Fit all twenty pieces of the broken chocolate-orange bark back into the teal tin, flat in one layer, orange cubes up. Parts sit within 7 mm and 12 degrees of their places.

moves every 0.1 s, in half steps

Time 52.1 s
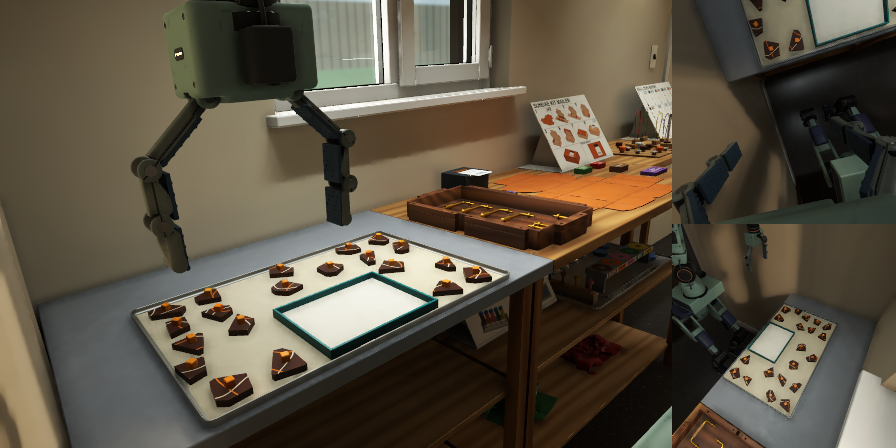C517 R483531343499600500582501558138e566439323

hold
B504500500
B515499500
B530498500
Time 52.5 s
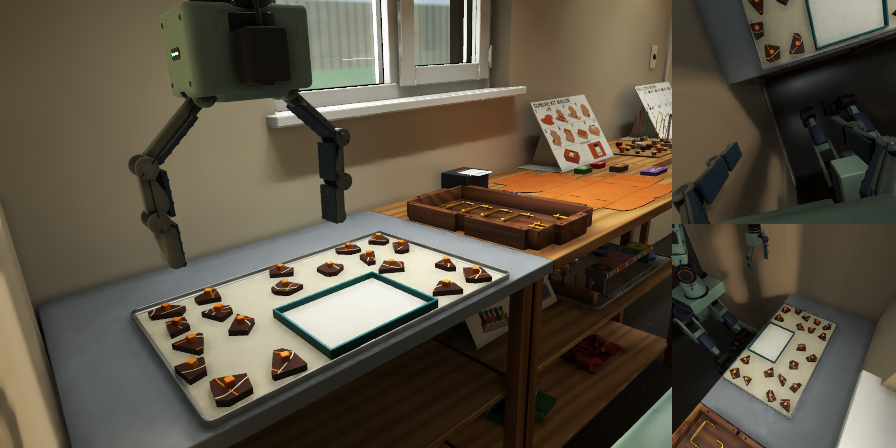C517 R481530346499600500582501558138e565439325

B543496500
B552496500
B557496500
B558496501
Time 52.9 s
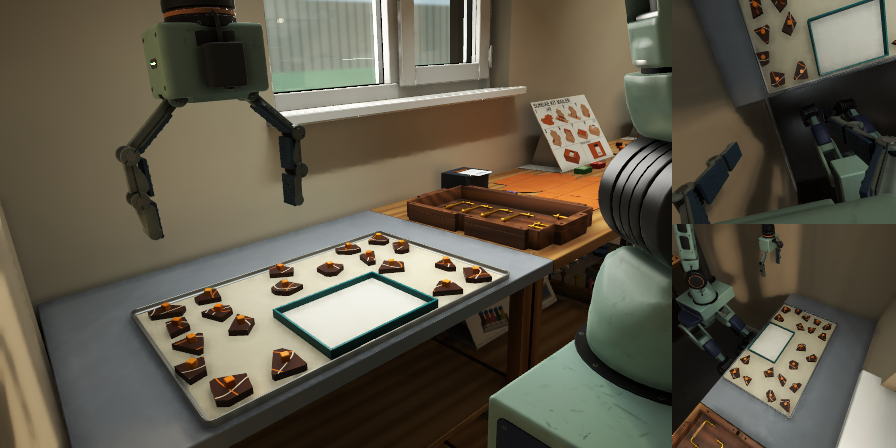C517 R468531366499600500582501558138e554439344

B555496501
B548496500
B537497500
B523498500
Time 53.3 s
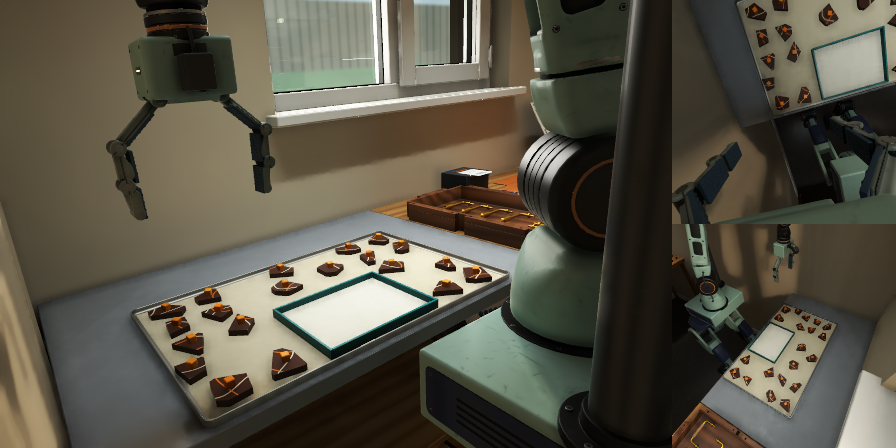C517 R458531384499600500582501558138e542439363

hold
hold
hold
hold
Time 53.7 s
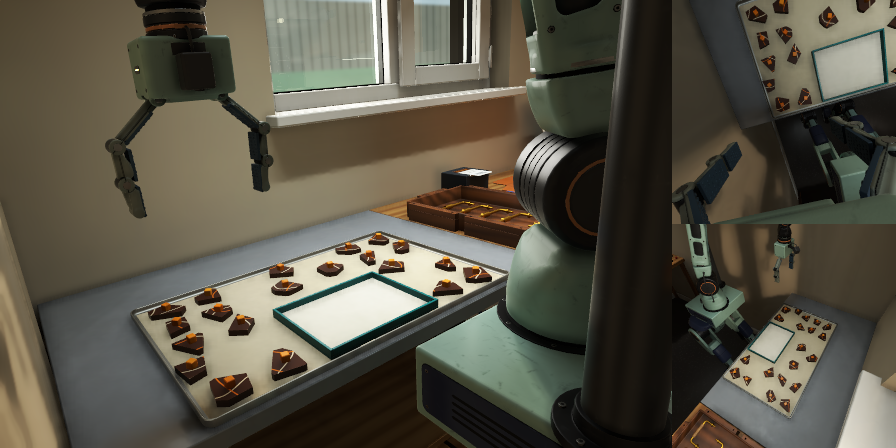C517 R458530384499600500582501558138e542439364

hold
hold
R500500504500500500460
R500500511500502500460
R502500530500506500460
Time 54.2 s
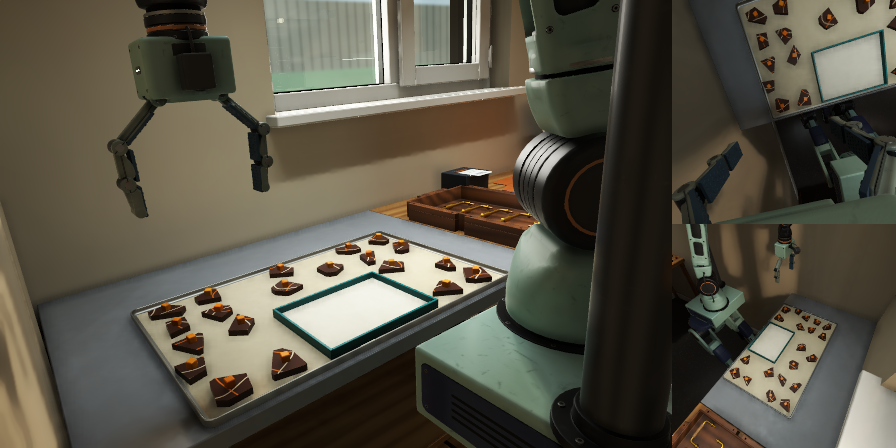C517 R458531385499600500582501557133e541439365

R503500551500508500460
R507500576500512500460
R513500595500516500460
R521500607500518500460
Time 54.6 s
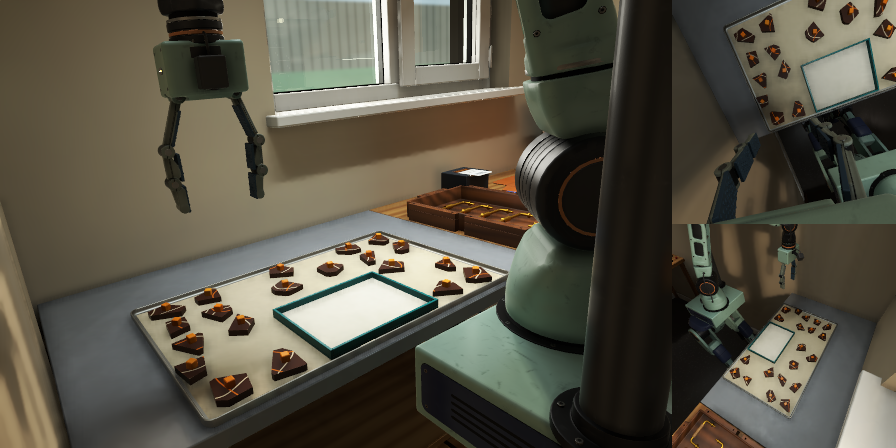C517 R460531401499600500587501550079e539440367

R526500609500518500460
R533504610500518500462
R540506609502518499500
R550516609502518499500
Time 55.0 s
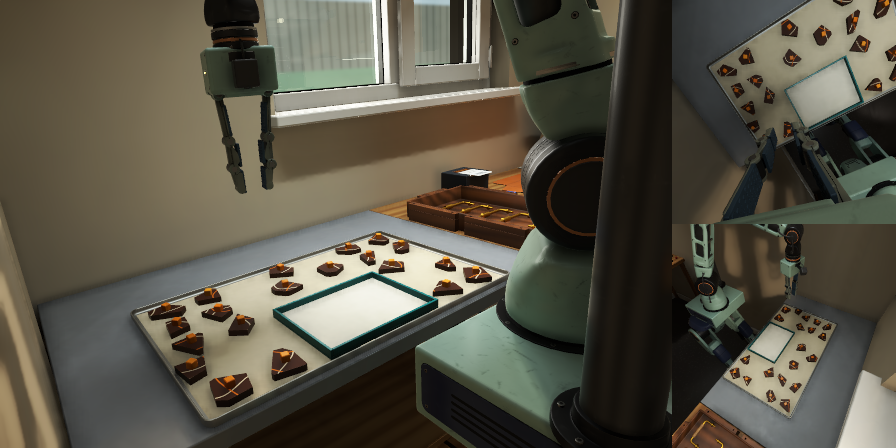C517 R467531425500600499593501537026e535442373

R556528606500518500500
R564544605502520499500
R569556601503518501500
R577568595503518501500
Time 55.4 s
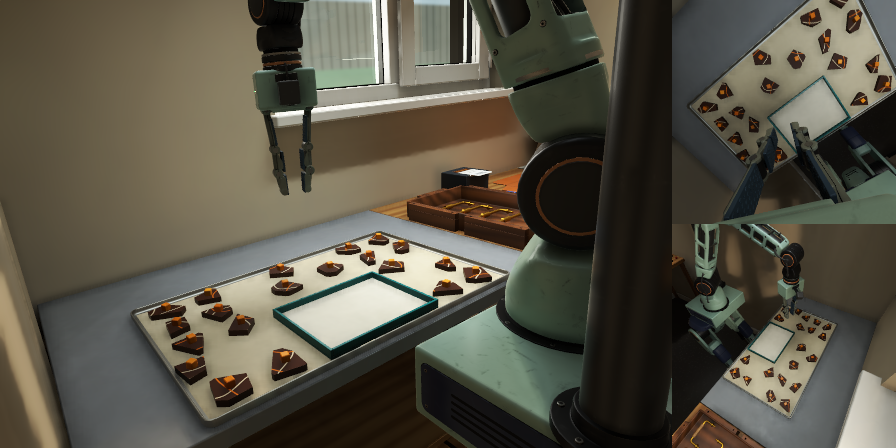C517 R481540449500600499597501524026e531444381

R583578593502518499500
R587582588502518499500
R595582585502518499500
R600580578502518499500e488530562
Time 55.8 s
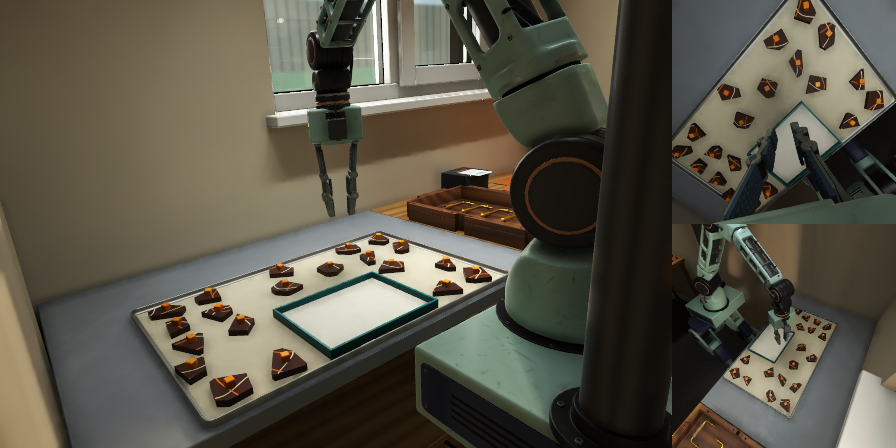C517 R498556466500600499599500512026e528450395

R601578569503518501500e493532562
R590570556503516501500e502530558
R575558541502512499500
R549544526502508499500
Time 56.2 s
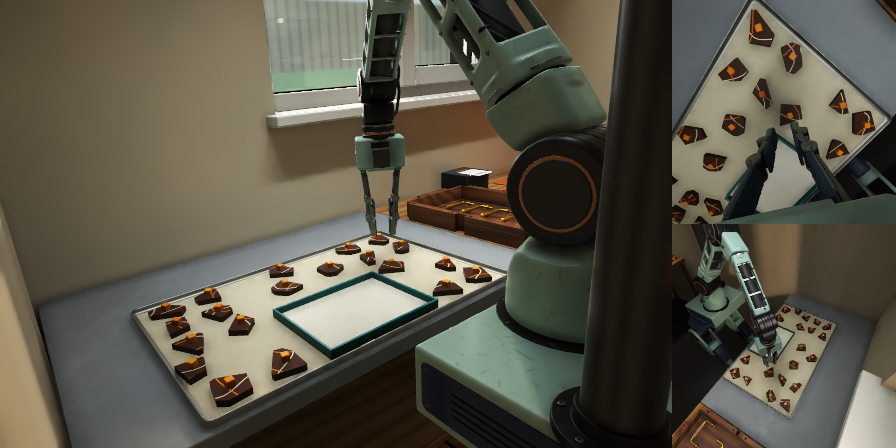C517 R521574481500600499600500498026e527457408

R525530513
R511516504
R503508501
hold
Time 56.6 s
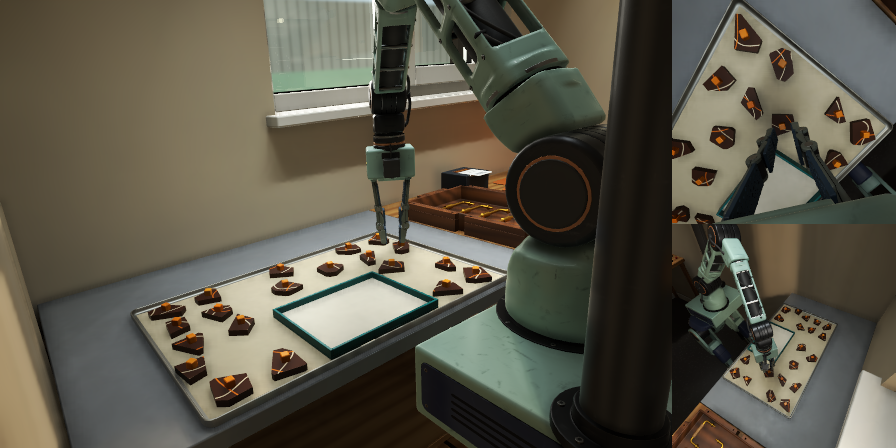C517 R525578483500600500600500497026e528459411

hold
hold
R500504500
R497512499
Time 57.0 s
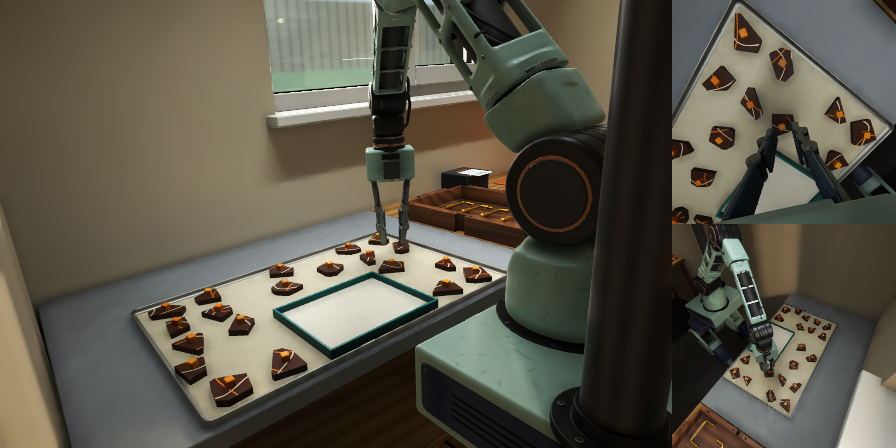C517 R525579483500600500600500497026e528459411

R496522495
R495530493
R496526495
R497516497
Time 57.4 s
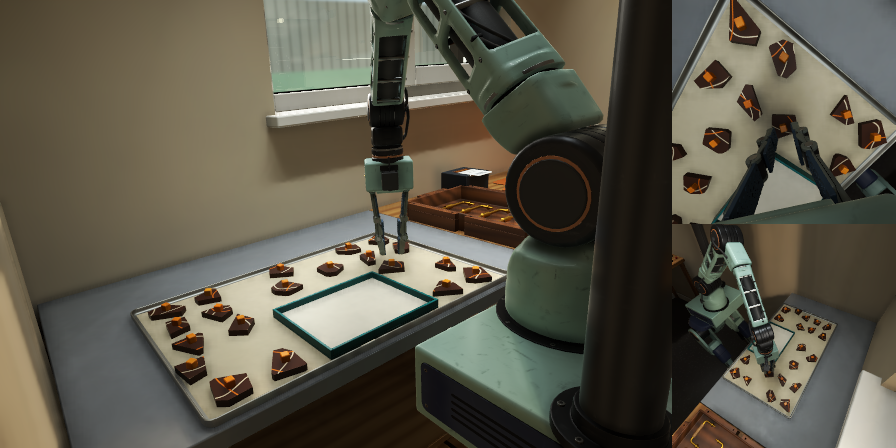C517 R523584482500600500600500497026e526460413

hold
R499502498
hold
hold
R500506500503500501500
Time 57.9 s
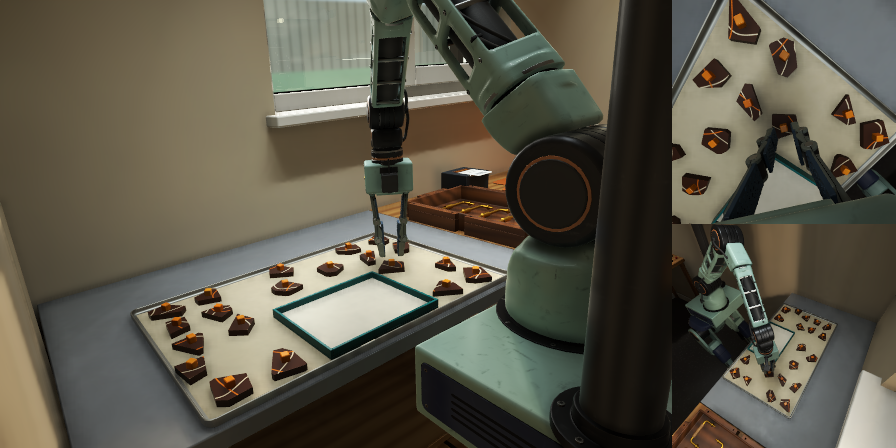C517 R523585482500600500600500497026e526461413

R500514500
R500518500
R500518500
R500514500
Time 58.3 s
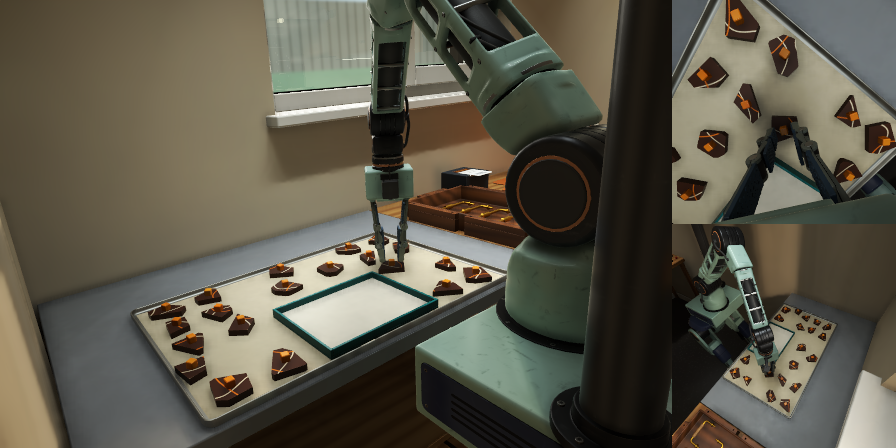C517 R523589482500600501600500497026e526462414

R500508500500500500474
R500504500
hold
hold
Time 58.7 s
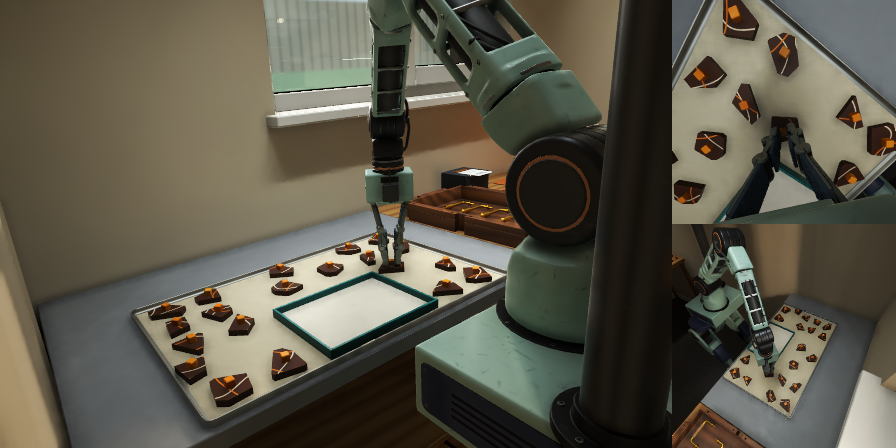C517 R523590482500600501600500497012e526462415

hold
hold
hold
R500494500
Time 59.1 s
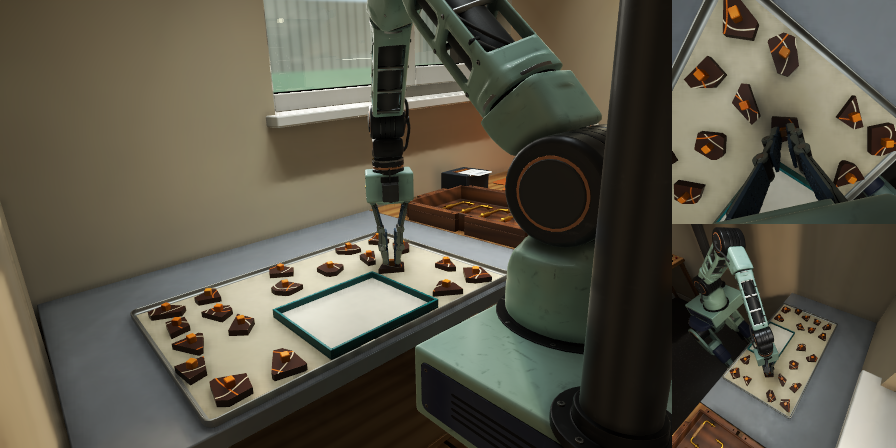C517 R523590482500600501600500497011e526462415

R500484500
R500468500
R499454498
R491454491500494500500
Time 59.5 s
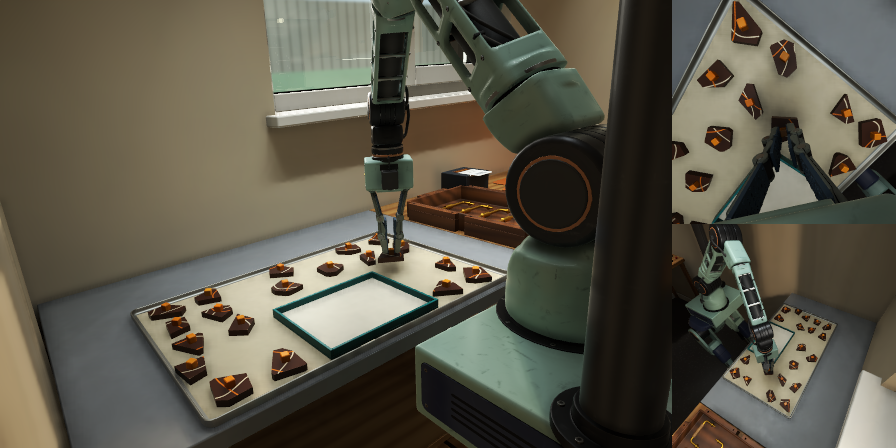C517 R523582482499600502600501497011e527459411

R478462481500488500500
R456478460499476498500
R437492441499464498500
R420498424500454500500
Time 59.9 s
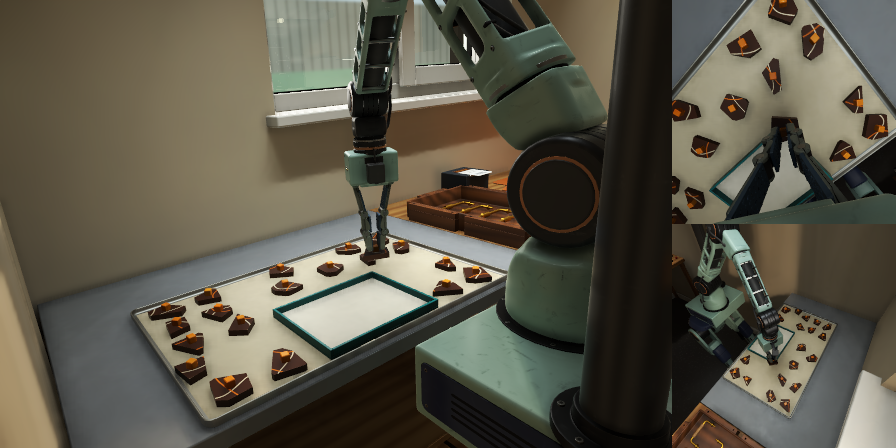C517 R512578471500600502598500519011e527454404

R412500414498448501500
R409502413497448499500
R409506413499448498500
R409508413500448500500
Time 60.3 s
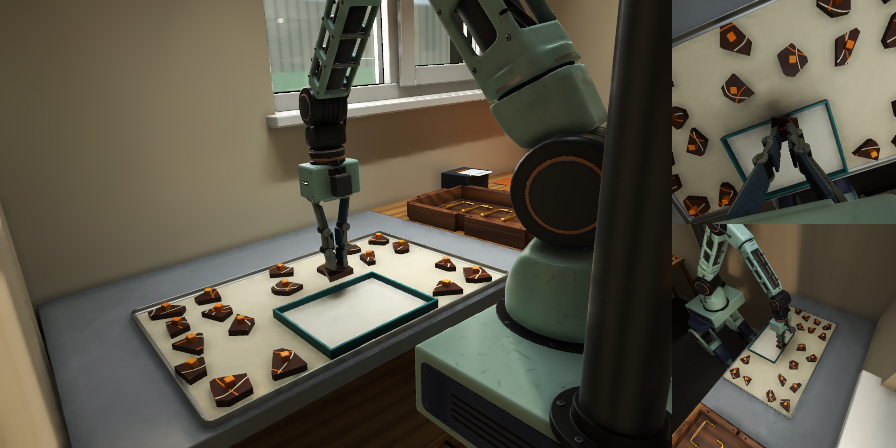C517 R492579452500600502583499556011e524451394

R410510415498450501500
R422512427498456501500
R440510443498466501500
R461506462498478501500e485504487
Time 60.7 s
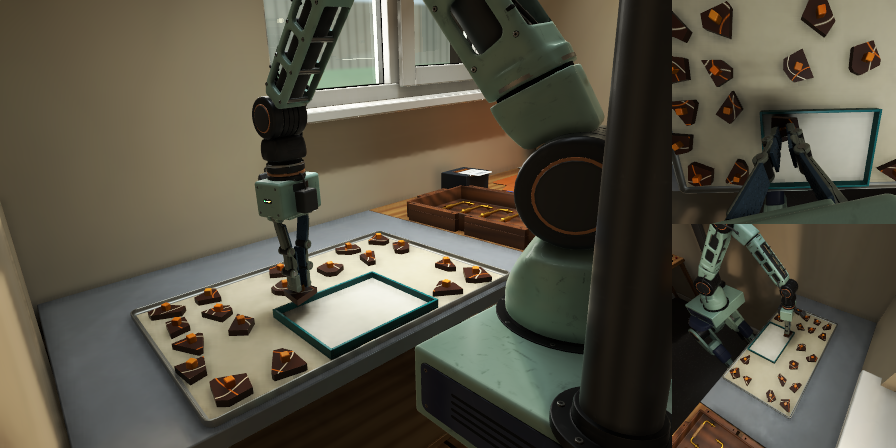C517 R476581437500600501562499579011e520451389

R478504481498488501500
hold
hold
hold
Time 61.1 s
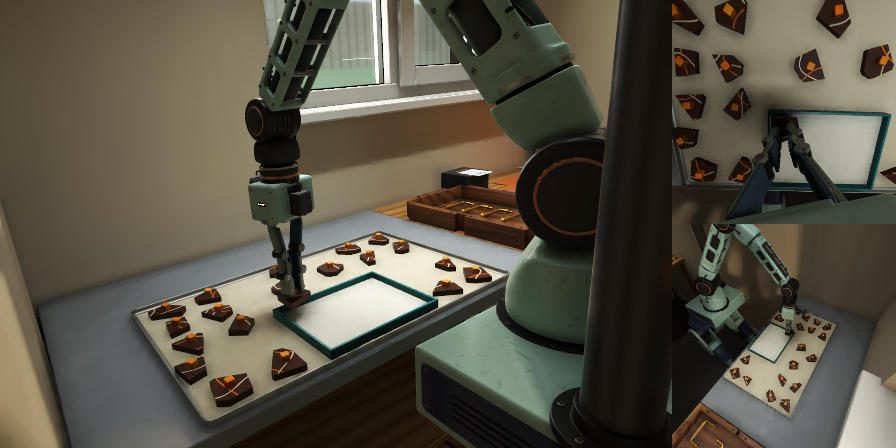C517 R474581436500600500559500580011e518452388

hold
R499502498501498502500
R498506496502496504500
R498510496
R499514498
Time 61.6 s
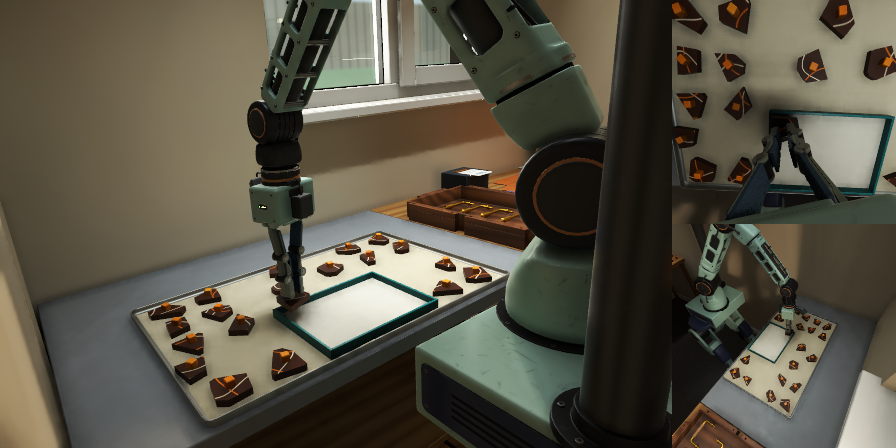C517 R474582435498600501558500582011e519452388

R500518500
R500522500
R498520501
R496516502
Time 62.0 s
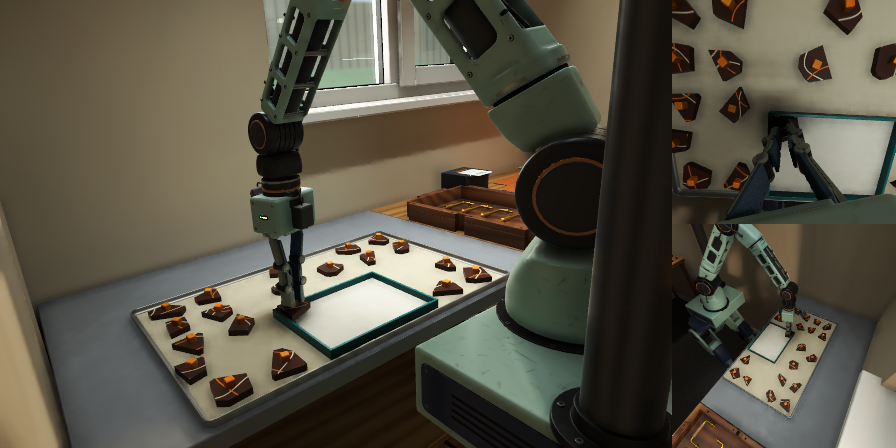C517 R474586435498600501558500582011e516454390

R498510501
R500506500
R500504500
R500502500500500500510
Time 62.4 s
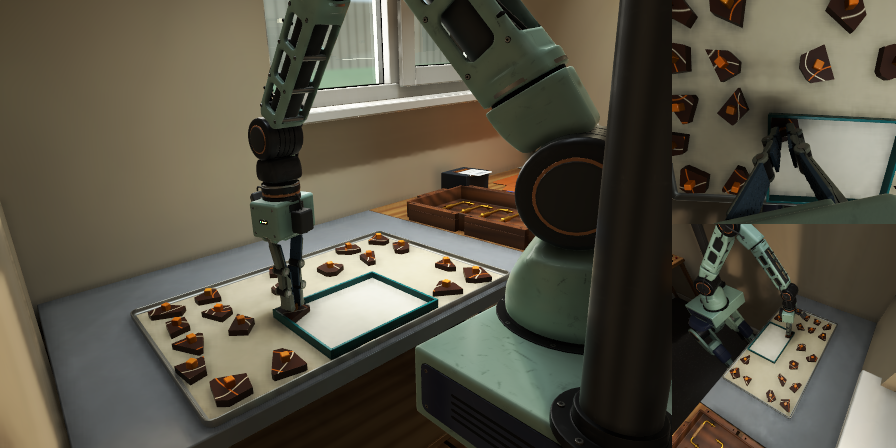C517 R474589435498600501558500582011e515454391

R498500501500500500509
hold
hold
hold
R502494499
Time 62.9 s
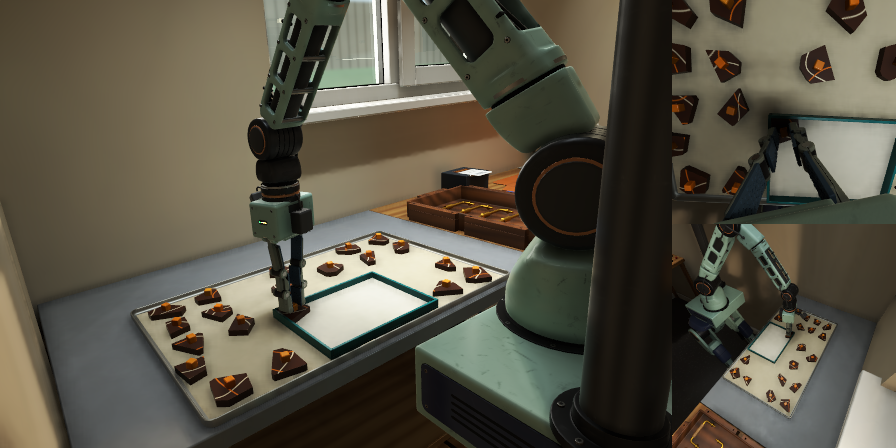C517 R473589436498600501558500582021e515454391

R502484499
R502470499
R505460502500500500505
R525470507
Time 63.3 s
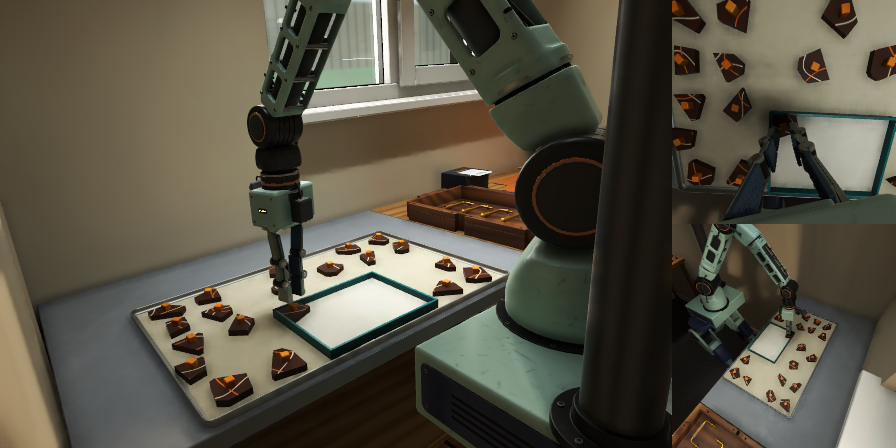C517 R474583436498600501558500581022e519452389

R549486511499502498500
R580496517499506498500
R604498522500508500500
R621500525500508500500
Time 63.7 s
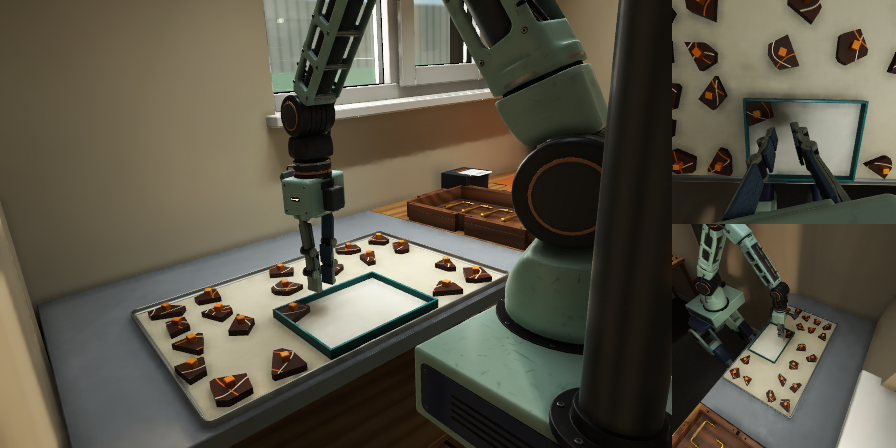C517 R491581439498600501561500579026e527448389

R626500527499508498500
R627504529499510498500
R624508528499510498500
R626512527499508498500
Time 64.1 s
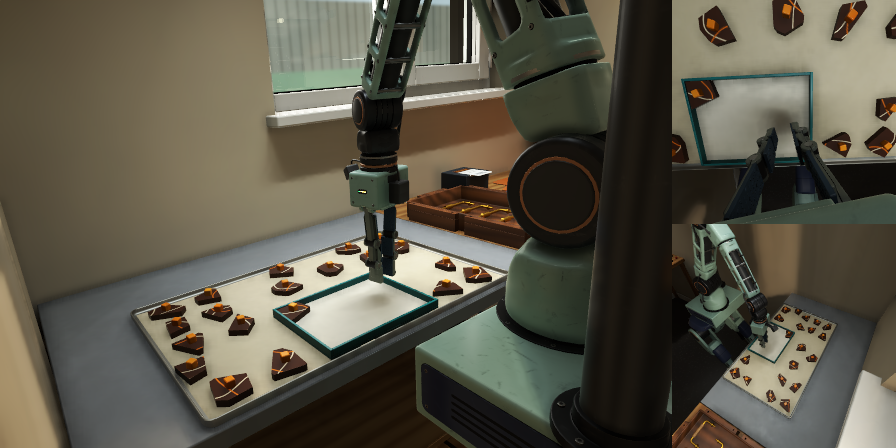C517 R519582445499600501566500575026e538445391

R623512526499508498500
R606512523501508497500
R585514519501506497500
R551510512
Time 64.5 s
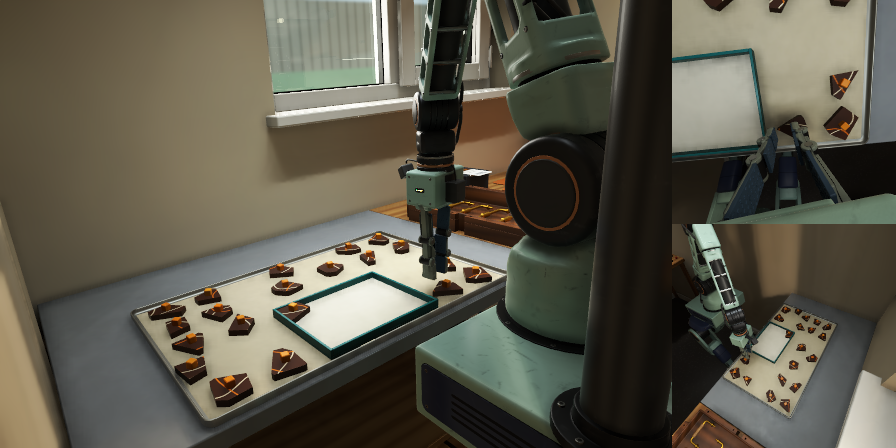C517 R542584450499600501570500571026e545445396

R527504506499502498500
hold
hold
hold
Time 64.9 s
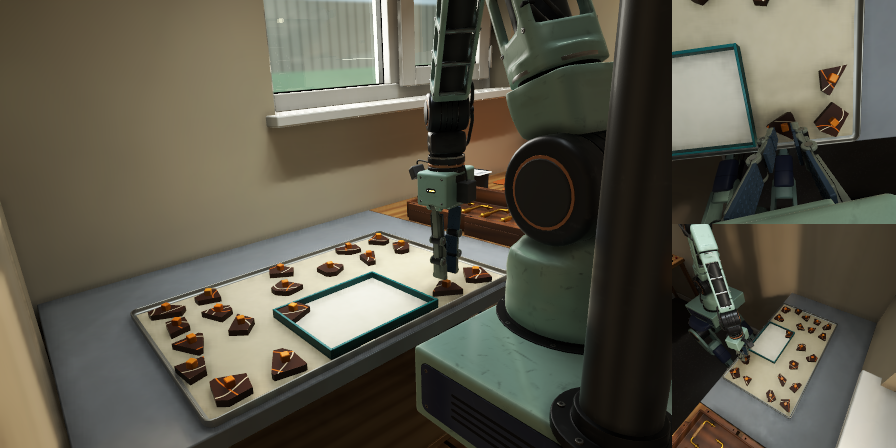C517 R546585451499600500571500571026e546446397

R500500500
R501502502
R501508502502500499500
R503514501
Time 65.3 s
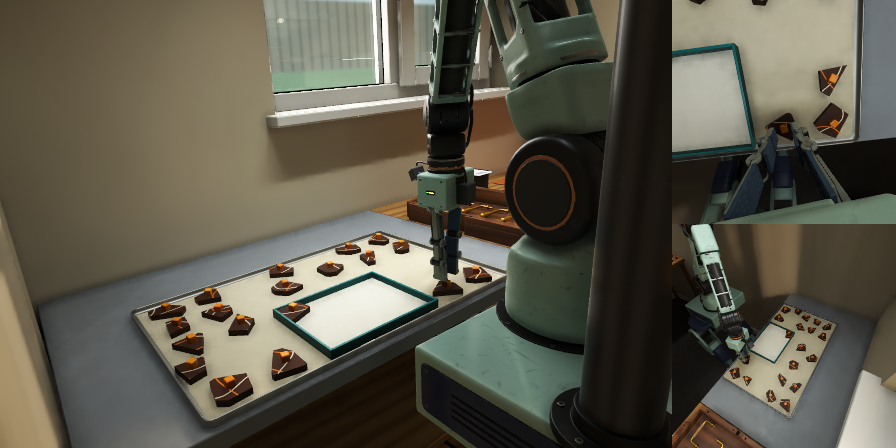C517 R546586451500600501571499571026e545446397

R503518501
R501518502
R498514501
R498508501500500500474
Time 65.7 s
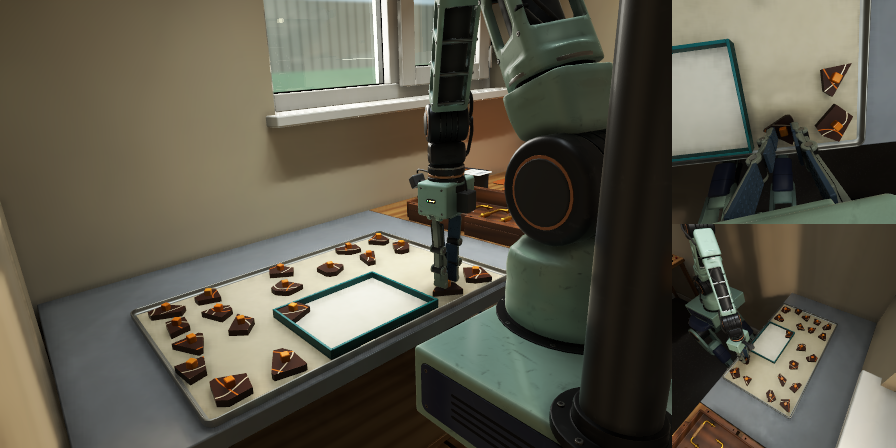C517 R546590452500600501571499571026e545448400

R500504500
hold
hold
hold
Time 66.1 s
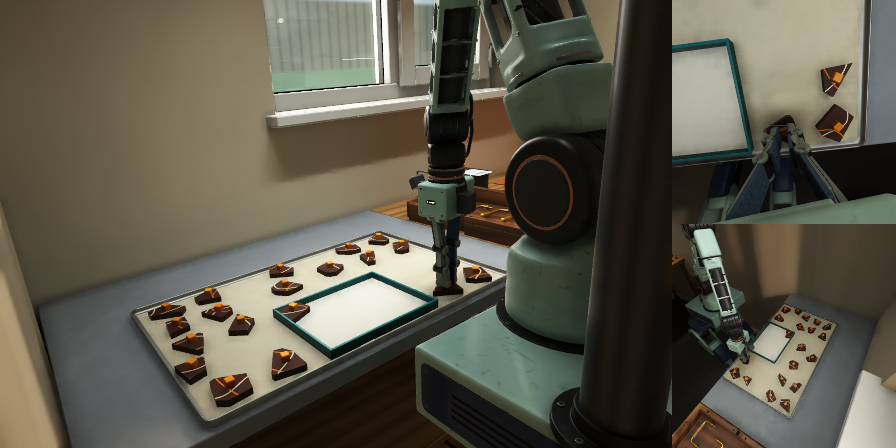C517 R546590452500600501571499571012e545448401

hold
R500498500
R500492500
R500484500
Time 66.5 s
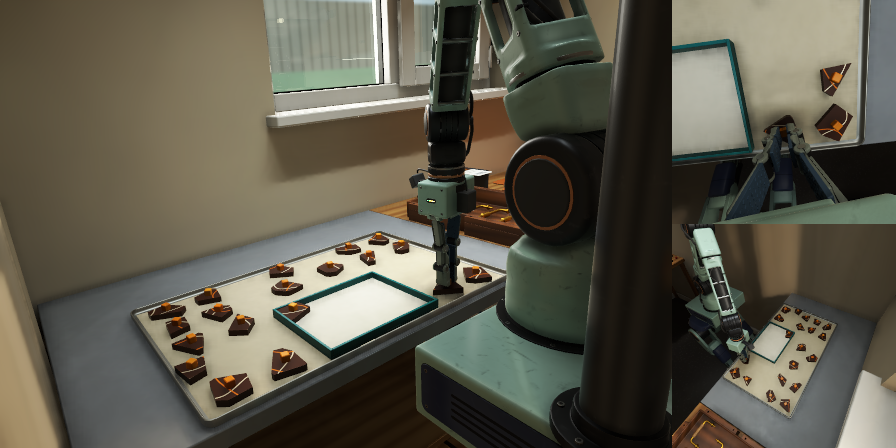C517 R546589451500600501571499571011e545447400

R500470500
R498456501500502500500
R491454500500510500500
R481462497500522500500
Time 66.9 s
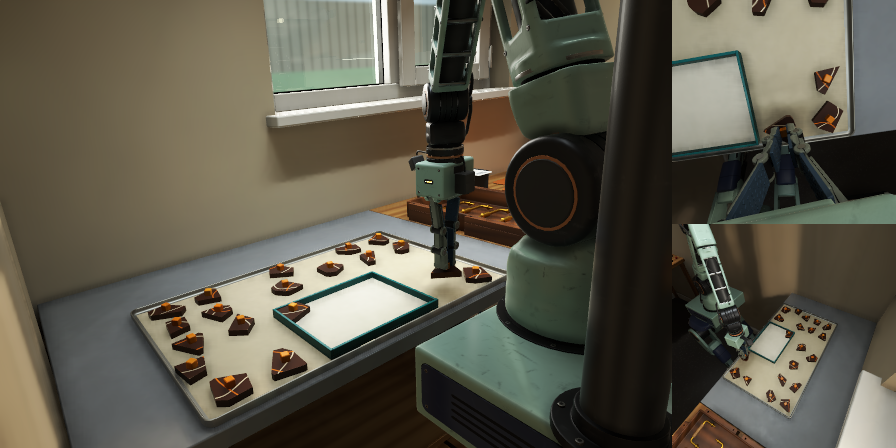C517 R545581451500600502573499568011e546444393

R463478495499544498500
R444492492500568500500e466502487
R429500492500584500500
R420500492501592502500
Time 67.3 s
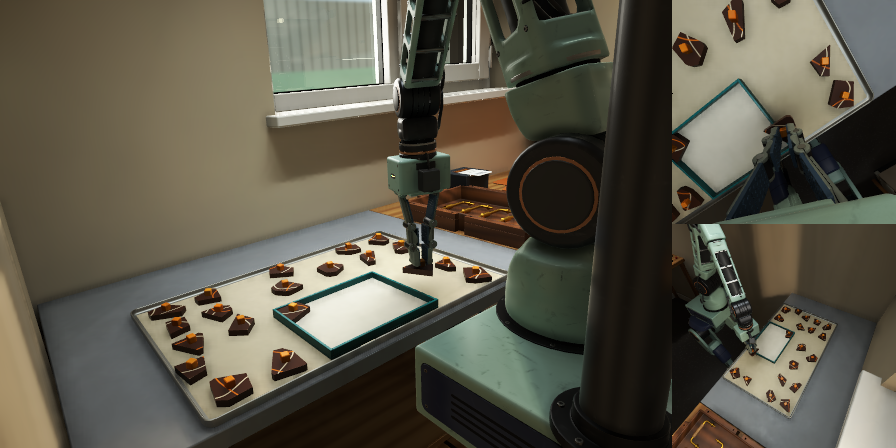C517 R531578450501600501598499518011e540444389

R416500489501598502500
R418500488499598503500
R416500489499600503500
R419502490501598502500
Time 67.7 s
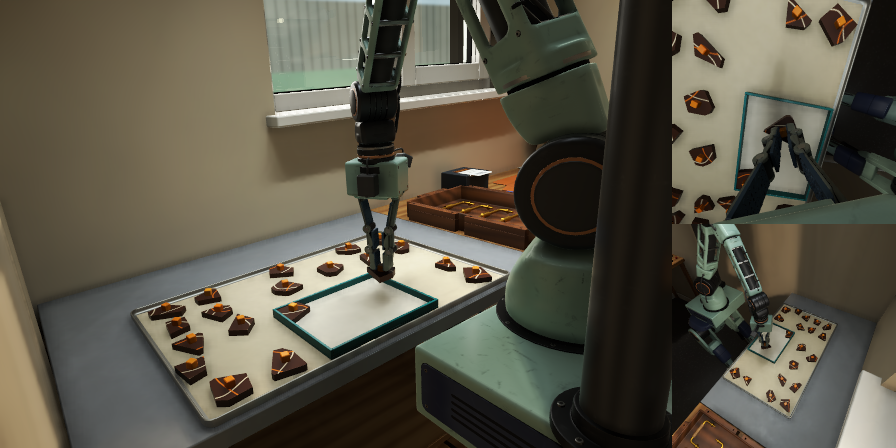C517 R513578447500600501584500446011e530446387

R419502490501598502500
R416504489501600502500
R418508488500598500500
R421512489500594500500
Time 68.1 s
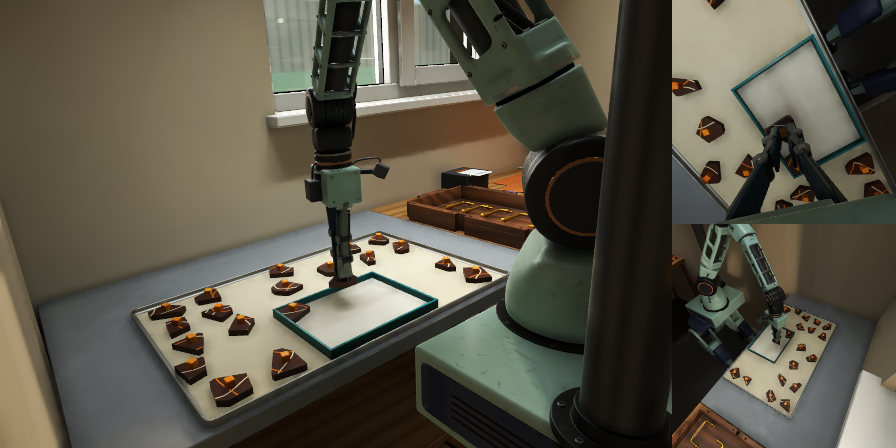C517 R494579445500600501525500403011e517450382

R431512491501584502500
R445510494501566502500
R465506496501542502500
R484504498501522502500
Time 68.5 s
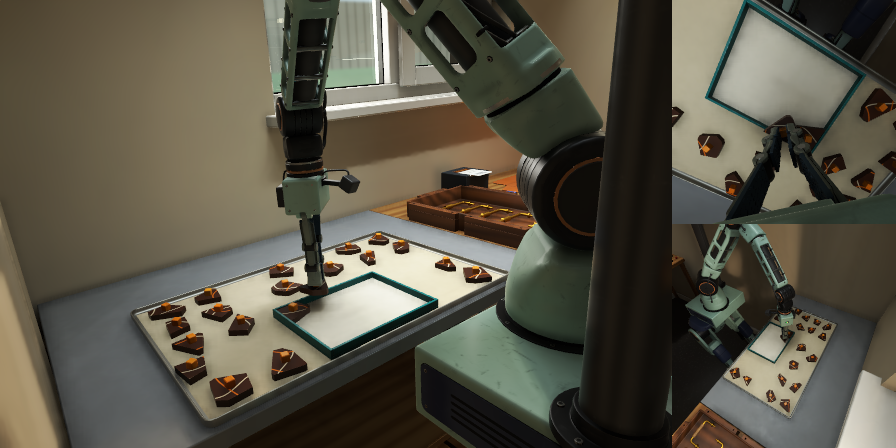C517 R484581444500600501483501402011e507456379

hold
R498500501
hold
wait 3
R502500499
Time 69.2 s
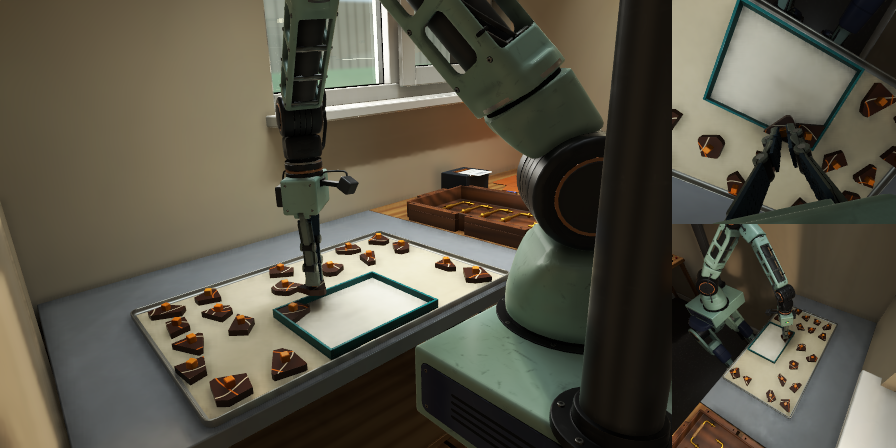C517 R484581444499600501481501402011e507456379

hold
hold
R499500498
hold
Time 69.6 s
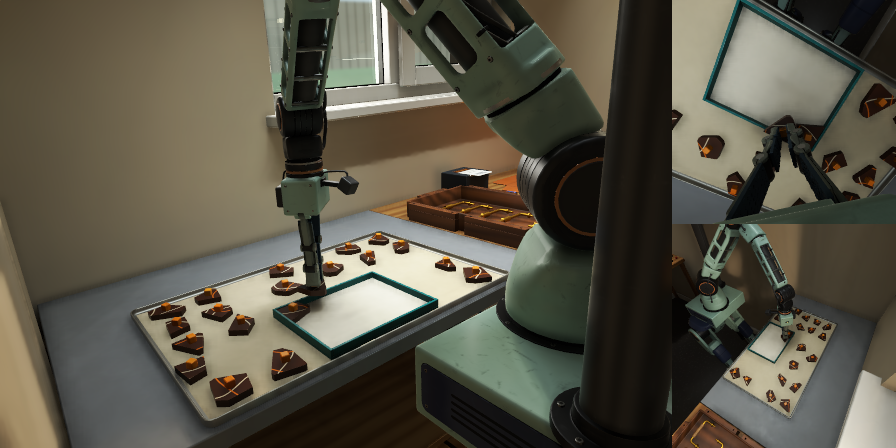C517 R484581443499600501481501402011e507456379

R500500500
R501506502
R500514500498500501500
R500522500
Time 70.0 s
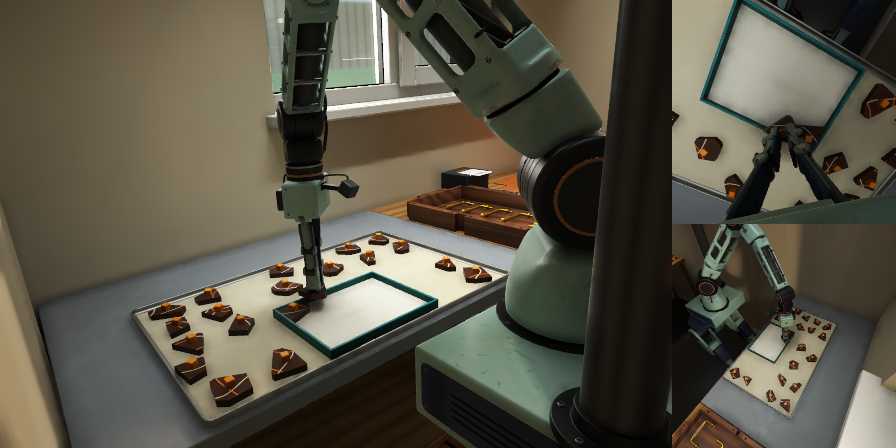C517 R484583443499600500481500402011e507456380

R500524500
R500522500
R496516500
R496512500
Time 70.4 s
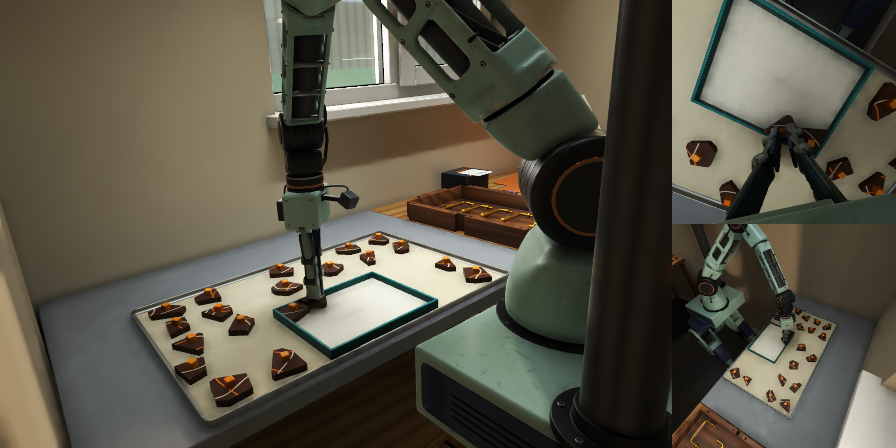C517 R483588443499600500481500402011e504459381

R497508499
R498506501
hold
R500500500500500500510
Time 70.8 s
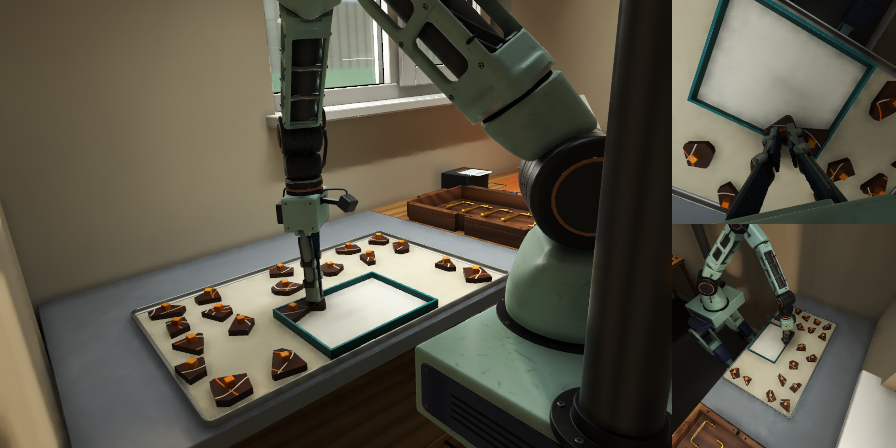C517 R483589444499600500481500402011e503459382

R500500500500500500509
hold
hold
R500496500
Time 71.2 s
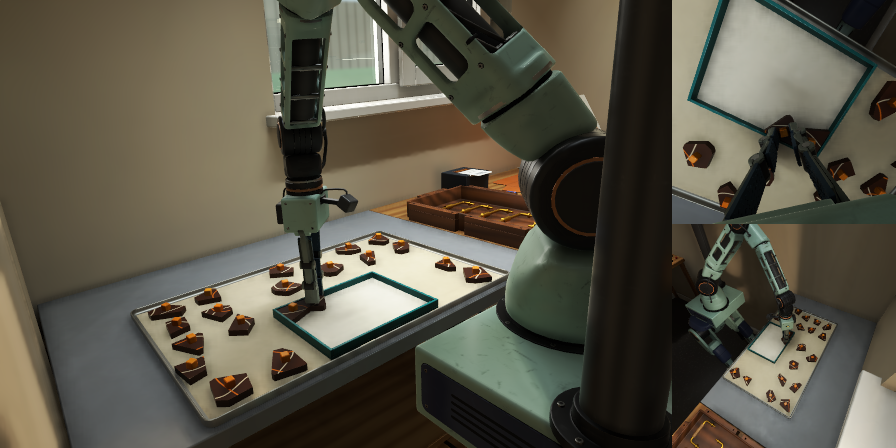C517 R483589444499600500481500402020e504459382

R500490500
R500478500e505492487
R501464502
R508464514500498500505
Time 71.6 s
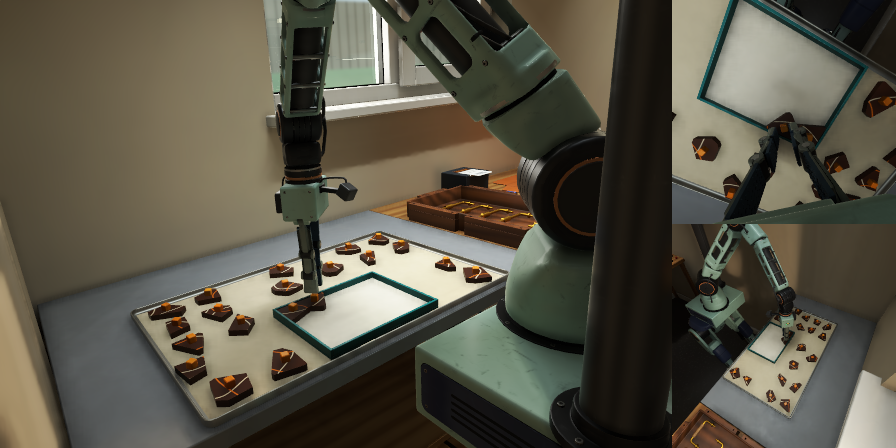C517 R483583444499600500481500402021e505458380

R519478533500496500500
R531492561500494500500
R545498587500490500500
R558502606500488500500
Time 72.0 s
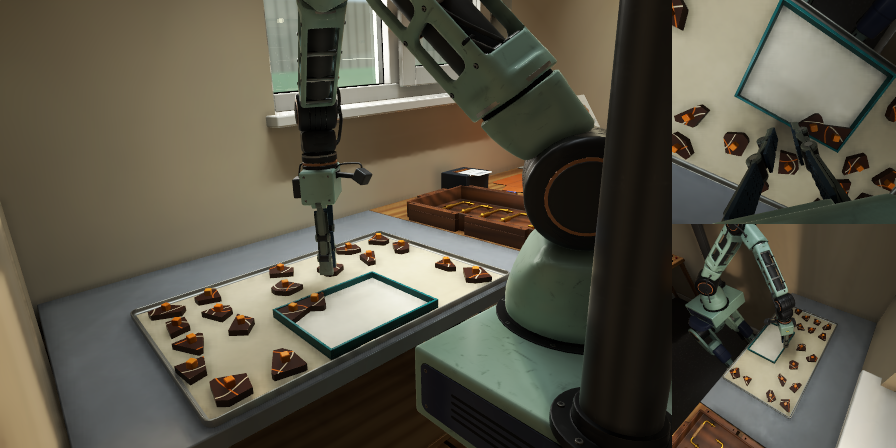C517 R492581459499600500487500401026e507459387

R563506612500488500500
R562508615500486500500
R563512617502486499500
R559514608502488499500
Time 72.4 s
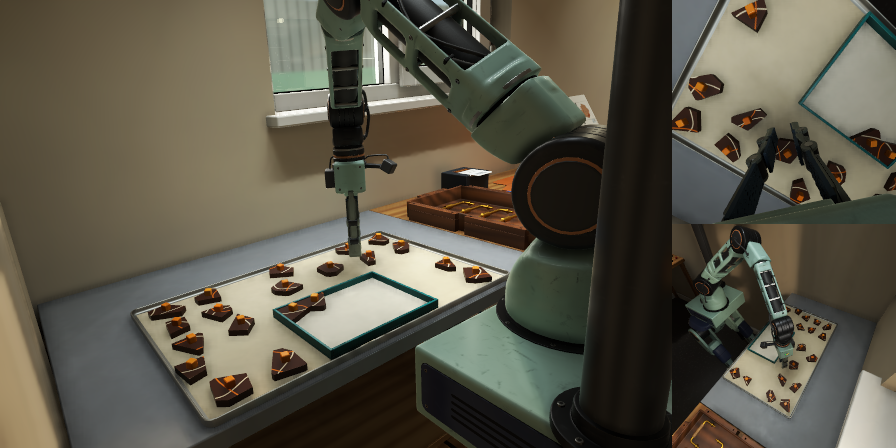C517 R506583485500600500497500400026e509467407

R549512590503490501500
R533510564503494501500
R518506536503496501500
R506502515
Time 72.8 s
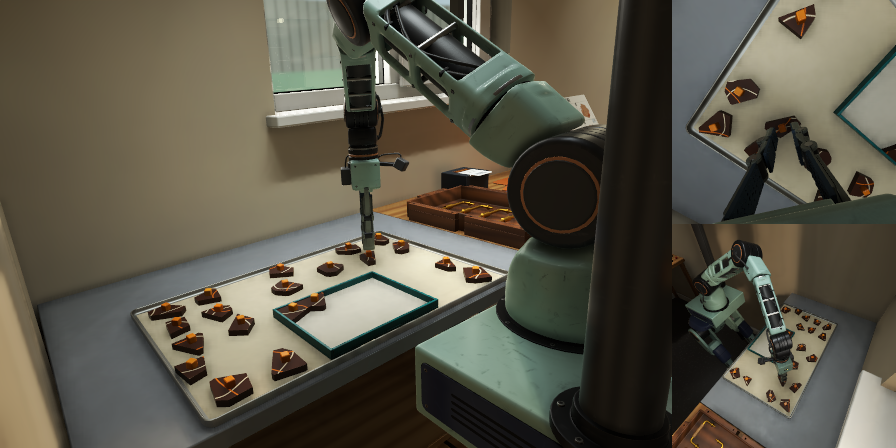C517 R512585497499600500502500400026e513474418

hold
hold
hold
hold
hold
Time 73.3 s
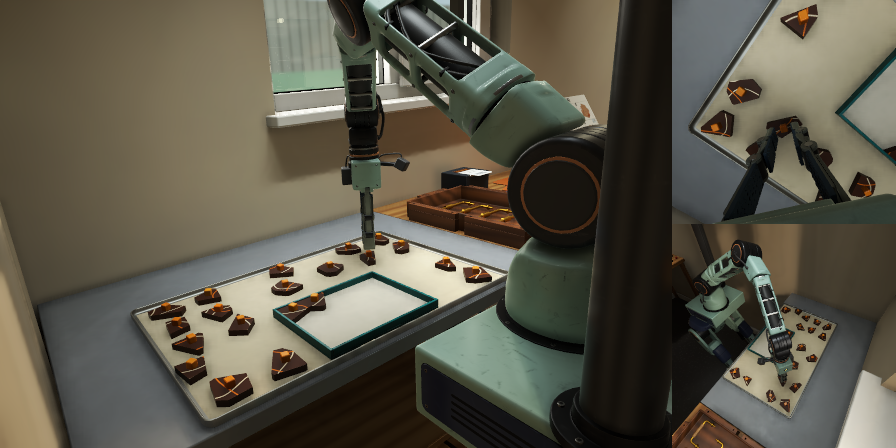C517 R512585497499600501502501400026e513474419

R500506500
R500514500
R500520500499500498500
R500520500
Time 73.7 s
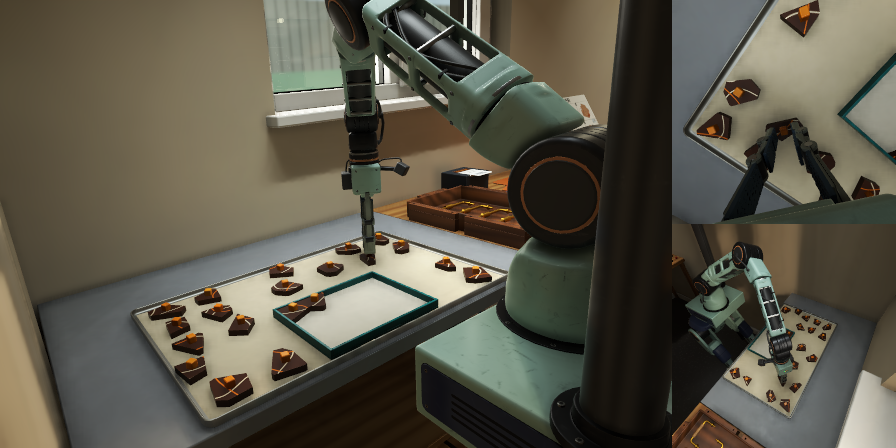C517 R512588497500600500502500400026e513476419

R498514501
R500508500500500500474
hold
hold
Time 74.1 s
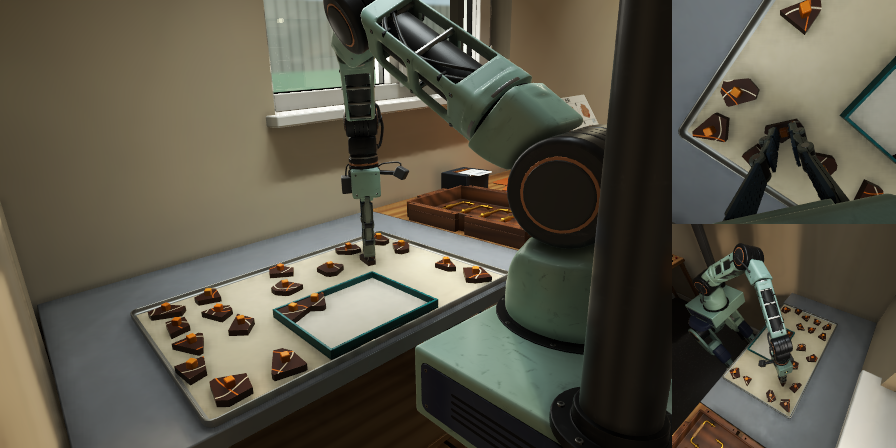C517 R512590497500600500502500400013e512477420

hold
hold
hold
hold
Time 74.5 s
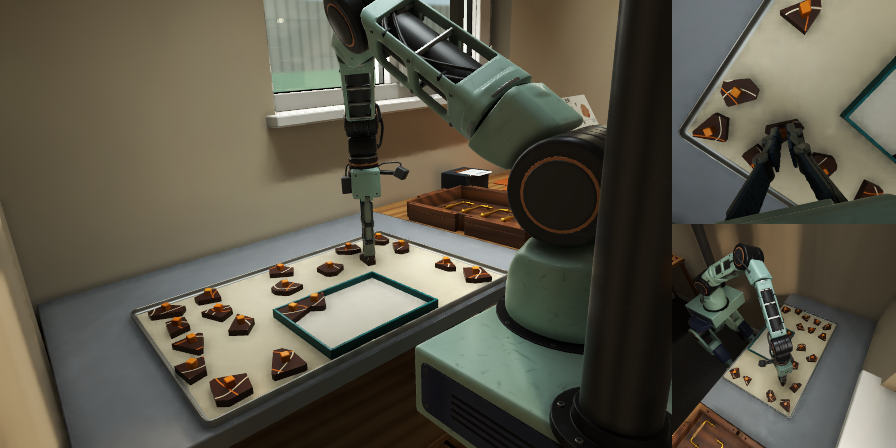C517 R512590497500600500502500400011e512477420

R500494500
R500484500
R500468500
R499454498500498500500
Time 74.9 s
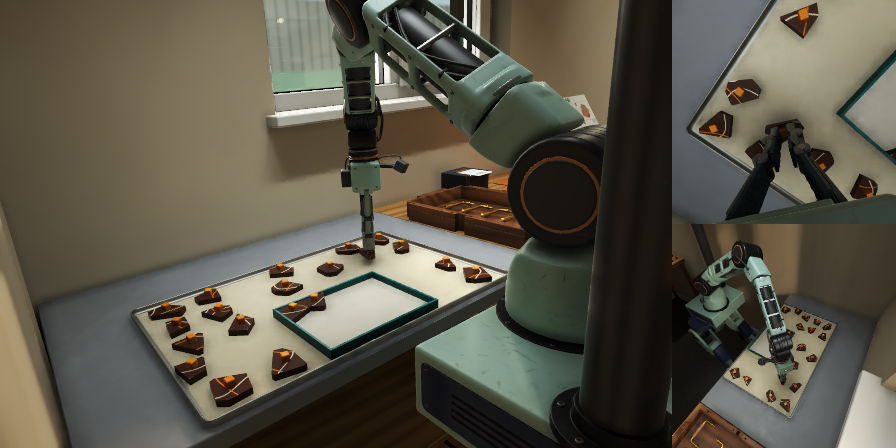C517 R512585497500600501502501400011e513475419

R496454491500490500500
R489462481500478500500
R480478459500454500500
R471490439500430500500
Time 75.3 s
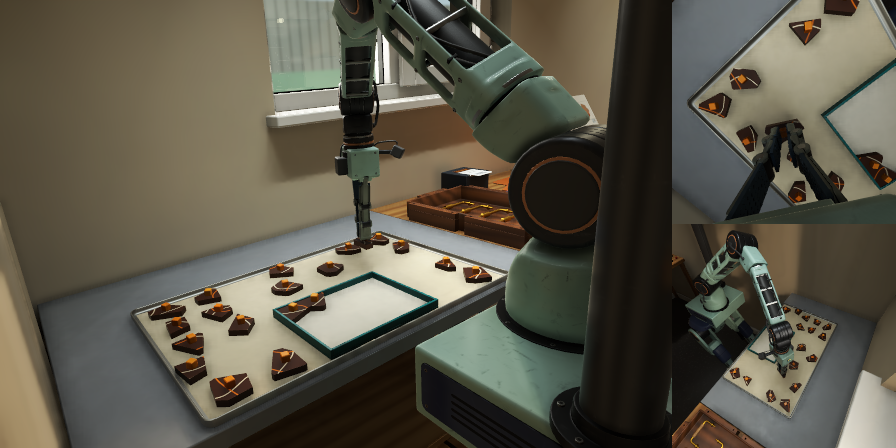C517 R509578490500600501528501404011e515468413

R466498423499414498500e507458451
R461500412497404499500e512458449
R460500410497400499500e520458452
R460498410498398501500e524460456
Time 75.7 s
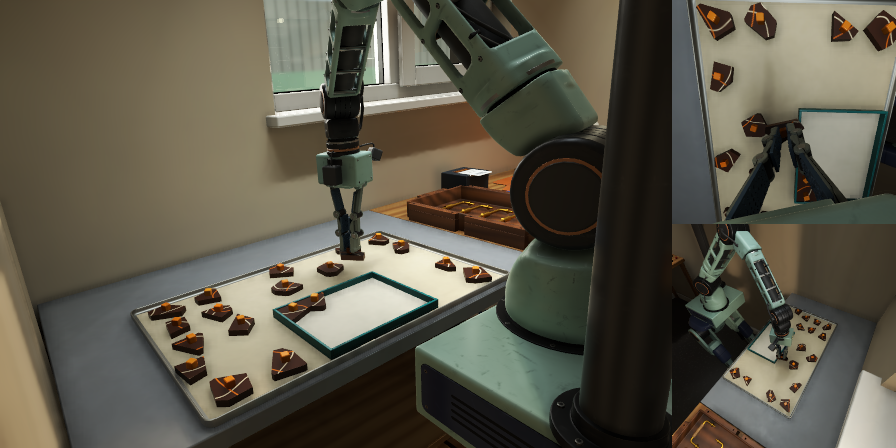C517 R500578471500600501585501448011e518458402

R458500411498400501500
R458500411497400499500
R460502410497398499500
R460506410498400501500
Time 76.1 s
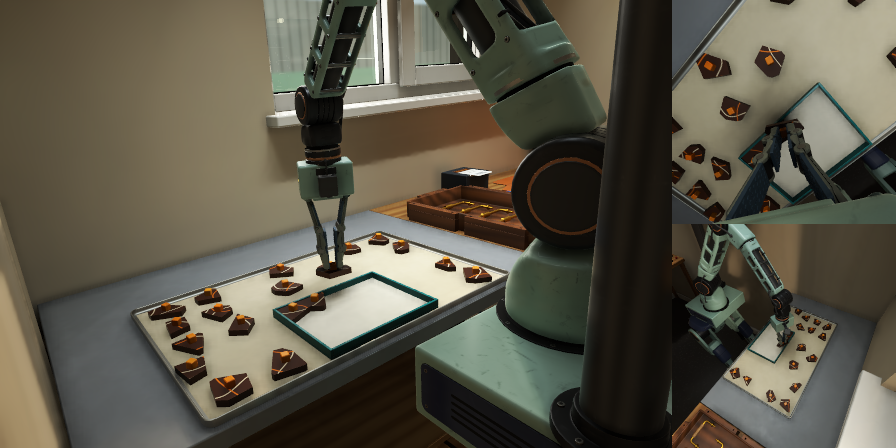C517 R491578451500600501597500524011e523451393

R460510410498400501500
R460510415500404500500
R465512426500416500500
R474510441498434501500
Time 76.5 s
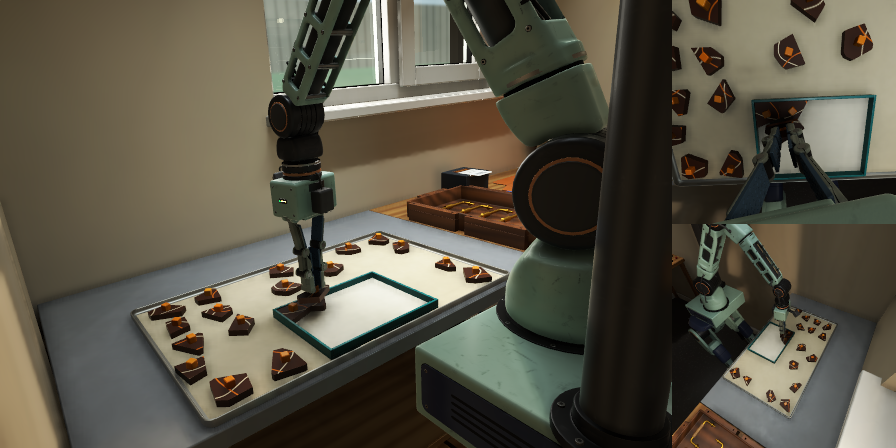C517 R483581434500600501560499580011e525448388

R484506463497458499500
R492504482498480501500
R497502493498492501500
R500500500
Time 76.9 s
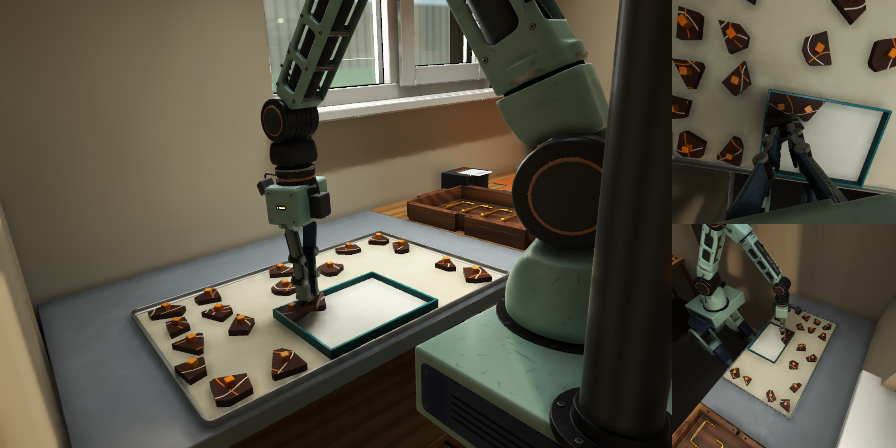C517 R481581430499600500547500588011e526448388

hold
hold
R498510501
R498520501500502500500
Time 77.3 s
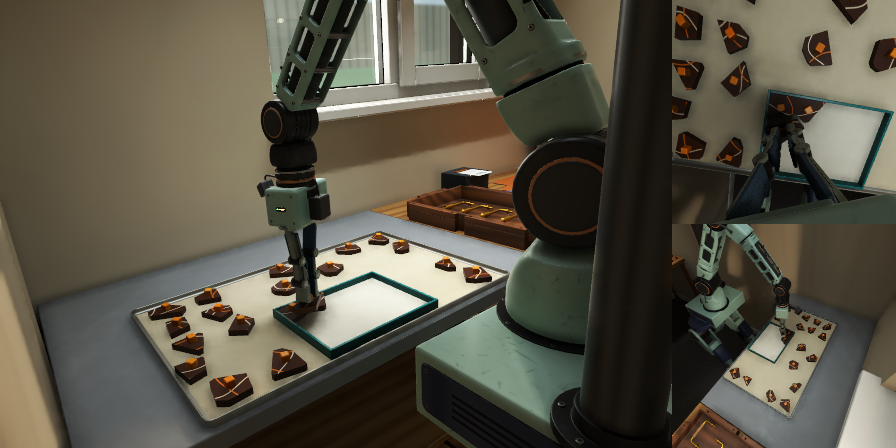C517 R481583430499600500548500588011e525448388

R498524501
R500522500501500502500
R498518501
R496514502
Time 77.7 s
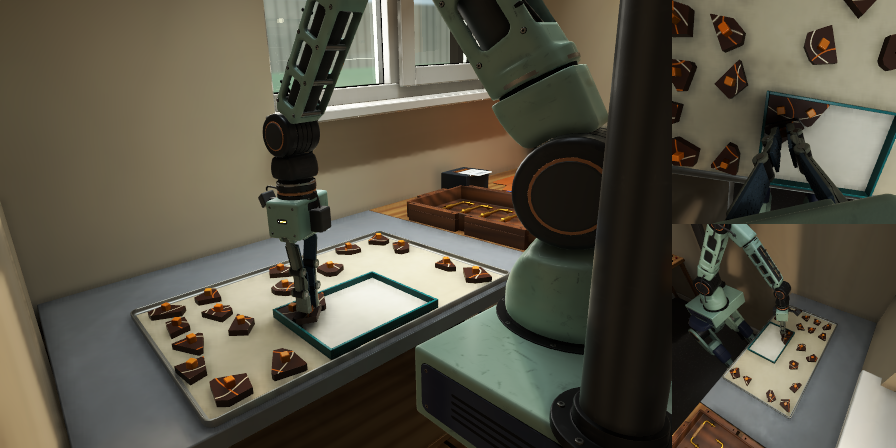C517 R481587430499600500548500588011e523450390

R495510502
R498508501
R500504500
R500502500500500500510
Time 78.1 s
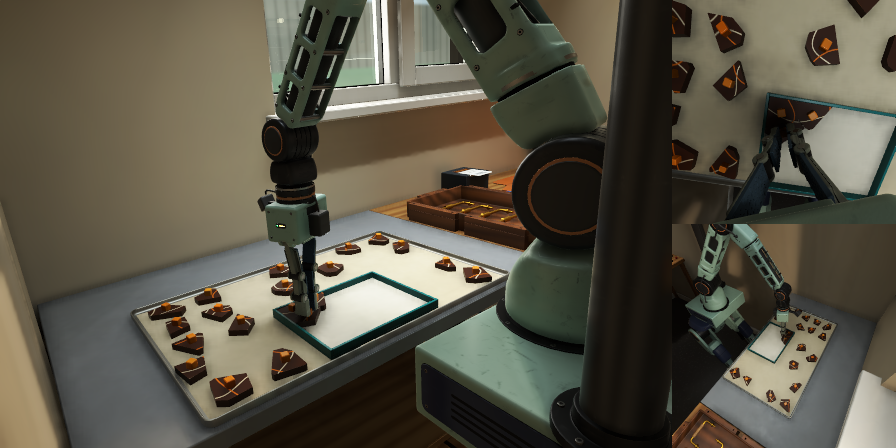C517 R480589431499600500548500588012e521451391

R500500500500500500509
R500500500
hold
hold
R500492500
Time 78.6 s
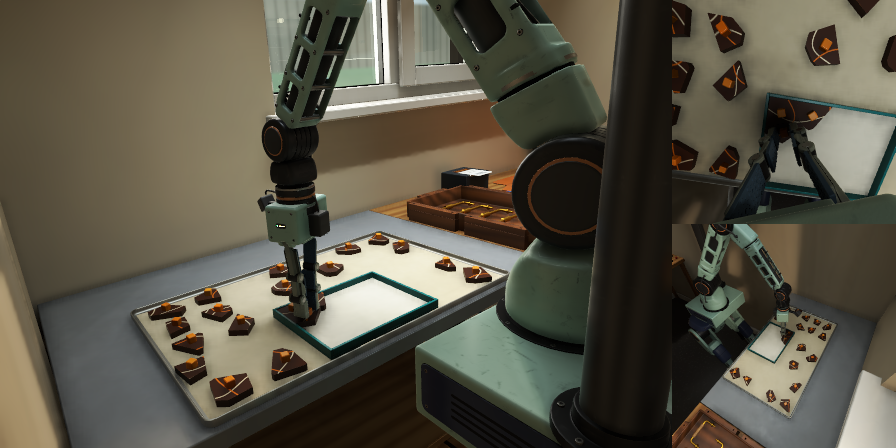C517 R480589431499600500548500588021e521451391

R500482500
R498470501500502500500
R495462502500506500505
R476470506500520500500
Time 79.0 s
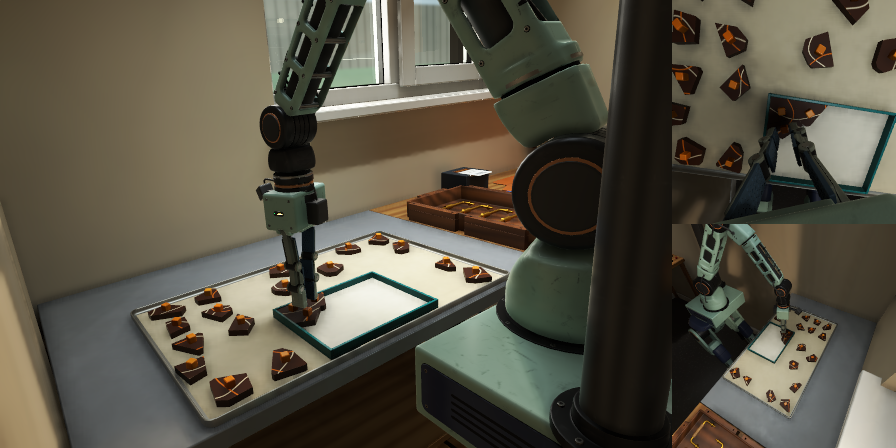C517 R480583431499600501550500587022e524449389

R455486511499540498500
R424500521499566498500
R400508527500586500500
R384512529500598500500
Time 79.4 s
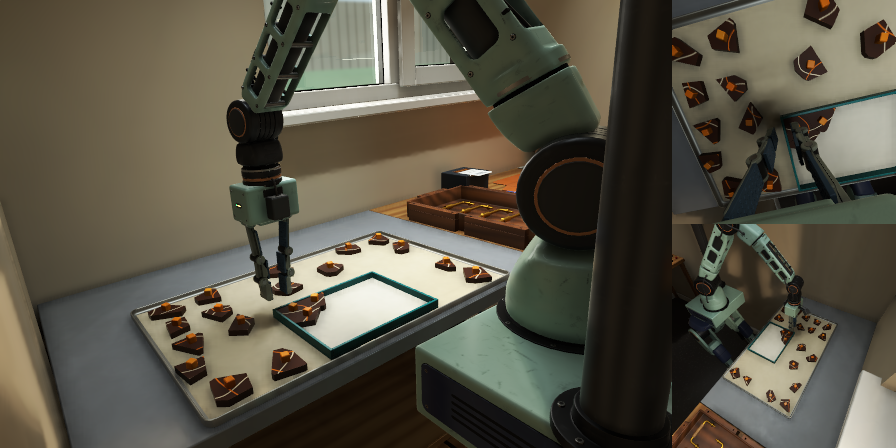C517 R464582435499600500584500555026e513455389

R382514530500600500500
R398514526503590501500
R419514520503572501500
R449508514501546502500
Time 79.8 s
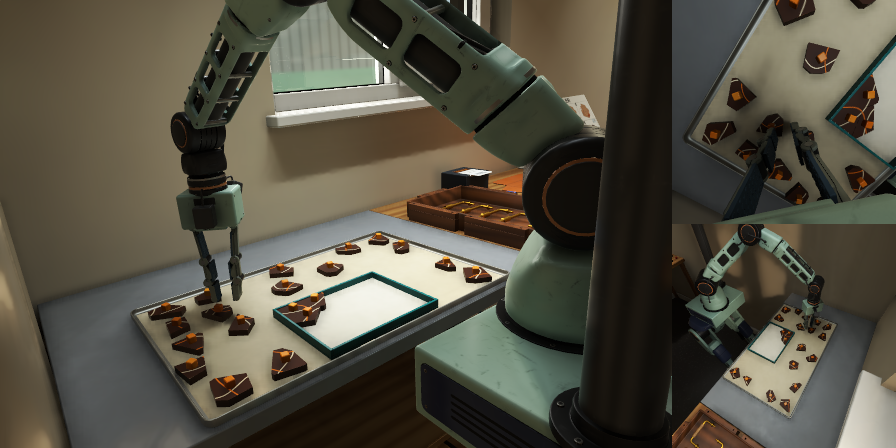C517 R442584440501600500600499491026e496469389

R475504509501522502500
R491500504502508504500
hold
hold
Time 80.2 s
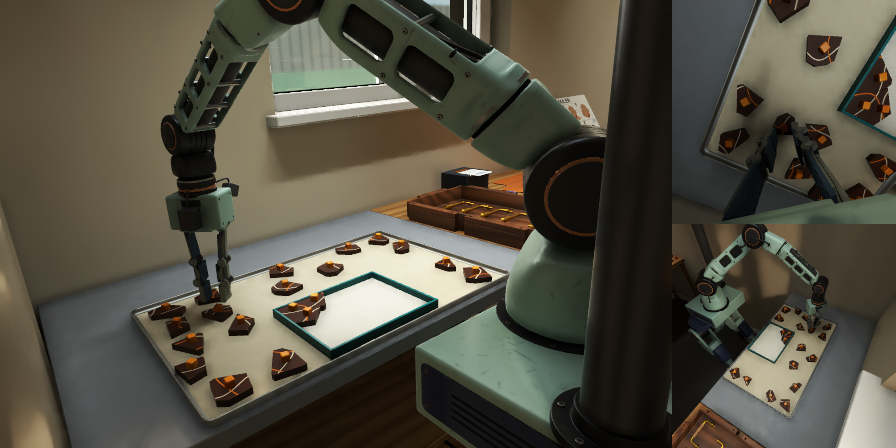C517 R438585441499600500598501480026e494471389

hold
R502508499
R502514499
R502518499
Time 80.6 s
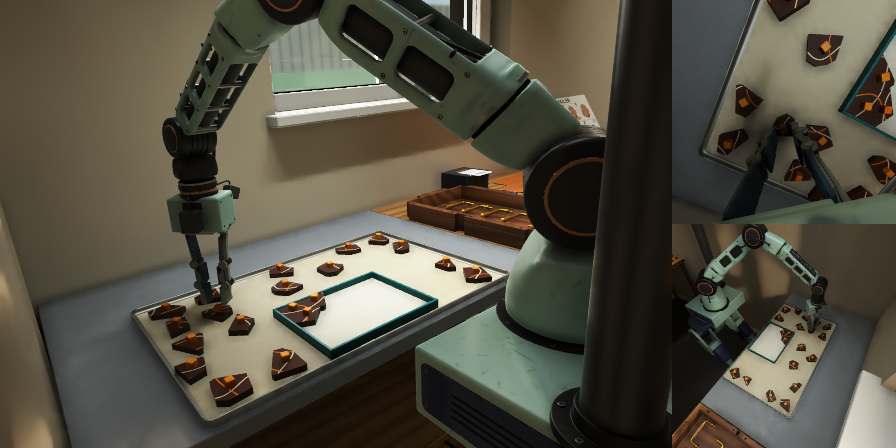C517 R438586441499600501598501480026e494471390

R500520500
R500516500
R498508501500498500474
R500502500
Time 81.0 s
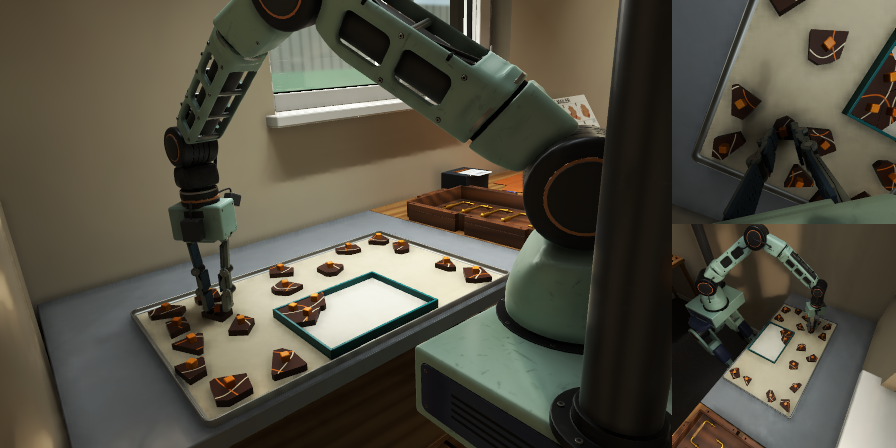C517 R438590441499600500598501481026e493473390

hold
hold
hold
hold
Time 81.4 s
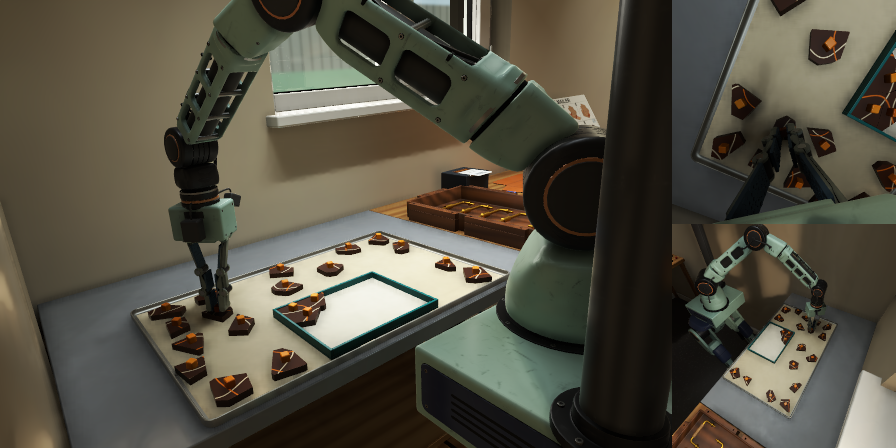C517 R438590441499600500598501481011e493473390

hold
R500492500
R500484500
R500468500
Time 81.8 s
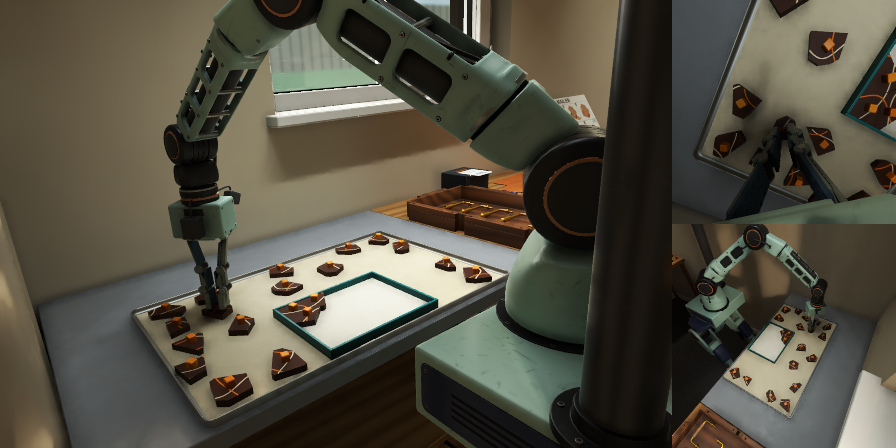C517 R438588441499600500598501481011e494472390

R502456499500502500500e511482484
R511454495500504500500
R524462489500506500500
R551478477500512500500
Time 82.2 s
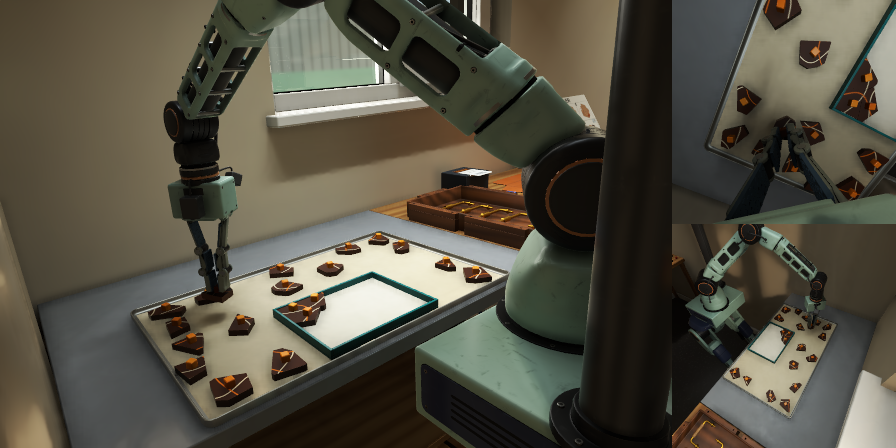C517 R441579440499600501598501479011e497466386

R576492464499520498500
R594500456499524498500
R605504451499528498500
R607508450499528498500
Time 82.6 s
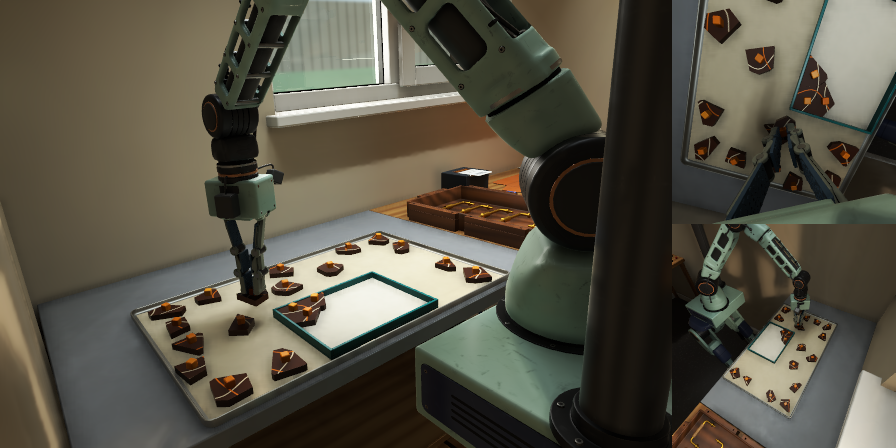C517 R461578431498600501592502461011e509455379

R604510449499526498500
R591512458499524498500
R574510465499520498500
R548508479498512496500
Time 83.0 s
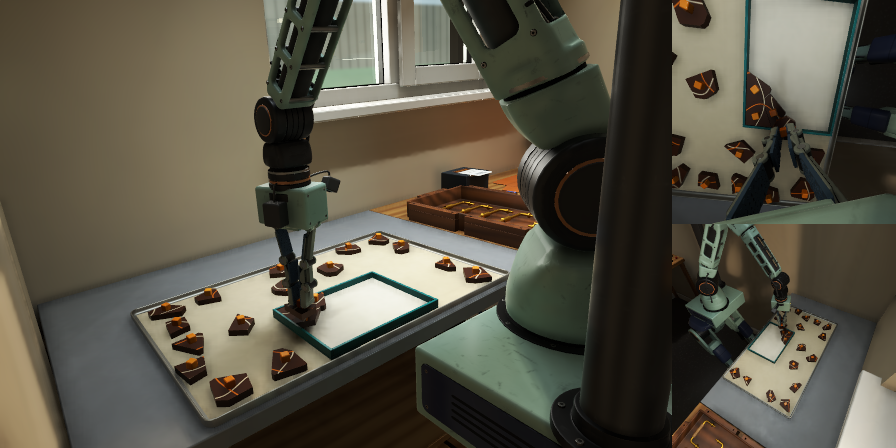C517 R481581422498600501584502445011e521447374

R522504490498506496500
R505502498499502498500
R502500499
hold
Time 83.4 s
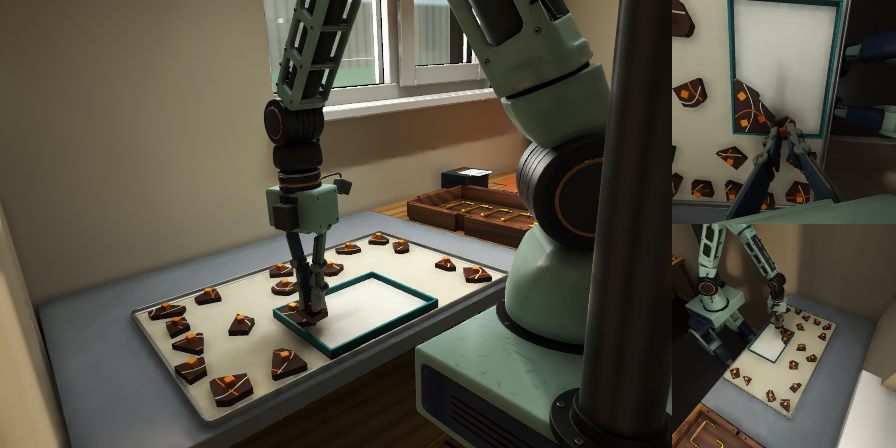C517 R484581420500600501582501443011e522447374

hold
R498510501500502500500
R497520499500504500500
R499524498
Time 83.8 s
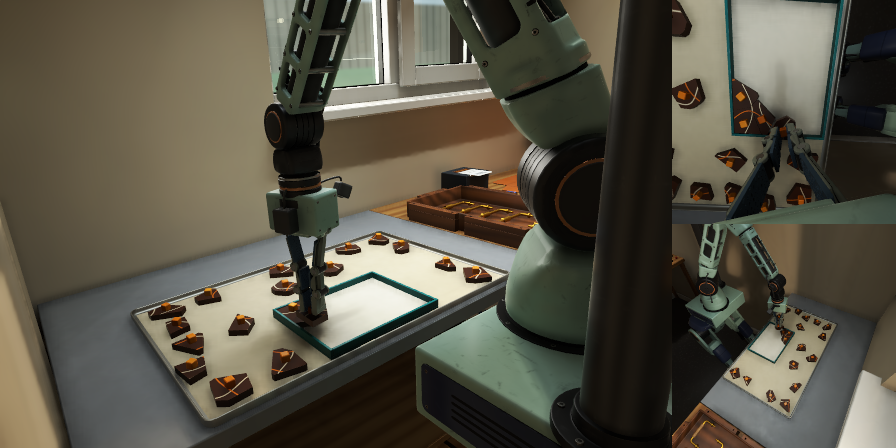C517 R484584420500600500581500442011e520448374

R500522500
R498520501
R495516502
R496510502
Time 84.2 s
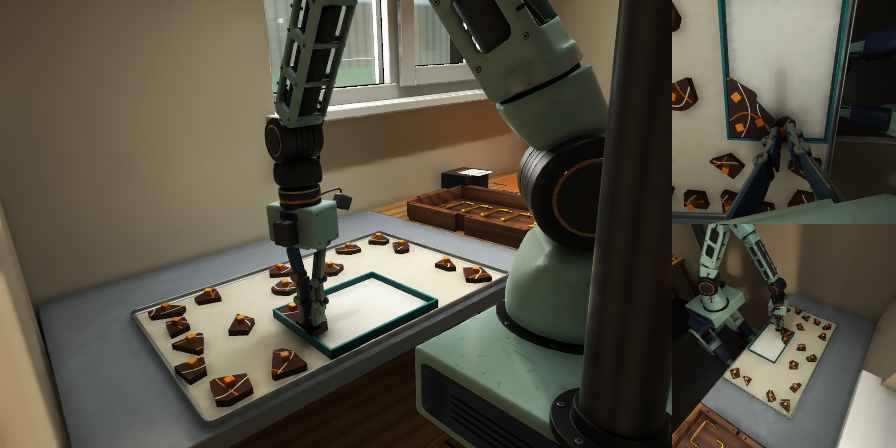C517 R483588420500600500581500442011e516450376

R498506501
R500504500
R500502500500500500510
R500500500500500500509
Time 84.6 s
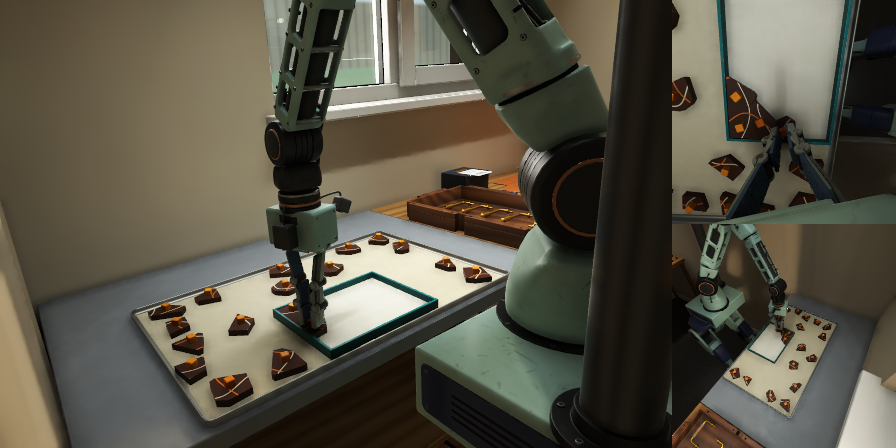C517 R483589420500600500581501442015e516450376

hold
hold
hold
R500492500
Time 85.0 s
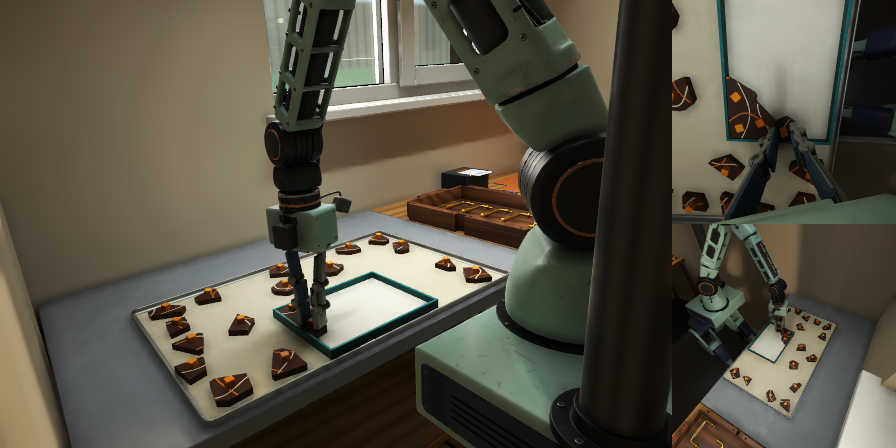C517 R483589420500600501581501442021e516450376

R500482500
R498470501
R495464504500502500505
R482470513500510500500
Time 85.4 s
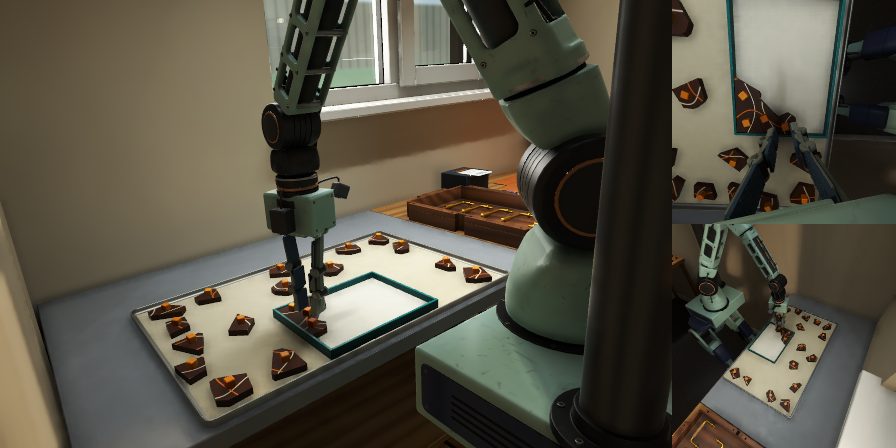C517 R482582421499600501580501440026e520448374

R463486525499518498500
R440496542499528498500
R420500557500538500500
R411502566501544502500
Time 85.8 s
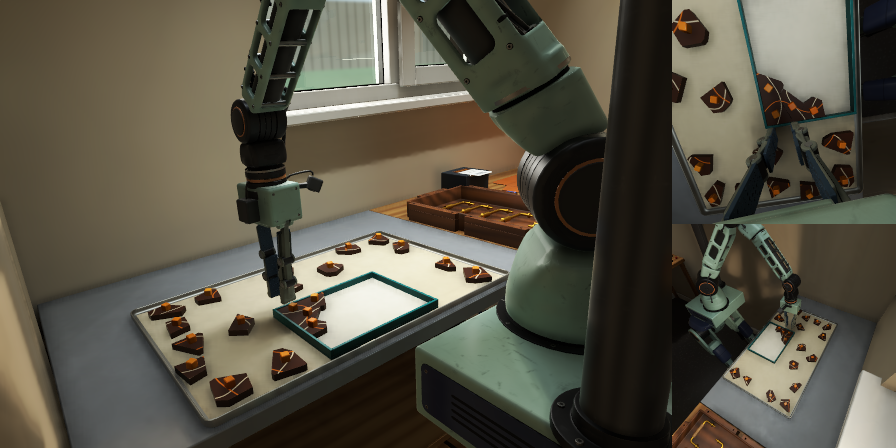C517 R467581431500600500564500423026e510453377

R405502568501546502500
R405504568501546502500
R404508571501546502500
R405512568501546502500
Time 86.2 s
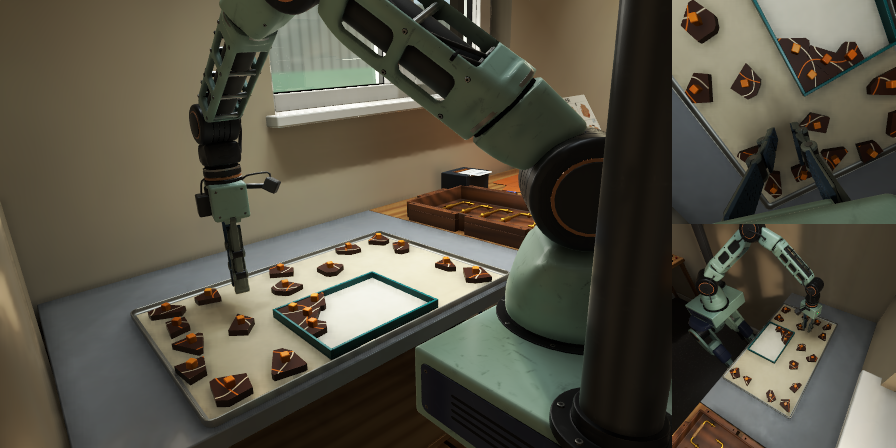C517 R447582447500600500533500406026e495468384

R407512567503546503500
R419514560503538503500
R436512548502530504500
R459508531502520504500
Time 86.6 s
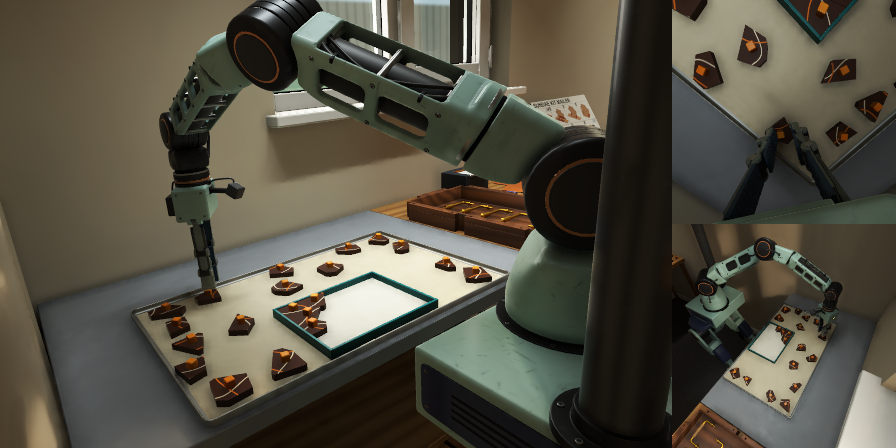C517 R430585458500600500506500400026e485487393

R480504515501510502500
R493500505
hold
R500500500501500502500
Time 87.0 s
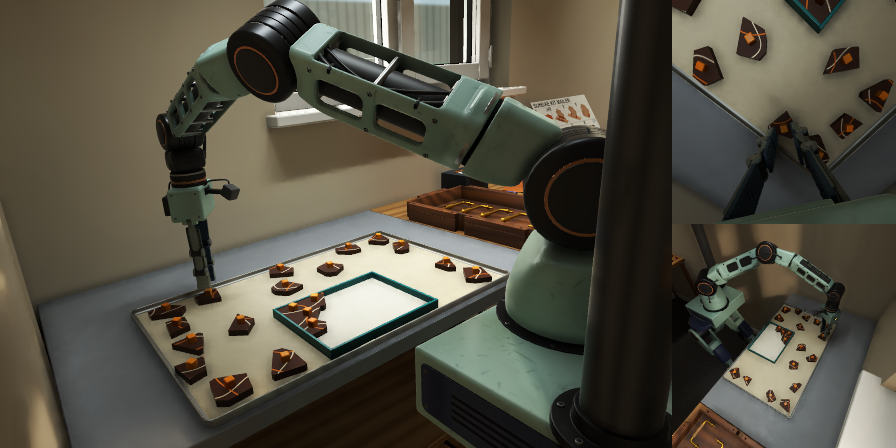C517 R429585459500600500504500400026e484490395

hold
R500502500
R500506500
R499514498
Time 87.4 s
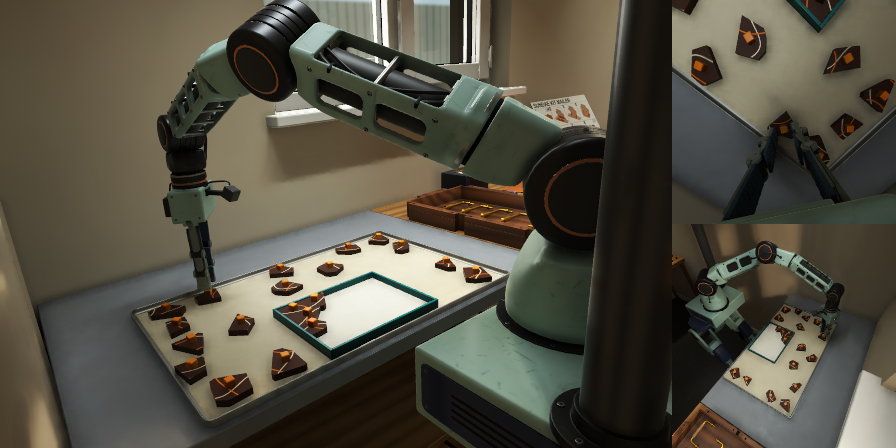C517 R429586459499600501504501400026e484490395

R497518499
R498518501
R501514502
R500508500500500500474
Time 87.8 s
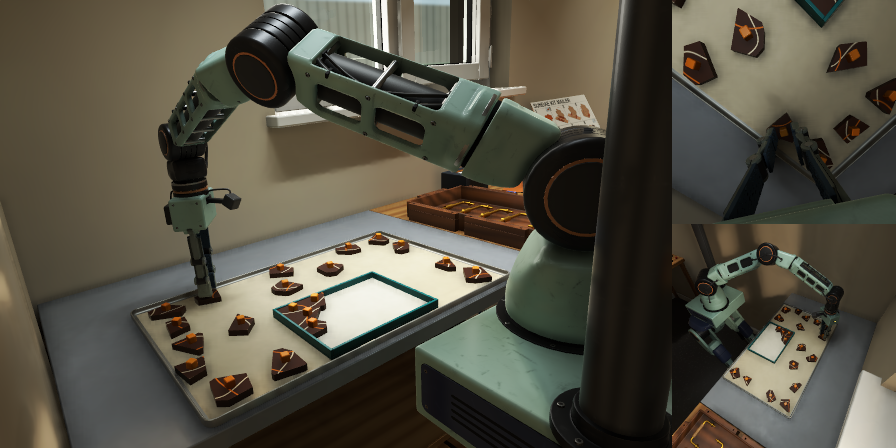C517 R429589459499600501504501400026e483491395

hold
hold
hold
hold
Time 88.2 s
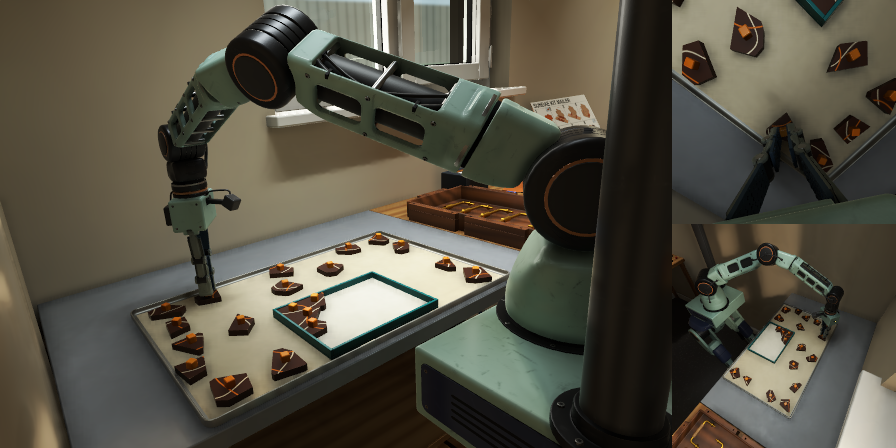C517 R429590459499600501504501400012e483492395

hold
hold
R500494500
R500484500
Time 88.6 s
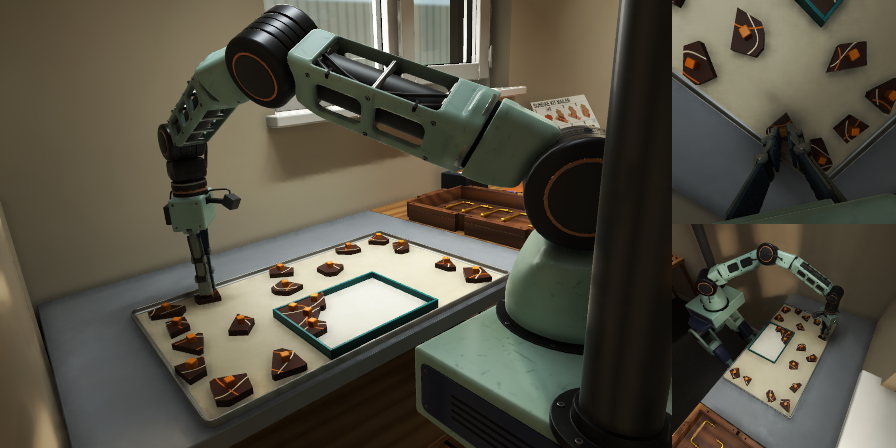C517 R429589459499600501504501400011e483491395

R500468500
R502454499
R513454494500498500500e509472485
R527462488500494500500e512462477
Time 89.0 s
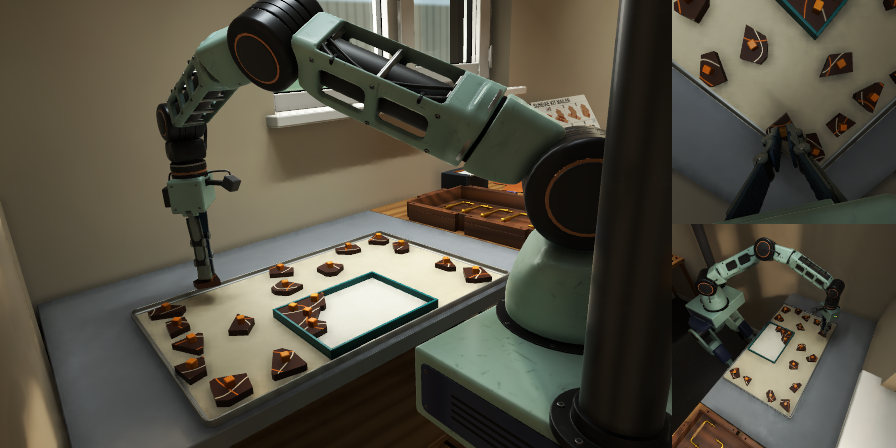C517 R431580458499600501505501400011e485487393

R552478475500490500500e523442468
R580490463499484498500e535426460
R602498453499478498500e546418456
R613500448499476498500
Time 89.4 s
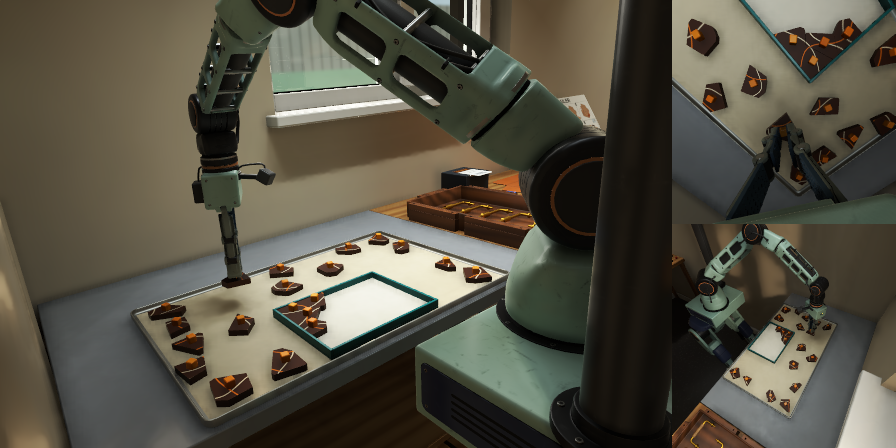C517 R449578450498600501519501402011e492471385

R617502444499476498500
R617504444498478496500
R617508444498476496500
R613512448498476496500
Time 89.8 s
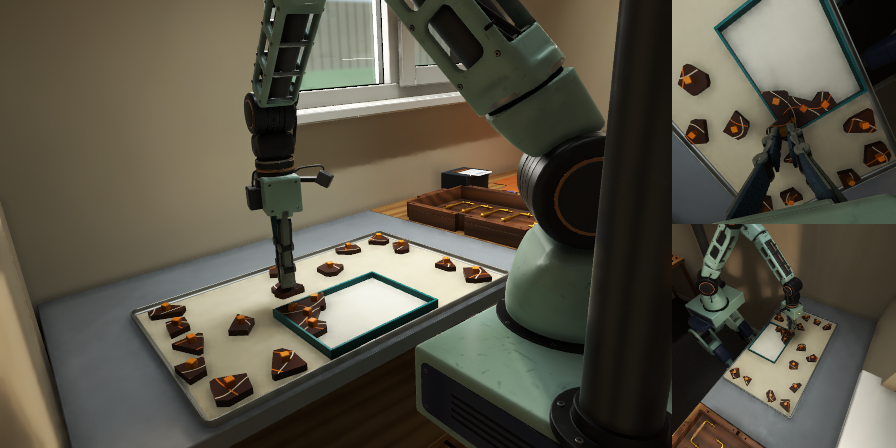C517 R475579437498600501536501407011e508455378

R598512454499480498500
R578510463499484498500
R551506477498490496500
R524504489
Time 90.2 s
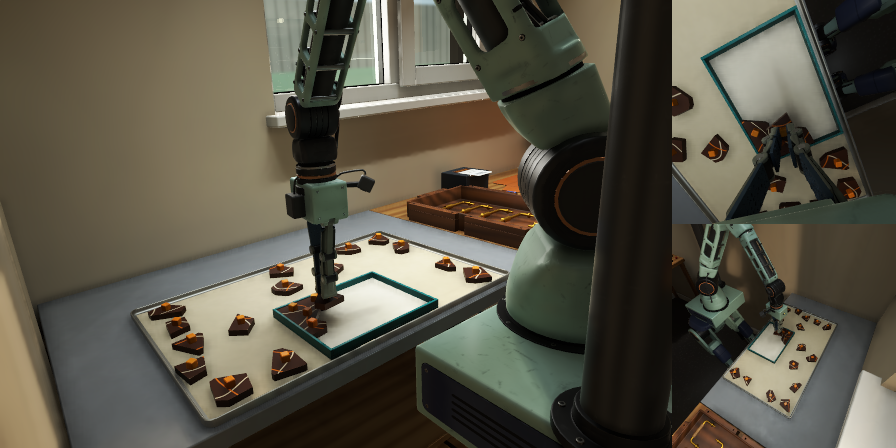C517 R489581431499600501545501411011e519448376

R507502497499498498500
hold
hold
hold
R499510503
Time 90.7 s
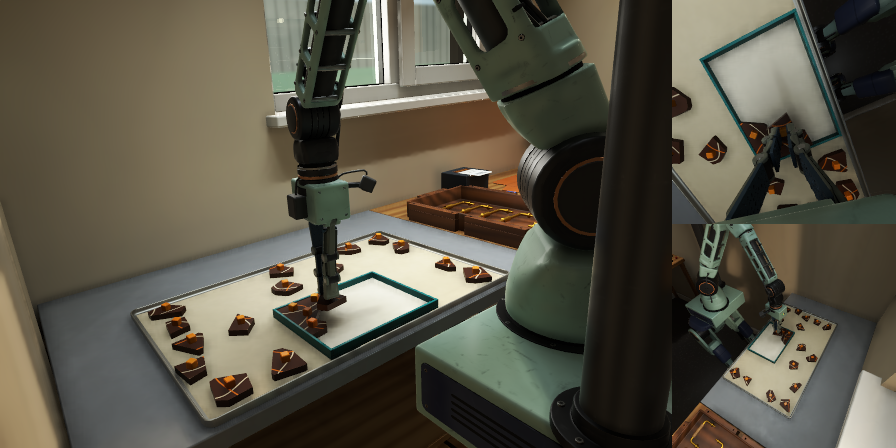C517 R490581430500600500546500411011e519448376

R499520503497500499500
R498524501
R500522500
R497518499
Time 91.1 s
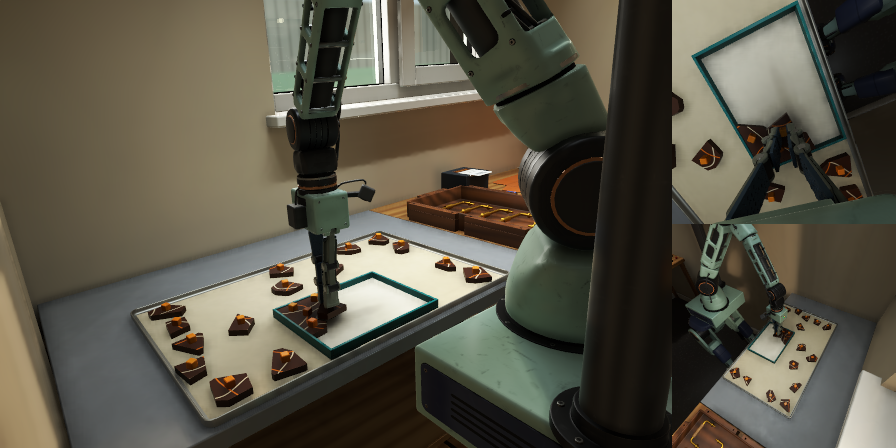C517 R490586431500600499546499411011e515451379

R494516501
R495510502
R498506501
hold
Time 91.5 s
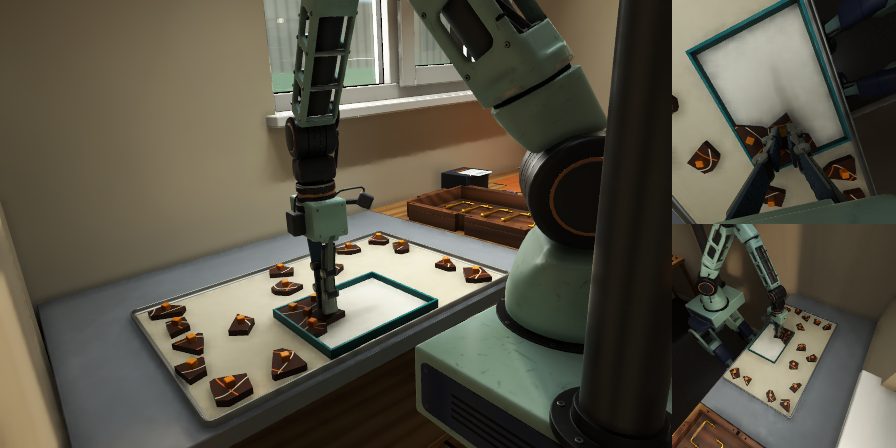C517 R489589431500600499546499411011e513452380

R499502498500500500510
R500500500500500500509
hold
R500500500
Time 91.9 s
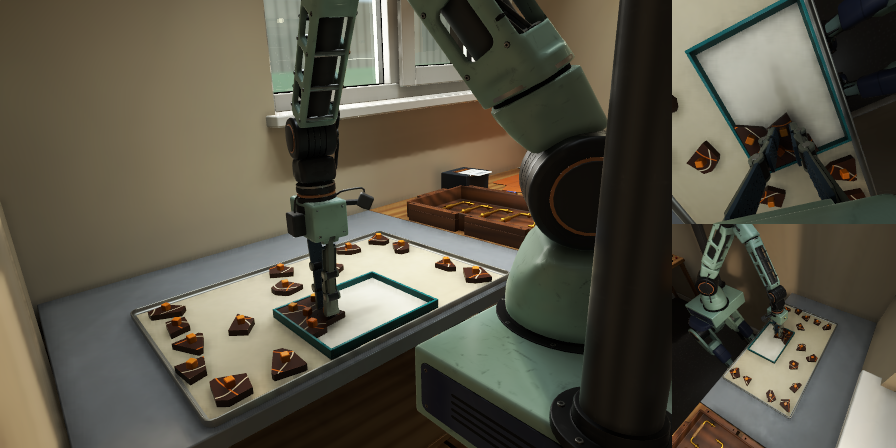C517 R489589431500600499546499411020e513452380

hold
R500494500
R500484500
R500470500
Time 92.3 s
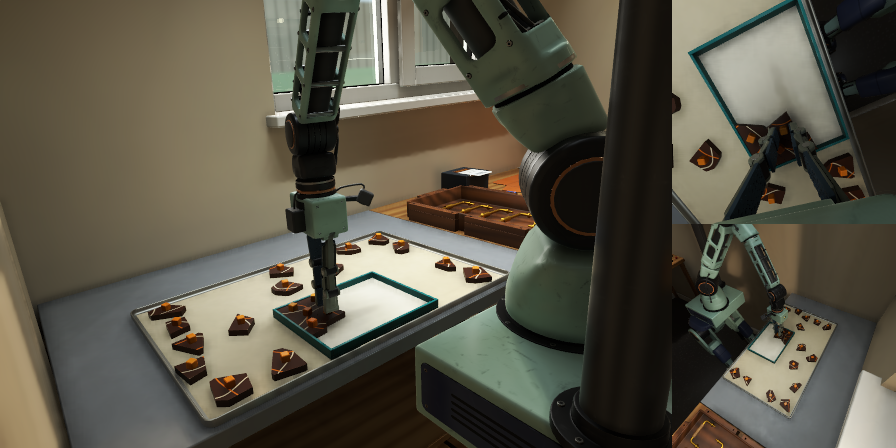C517 R489586431500600499546499411021e514451379

R504462505500500500505
R519470513500502500500
R536484528500506500500
R558496547500510500500
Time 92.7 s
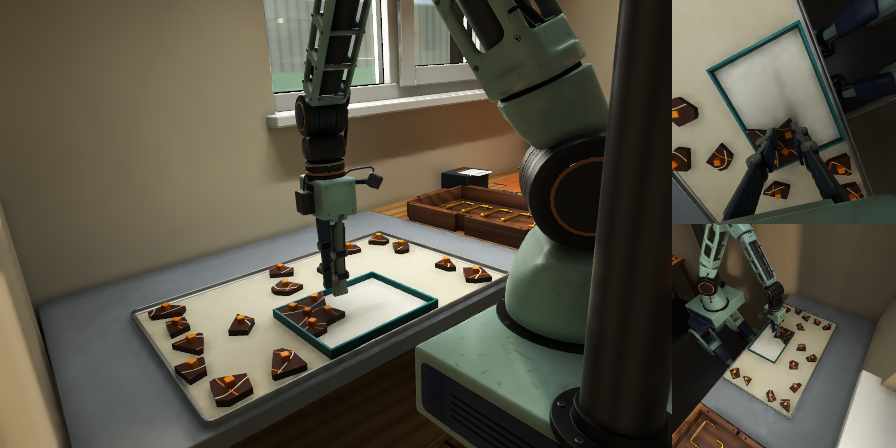C517 R495581435500600499543500410026e519448378

R577500560500514500500
R587500569502516499500
R591500571502516499500
R593500571500516500500
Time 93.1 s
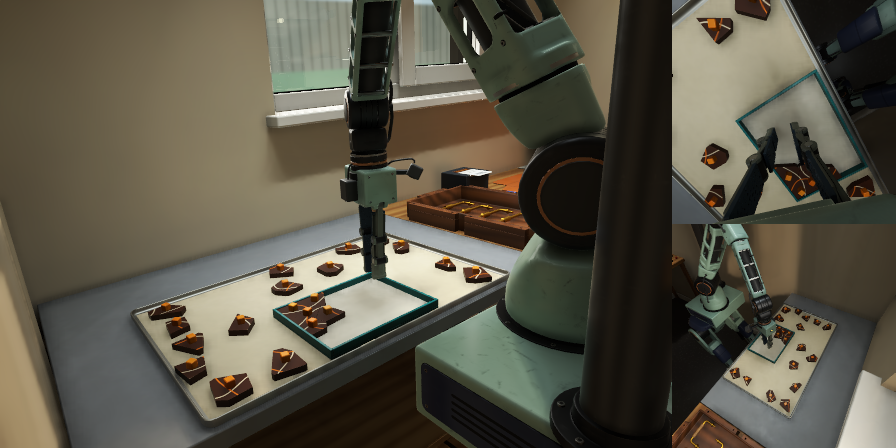C517 R514581450500600500532500405026e522449387

R593502572502516499500
R593504572502516499500
R593506572502516499500e504524559
R591510573502516499500e508528562
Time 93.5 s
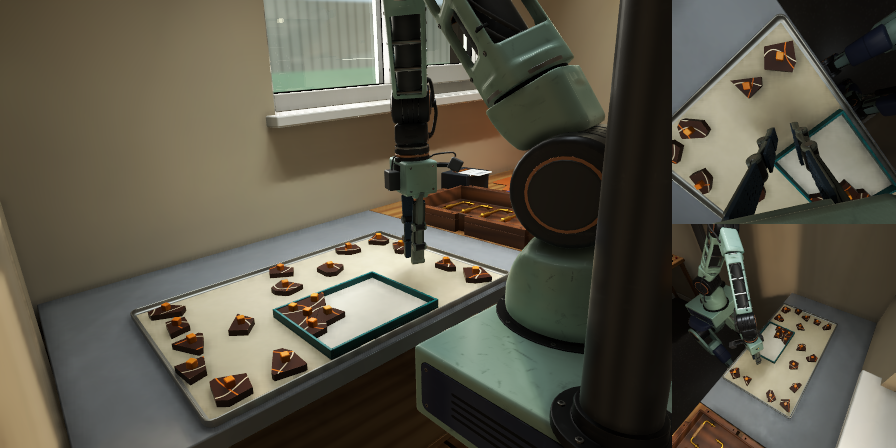C517 R535582466499600500520500402026e525453399

R588514570502516499500e515532563
R579514559502514499500
R562512547502512499500
R538506531
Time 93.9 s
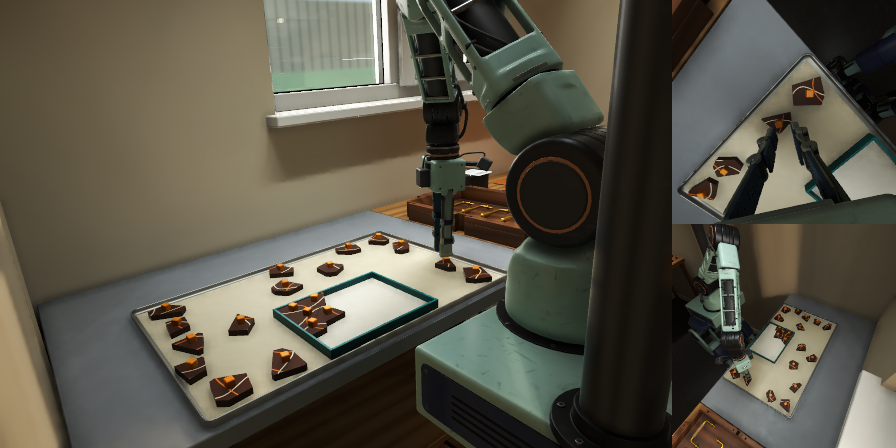C517 R551585479500600500510500401026e529460412

R518504516502504499500
hold
hold
hold
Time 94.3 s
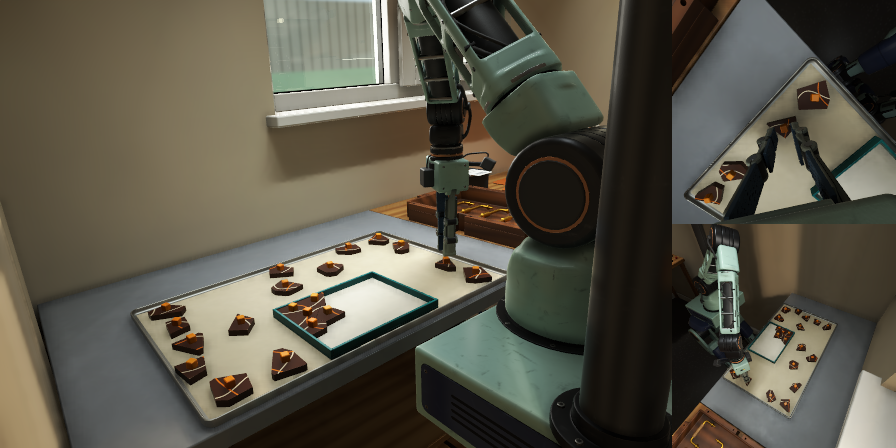C517 R553585480500600501509501400026e529461414

hold
R500506500500498500500
R499514498
R499518498
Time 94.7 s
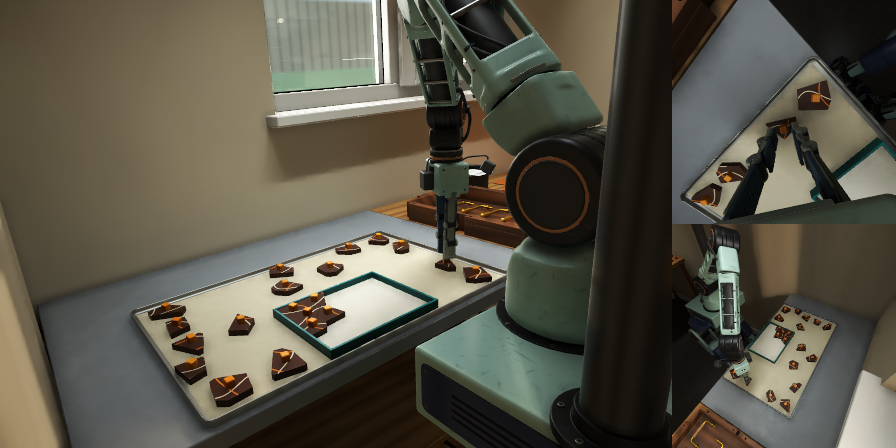C517 R552587479500600501510501401026e529461415

R500518500
R501514502
R500510500500500500474
hold
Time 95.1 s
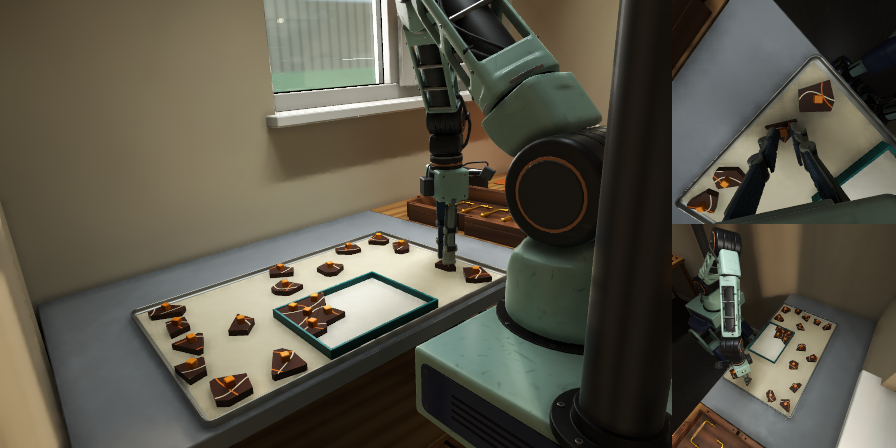C517 R552590480500600501510501400018e529463416

hold
R500500500
hold
hold
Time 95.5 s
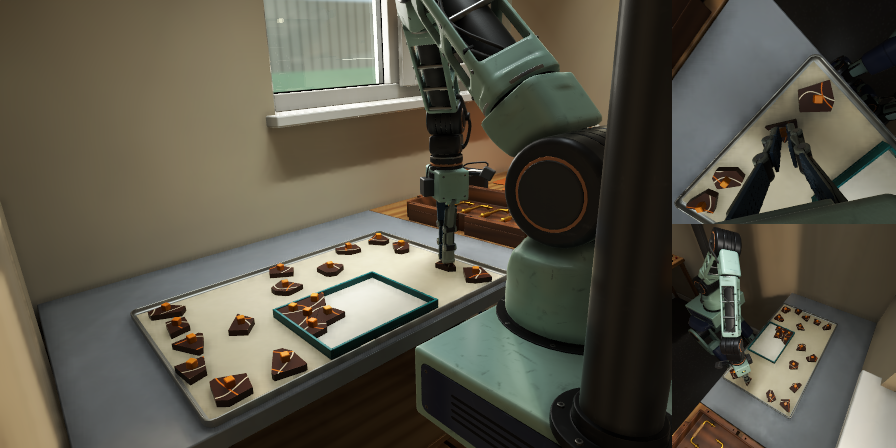C517 R552590480500600501510501400011e529463416

R500498500
R500492500
R500484500
R500470500
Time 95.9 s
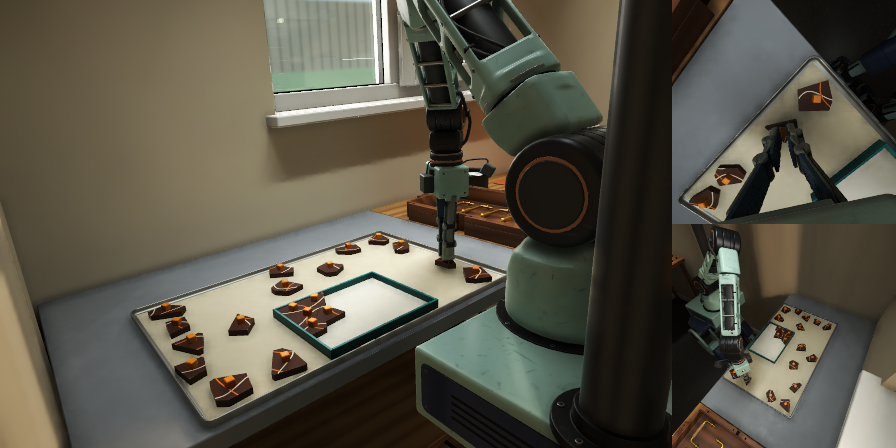C517 R552587480500600501510501401011e529462416

R500456500500498500500
R492454497500490500500
R481462491497480499500
R461478482499458498500
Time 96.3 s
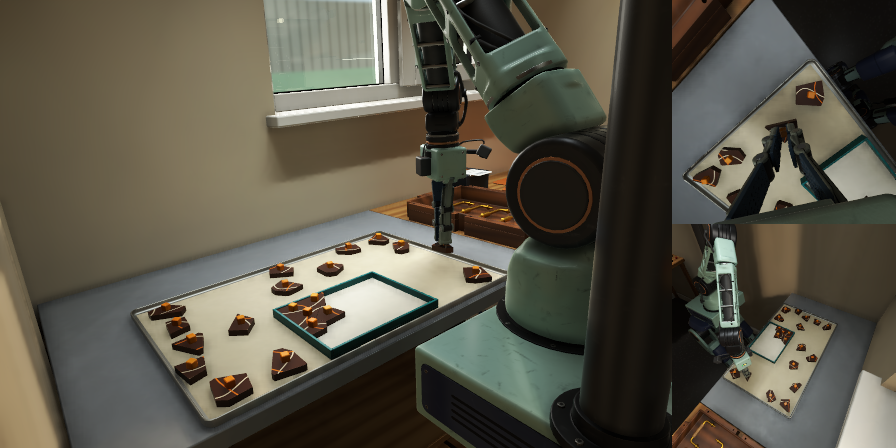C517 R550578478500600501522501402011e530457410

R440492474500434500500
R424498466500416500500
R418500462498408501500
R415500461498406501500
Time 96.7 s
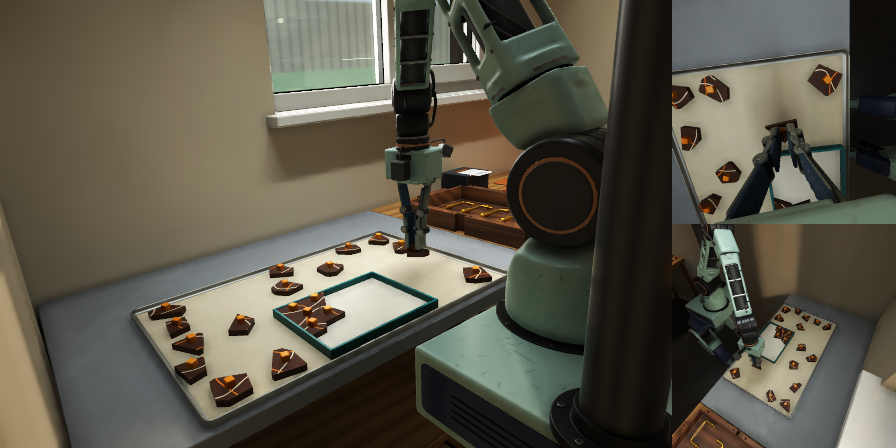C517 R533578471500600501576500436011e531453403

R415500461498404501500
R412502460498404501500
R412506460501404502500
R413510462501404502500
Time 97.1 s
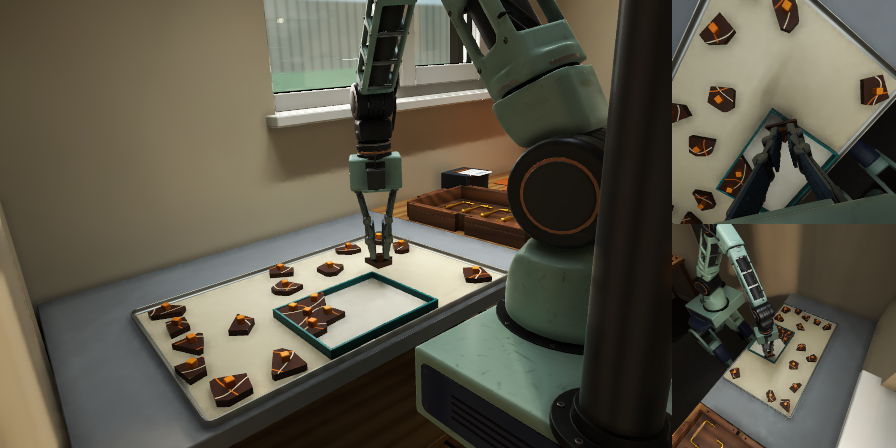C517 R515578463500600501600500495011e530451398

R418510462498408501500
R427510469498420501500
R443510475499436503500
R464508483501460502500
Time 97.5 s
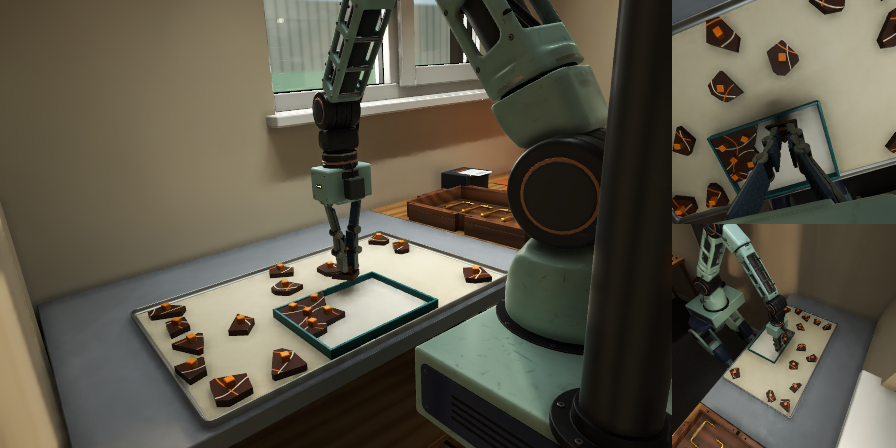C517 R498581455500600500582500557011e528451398

R483504492500482500500
R494502496498492501500
hold
hold
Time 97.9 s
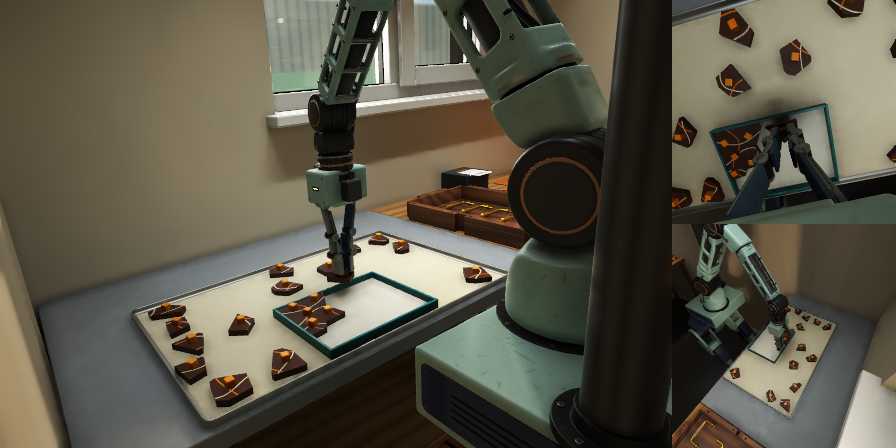C517 R497581455499600500579500562011e528452398

hold
R500508500
R501518502
R501524502
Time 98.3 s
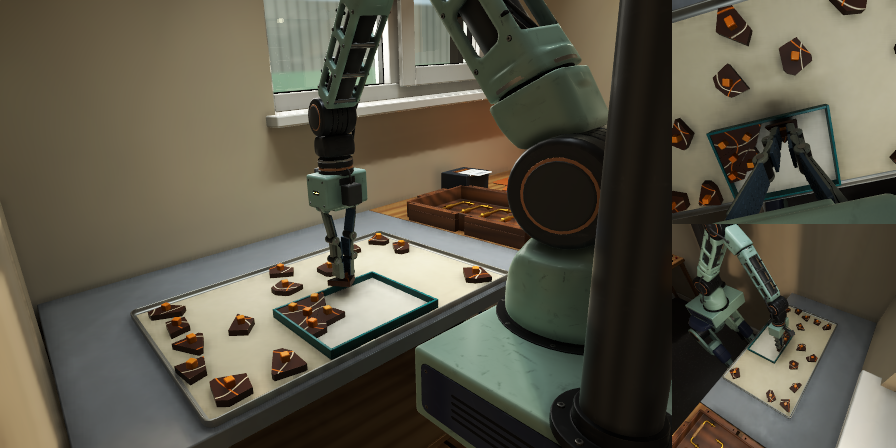C517 R497584455499600500579500562011e527452399

R500524500
R498520501
R497514503501500502500
R499510503
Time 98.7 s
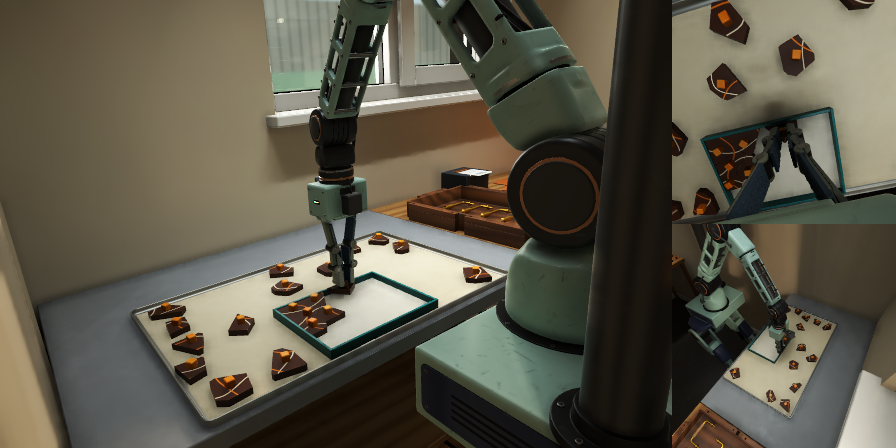C517 R497588456499600500579501561011e525454401

R500508500
hold
R500502500500500500510
R500500500500500500509
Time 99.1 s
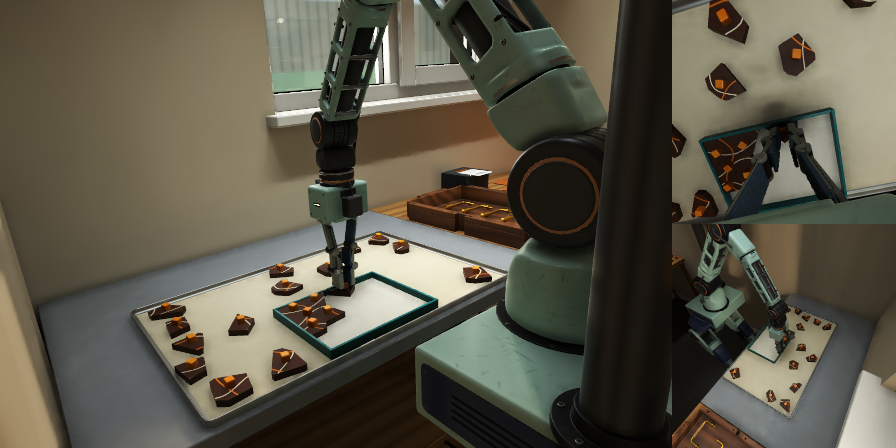C517 R497589455499600500579501562018e525455402

hold
hold
hold
R500492500
R500484500
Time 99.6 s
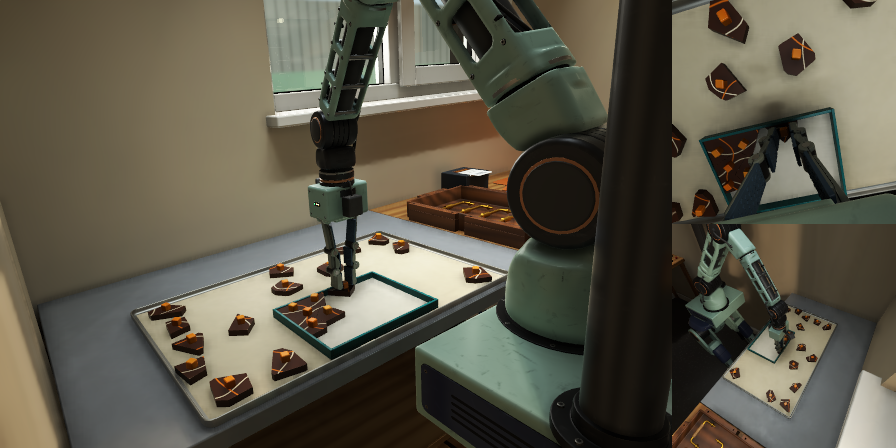C517 R497588455499600500579501561021e525454402

R499470498
R494462496500500500505
R476470486
R458486475499498498500
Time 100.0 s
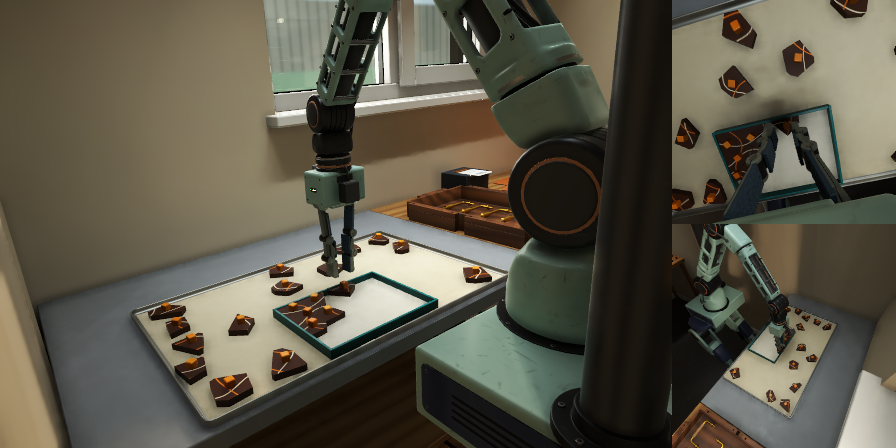C517 R495581454498600500579501561025e527452398

R431496458499496498500e469502474
R409498442500496500500
R394500433502494499500
R389502431500494500500
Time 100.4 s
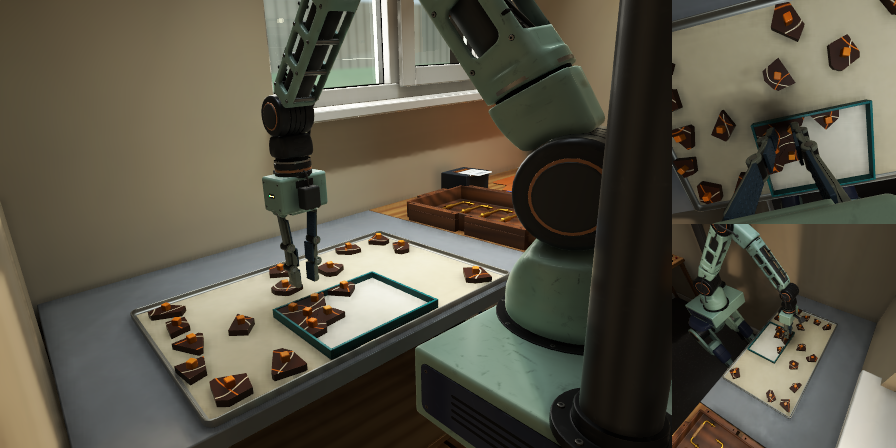C517 R476581442499600501577500564026e519453392

R390504430500494500500
R389506431500494500500
R388512429500494500500
R392516434501494502500
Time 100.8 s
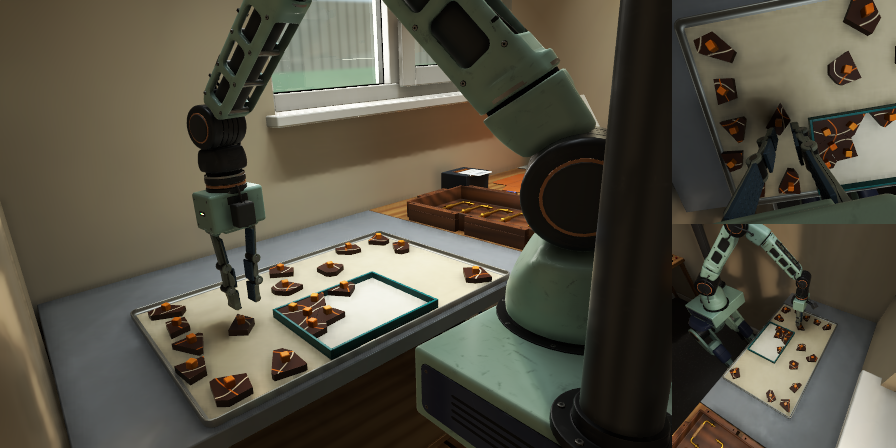C517 R451582427500600501574499568026e507458386

R409514442499494503500
R426512452499496503500
R452508471
R476504486
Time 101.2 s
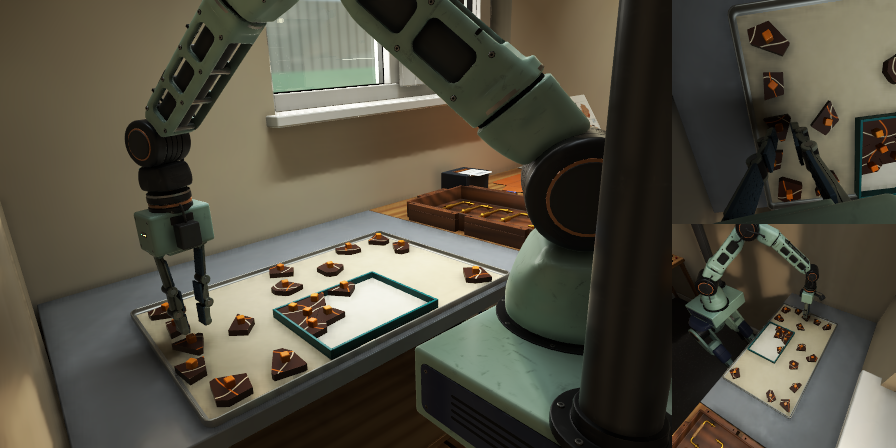C517 R434585416500600500572500570026e498464383

R492502497
hold
R500500500
R500498500500498500500
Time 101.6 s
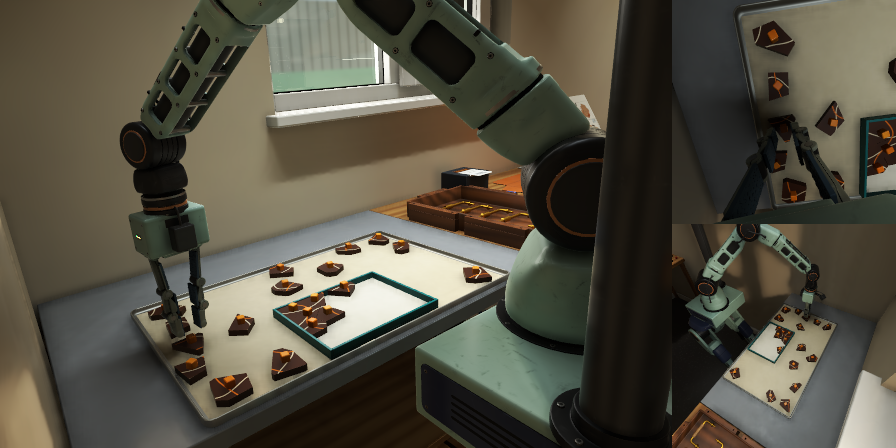C517 R433585416499600500572500570026e498465383

hold
R500502500
R502508499
R502514499
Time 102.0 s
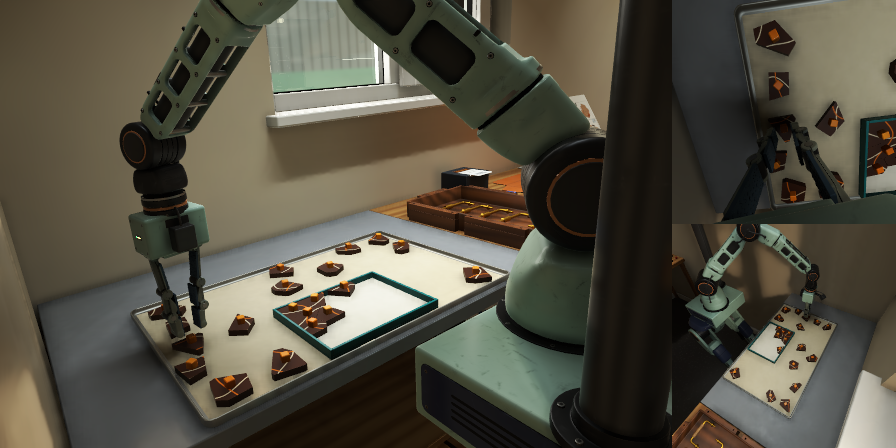C517 R433586416499600500571500570026e498465383

R500516500
R500518500
R500514500
R500508500500500500474
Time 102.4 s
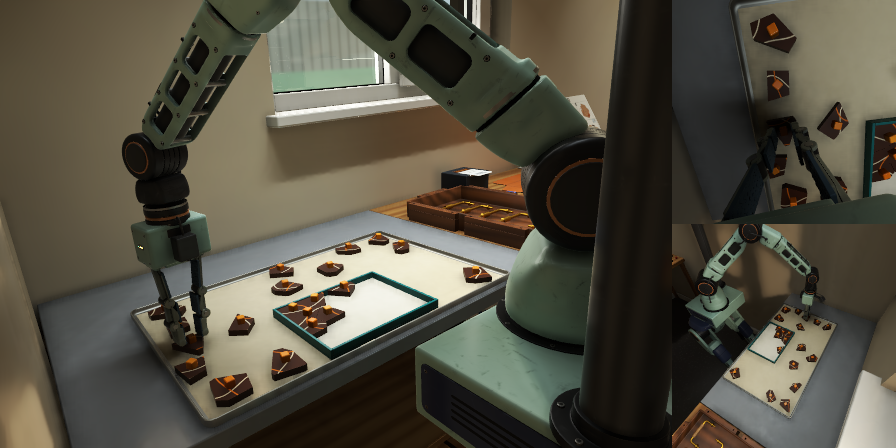C517 R433589416499600500571500570026e496466384

hold
hold
hold
hold
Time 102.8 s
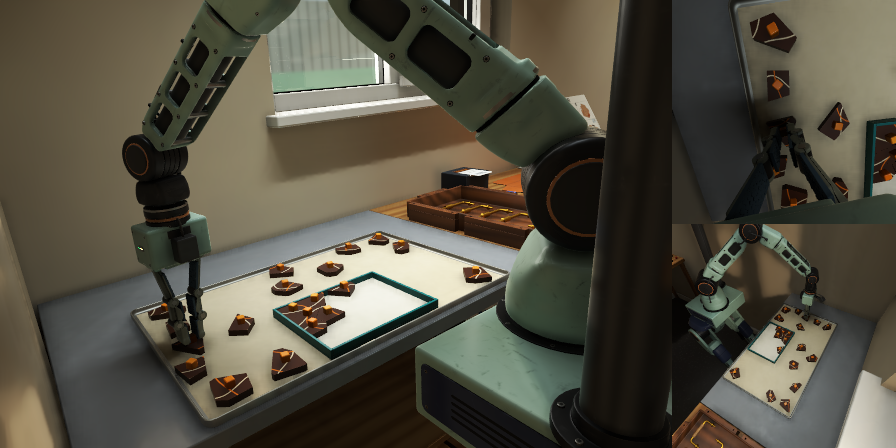C517 R433590416499600500571500570012e496467384

hold
hold
R500494500
R500484500
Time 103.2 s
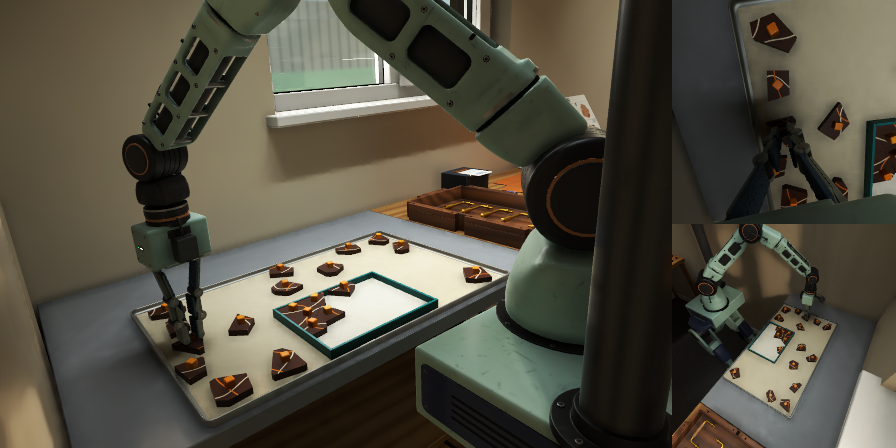C517 R433589416499600500571500570011e496466384

R501468502
R501456502500498500500
R511454506500494500500
R525460513500488500500
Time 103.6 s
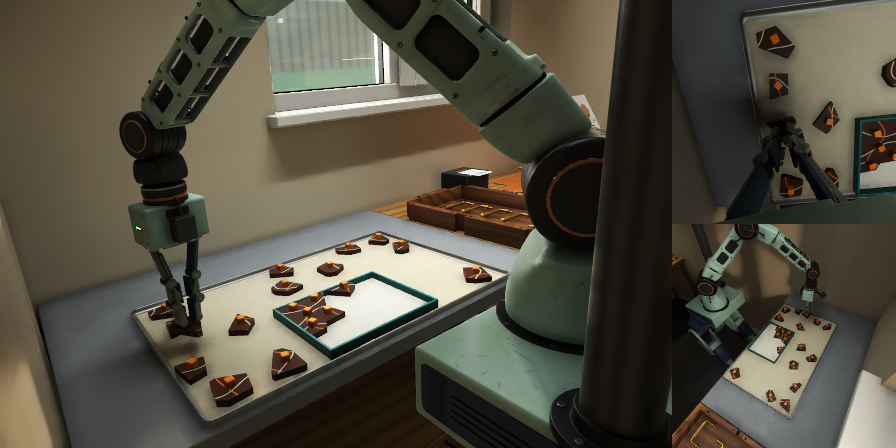C517 R434581416499600501570500572011e501462383

R552478527499476498500
R577492540499462498500
R597498551500454500500
R606500556500448500500
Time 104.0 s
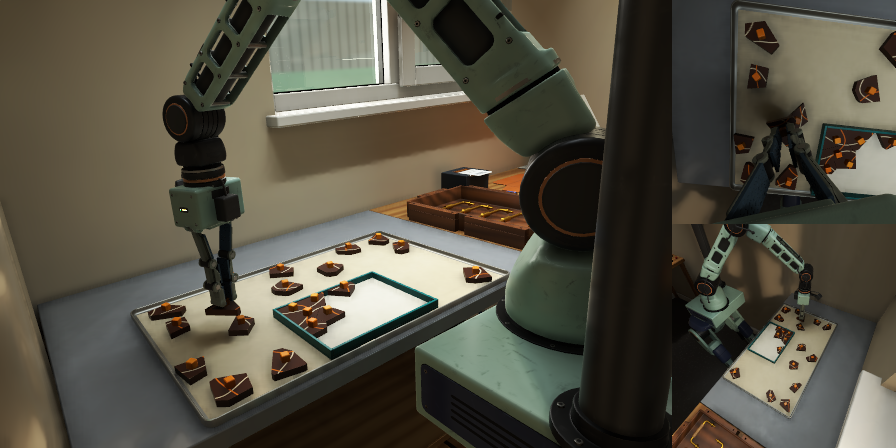C517 R450578425499600501549500587011e511456387

R614504559499444498500
R611506558499446498500
R612508560499446498500
R607510558499448498500e545488524
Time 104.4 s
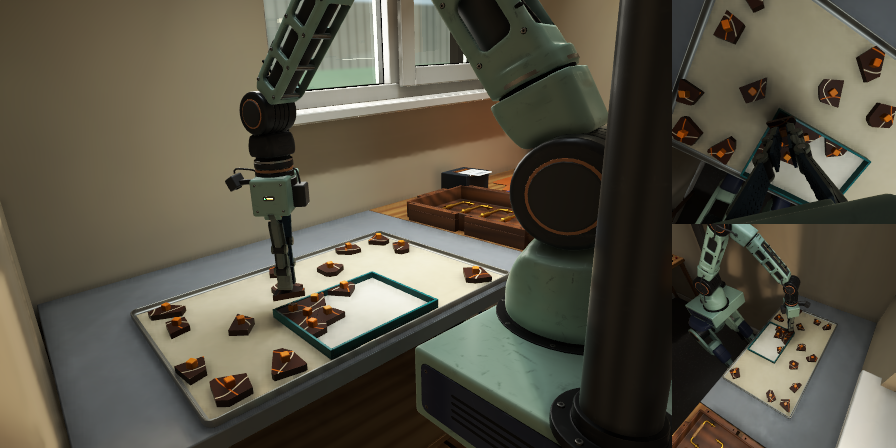C517 R475579438499600500509500600011e525451394

R592512549500454500500
R574510539502462499500
R547506523501476497500
R523504512501488497500
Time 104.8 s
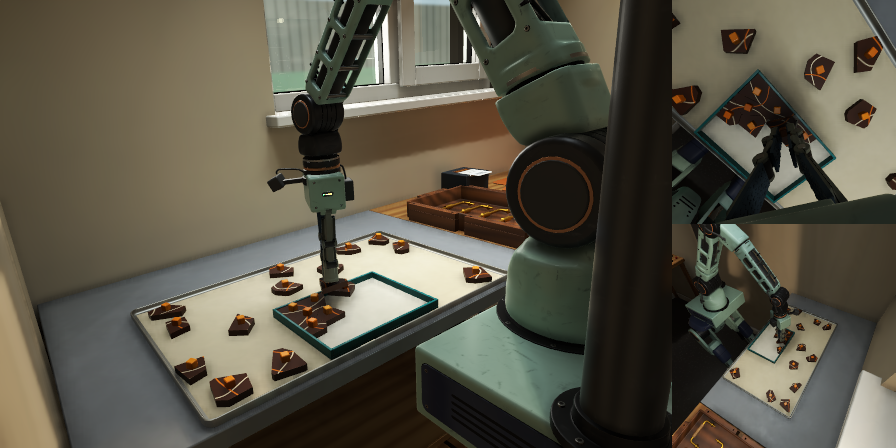C517 R492581446499600500481500598011e532450398

R507502506
R503500501
hold
hold
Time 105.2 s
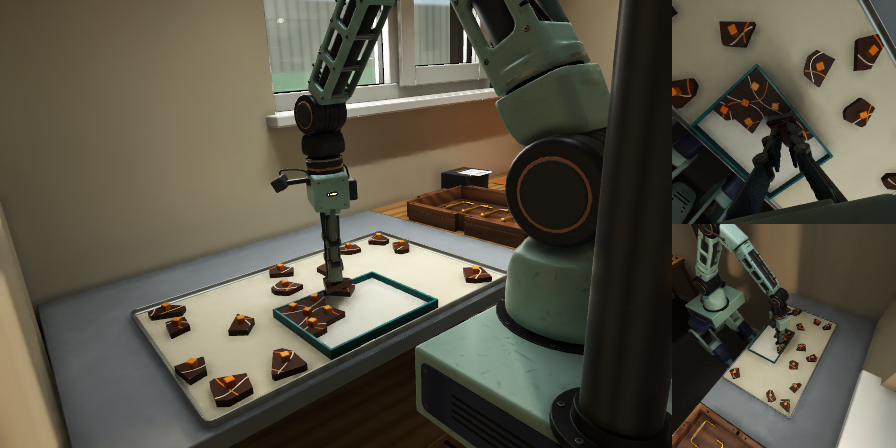C517 R493581447500600501479499598011e532450398

R498510501497506499500
R498520501497512499500
R500524500
R502522499
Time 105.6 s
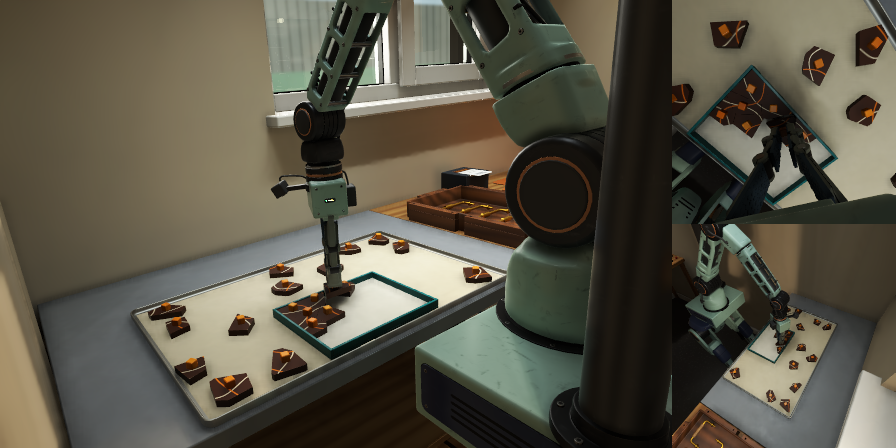C517 R492585447500600499484501599011e530451400

R499518503
R497516503
R497510503
R498506501
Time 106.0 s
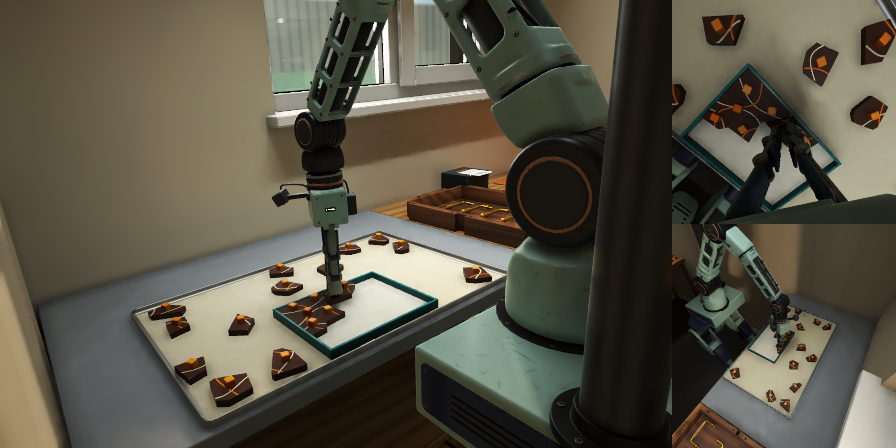C517 R492588447500600499484501599011e529453402

R500504500
R500502500500500500510
R500500500500500500509
hold
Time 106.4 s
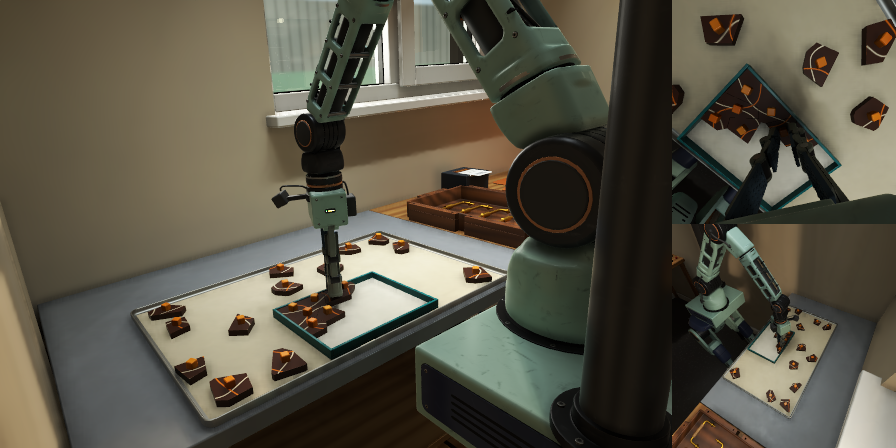C517 R492589448500600500484501599021e528453402

hold
R500498500
R500492500
R500484500
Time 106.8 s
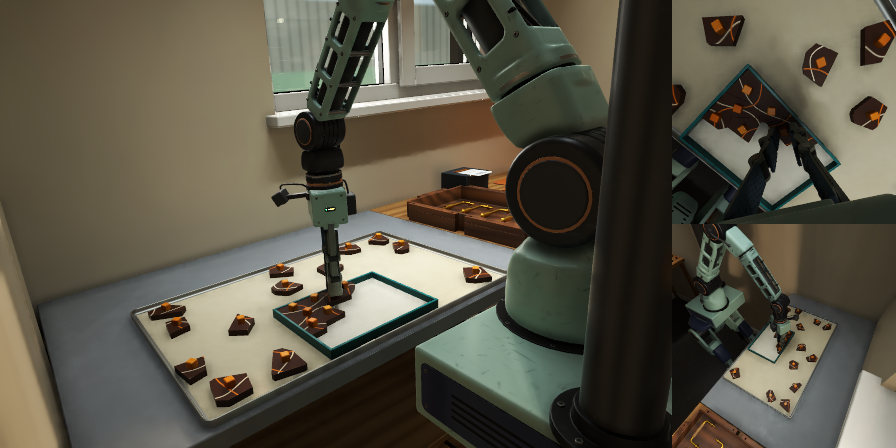C517 R492588448500600500484500599021e529453402

R499470503500502500500
R496462506500504500505
R483472521500514500500
R466488541500528500500
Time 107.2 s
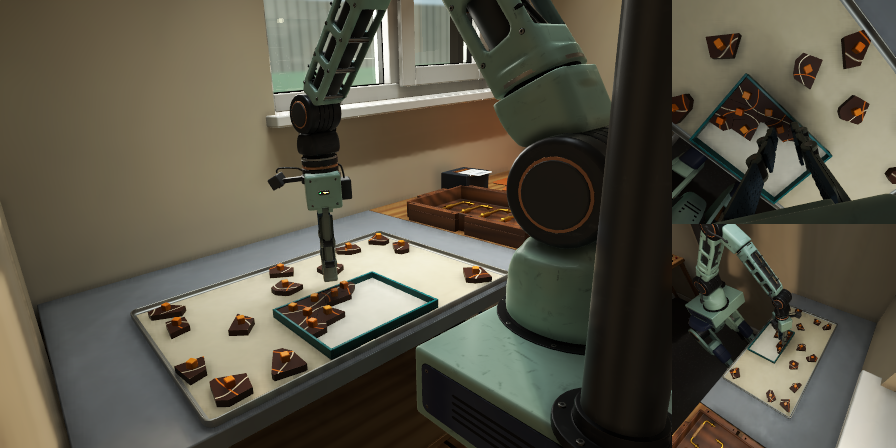C517 R490581451500600500493500600026e530451400

R445500568500546500500
R429506591500560500500
R418512602500568500500
R415516605503570501500
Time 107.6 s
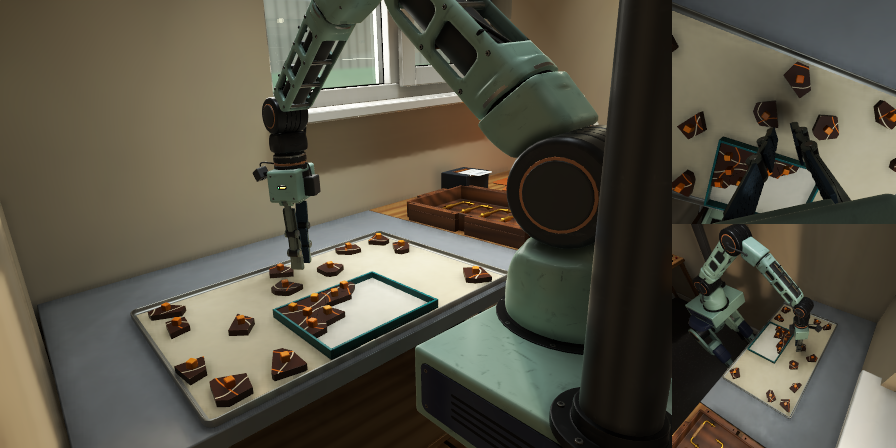C517 R473582471500600499538501592026e518463410

R425516592503562501500
R441514574503550501500
R462508547503532503500
R482504523503516503500
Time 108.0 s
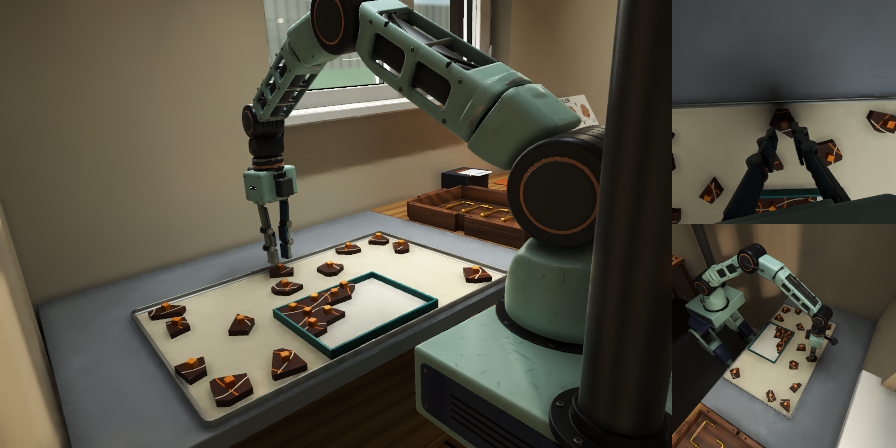C517 R462585485500600500566500576026e508479418

R495500509
hold
hold
R500500500
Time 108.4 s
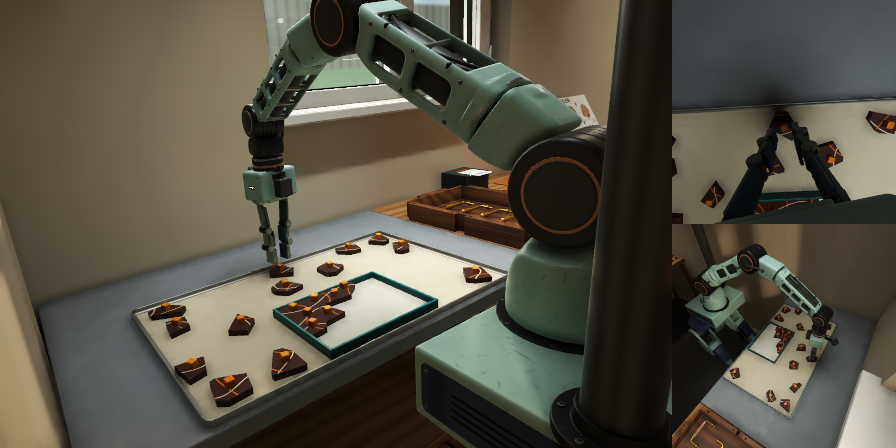C517 R462585485499600501566500575026e508480418

R500502500
R501508502
R501514502
R501518502
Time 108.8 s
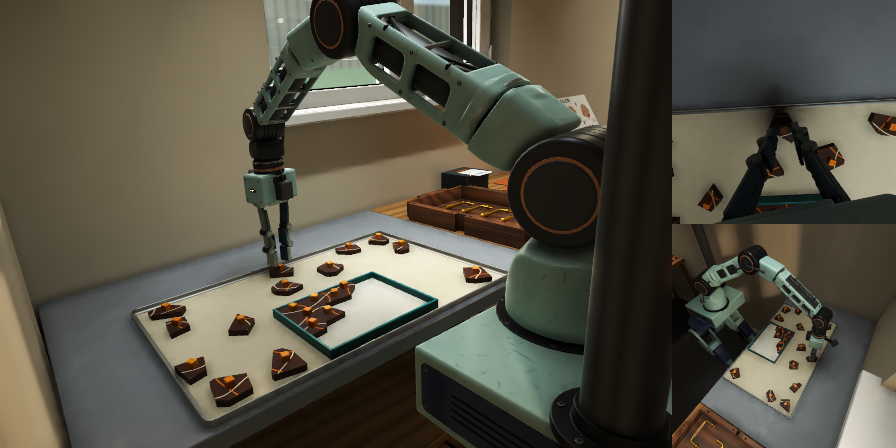C517 R462586486499600501566500575026e507480419

R500518500
R500514500
R500510500500500500474
hold
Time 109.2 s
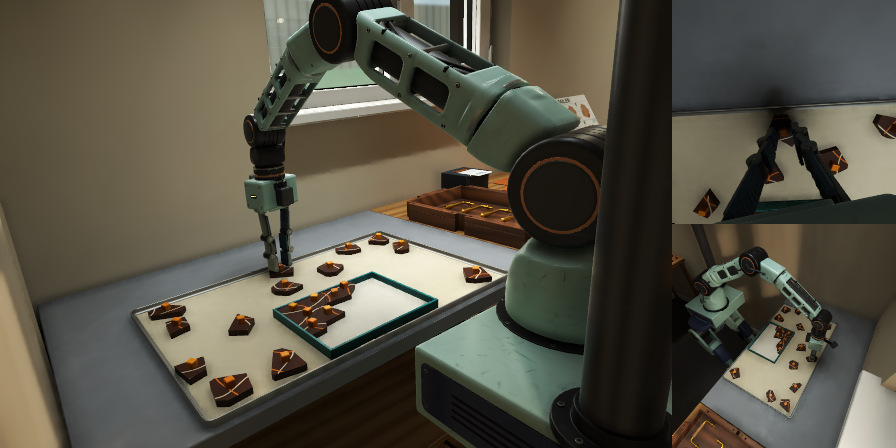C517 R462590486499600501566500575022e507482420

hold
hold
hold
hold
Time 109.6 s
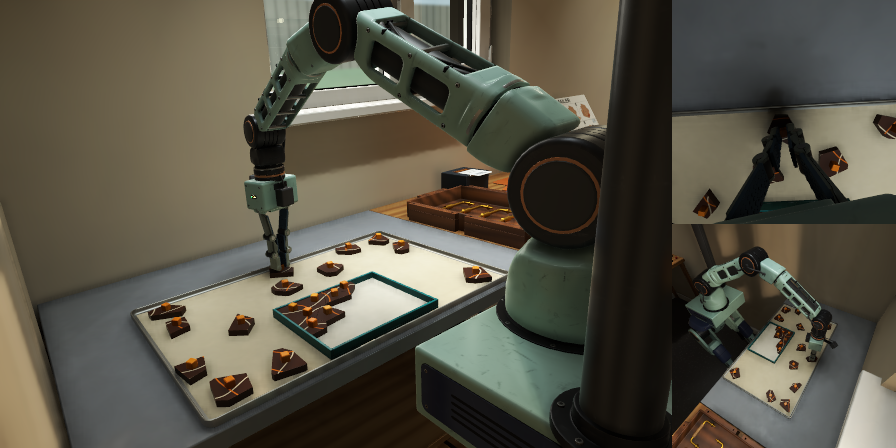C517 R462590486499600501566500575011e507482420

R500498500
R500492500
R500484500
R500468500
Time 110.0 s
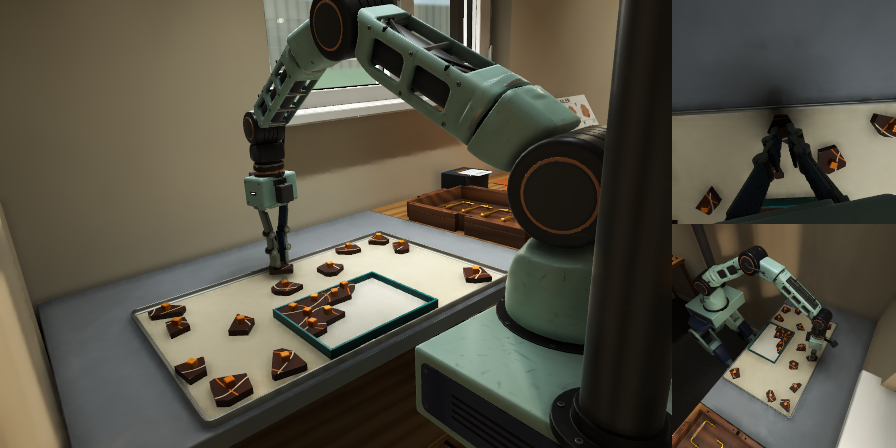C517 R462588486499600501566500575011e507481419

R501456497500502500500
R506454489500504500500
R510462474500510500500
R520478447499520498500
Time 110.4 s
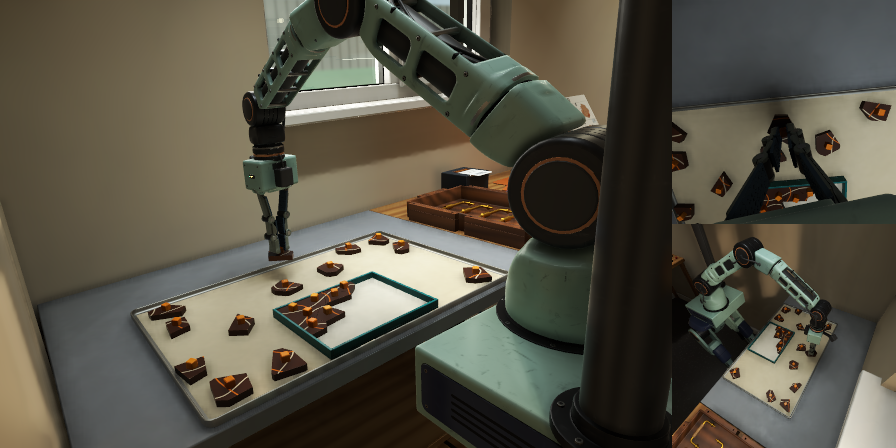C517 R464578481499600501571500571011e510474415

R530490419499530498500
R538496398500538500500e513432426
R545498388499542498500
R546500386497542499500
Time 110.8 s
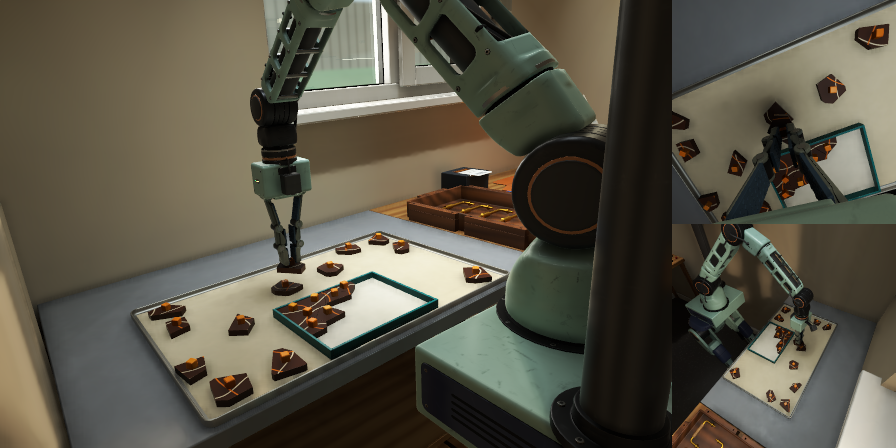C517 R472578459499600502588500547011e513460400

R545500384497544499500
R547502383497544499500
R547506383497544499500
R545510384497544497500
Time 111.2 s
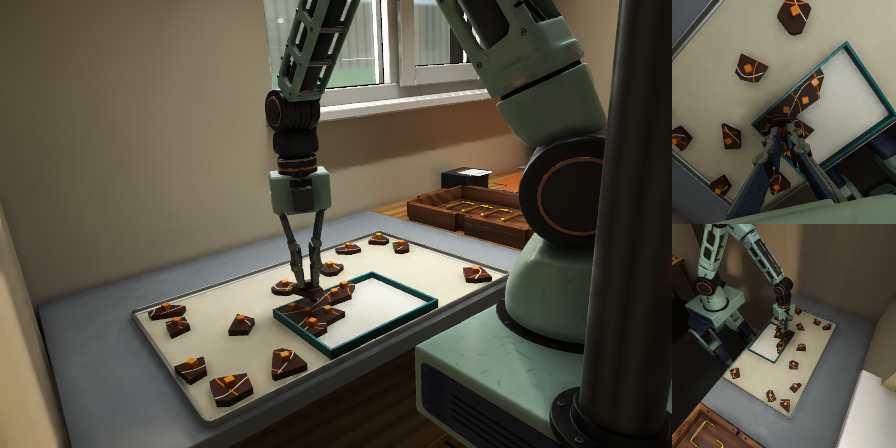C517 R481578436498600502598501519011e522449384

R543512389497542497500
R539512404499536498500
R531510423499530498500
R518506451497518499500
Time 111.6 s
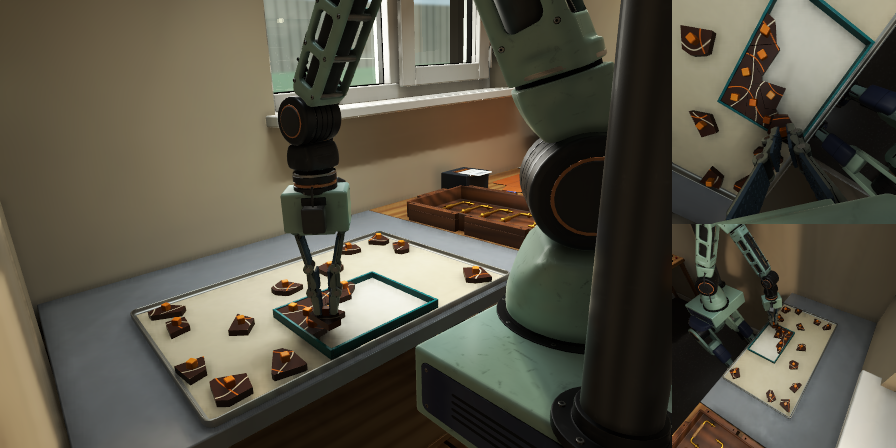C517 R490581413499600501599501489011e529443374

R509504476497508499500
R503502492
R501500497500502500500
hold
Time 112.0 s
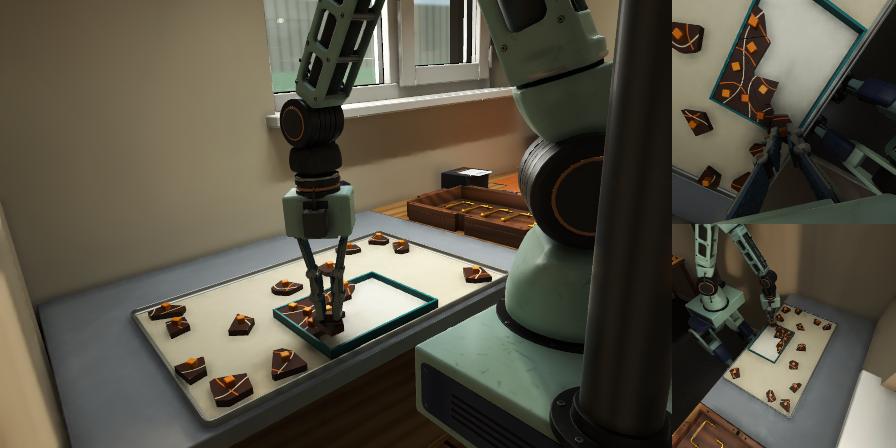C517 R491581411500600500599500487011e530443373

hold
R499510503
R498520501500498500500
R500524500
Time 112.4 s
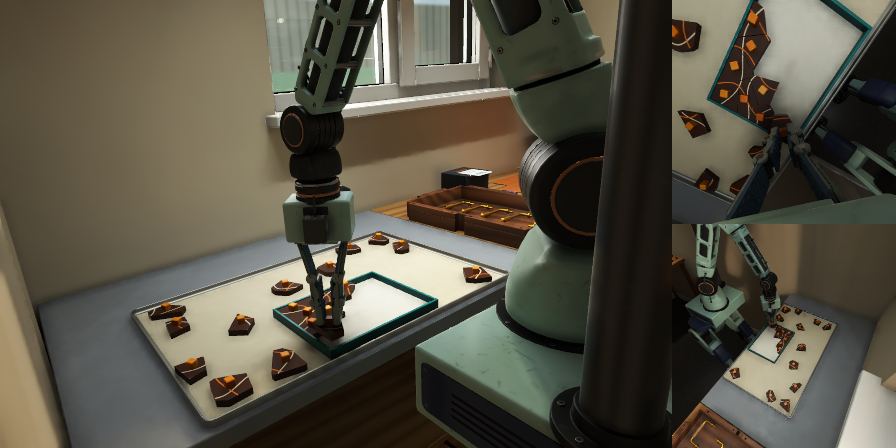C517 R491584412500600500599500487011e528444373

R500522500
R497518499
R497516499
R497510499
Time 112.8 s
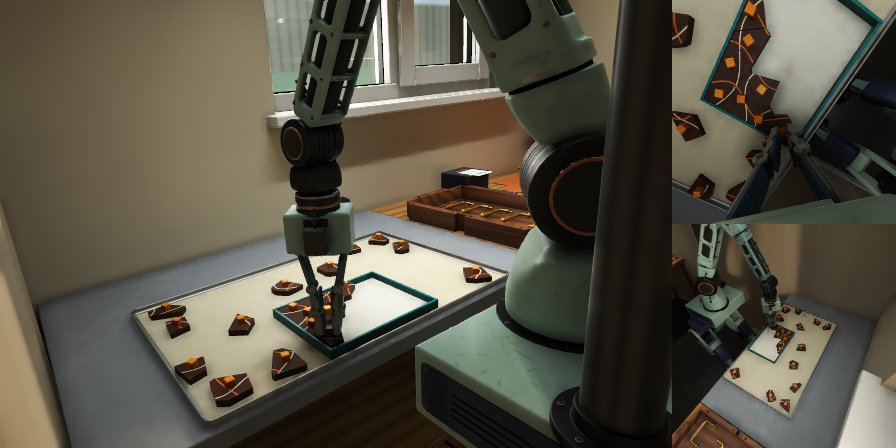C517 R490588411500600501599500487011e524445375

R499506498
R500504500
R500502500500500500510
R500500500500500500509
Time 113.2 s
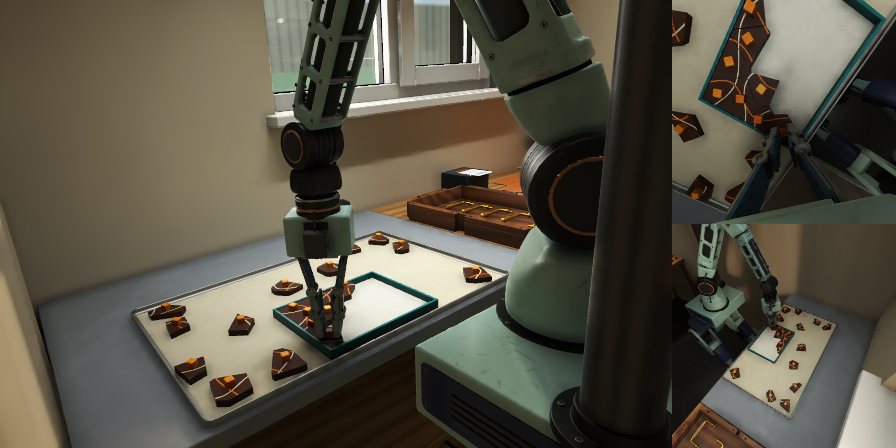C517 R490589411500600501599500488016e524446375

hold
hold
hold
R500492500
R500484500
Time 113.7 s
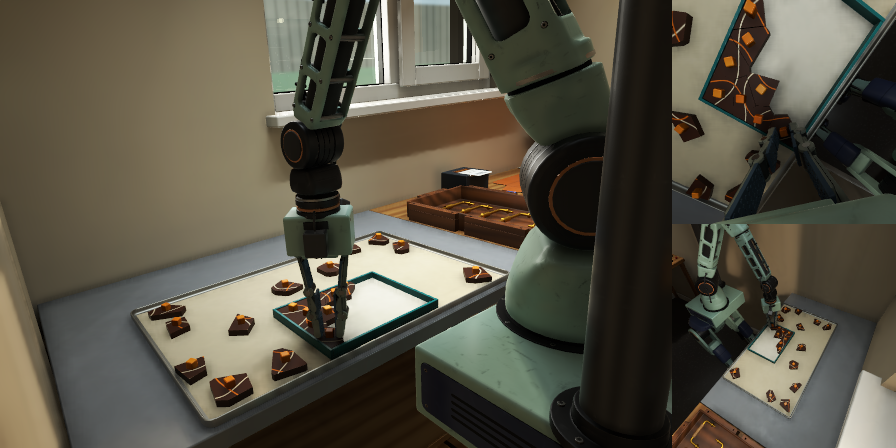C517 R490589411500600501599500488021e524446375

R501470502
R501462506500498500505
R507470521500496500500
R518486540500490500500
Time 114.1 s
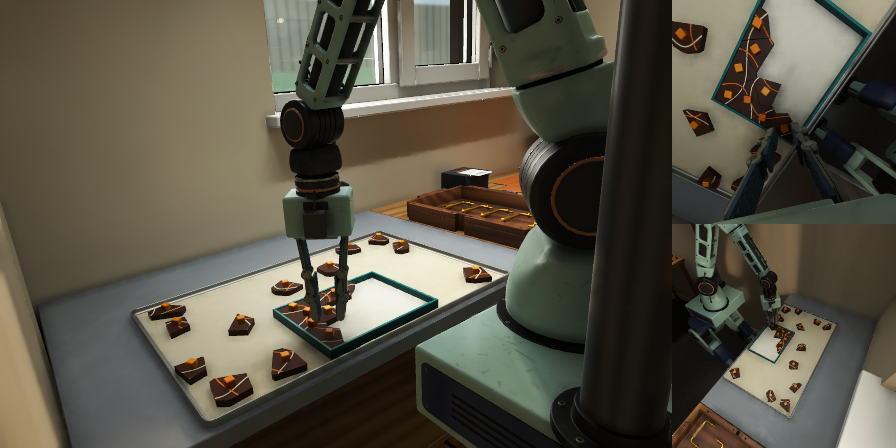C517 R491582413499600501599501489025e530443374

R530496568500484500500
R538500590500480500500
R544500603499476498500
R546500609500474500500
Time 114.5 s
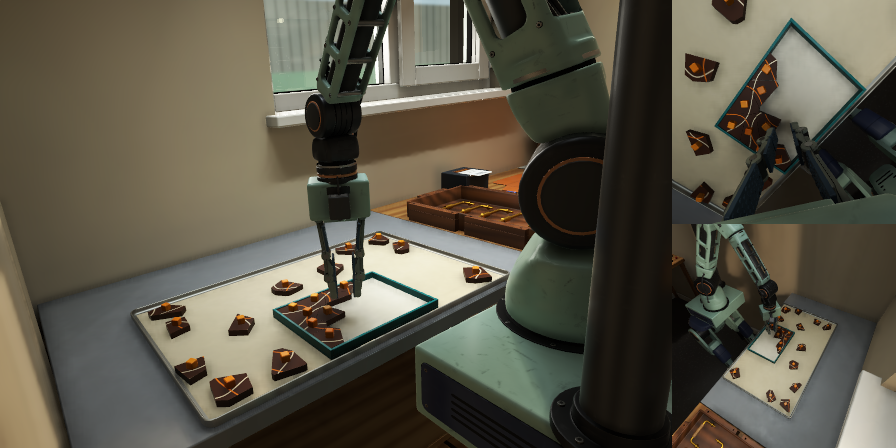C517 R499581432500600500600500504026e529445382

R547500611500474500500
R547502611502476499500
R547502611502474499500e494526560
R546500609502474499500
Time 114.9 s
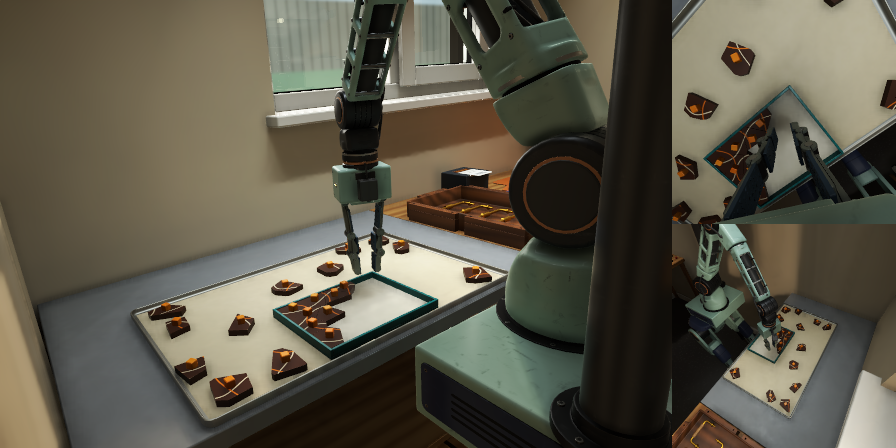C517 R509581456499600500597501524026e528450396

R544500610502476499500
R546502609503476501500
R547504611503474501500
R548506612503474501500
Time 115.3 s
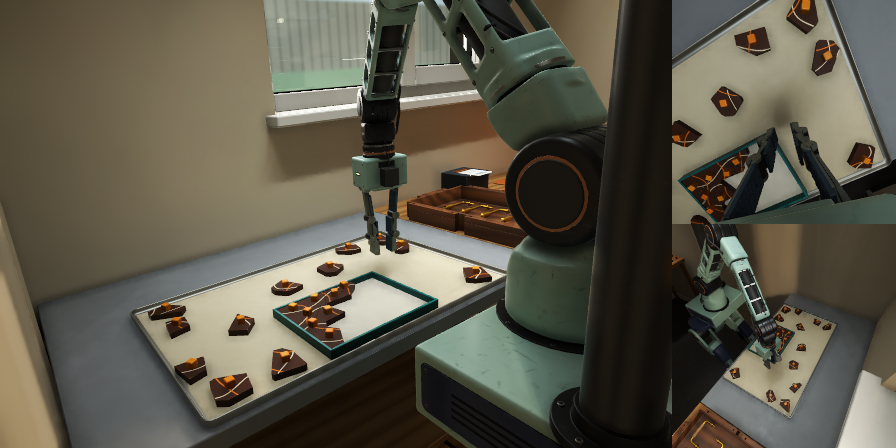C517 R520581481500600500591500542026e530458412

R544510610502474499500
R545512607502476499500
R539514592503480501500
R532512573503484501500
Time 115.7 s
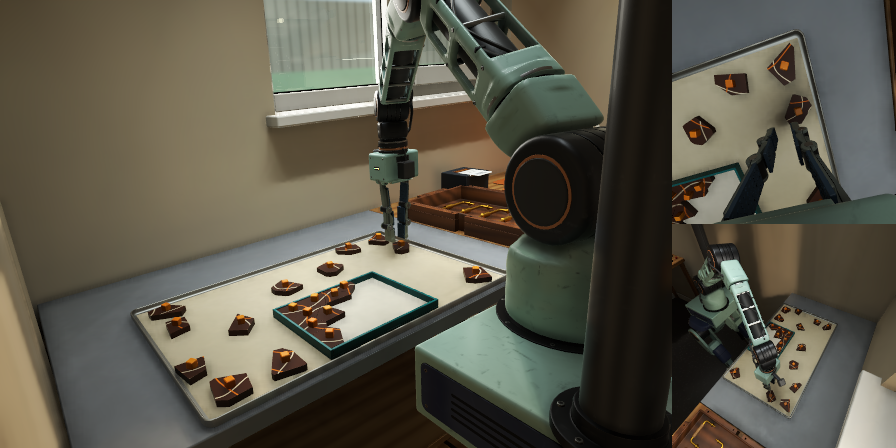C517 R530584504500600500582500558026e535470428

R518508547503490501500
R508504523502494499500
R503500507
R501500502
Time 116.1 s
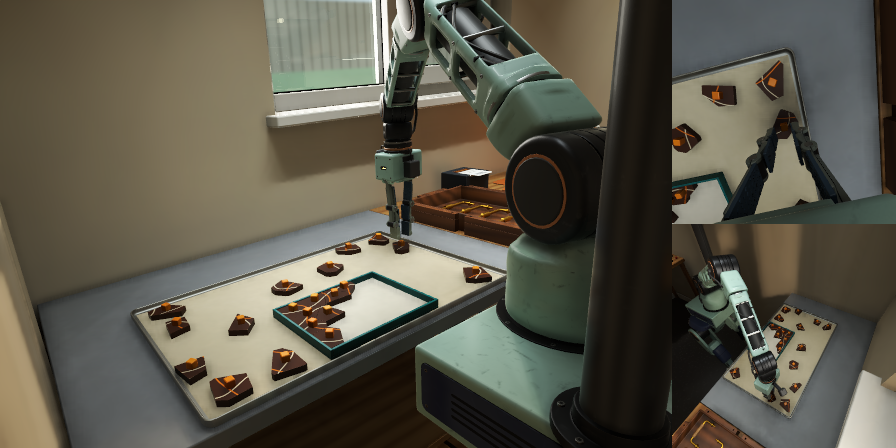C517 R533585510500600500578500562026e537475432

hold
hold
hold
hold
R498506501501500502500
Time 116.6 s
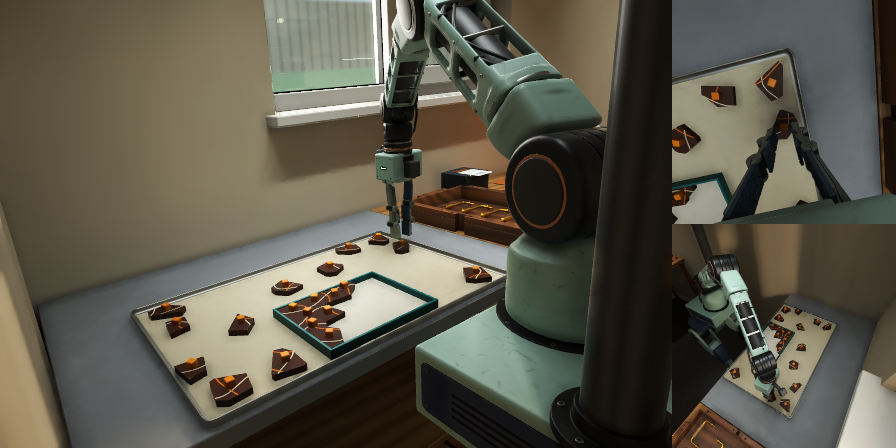C517 R533585510500600500578500562026e537475432

R498514501
R500518500
R500518500
R500514500
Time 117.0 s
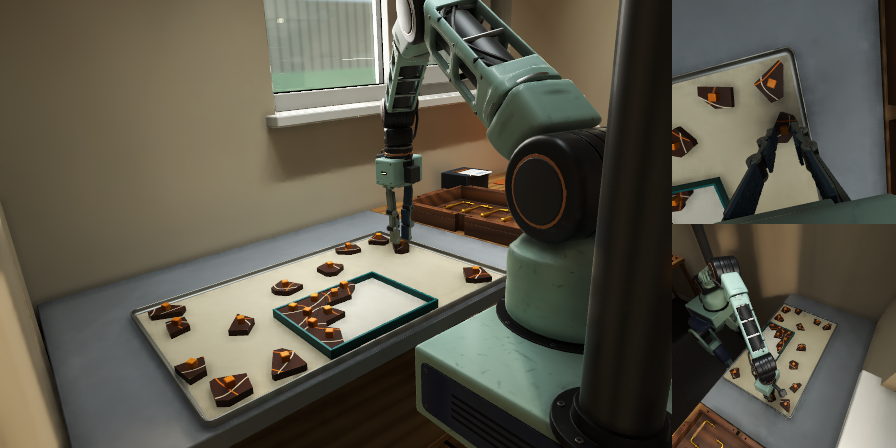C517 R532588510499600501578500562026e537476433

R500510500500500500474
hold
hold
hold
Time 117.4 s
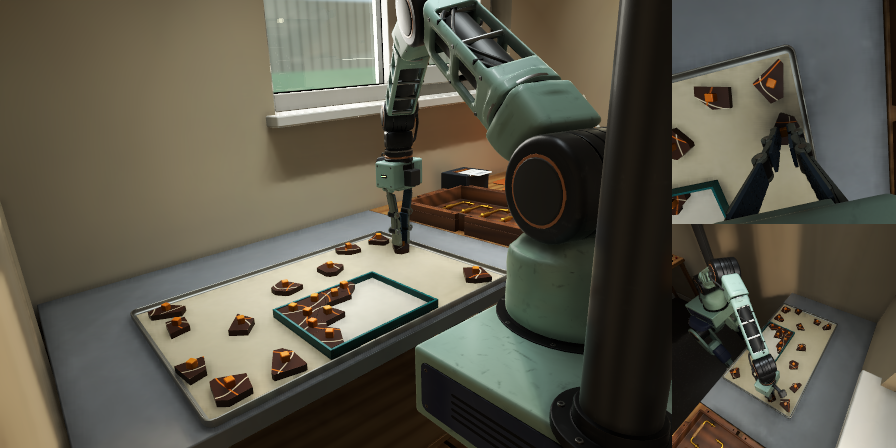C517 R532590510499600501578500562013e537477433

hold
hold
hold
R500494500
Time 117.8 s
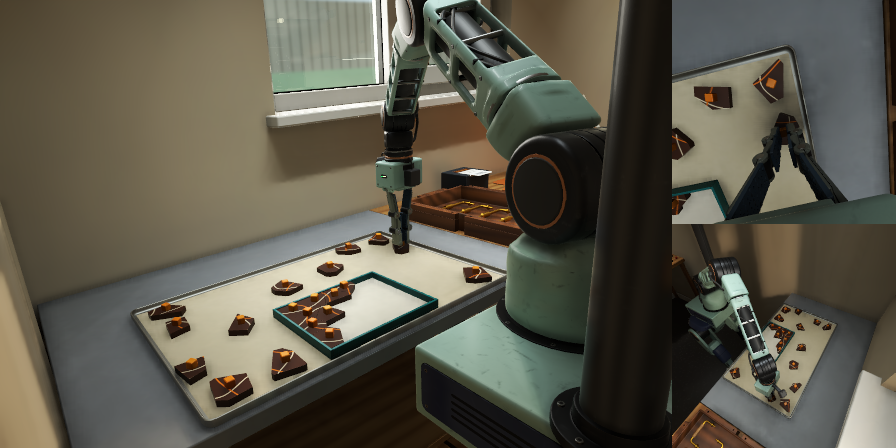C517 R532590510499600501578500562011e537477433

R500484500
R502468499
R499456498
R495454489500504500500
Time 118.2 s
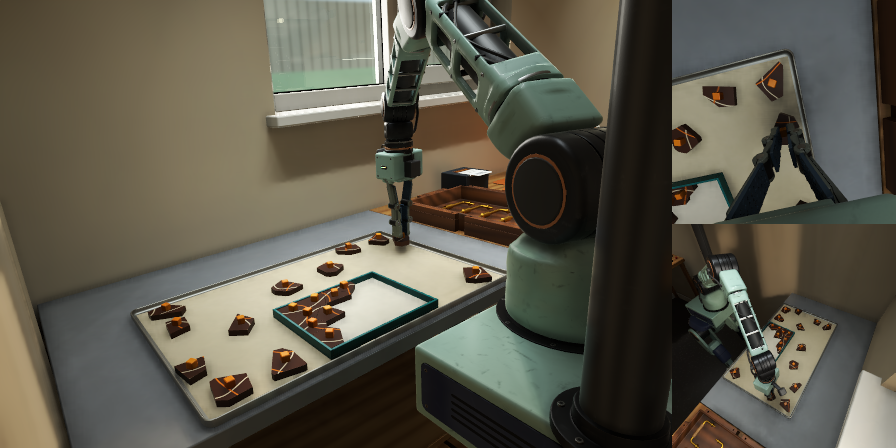C517 R532583510499600501578500562011e538474431

R489460474500508500500
R478478446500514500500
R467492421499522498500
R458498400499528498500
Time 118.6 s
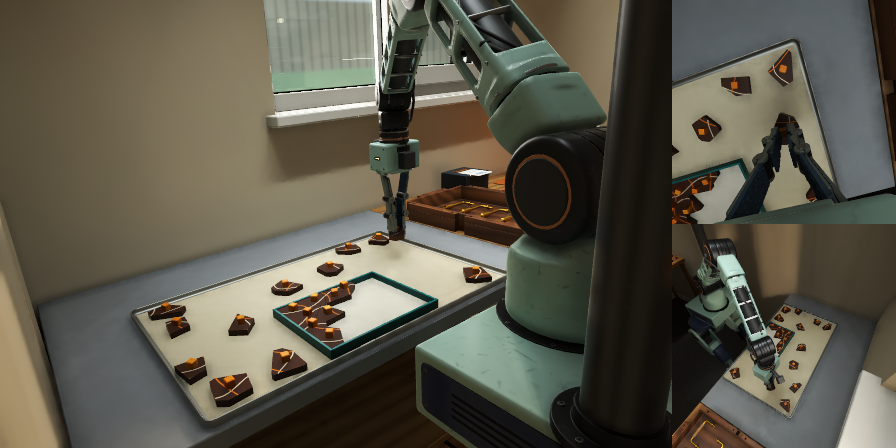C517 R528578499499600502585500553011e535465422

R452498388497530499500e471450425
R453498383497532499500e474454422
R453498383497532499500e482458425
R453500385498532501500e489462426
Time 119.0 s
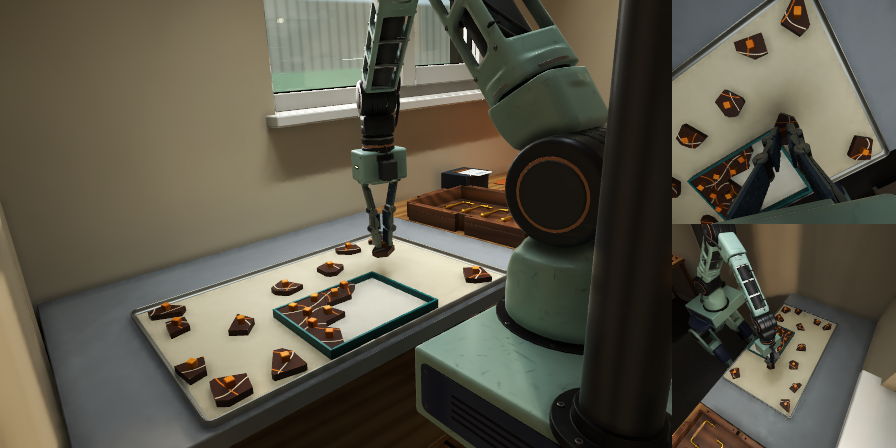C517 R517578474500600502595500531011e530454405

R453500385498532501500
R453502383497532499500
R453506383497532499500
R454510387497532499500
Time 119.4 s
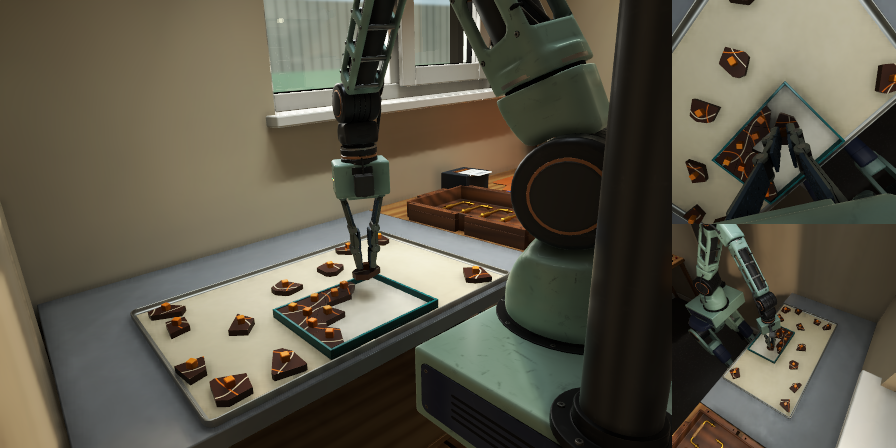C517 R506578448500600502600500507011e529447388

R456512390498532501500
R460510404498526501500
R469510424498520501500
R481508452498514501500
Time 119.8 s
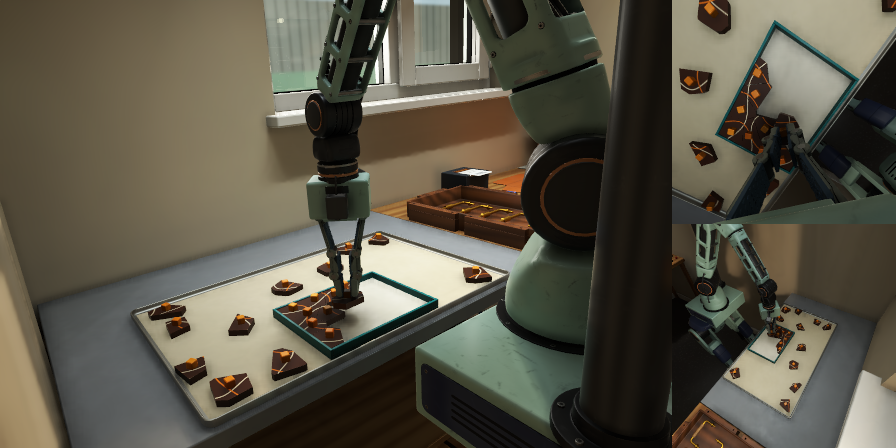C517 R498581427500600501599500487011e529444378

R491504475498508501500
R497500493
hold
hold
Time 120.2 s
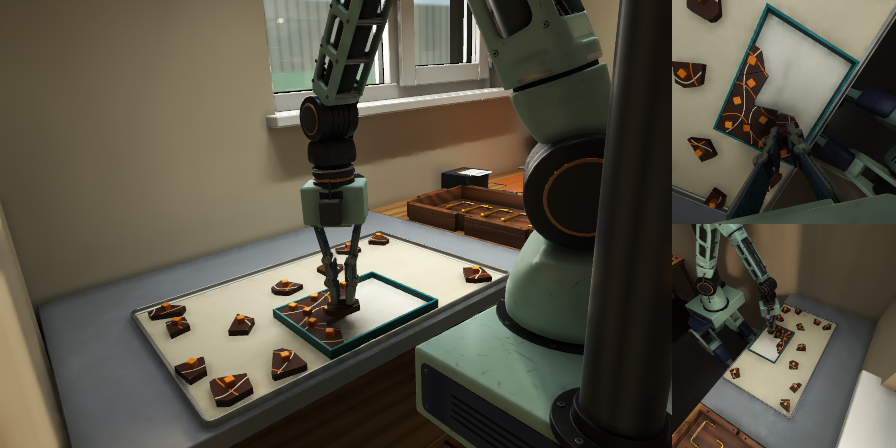C517 R496581424500600501599500483011e529444377

R500510500501500502500
R501518502501502502500
R501522502
R500522500
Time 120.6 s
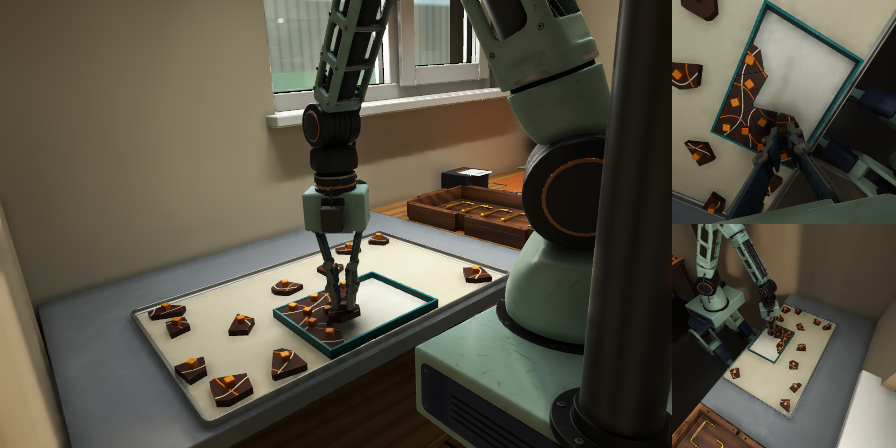C517 R497585424499600501598501482011e527445379

R497520499
R496516500
R496510500
R497506499
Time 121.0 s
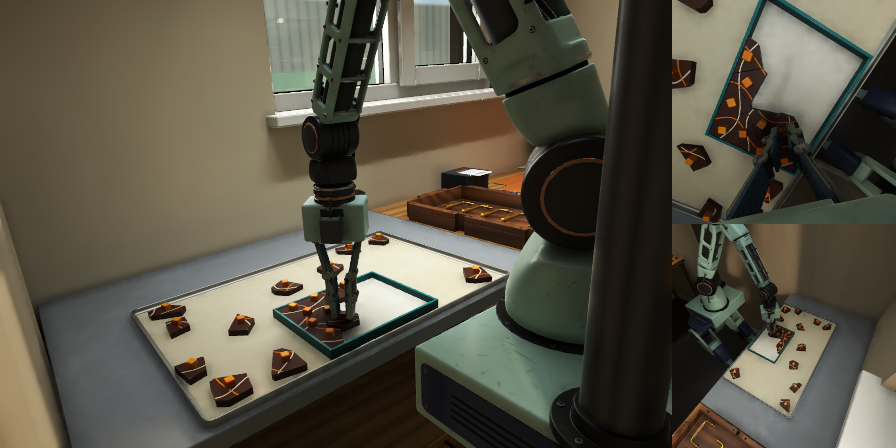C517 R496588424499600501598501482011e524447381

hold
R500502500500500500510
R500500500500500500509
hold
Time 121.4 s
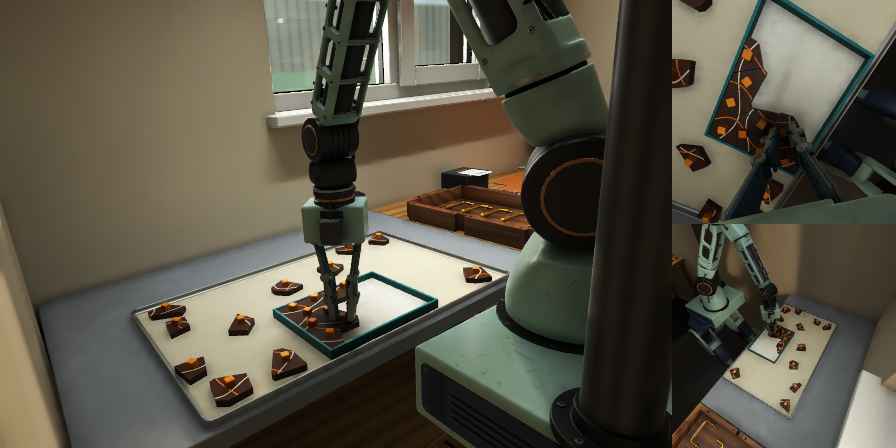C517 R496589424499600501598501482021e524447381

hold
hold
R500494500
R500484500
R497470499
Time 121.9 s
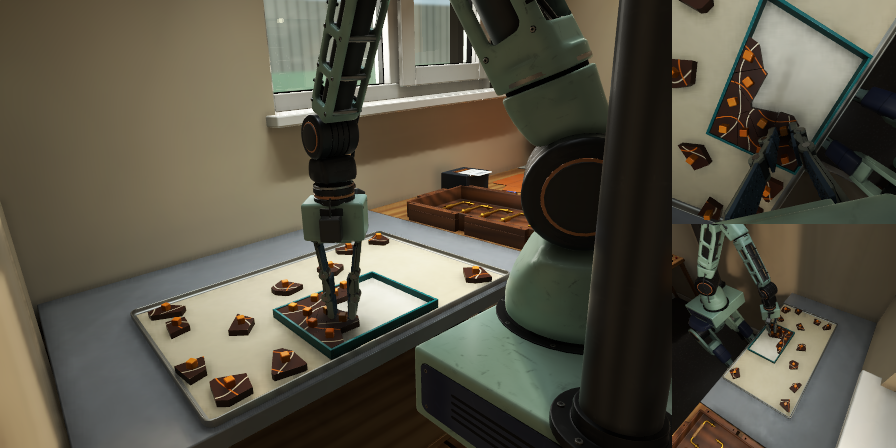C517 R496587424499600501598501482021e525446380

R495462493500496500505
R481472478500484500500
R464488459500472500500
R443504436499456498500
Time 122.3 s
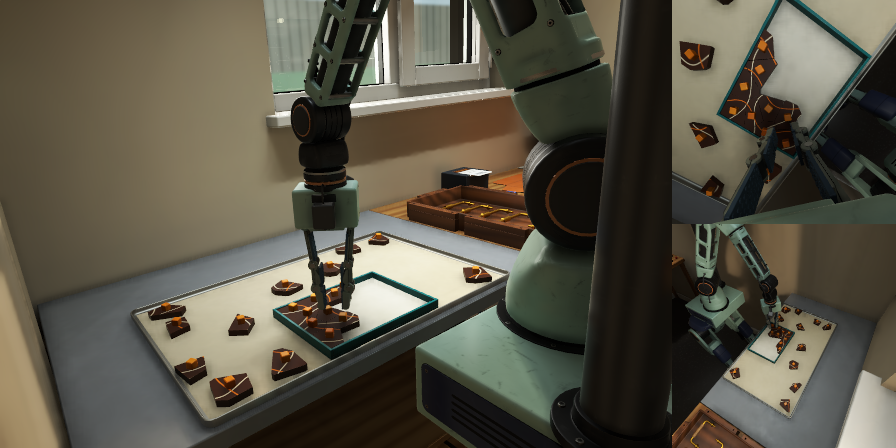C517 R491581419498600501600502494026e529444376

R429512418499444498500
R429516418500444500500
R440516428500450500500
R462510453500468500500
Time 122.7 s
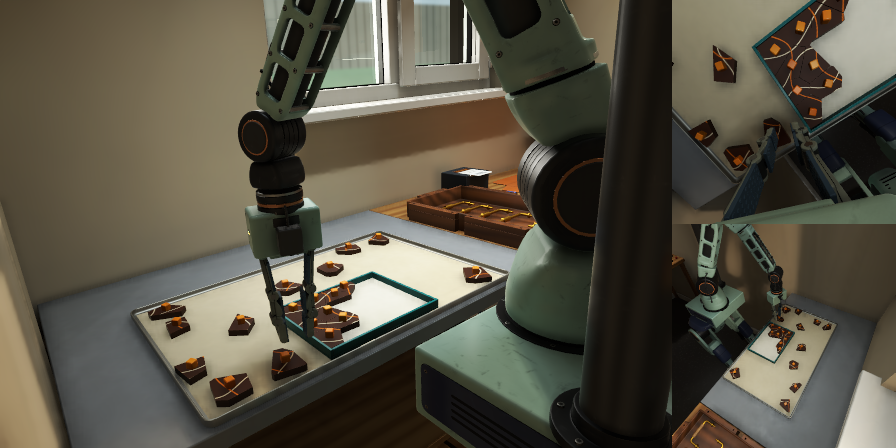C517 R477584402500600501594500534026e523446372

R479506477498484501500
R491502491
hold
hold
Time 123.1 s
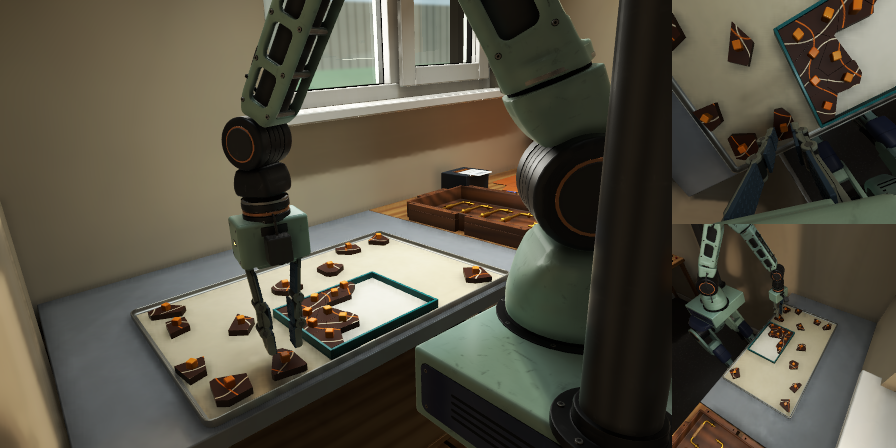C517 R474585398500600500591500540026e522446371

hold
R501506502
R501514502
R500518500
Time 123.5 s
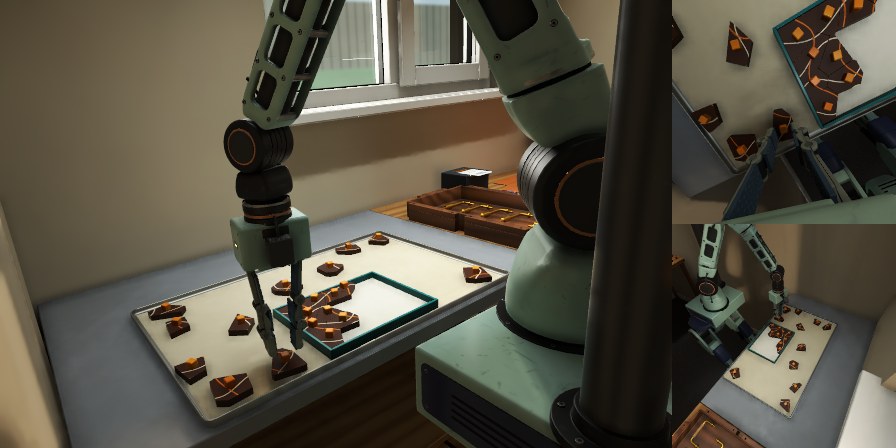C517 R474587398499600500592500540026e521447372

R500518500
R500514500
R500508500500500500474
hold
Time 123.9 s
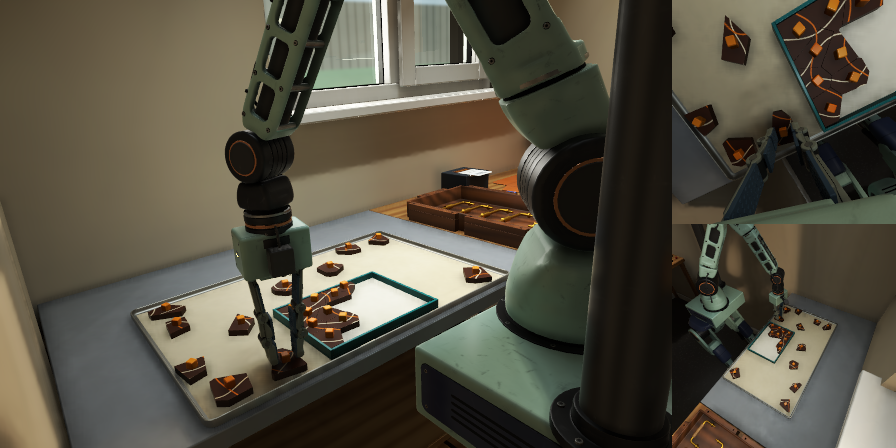C517 R474590398500600500592500540026e518448373

hold
hold
hold
hold
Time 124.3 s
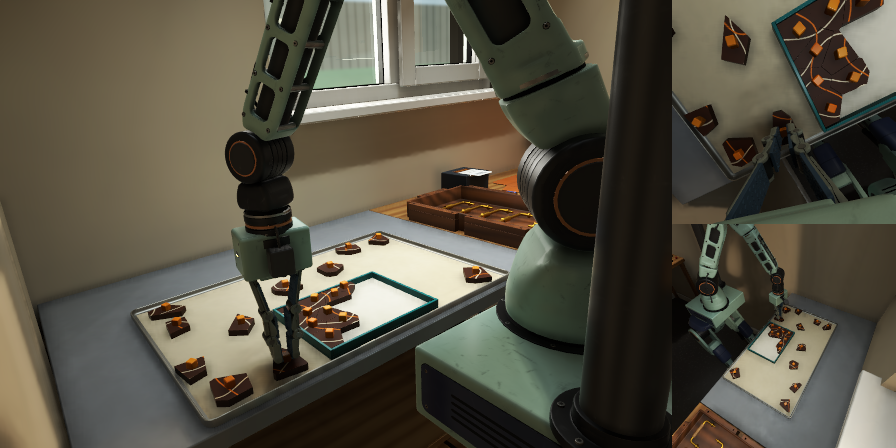C517 R474590398499600500592500540012e518448373

hold
R500494500
R500484500
R500468500
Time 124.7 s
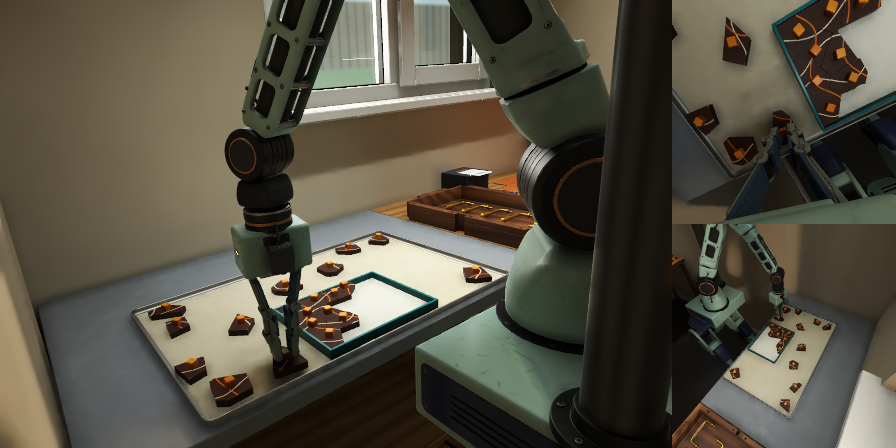C517 R474588398499600500592500540011e519447372

R501456502
R504454509500506500500
R512462521500516500500
R527478545500534500500
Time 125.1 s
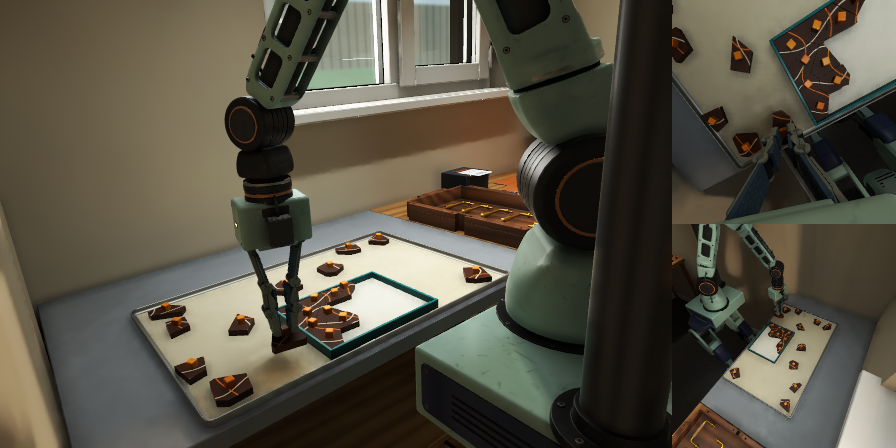C517 R475579401499600500594501535011e527444371

R540492570500552500500
R549502586500566500500
R553506595499572498500
R554510598500574500500e479512527
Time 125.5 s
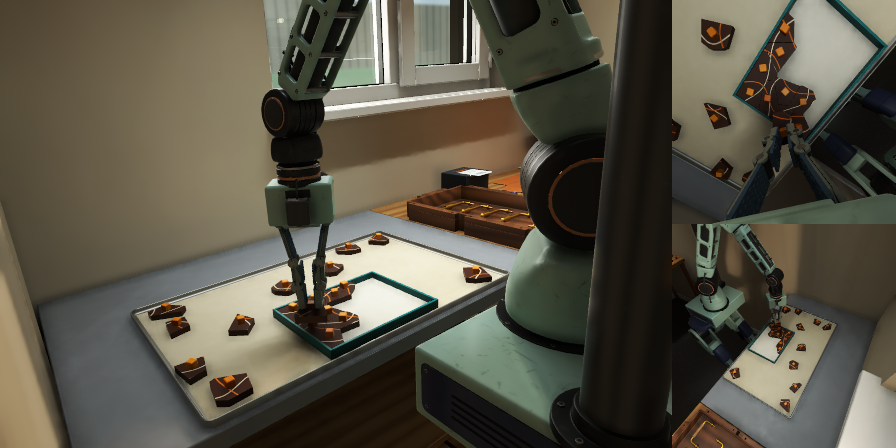C517 R485578418499600500599501489011e528444375

R554512597502574499500
R547512582502562499500
R538510566502550499500
R523506542502532499500
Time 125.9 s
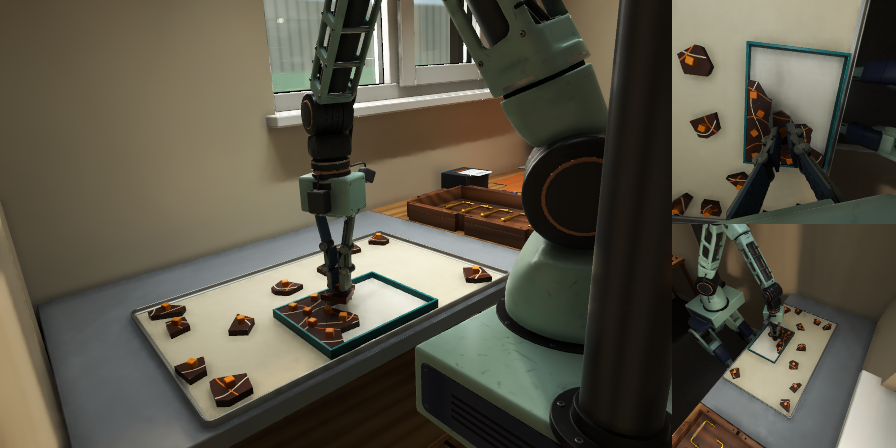C517 R496581437499600500582501443011e523448382

R511502519502516499500
R503502507
hold
hold
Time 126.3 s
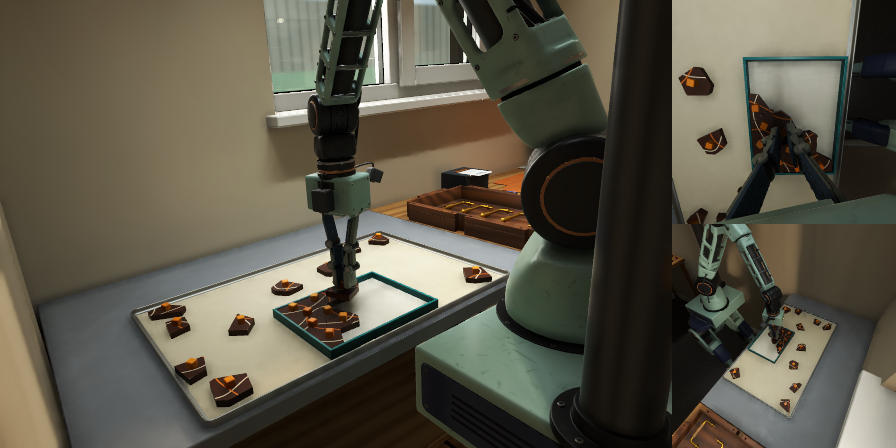C517 R497581440499600500578501438011e522448383

hold
R500508500502504499500
R502518499501508497500
R500522500
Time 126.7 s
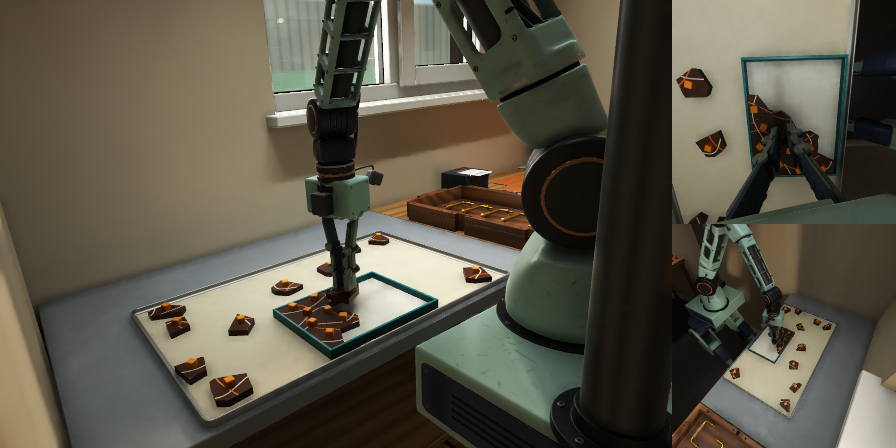C517 R497583440500600501576500435011e520449384

R500522500500502500500
R498518501
R496516500
R496512500
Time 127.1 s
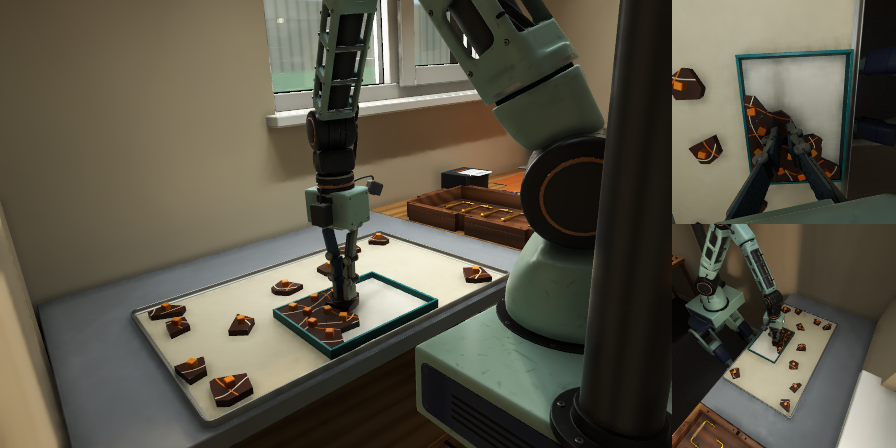C517 R497588440500600501576500435011e518451386

R497506499
R500502500
hold
hold
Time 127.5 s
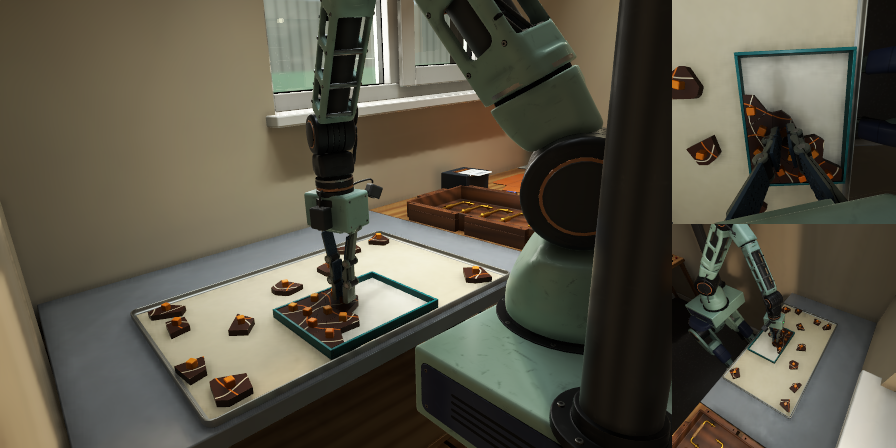C517 R497589440500600501576500435011e517452386

R500500500500500500510
R500500500500500500509
hold
hold
hold
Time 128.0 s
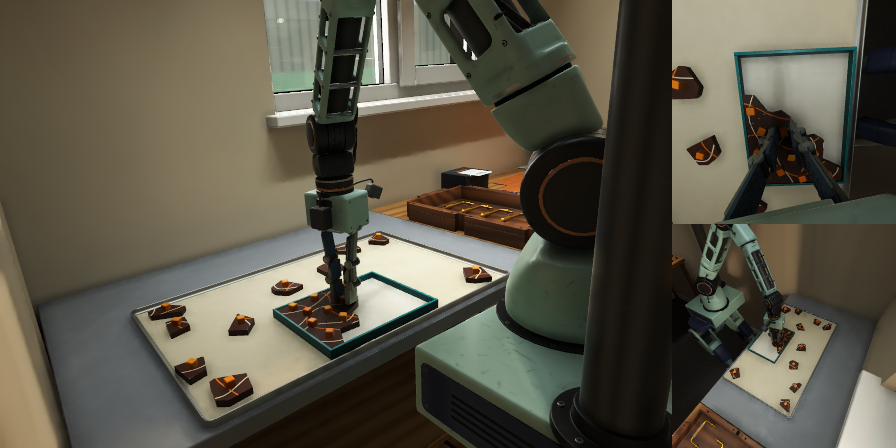C517 R497589440500600501576500435021e517452386

R500492500
R500484500
R498470501
R493462499500502500505
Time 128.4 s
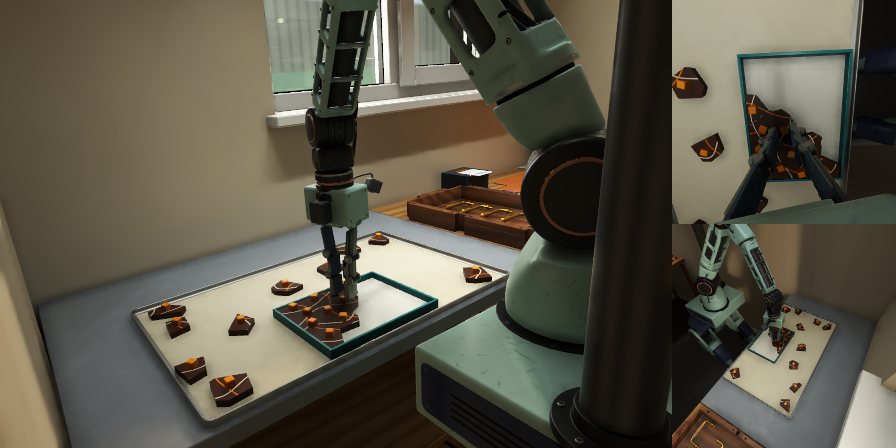C517 R496585440500600501576501435021e519450384

R475470493500508500500
R450486487500516500500
R418500482500526500500
R392508473498534501500
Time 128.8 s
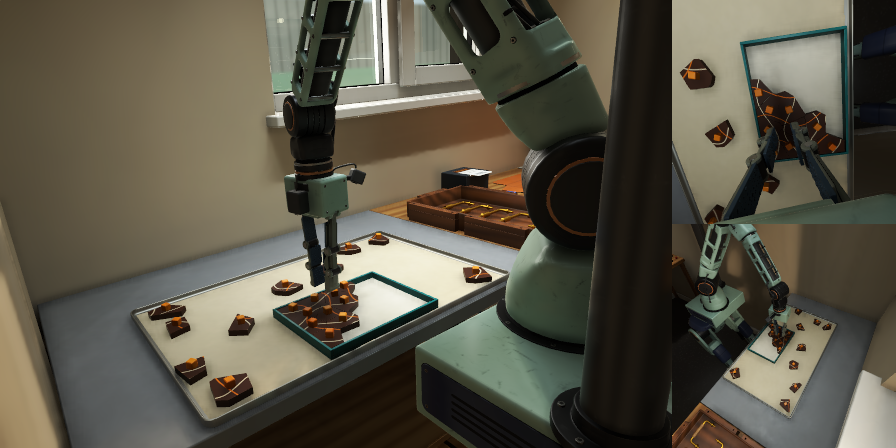C517 R488581438500600501570501428026e516451380

R378512471498540501500
R373514471500540500500
R390516474501534502500
R412514480502528504500
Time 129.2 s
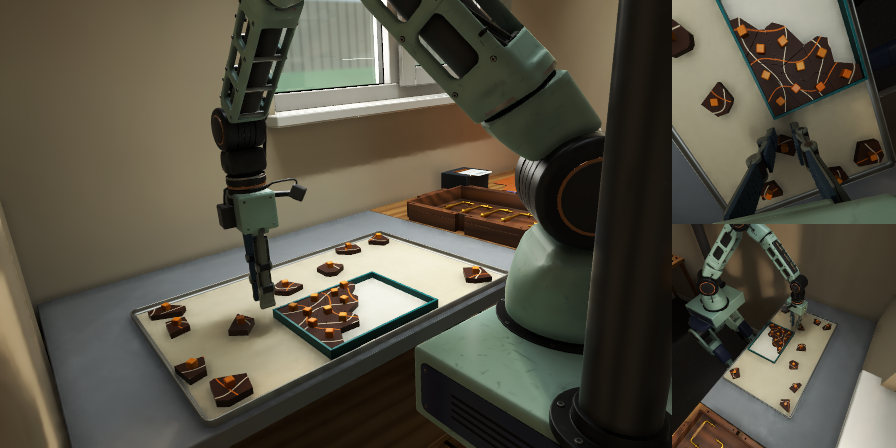C517 R459584431501600500544500410026e501460376

R444508488499518503500
R473504492499510503500
R492502497
hold
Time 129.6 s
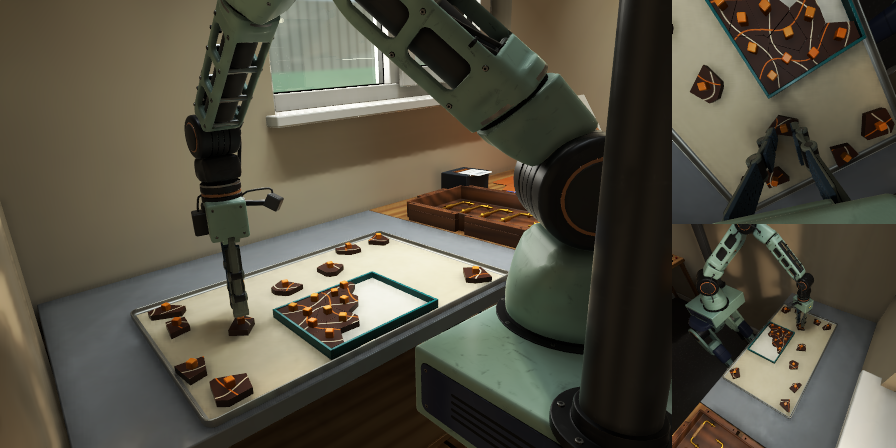C517 R451585429499600500535500406026e497463374

hold
hold
R500506500
R500514500
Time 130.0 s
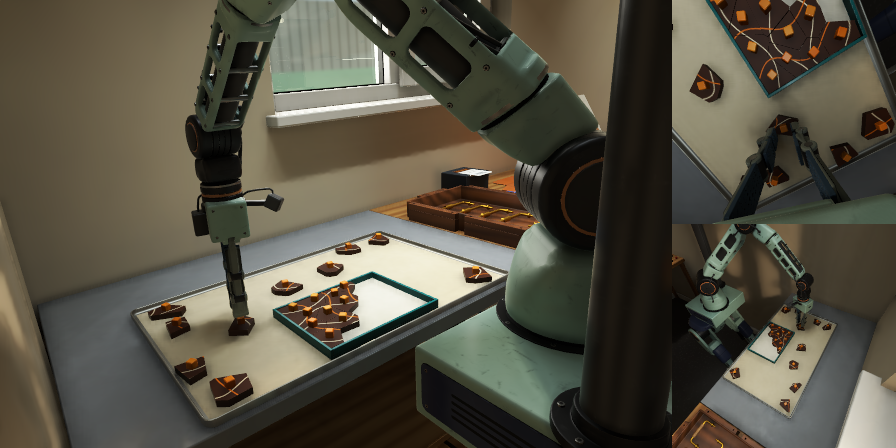C517 R451585429499600500535501406026e497463374

R500518500
R501518502
R501514502
R500510500500498500474
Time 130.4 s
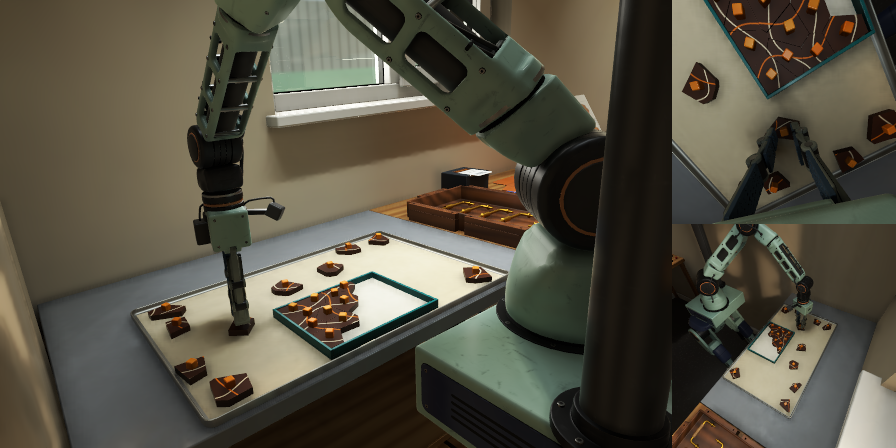C517 R451589429499600500535501406026e495465375

hold
hold
hold
hold
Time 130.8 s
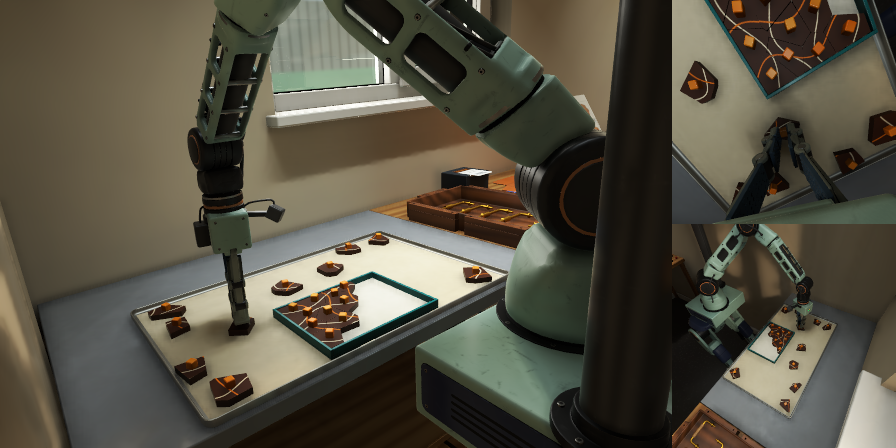C517 R451590429499600500536501407012e495465375

hold
hold
R500494500
R500484500
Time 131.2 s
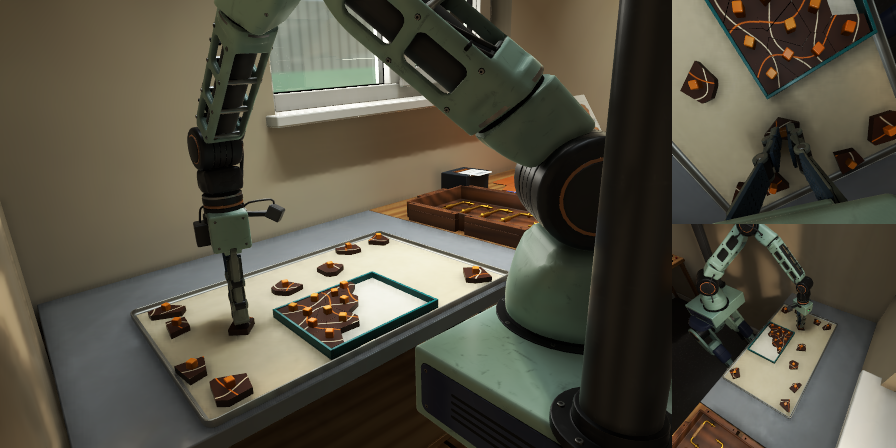C517 R451589429499600500536501407011e496465375

R500468500
R502456499
R508454499500492500500
R518462496500478500500
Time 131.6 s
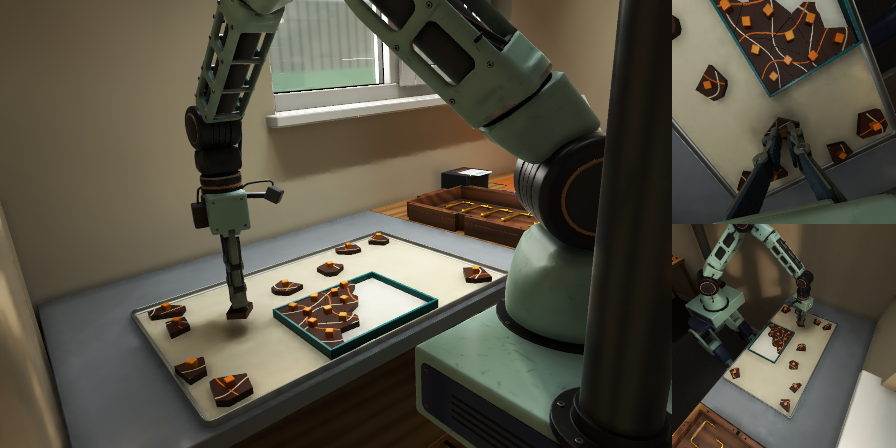C517 R452581429499600500538501408011e500461374

R535478491499452498500
R553490485499428498500
R566498482500414500500
R574500478500404500500
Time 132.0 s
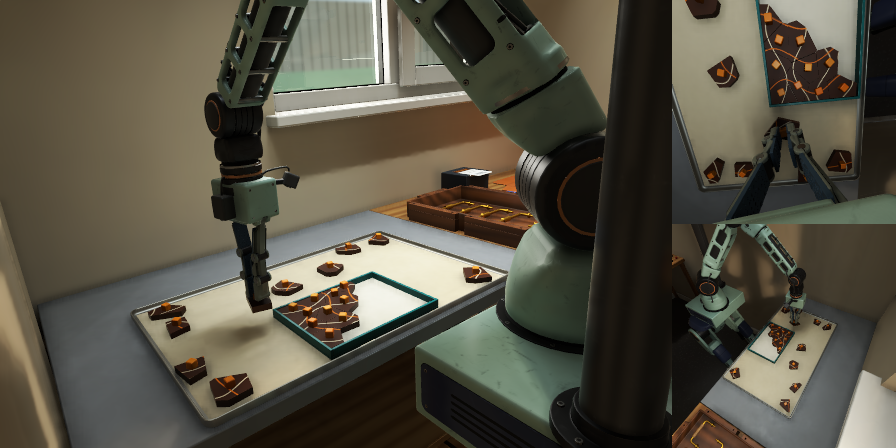C517 R463578426499600500578501438011e510453375

R577500477499400498500
R576500479499398498500
R578502479499396498500
R578504479499398498500
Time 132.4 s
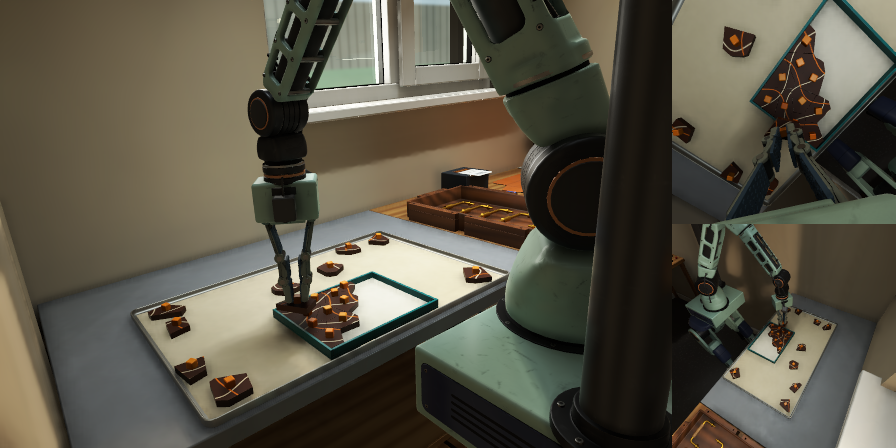C517 R480578421499600501599501511011e525446377

R575508478499398498500
R574512478499402498500
R564512482500414500500
R551510486500430500500
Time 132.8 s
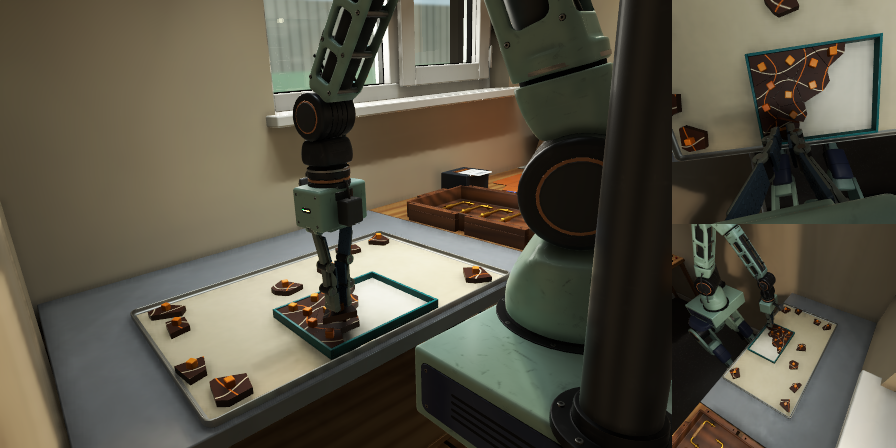C517 R496580416499600501567500574011e536442377

R534506492499456498500
R515504495499478498500
R505502498
hold
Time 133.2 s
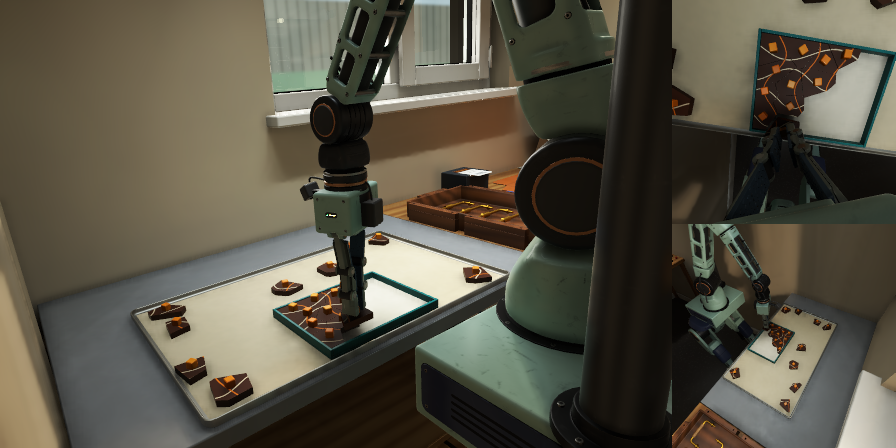C517 R501582415499600500549500587011e538441377

hold
hold
R499508503500498500500
R499518503
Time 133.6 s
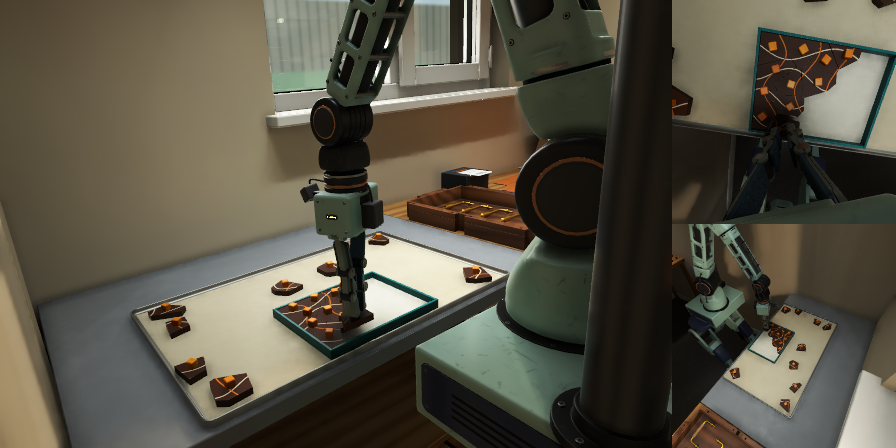C517 R501583415499600500548500587011e537442377

R498522501500498500500
R499522498
R499520498
R498516496
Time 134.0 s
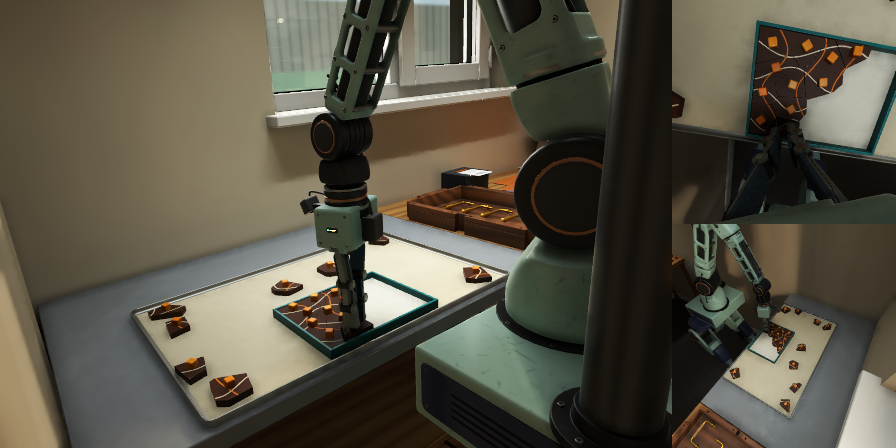C517 R500588415499600500548500588011e533443380

R498510496
R499506498
R500504500
R500502500500500500510
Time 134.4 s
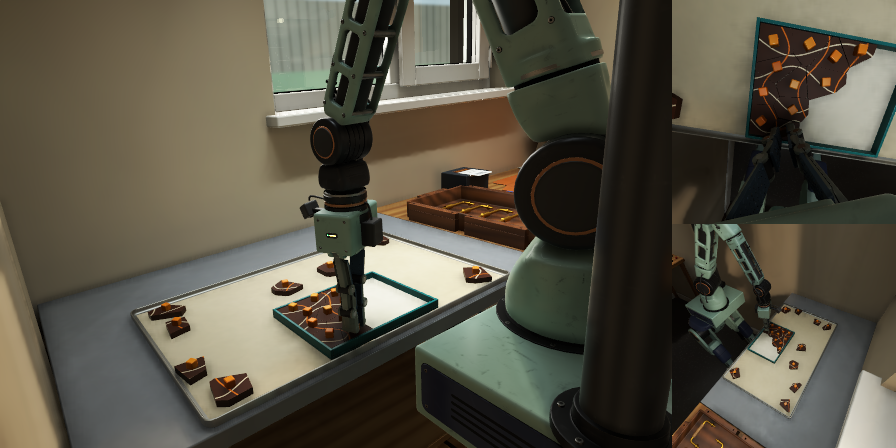C517 R500589415499600500548500588011e532444381

R500500500500500500509
hold
hold
R500498500
R500492500
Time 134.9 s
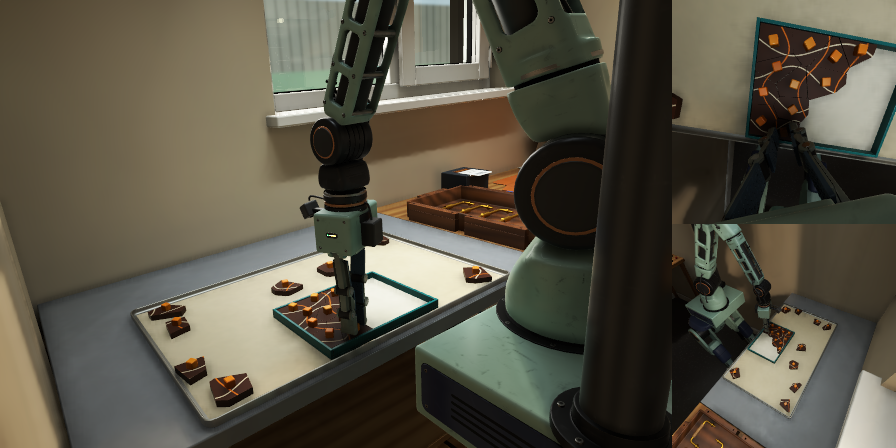C517 R500589415499600500548500588020e532444381

R500484500
R501470502
R501462506500502500505
R500472524500506500500
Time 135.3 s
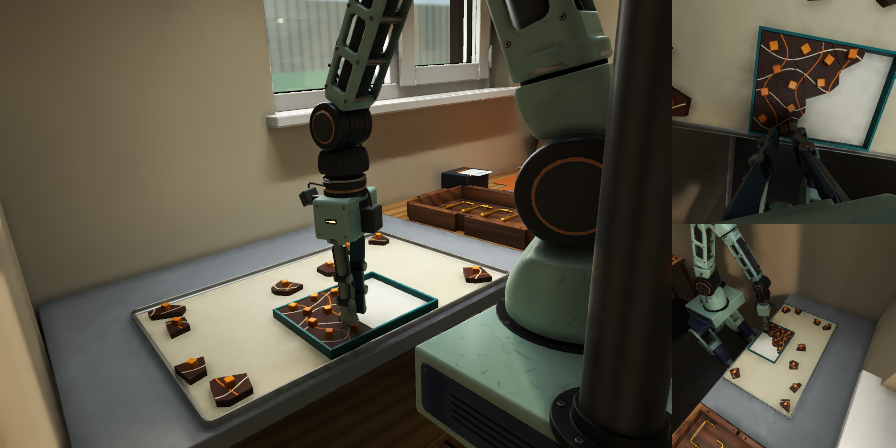C517 R500583415499600500549500587021e537442378

R499486547500510500500
R499496577499516498500e473512527
R501500602500520500500e461520541
R499502616500522500500e463526554
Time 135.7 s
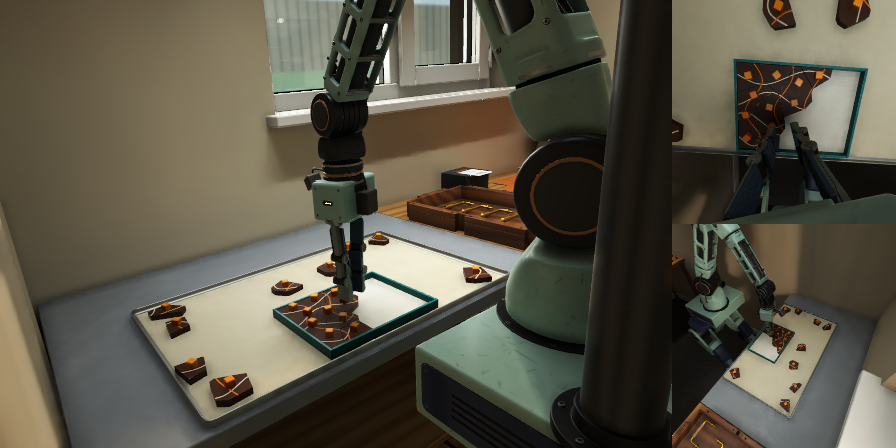C517 R500581431499600500558500581026e532444384

R499500621502524499500
R500500623502526499500
R501500626503526501500
R501502626503526501500
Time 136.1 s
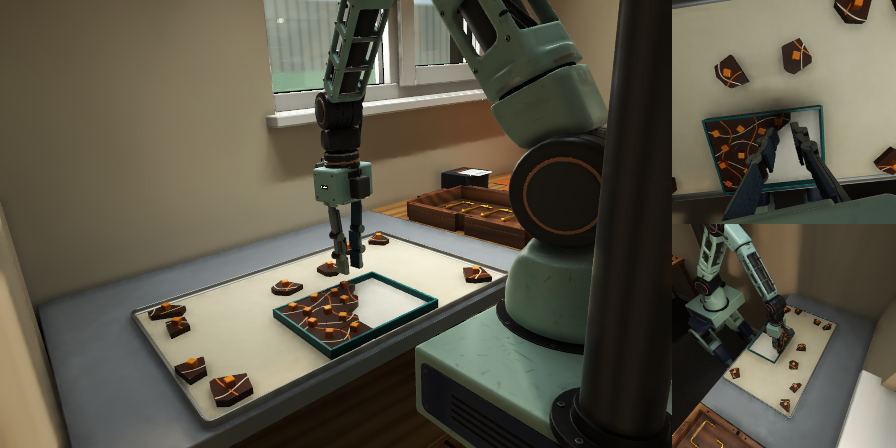C517 R500581459500600500573500569026e525452398

R500502623503526501500
R500504624503526501500
R500508624501526502500
R500510624501526502500
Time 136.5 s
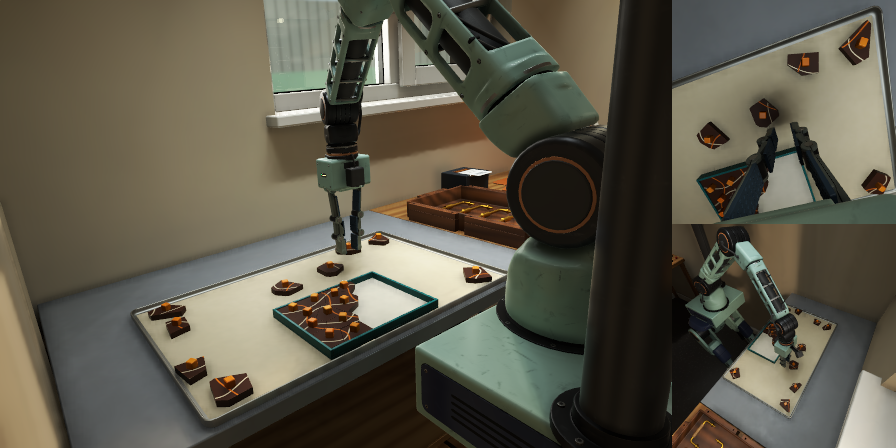C517 R501582486500600500585501553026e521465415

R500514618503524501500
R500514603504520500500
R500512583503516501500
R499508553503512501500
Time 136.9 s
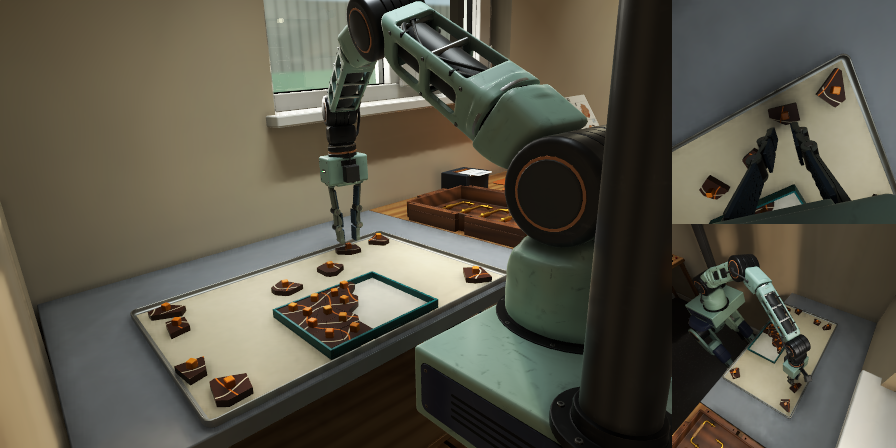C517 R501584509500600500592500539026e520482429

R499504527
R498500510
hold
hold
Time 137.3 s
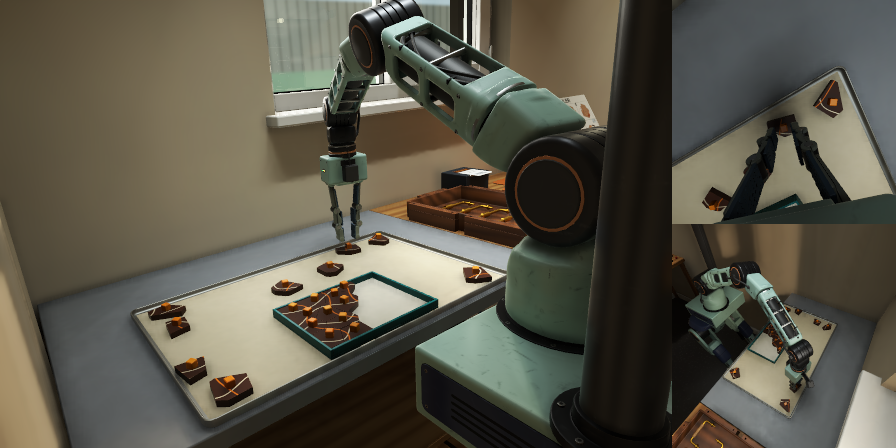C517 R501585512499600501593500537026e520485431

hold
R499506498
R499514498
R500520500
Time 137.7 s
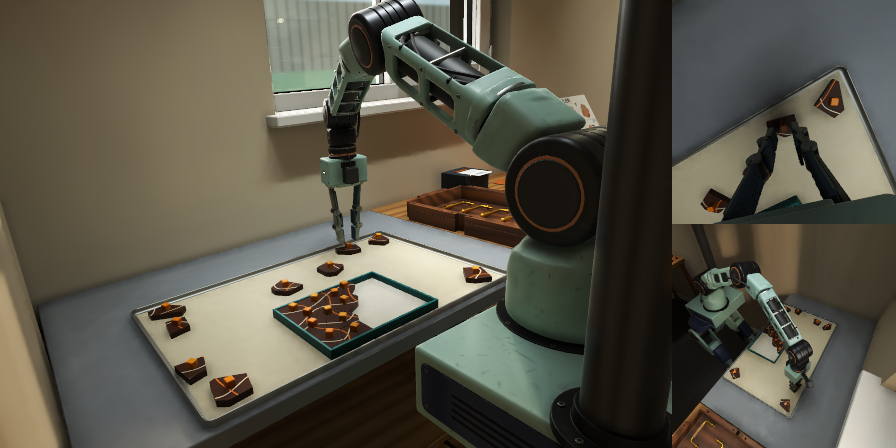C517 R501586512499600501593500537026e520485431

R500518500
R500514500
R500508500500500500474
hold
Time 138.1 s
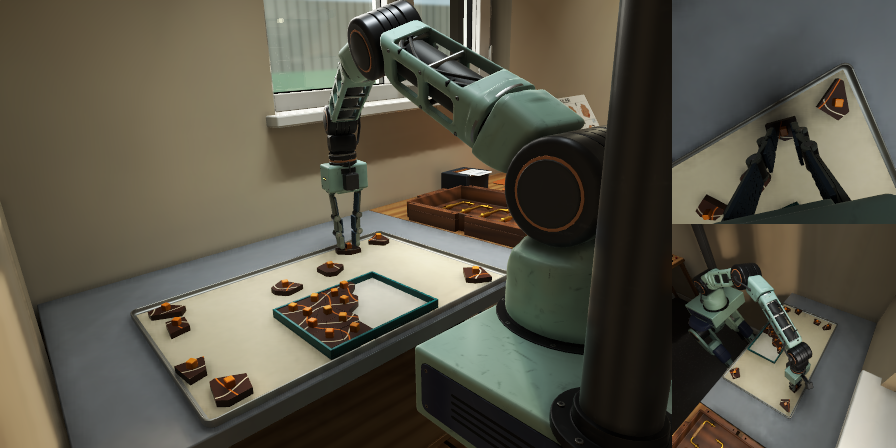C517 R501590512499600501593500537025e520487432

hold
hold
hold
hold
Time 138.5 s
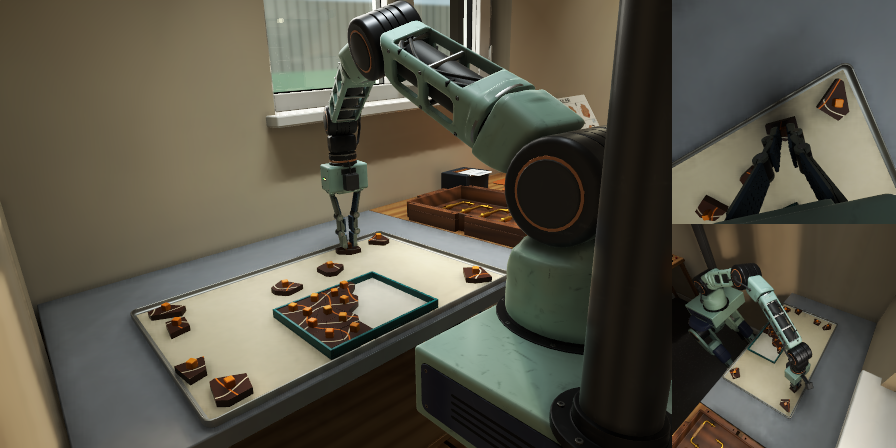C517 R501590512499600501593500537012e520487432

hold
R500494500
R500484500
R500468500
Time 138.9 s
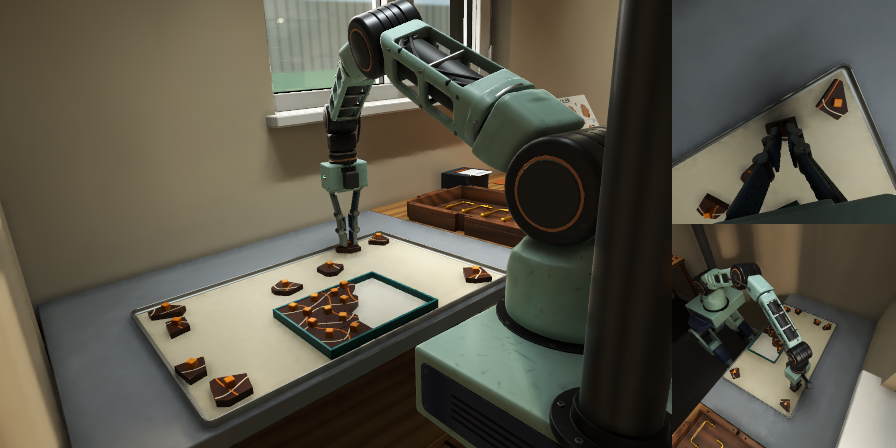C517 R501588512499600501593500537011e520486432

R499454498
R501454488
R504462474499496498500
R511478445499492498500
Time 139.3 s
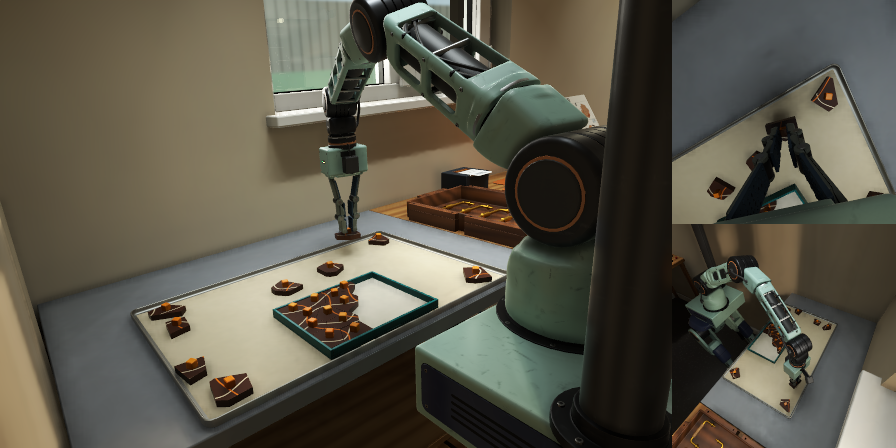C517 R501579509500600501592500538011e521480428

R514492417500488500500e498432442
R517500396500484500500
R519504384497484499500
R521508384497484499500
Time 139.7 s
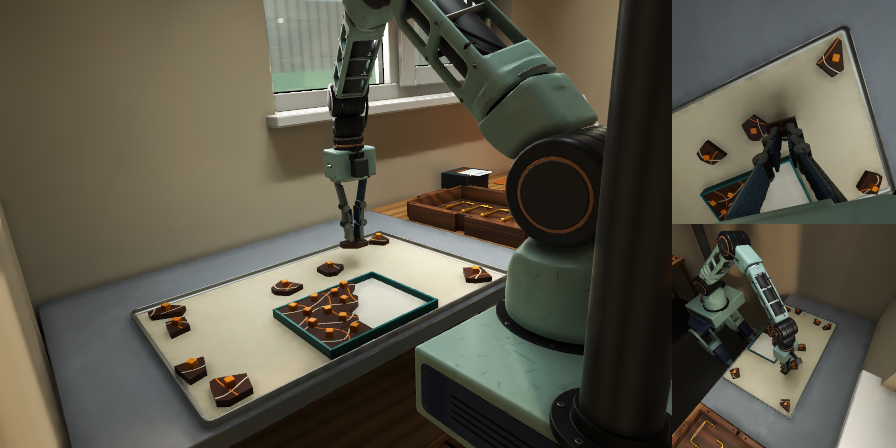C517 R505578488499600502588500548011e522463413

R521512385497484499500
R516512399497486499500
R515510419497488499500
R509506450497492499500
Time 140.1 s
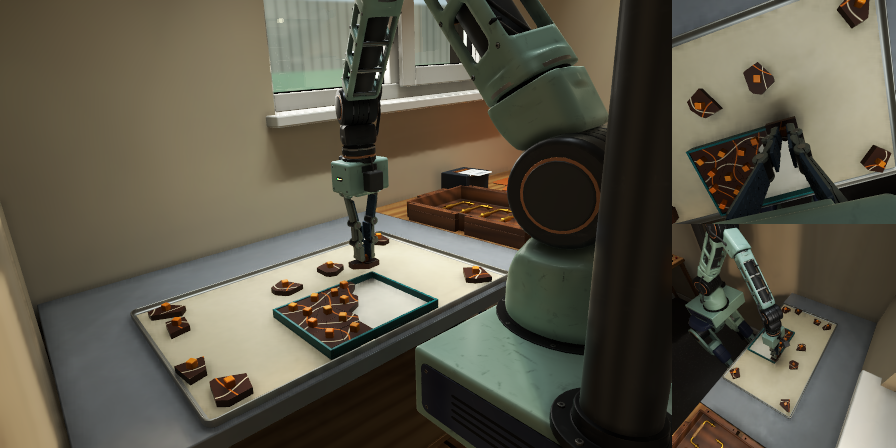C517 R509581466499600502582500557011e527453401

R504504474497496499500
hold
hold
hold
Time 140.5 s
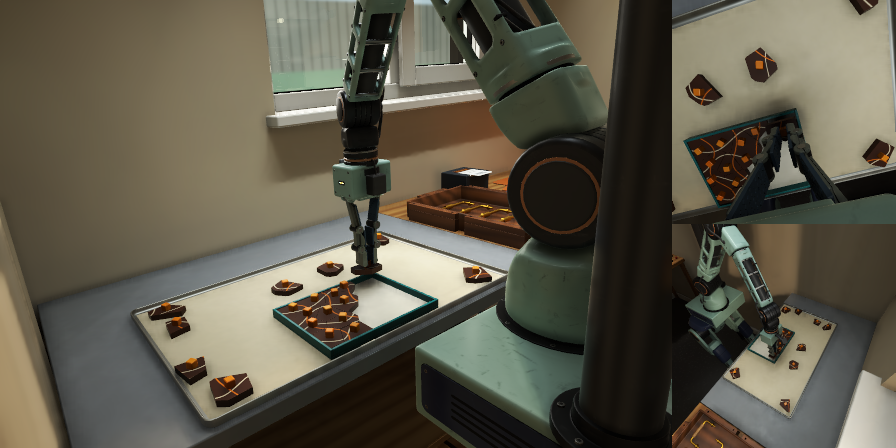C517 R509581463500600501581500559011e528452400

hold
R500510500500498500500
R502520499502498499500
R502524499
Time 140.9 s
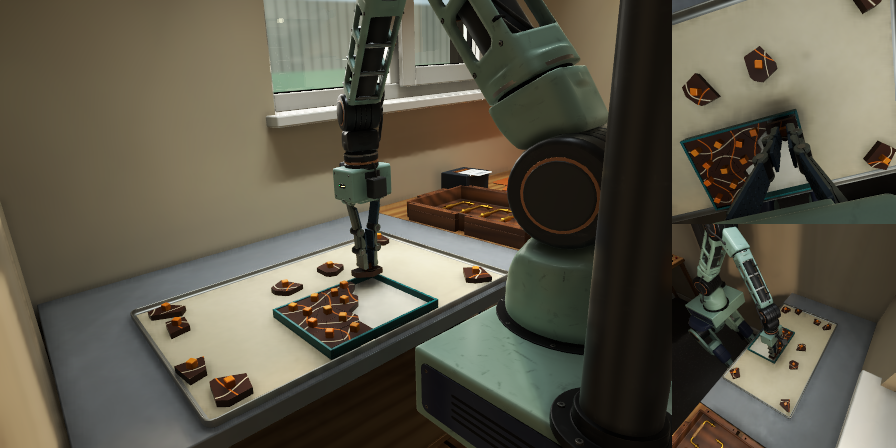C517 R509584463500600501581499559011e527453401

R499522498
R498518501
R499514503
R500510504
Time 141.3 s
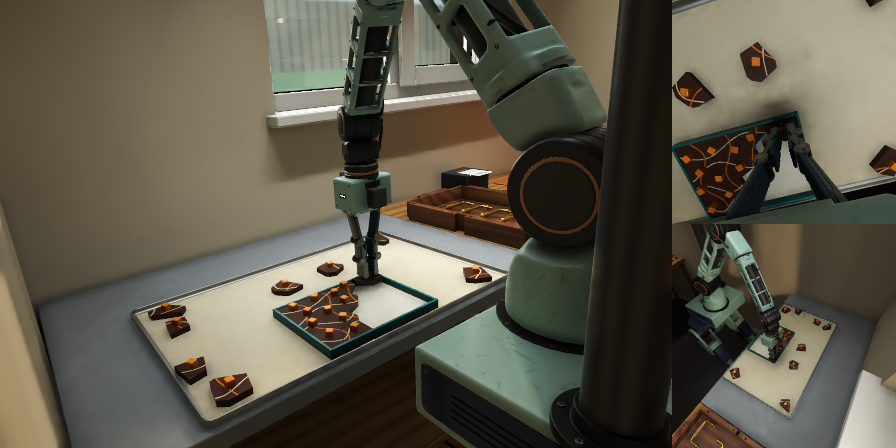C517 R509588463500600501581499559011e526455403

R501508502
hold
R500502500500500500510
R500500500500500500509
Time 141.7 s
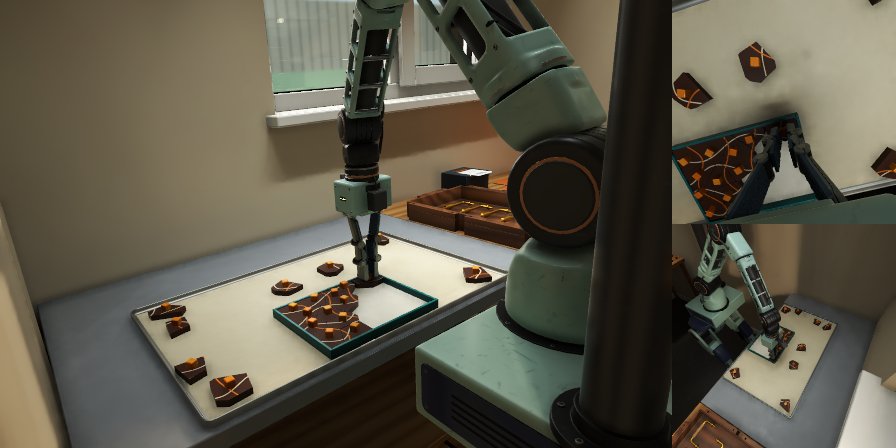C517 R509589463500600501581499559011e525455404

hold
hold
hold
R500492500
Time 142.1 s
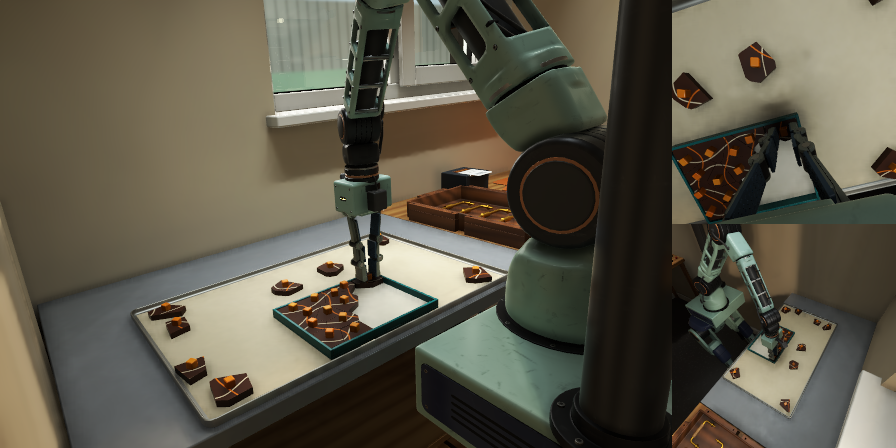C517 R509589463500600501581499559021e525455404

R500484500
R499470503
R496462506500502500505
R483472516500508500500
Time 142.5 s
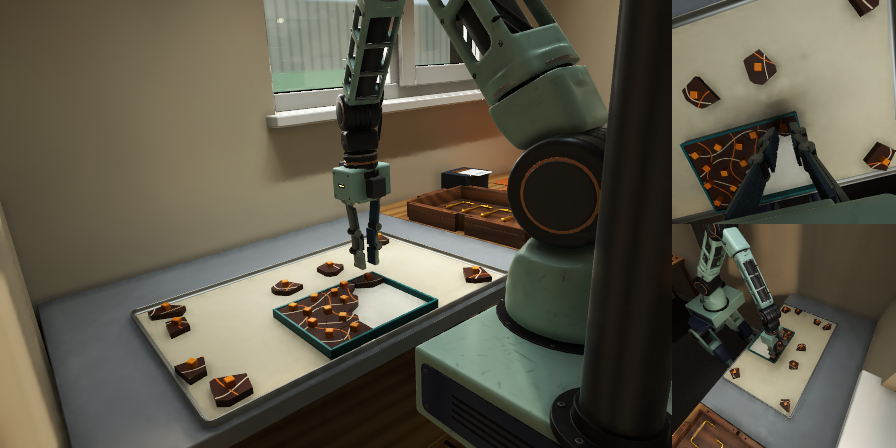C517 R508582464500600502581499558024e527453401

R467488534500514500500
R448506556498524501500
R436514572498530501500
R437516570500530500500
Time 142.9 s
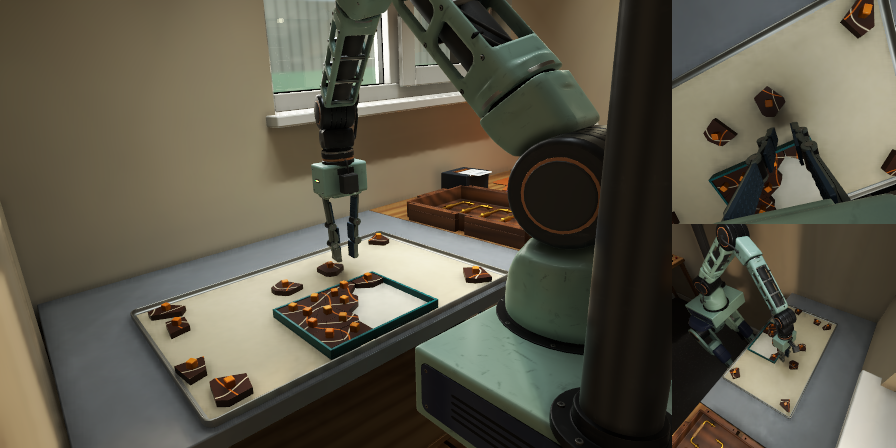C517 R497583477500600500591500542026e520460407

R445516559501526502500
R462510539501518502500
R482506519
R494502507503502501500
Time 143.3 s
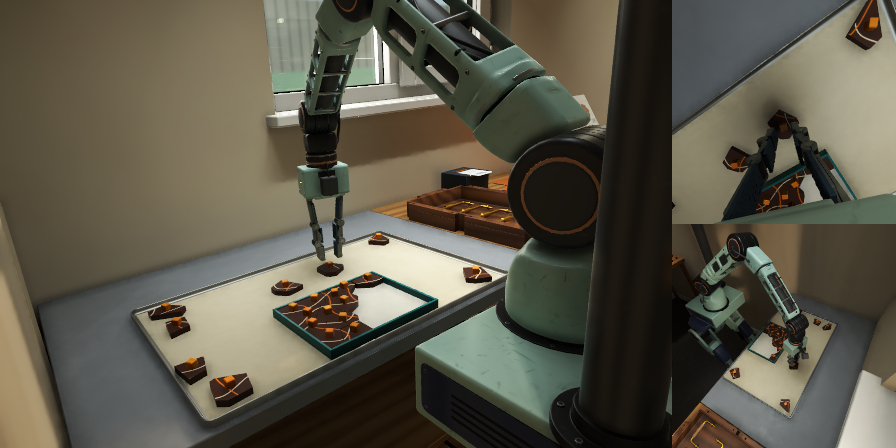C517 R490585484500600500595500532026e514469413

R499500503
hold
hold
R500506500
R500514500e492508501
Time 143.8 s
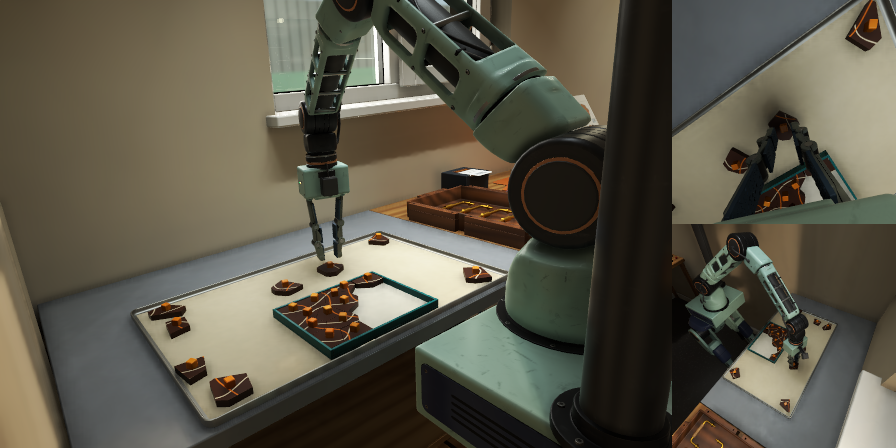C517 R490585484500600501595500531026e514469413

R500520500e491510504
R500520500e493508505
R500512500
R500508500500500500474
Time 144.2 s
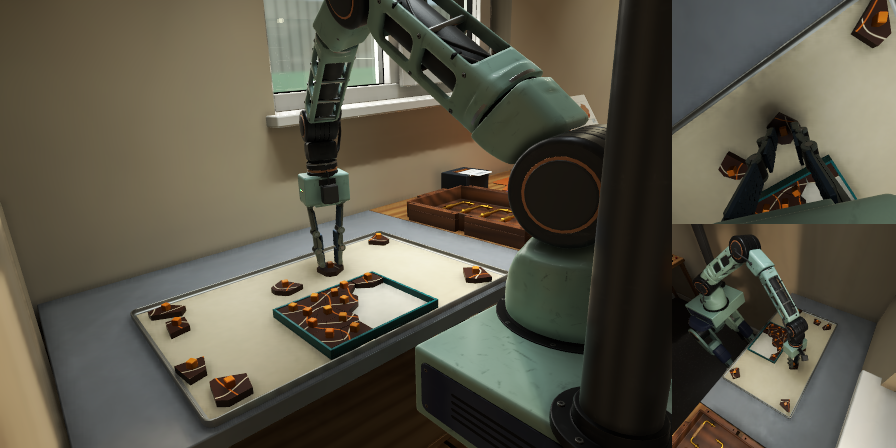C517 R490589484500600501595500531026e512471414

hold
hold
hold
hold
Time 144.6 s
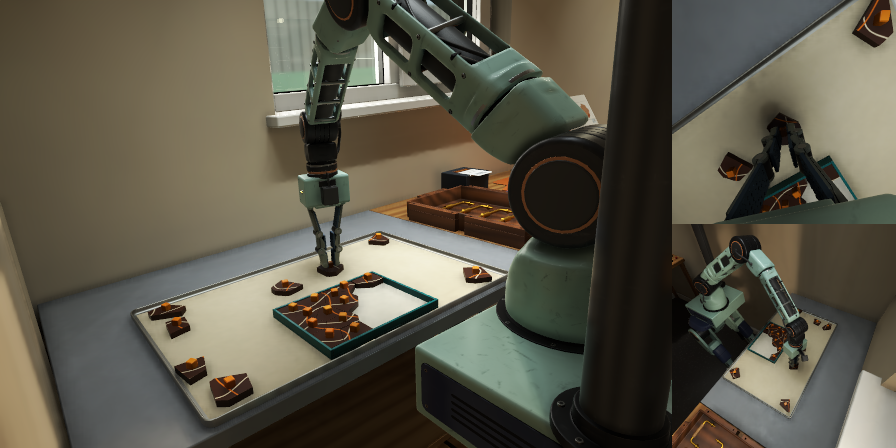C517 R490590484500600501595500532012e512471414

hold
R500498500
R500492500
R500484500
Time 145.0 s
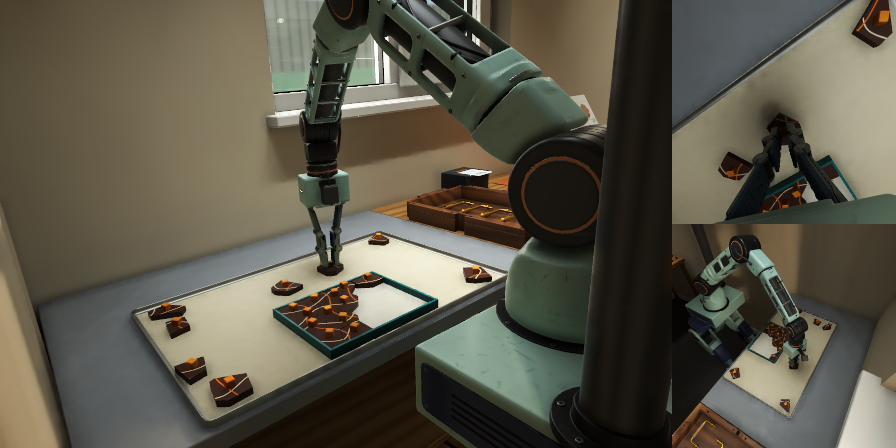C517 R490589484500600501595500532011e512471414

R500468500
R500456500500502500500
R507454490500508500500
R514462476500520500500
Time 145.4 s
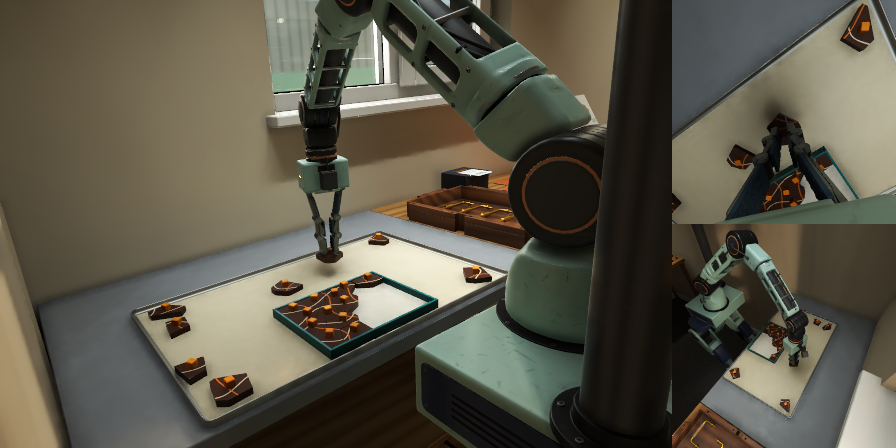C517 R490581484499600501596500529011e514466411

R526480449498540501500
R539498426498560501500
R549508408499576498500
R553510402499580498500
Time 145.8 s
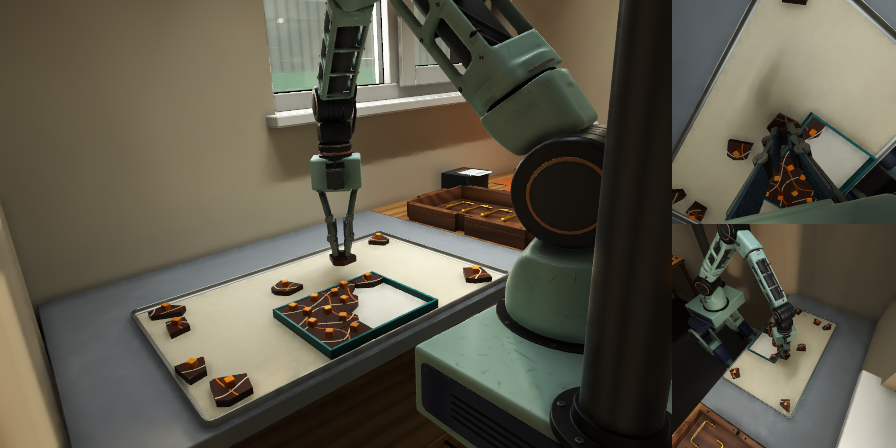C517 R498579469499600501599501486011e517457399

R547510409497574499500
R540510428497560499500
R524508455497538499500
R512504477499518498500
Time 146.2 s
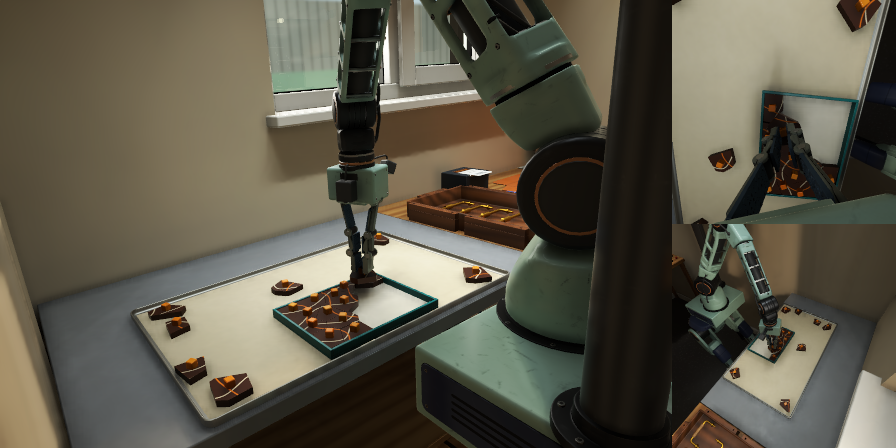C517 R507581453499600501583502445011e520451389

R504500494499506498500
hold
R500500500
hold
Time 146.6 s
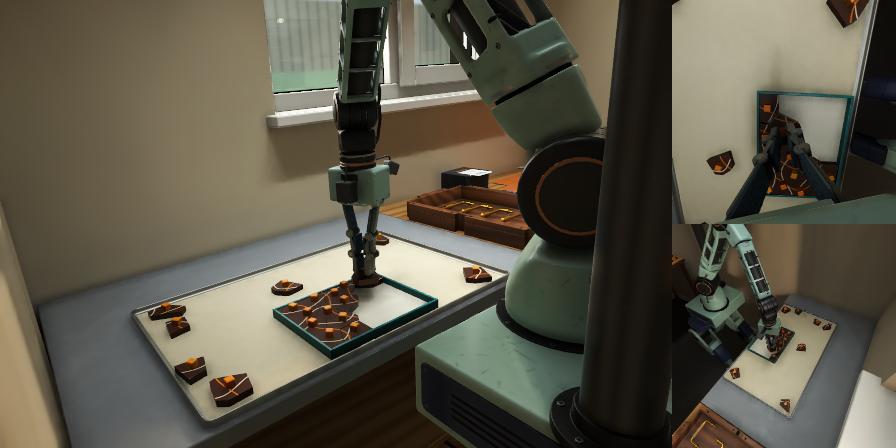C517 R507581452500600501582501442011e520451389

R500502500
R498510501
R499518498
R500522500
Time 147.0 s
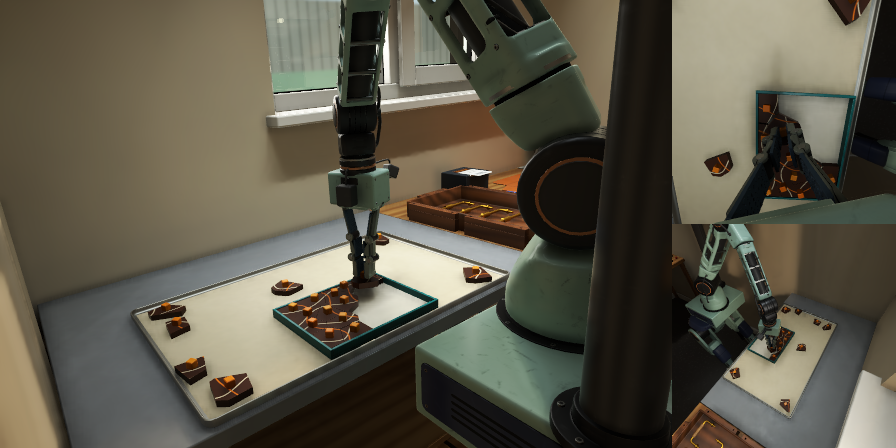C517 R507583452500600501582501442011e519452390

R500524500
R496520502e485512506
R495514502
R496510502
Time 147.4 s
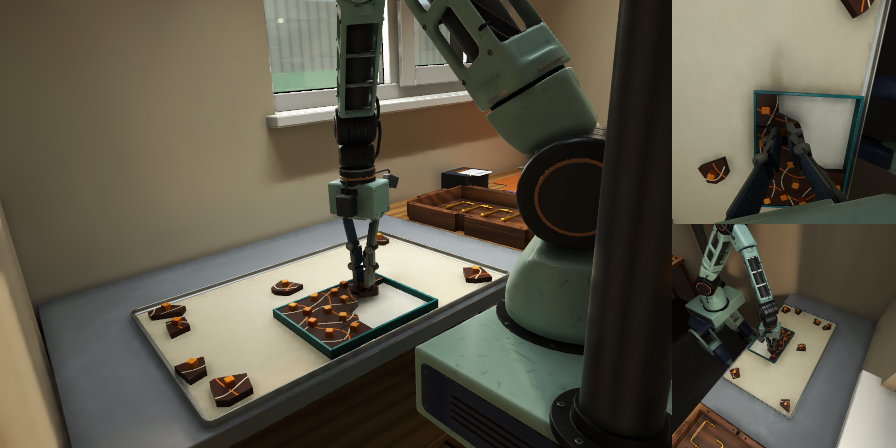C517 R506588452500600501582501442011e516454392

R498508501
hold
R500500500500500500510
R500500500500500500509
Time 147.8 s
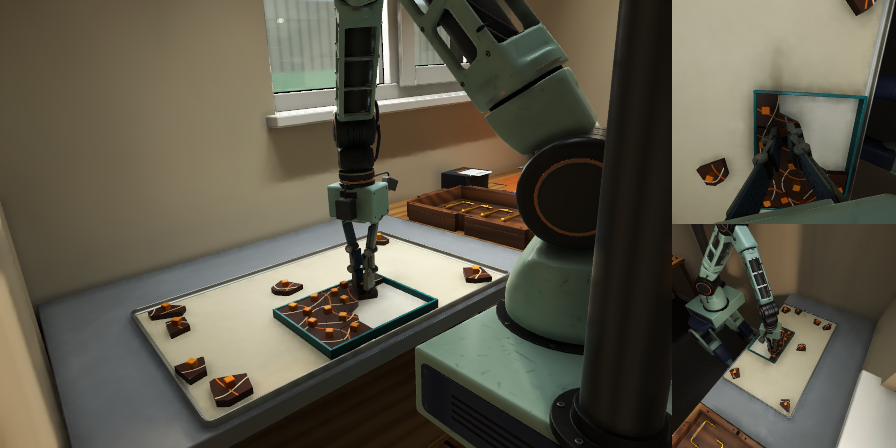C517 R506589452500600501582501442012e516455392

hold
hold
hold
R500492500
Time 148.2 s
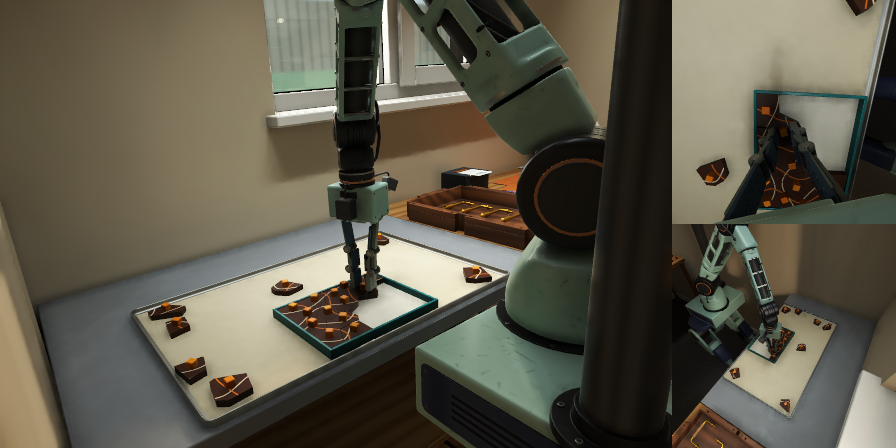C517 R506589452500600501582501442021e516455392

R500484500
R501470502
R501462506500498500505
R504470524500494500500
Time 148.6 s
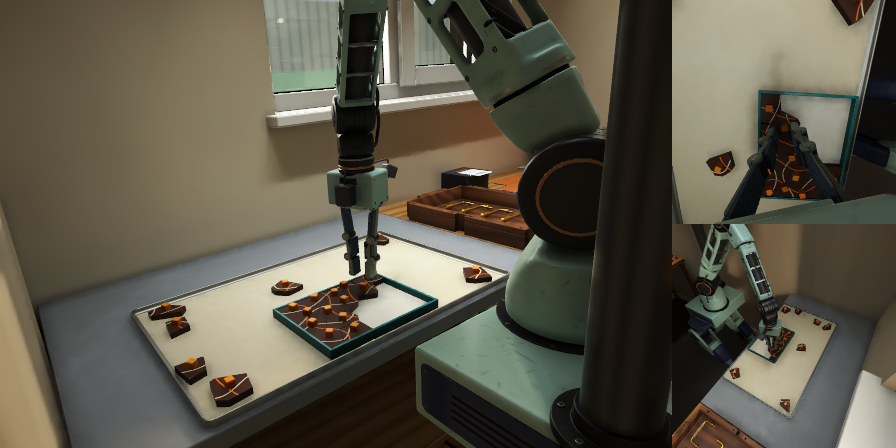C517 R506582453499600501583501444026e519452390

R509486551500488500500
R515498583500480500500
R520500609500472500500
R525500625500468500500
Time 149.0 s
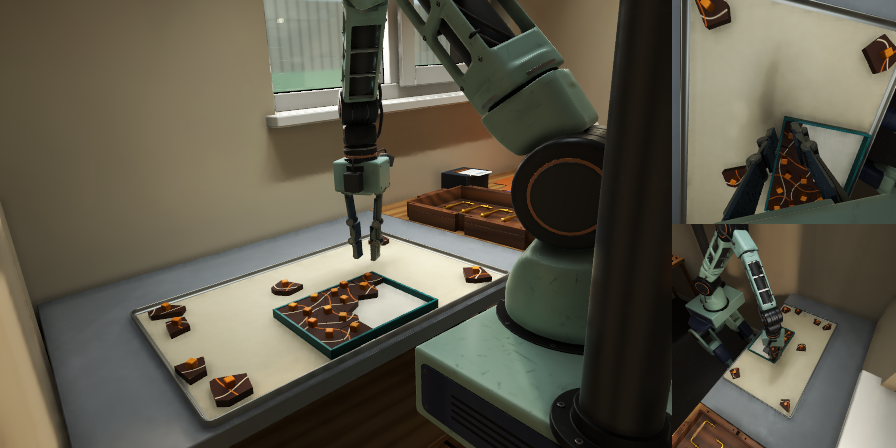C517 R510581473500600501591500459026e518457400

R525502631500468500500
R525504631501468502500
R524506629503468501500
R525510631503468501500
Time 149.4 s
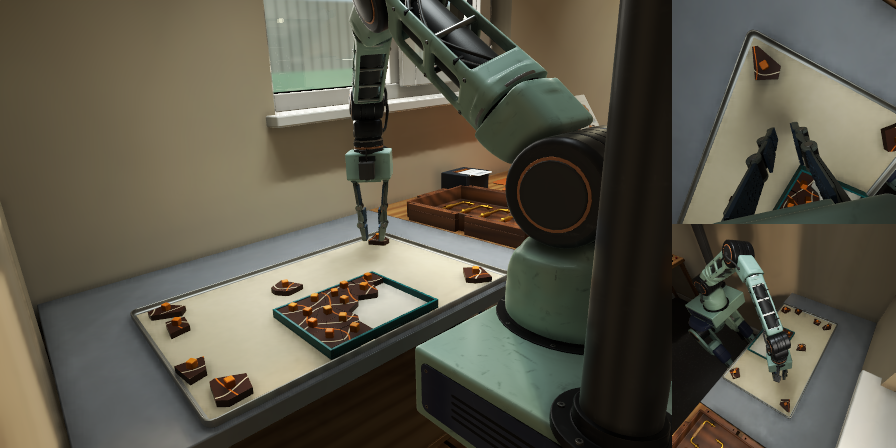C517 R516582502500600500598500482026e521471421

R523514626503468501500
R522516613503472501500
R516514589503478501500
R507508556503486501500
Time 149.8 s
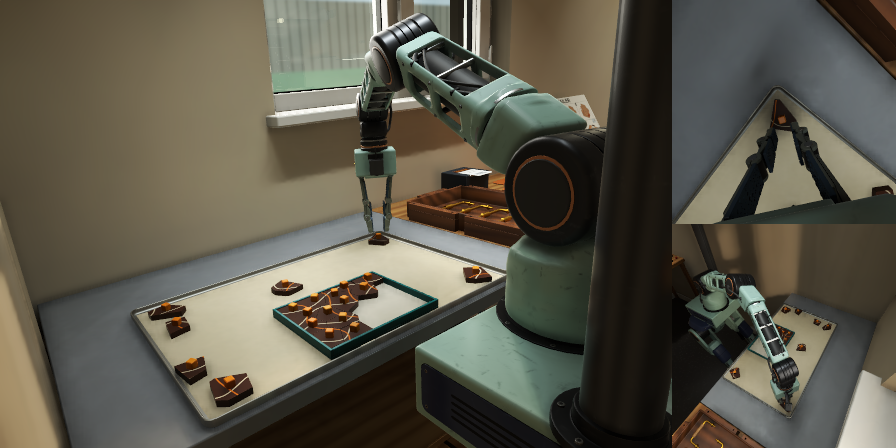C517 R520585524500600500600500502026e528491438

R503504527503492501500
R500500511
hold
hold
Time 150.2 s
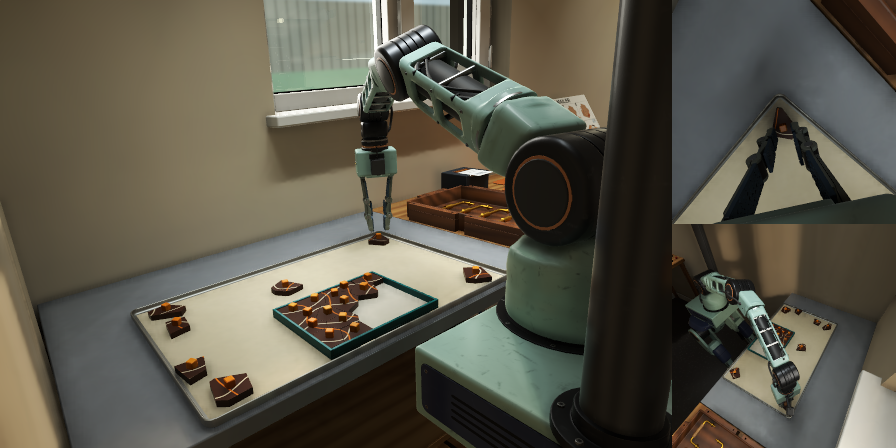C517 R521585526500600500600500504026e530495441

hold
hold
hold
R500508500
R498514501
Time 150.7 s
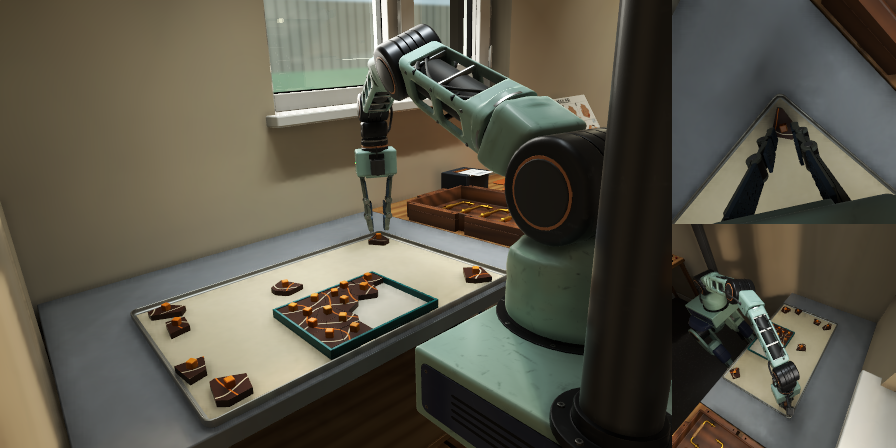C517 R520585526500600501600500504026e530495441

R498520501
R500518500
R500514500
R500508500502500499474
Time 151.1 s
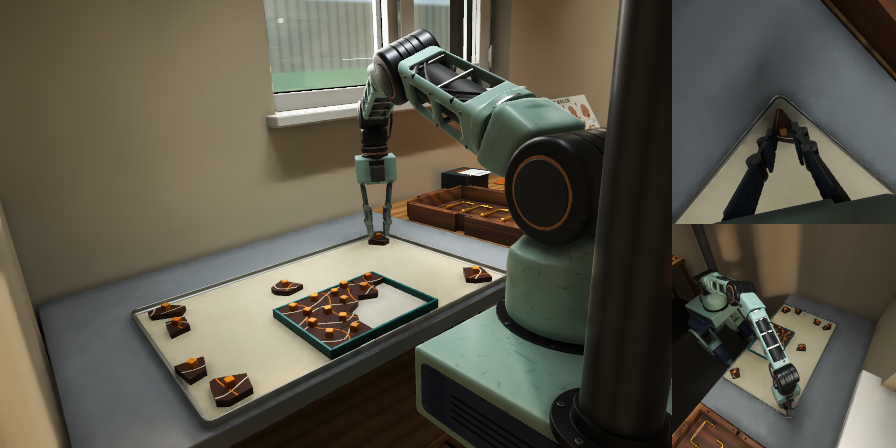C517 R520589526500600501600500504026e529497441

R500504500
hold
hold
hold
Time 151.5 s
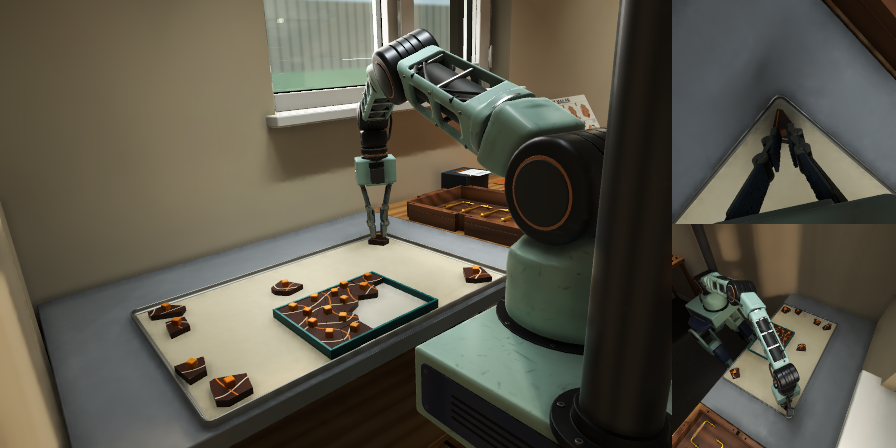C517 R520590526500600501600500504012e529497441

hold
hold
R500492500
R500484500
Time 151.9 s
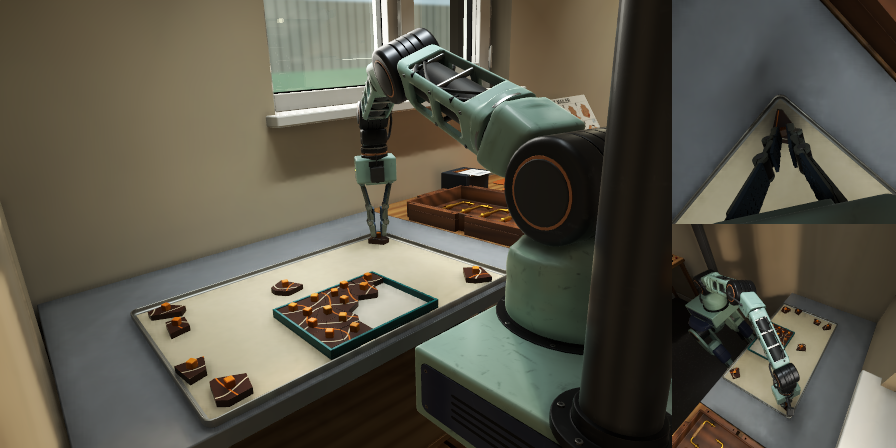C517 R520589526500600501600500504011e529496441

R500468500
R501456497498502501500
R499454487498506501500
R497462473500514500500
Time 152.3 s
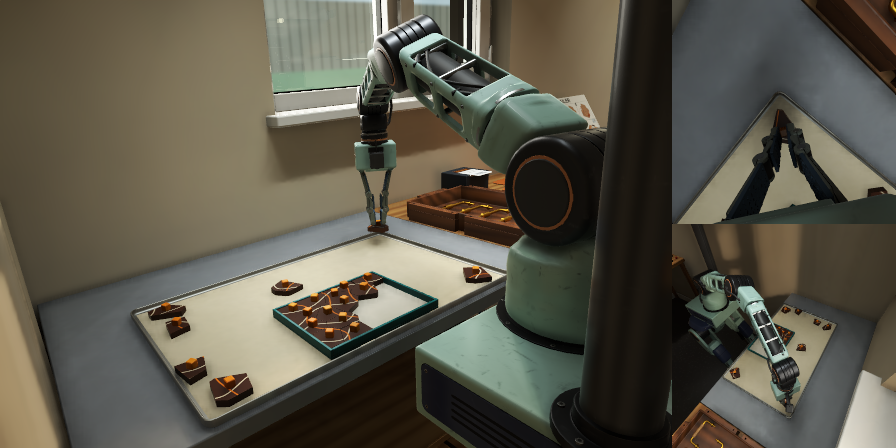C517 R520580525499600501600501500011e529492439

R490476443500528500500e467434451
R486490414500542500500e459422433
R485498391499554498500
R483498378497560499500
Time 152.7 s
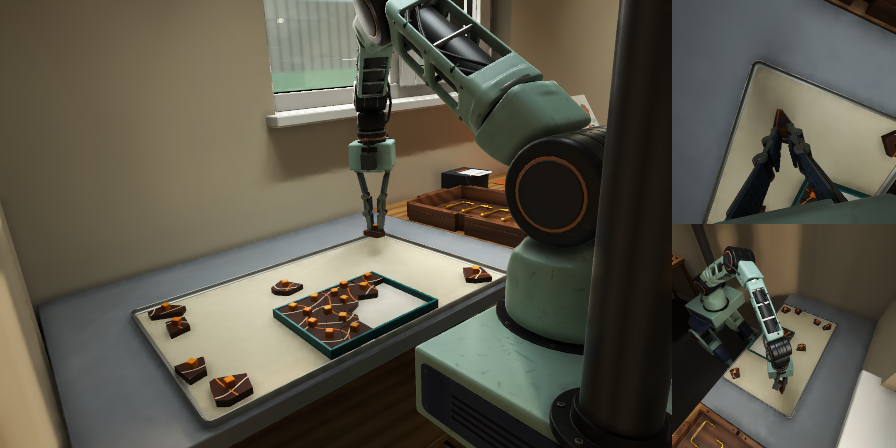C517 R517578505499600502594501466011e522475425

R482498375497562499500
R482500375497562499500
R482500375496562500500
R484500374496562500500
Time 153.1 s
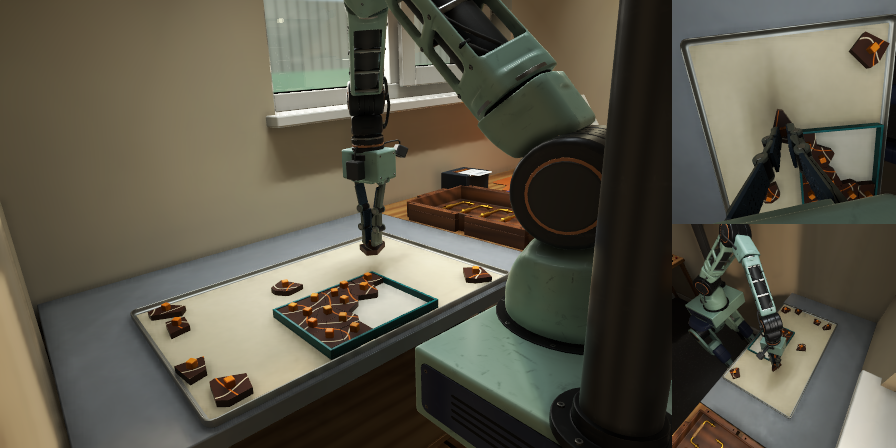C517 R513578477499600502568502426011e517461405

R482502375497562499500
R482506377497562499500
R483510378497562499500e496470417
R483512383497560499500e499476419
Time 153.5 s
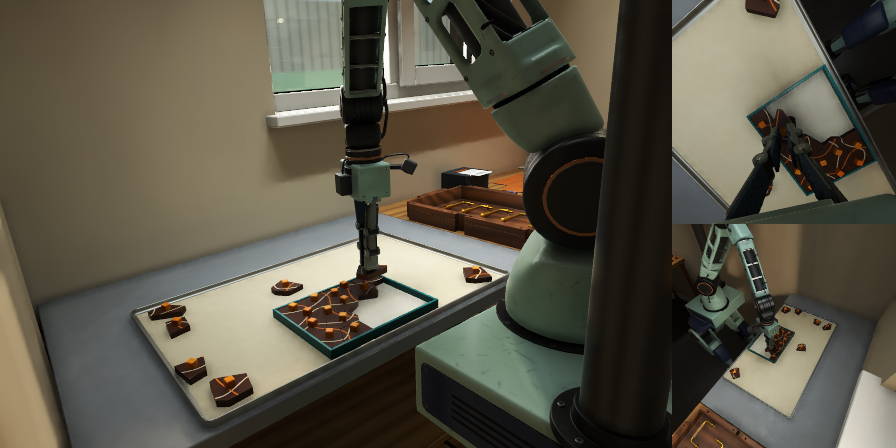C517 R509579449499600502526502403011e517452385

R485512397497550499500e503480433
R488510418498542501500
R493506449498526501500
R495504474497512499500
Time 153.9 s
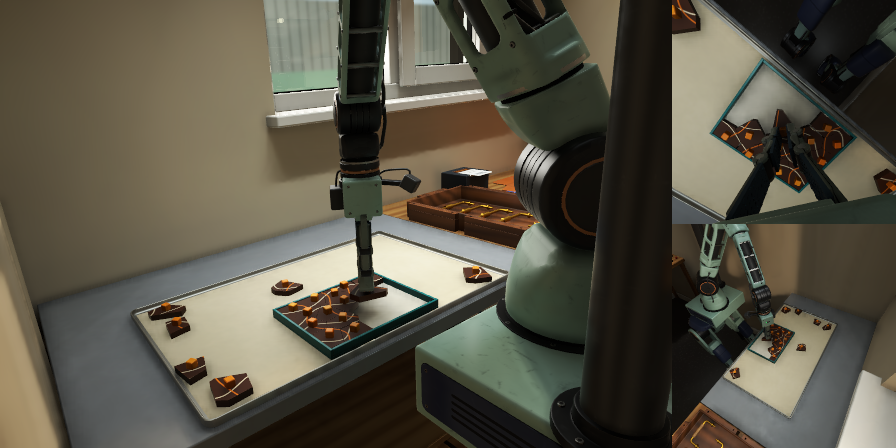C517 R507581434499600501501501400011e518448374

R499502492499506498500
R499500498500502500500
hold
hold
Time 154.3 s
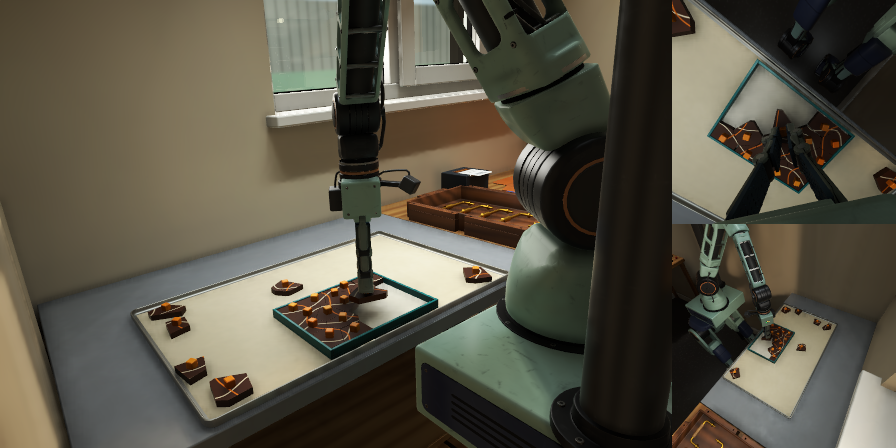C517 R506581433499600501498501400011e518448373

R499510503497498499500
R499520503497496499500
R498524501
R499522498
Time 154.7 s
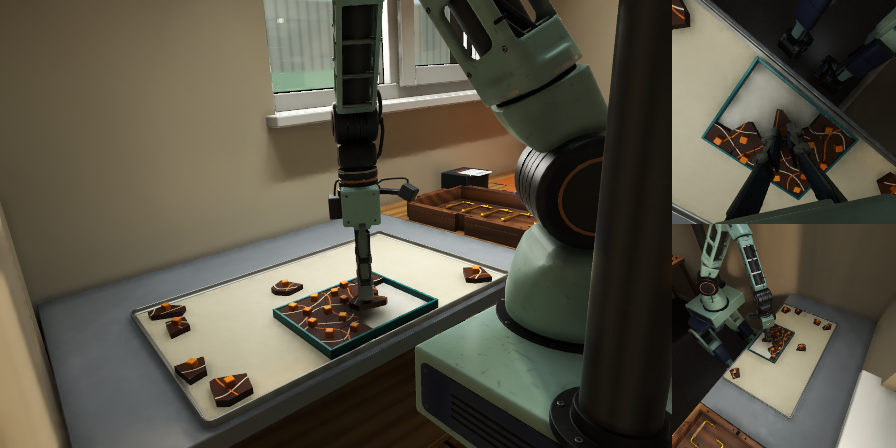C517 R506585433500600499500499400011e515450375

R497520499500500500500
R496514500
R496510500
R498506501
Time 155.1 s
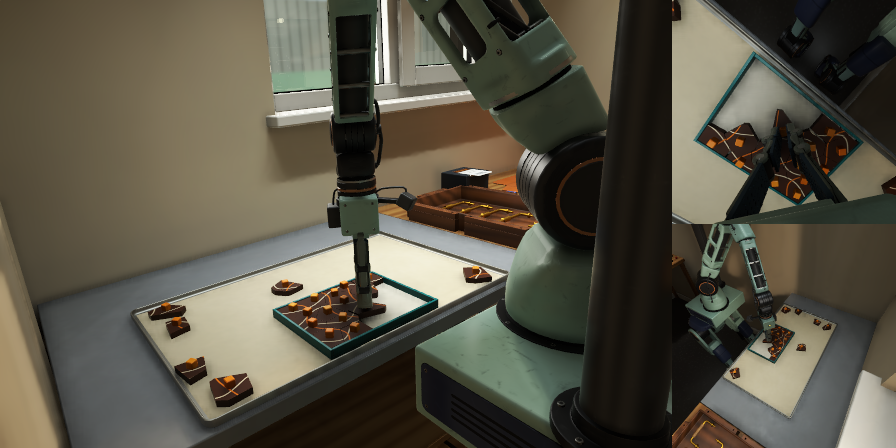C517 R505589433500600499500499400011e513452377

hold
R500502500500500500510
R500502500500500500509
R500500500
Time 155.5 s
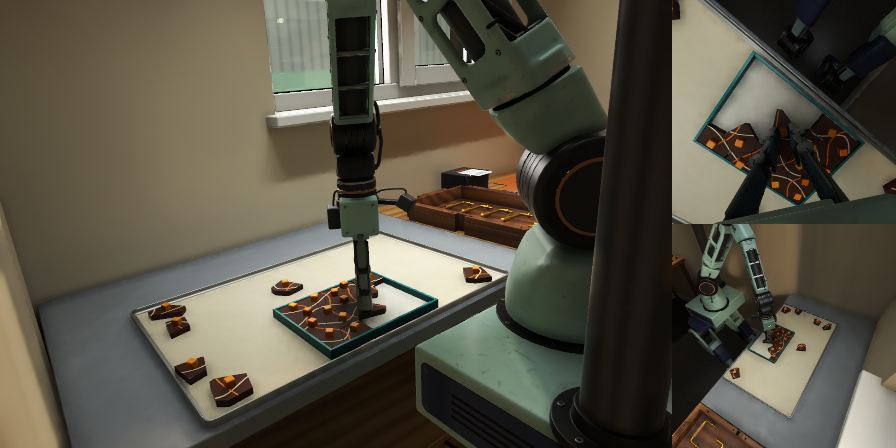C517 R505589433500600499500499400021e512452378

hold
R500498500
R500492500
R500484500
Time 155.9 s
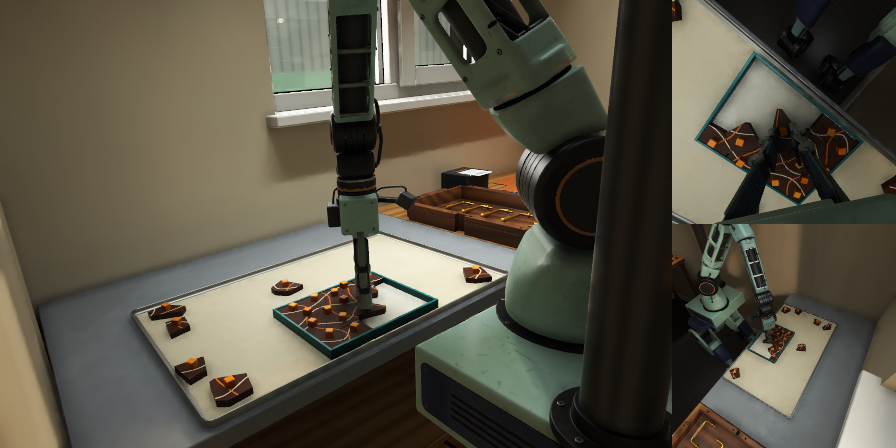C517 R505588433500600499500499400021e513452377

R500470500
R494462501500498500505
R477470503500492500500
R457486506499486498500
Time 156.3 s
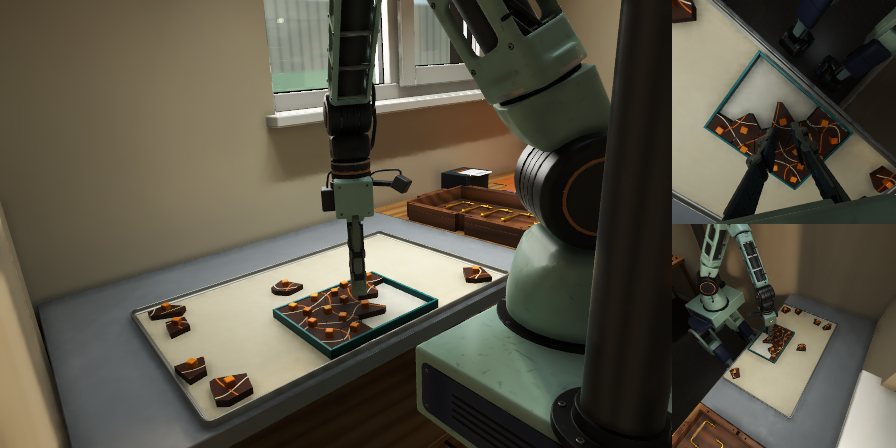C517 R502581434500600499504499400026e516449374

R426496511500478500500
R401500513500470500500
R388502514500464500500
R384502514501462502500
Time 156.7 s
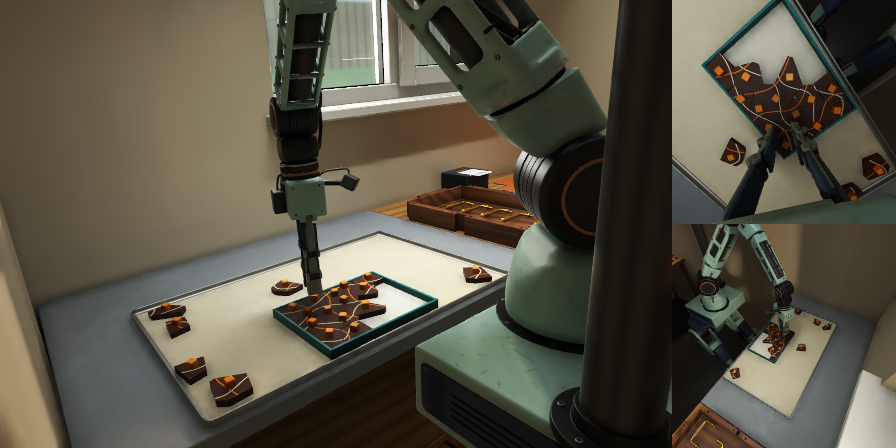C517 R480581437501600499528499404026e507455374

R383500517501464502500
R381500518501464502500
R381502518500462504500
R383502517500462504500
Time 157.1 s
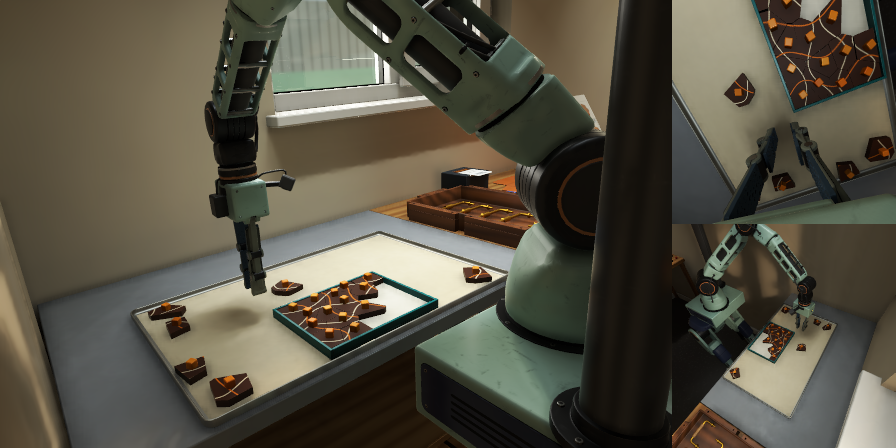C517 R454581440500600499554499416026e497464378

R383502517502464504500
R380506516501464502500
R383512517501464502500e452576530
R385516518502464504500e455582533
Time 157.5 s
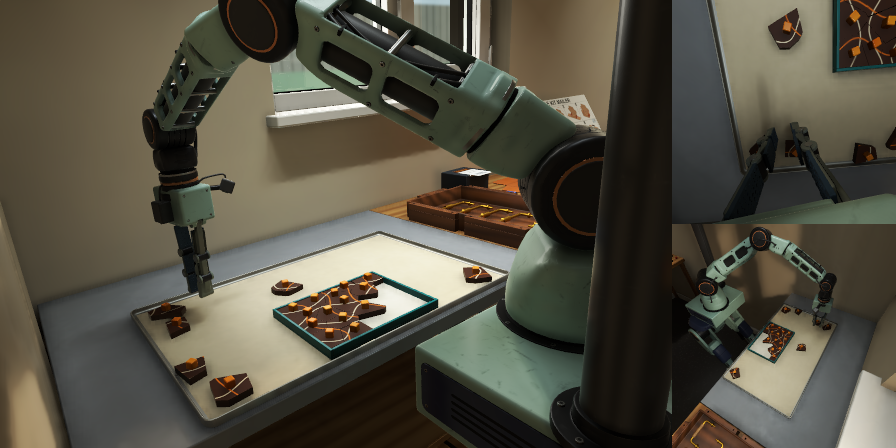C517 R428583444501600500575499434026e486479384

R400514516502468504500
R421512513502474504500
R449508509500484504500
R474504505
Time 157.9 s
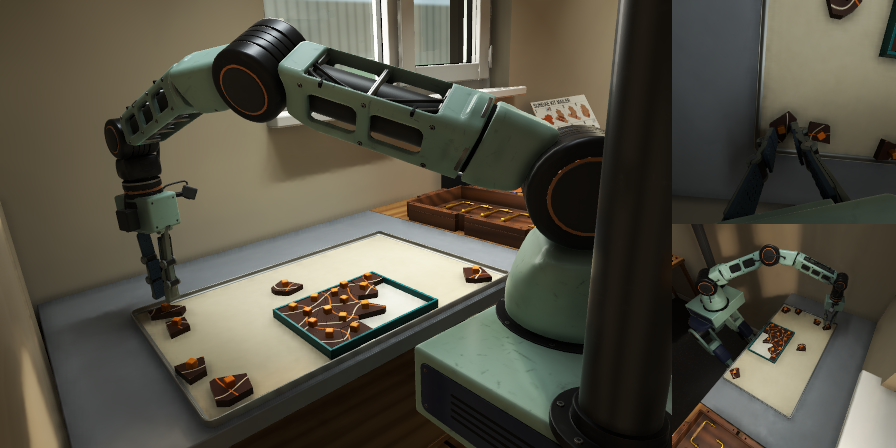C517 R413585446500600500585500447026e480495391

R490500502501498502500
hold
hold
hold
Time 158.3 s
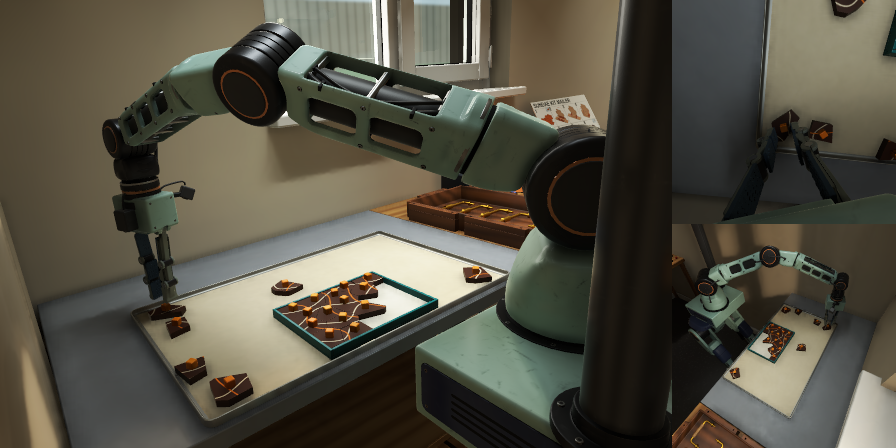C517 R412585446500600501585501448026e480496392

hold
R500508500
R501514502498500501500
R501520502
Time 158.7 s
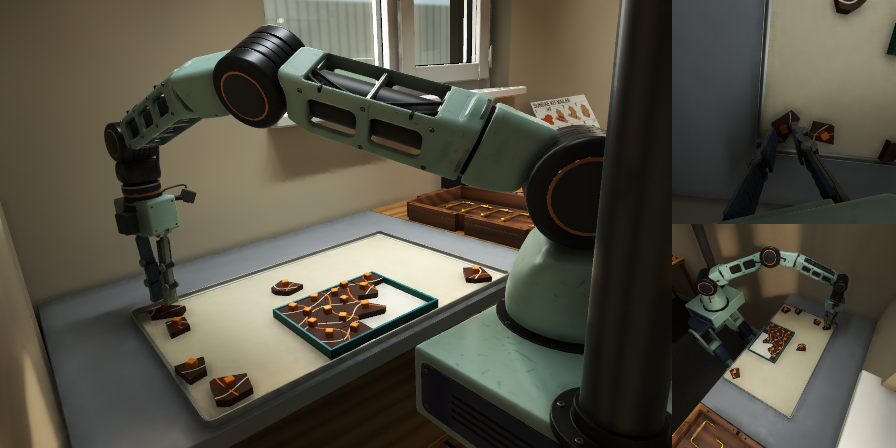C517 R412587446499600500585501448026e479497392

R500518500
R501514497
R500510500501500502474
hold
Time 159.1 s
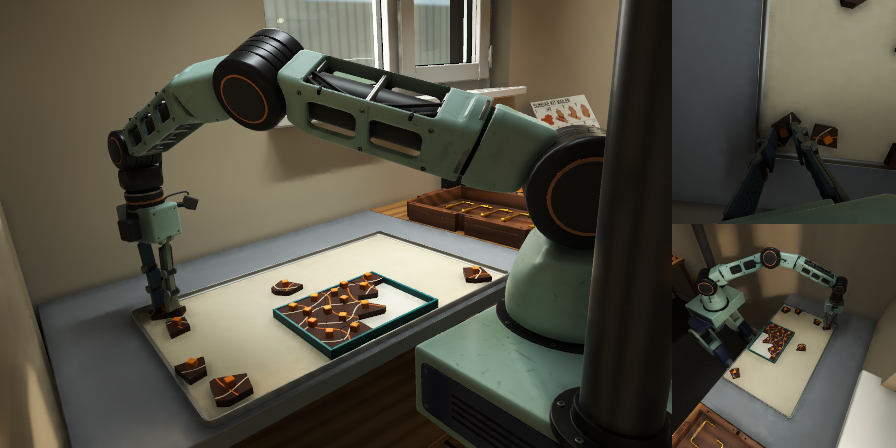C517 R412590446498600500585501448022e479498392

R500500500500500500500
hold
hold
hold
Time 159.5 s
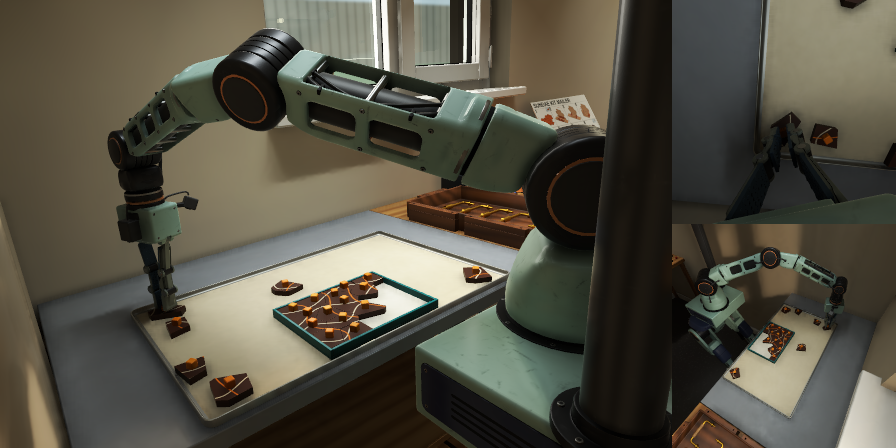C517 R412590446499600500585501448011e479498392

R500498500
R500492500
R500484500
R500468500
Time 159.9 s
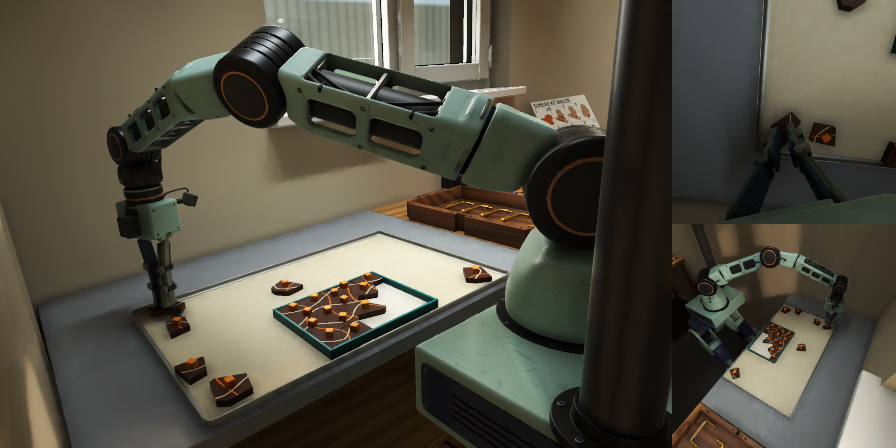C517 R412587446499600500585501448011e479497392

R502456499
R511452500500502500500
R525462498499506498500
R553478496499510498500
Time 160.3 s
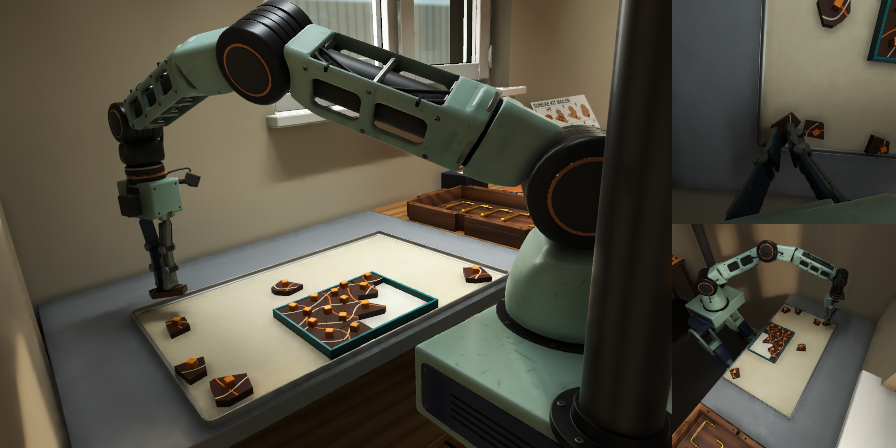C517 R416578446499600500584501445011e482490391

R581492495500516500500
R601496495500520500500
R611496494499522498500
R615500493498522496500e541438469
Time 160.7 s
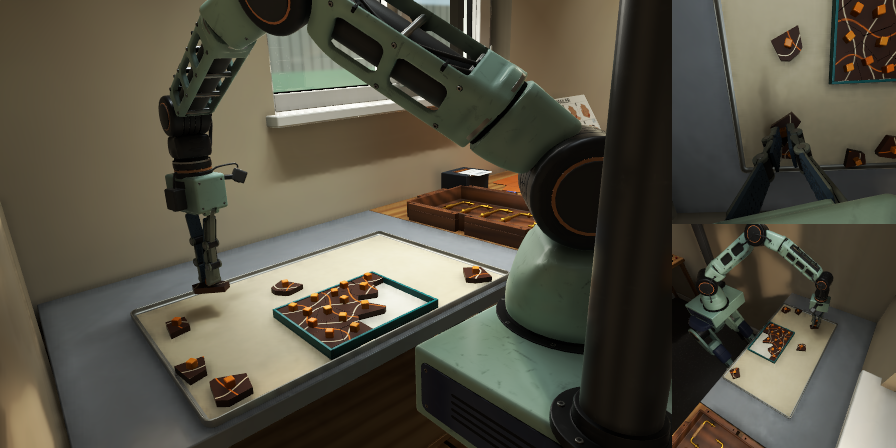C517 R439578445498600500574502433011e490473384

R618500494501524497500
R615500493501524497500
R618500494498522496500
R618500494498522496500
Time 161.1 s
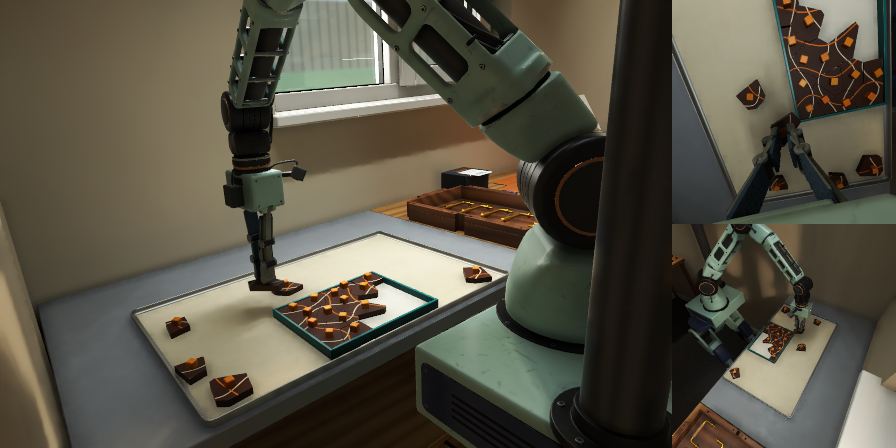C517 R465578443498600501561501421011e501461379

R616500495499524498500
R615502493499524498500
R616506495499524498500
R616508495499522498500
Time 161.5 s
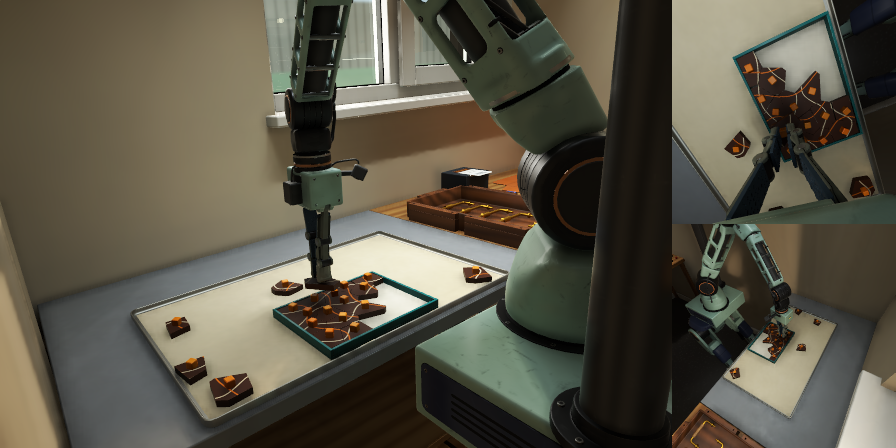C517 R490579442498600501546501411011e512452378

R611510494499522498500
R594512495499520498500
R575510495501516497500
R547506497501510497500
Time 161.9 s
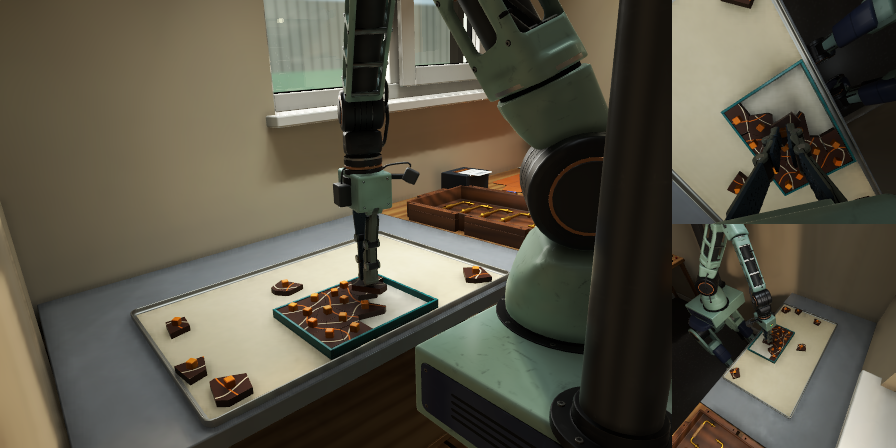C517 R510581441499600501533501406011e520448380

R525504498
R509502500
R501500502499500498500
hold
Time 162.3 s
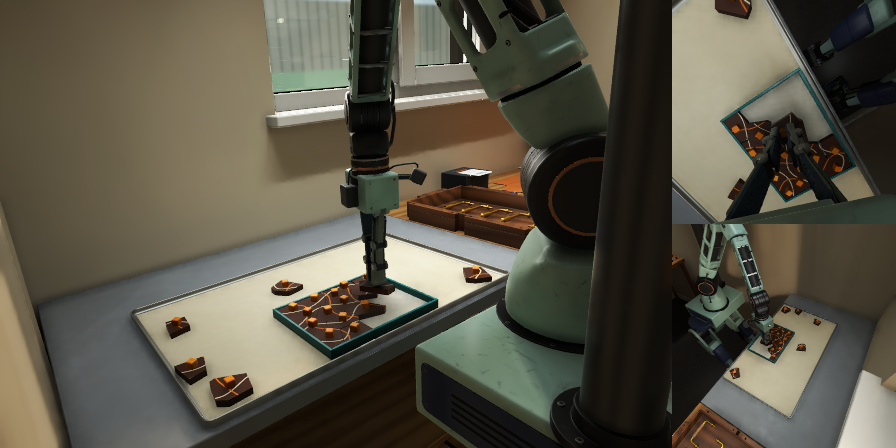C517 R512581441500600501532501405011e521448380

hold
R500510500497502503500
R501520502495502504500
R502524504
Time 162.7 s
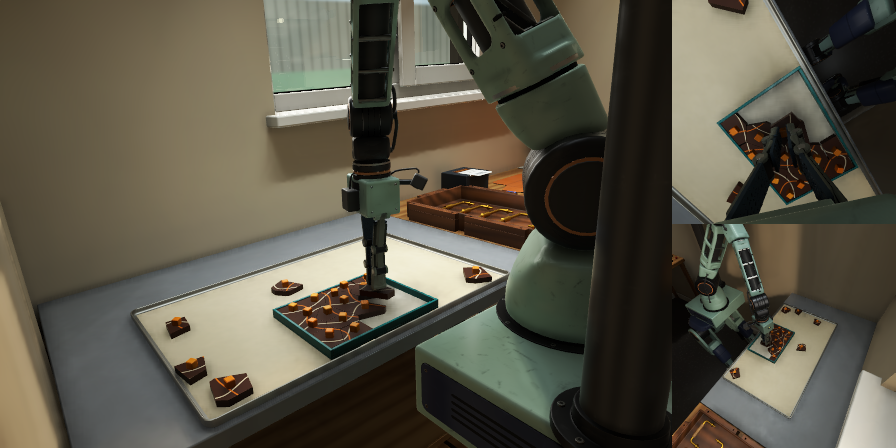C517 R512584441498600498532499405011e520449383

R500522500
R497518499
R496514500
R496510502
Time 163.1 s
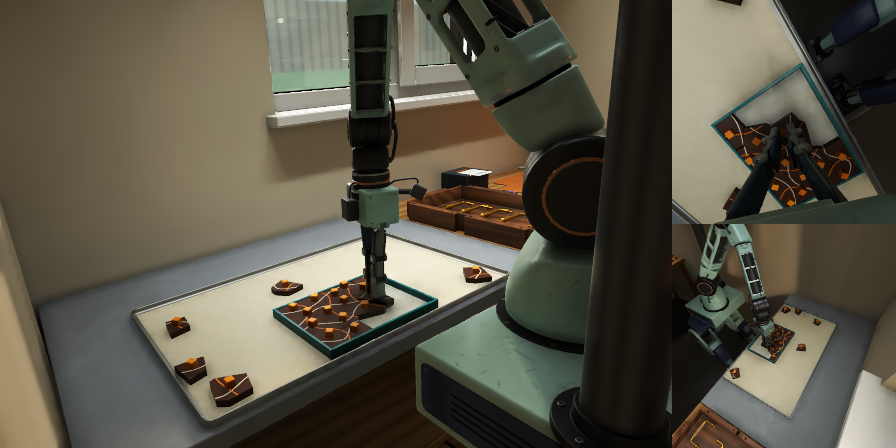C517 R511588441498600499532499405011e517451385

R498508501
hold
R499502498500500500510
R500500500500500500509
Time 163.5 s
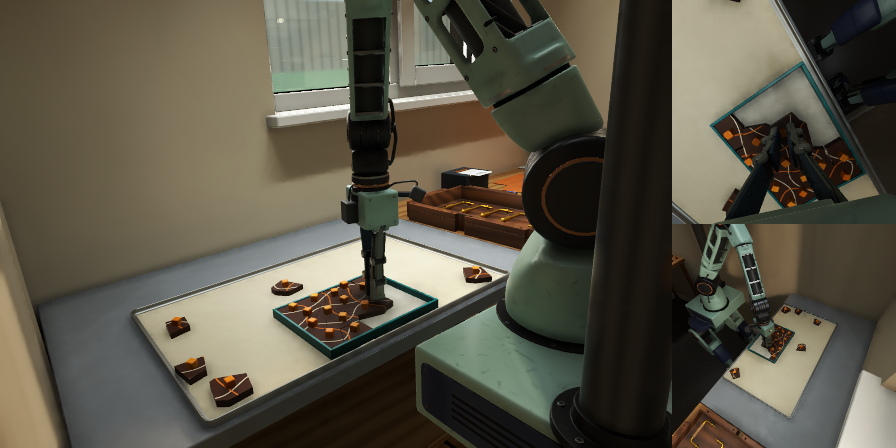C517 R511589441498600499532499405016e517452386

R500500500
hold
R500498500
R500492500
R500484500
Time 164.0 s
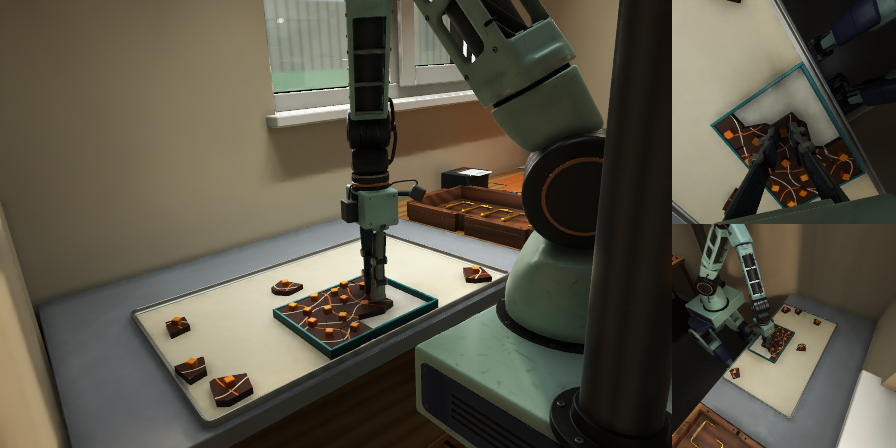C517 R511588441498600499532499405020e517451385

R500470500
R505462502500498500505
R524470509500488500500e518490492
R544486520500474500500
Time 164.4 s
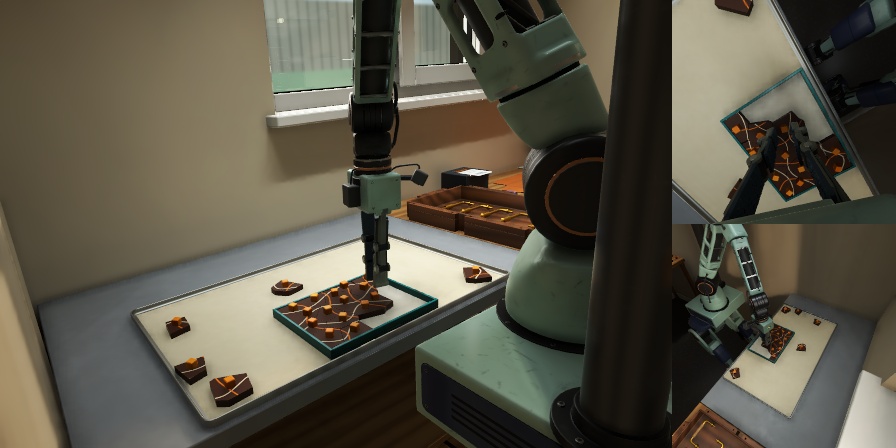C517 R513581442498600499535500406026e521448382

R571496532500458500500
R596500543502444499500
R609504548502436499500
R614506550502434499500
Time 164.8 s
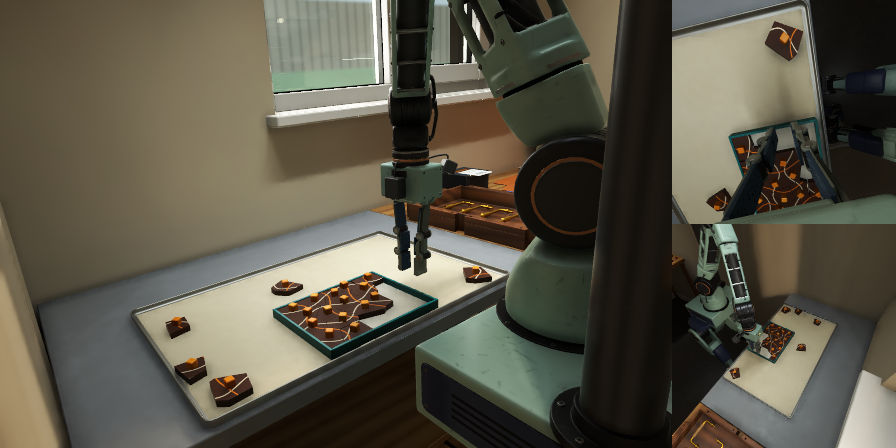C517 R529581449499600499564500423026e529448391

R615510552502434499500
R611514549502436499500
R596514543502442499500
R578512533502454499500
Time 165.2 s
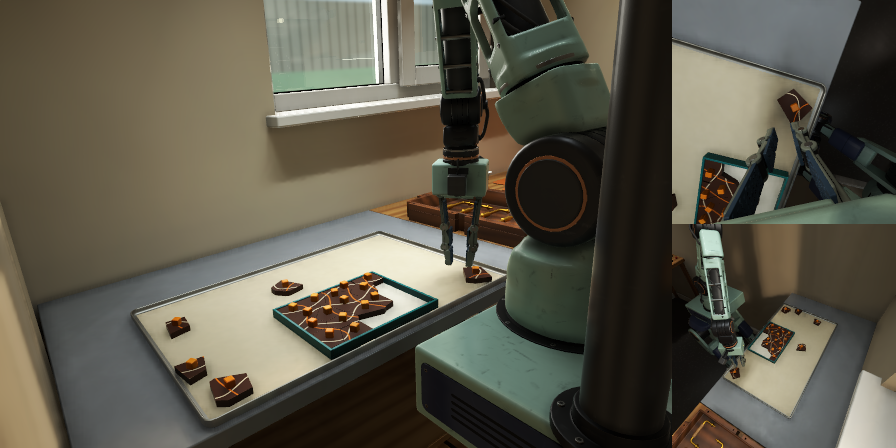C517 R557584461499600500594501467026e540450404

R551508521504470498500
R523504512504486498500
R506500504501494497500
hold
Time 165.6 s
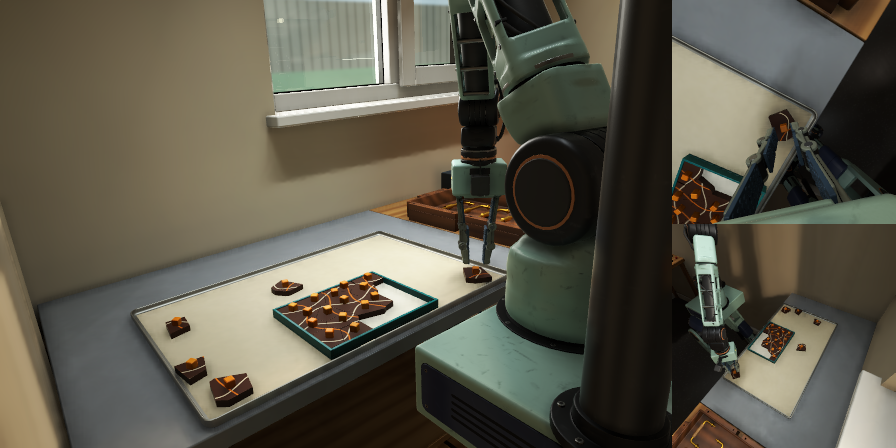C517 R564585464500600501598500482026e543451407

hold
hold
R502506499500502500500
R502514499
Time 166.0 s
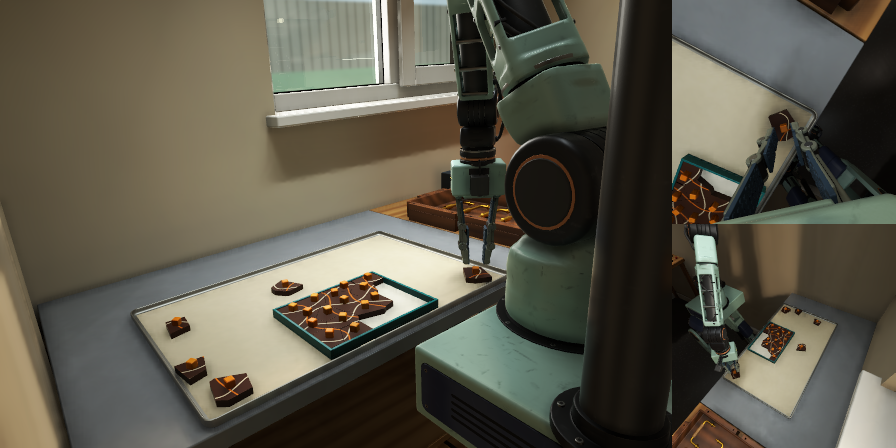C517 R564586464500600501598500481026e543452407

R500520500
R500520500
R500514500
R500508500501500502474
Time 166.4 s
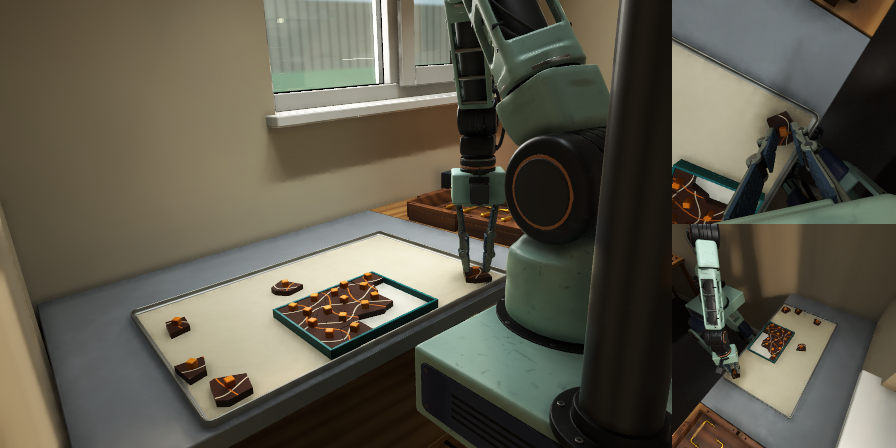C517 R564589464500600501598500481026e543453410

hold
hold
hold
R500500500
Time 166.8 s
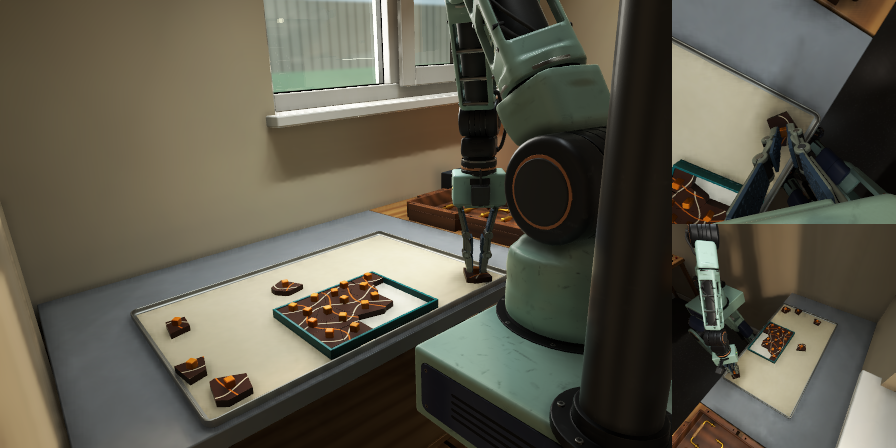C517 R564590464499600501598501481012e543453410

hold
hold
R500494500
R500484500
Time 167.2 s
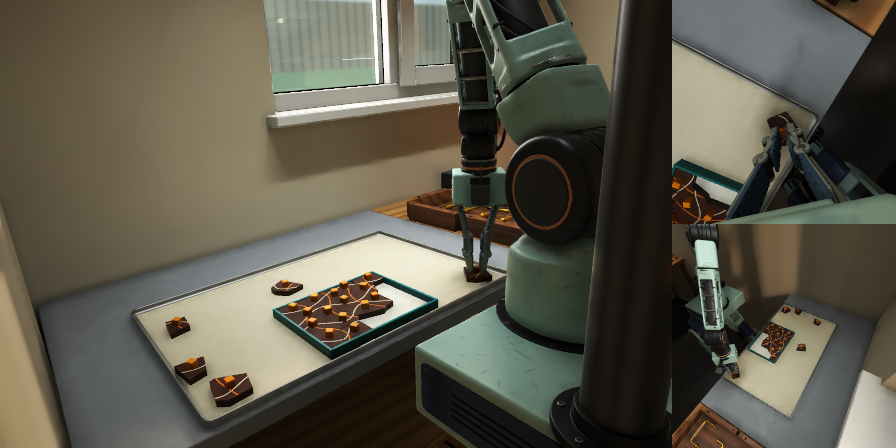C517 R564589464499600501598501481011e543453410

R500468500
R499454498500502500500
R490454493500506500500
R477462484499512498500
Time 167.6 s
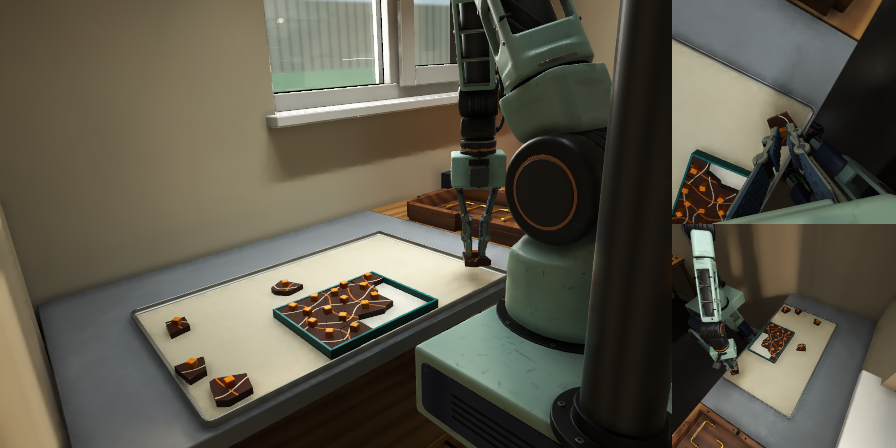C517 R563581464499600501598501479011e544449403

R453478464499526498500
R431492448500540500500
R412498434500550500500e471484440
R401500426498556501500
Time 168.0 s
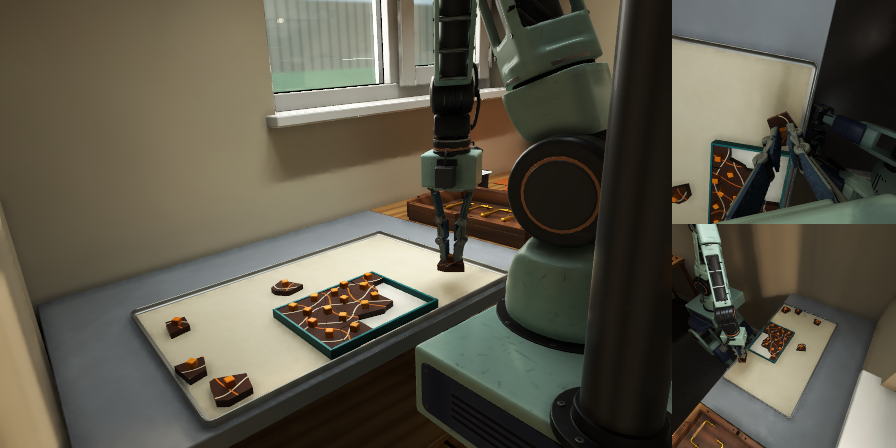C517 R546578451500600502585501448011e539445391

R401502424498558501500
R401506424498558501500
R401508424498558501500
R403510425499558503500
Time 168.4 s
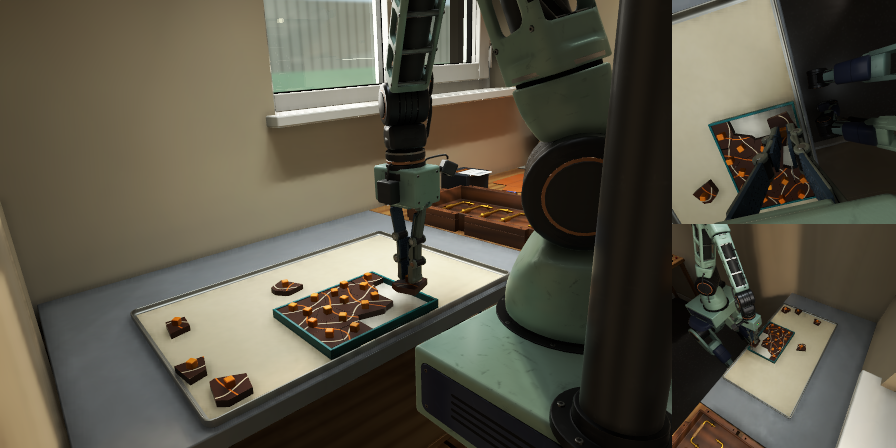C517 R523580434501600501555500416011e535443379

R414510435499550503500
R433510449499540503500
R458506468499526503500
R478502486499512503500
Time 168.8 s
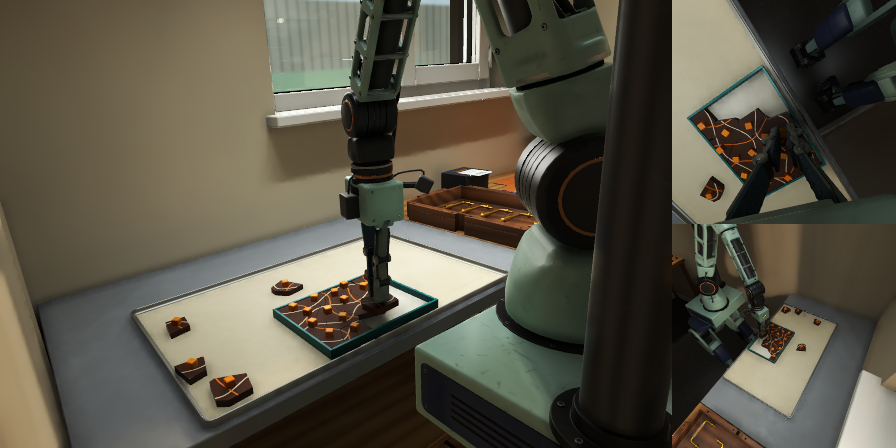C517 R511581424500600501532501405011e531443372

R491500495
R497500499498502501500
hold
hold
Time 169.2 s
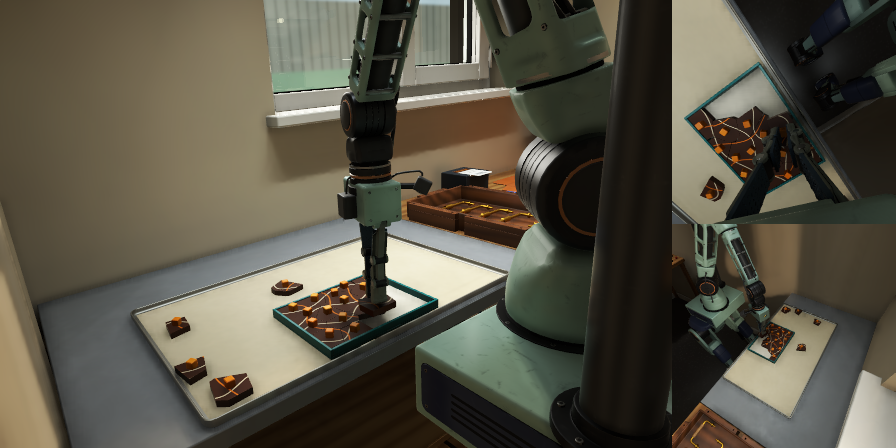C517 R510581424499600500530500405011e531443373

R501510502
R501520502497502499500
R501524502
R500522500
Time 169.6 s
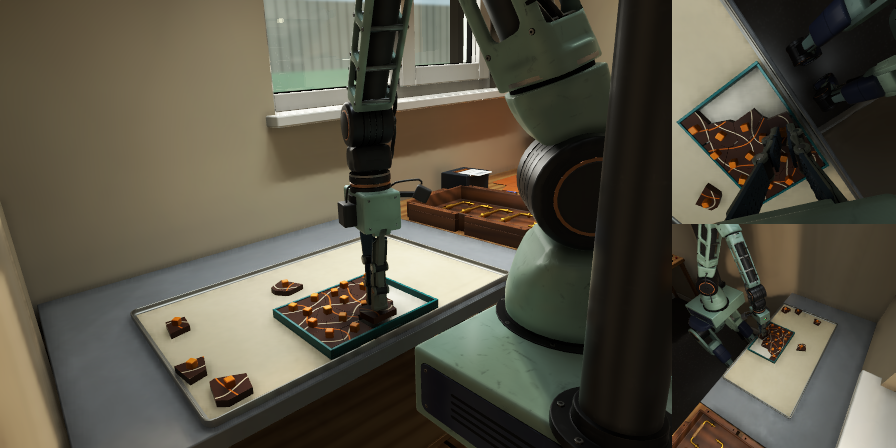C517 R510586424500600499530499405011e527445375

R499518498
R497514499
R497510499
R499508498
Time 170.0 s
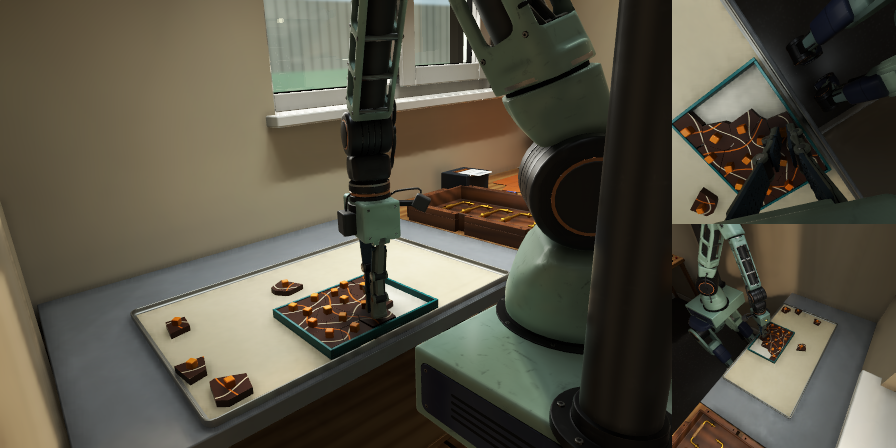C517 R510589424500600499530499405011e524446377

hold
R500500500500500500510
R500500500500500500509
hold
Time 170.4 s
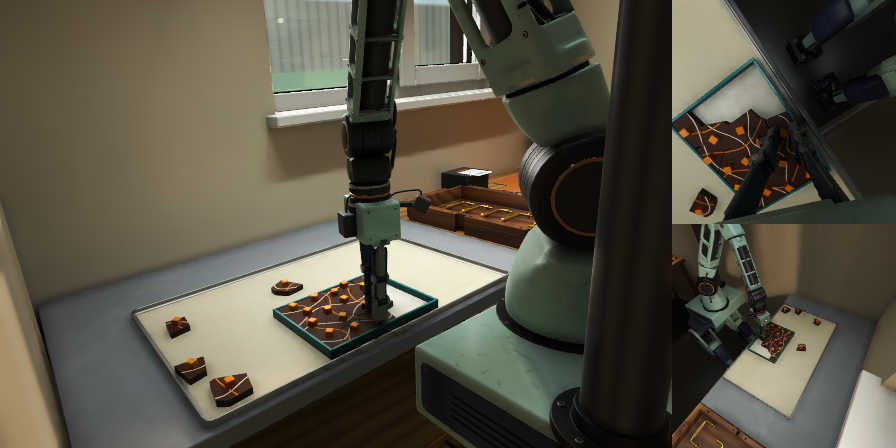C517 R510589424500600499530499405021e524446377

hold
hold
R500494500
R500484500
R498470501
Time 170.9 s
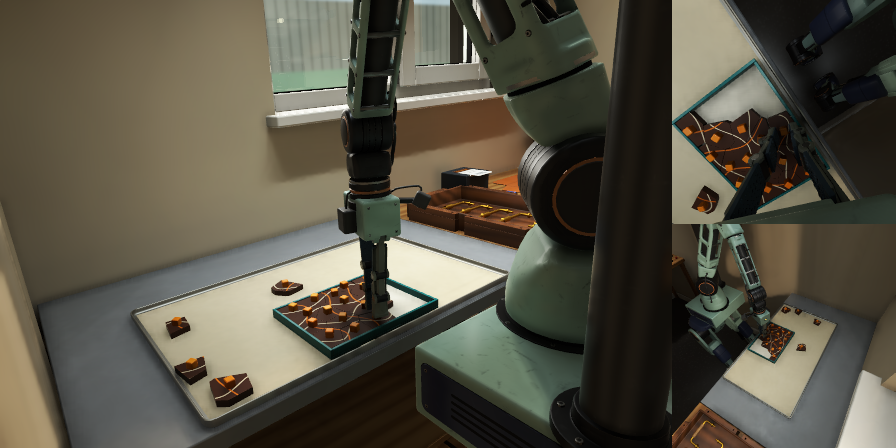C517 R510586424500600499530499404021e525445376

R493462499500498500505
R476470491500492500500
R453484482500484500500
R422496471500474500500
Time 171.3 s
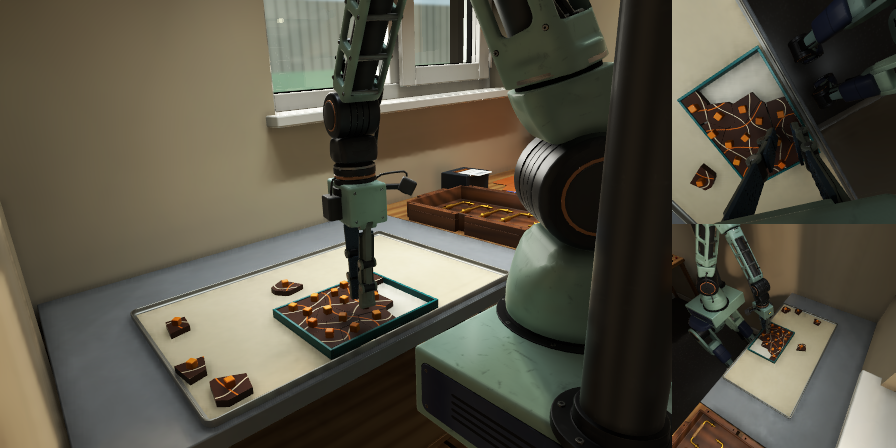C517 R502581421499600499538500408026e529443372

R397500465500466500500e456514476
R383500458500462500500
R379502455501460502500
R377504454501460502500
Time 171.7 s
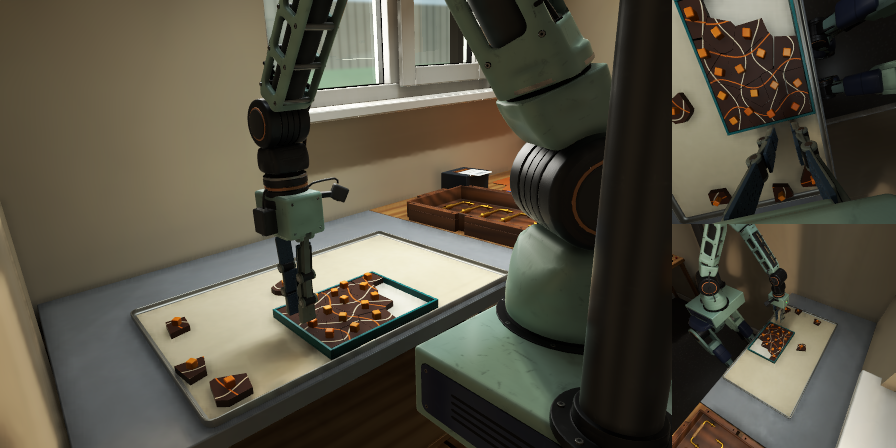C517 R476581411500600500564500423026e518447366

R375506455501460502500
R377510454501460502500
R380514457499460503500
R396514463499466503500
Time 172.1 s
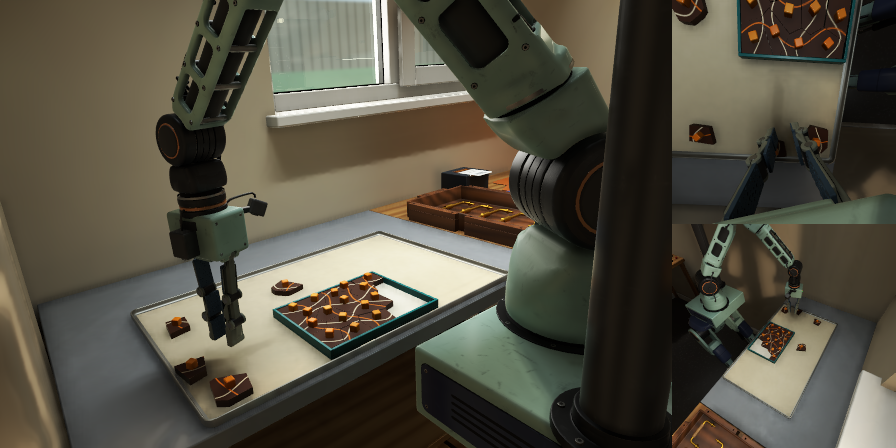C517 R449583401500600500584500445026e505455363

R417512471499474503500
R446508482499482503500
R475504493
R493500499501498502500
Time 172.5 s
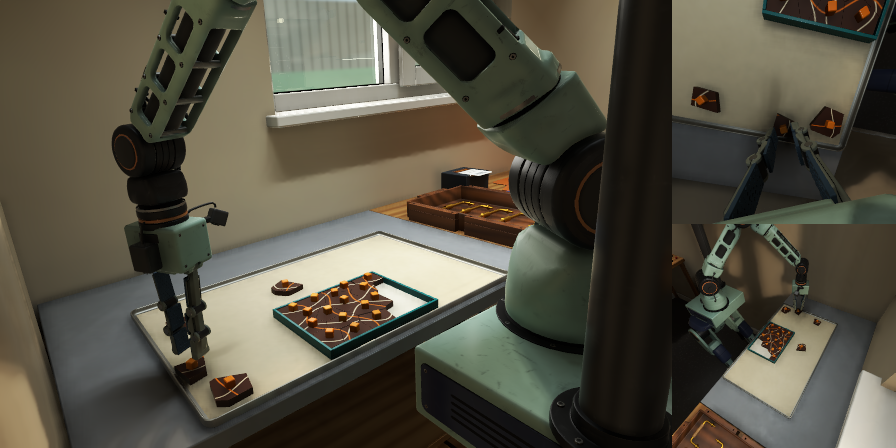C517 R439585398500600500589500455026e499461362

R497500499
hold
hold
R500506500499500503500
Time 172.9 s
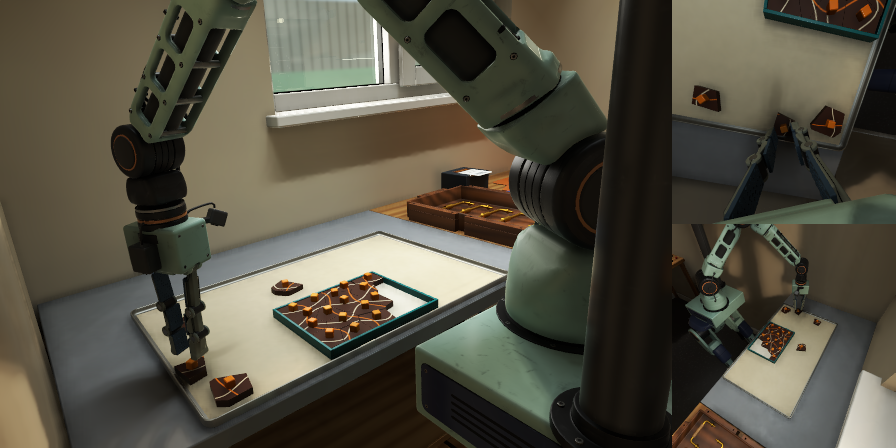C517 R439585398499600501589501455026e499461362

R500514500
R500518500498502501500
R500520500
R500514500500500500500
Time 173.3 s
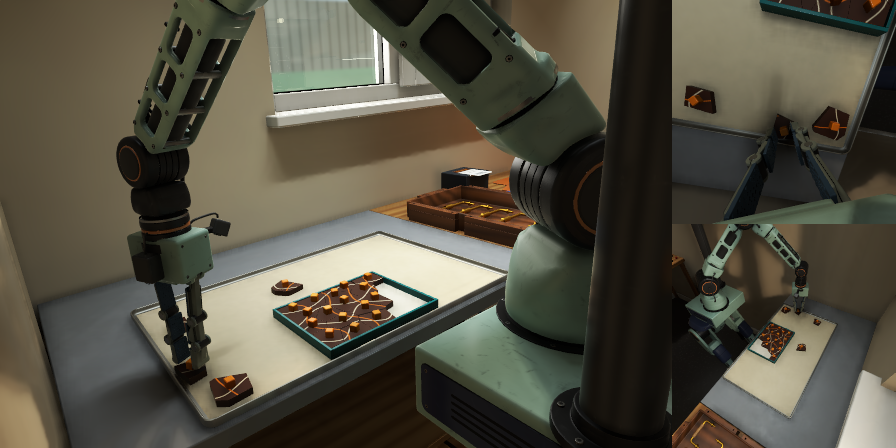C517 R439589398499600500589501454026e497462363

R500508500500500500474
R500504500
hold
hold
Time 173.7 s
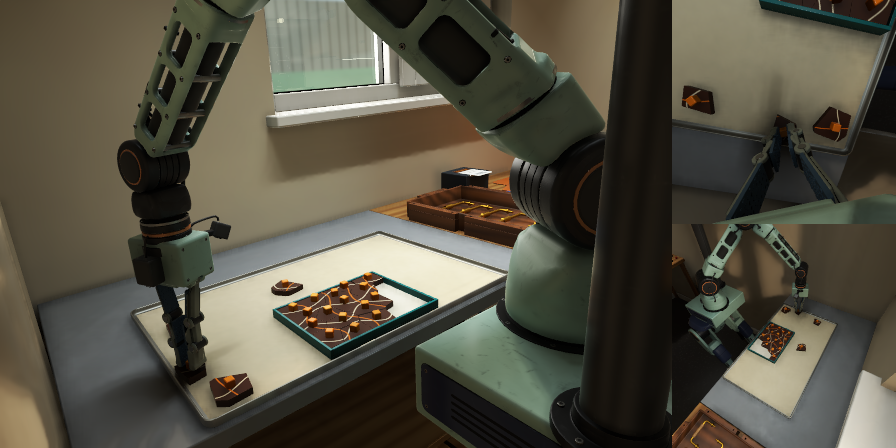C517 R439590398499600500589501454012e497463363

hold
hold
R500498500
R500492500
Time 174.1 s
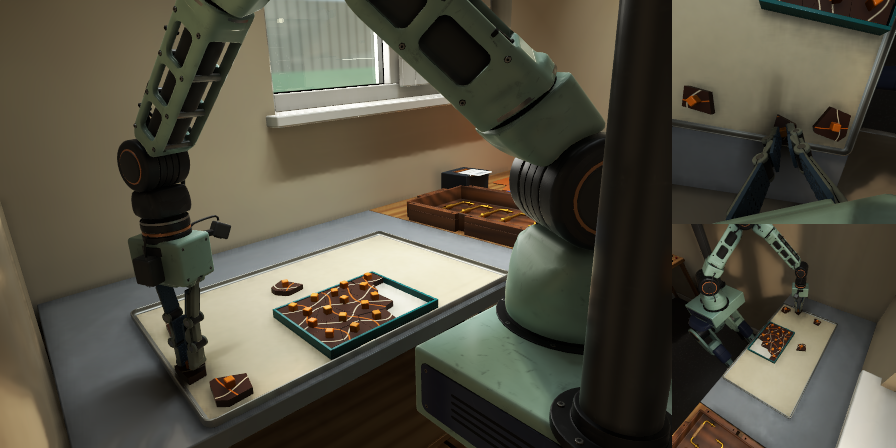C517 R439589398499600500589501454011e497462363

R500484500
R500470500
R503456501500498500500
R510454507500490500500
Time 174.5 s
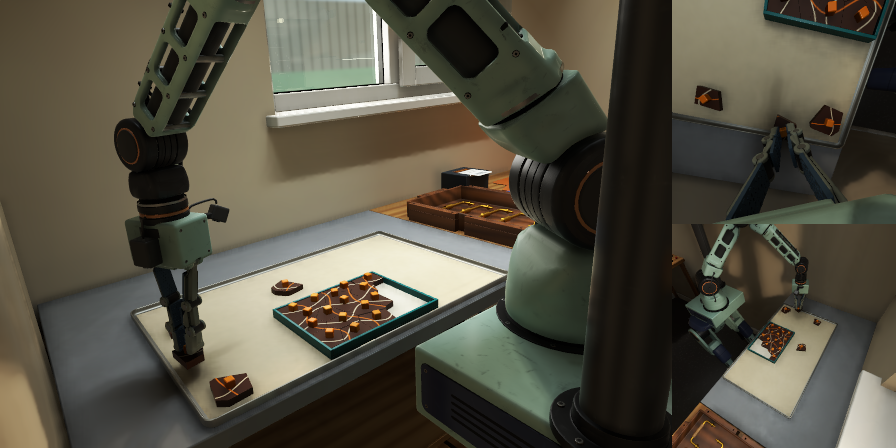C517 R439582398498600500590501456011e500459363

R520462515500478500500
R541478532500454500500
R561492545500430500500
R578498557499414498500
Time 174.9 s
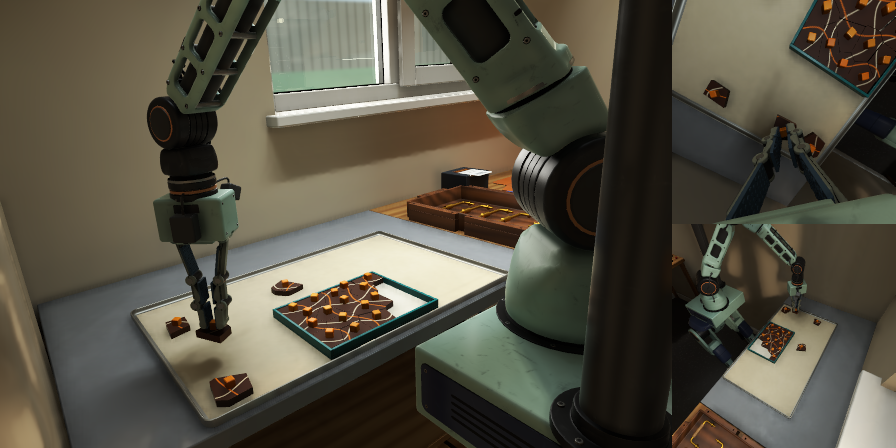C517 R450578406498600500600502496011e508454368

R587498564501404497500
R588500566502402499500
R591500567500400500500
R591500567499398498500
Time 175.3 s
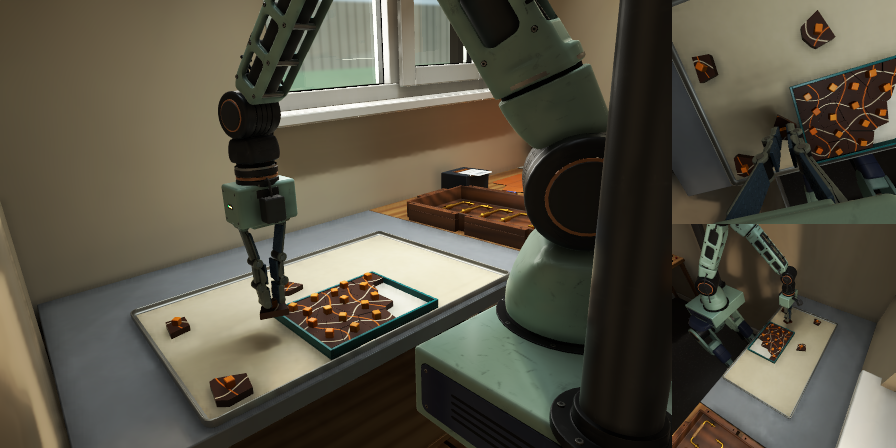C517 R470578421499600500575501566011e519449379

R588500566500398500500e543488533
R590500565502398499500
R590500565502398499500
R589502568502398499500
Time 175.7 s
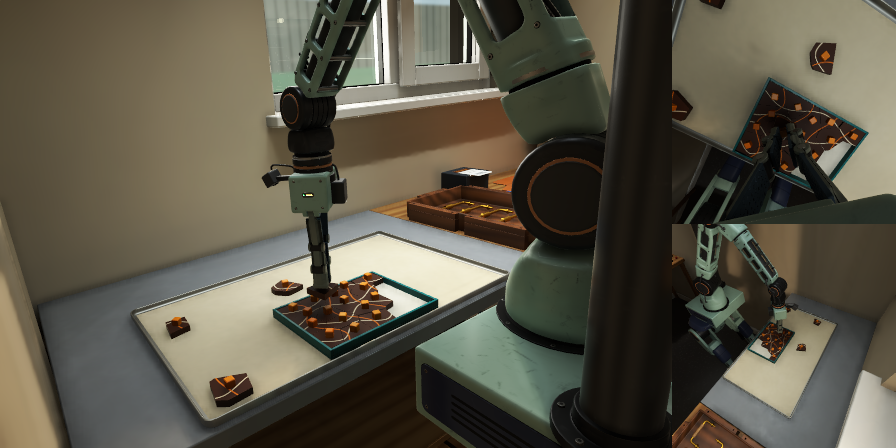C517 R490578436499600500508500600011e529446386

R588506566501400497500
R588508566501398497500
R587510564500402500500
R576512558500414500500
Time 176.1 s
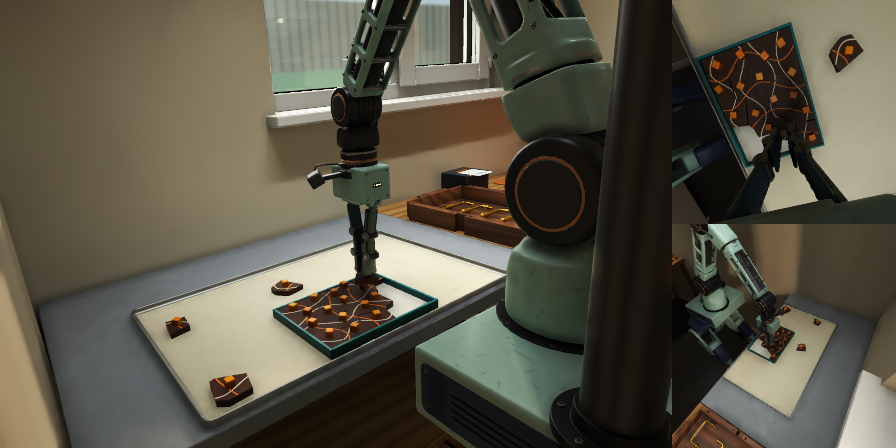C517 R510580450499600500438500579011e538447395

R560510546502430499500
R536506528502456499500
R518502512502480499500
R506502504502492499500
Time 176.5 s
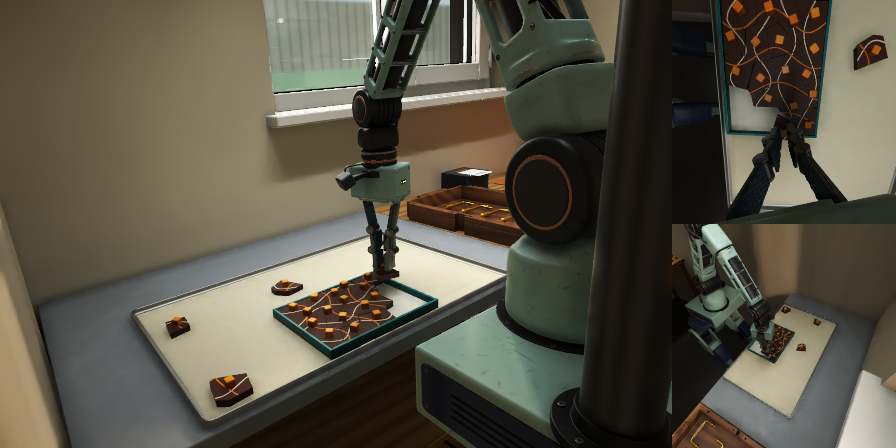C517 R517581455500600501418499558011e543448400

hold
R500500500
hold
R500502500
R500510500500498500500
R499518498500496500500
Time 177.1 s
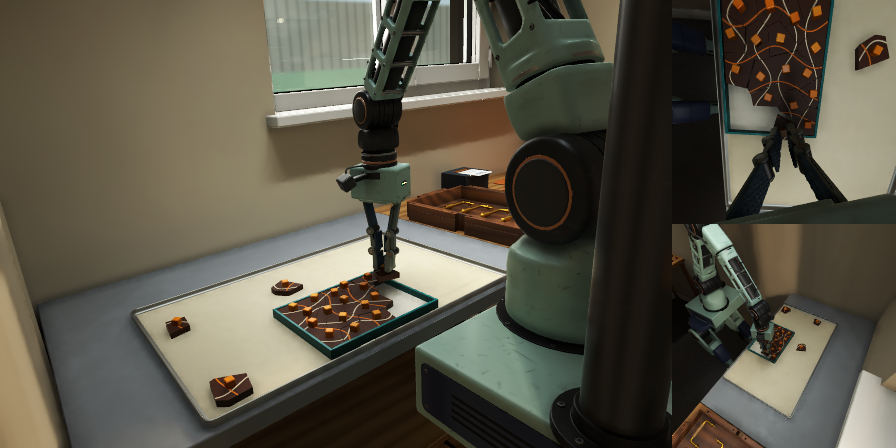C517 R517582455500600501418499557011e542448400

R499524498
R500524500
R499520503
R500514504
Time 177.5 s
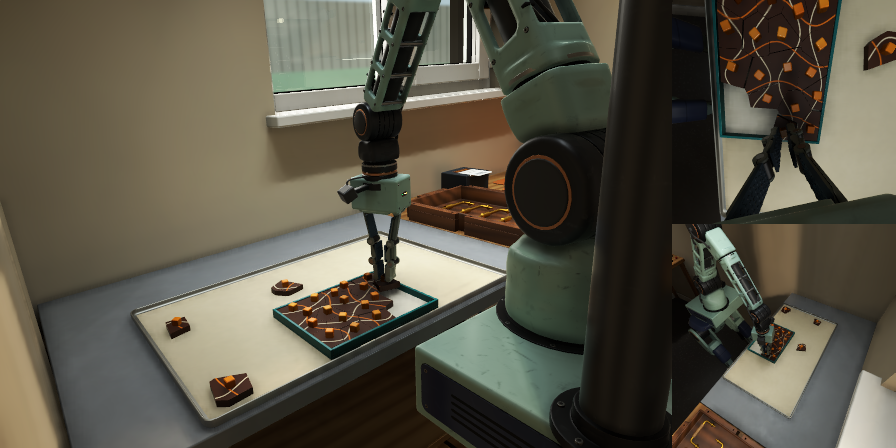C517 R517587455500600501417499556011e541450404

R500510504
R499506503
R500504500
R500502500500500500510
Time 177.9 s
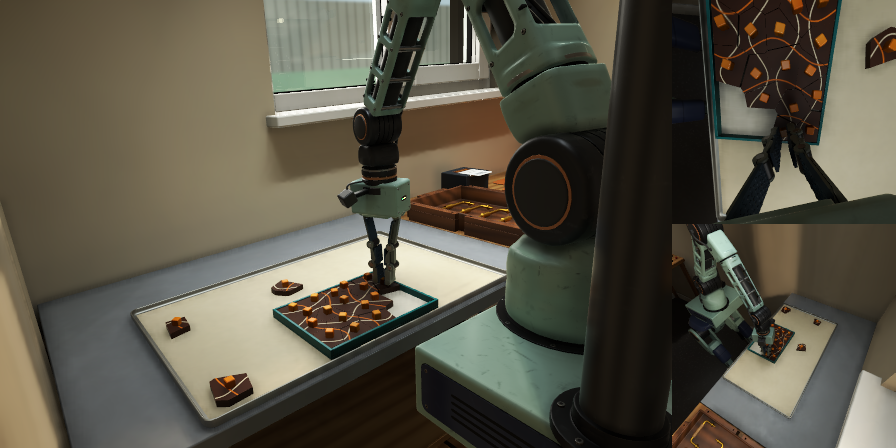C517 R517589456500600501417499556011e541451405

R500500500500500500509
hold
hold
hold
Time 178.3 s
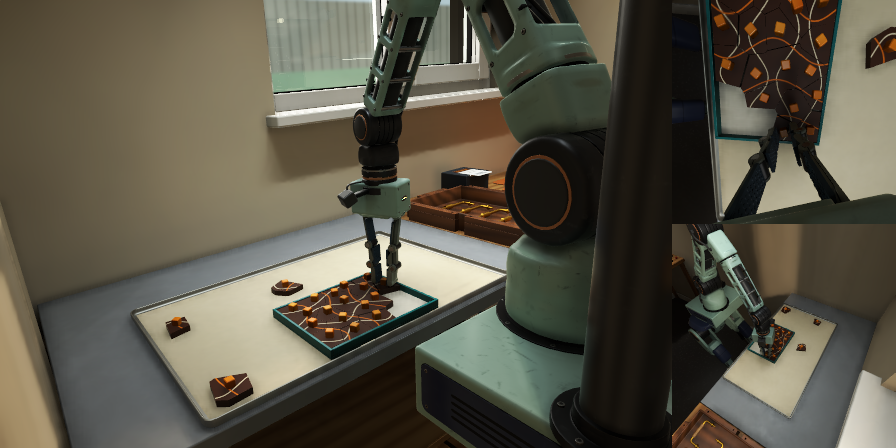C517 R517589456500600501417499556020e541451405

R500494500
R500484500
R497470499
R494460501500502500505
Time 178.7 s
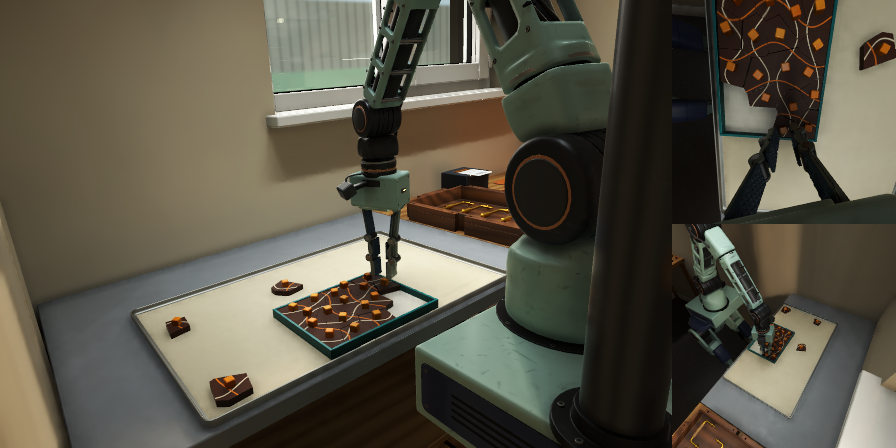C517 R516584456500600501417499556021e542449403

R479470503500508500500
R459486507500516500500
R433498512498526501500
R411500516500536500500
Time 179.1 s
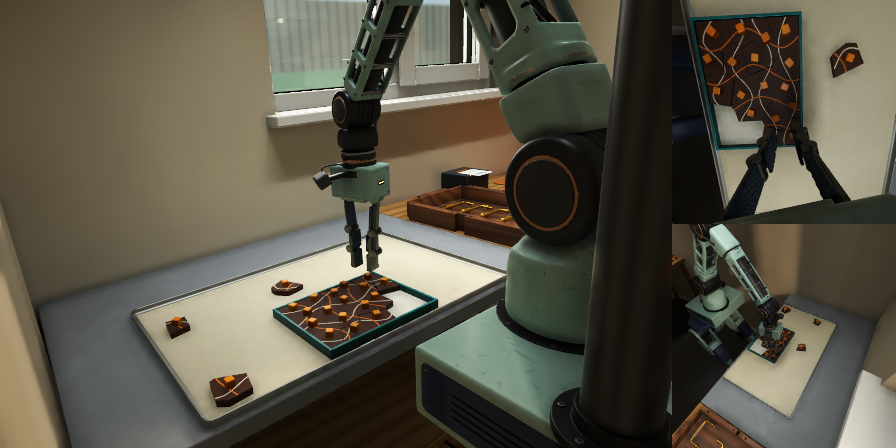C517 R505581458499600501427499569026e538450402

R396504518500542500500
R394508517500542500500e431532513
R392510517501542502500
R394512517501542502500
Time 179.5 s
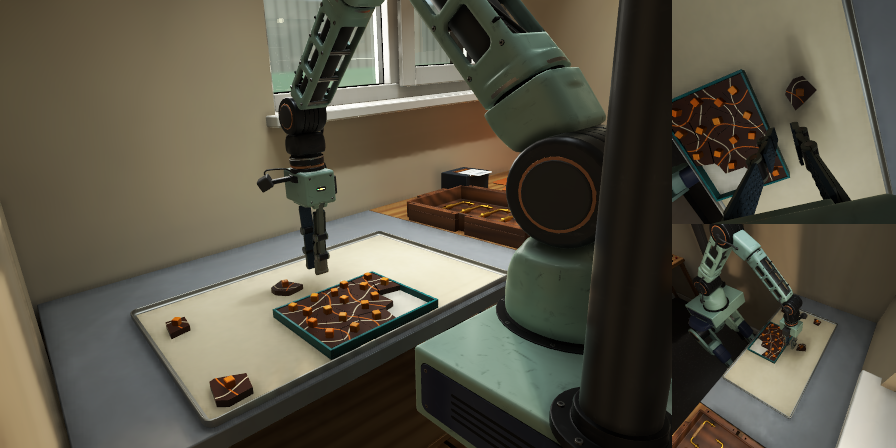C517 R481583461500600500453500588026e524457405

R410514514501536502500
R426514511501530502500
R453508508501518502500
R478504505501508502500
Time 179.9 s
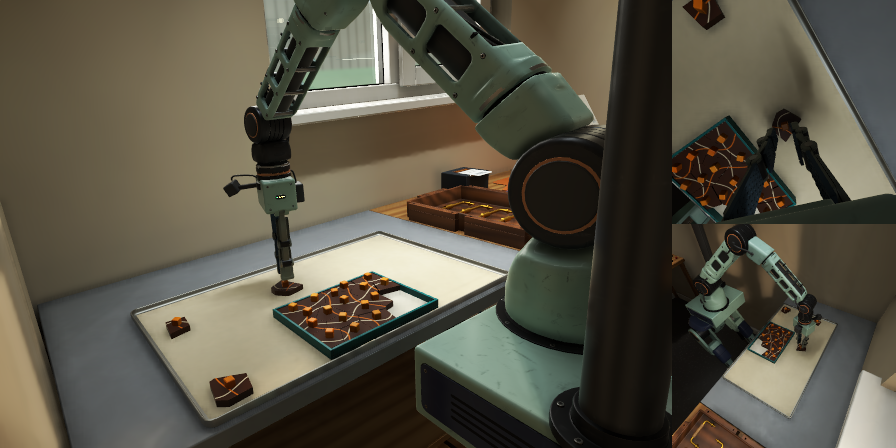C517 R467585464500600500470500595026e513465407

R495500502
hold
R500500500500500500500
hold
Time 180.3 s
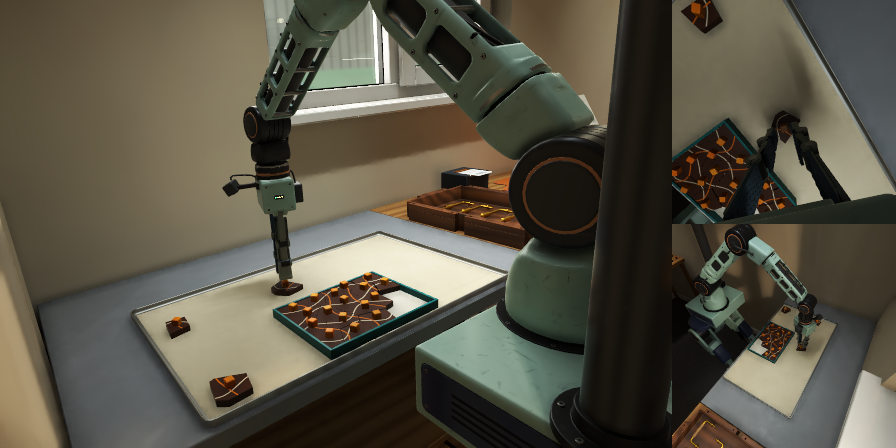C517 R467585464499600500471499596026e513465407

hold
R500506500
R500514500502500499500
R500520500
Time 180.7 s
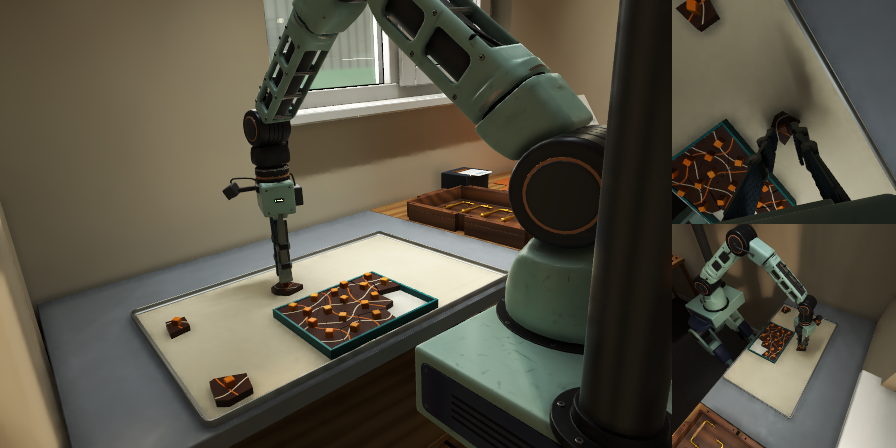C517 R467587464500600501471499596026e512465408

R500518500
R501514502
R498508501500500500474
hold
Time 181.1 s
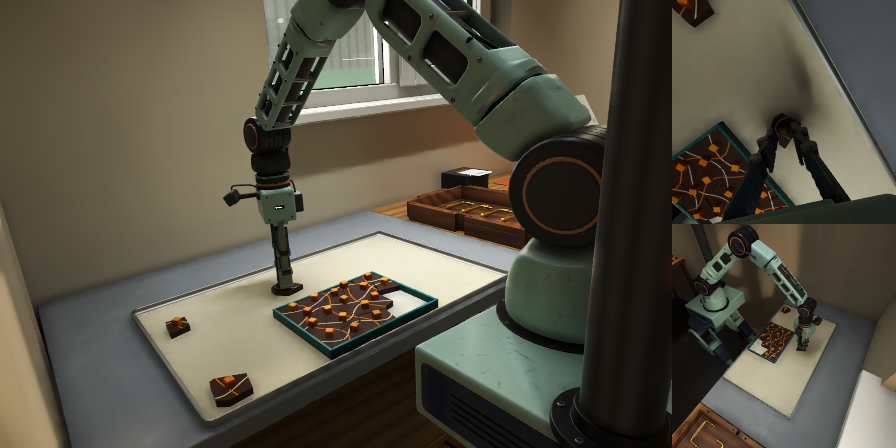C517 R467590464500600501471499596022e511467409

R500500500
hold
hold
hold
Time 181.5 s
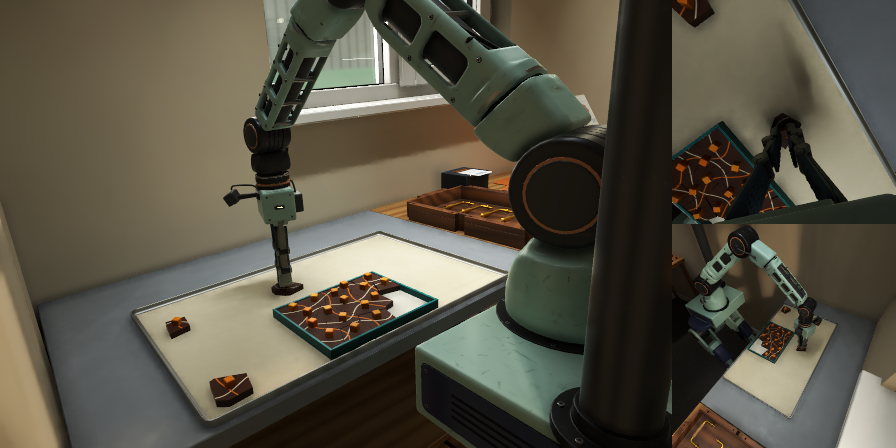C517 R467590464500600501471499596011e511467409

hold
R500494500
R500484500
R500468500
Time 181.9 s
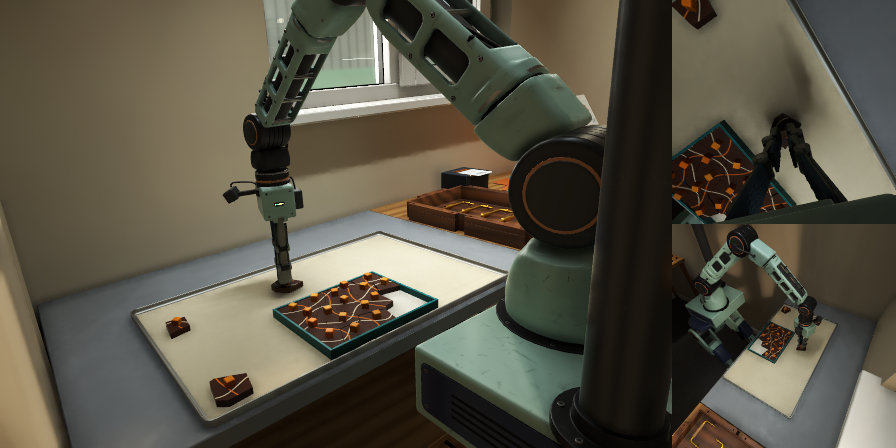C517 R467587464500600501471499596011e512466408

R502456499500502500500
R508454494500510500500
R519462489500520500500
R540478476498540501500
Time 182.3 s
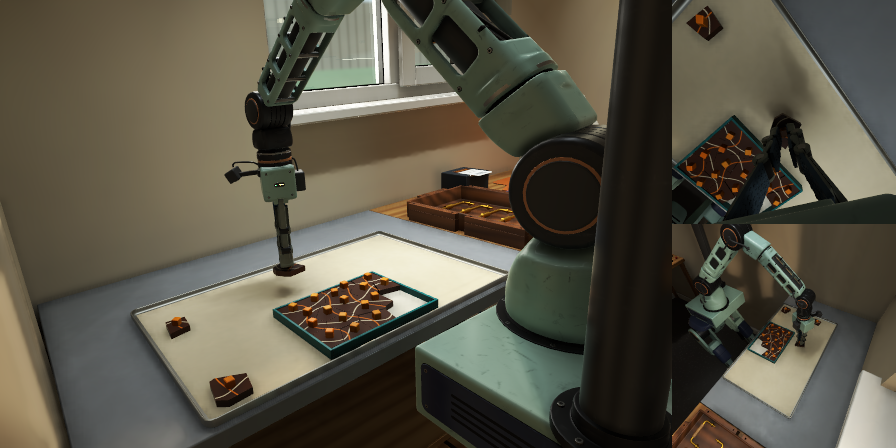C517 R470578462499600501483498598011e515461404

R559490465498562501500
R575496456499578498500
R581500451499584498500
R585500449499588498500
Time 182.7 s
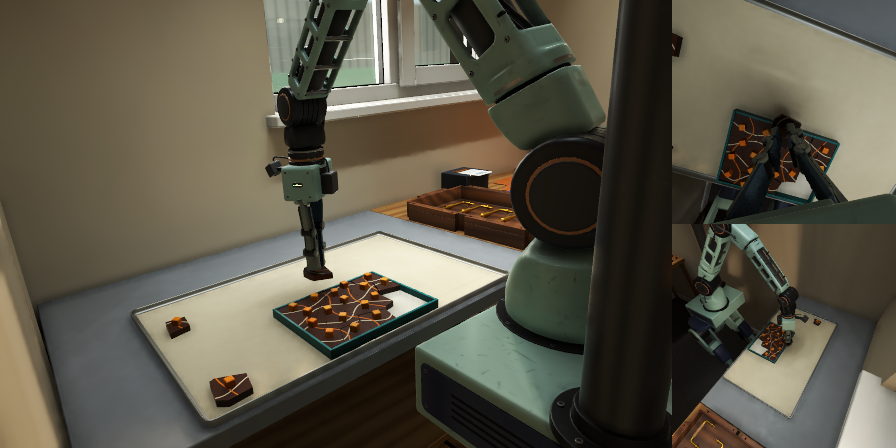C517 R487578452499600501541499591011e522453395

R587500449497590499500e527468453
R587502449497590499500
R585506449499590498500
R585510449499590498500
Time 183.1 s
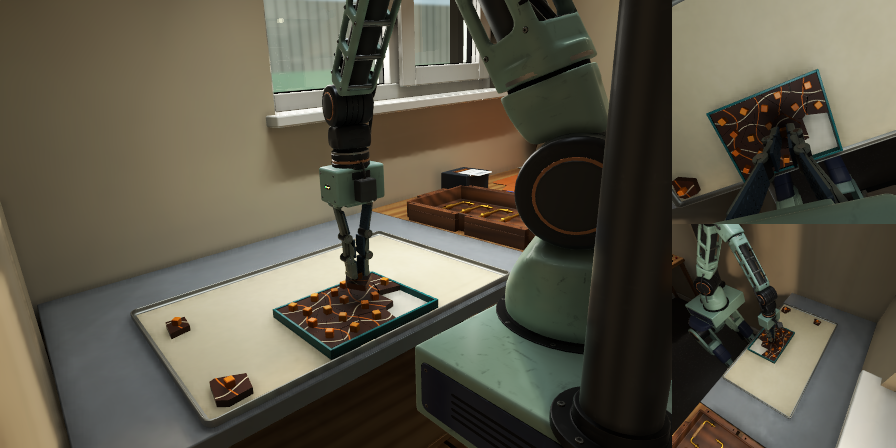C517 R506579441499600501590500543011e529446385

R581510451499586498500
R569510458497574499500
R555510467497560499500
R537508479499538498500
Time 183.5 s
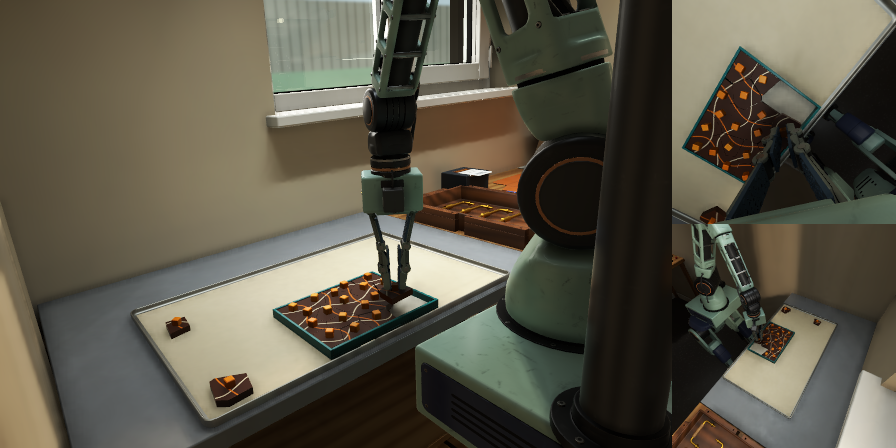C517 R520581432499600500600501492011e536442380

R517504490499518498500
R507502495499508498500
R502500499
hold
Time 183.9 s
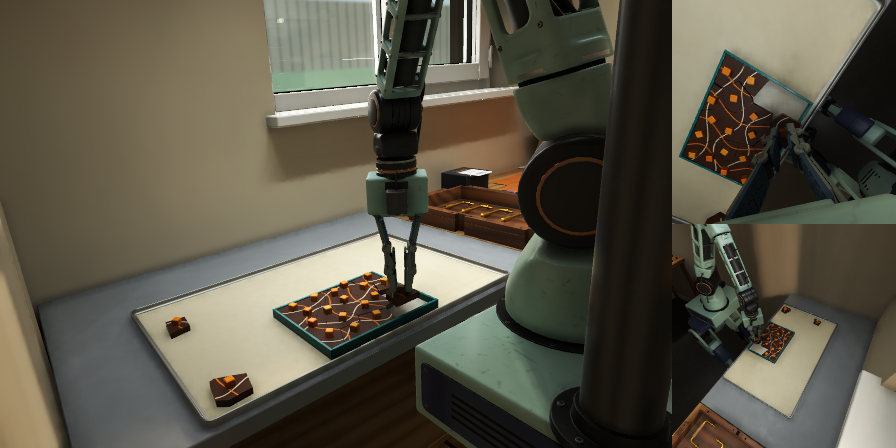C517 R521581431500600500599500487011e537442379

hold
R499510503
R499520503
R501522502
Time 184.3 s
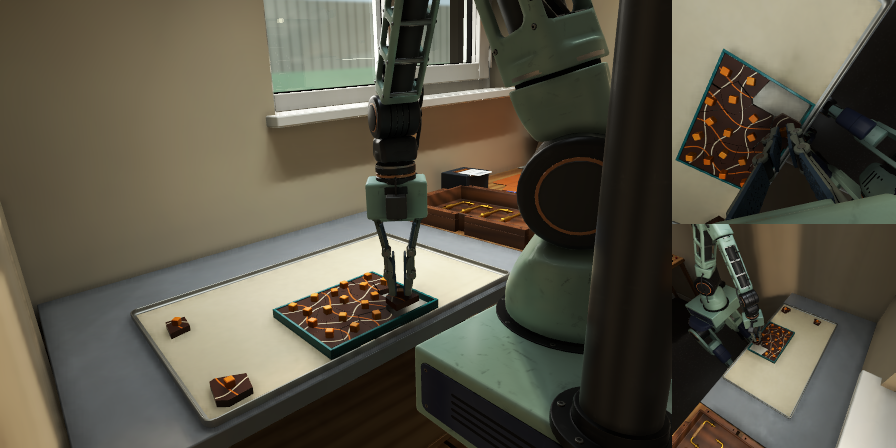C517 R521584432500600500599500487011e534443381

R502522499
R498518496499500503500
R498516496
R499510498
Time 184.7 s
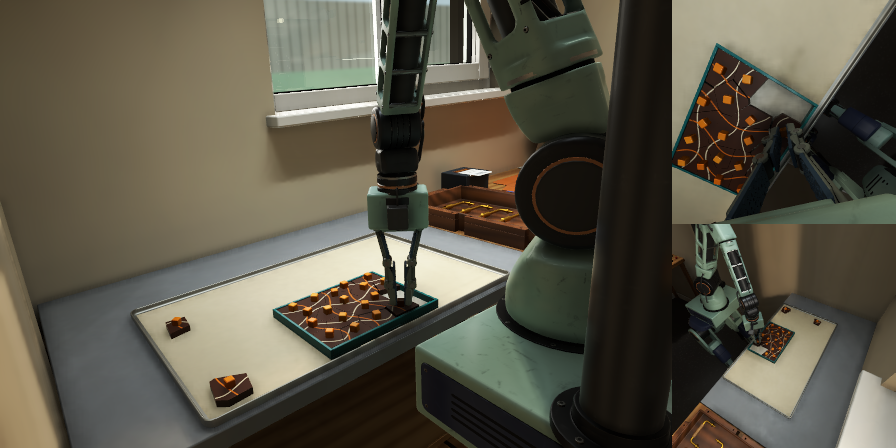C517 R521588431499600500599501487011e532445384

R499506498
hold
R500502500500500500510
R500502500500500500509
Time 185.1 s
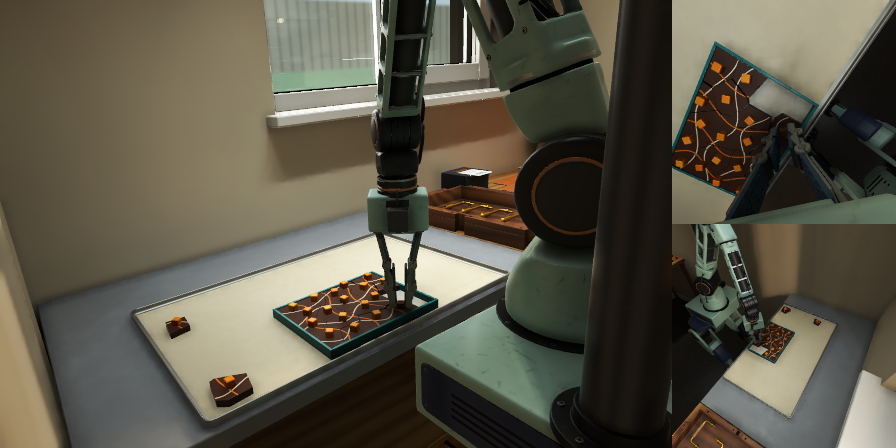C517 R521589431499600500599501487016e531445385

hold
hold
R500498500
R500492500
R500484500
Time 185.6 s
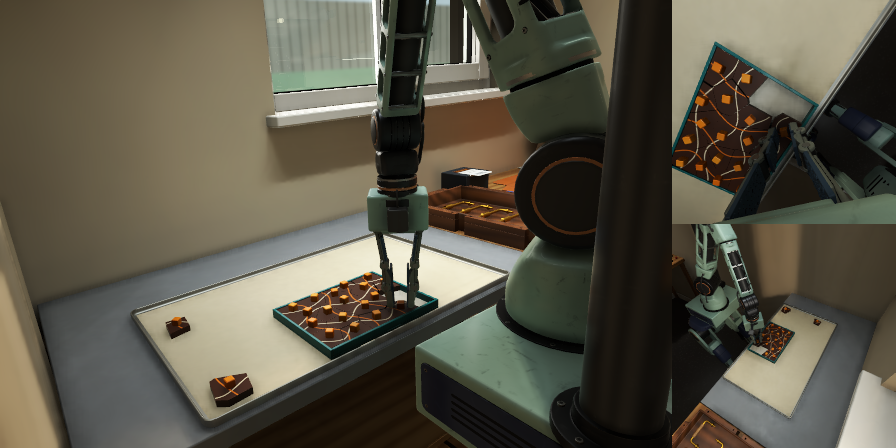C517 R521589431499600500599501487020e532445384

R497470499
R495460498500498500505
R482470488500492500500
R464486474500488500500
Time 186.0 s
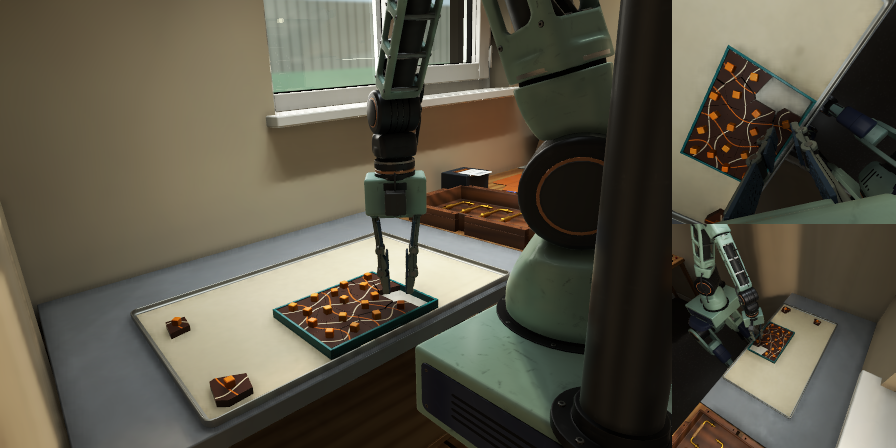C517 R519581430499600500599501490026e537442379

R439496457501480497500
R421500445502474499500
R411500437500470500500
R406500432498468501500
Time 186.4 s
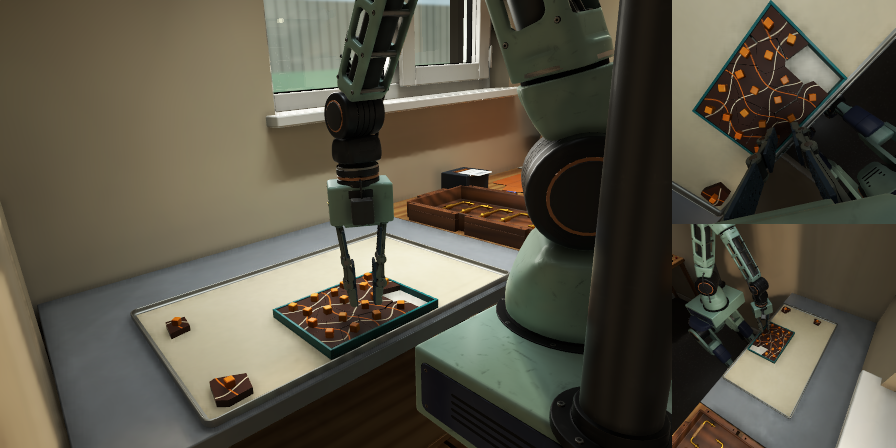C517 R503581419500600501600500508026e535442374

R405500433498468501500e469508474
R404500431499468503500e464510474
R406504432499468503500
R405508433500468500500
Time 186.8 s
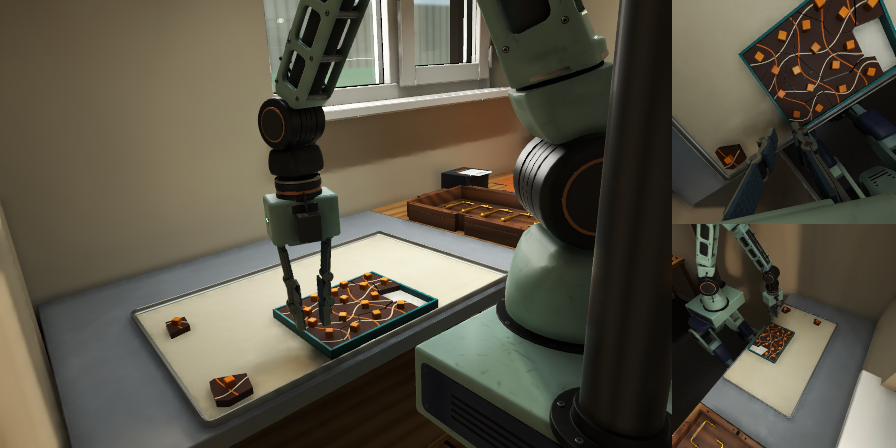C517 R482581403500600500595500532026e527444368

R403512434500468500500
R407514434499468503500
R420514443499472503500
R437512456499478503500
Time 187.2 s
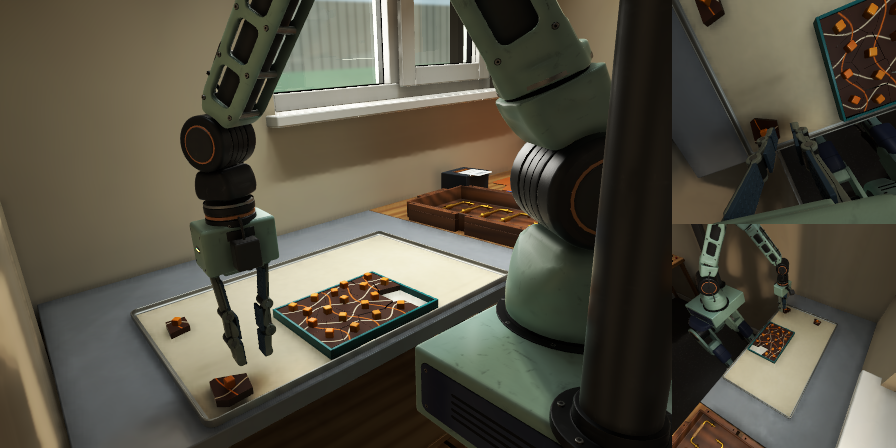C517 R462584389500600501585499553026e515449364

R459508472499486503500
R480504485498494501500
hold
hold
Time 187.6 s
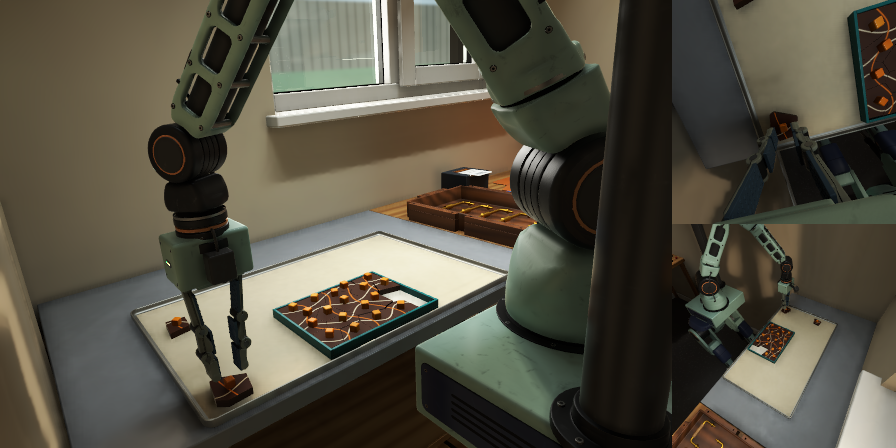C517 R456585385500600500581500559026e512451363

hold
hold
R498508501
R498514501501498502500
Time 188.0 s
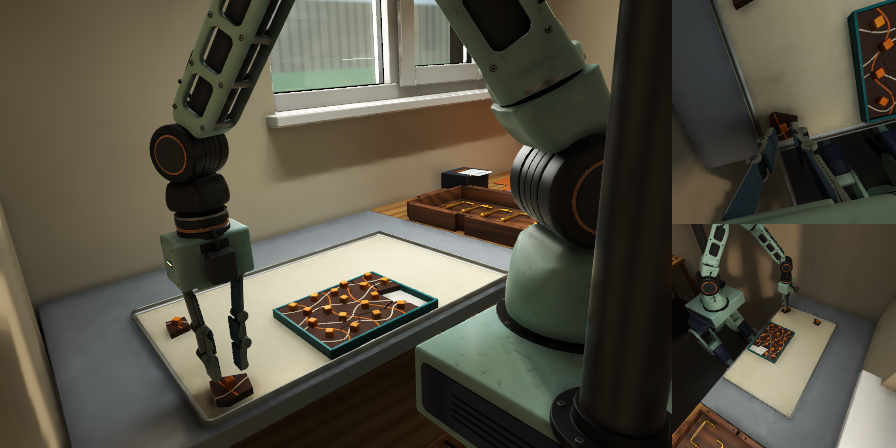C517 R456586385500600500581500559026e511451364

R500518500
R502518499
R499516498
R497510499498500501474
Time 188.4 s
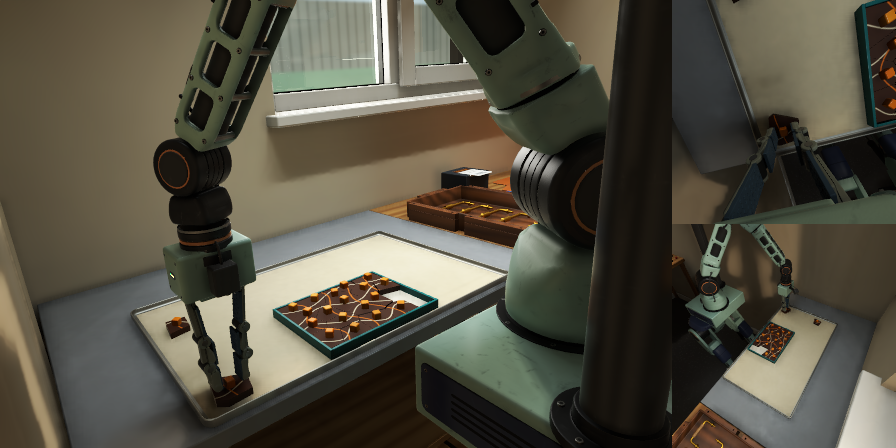C517 R456589385499600500580501560026e509452364

R500504500
hold
hold
hold
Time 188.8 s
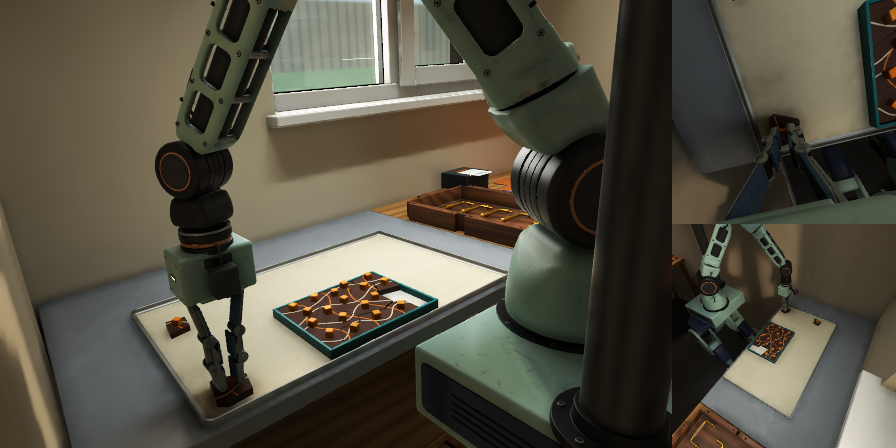C517 R456590385499600500580501560012e509453364

hold
R500498500
R500492500
R500484500
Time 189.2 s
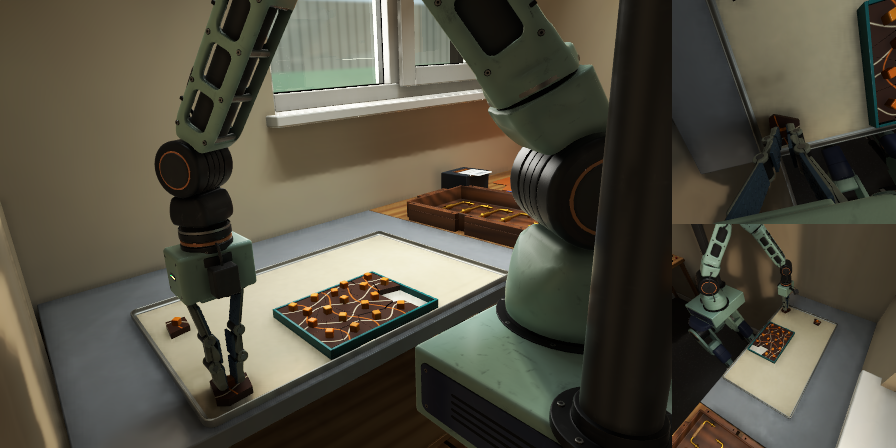C517 R456589385499600500580501560011e510452364

R500470500
R501456502
R509454509
R519460518
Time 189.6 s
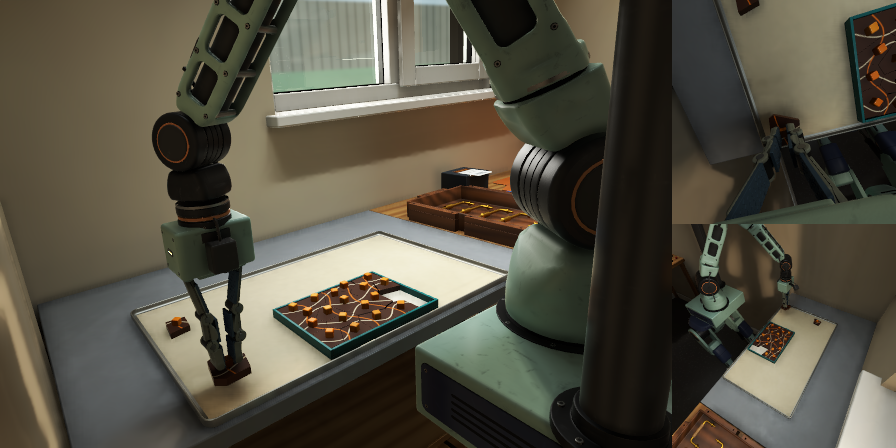C517 R457581386498600500580501560011e516449364

R540478537502496499500
R562492556501494497500
R575498570499494498500
R582500575500494500500
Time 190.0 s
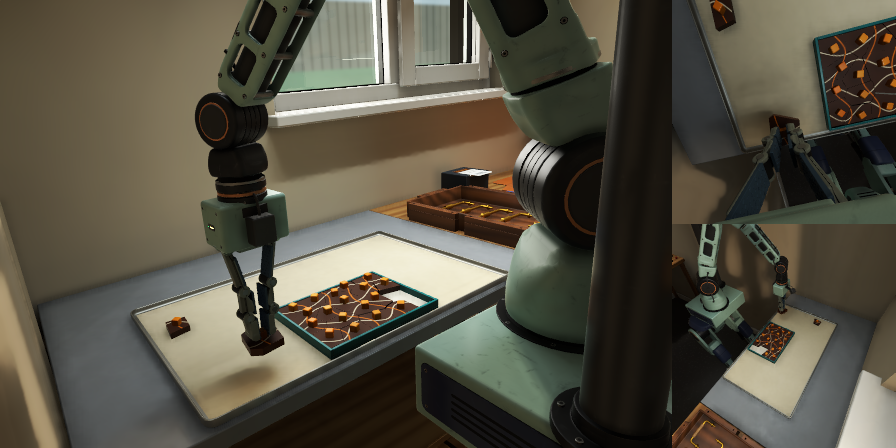C517 R469578397499600500578501562011e524445368

R585500578500492500500
R588500581501492497500
R587500582501492497500
R586500580502492499500
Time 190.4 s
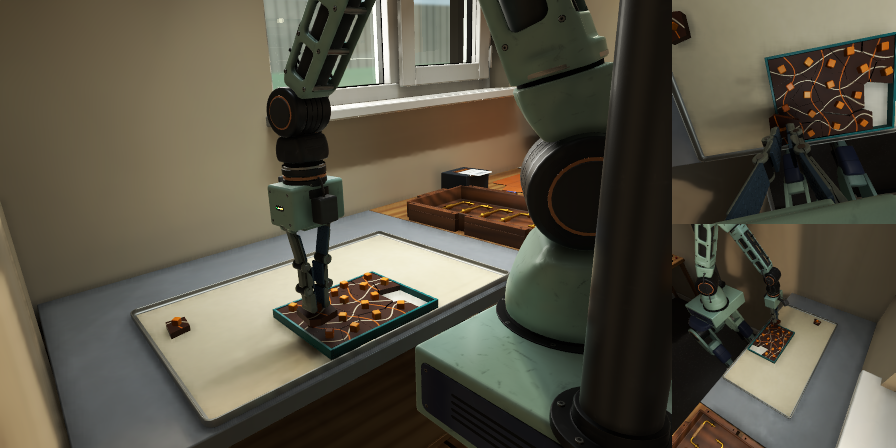C517 R488578415499600500574501567011e531443374

R586502580502494499500
R586506580501494497500e505504526
R586510580501492497500
R582512577502492499500
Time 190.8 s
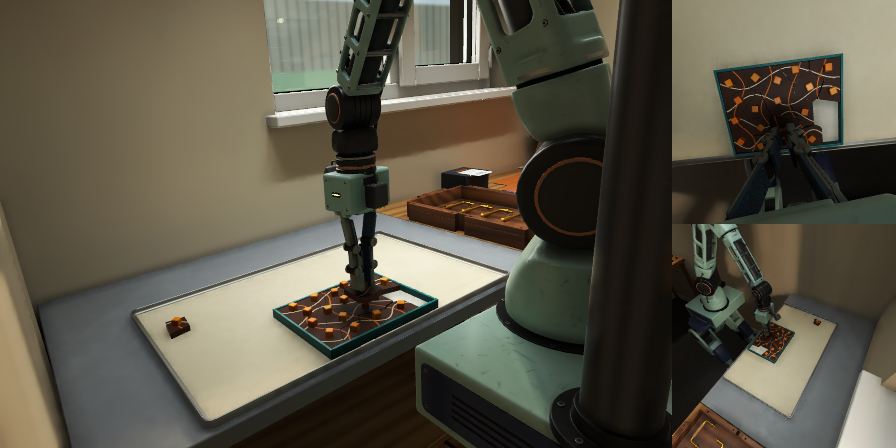C517 R507579433499600500570501571011e534443381

R571510567502494499500
R559510555501494497500
R537506534
R516504517
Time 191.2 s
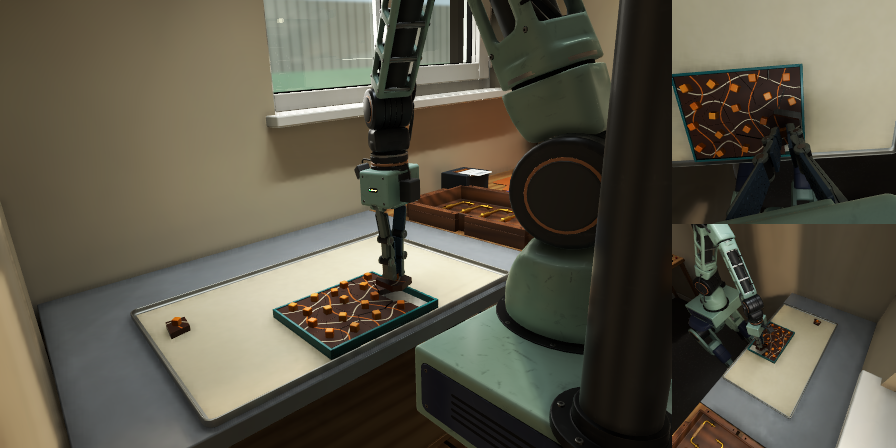C517 R521581445499600500567501574011e535445389

R505500507
hold
R500500500
hold
R500502500
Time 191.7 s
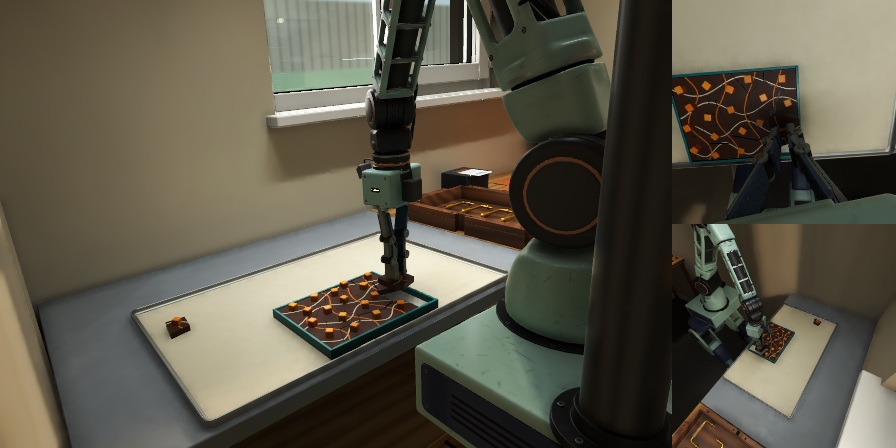C517 R521581446500600501567500574011e535445389

R500510500499498503500
R498520501
R498524501
R500522500501500502500
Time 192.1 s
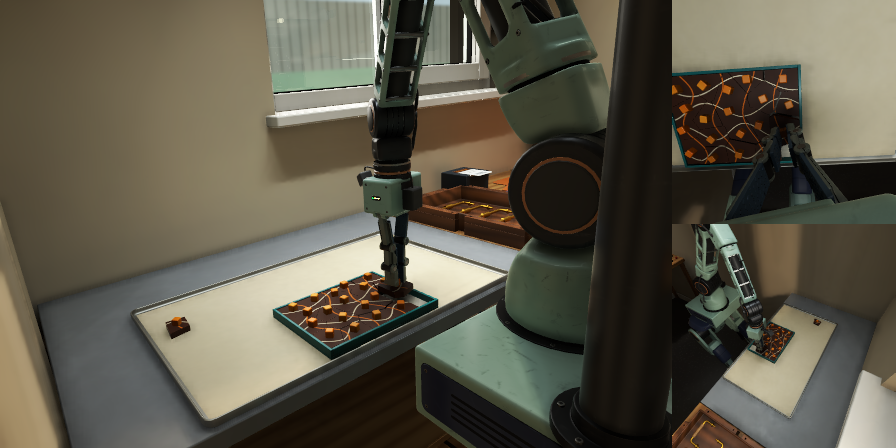C517 R521586446499600500567501575011e534447392

R500518500
R496514502
R496510502
R498508501
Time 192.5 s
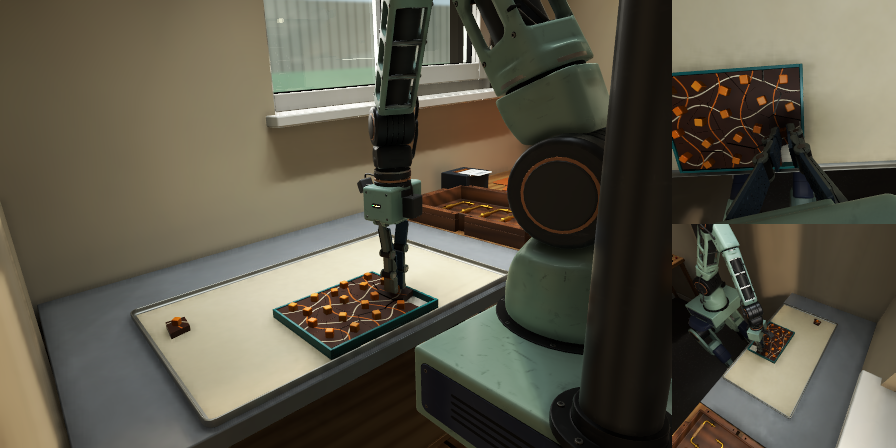C517 R521589446498600500567501574011e532448394

hold
hold
hold
R500500500500500500510
R500500500500500500509
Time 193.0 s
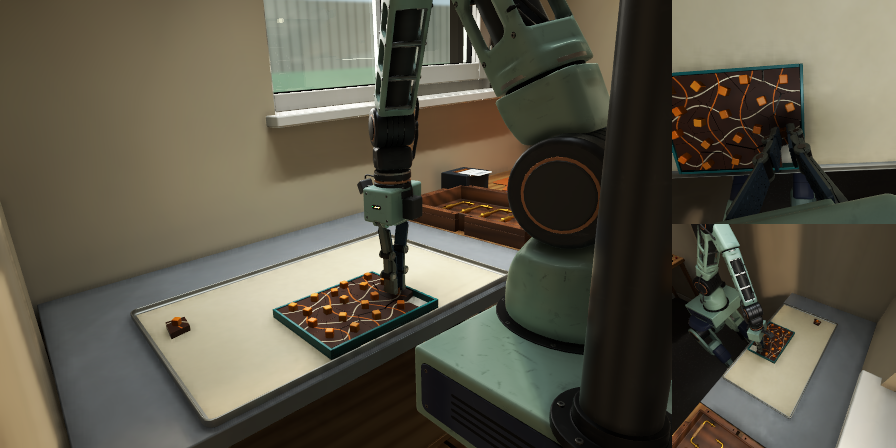C517 R521589446498600500567501574014e532448395

hold
hold
R500496500
R500490500
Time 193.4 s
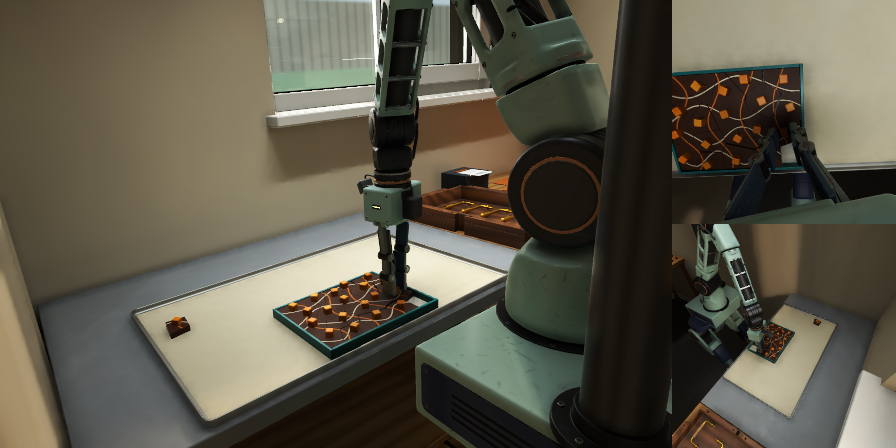C517 R521589446498600500567501574020e532448394

R500478500
R498464501
R486464498500496500505
R464478494500494500500
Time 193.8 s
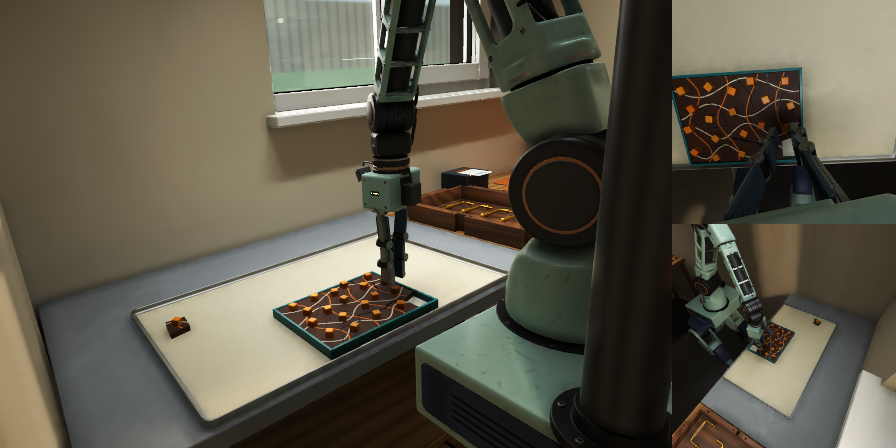C517 R519582446498600500566501575021e535446390

R437492491499490498500
R409498488499486498500
R388500484500482500500
R380500481500480500500e447518493
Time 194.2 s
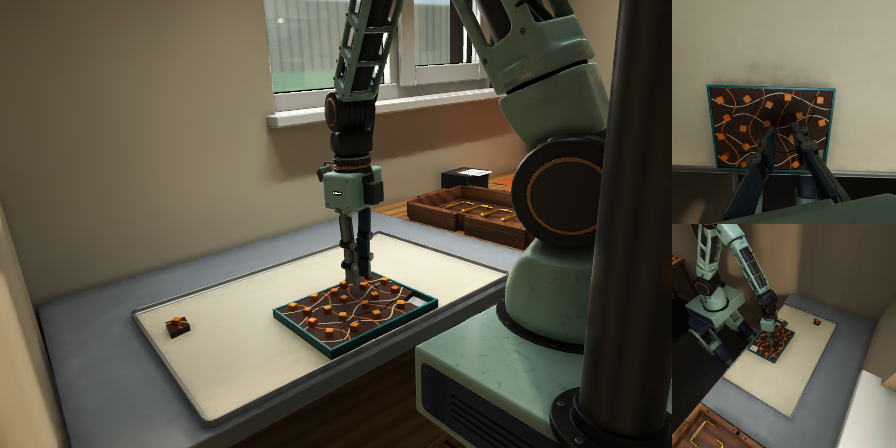C517 R501581443499600500558501582026e528447389

R376500481500480500500e442522493
R374500482501480502500e445524494
R376502481501480502500
R377502480501480502500
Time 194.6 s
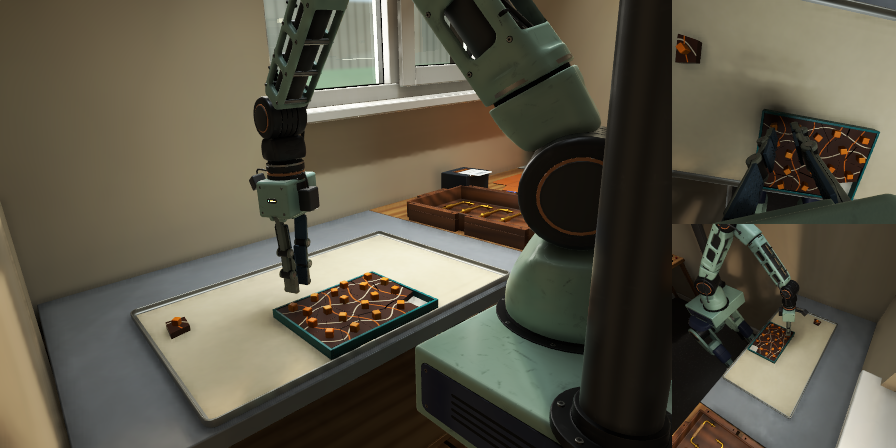C517 R473581439499600500545500590026e515453387

R376502481501480502500
R374504482501480502500
R378508482500480500500
R378512482500480500500
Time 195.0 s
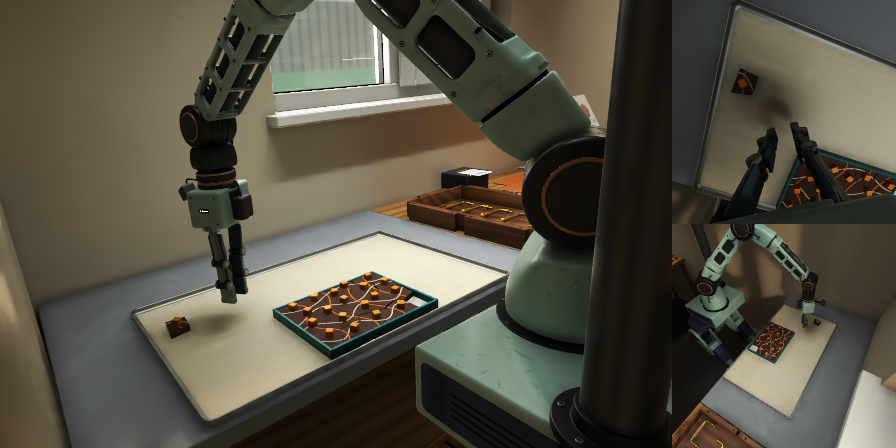C517 R445582435500600500530500595026e502463388

R385514483501482502500
R404514486502484504500
R432510491502488504500
R463506495
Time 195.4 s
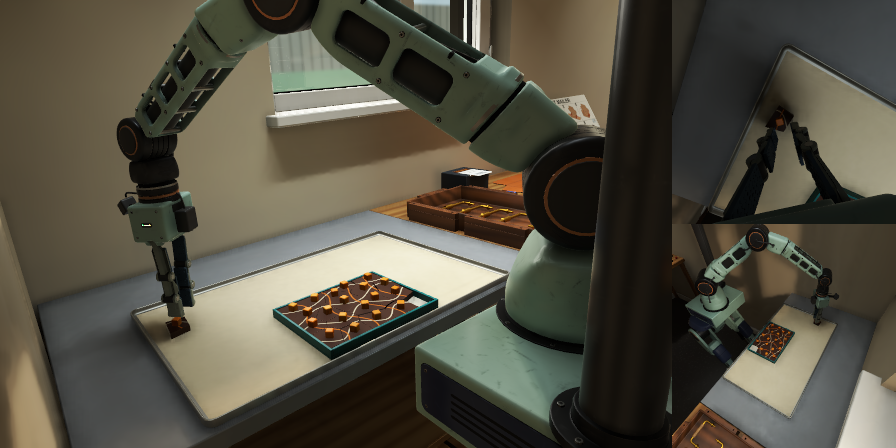C517 R424585431500600501518499598026e491475389

R484502498499498503500
hold
hold
hold
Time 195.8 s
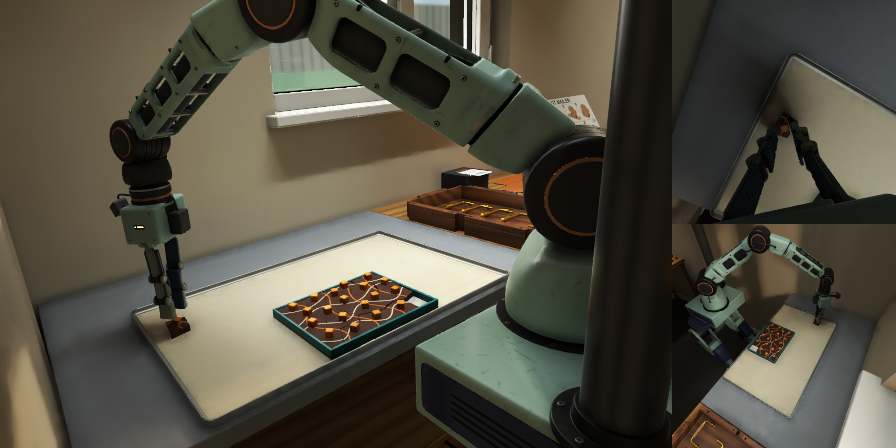C517 R422585431499600500518500598026e490476389

R501508502502500499500
R501514502
R500518500
R500518500
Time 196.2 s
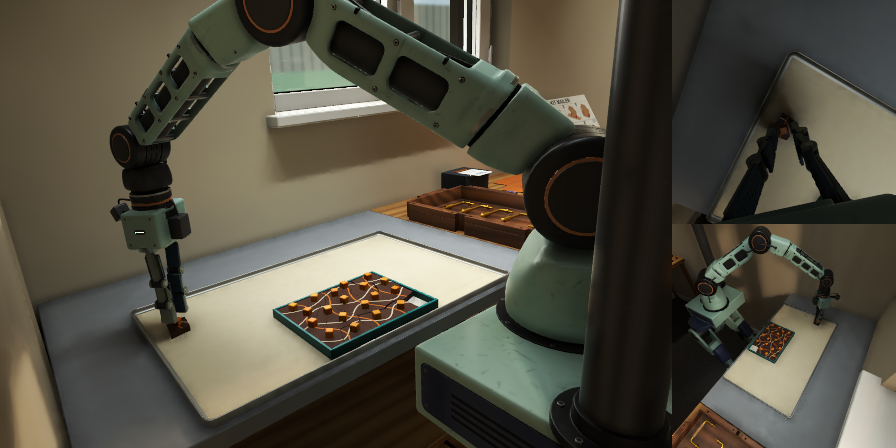C517 R422587431499600501518499598026e489477389

R500516500
R500510500500500500474
hold
hold
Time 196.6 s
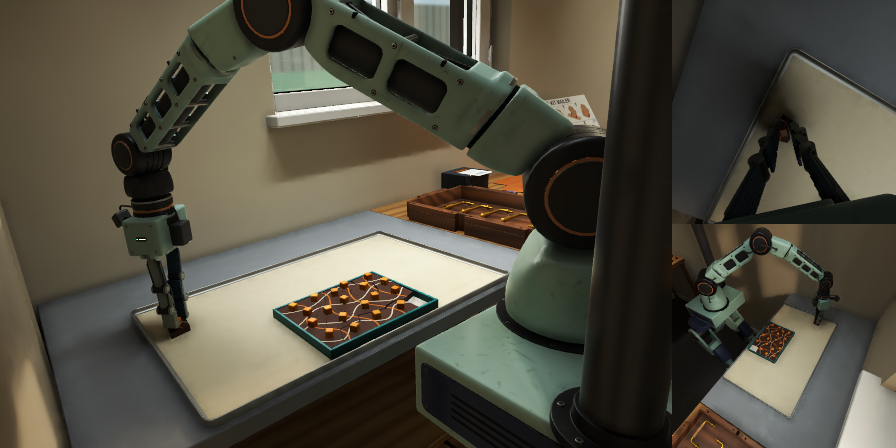C517 R422590431499600501518499598017e488478390

hold
hold
hold
hold
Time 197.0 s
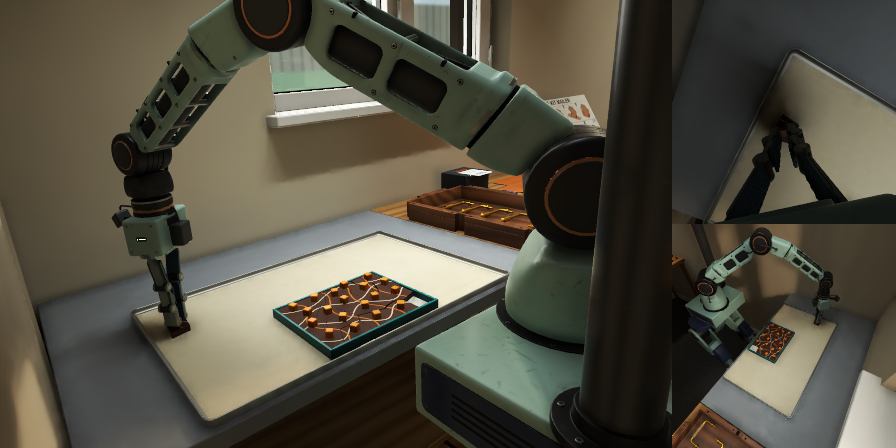C517 R422590431499600501518499598011e488478390

R500494500
R500484500
R500468500
R501454502500502500500
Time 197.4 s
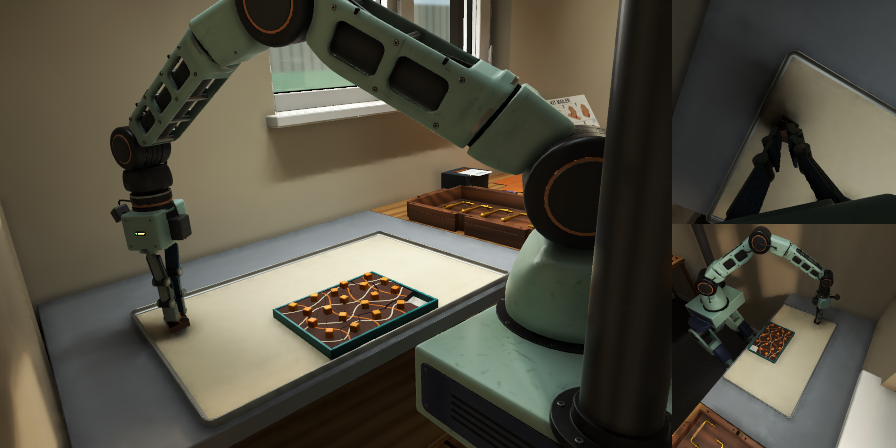C517 R422586431499600501518499598011e490477389

R512452501500510500500
R527462501500522500500
R558478503500546500500e527460477
R586490506500570500500e535452471
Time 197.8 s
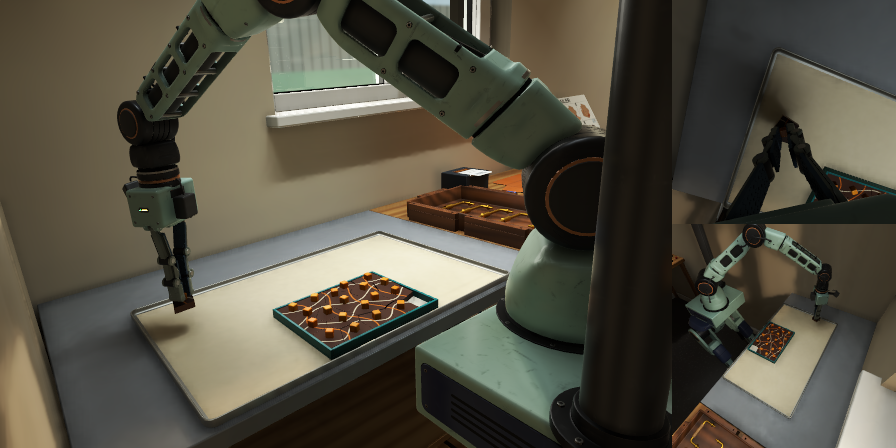C517 R429578432499600501536499593011e495469386

R608496507498588501500e542448472
R621498507497596499500
R626500508499600498500
R626500508499600498500
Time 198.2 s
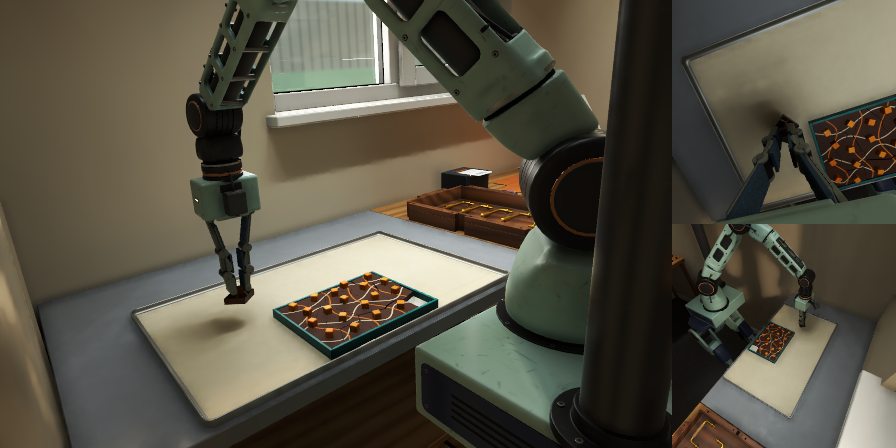C517 R455578433498600501589501546011e505458380

R624500508499600498500
R624500508499600498500
R624500508498602496500
R626500508499602498500
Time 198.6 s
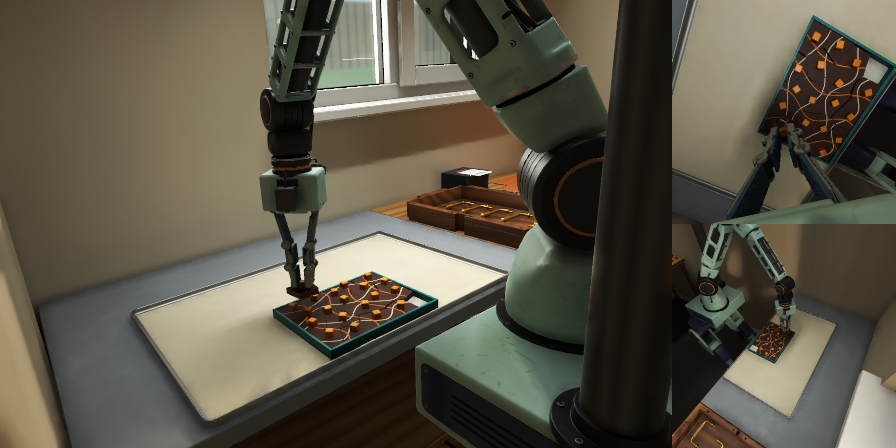C517 R483578435499600501596501470011e515450376

R624502508499600498500e530482489
R624506508499600498500e521488493
R621510507499600498500
R620512508499598498500
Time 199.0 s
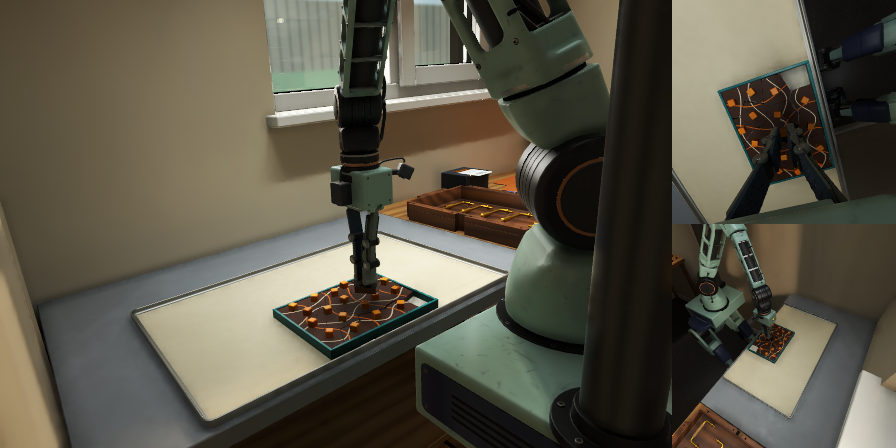C517 R510579437499600501548501412011e522447376

R604510508499586498500
R584510507499568498500
R554508504500542496500
R525504502500520496500
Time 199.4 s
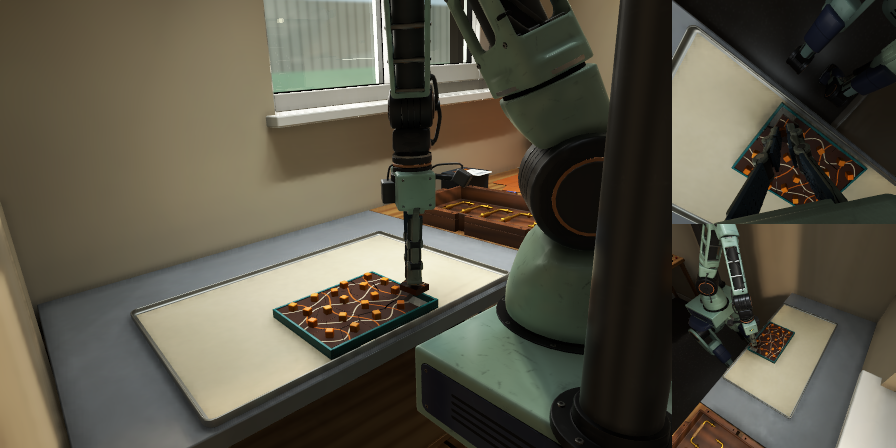C517 R529581438499600500497500400011e523447378

R507502501501508497500
hold
hold
hold
hold
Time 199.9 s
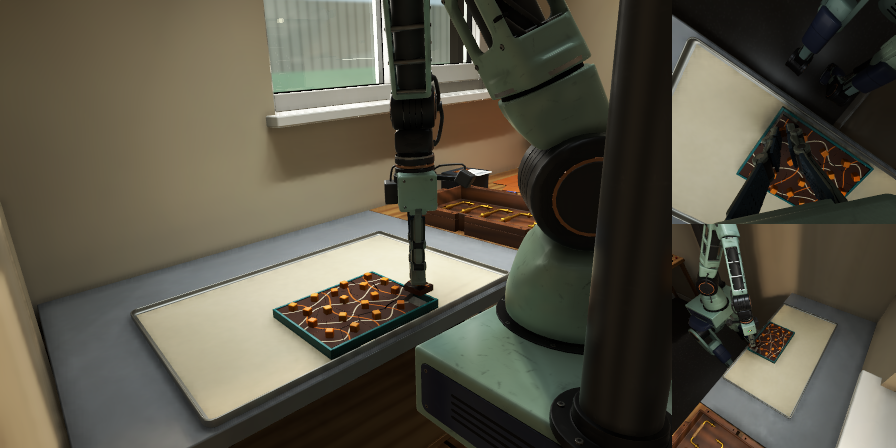C517 R530582438500600501494501400011e523447378

R498508501498500501500
R498518501496500502500
R500524500
R502522499
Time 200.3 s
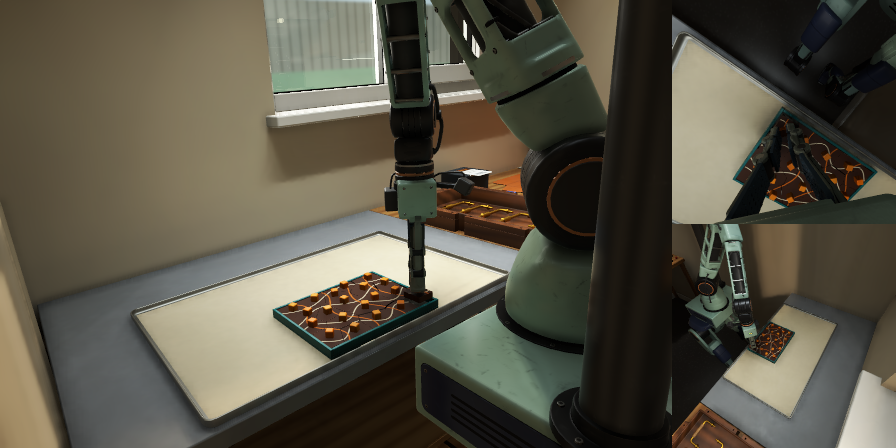C517 R530586438500600499494499400011e520449382

R502518499
R500516500
R500512500
R498506501
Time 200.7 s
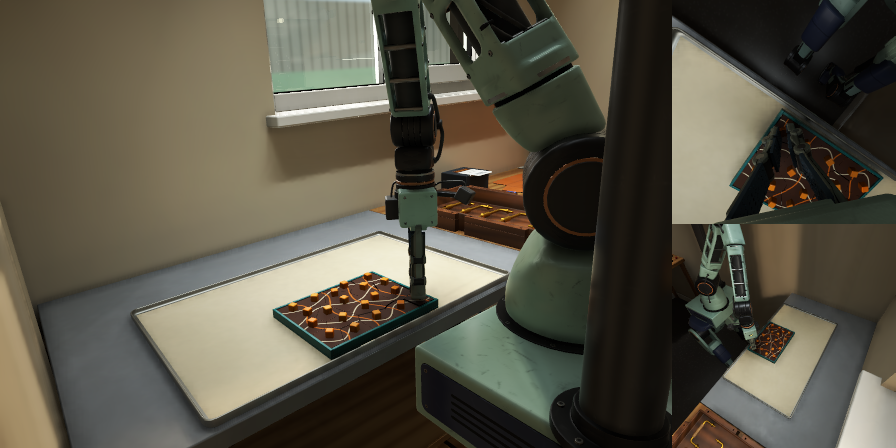C517 R530589438499600499494499400011e519450385

R500502500
R501502502500500500510
R500500500500500500509
hold
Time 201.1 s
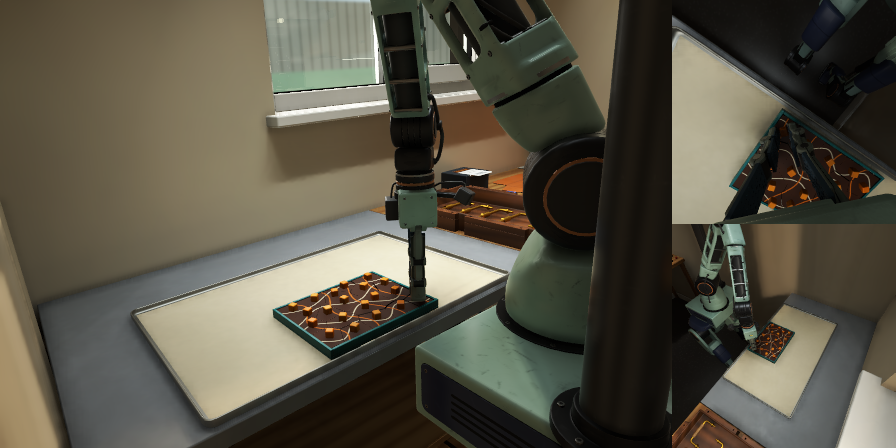C517 R530589438499600499494499400021e519450385

R500500500
hold
R500494500
R500484500
R500460500
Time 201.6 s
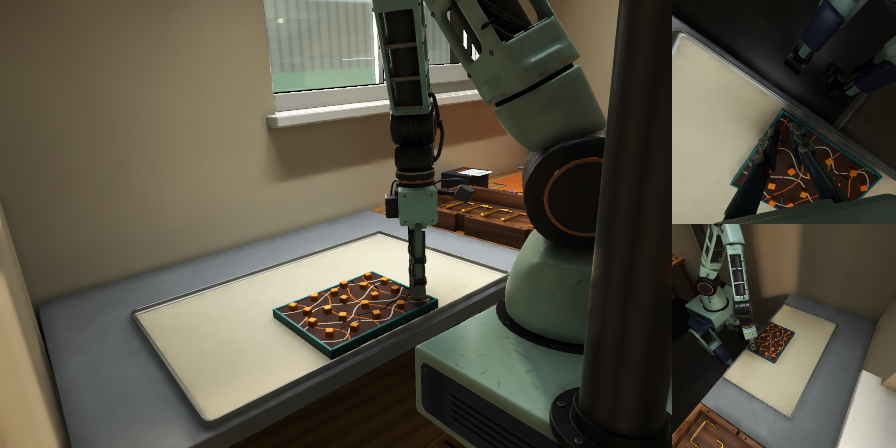C517 R530587438499600499494499400021e520450384

R500438500500500500539
R500418500
R498408501e556470443
R500416500
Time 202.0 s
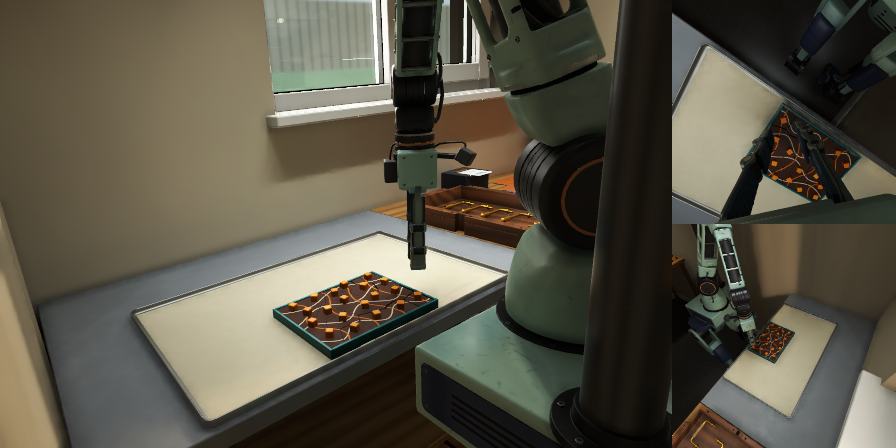C517 R530570438499600500494500400045e530443372

R500430500
R502454499
R501476497
R500490500
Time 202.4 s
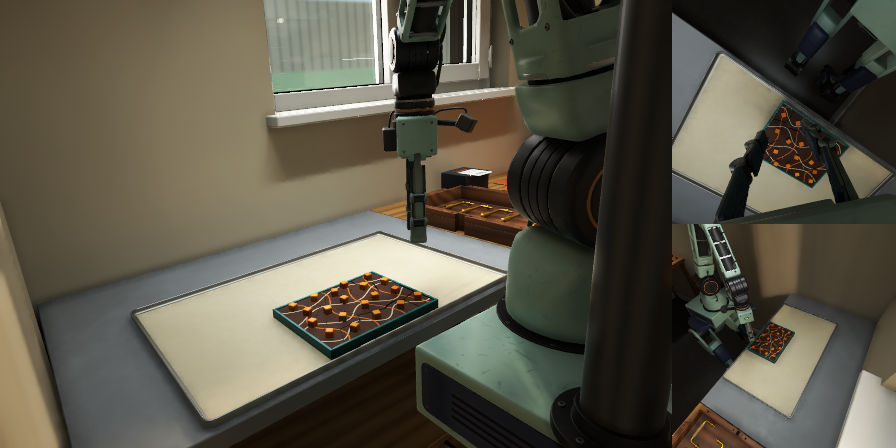C517 R530559438499600500494500400060e540440367

hold
hold
hold
hold
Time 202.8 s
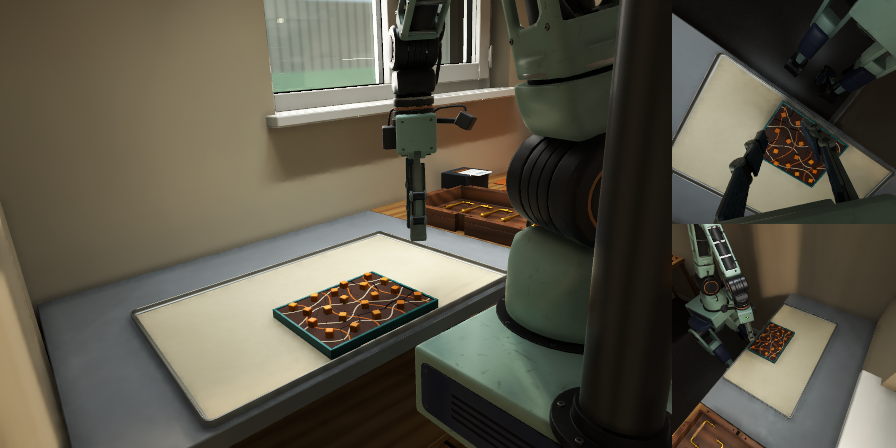C517 R530559438499600499494499400060e540440367

hold
hold
hold
hold
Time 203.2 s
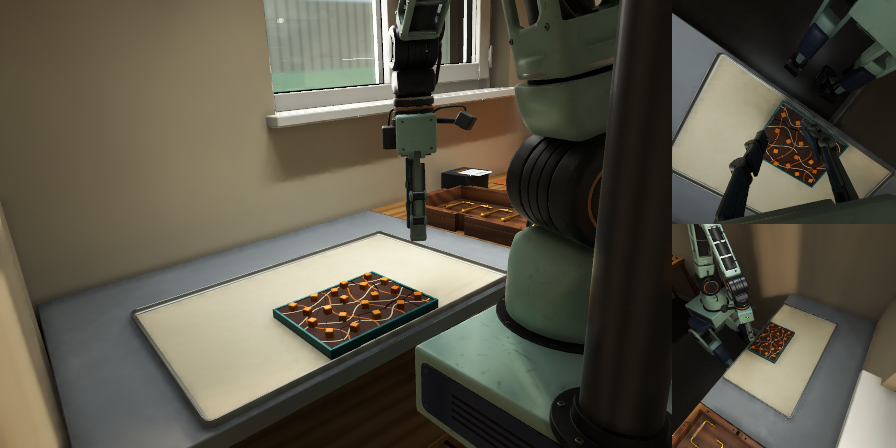C517 R530559438499600499494499400060e540440367

hold
hold
hold
hold
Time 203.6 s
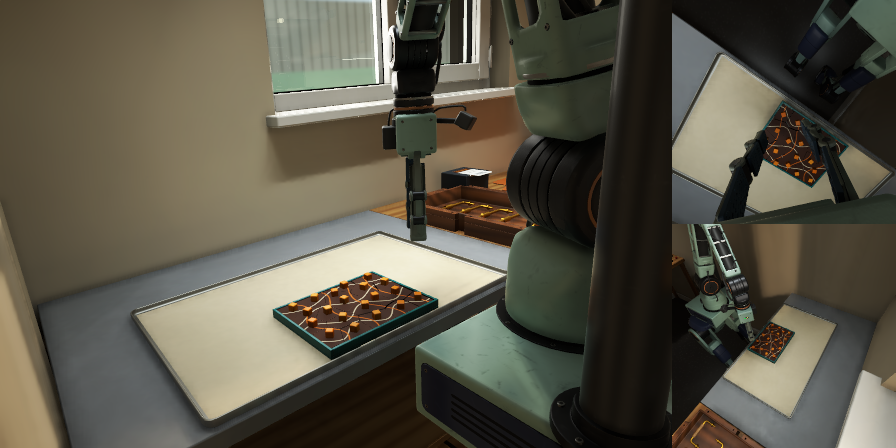C517 R530559438499600499494499400060e540440367

done
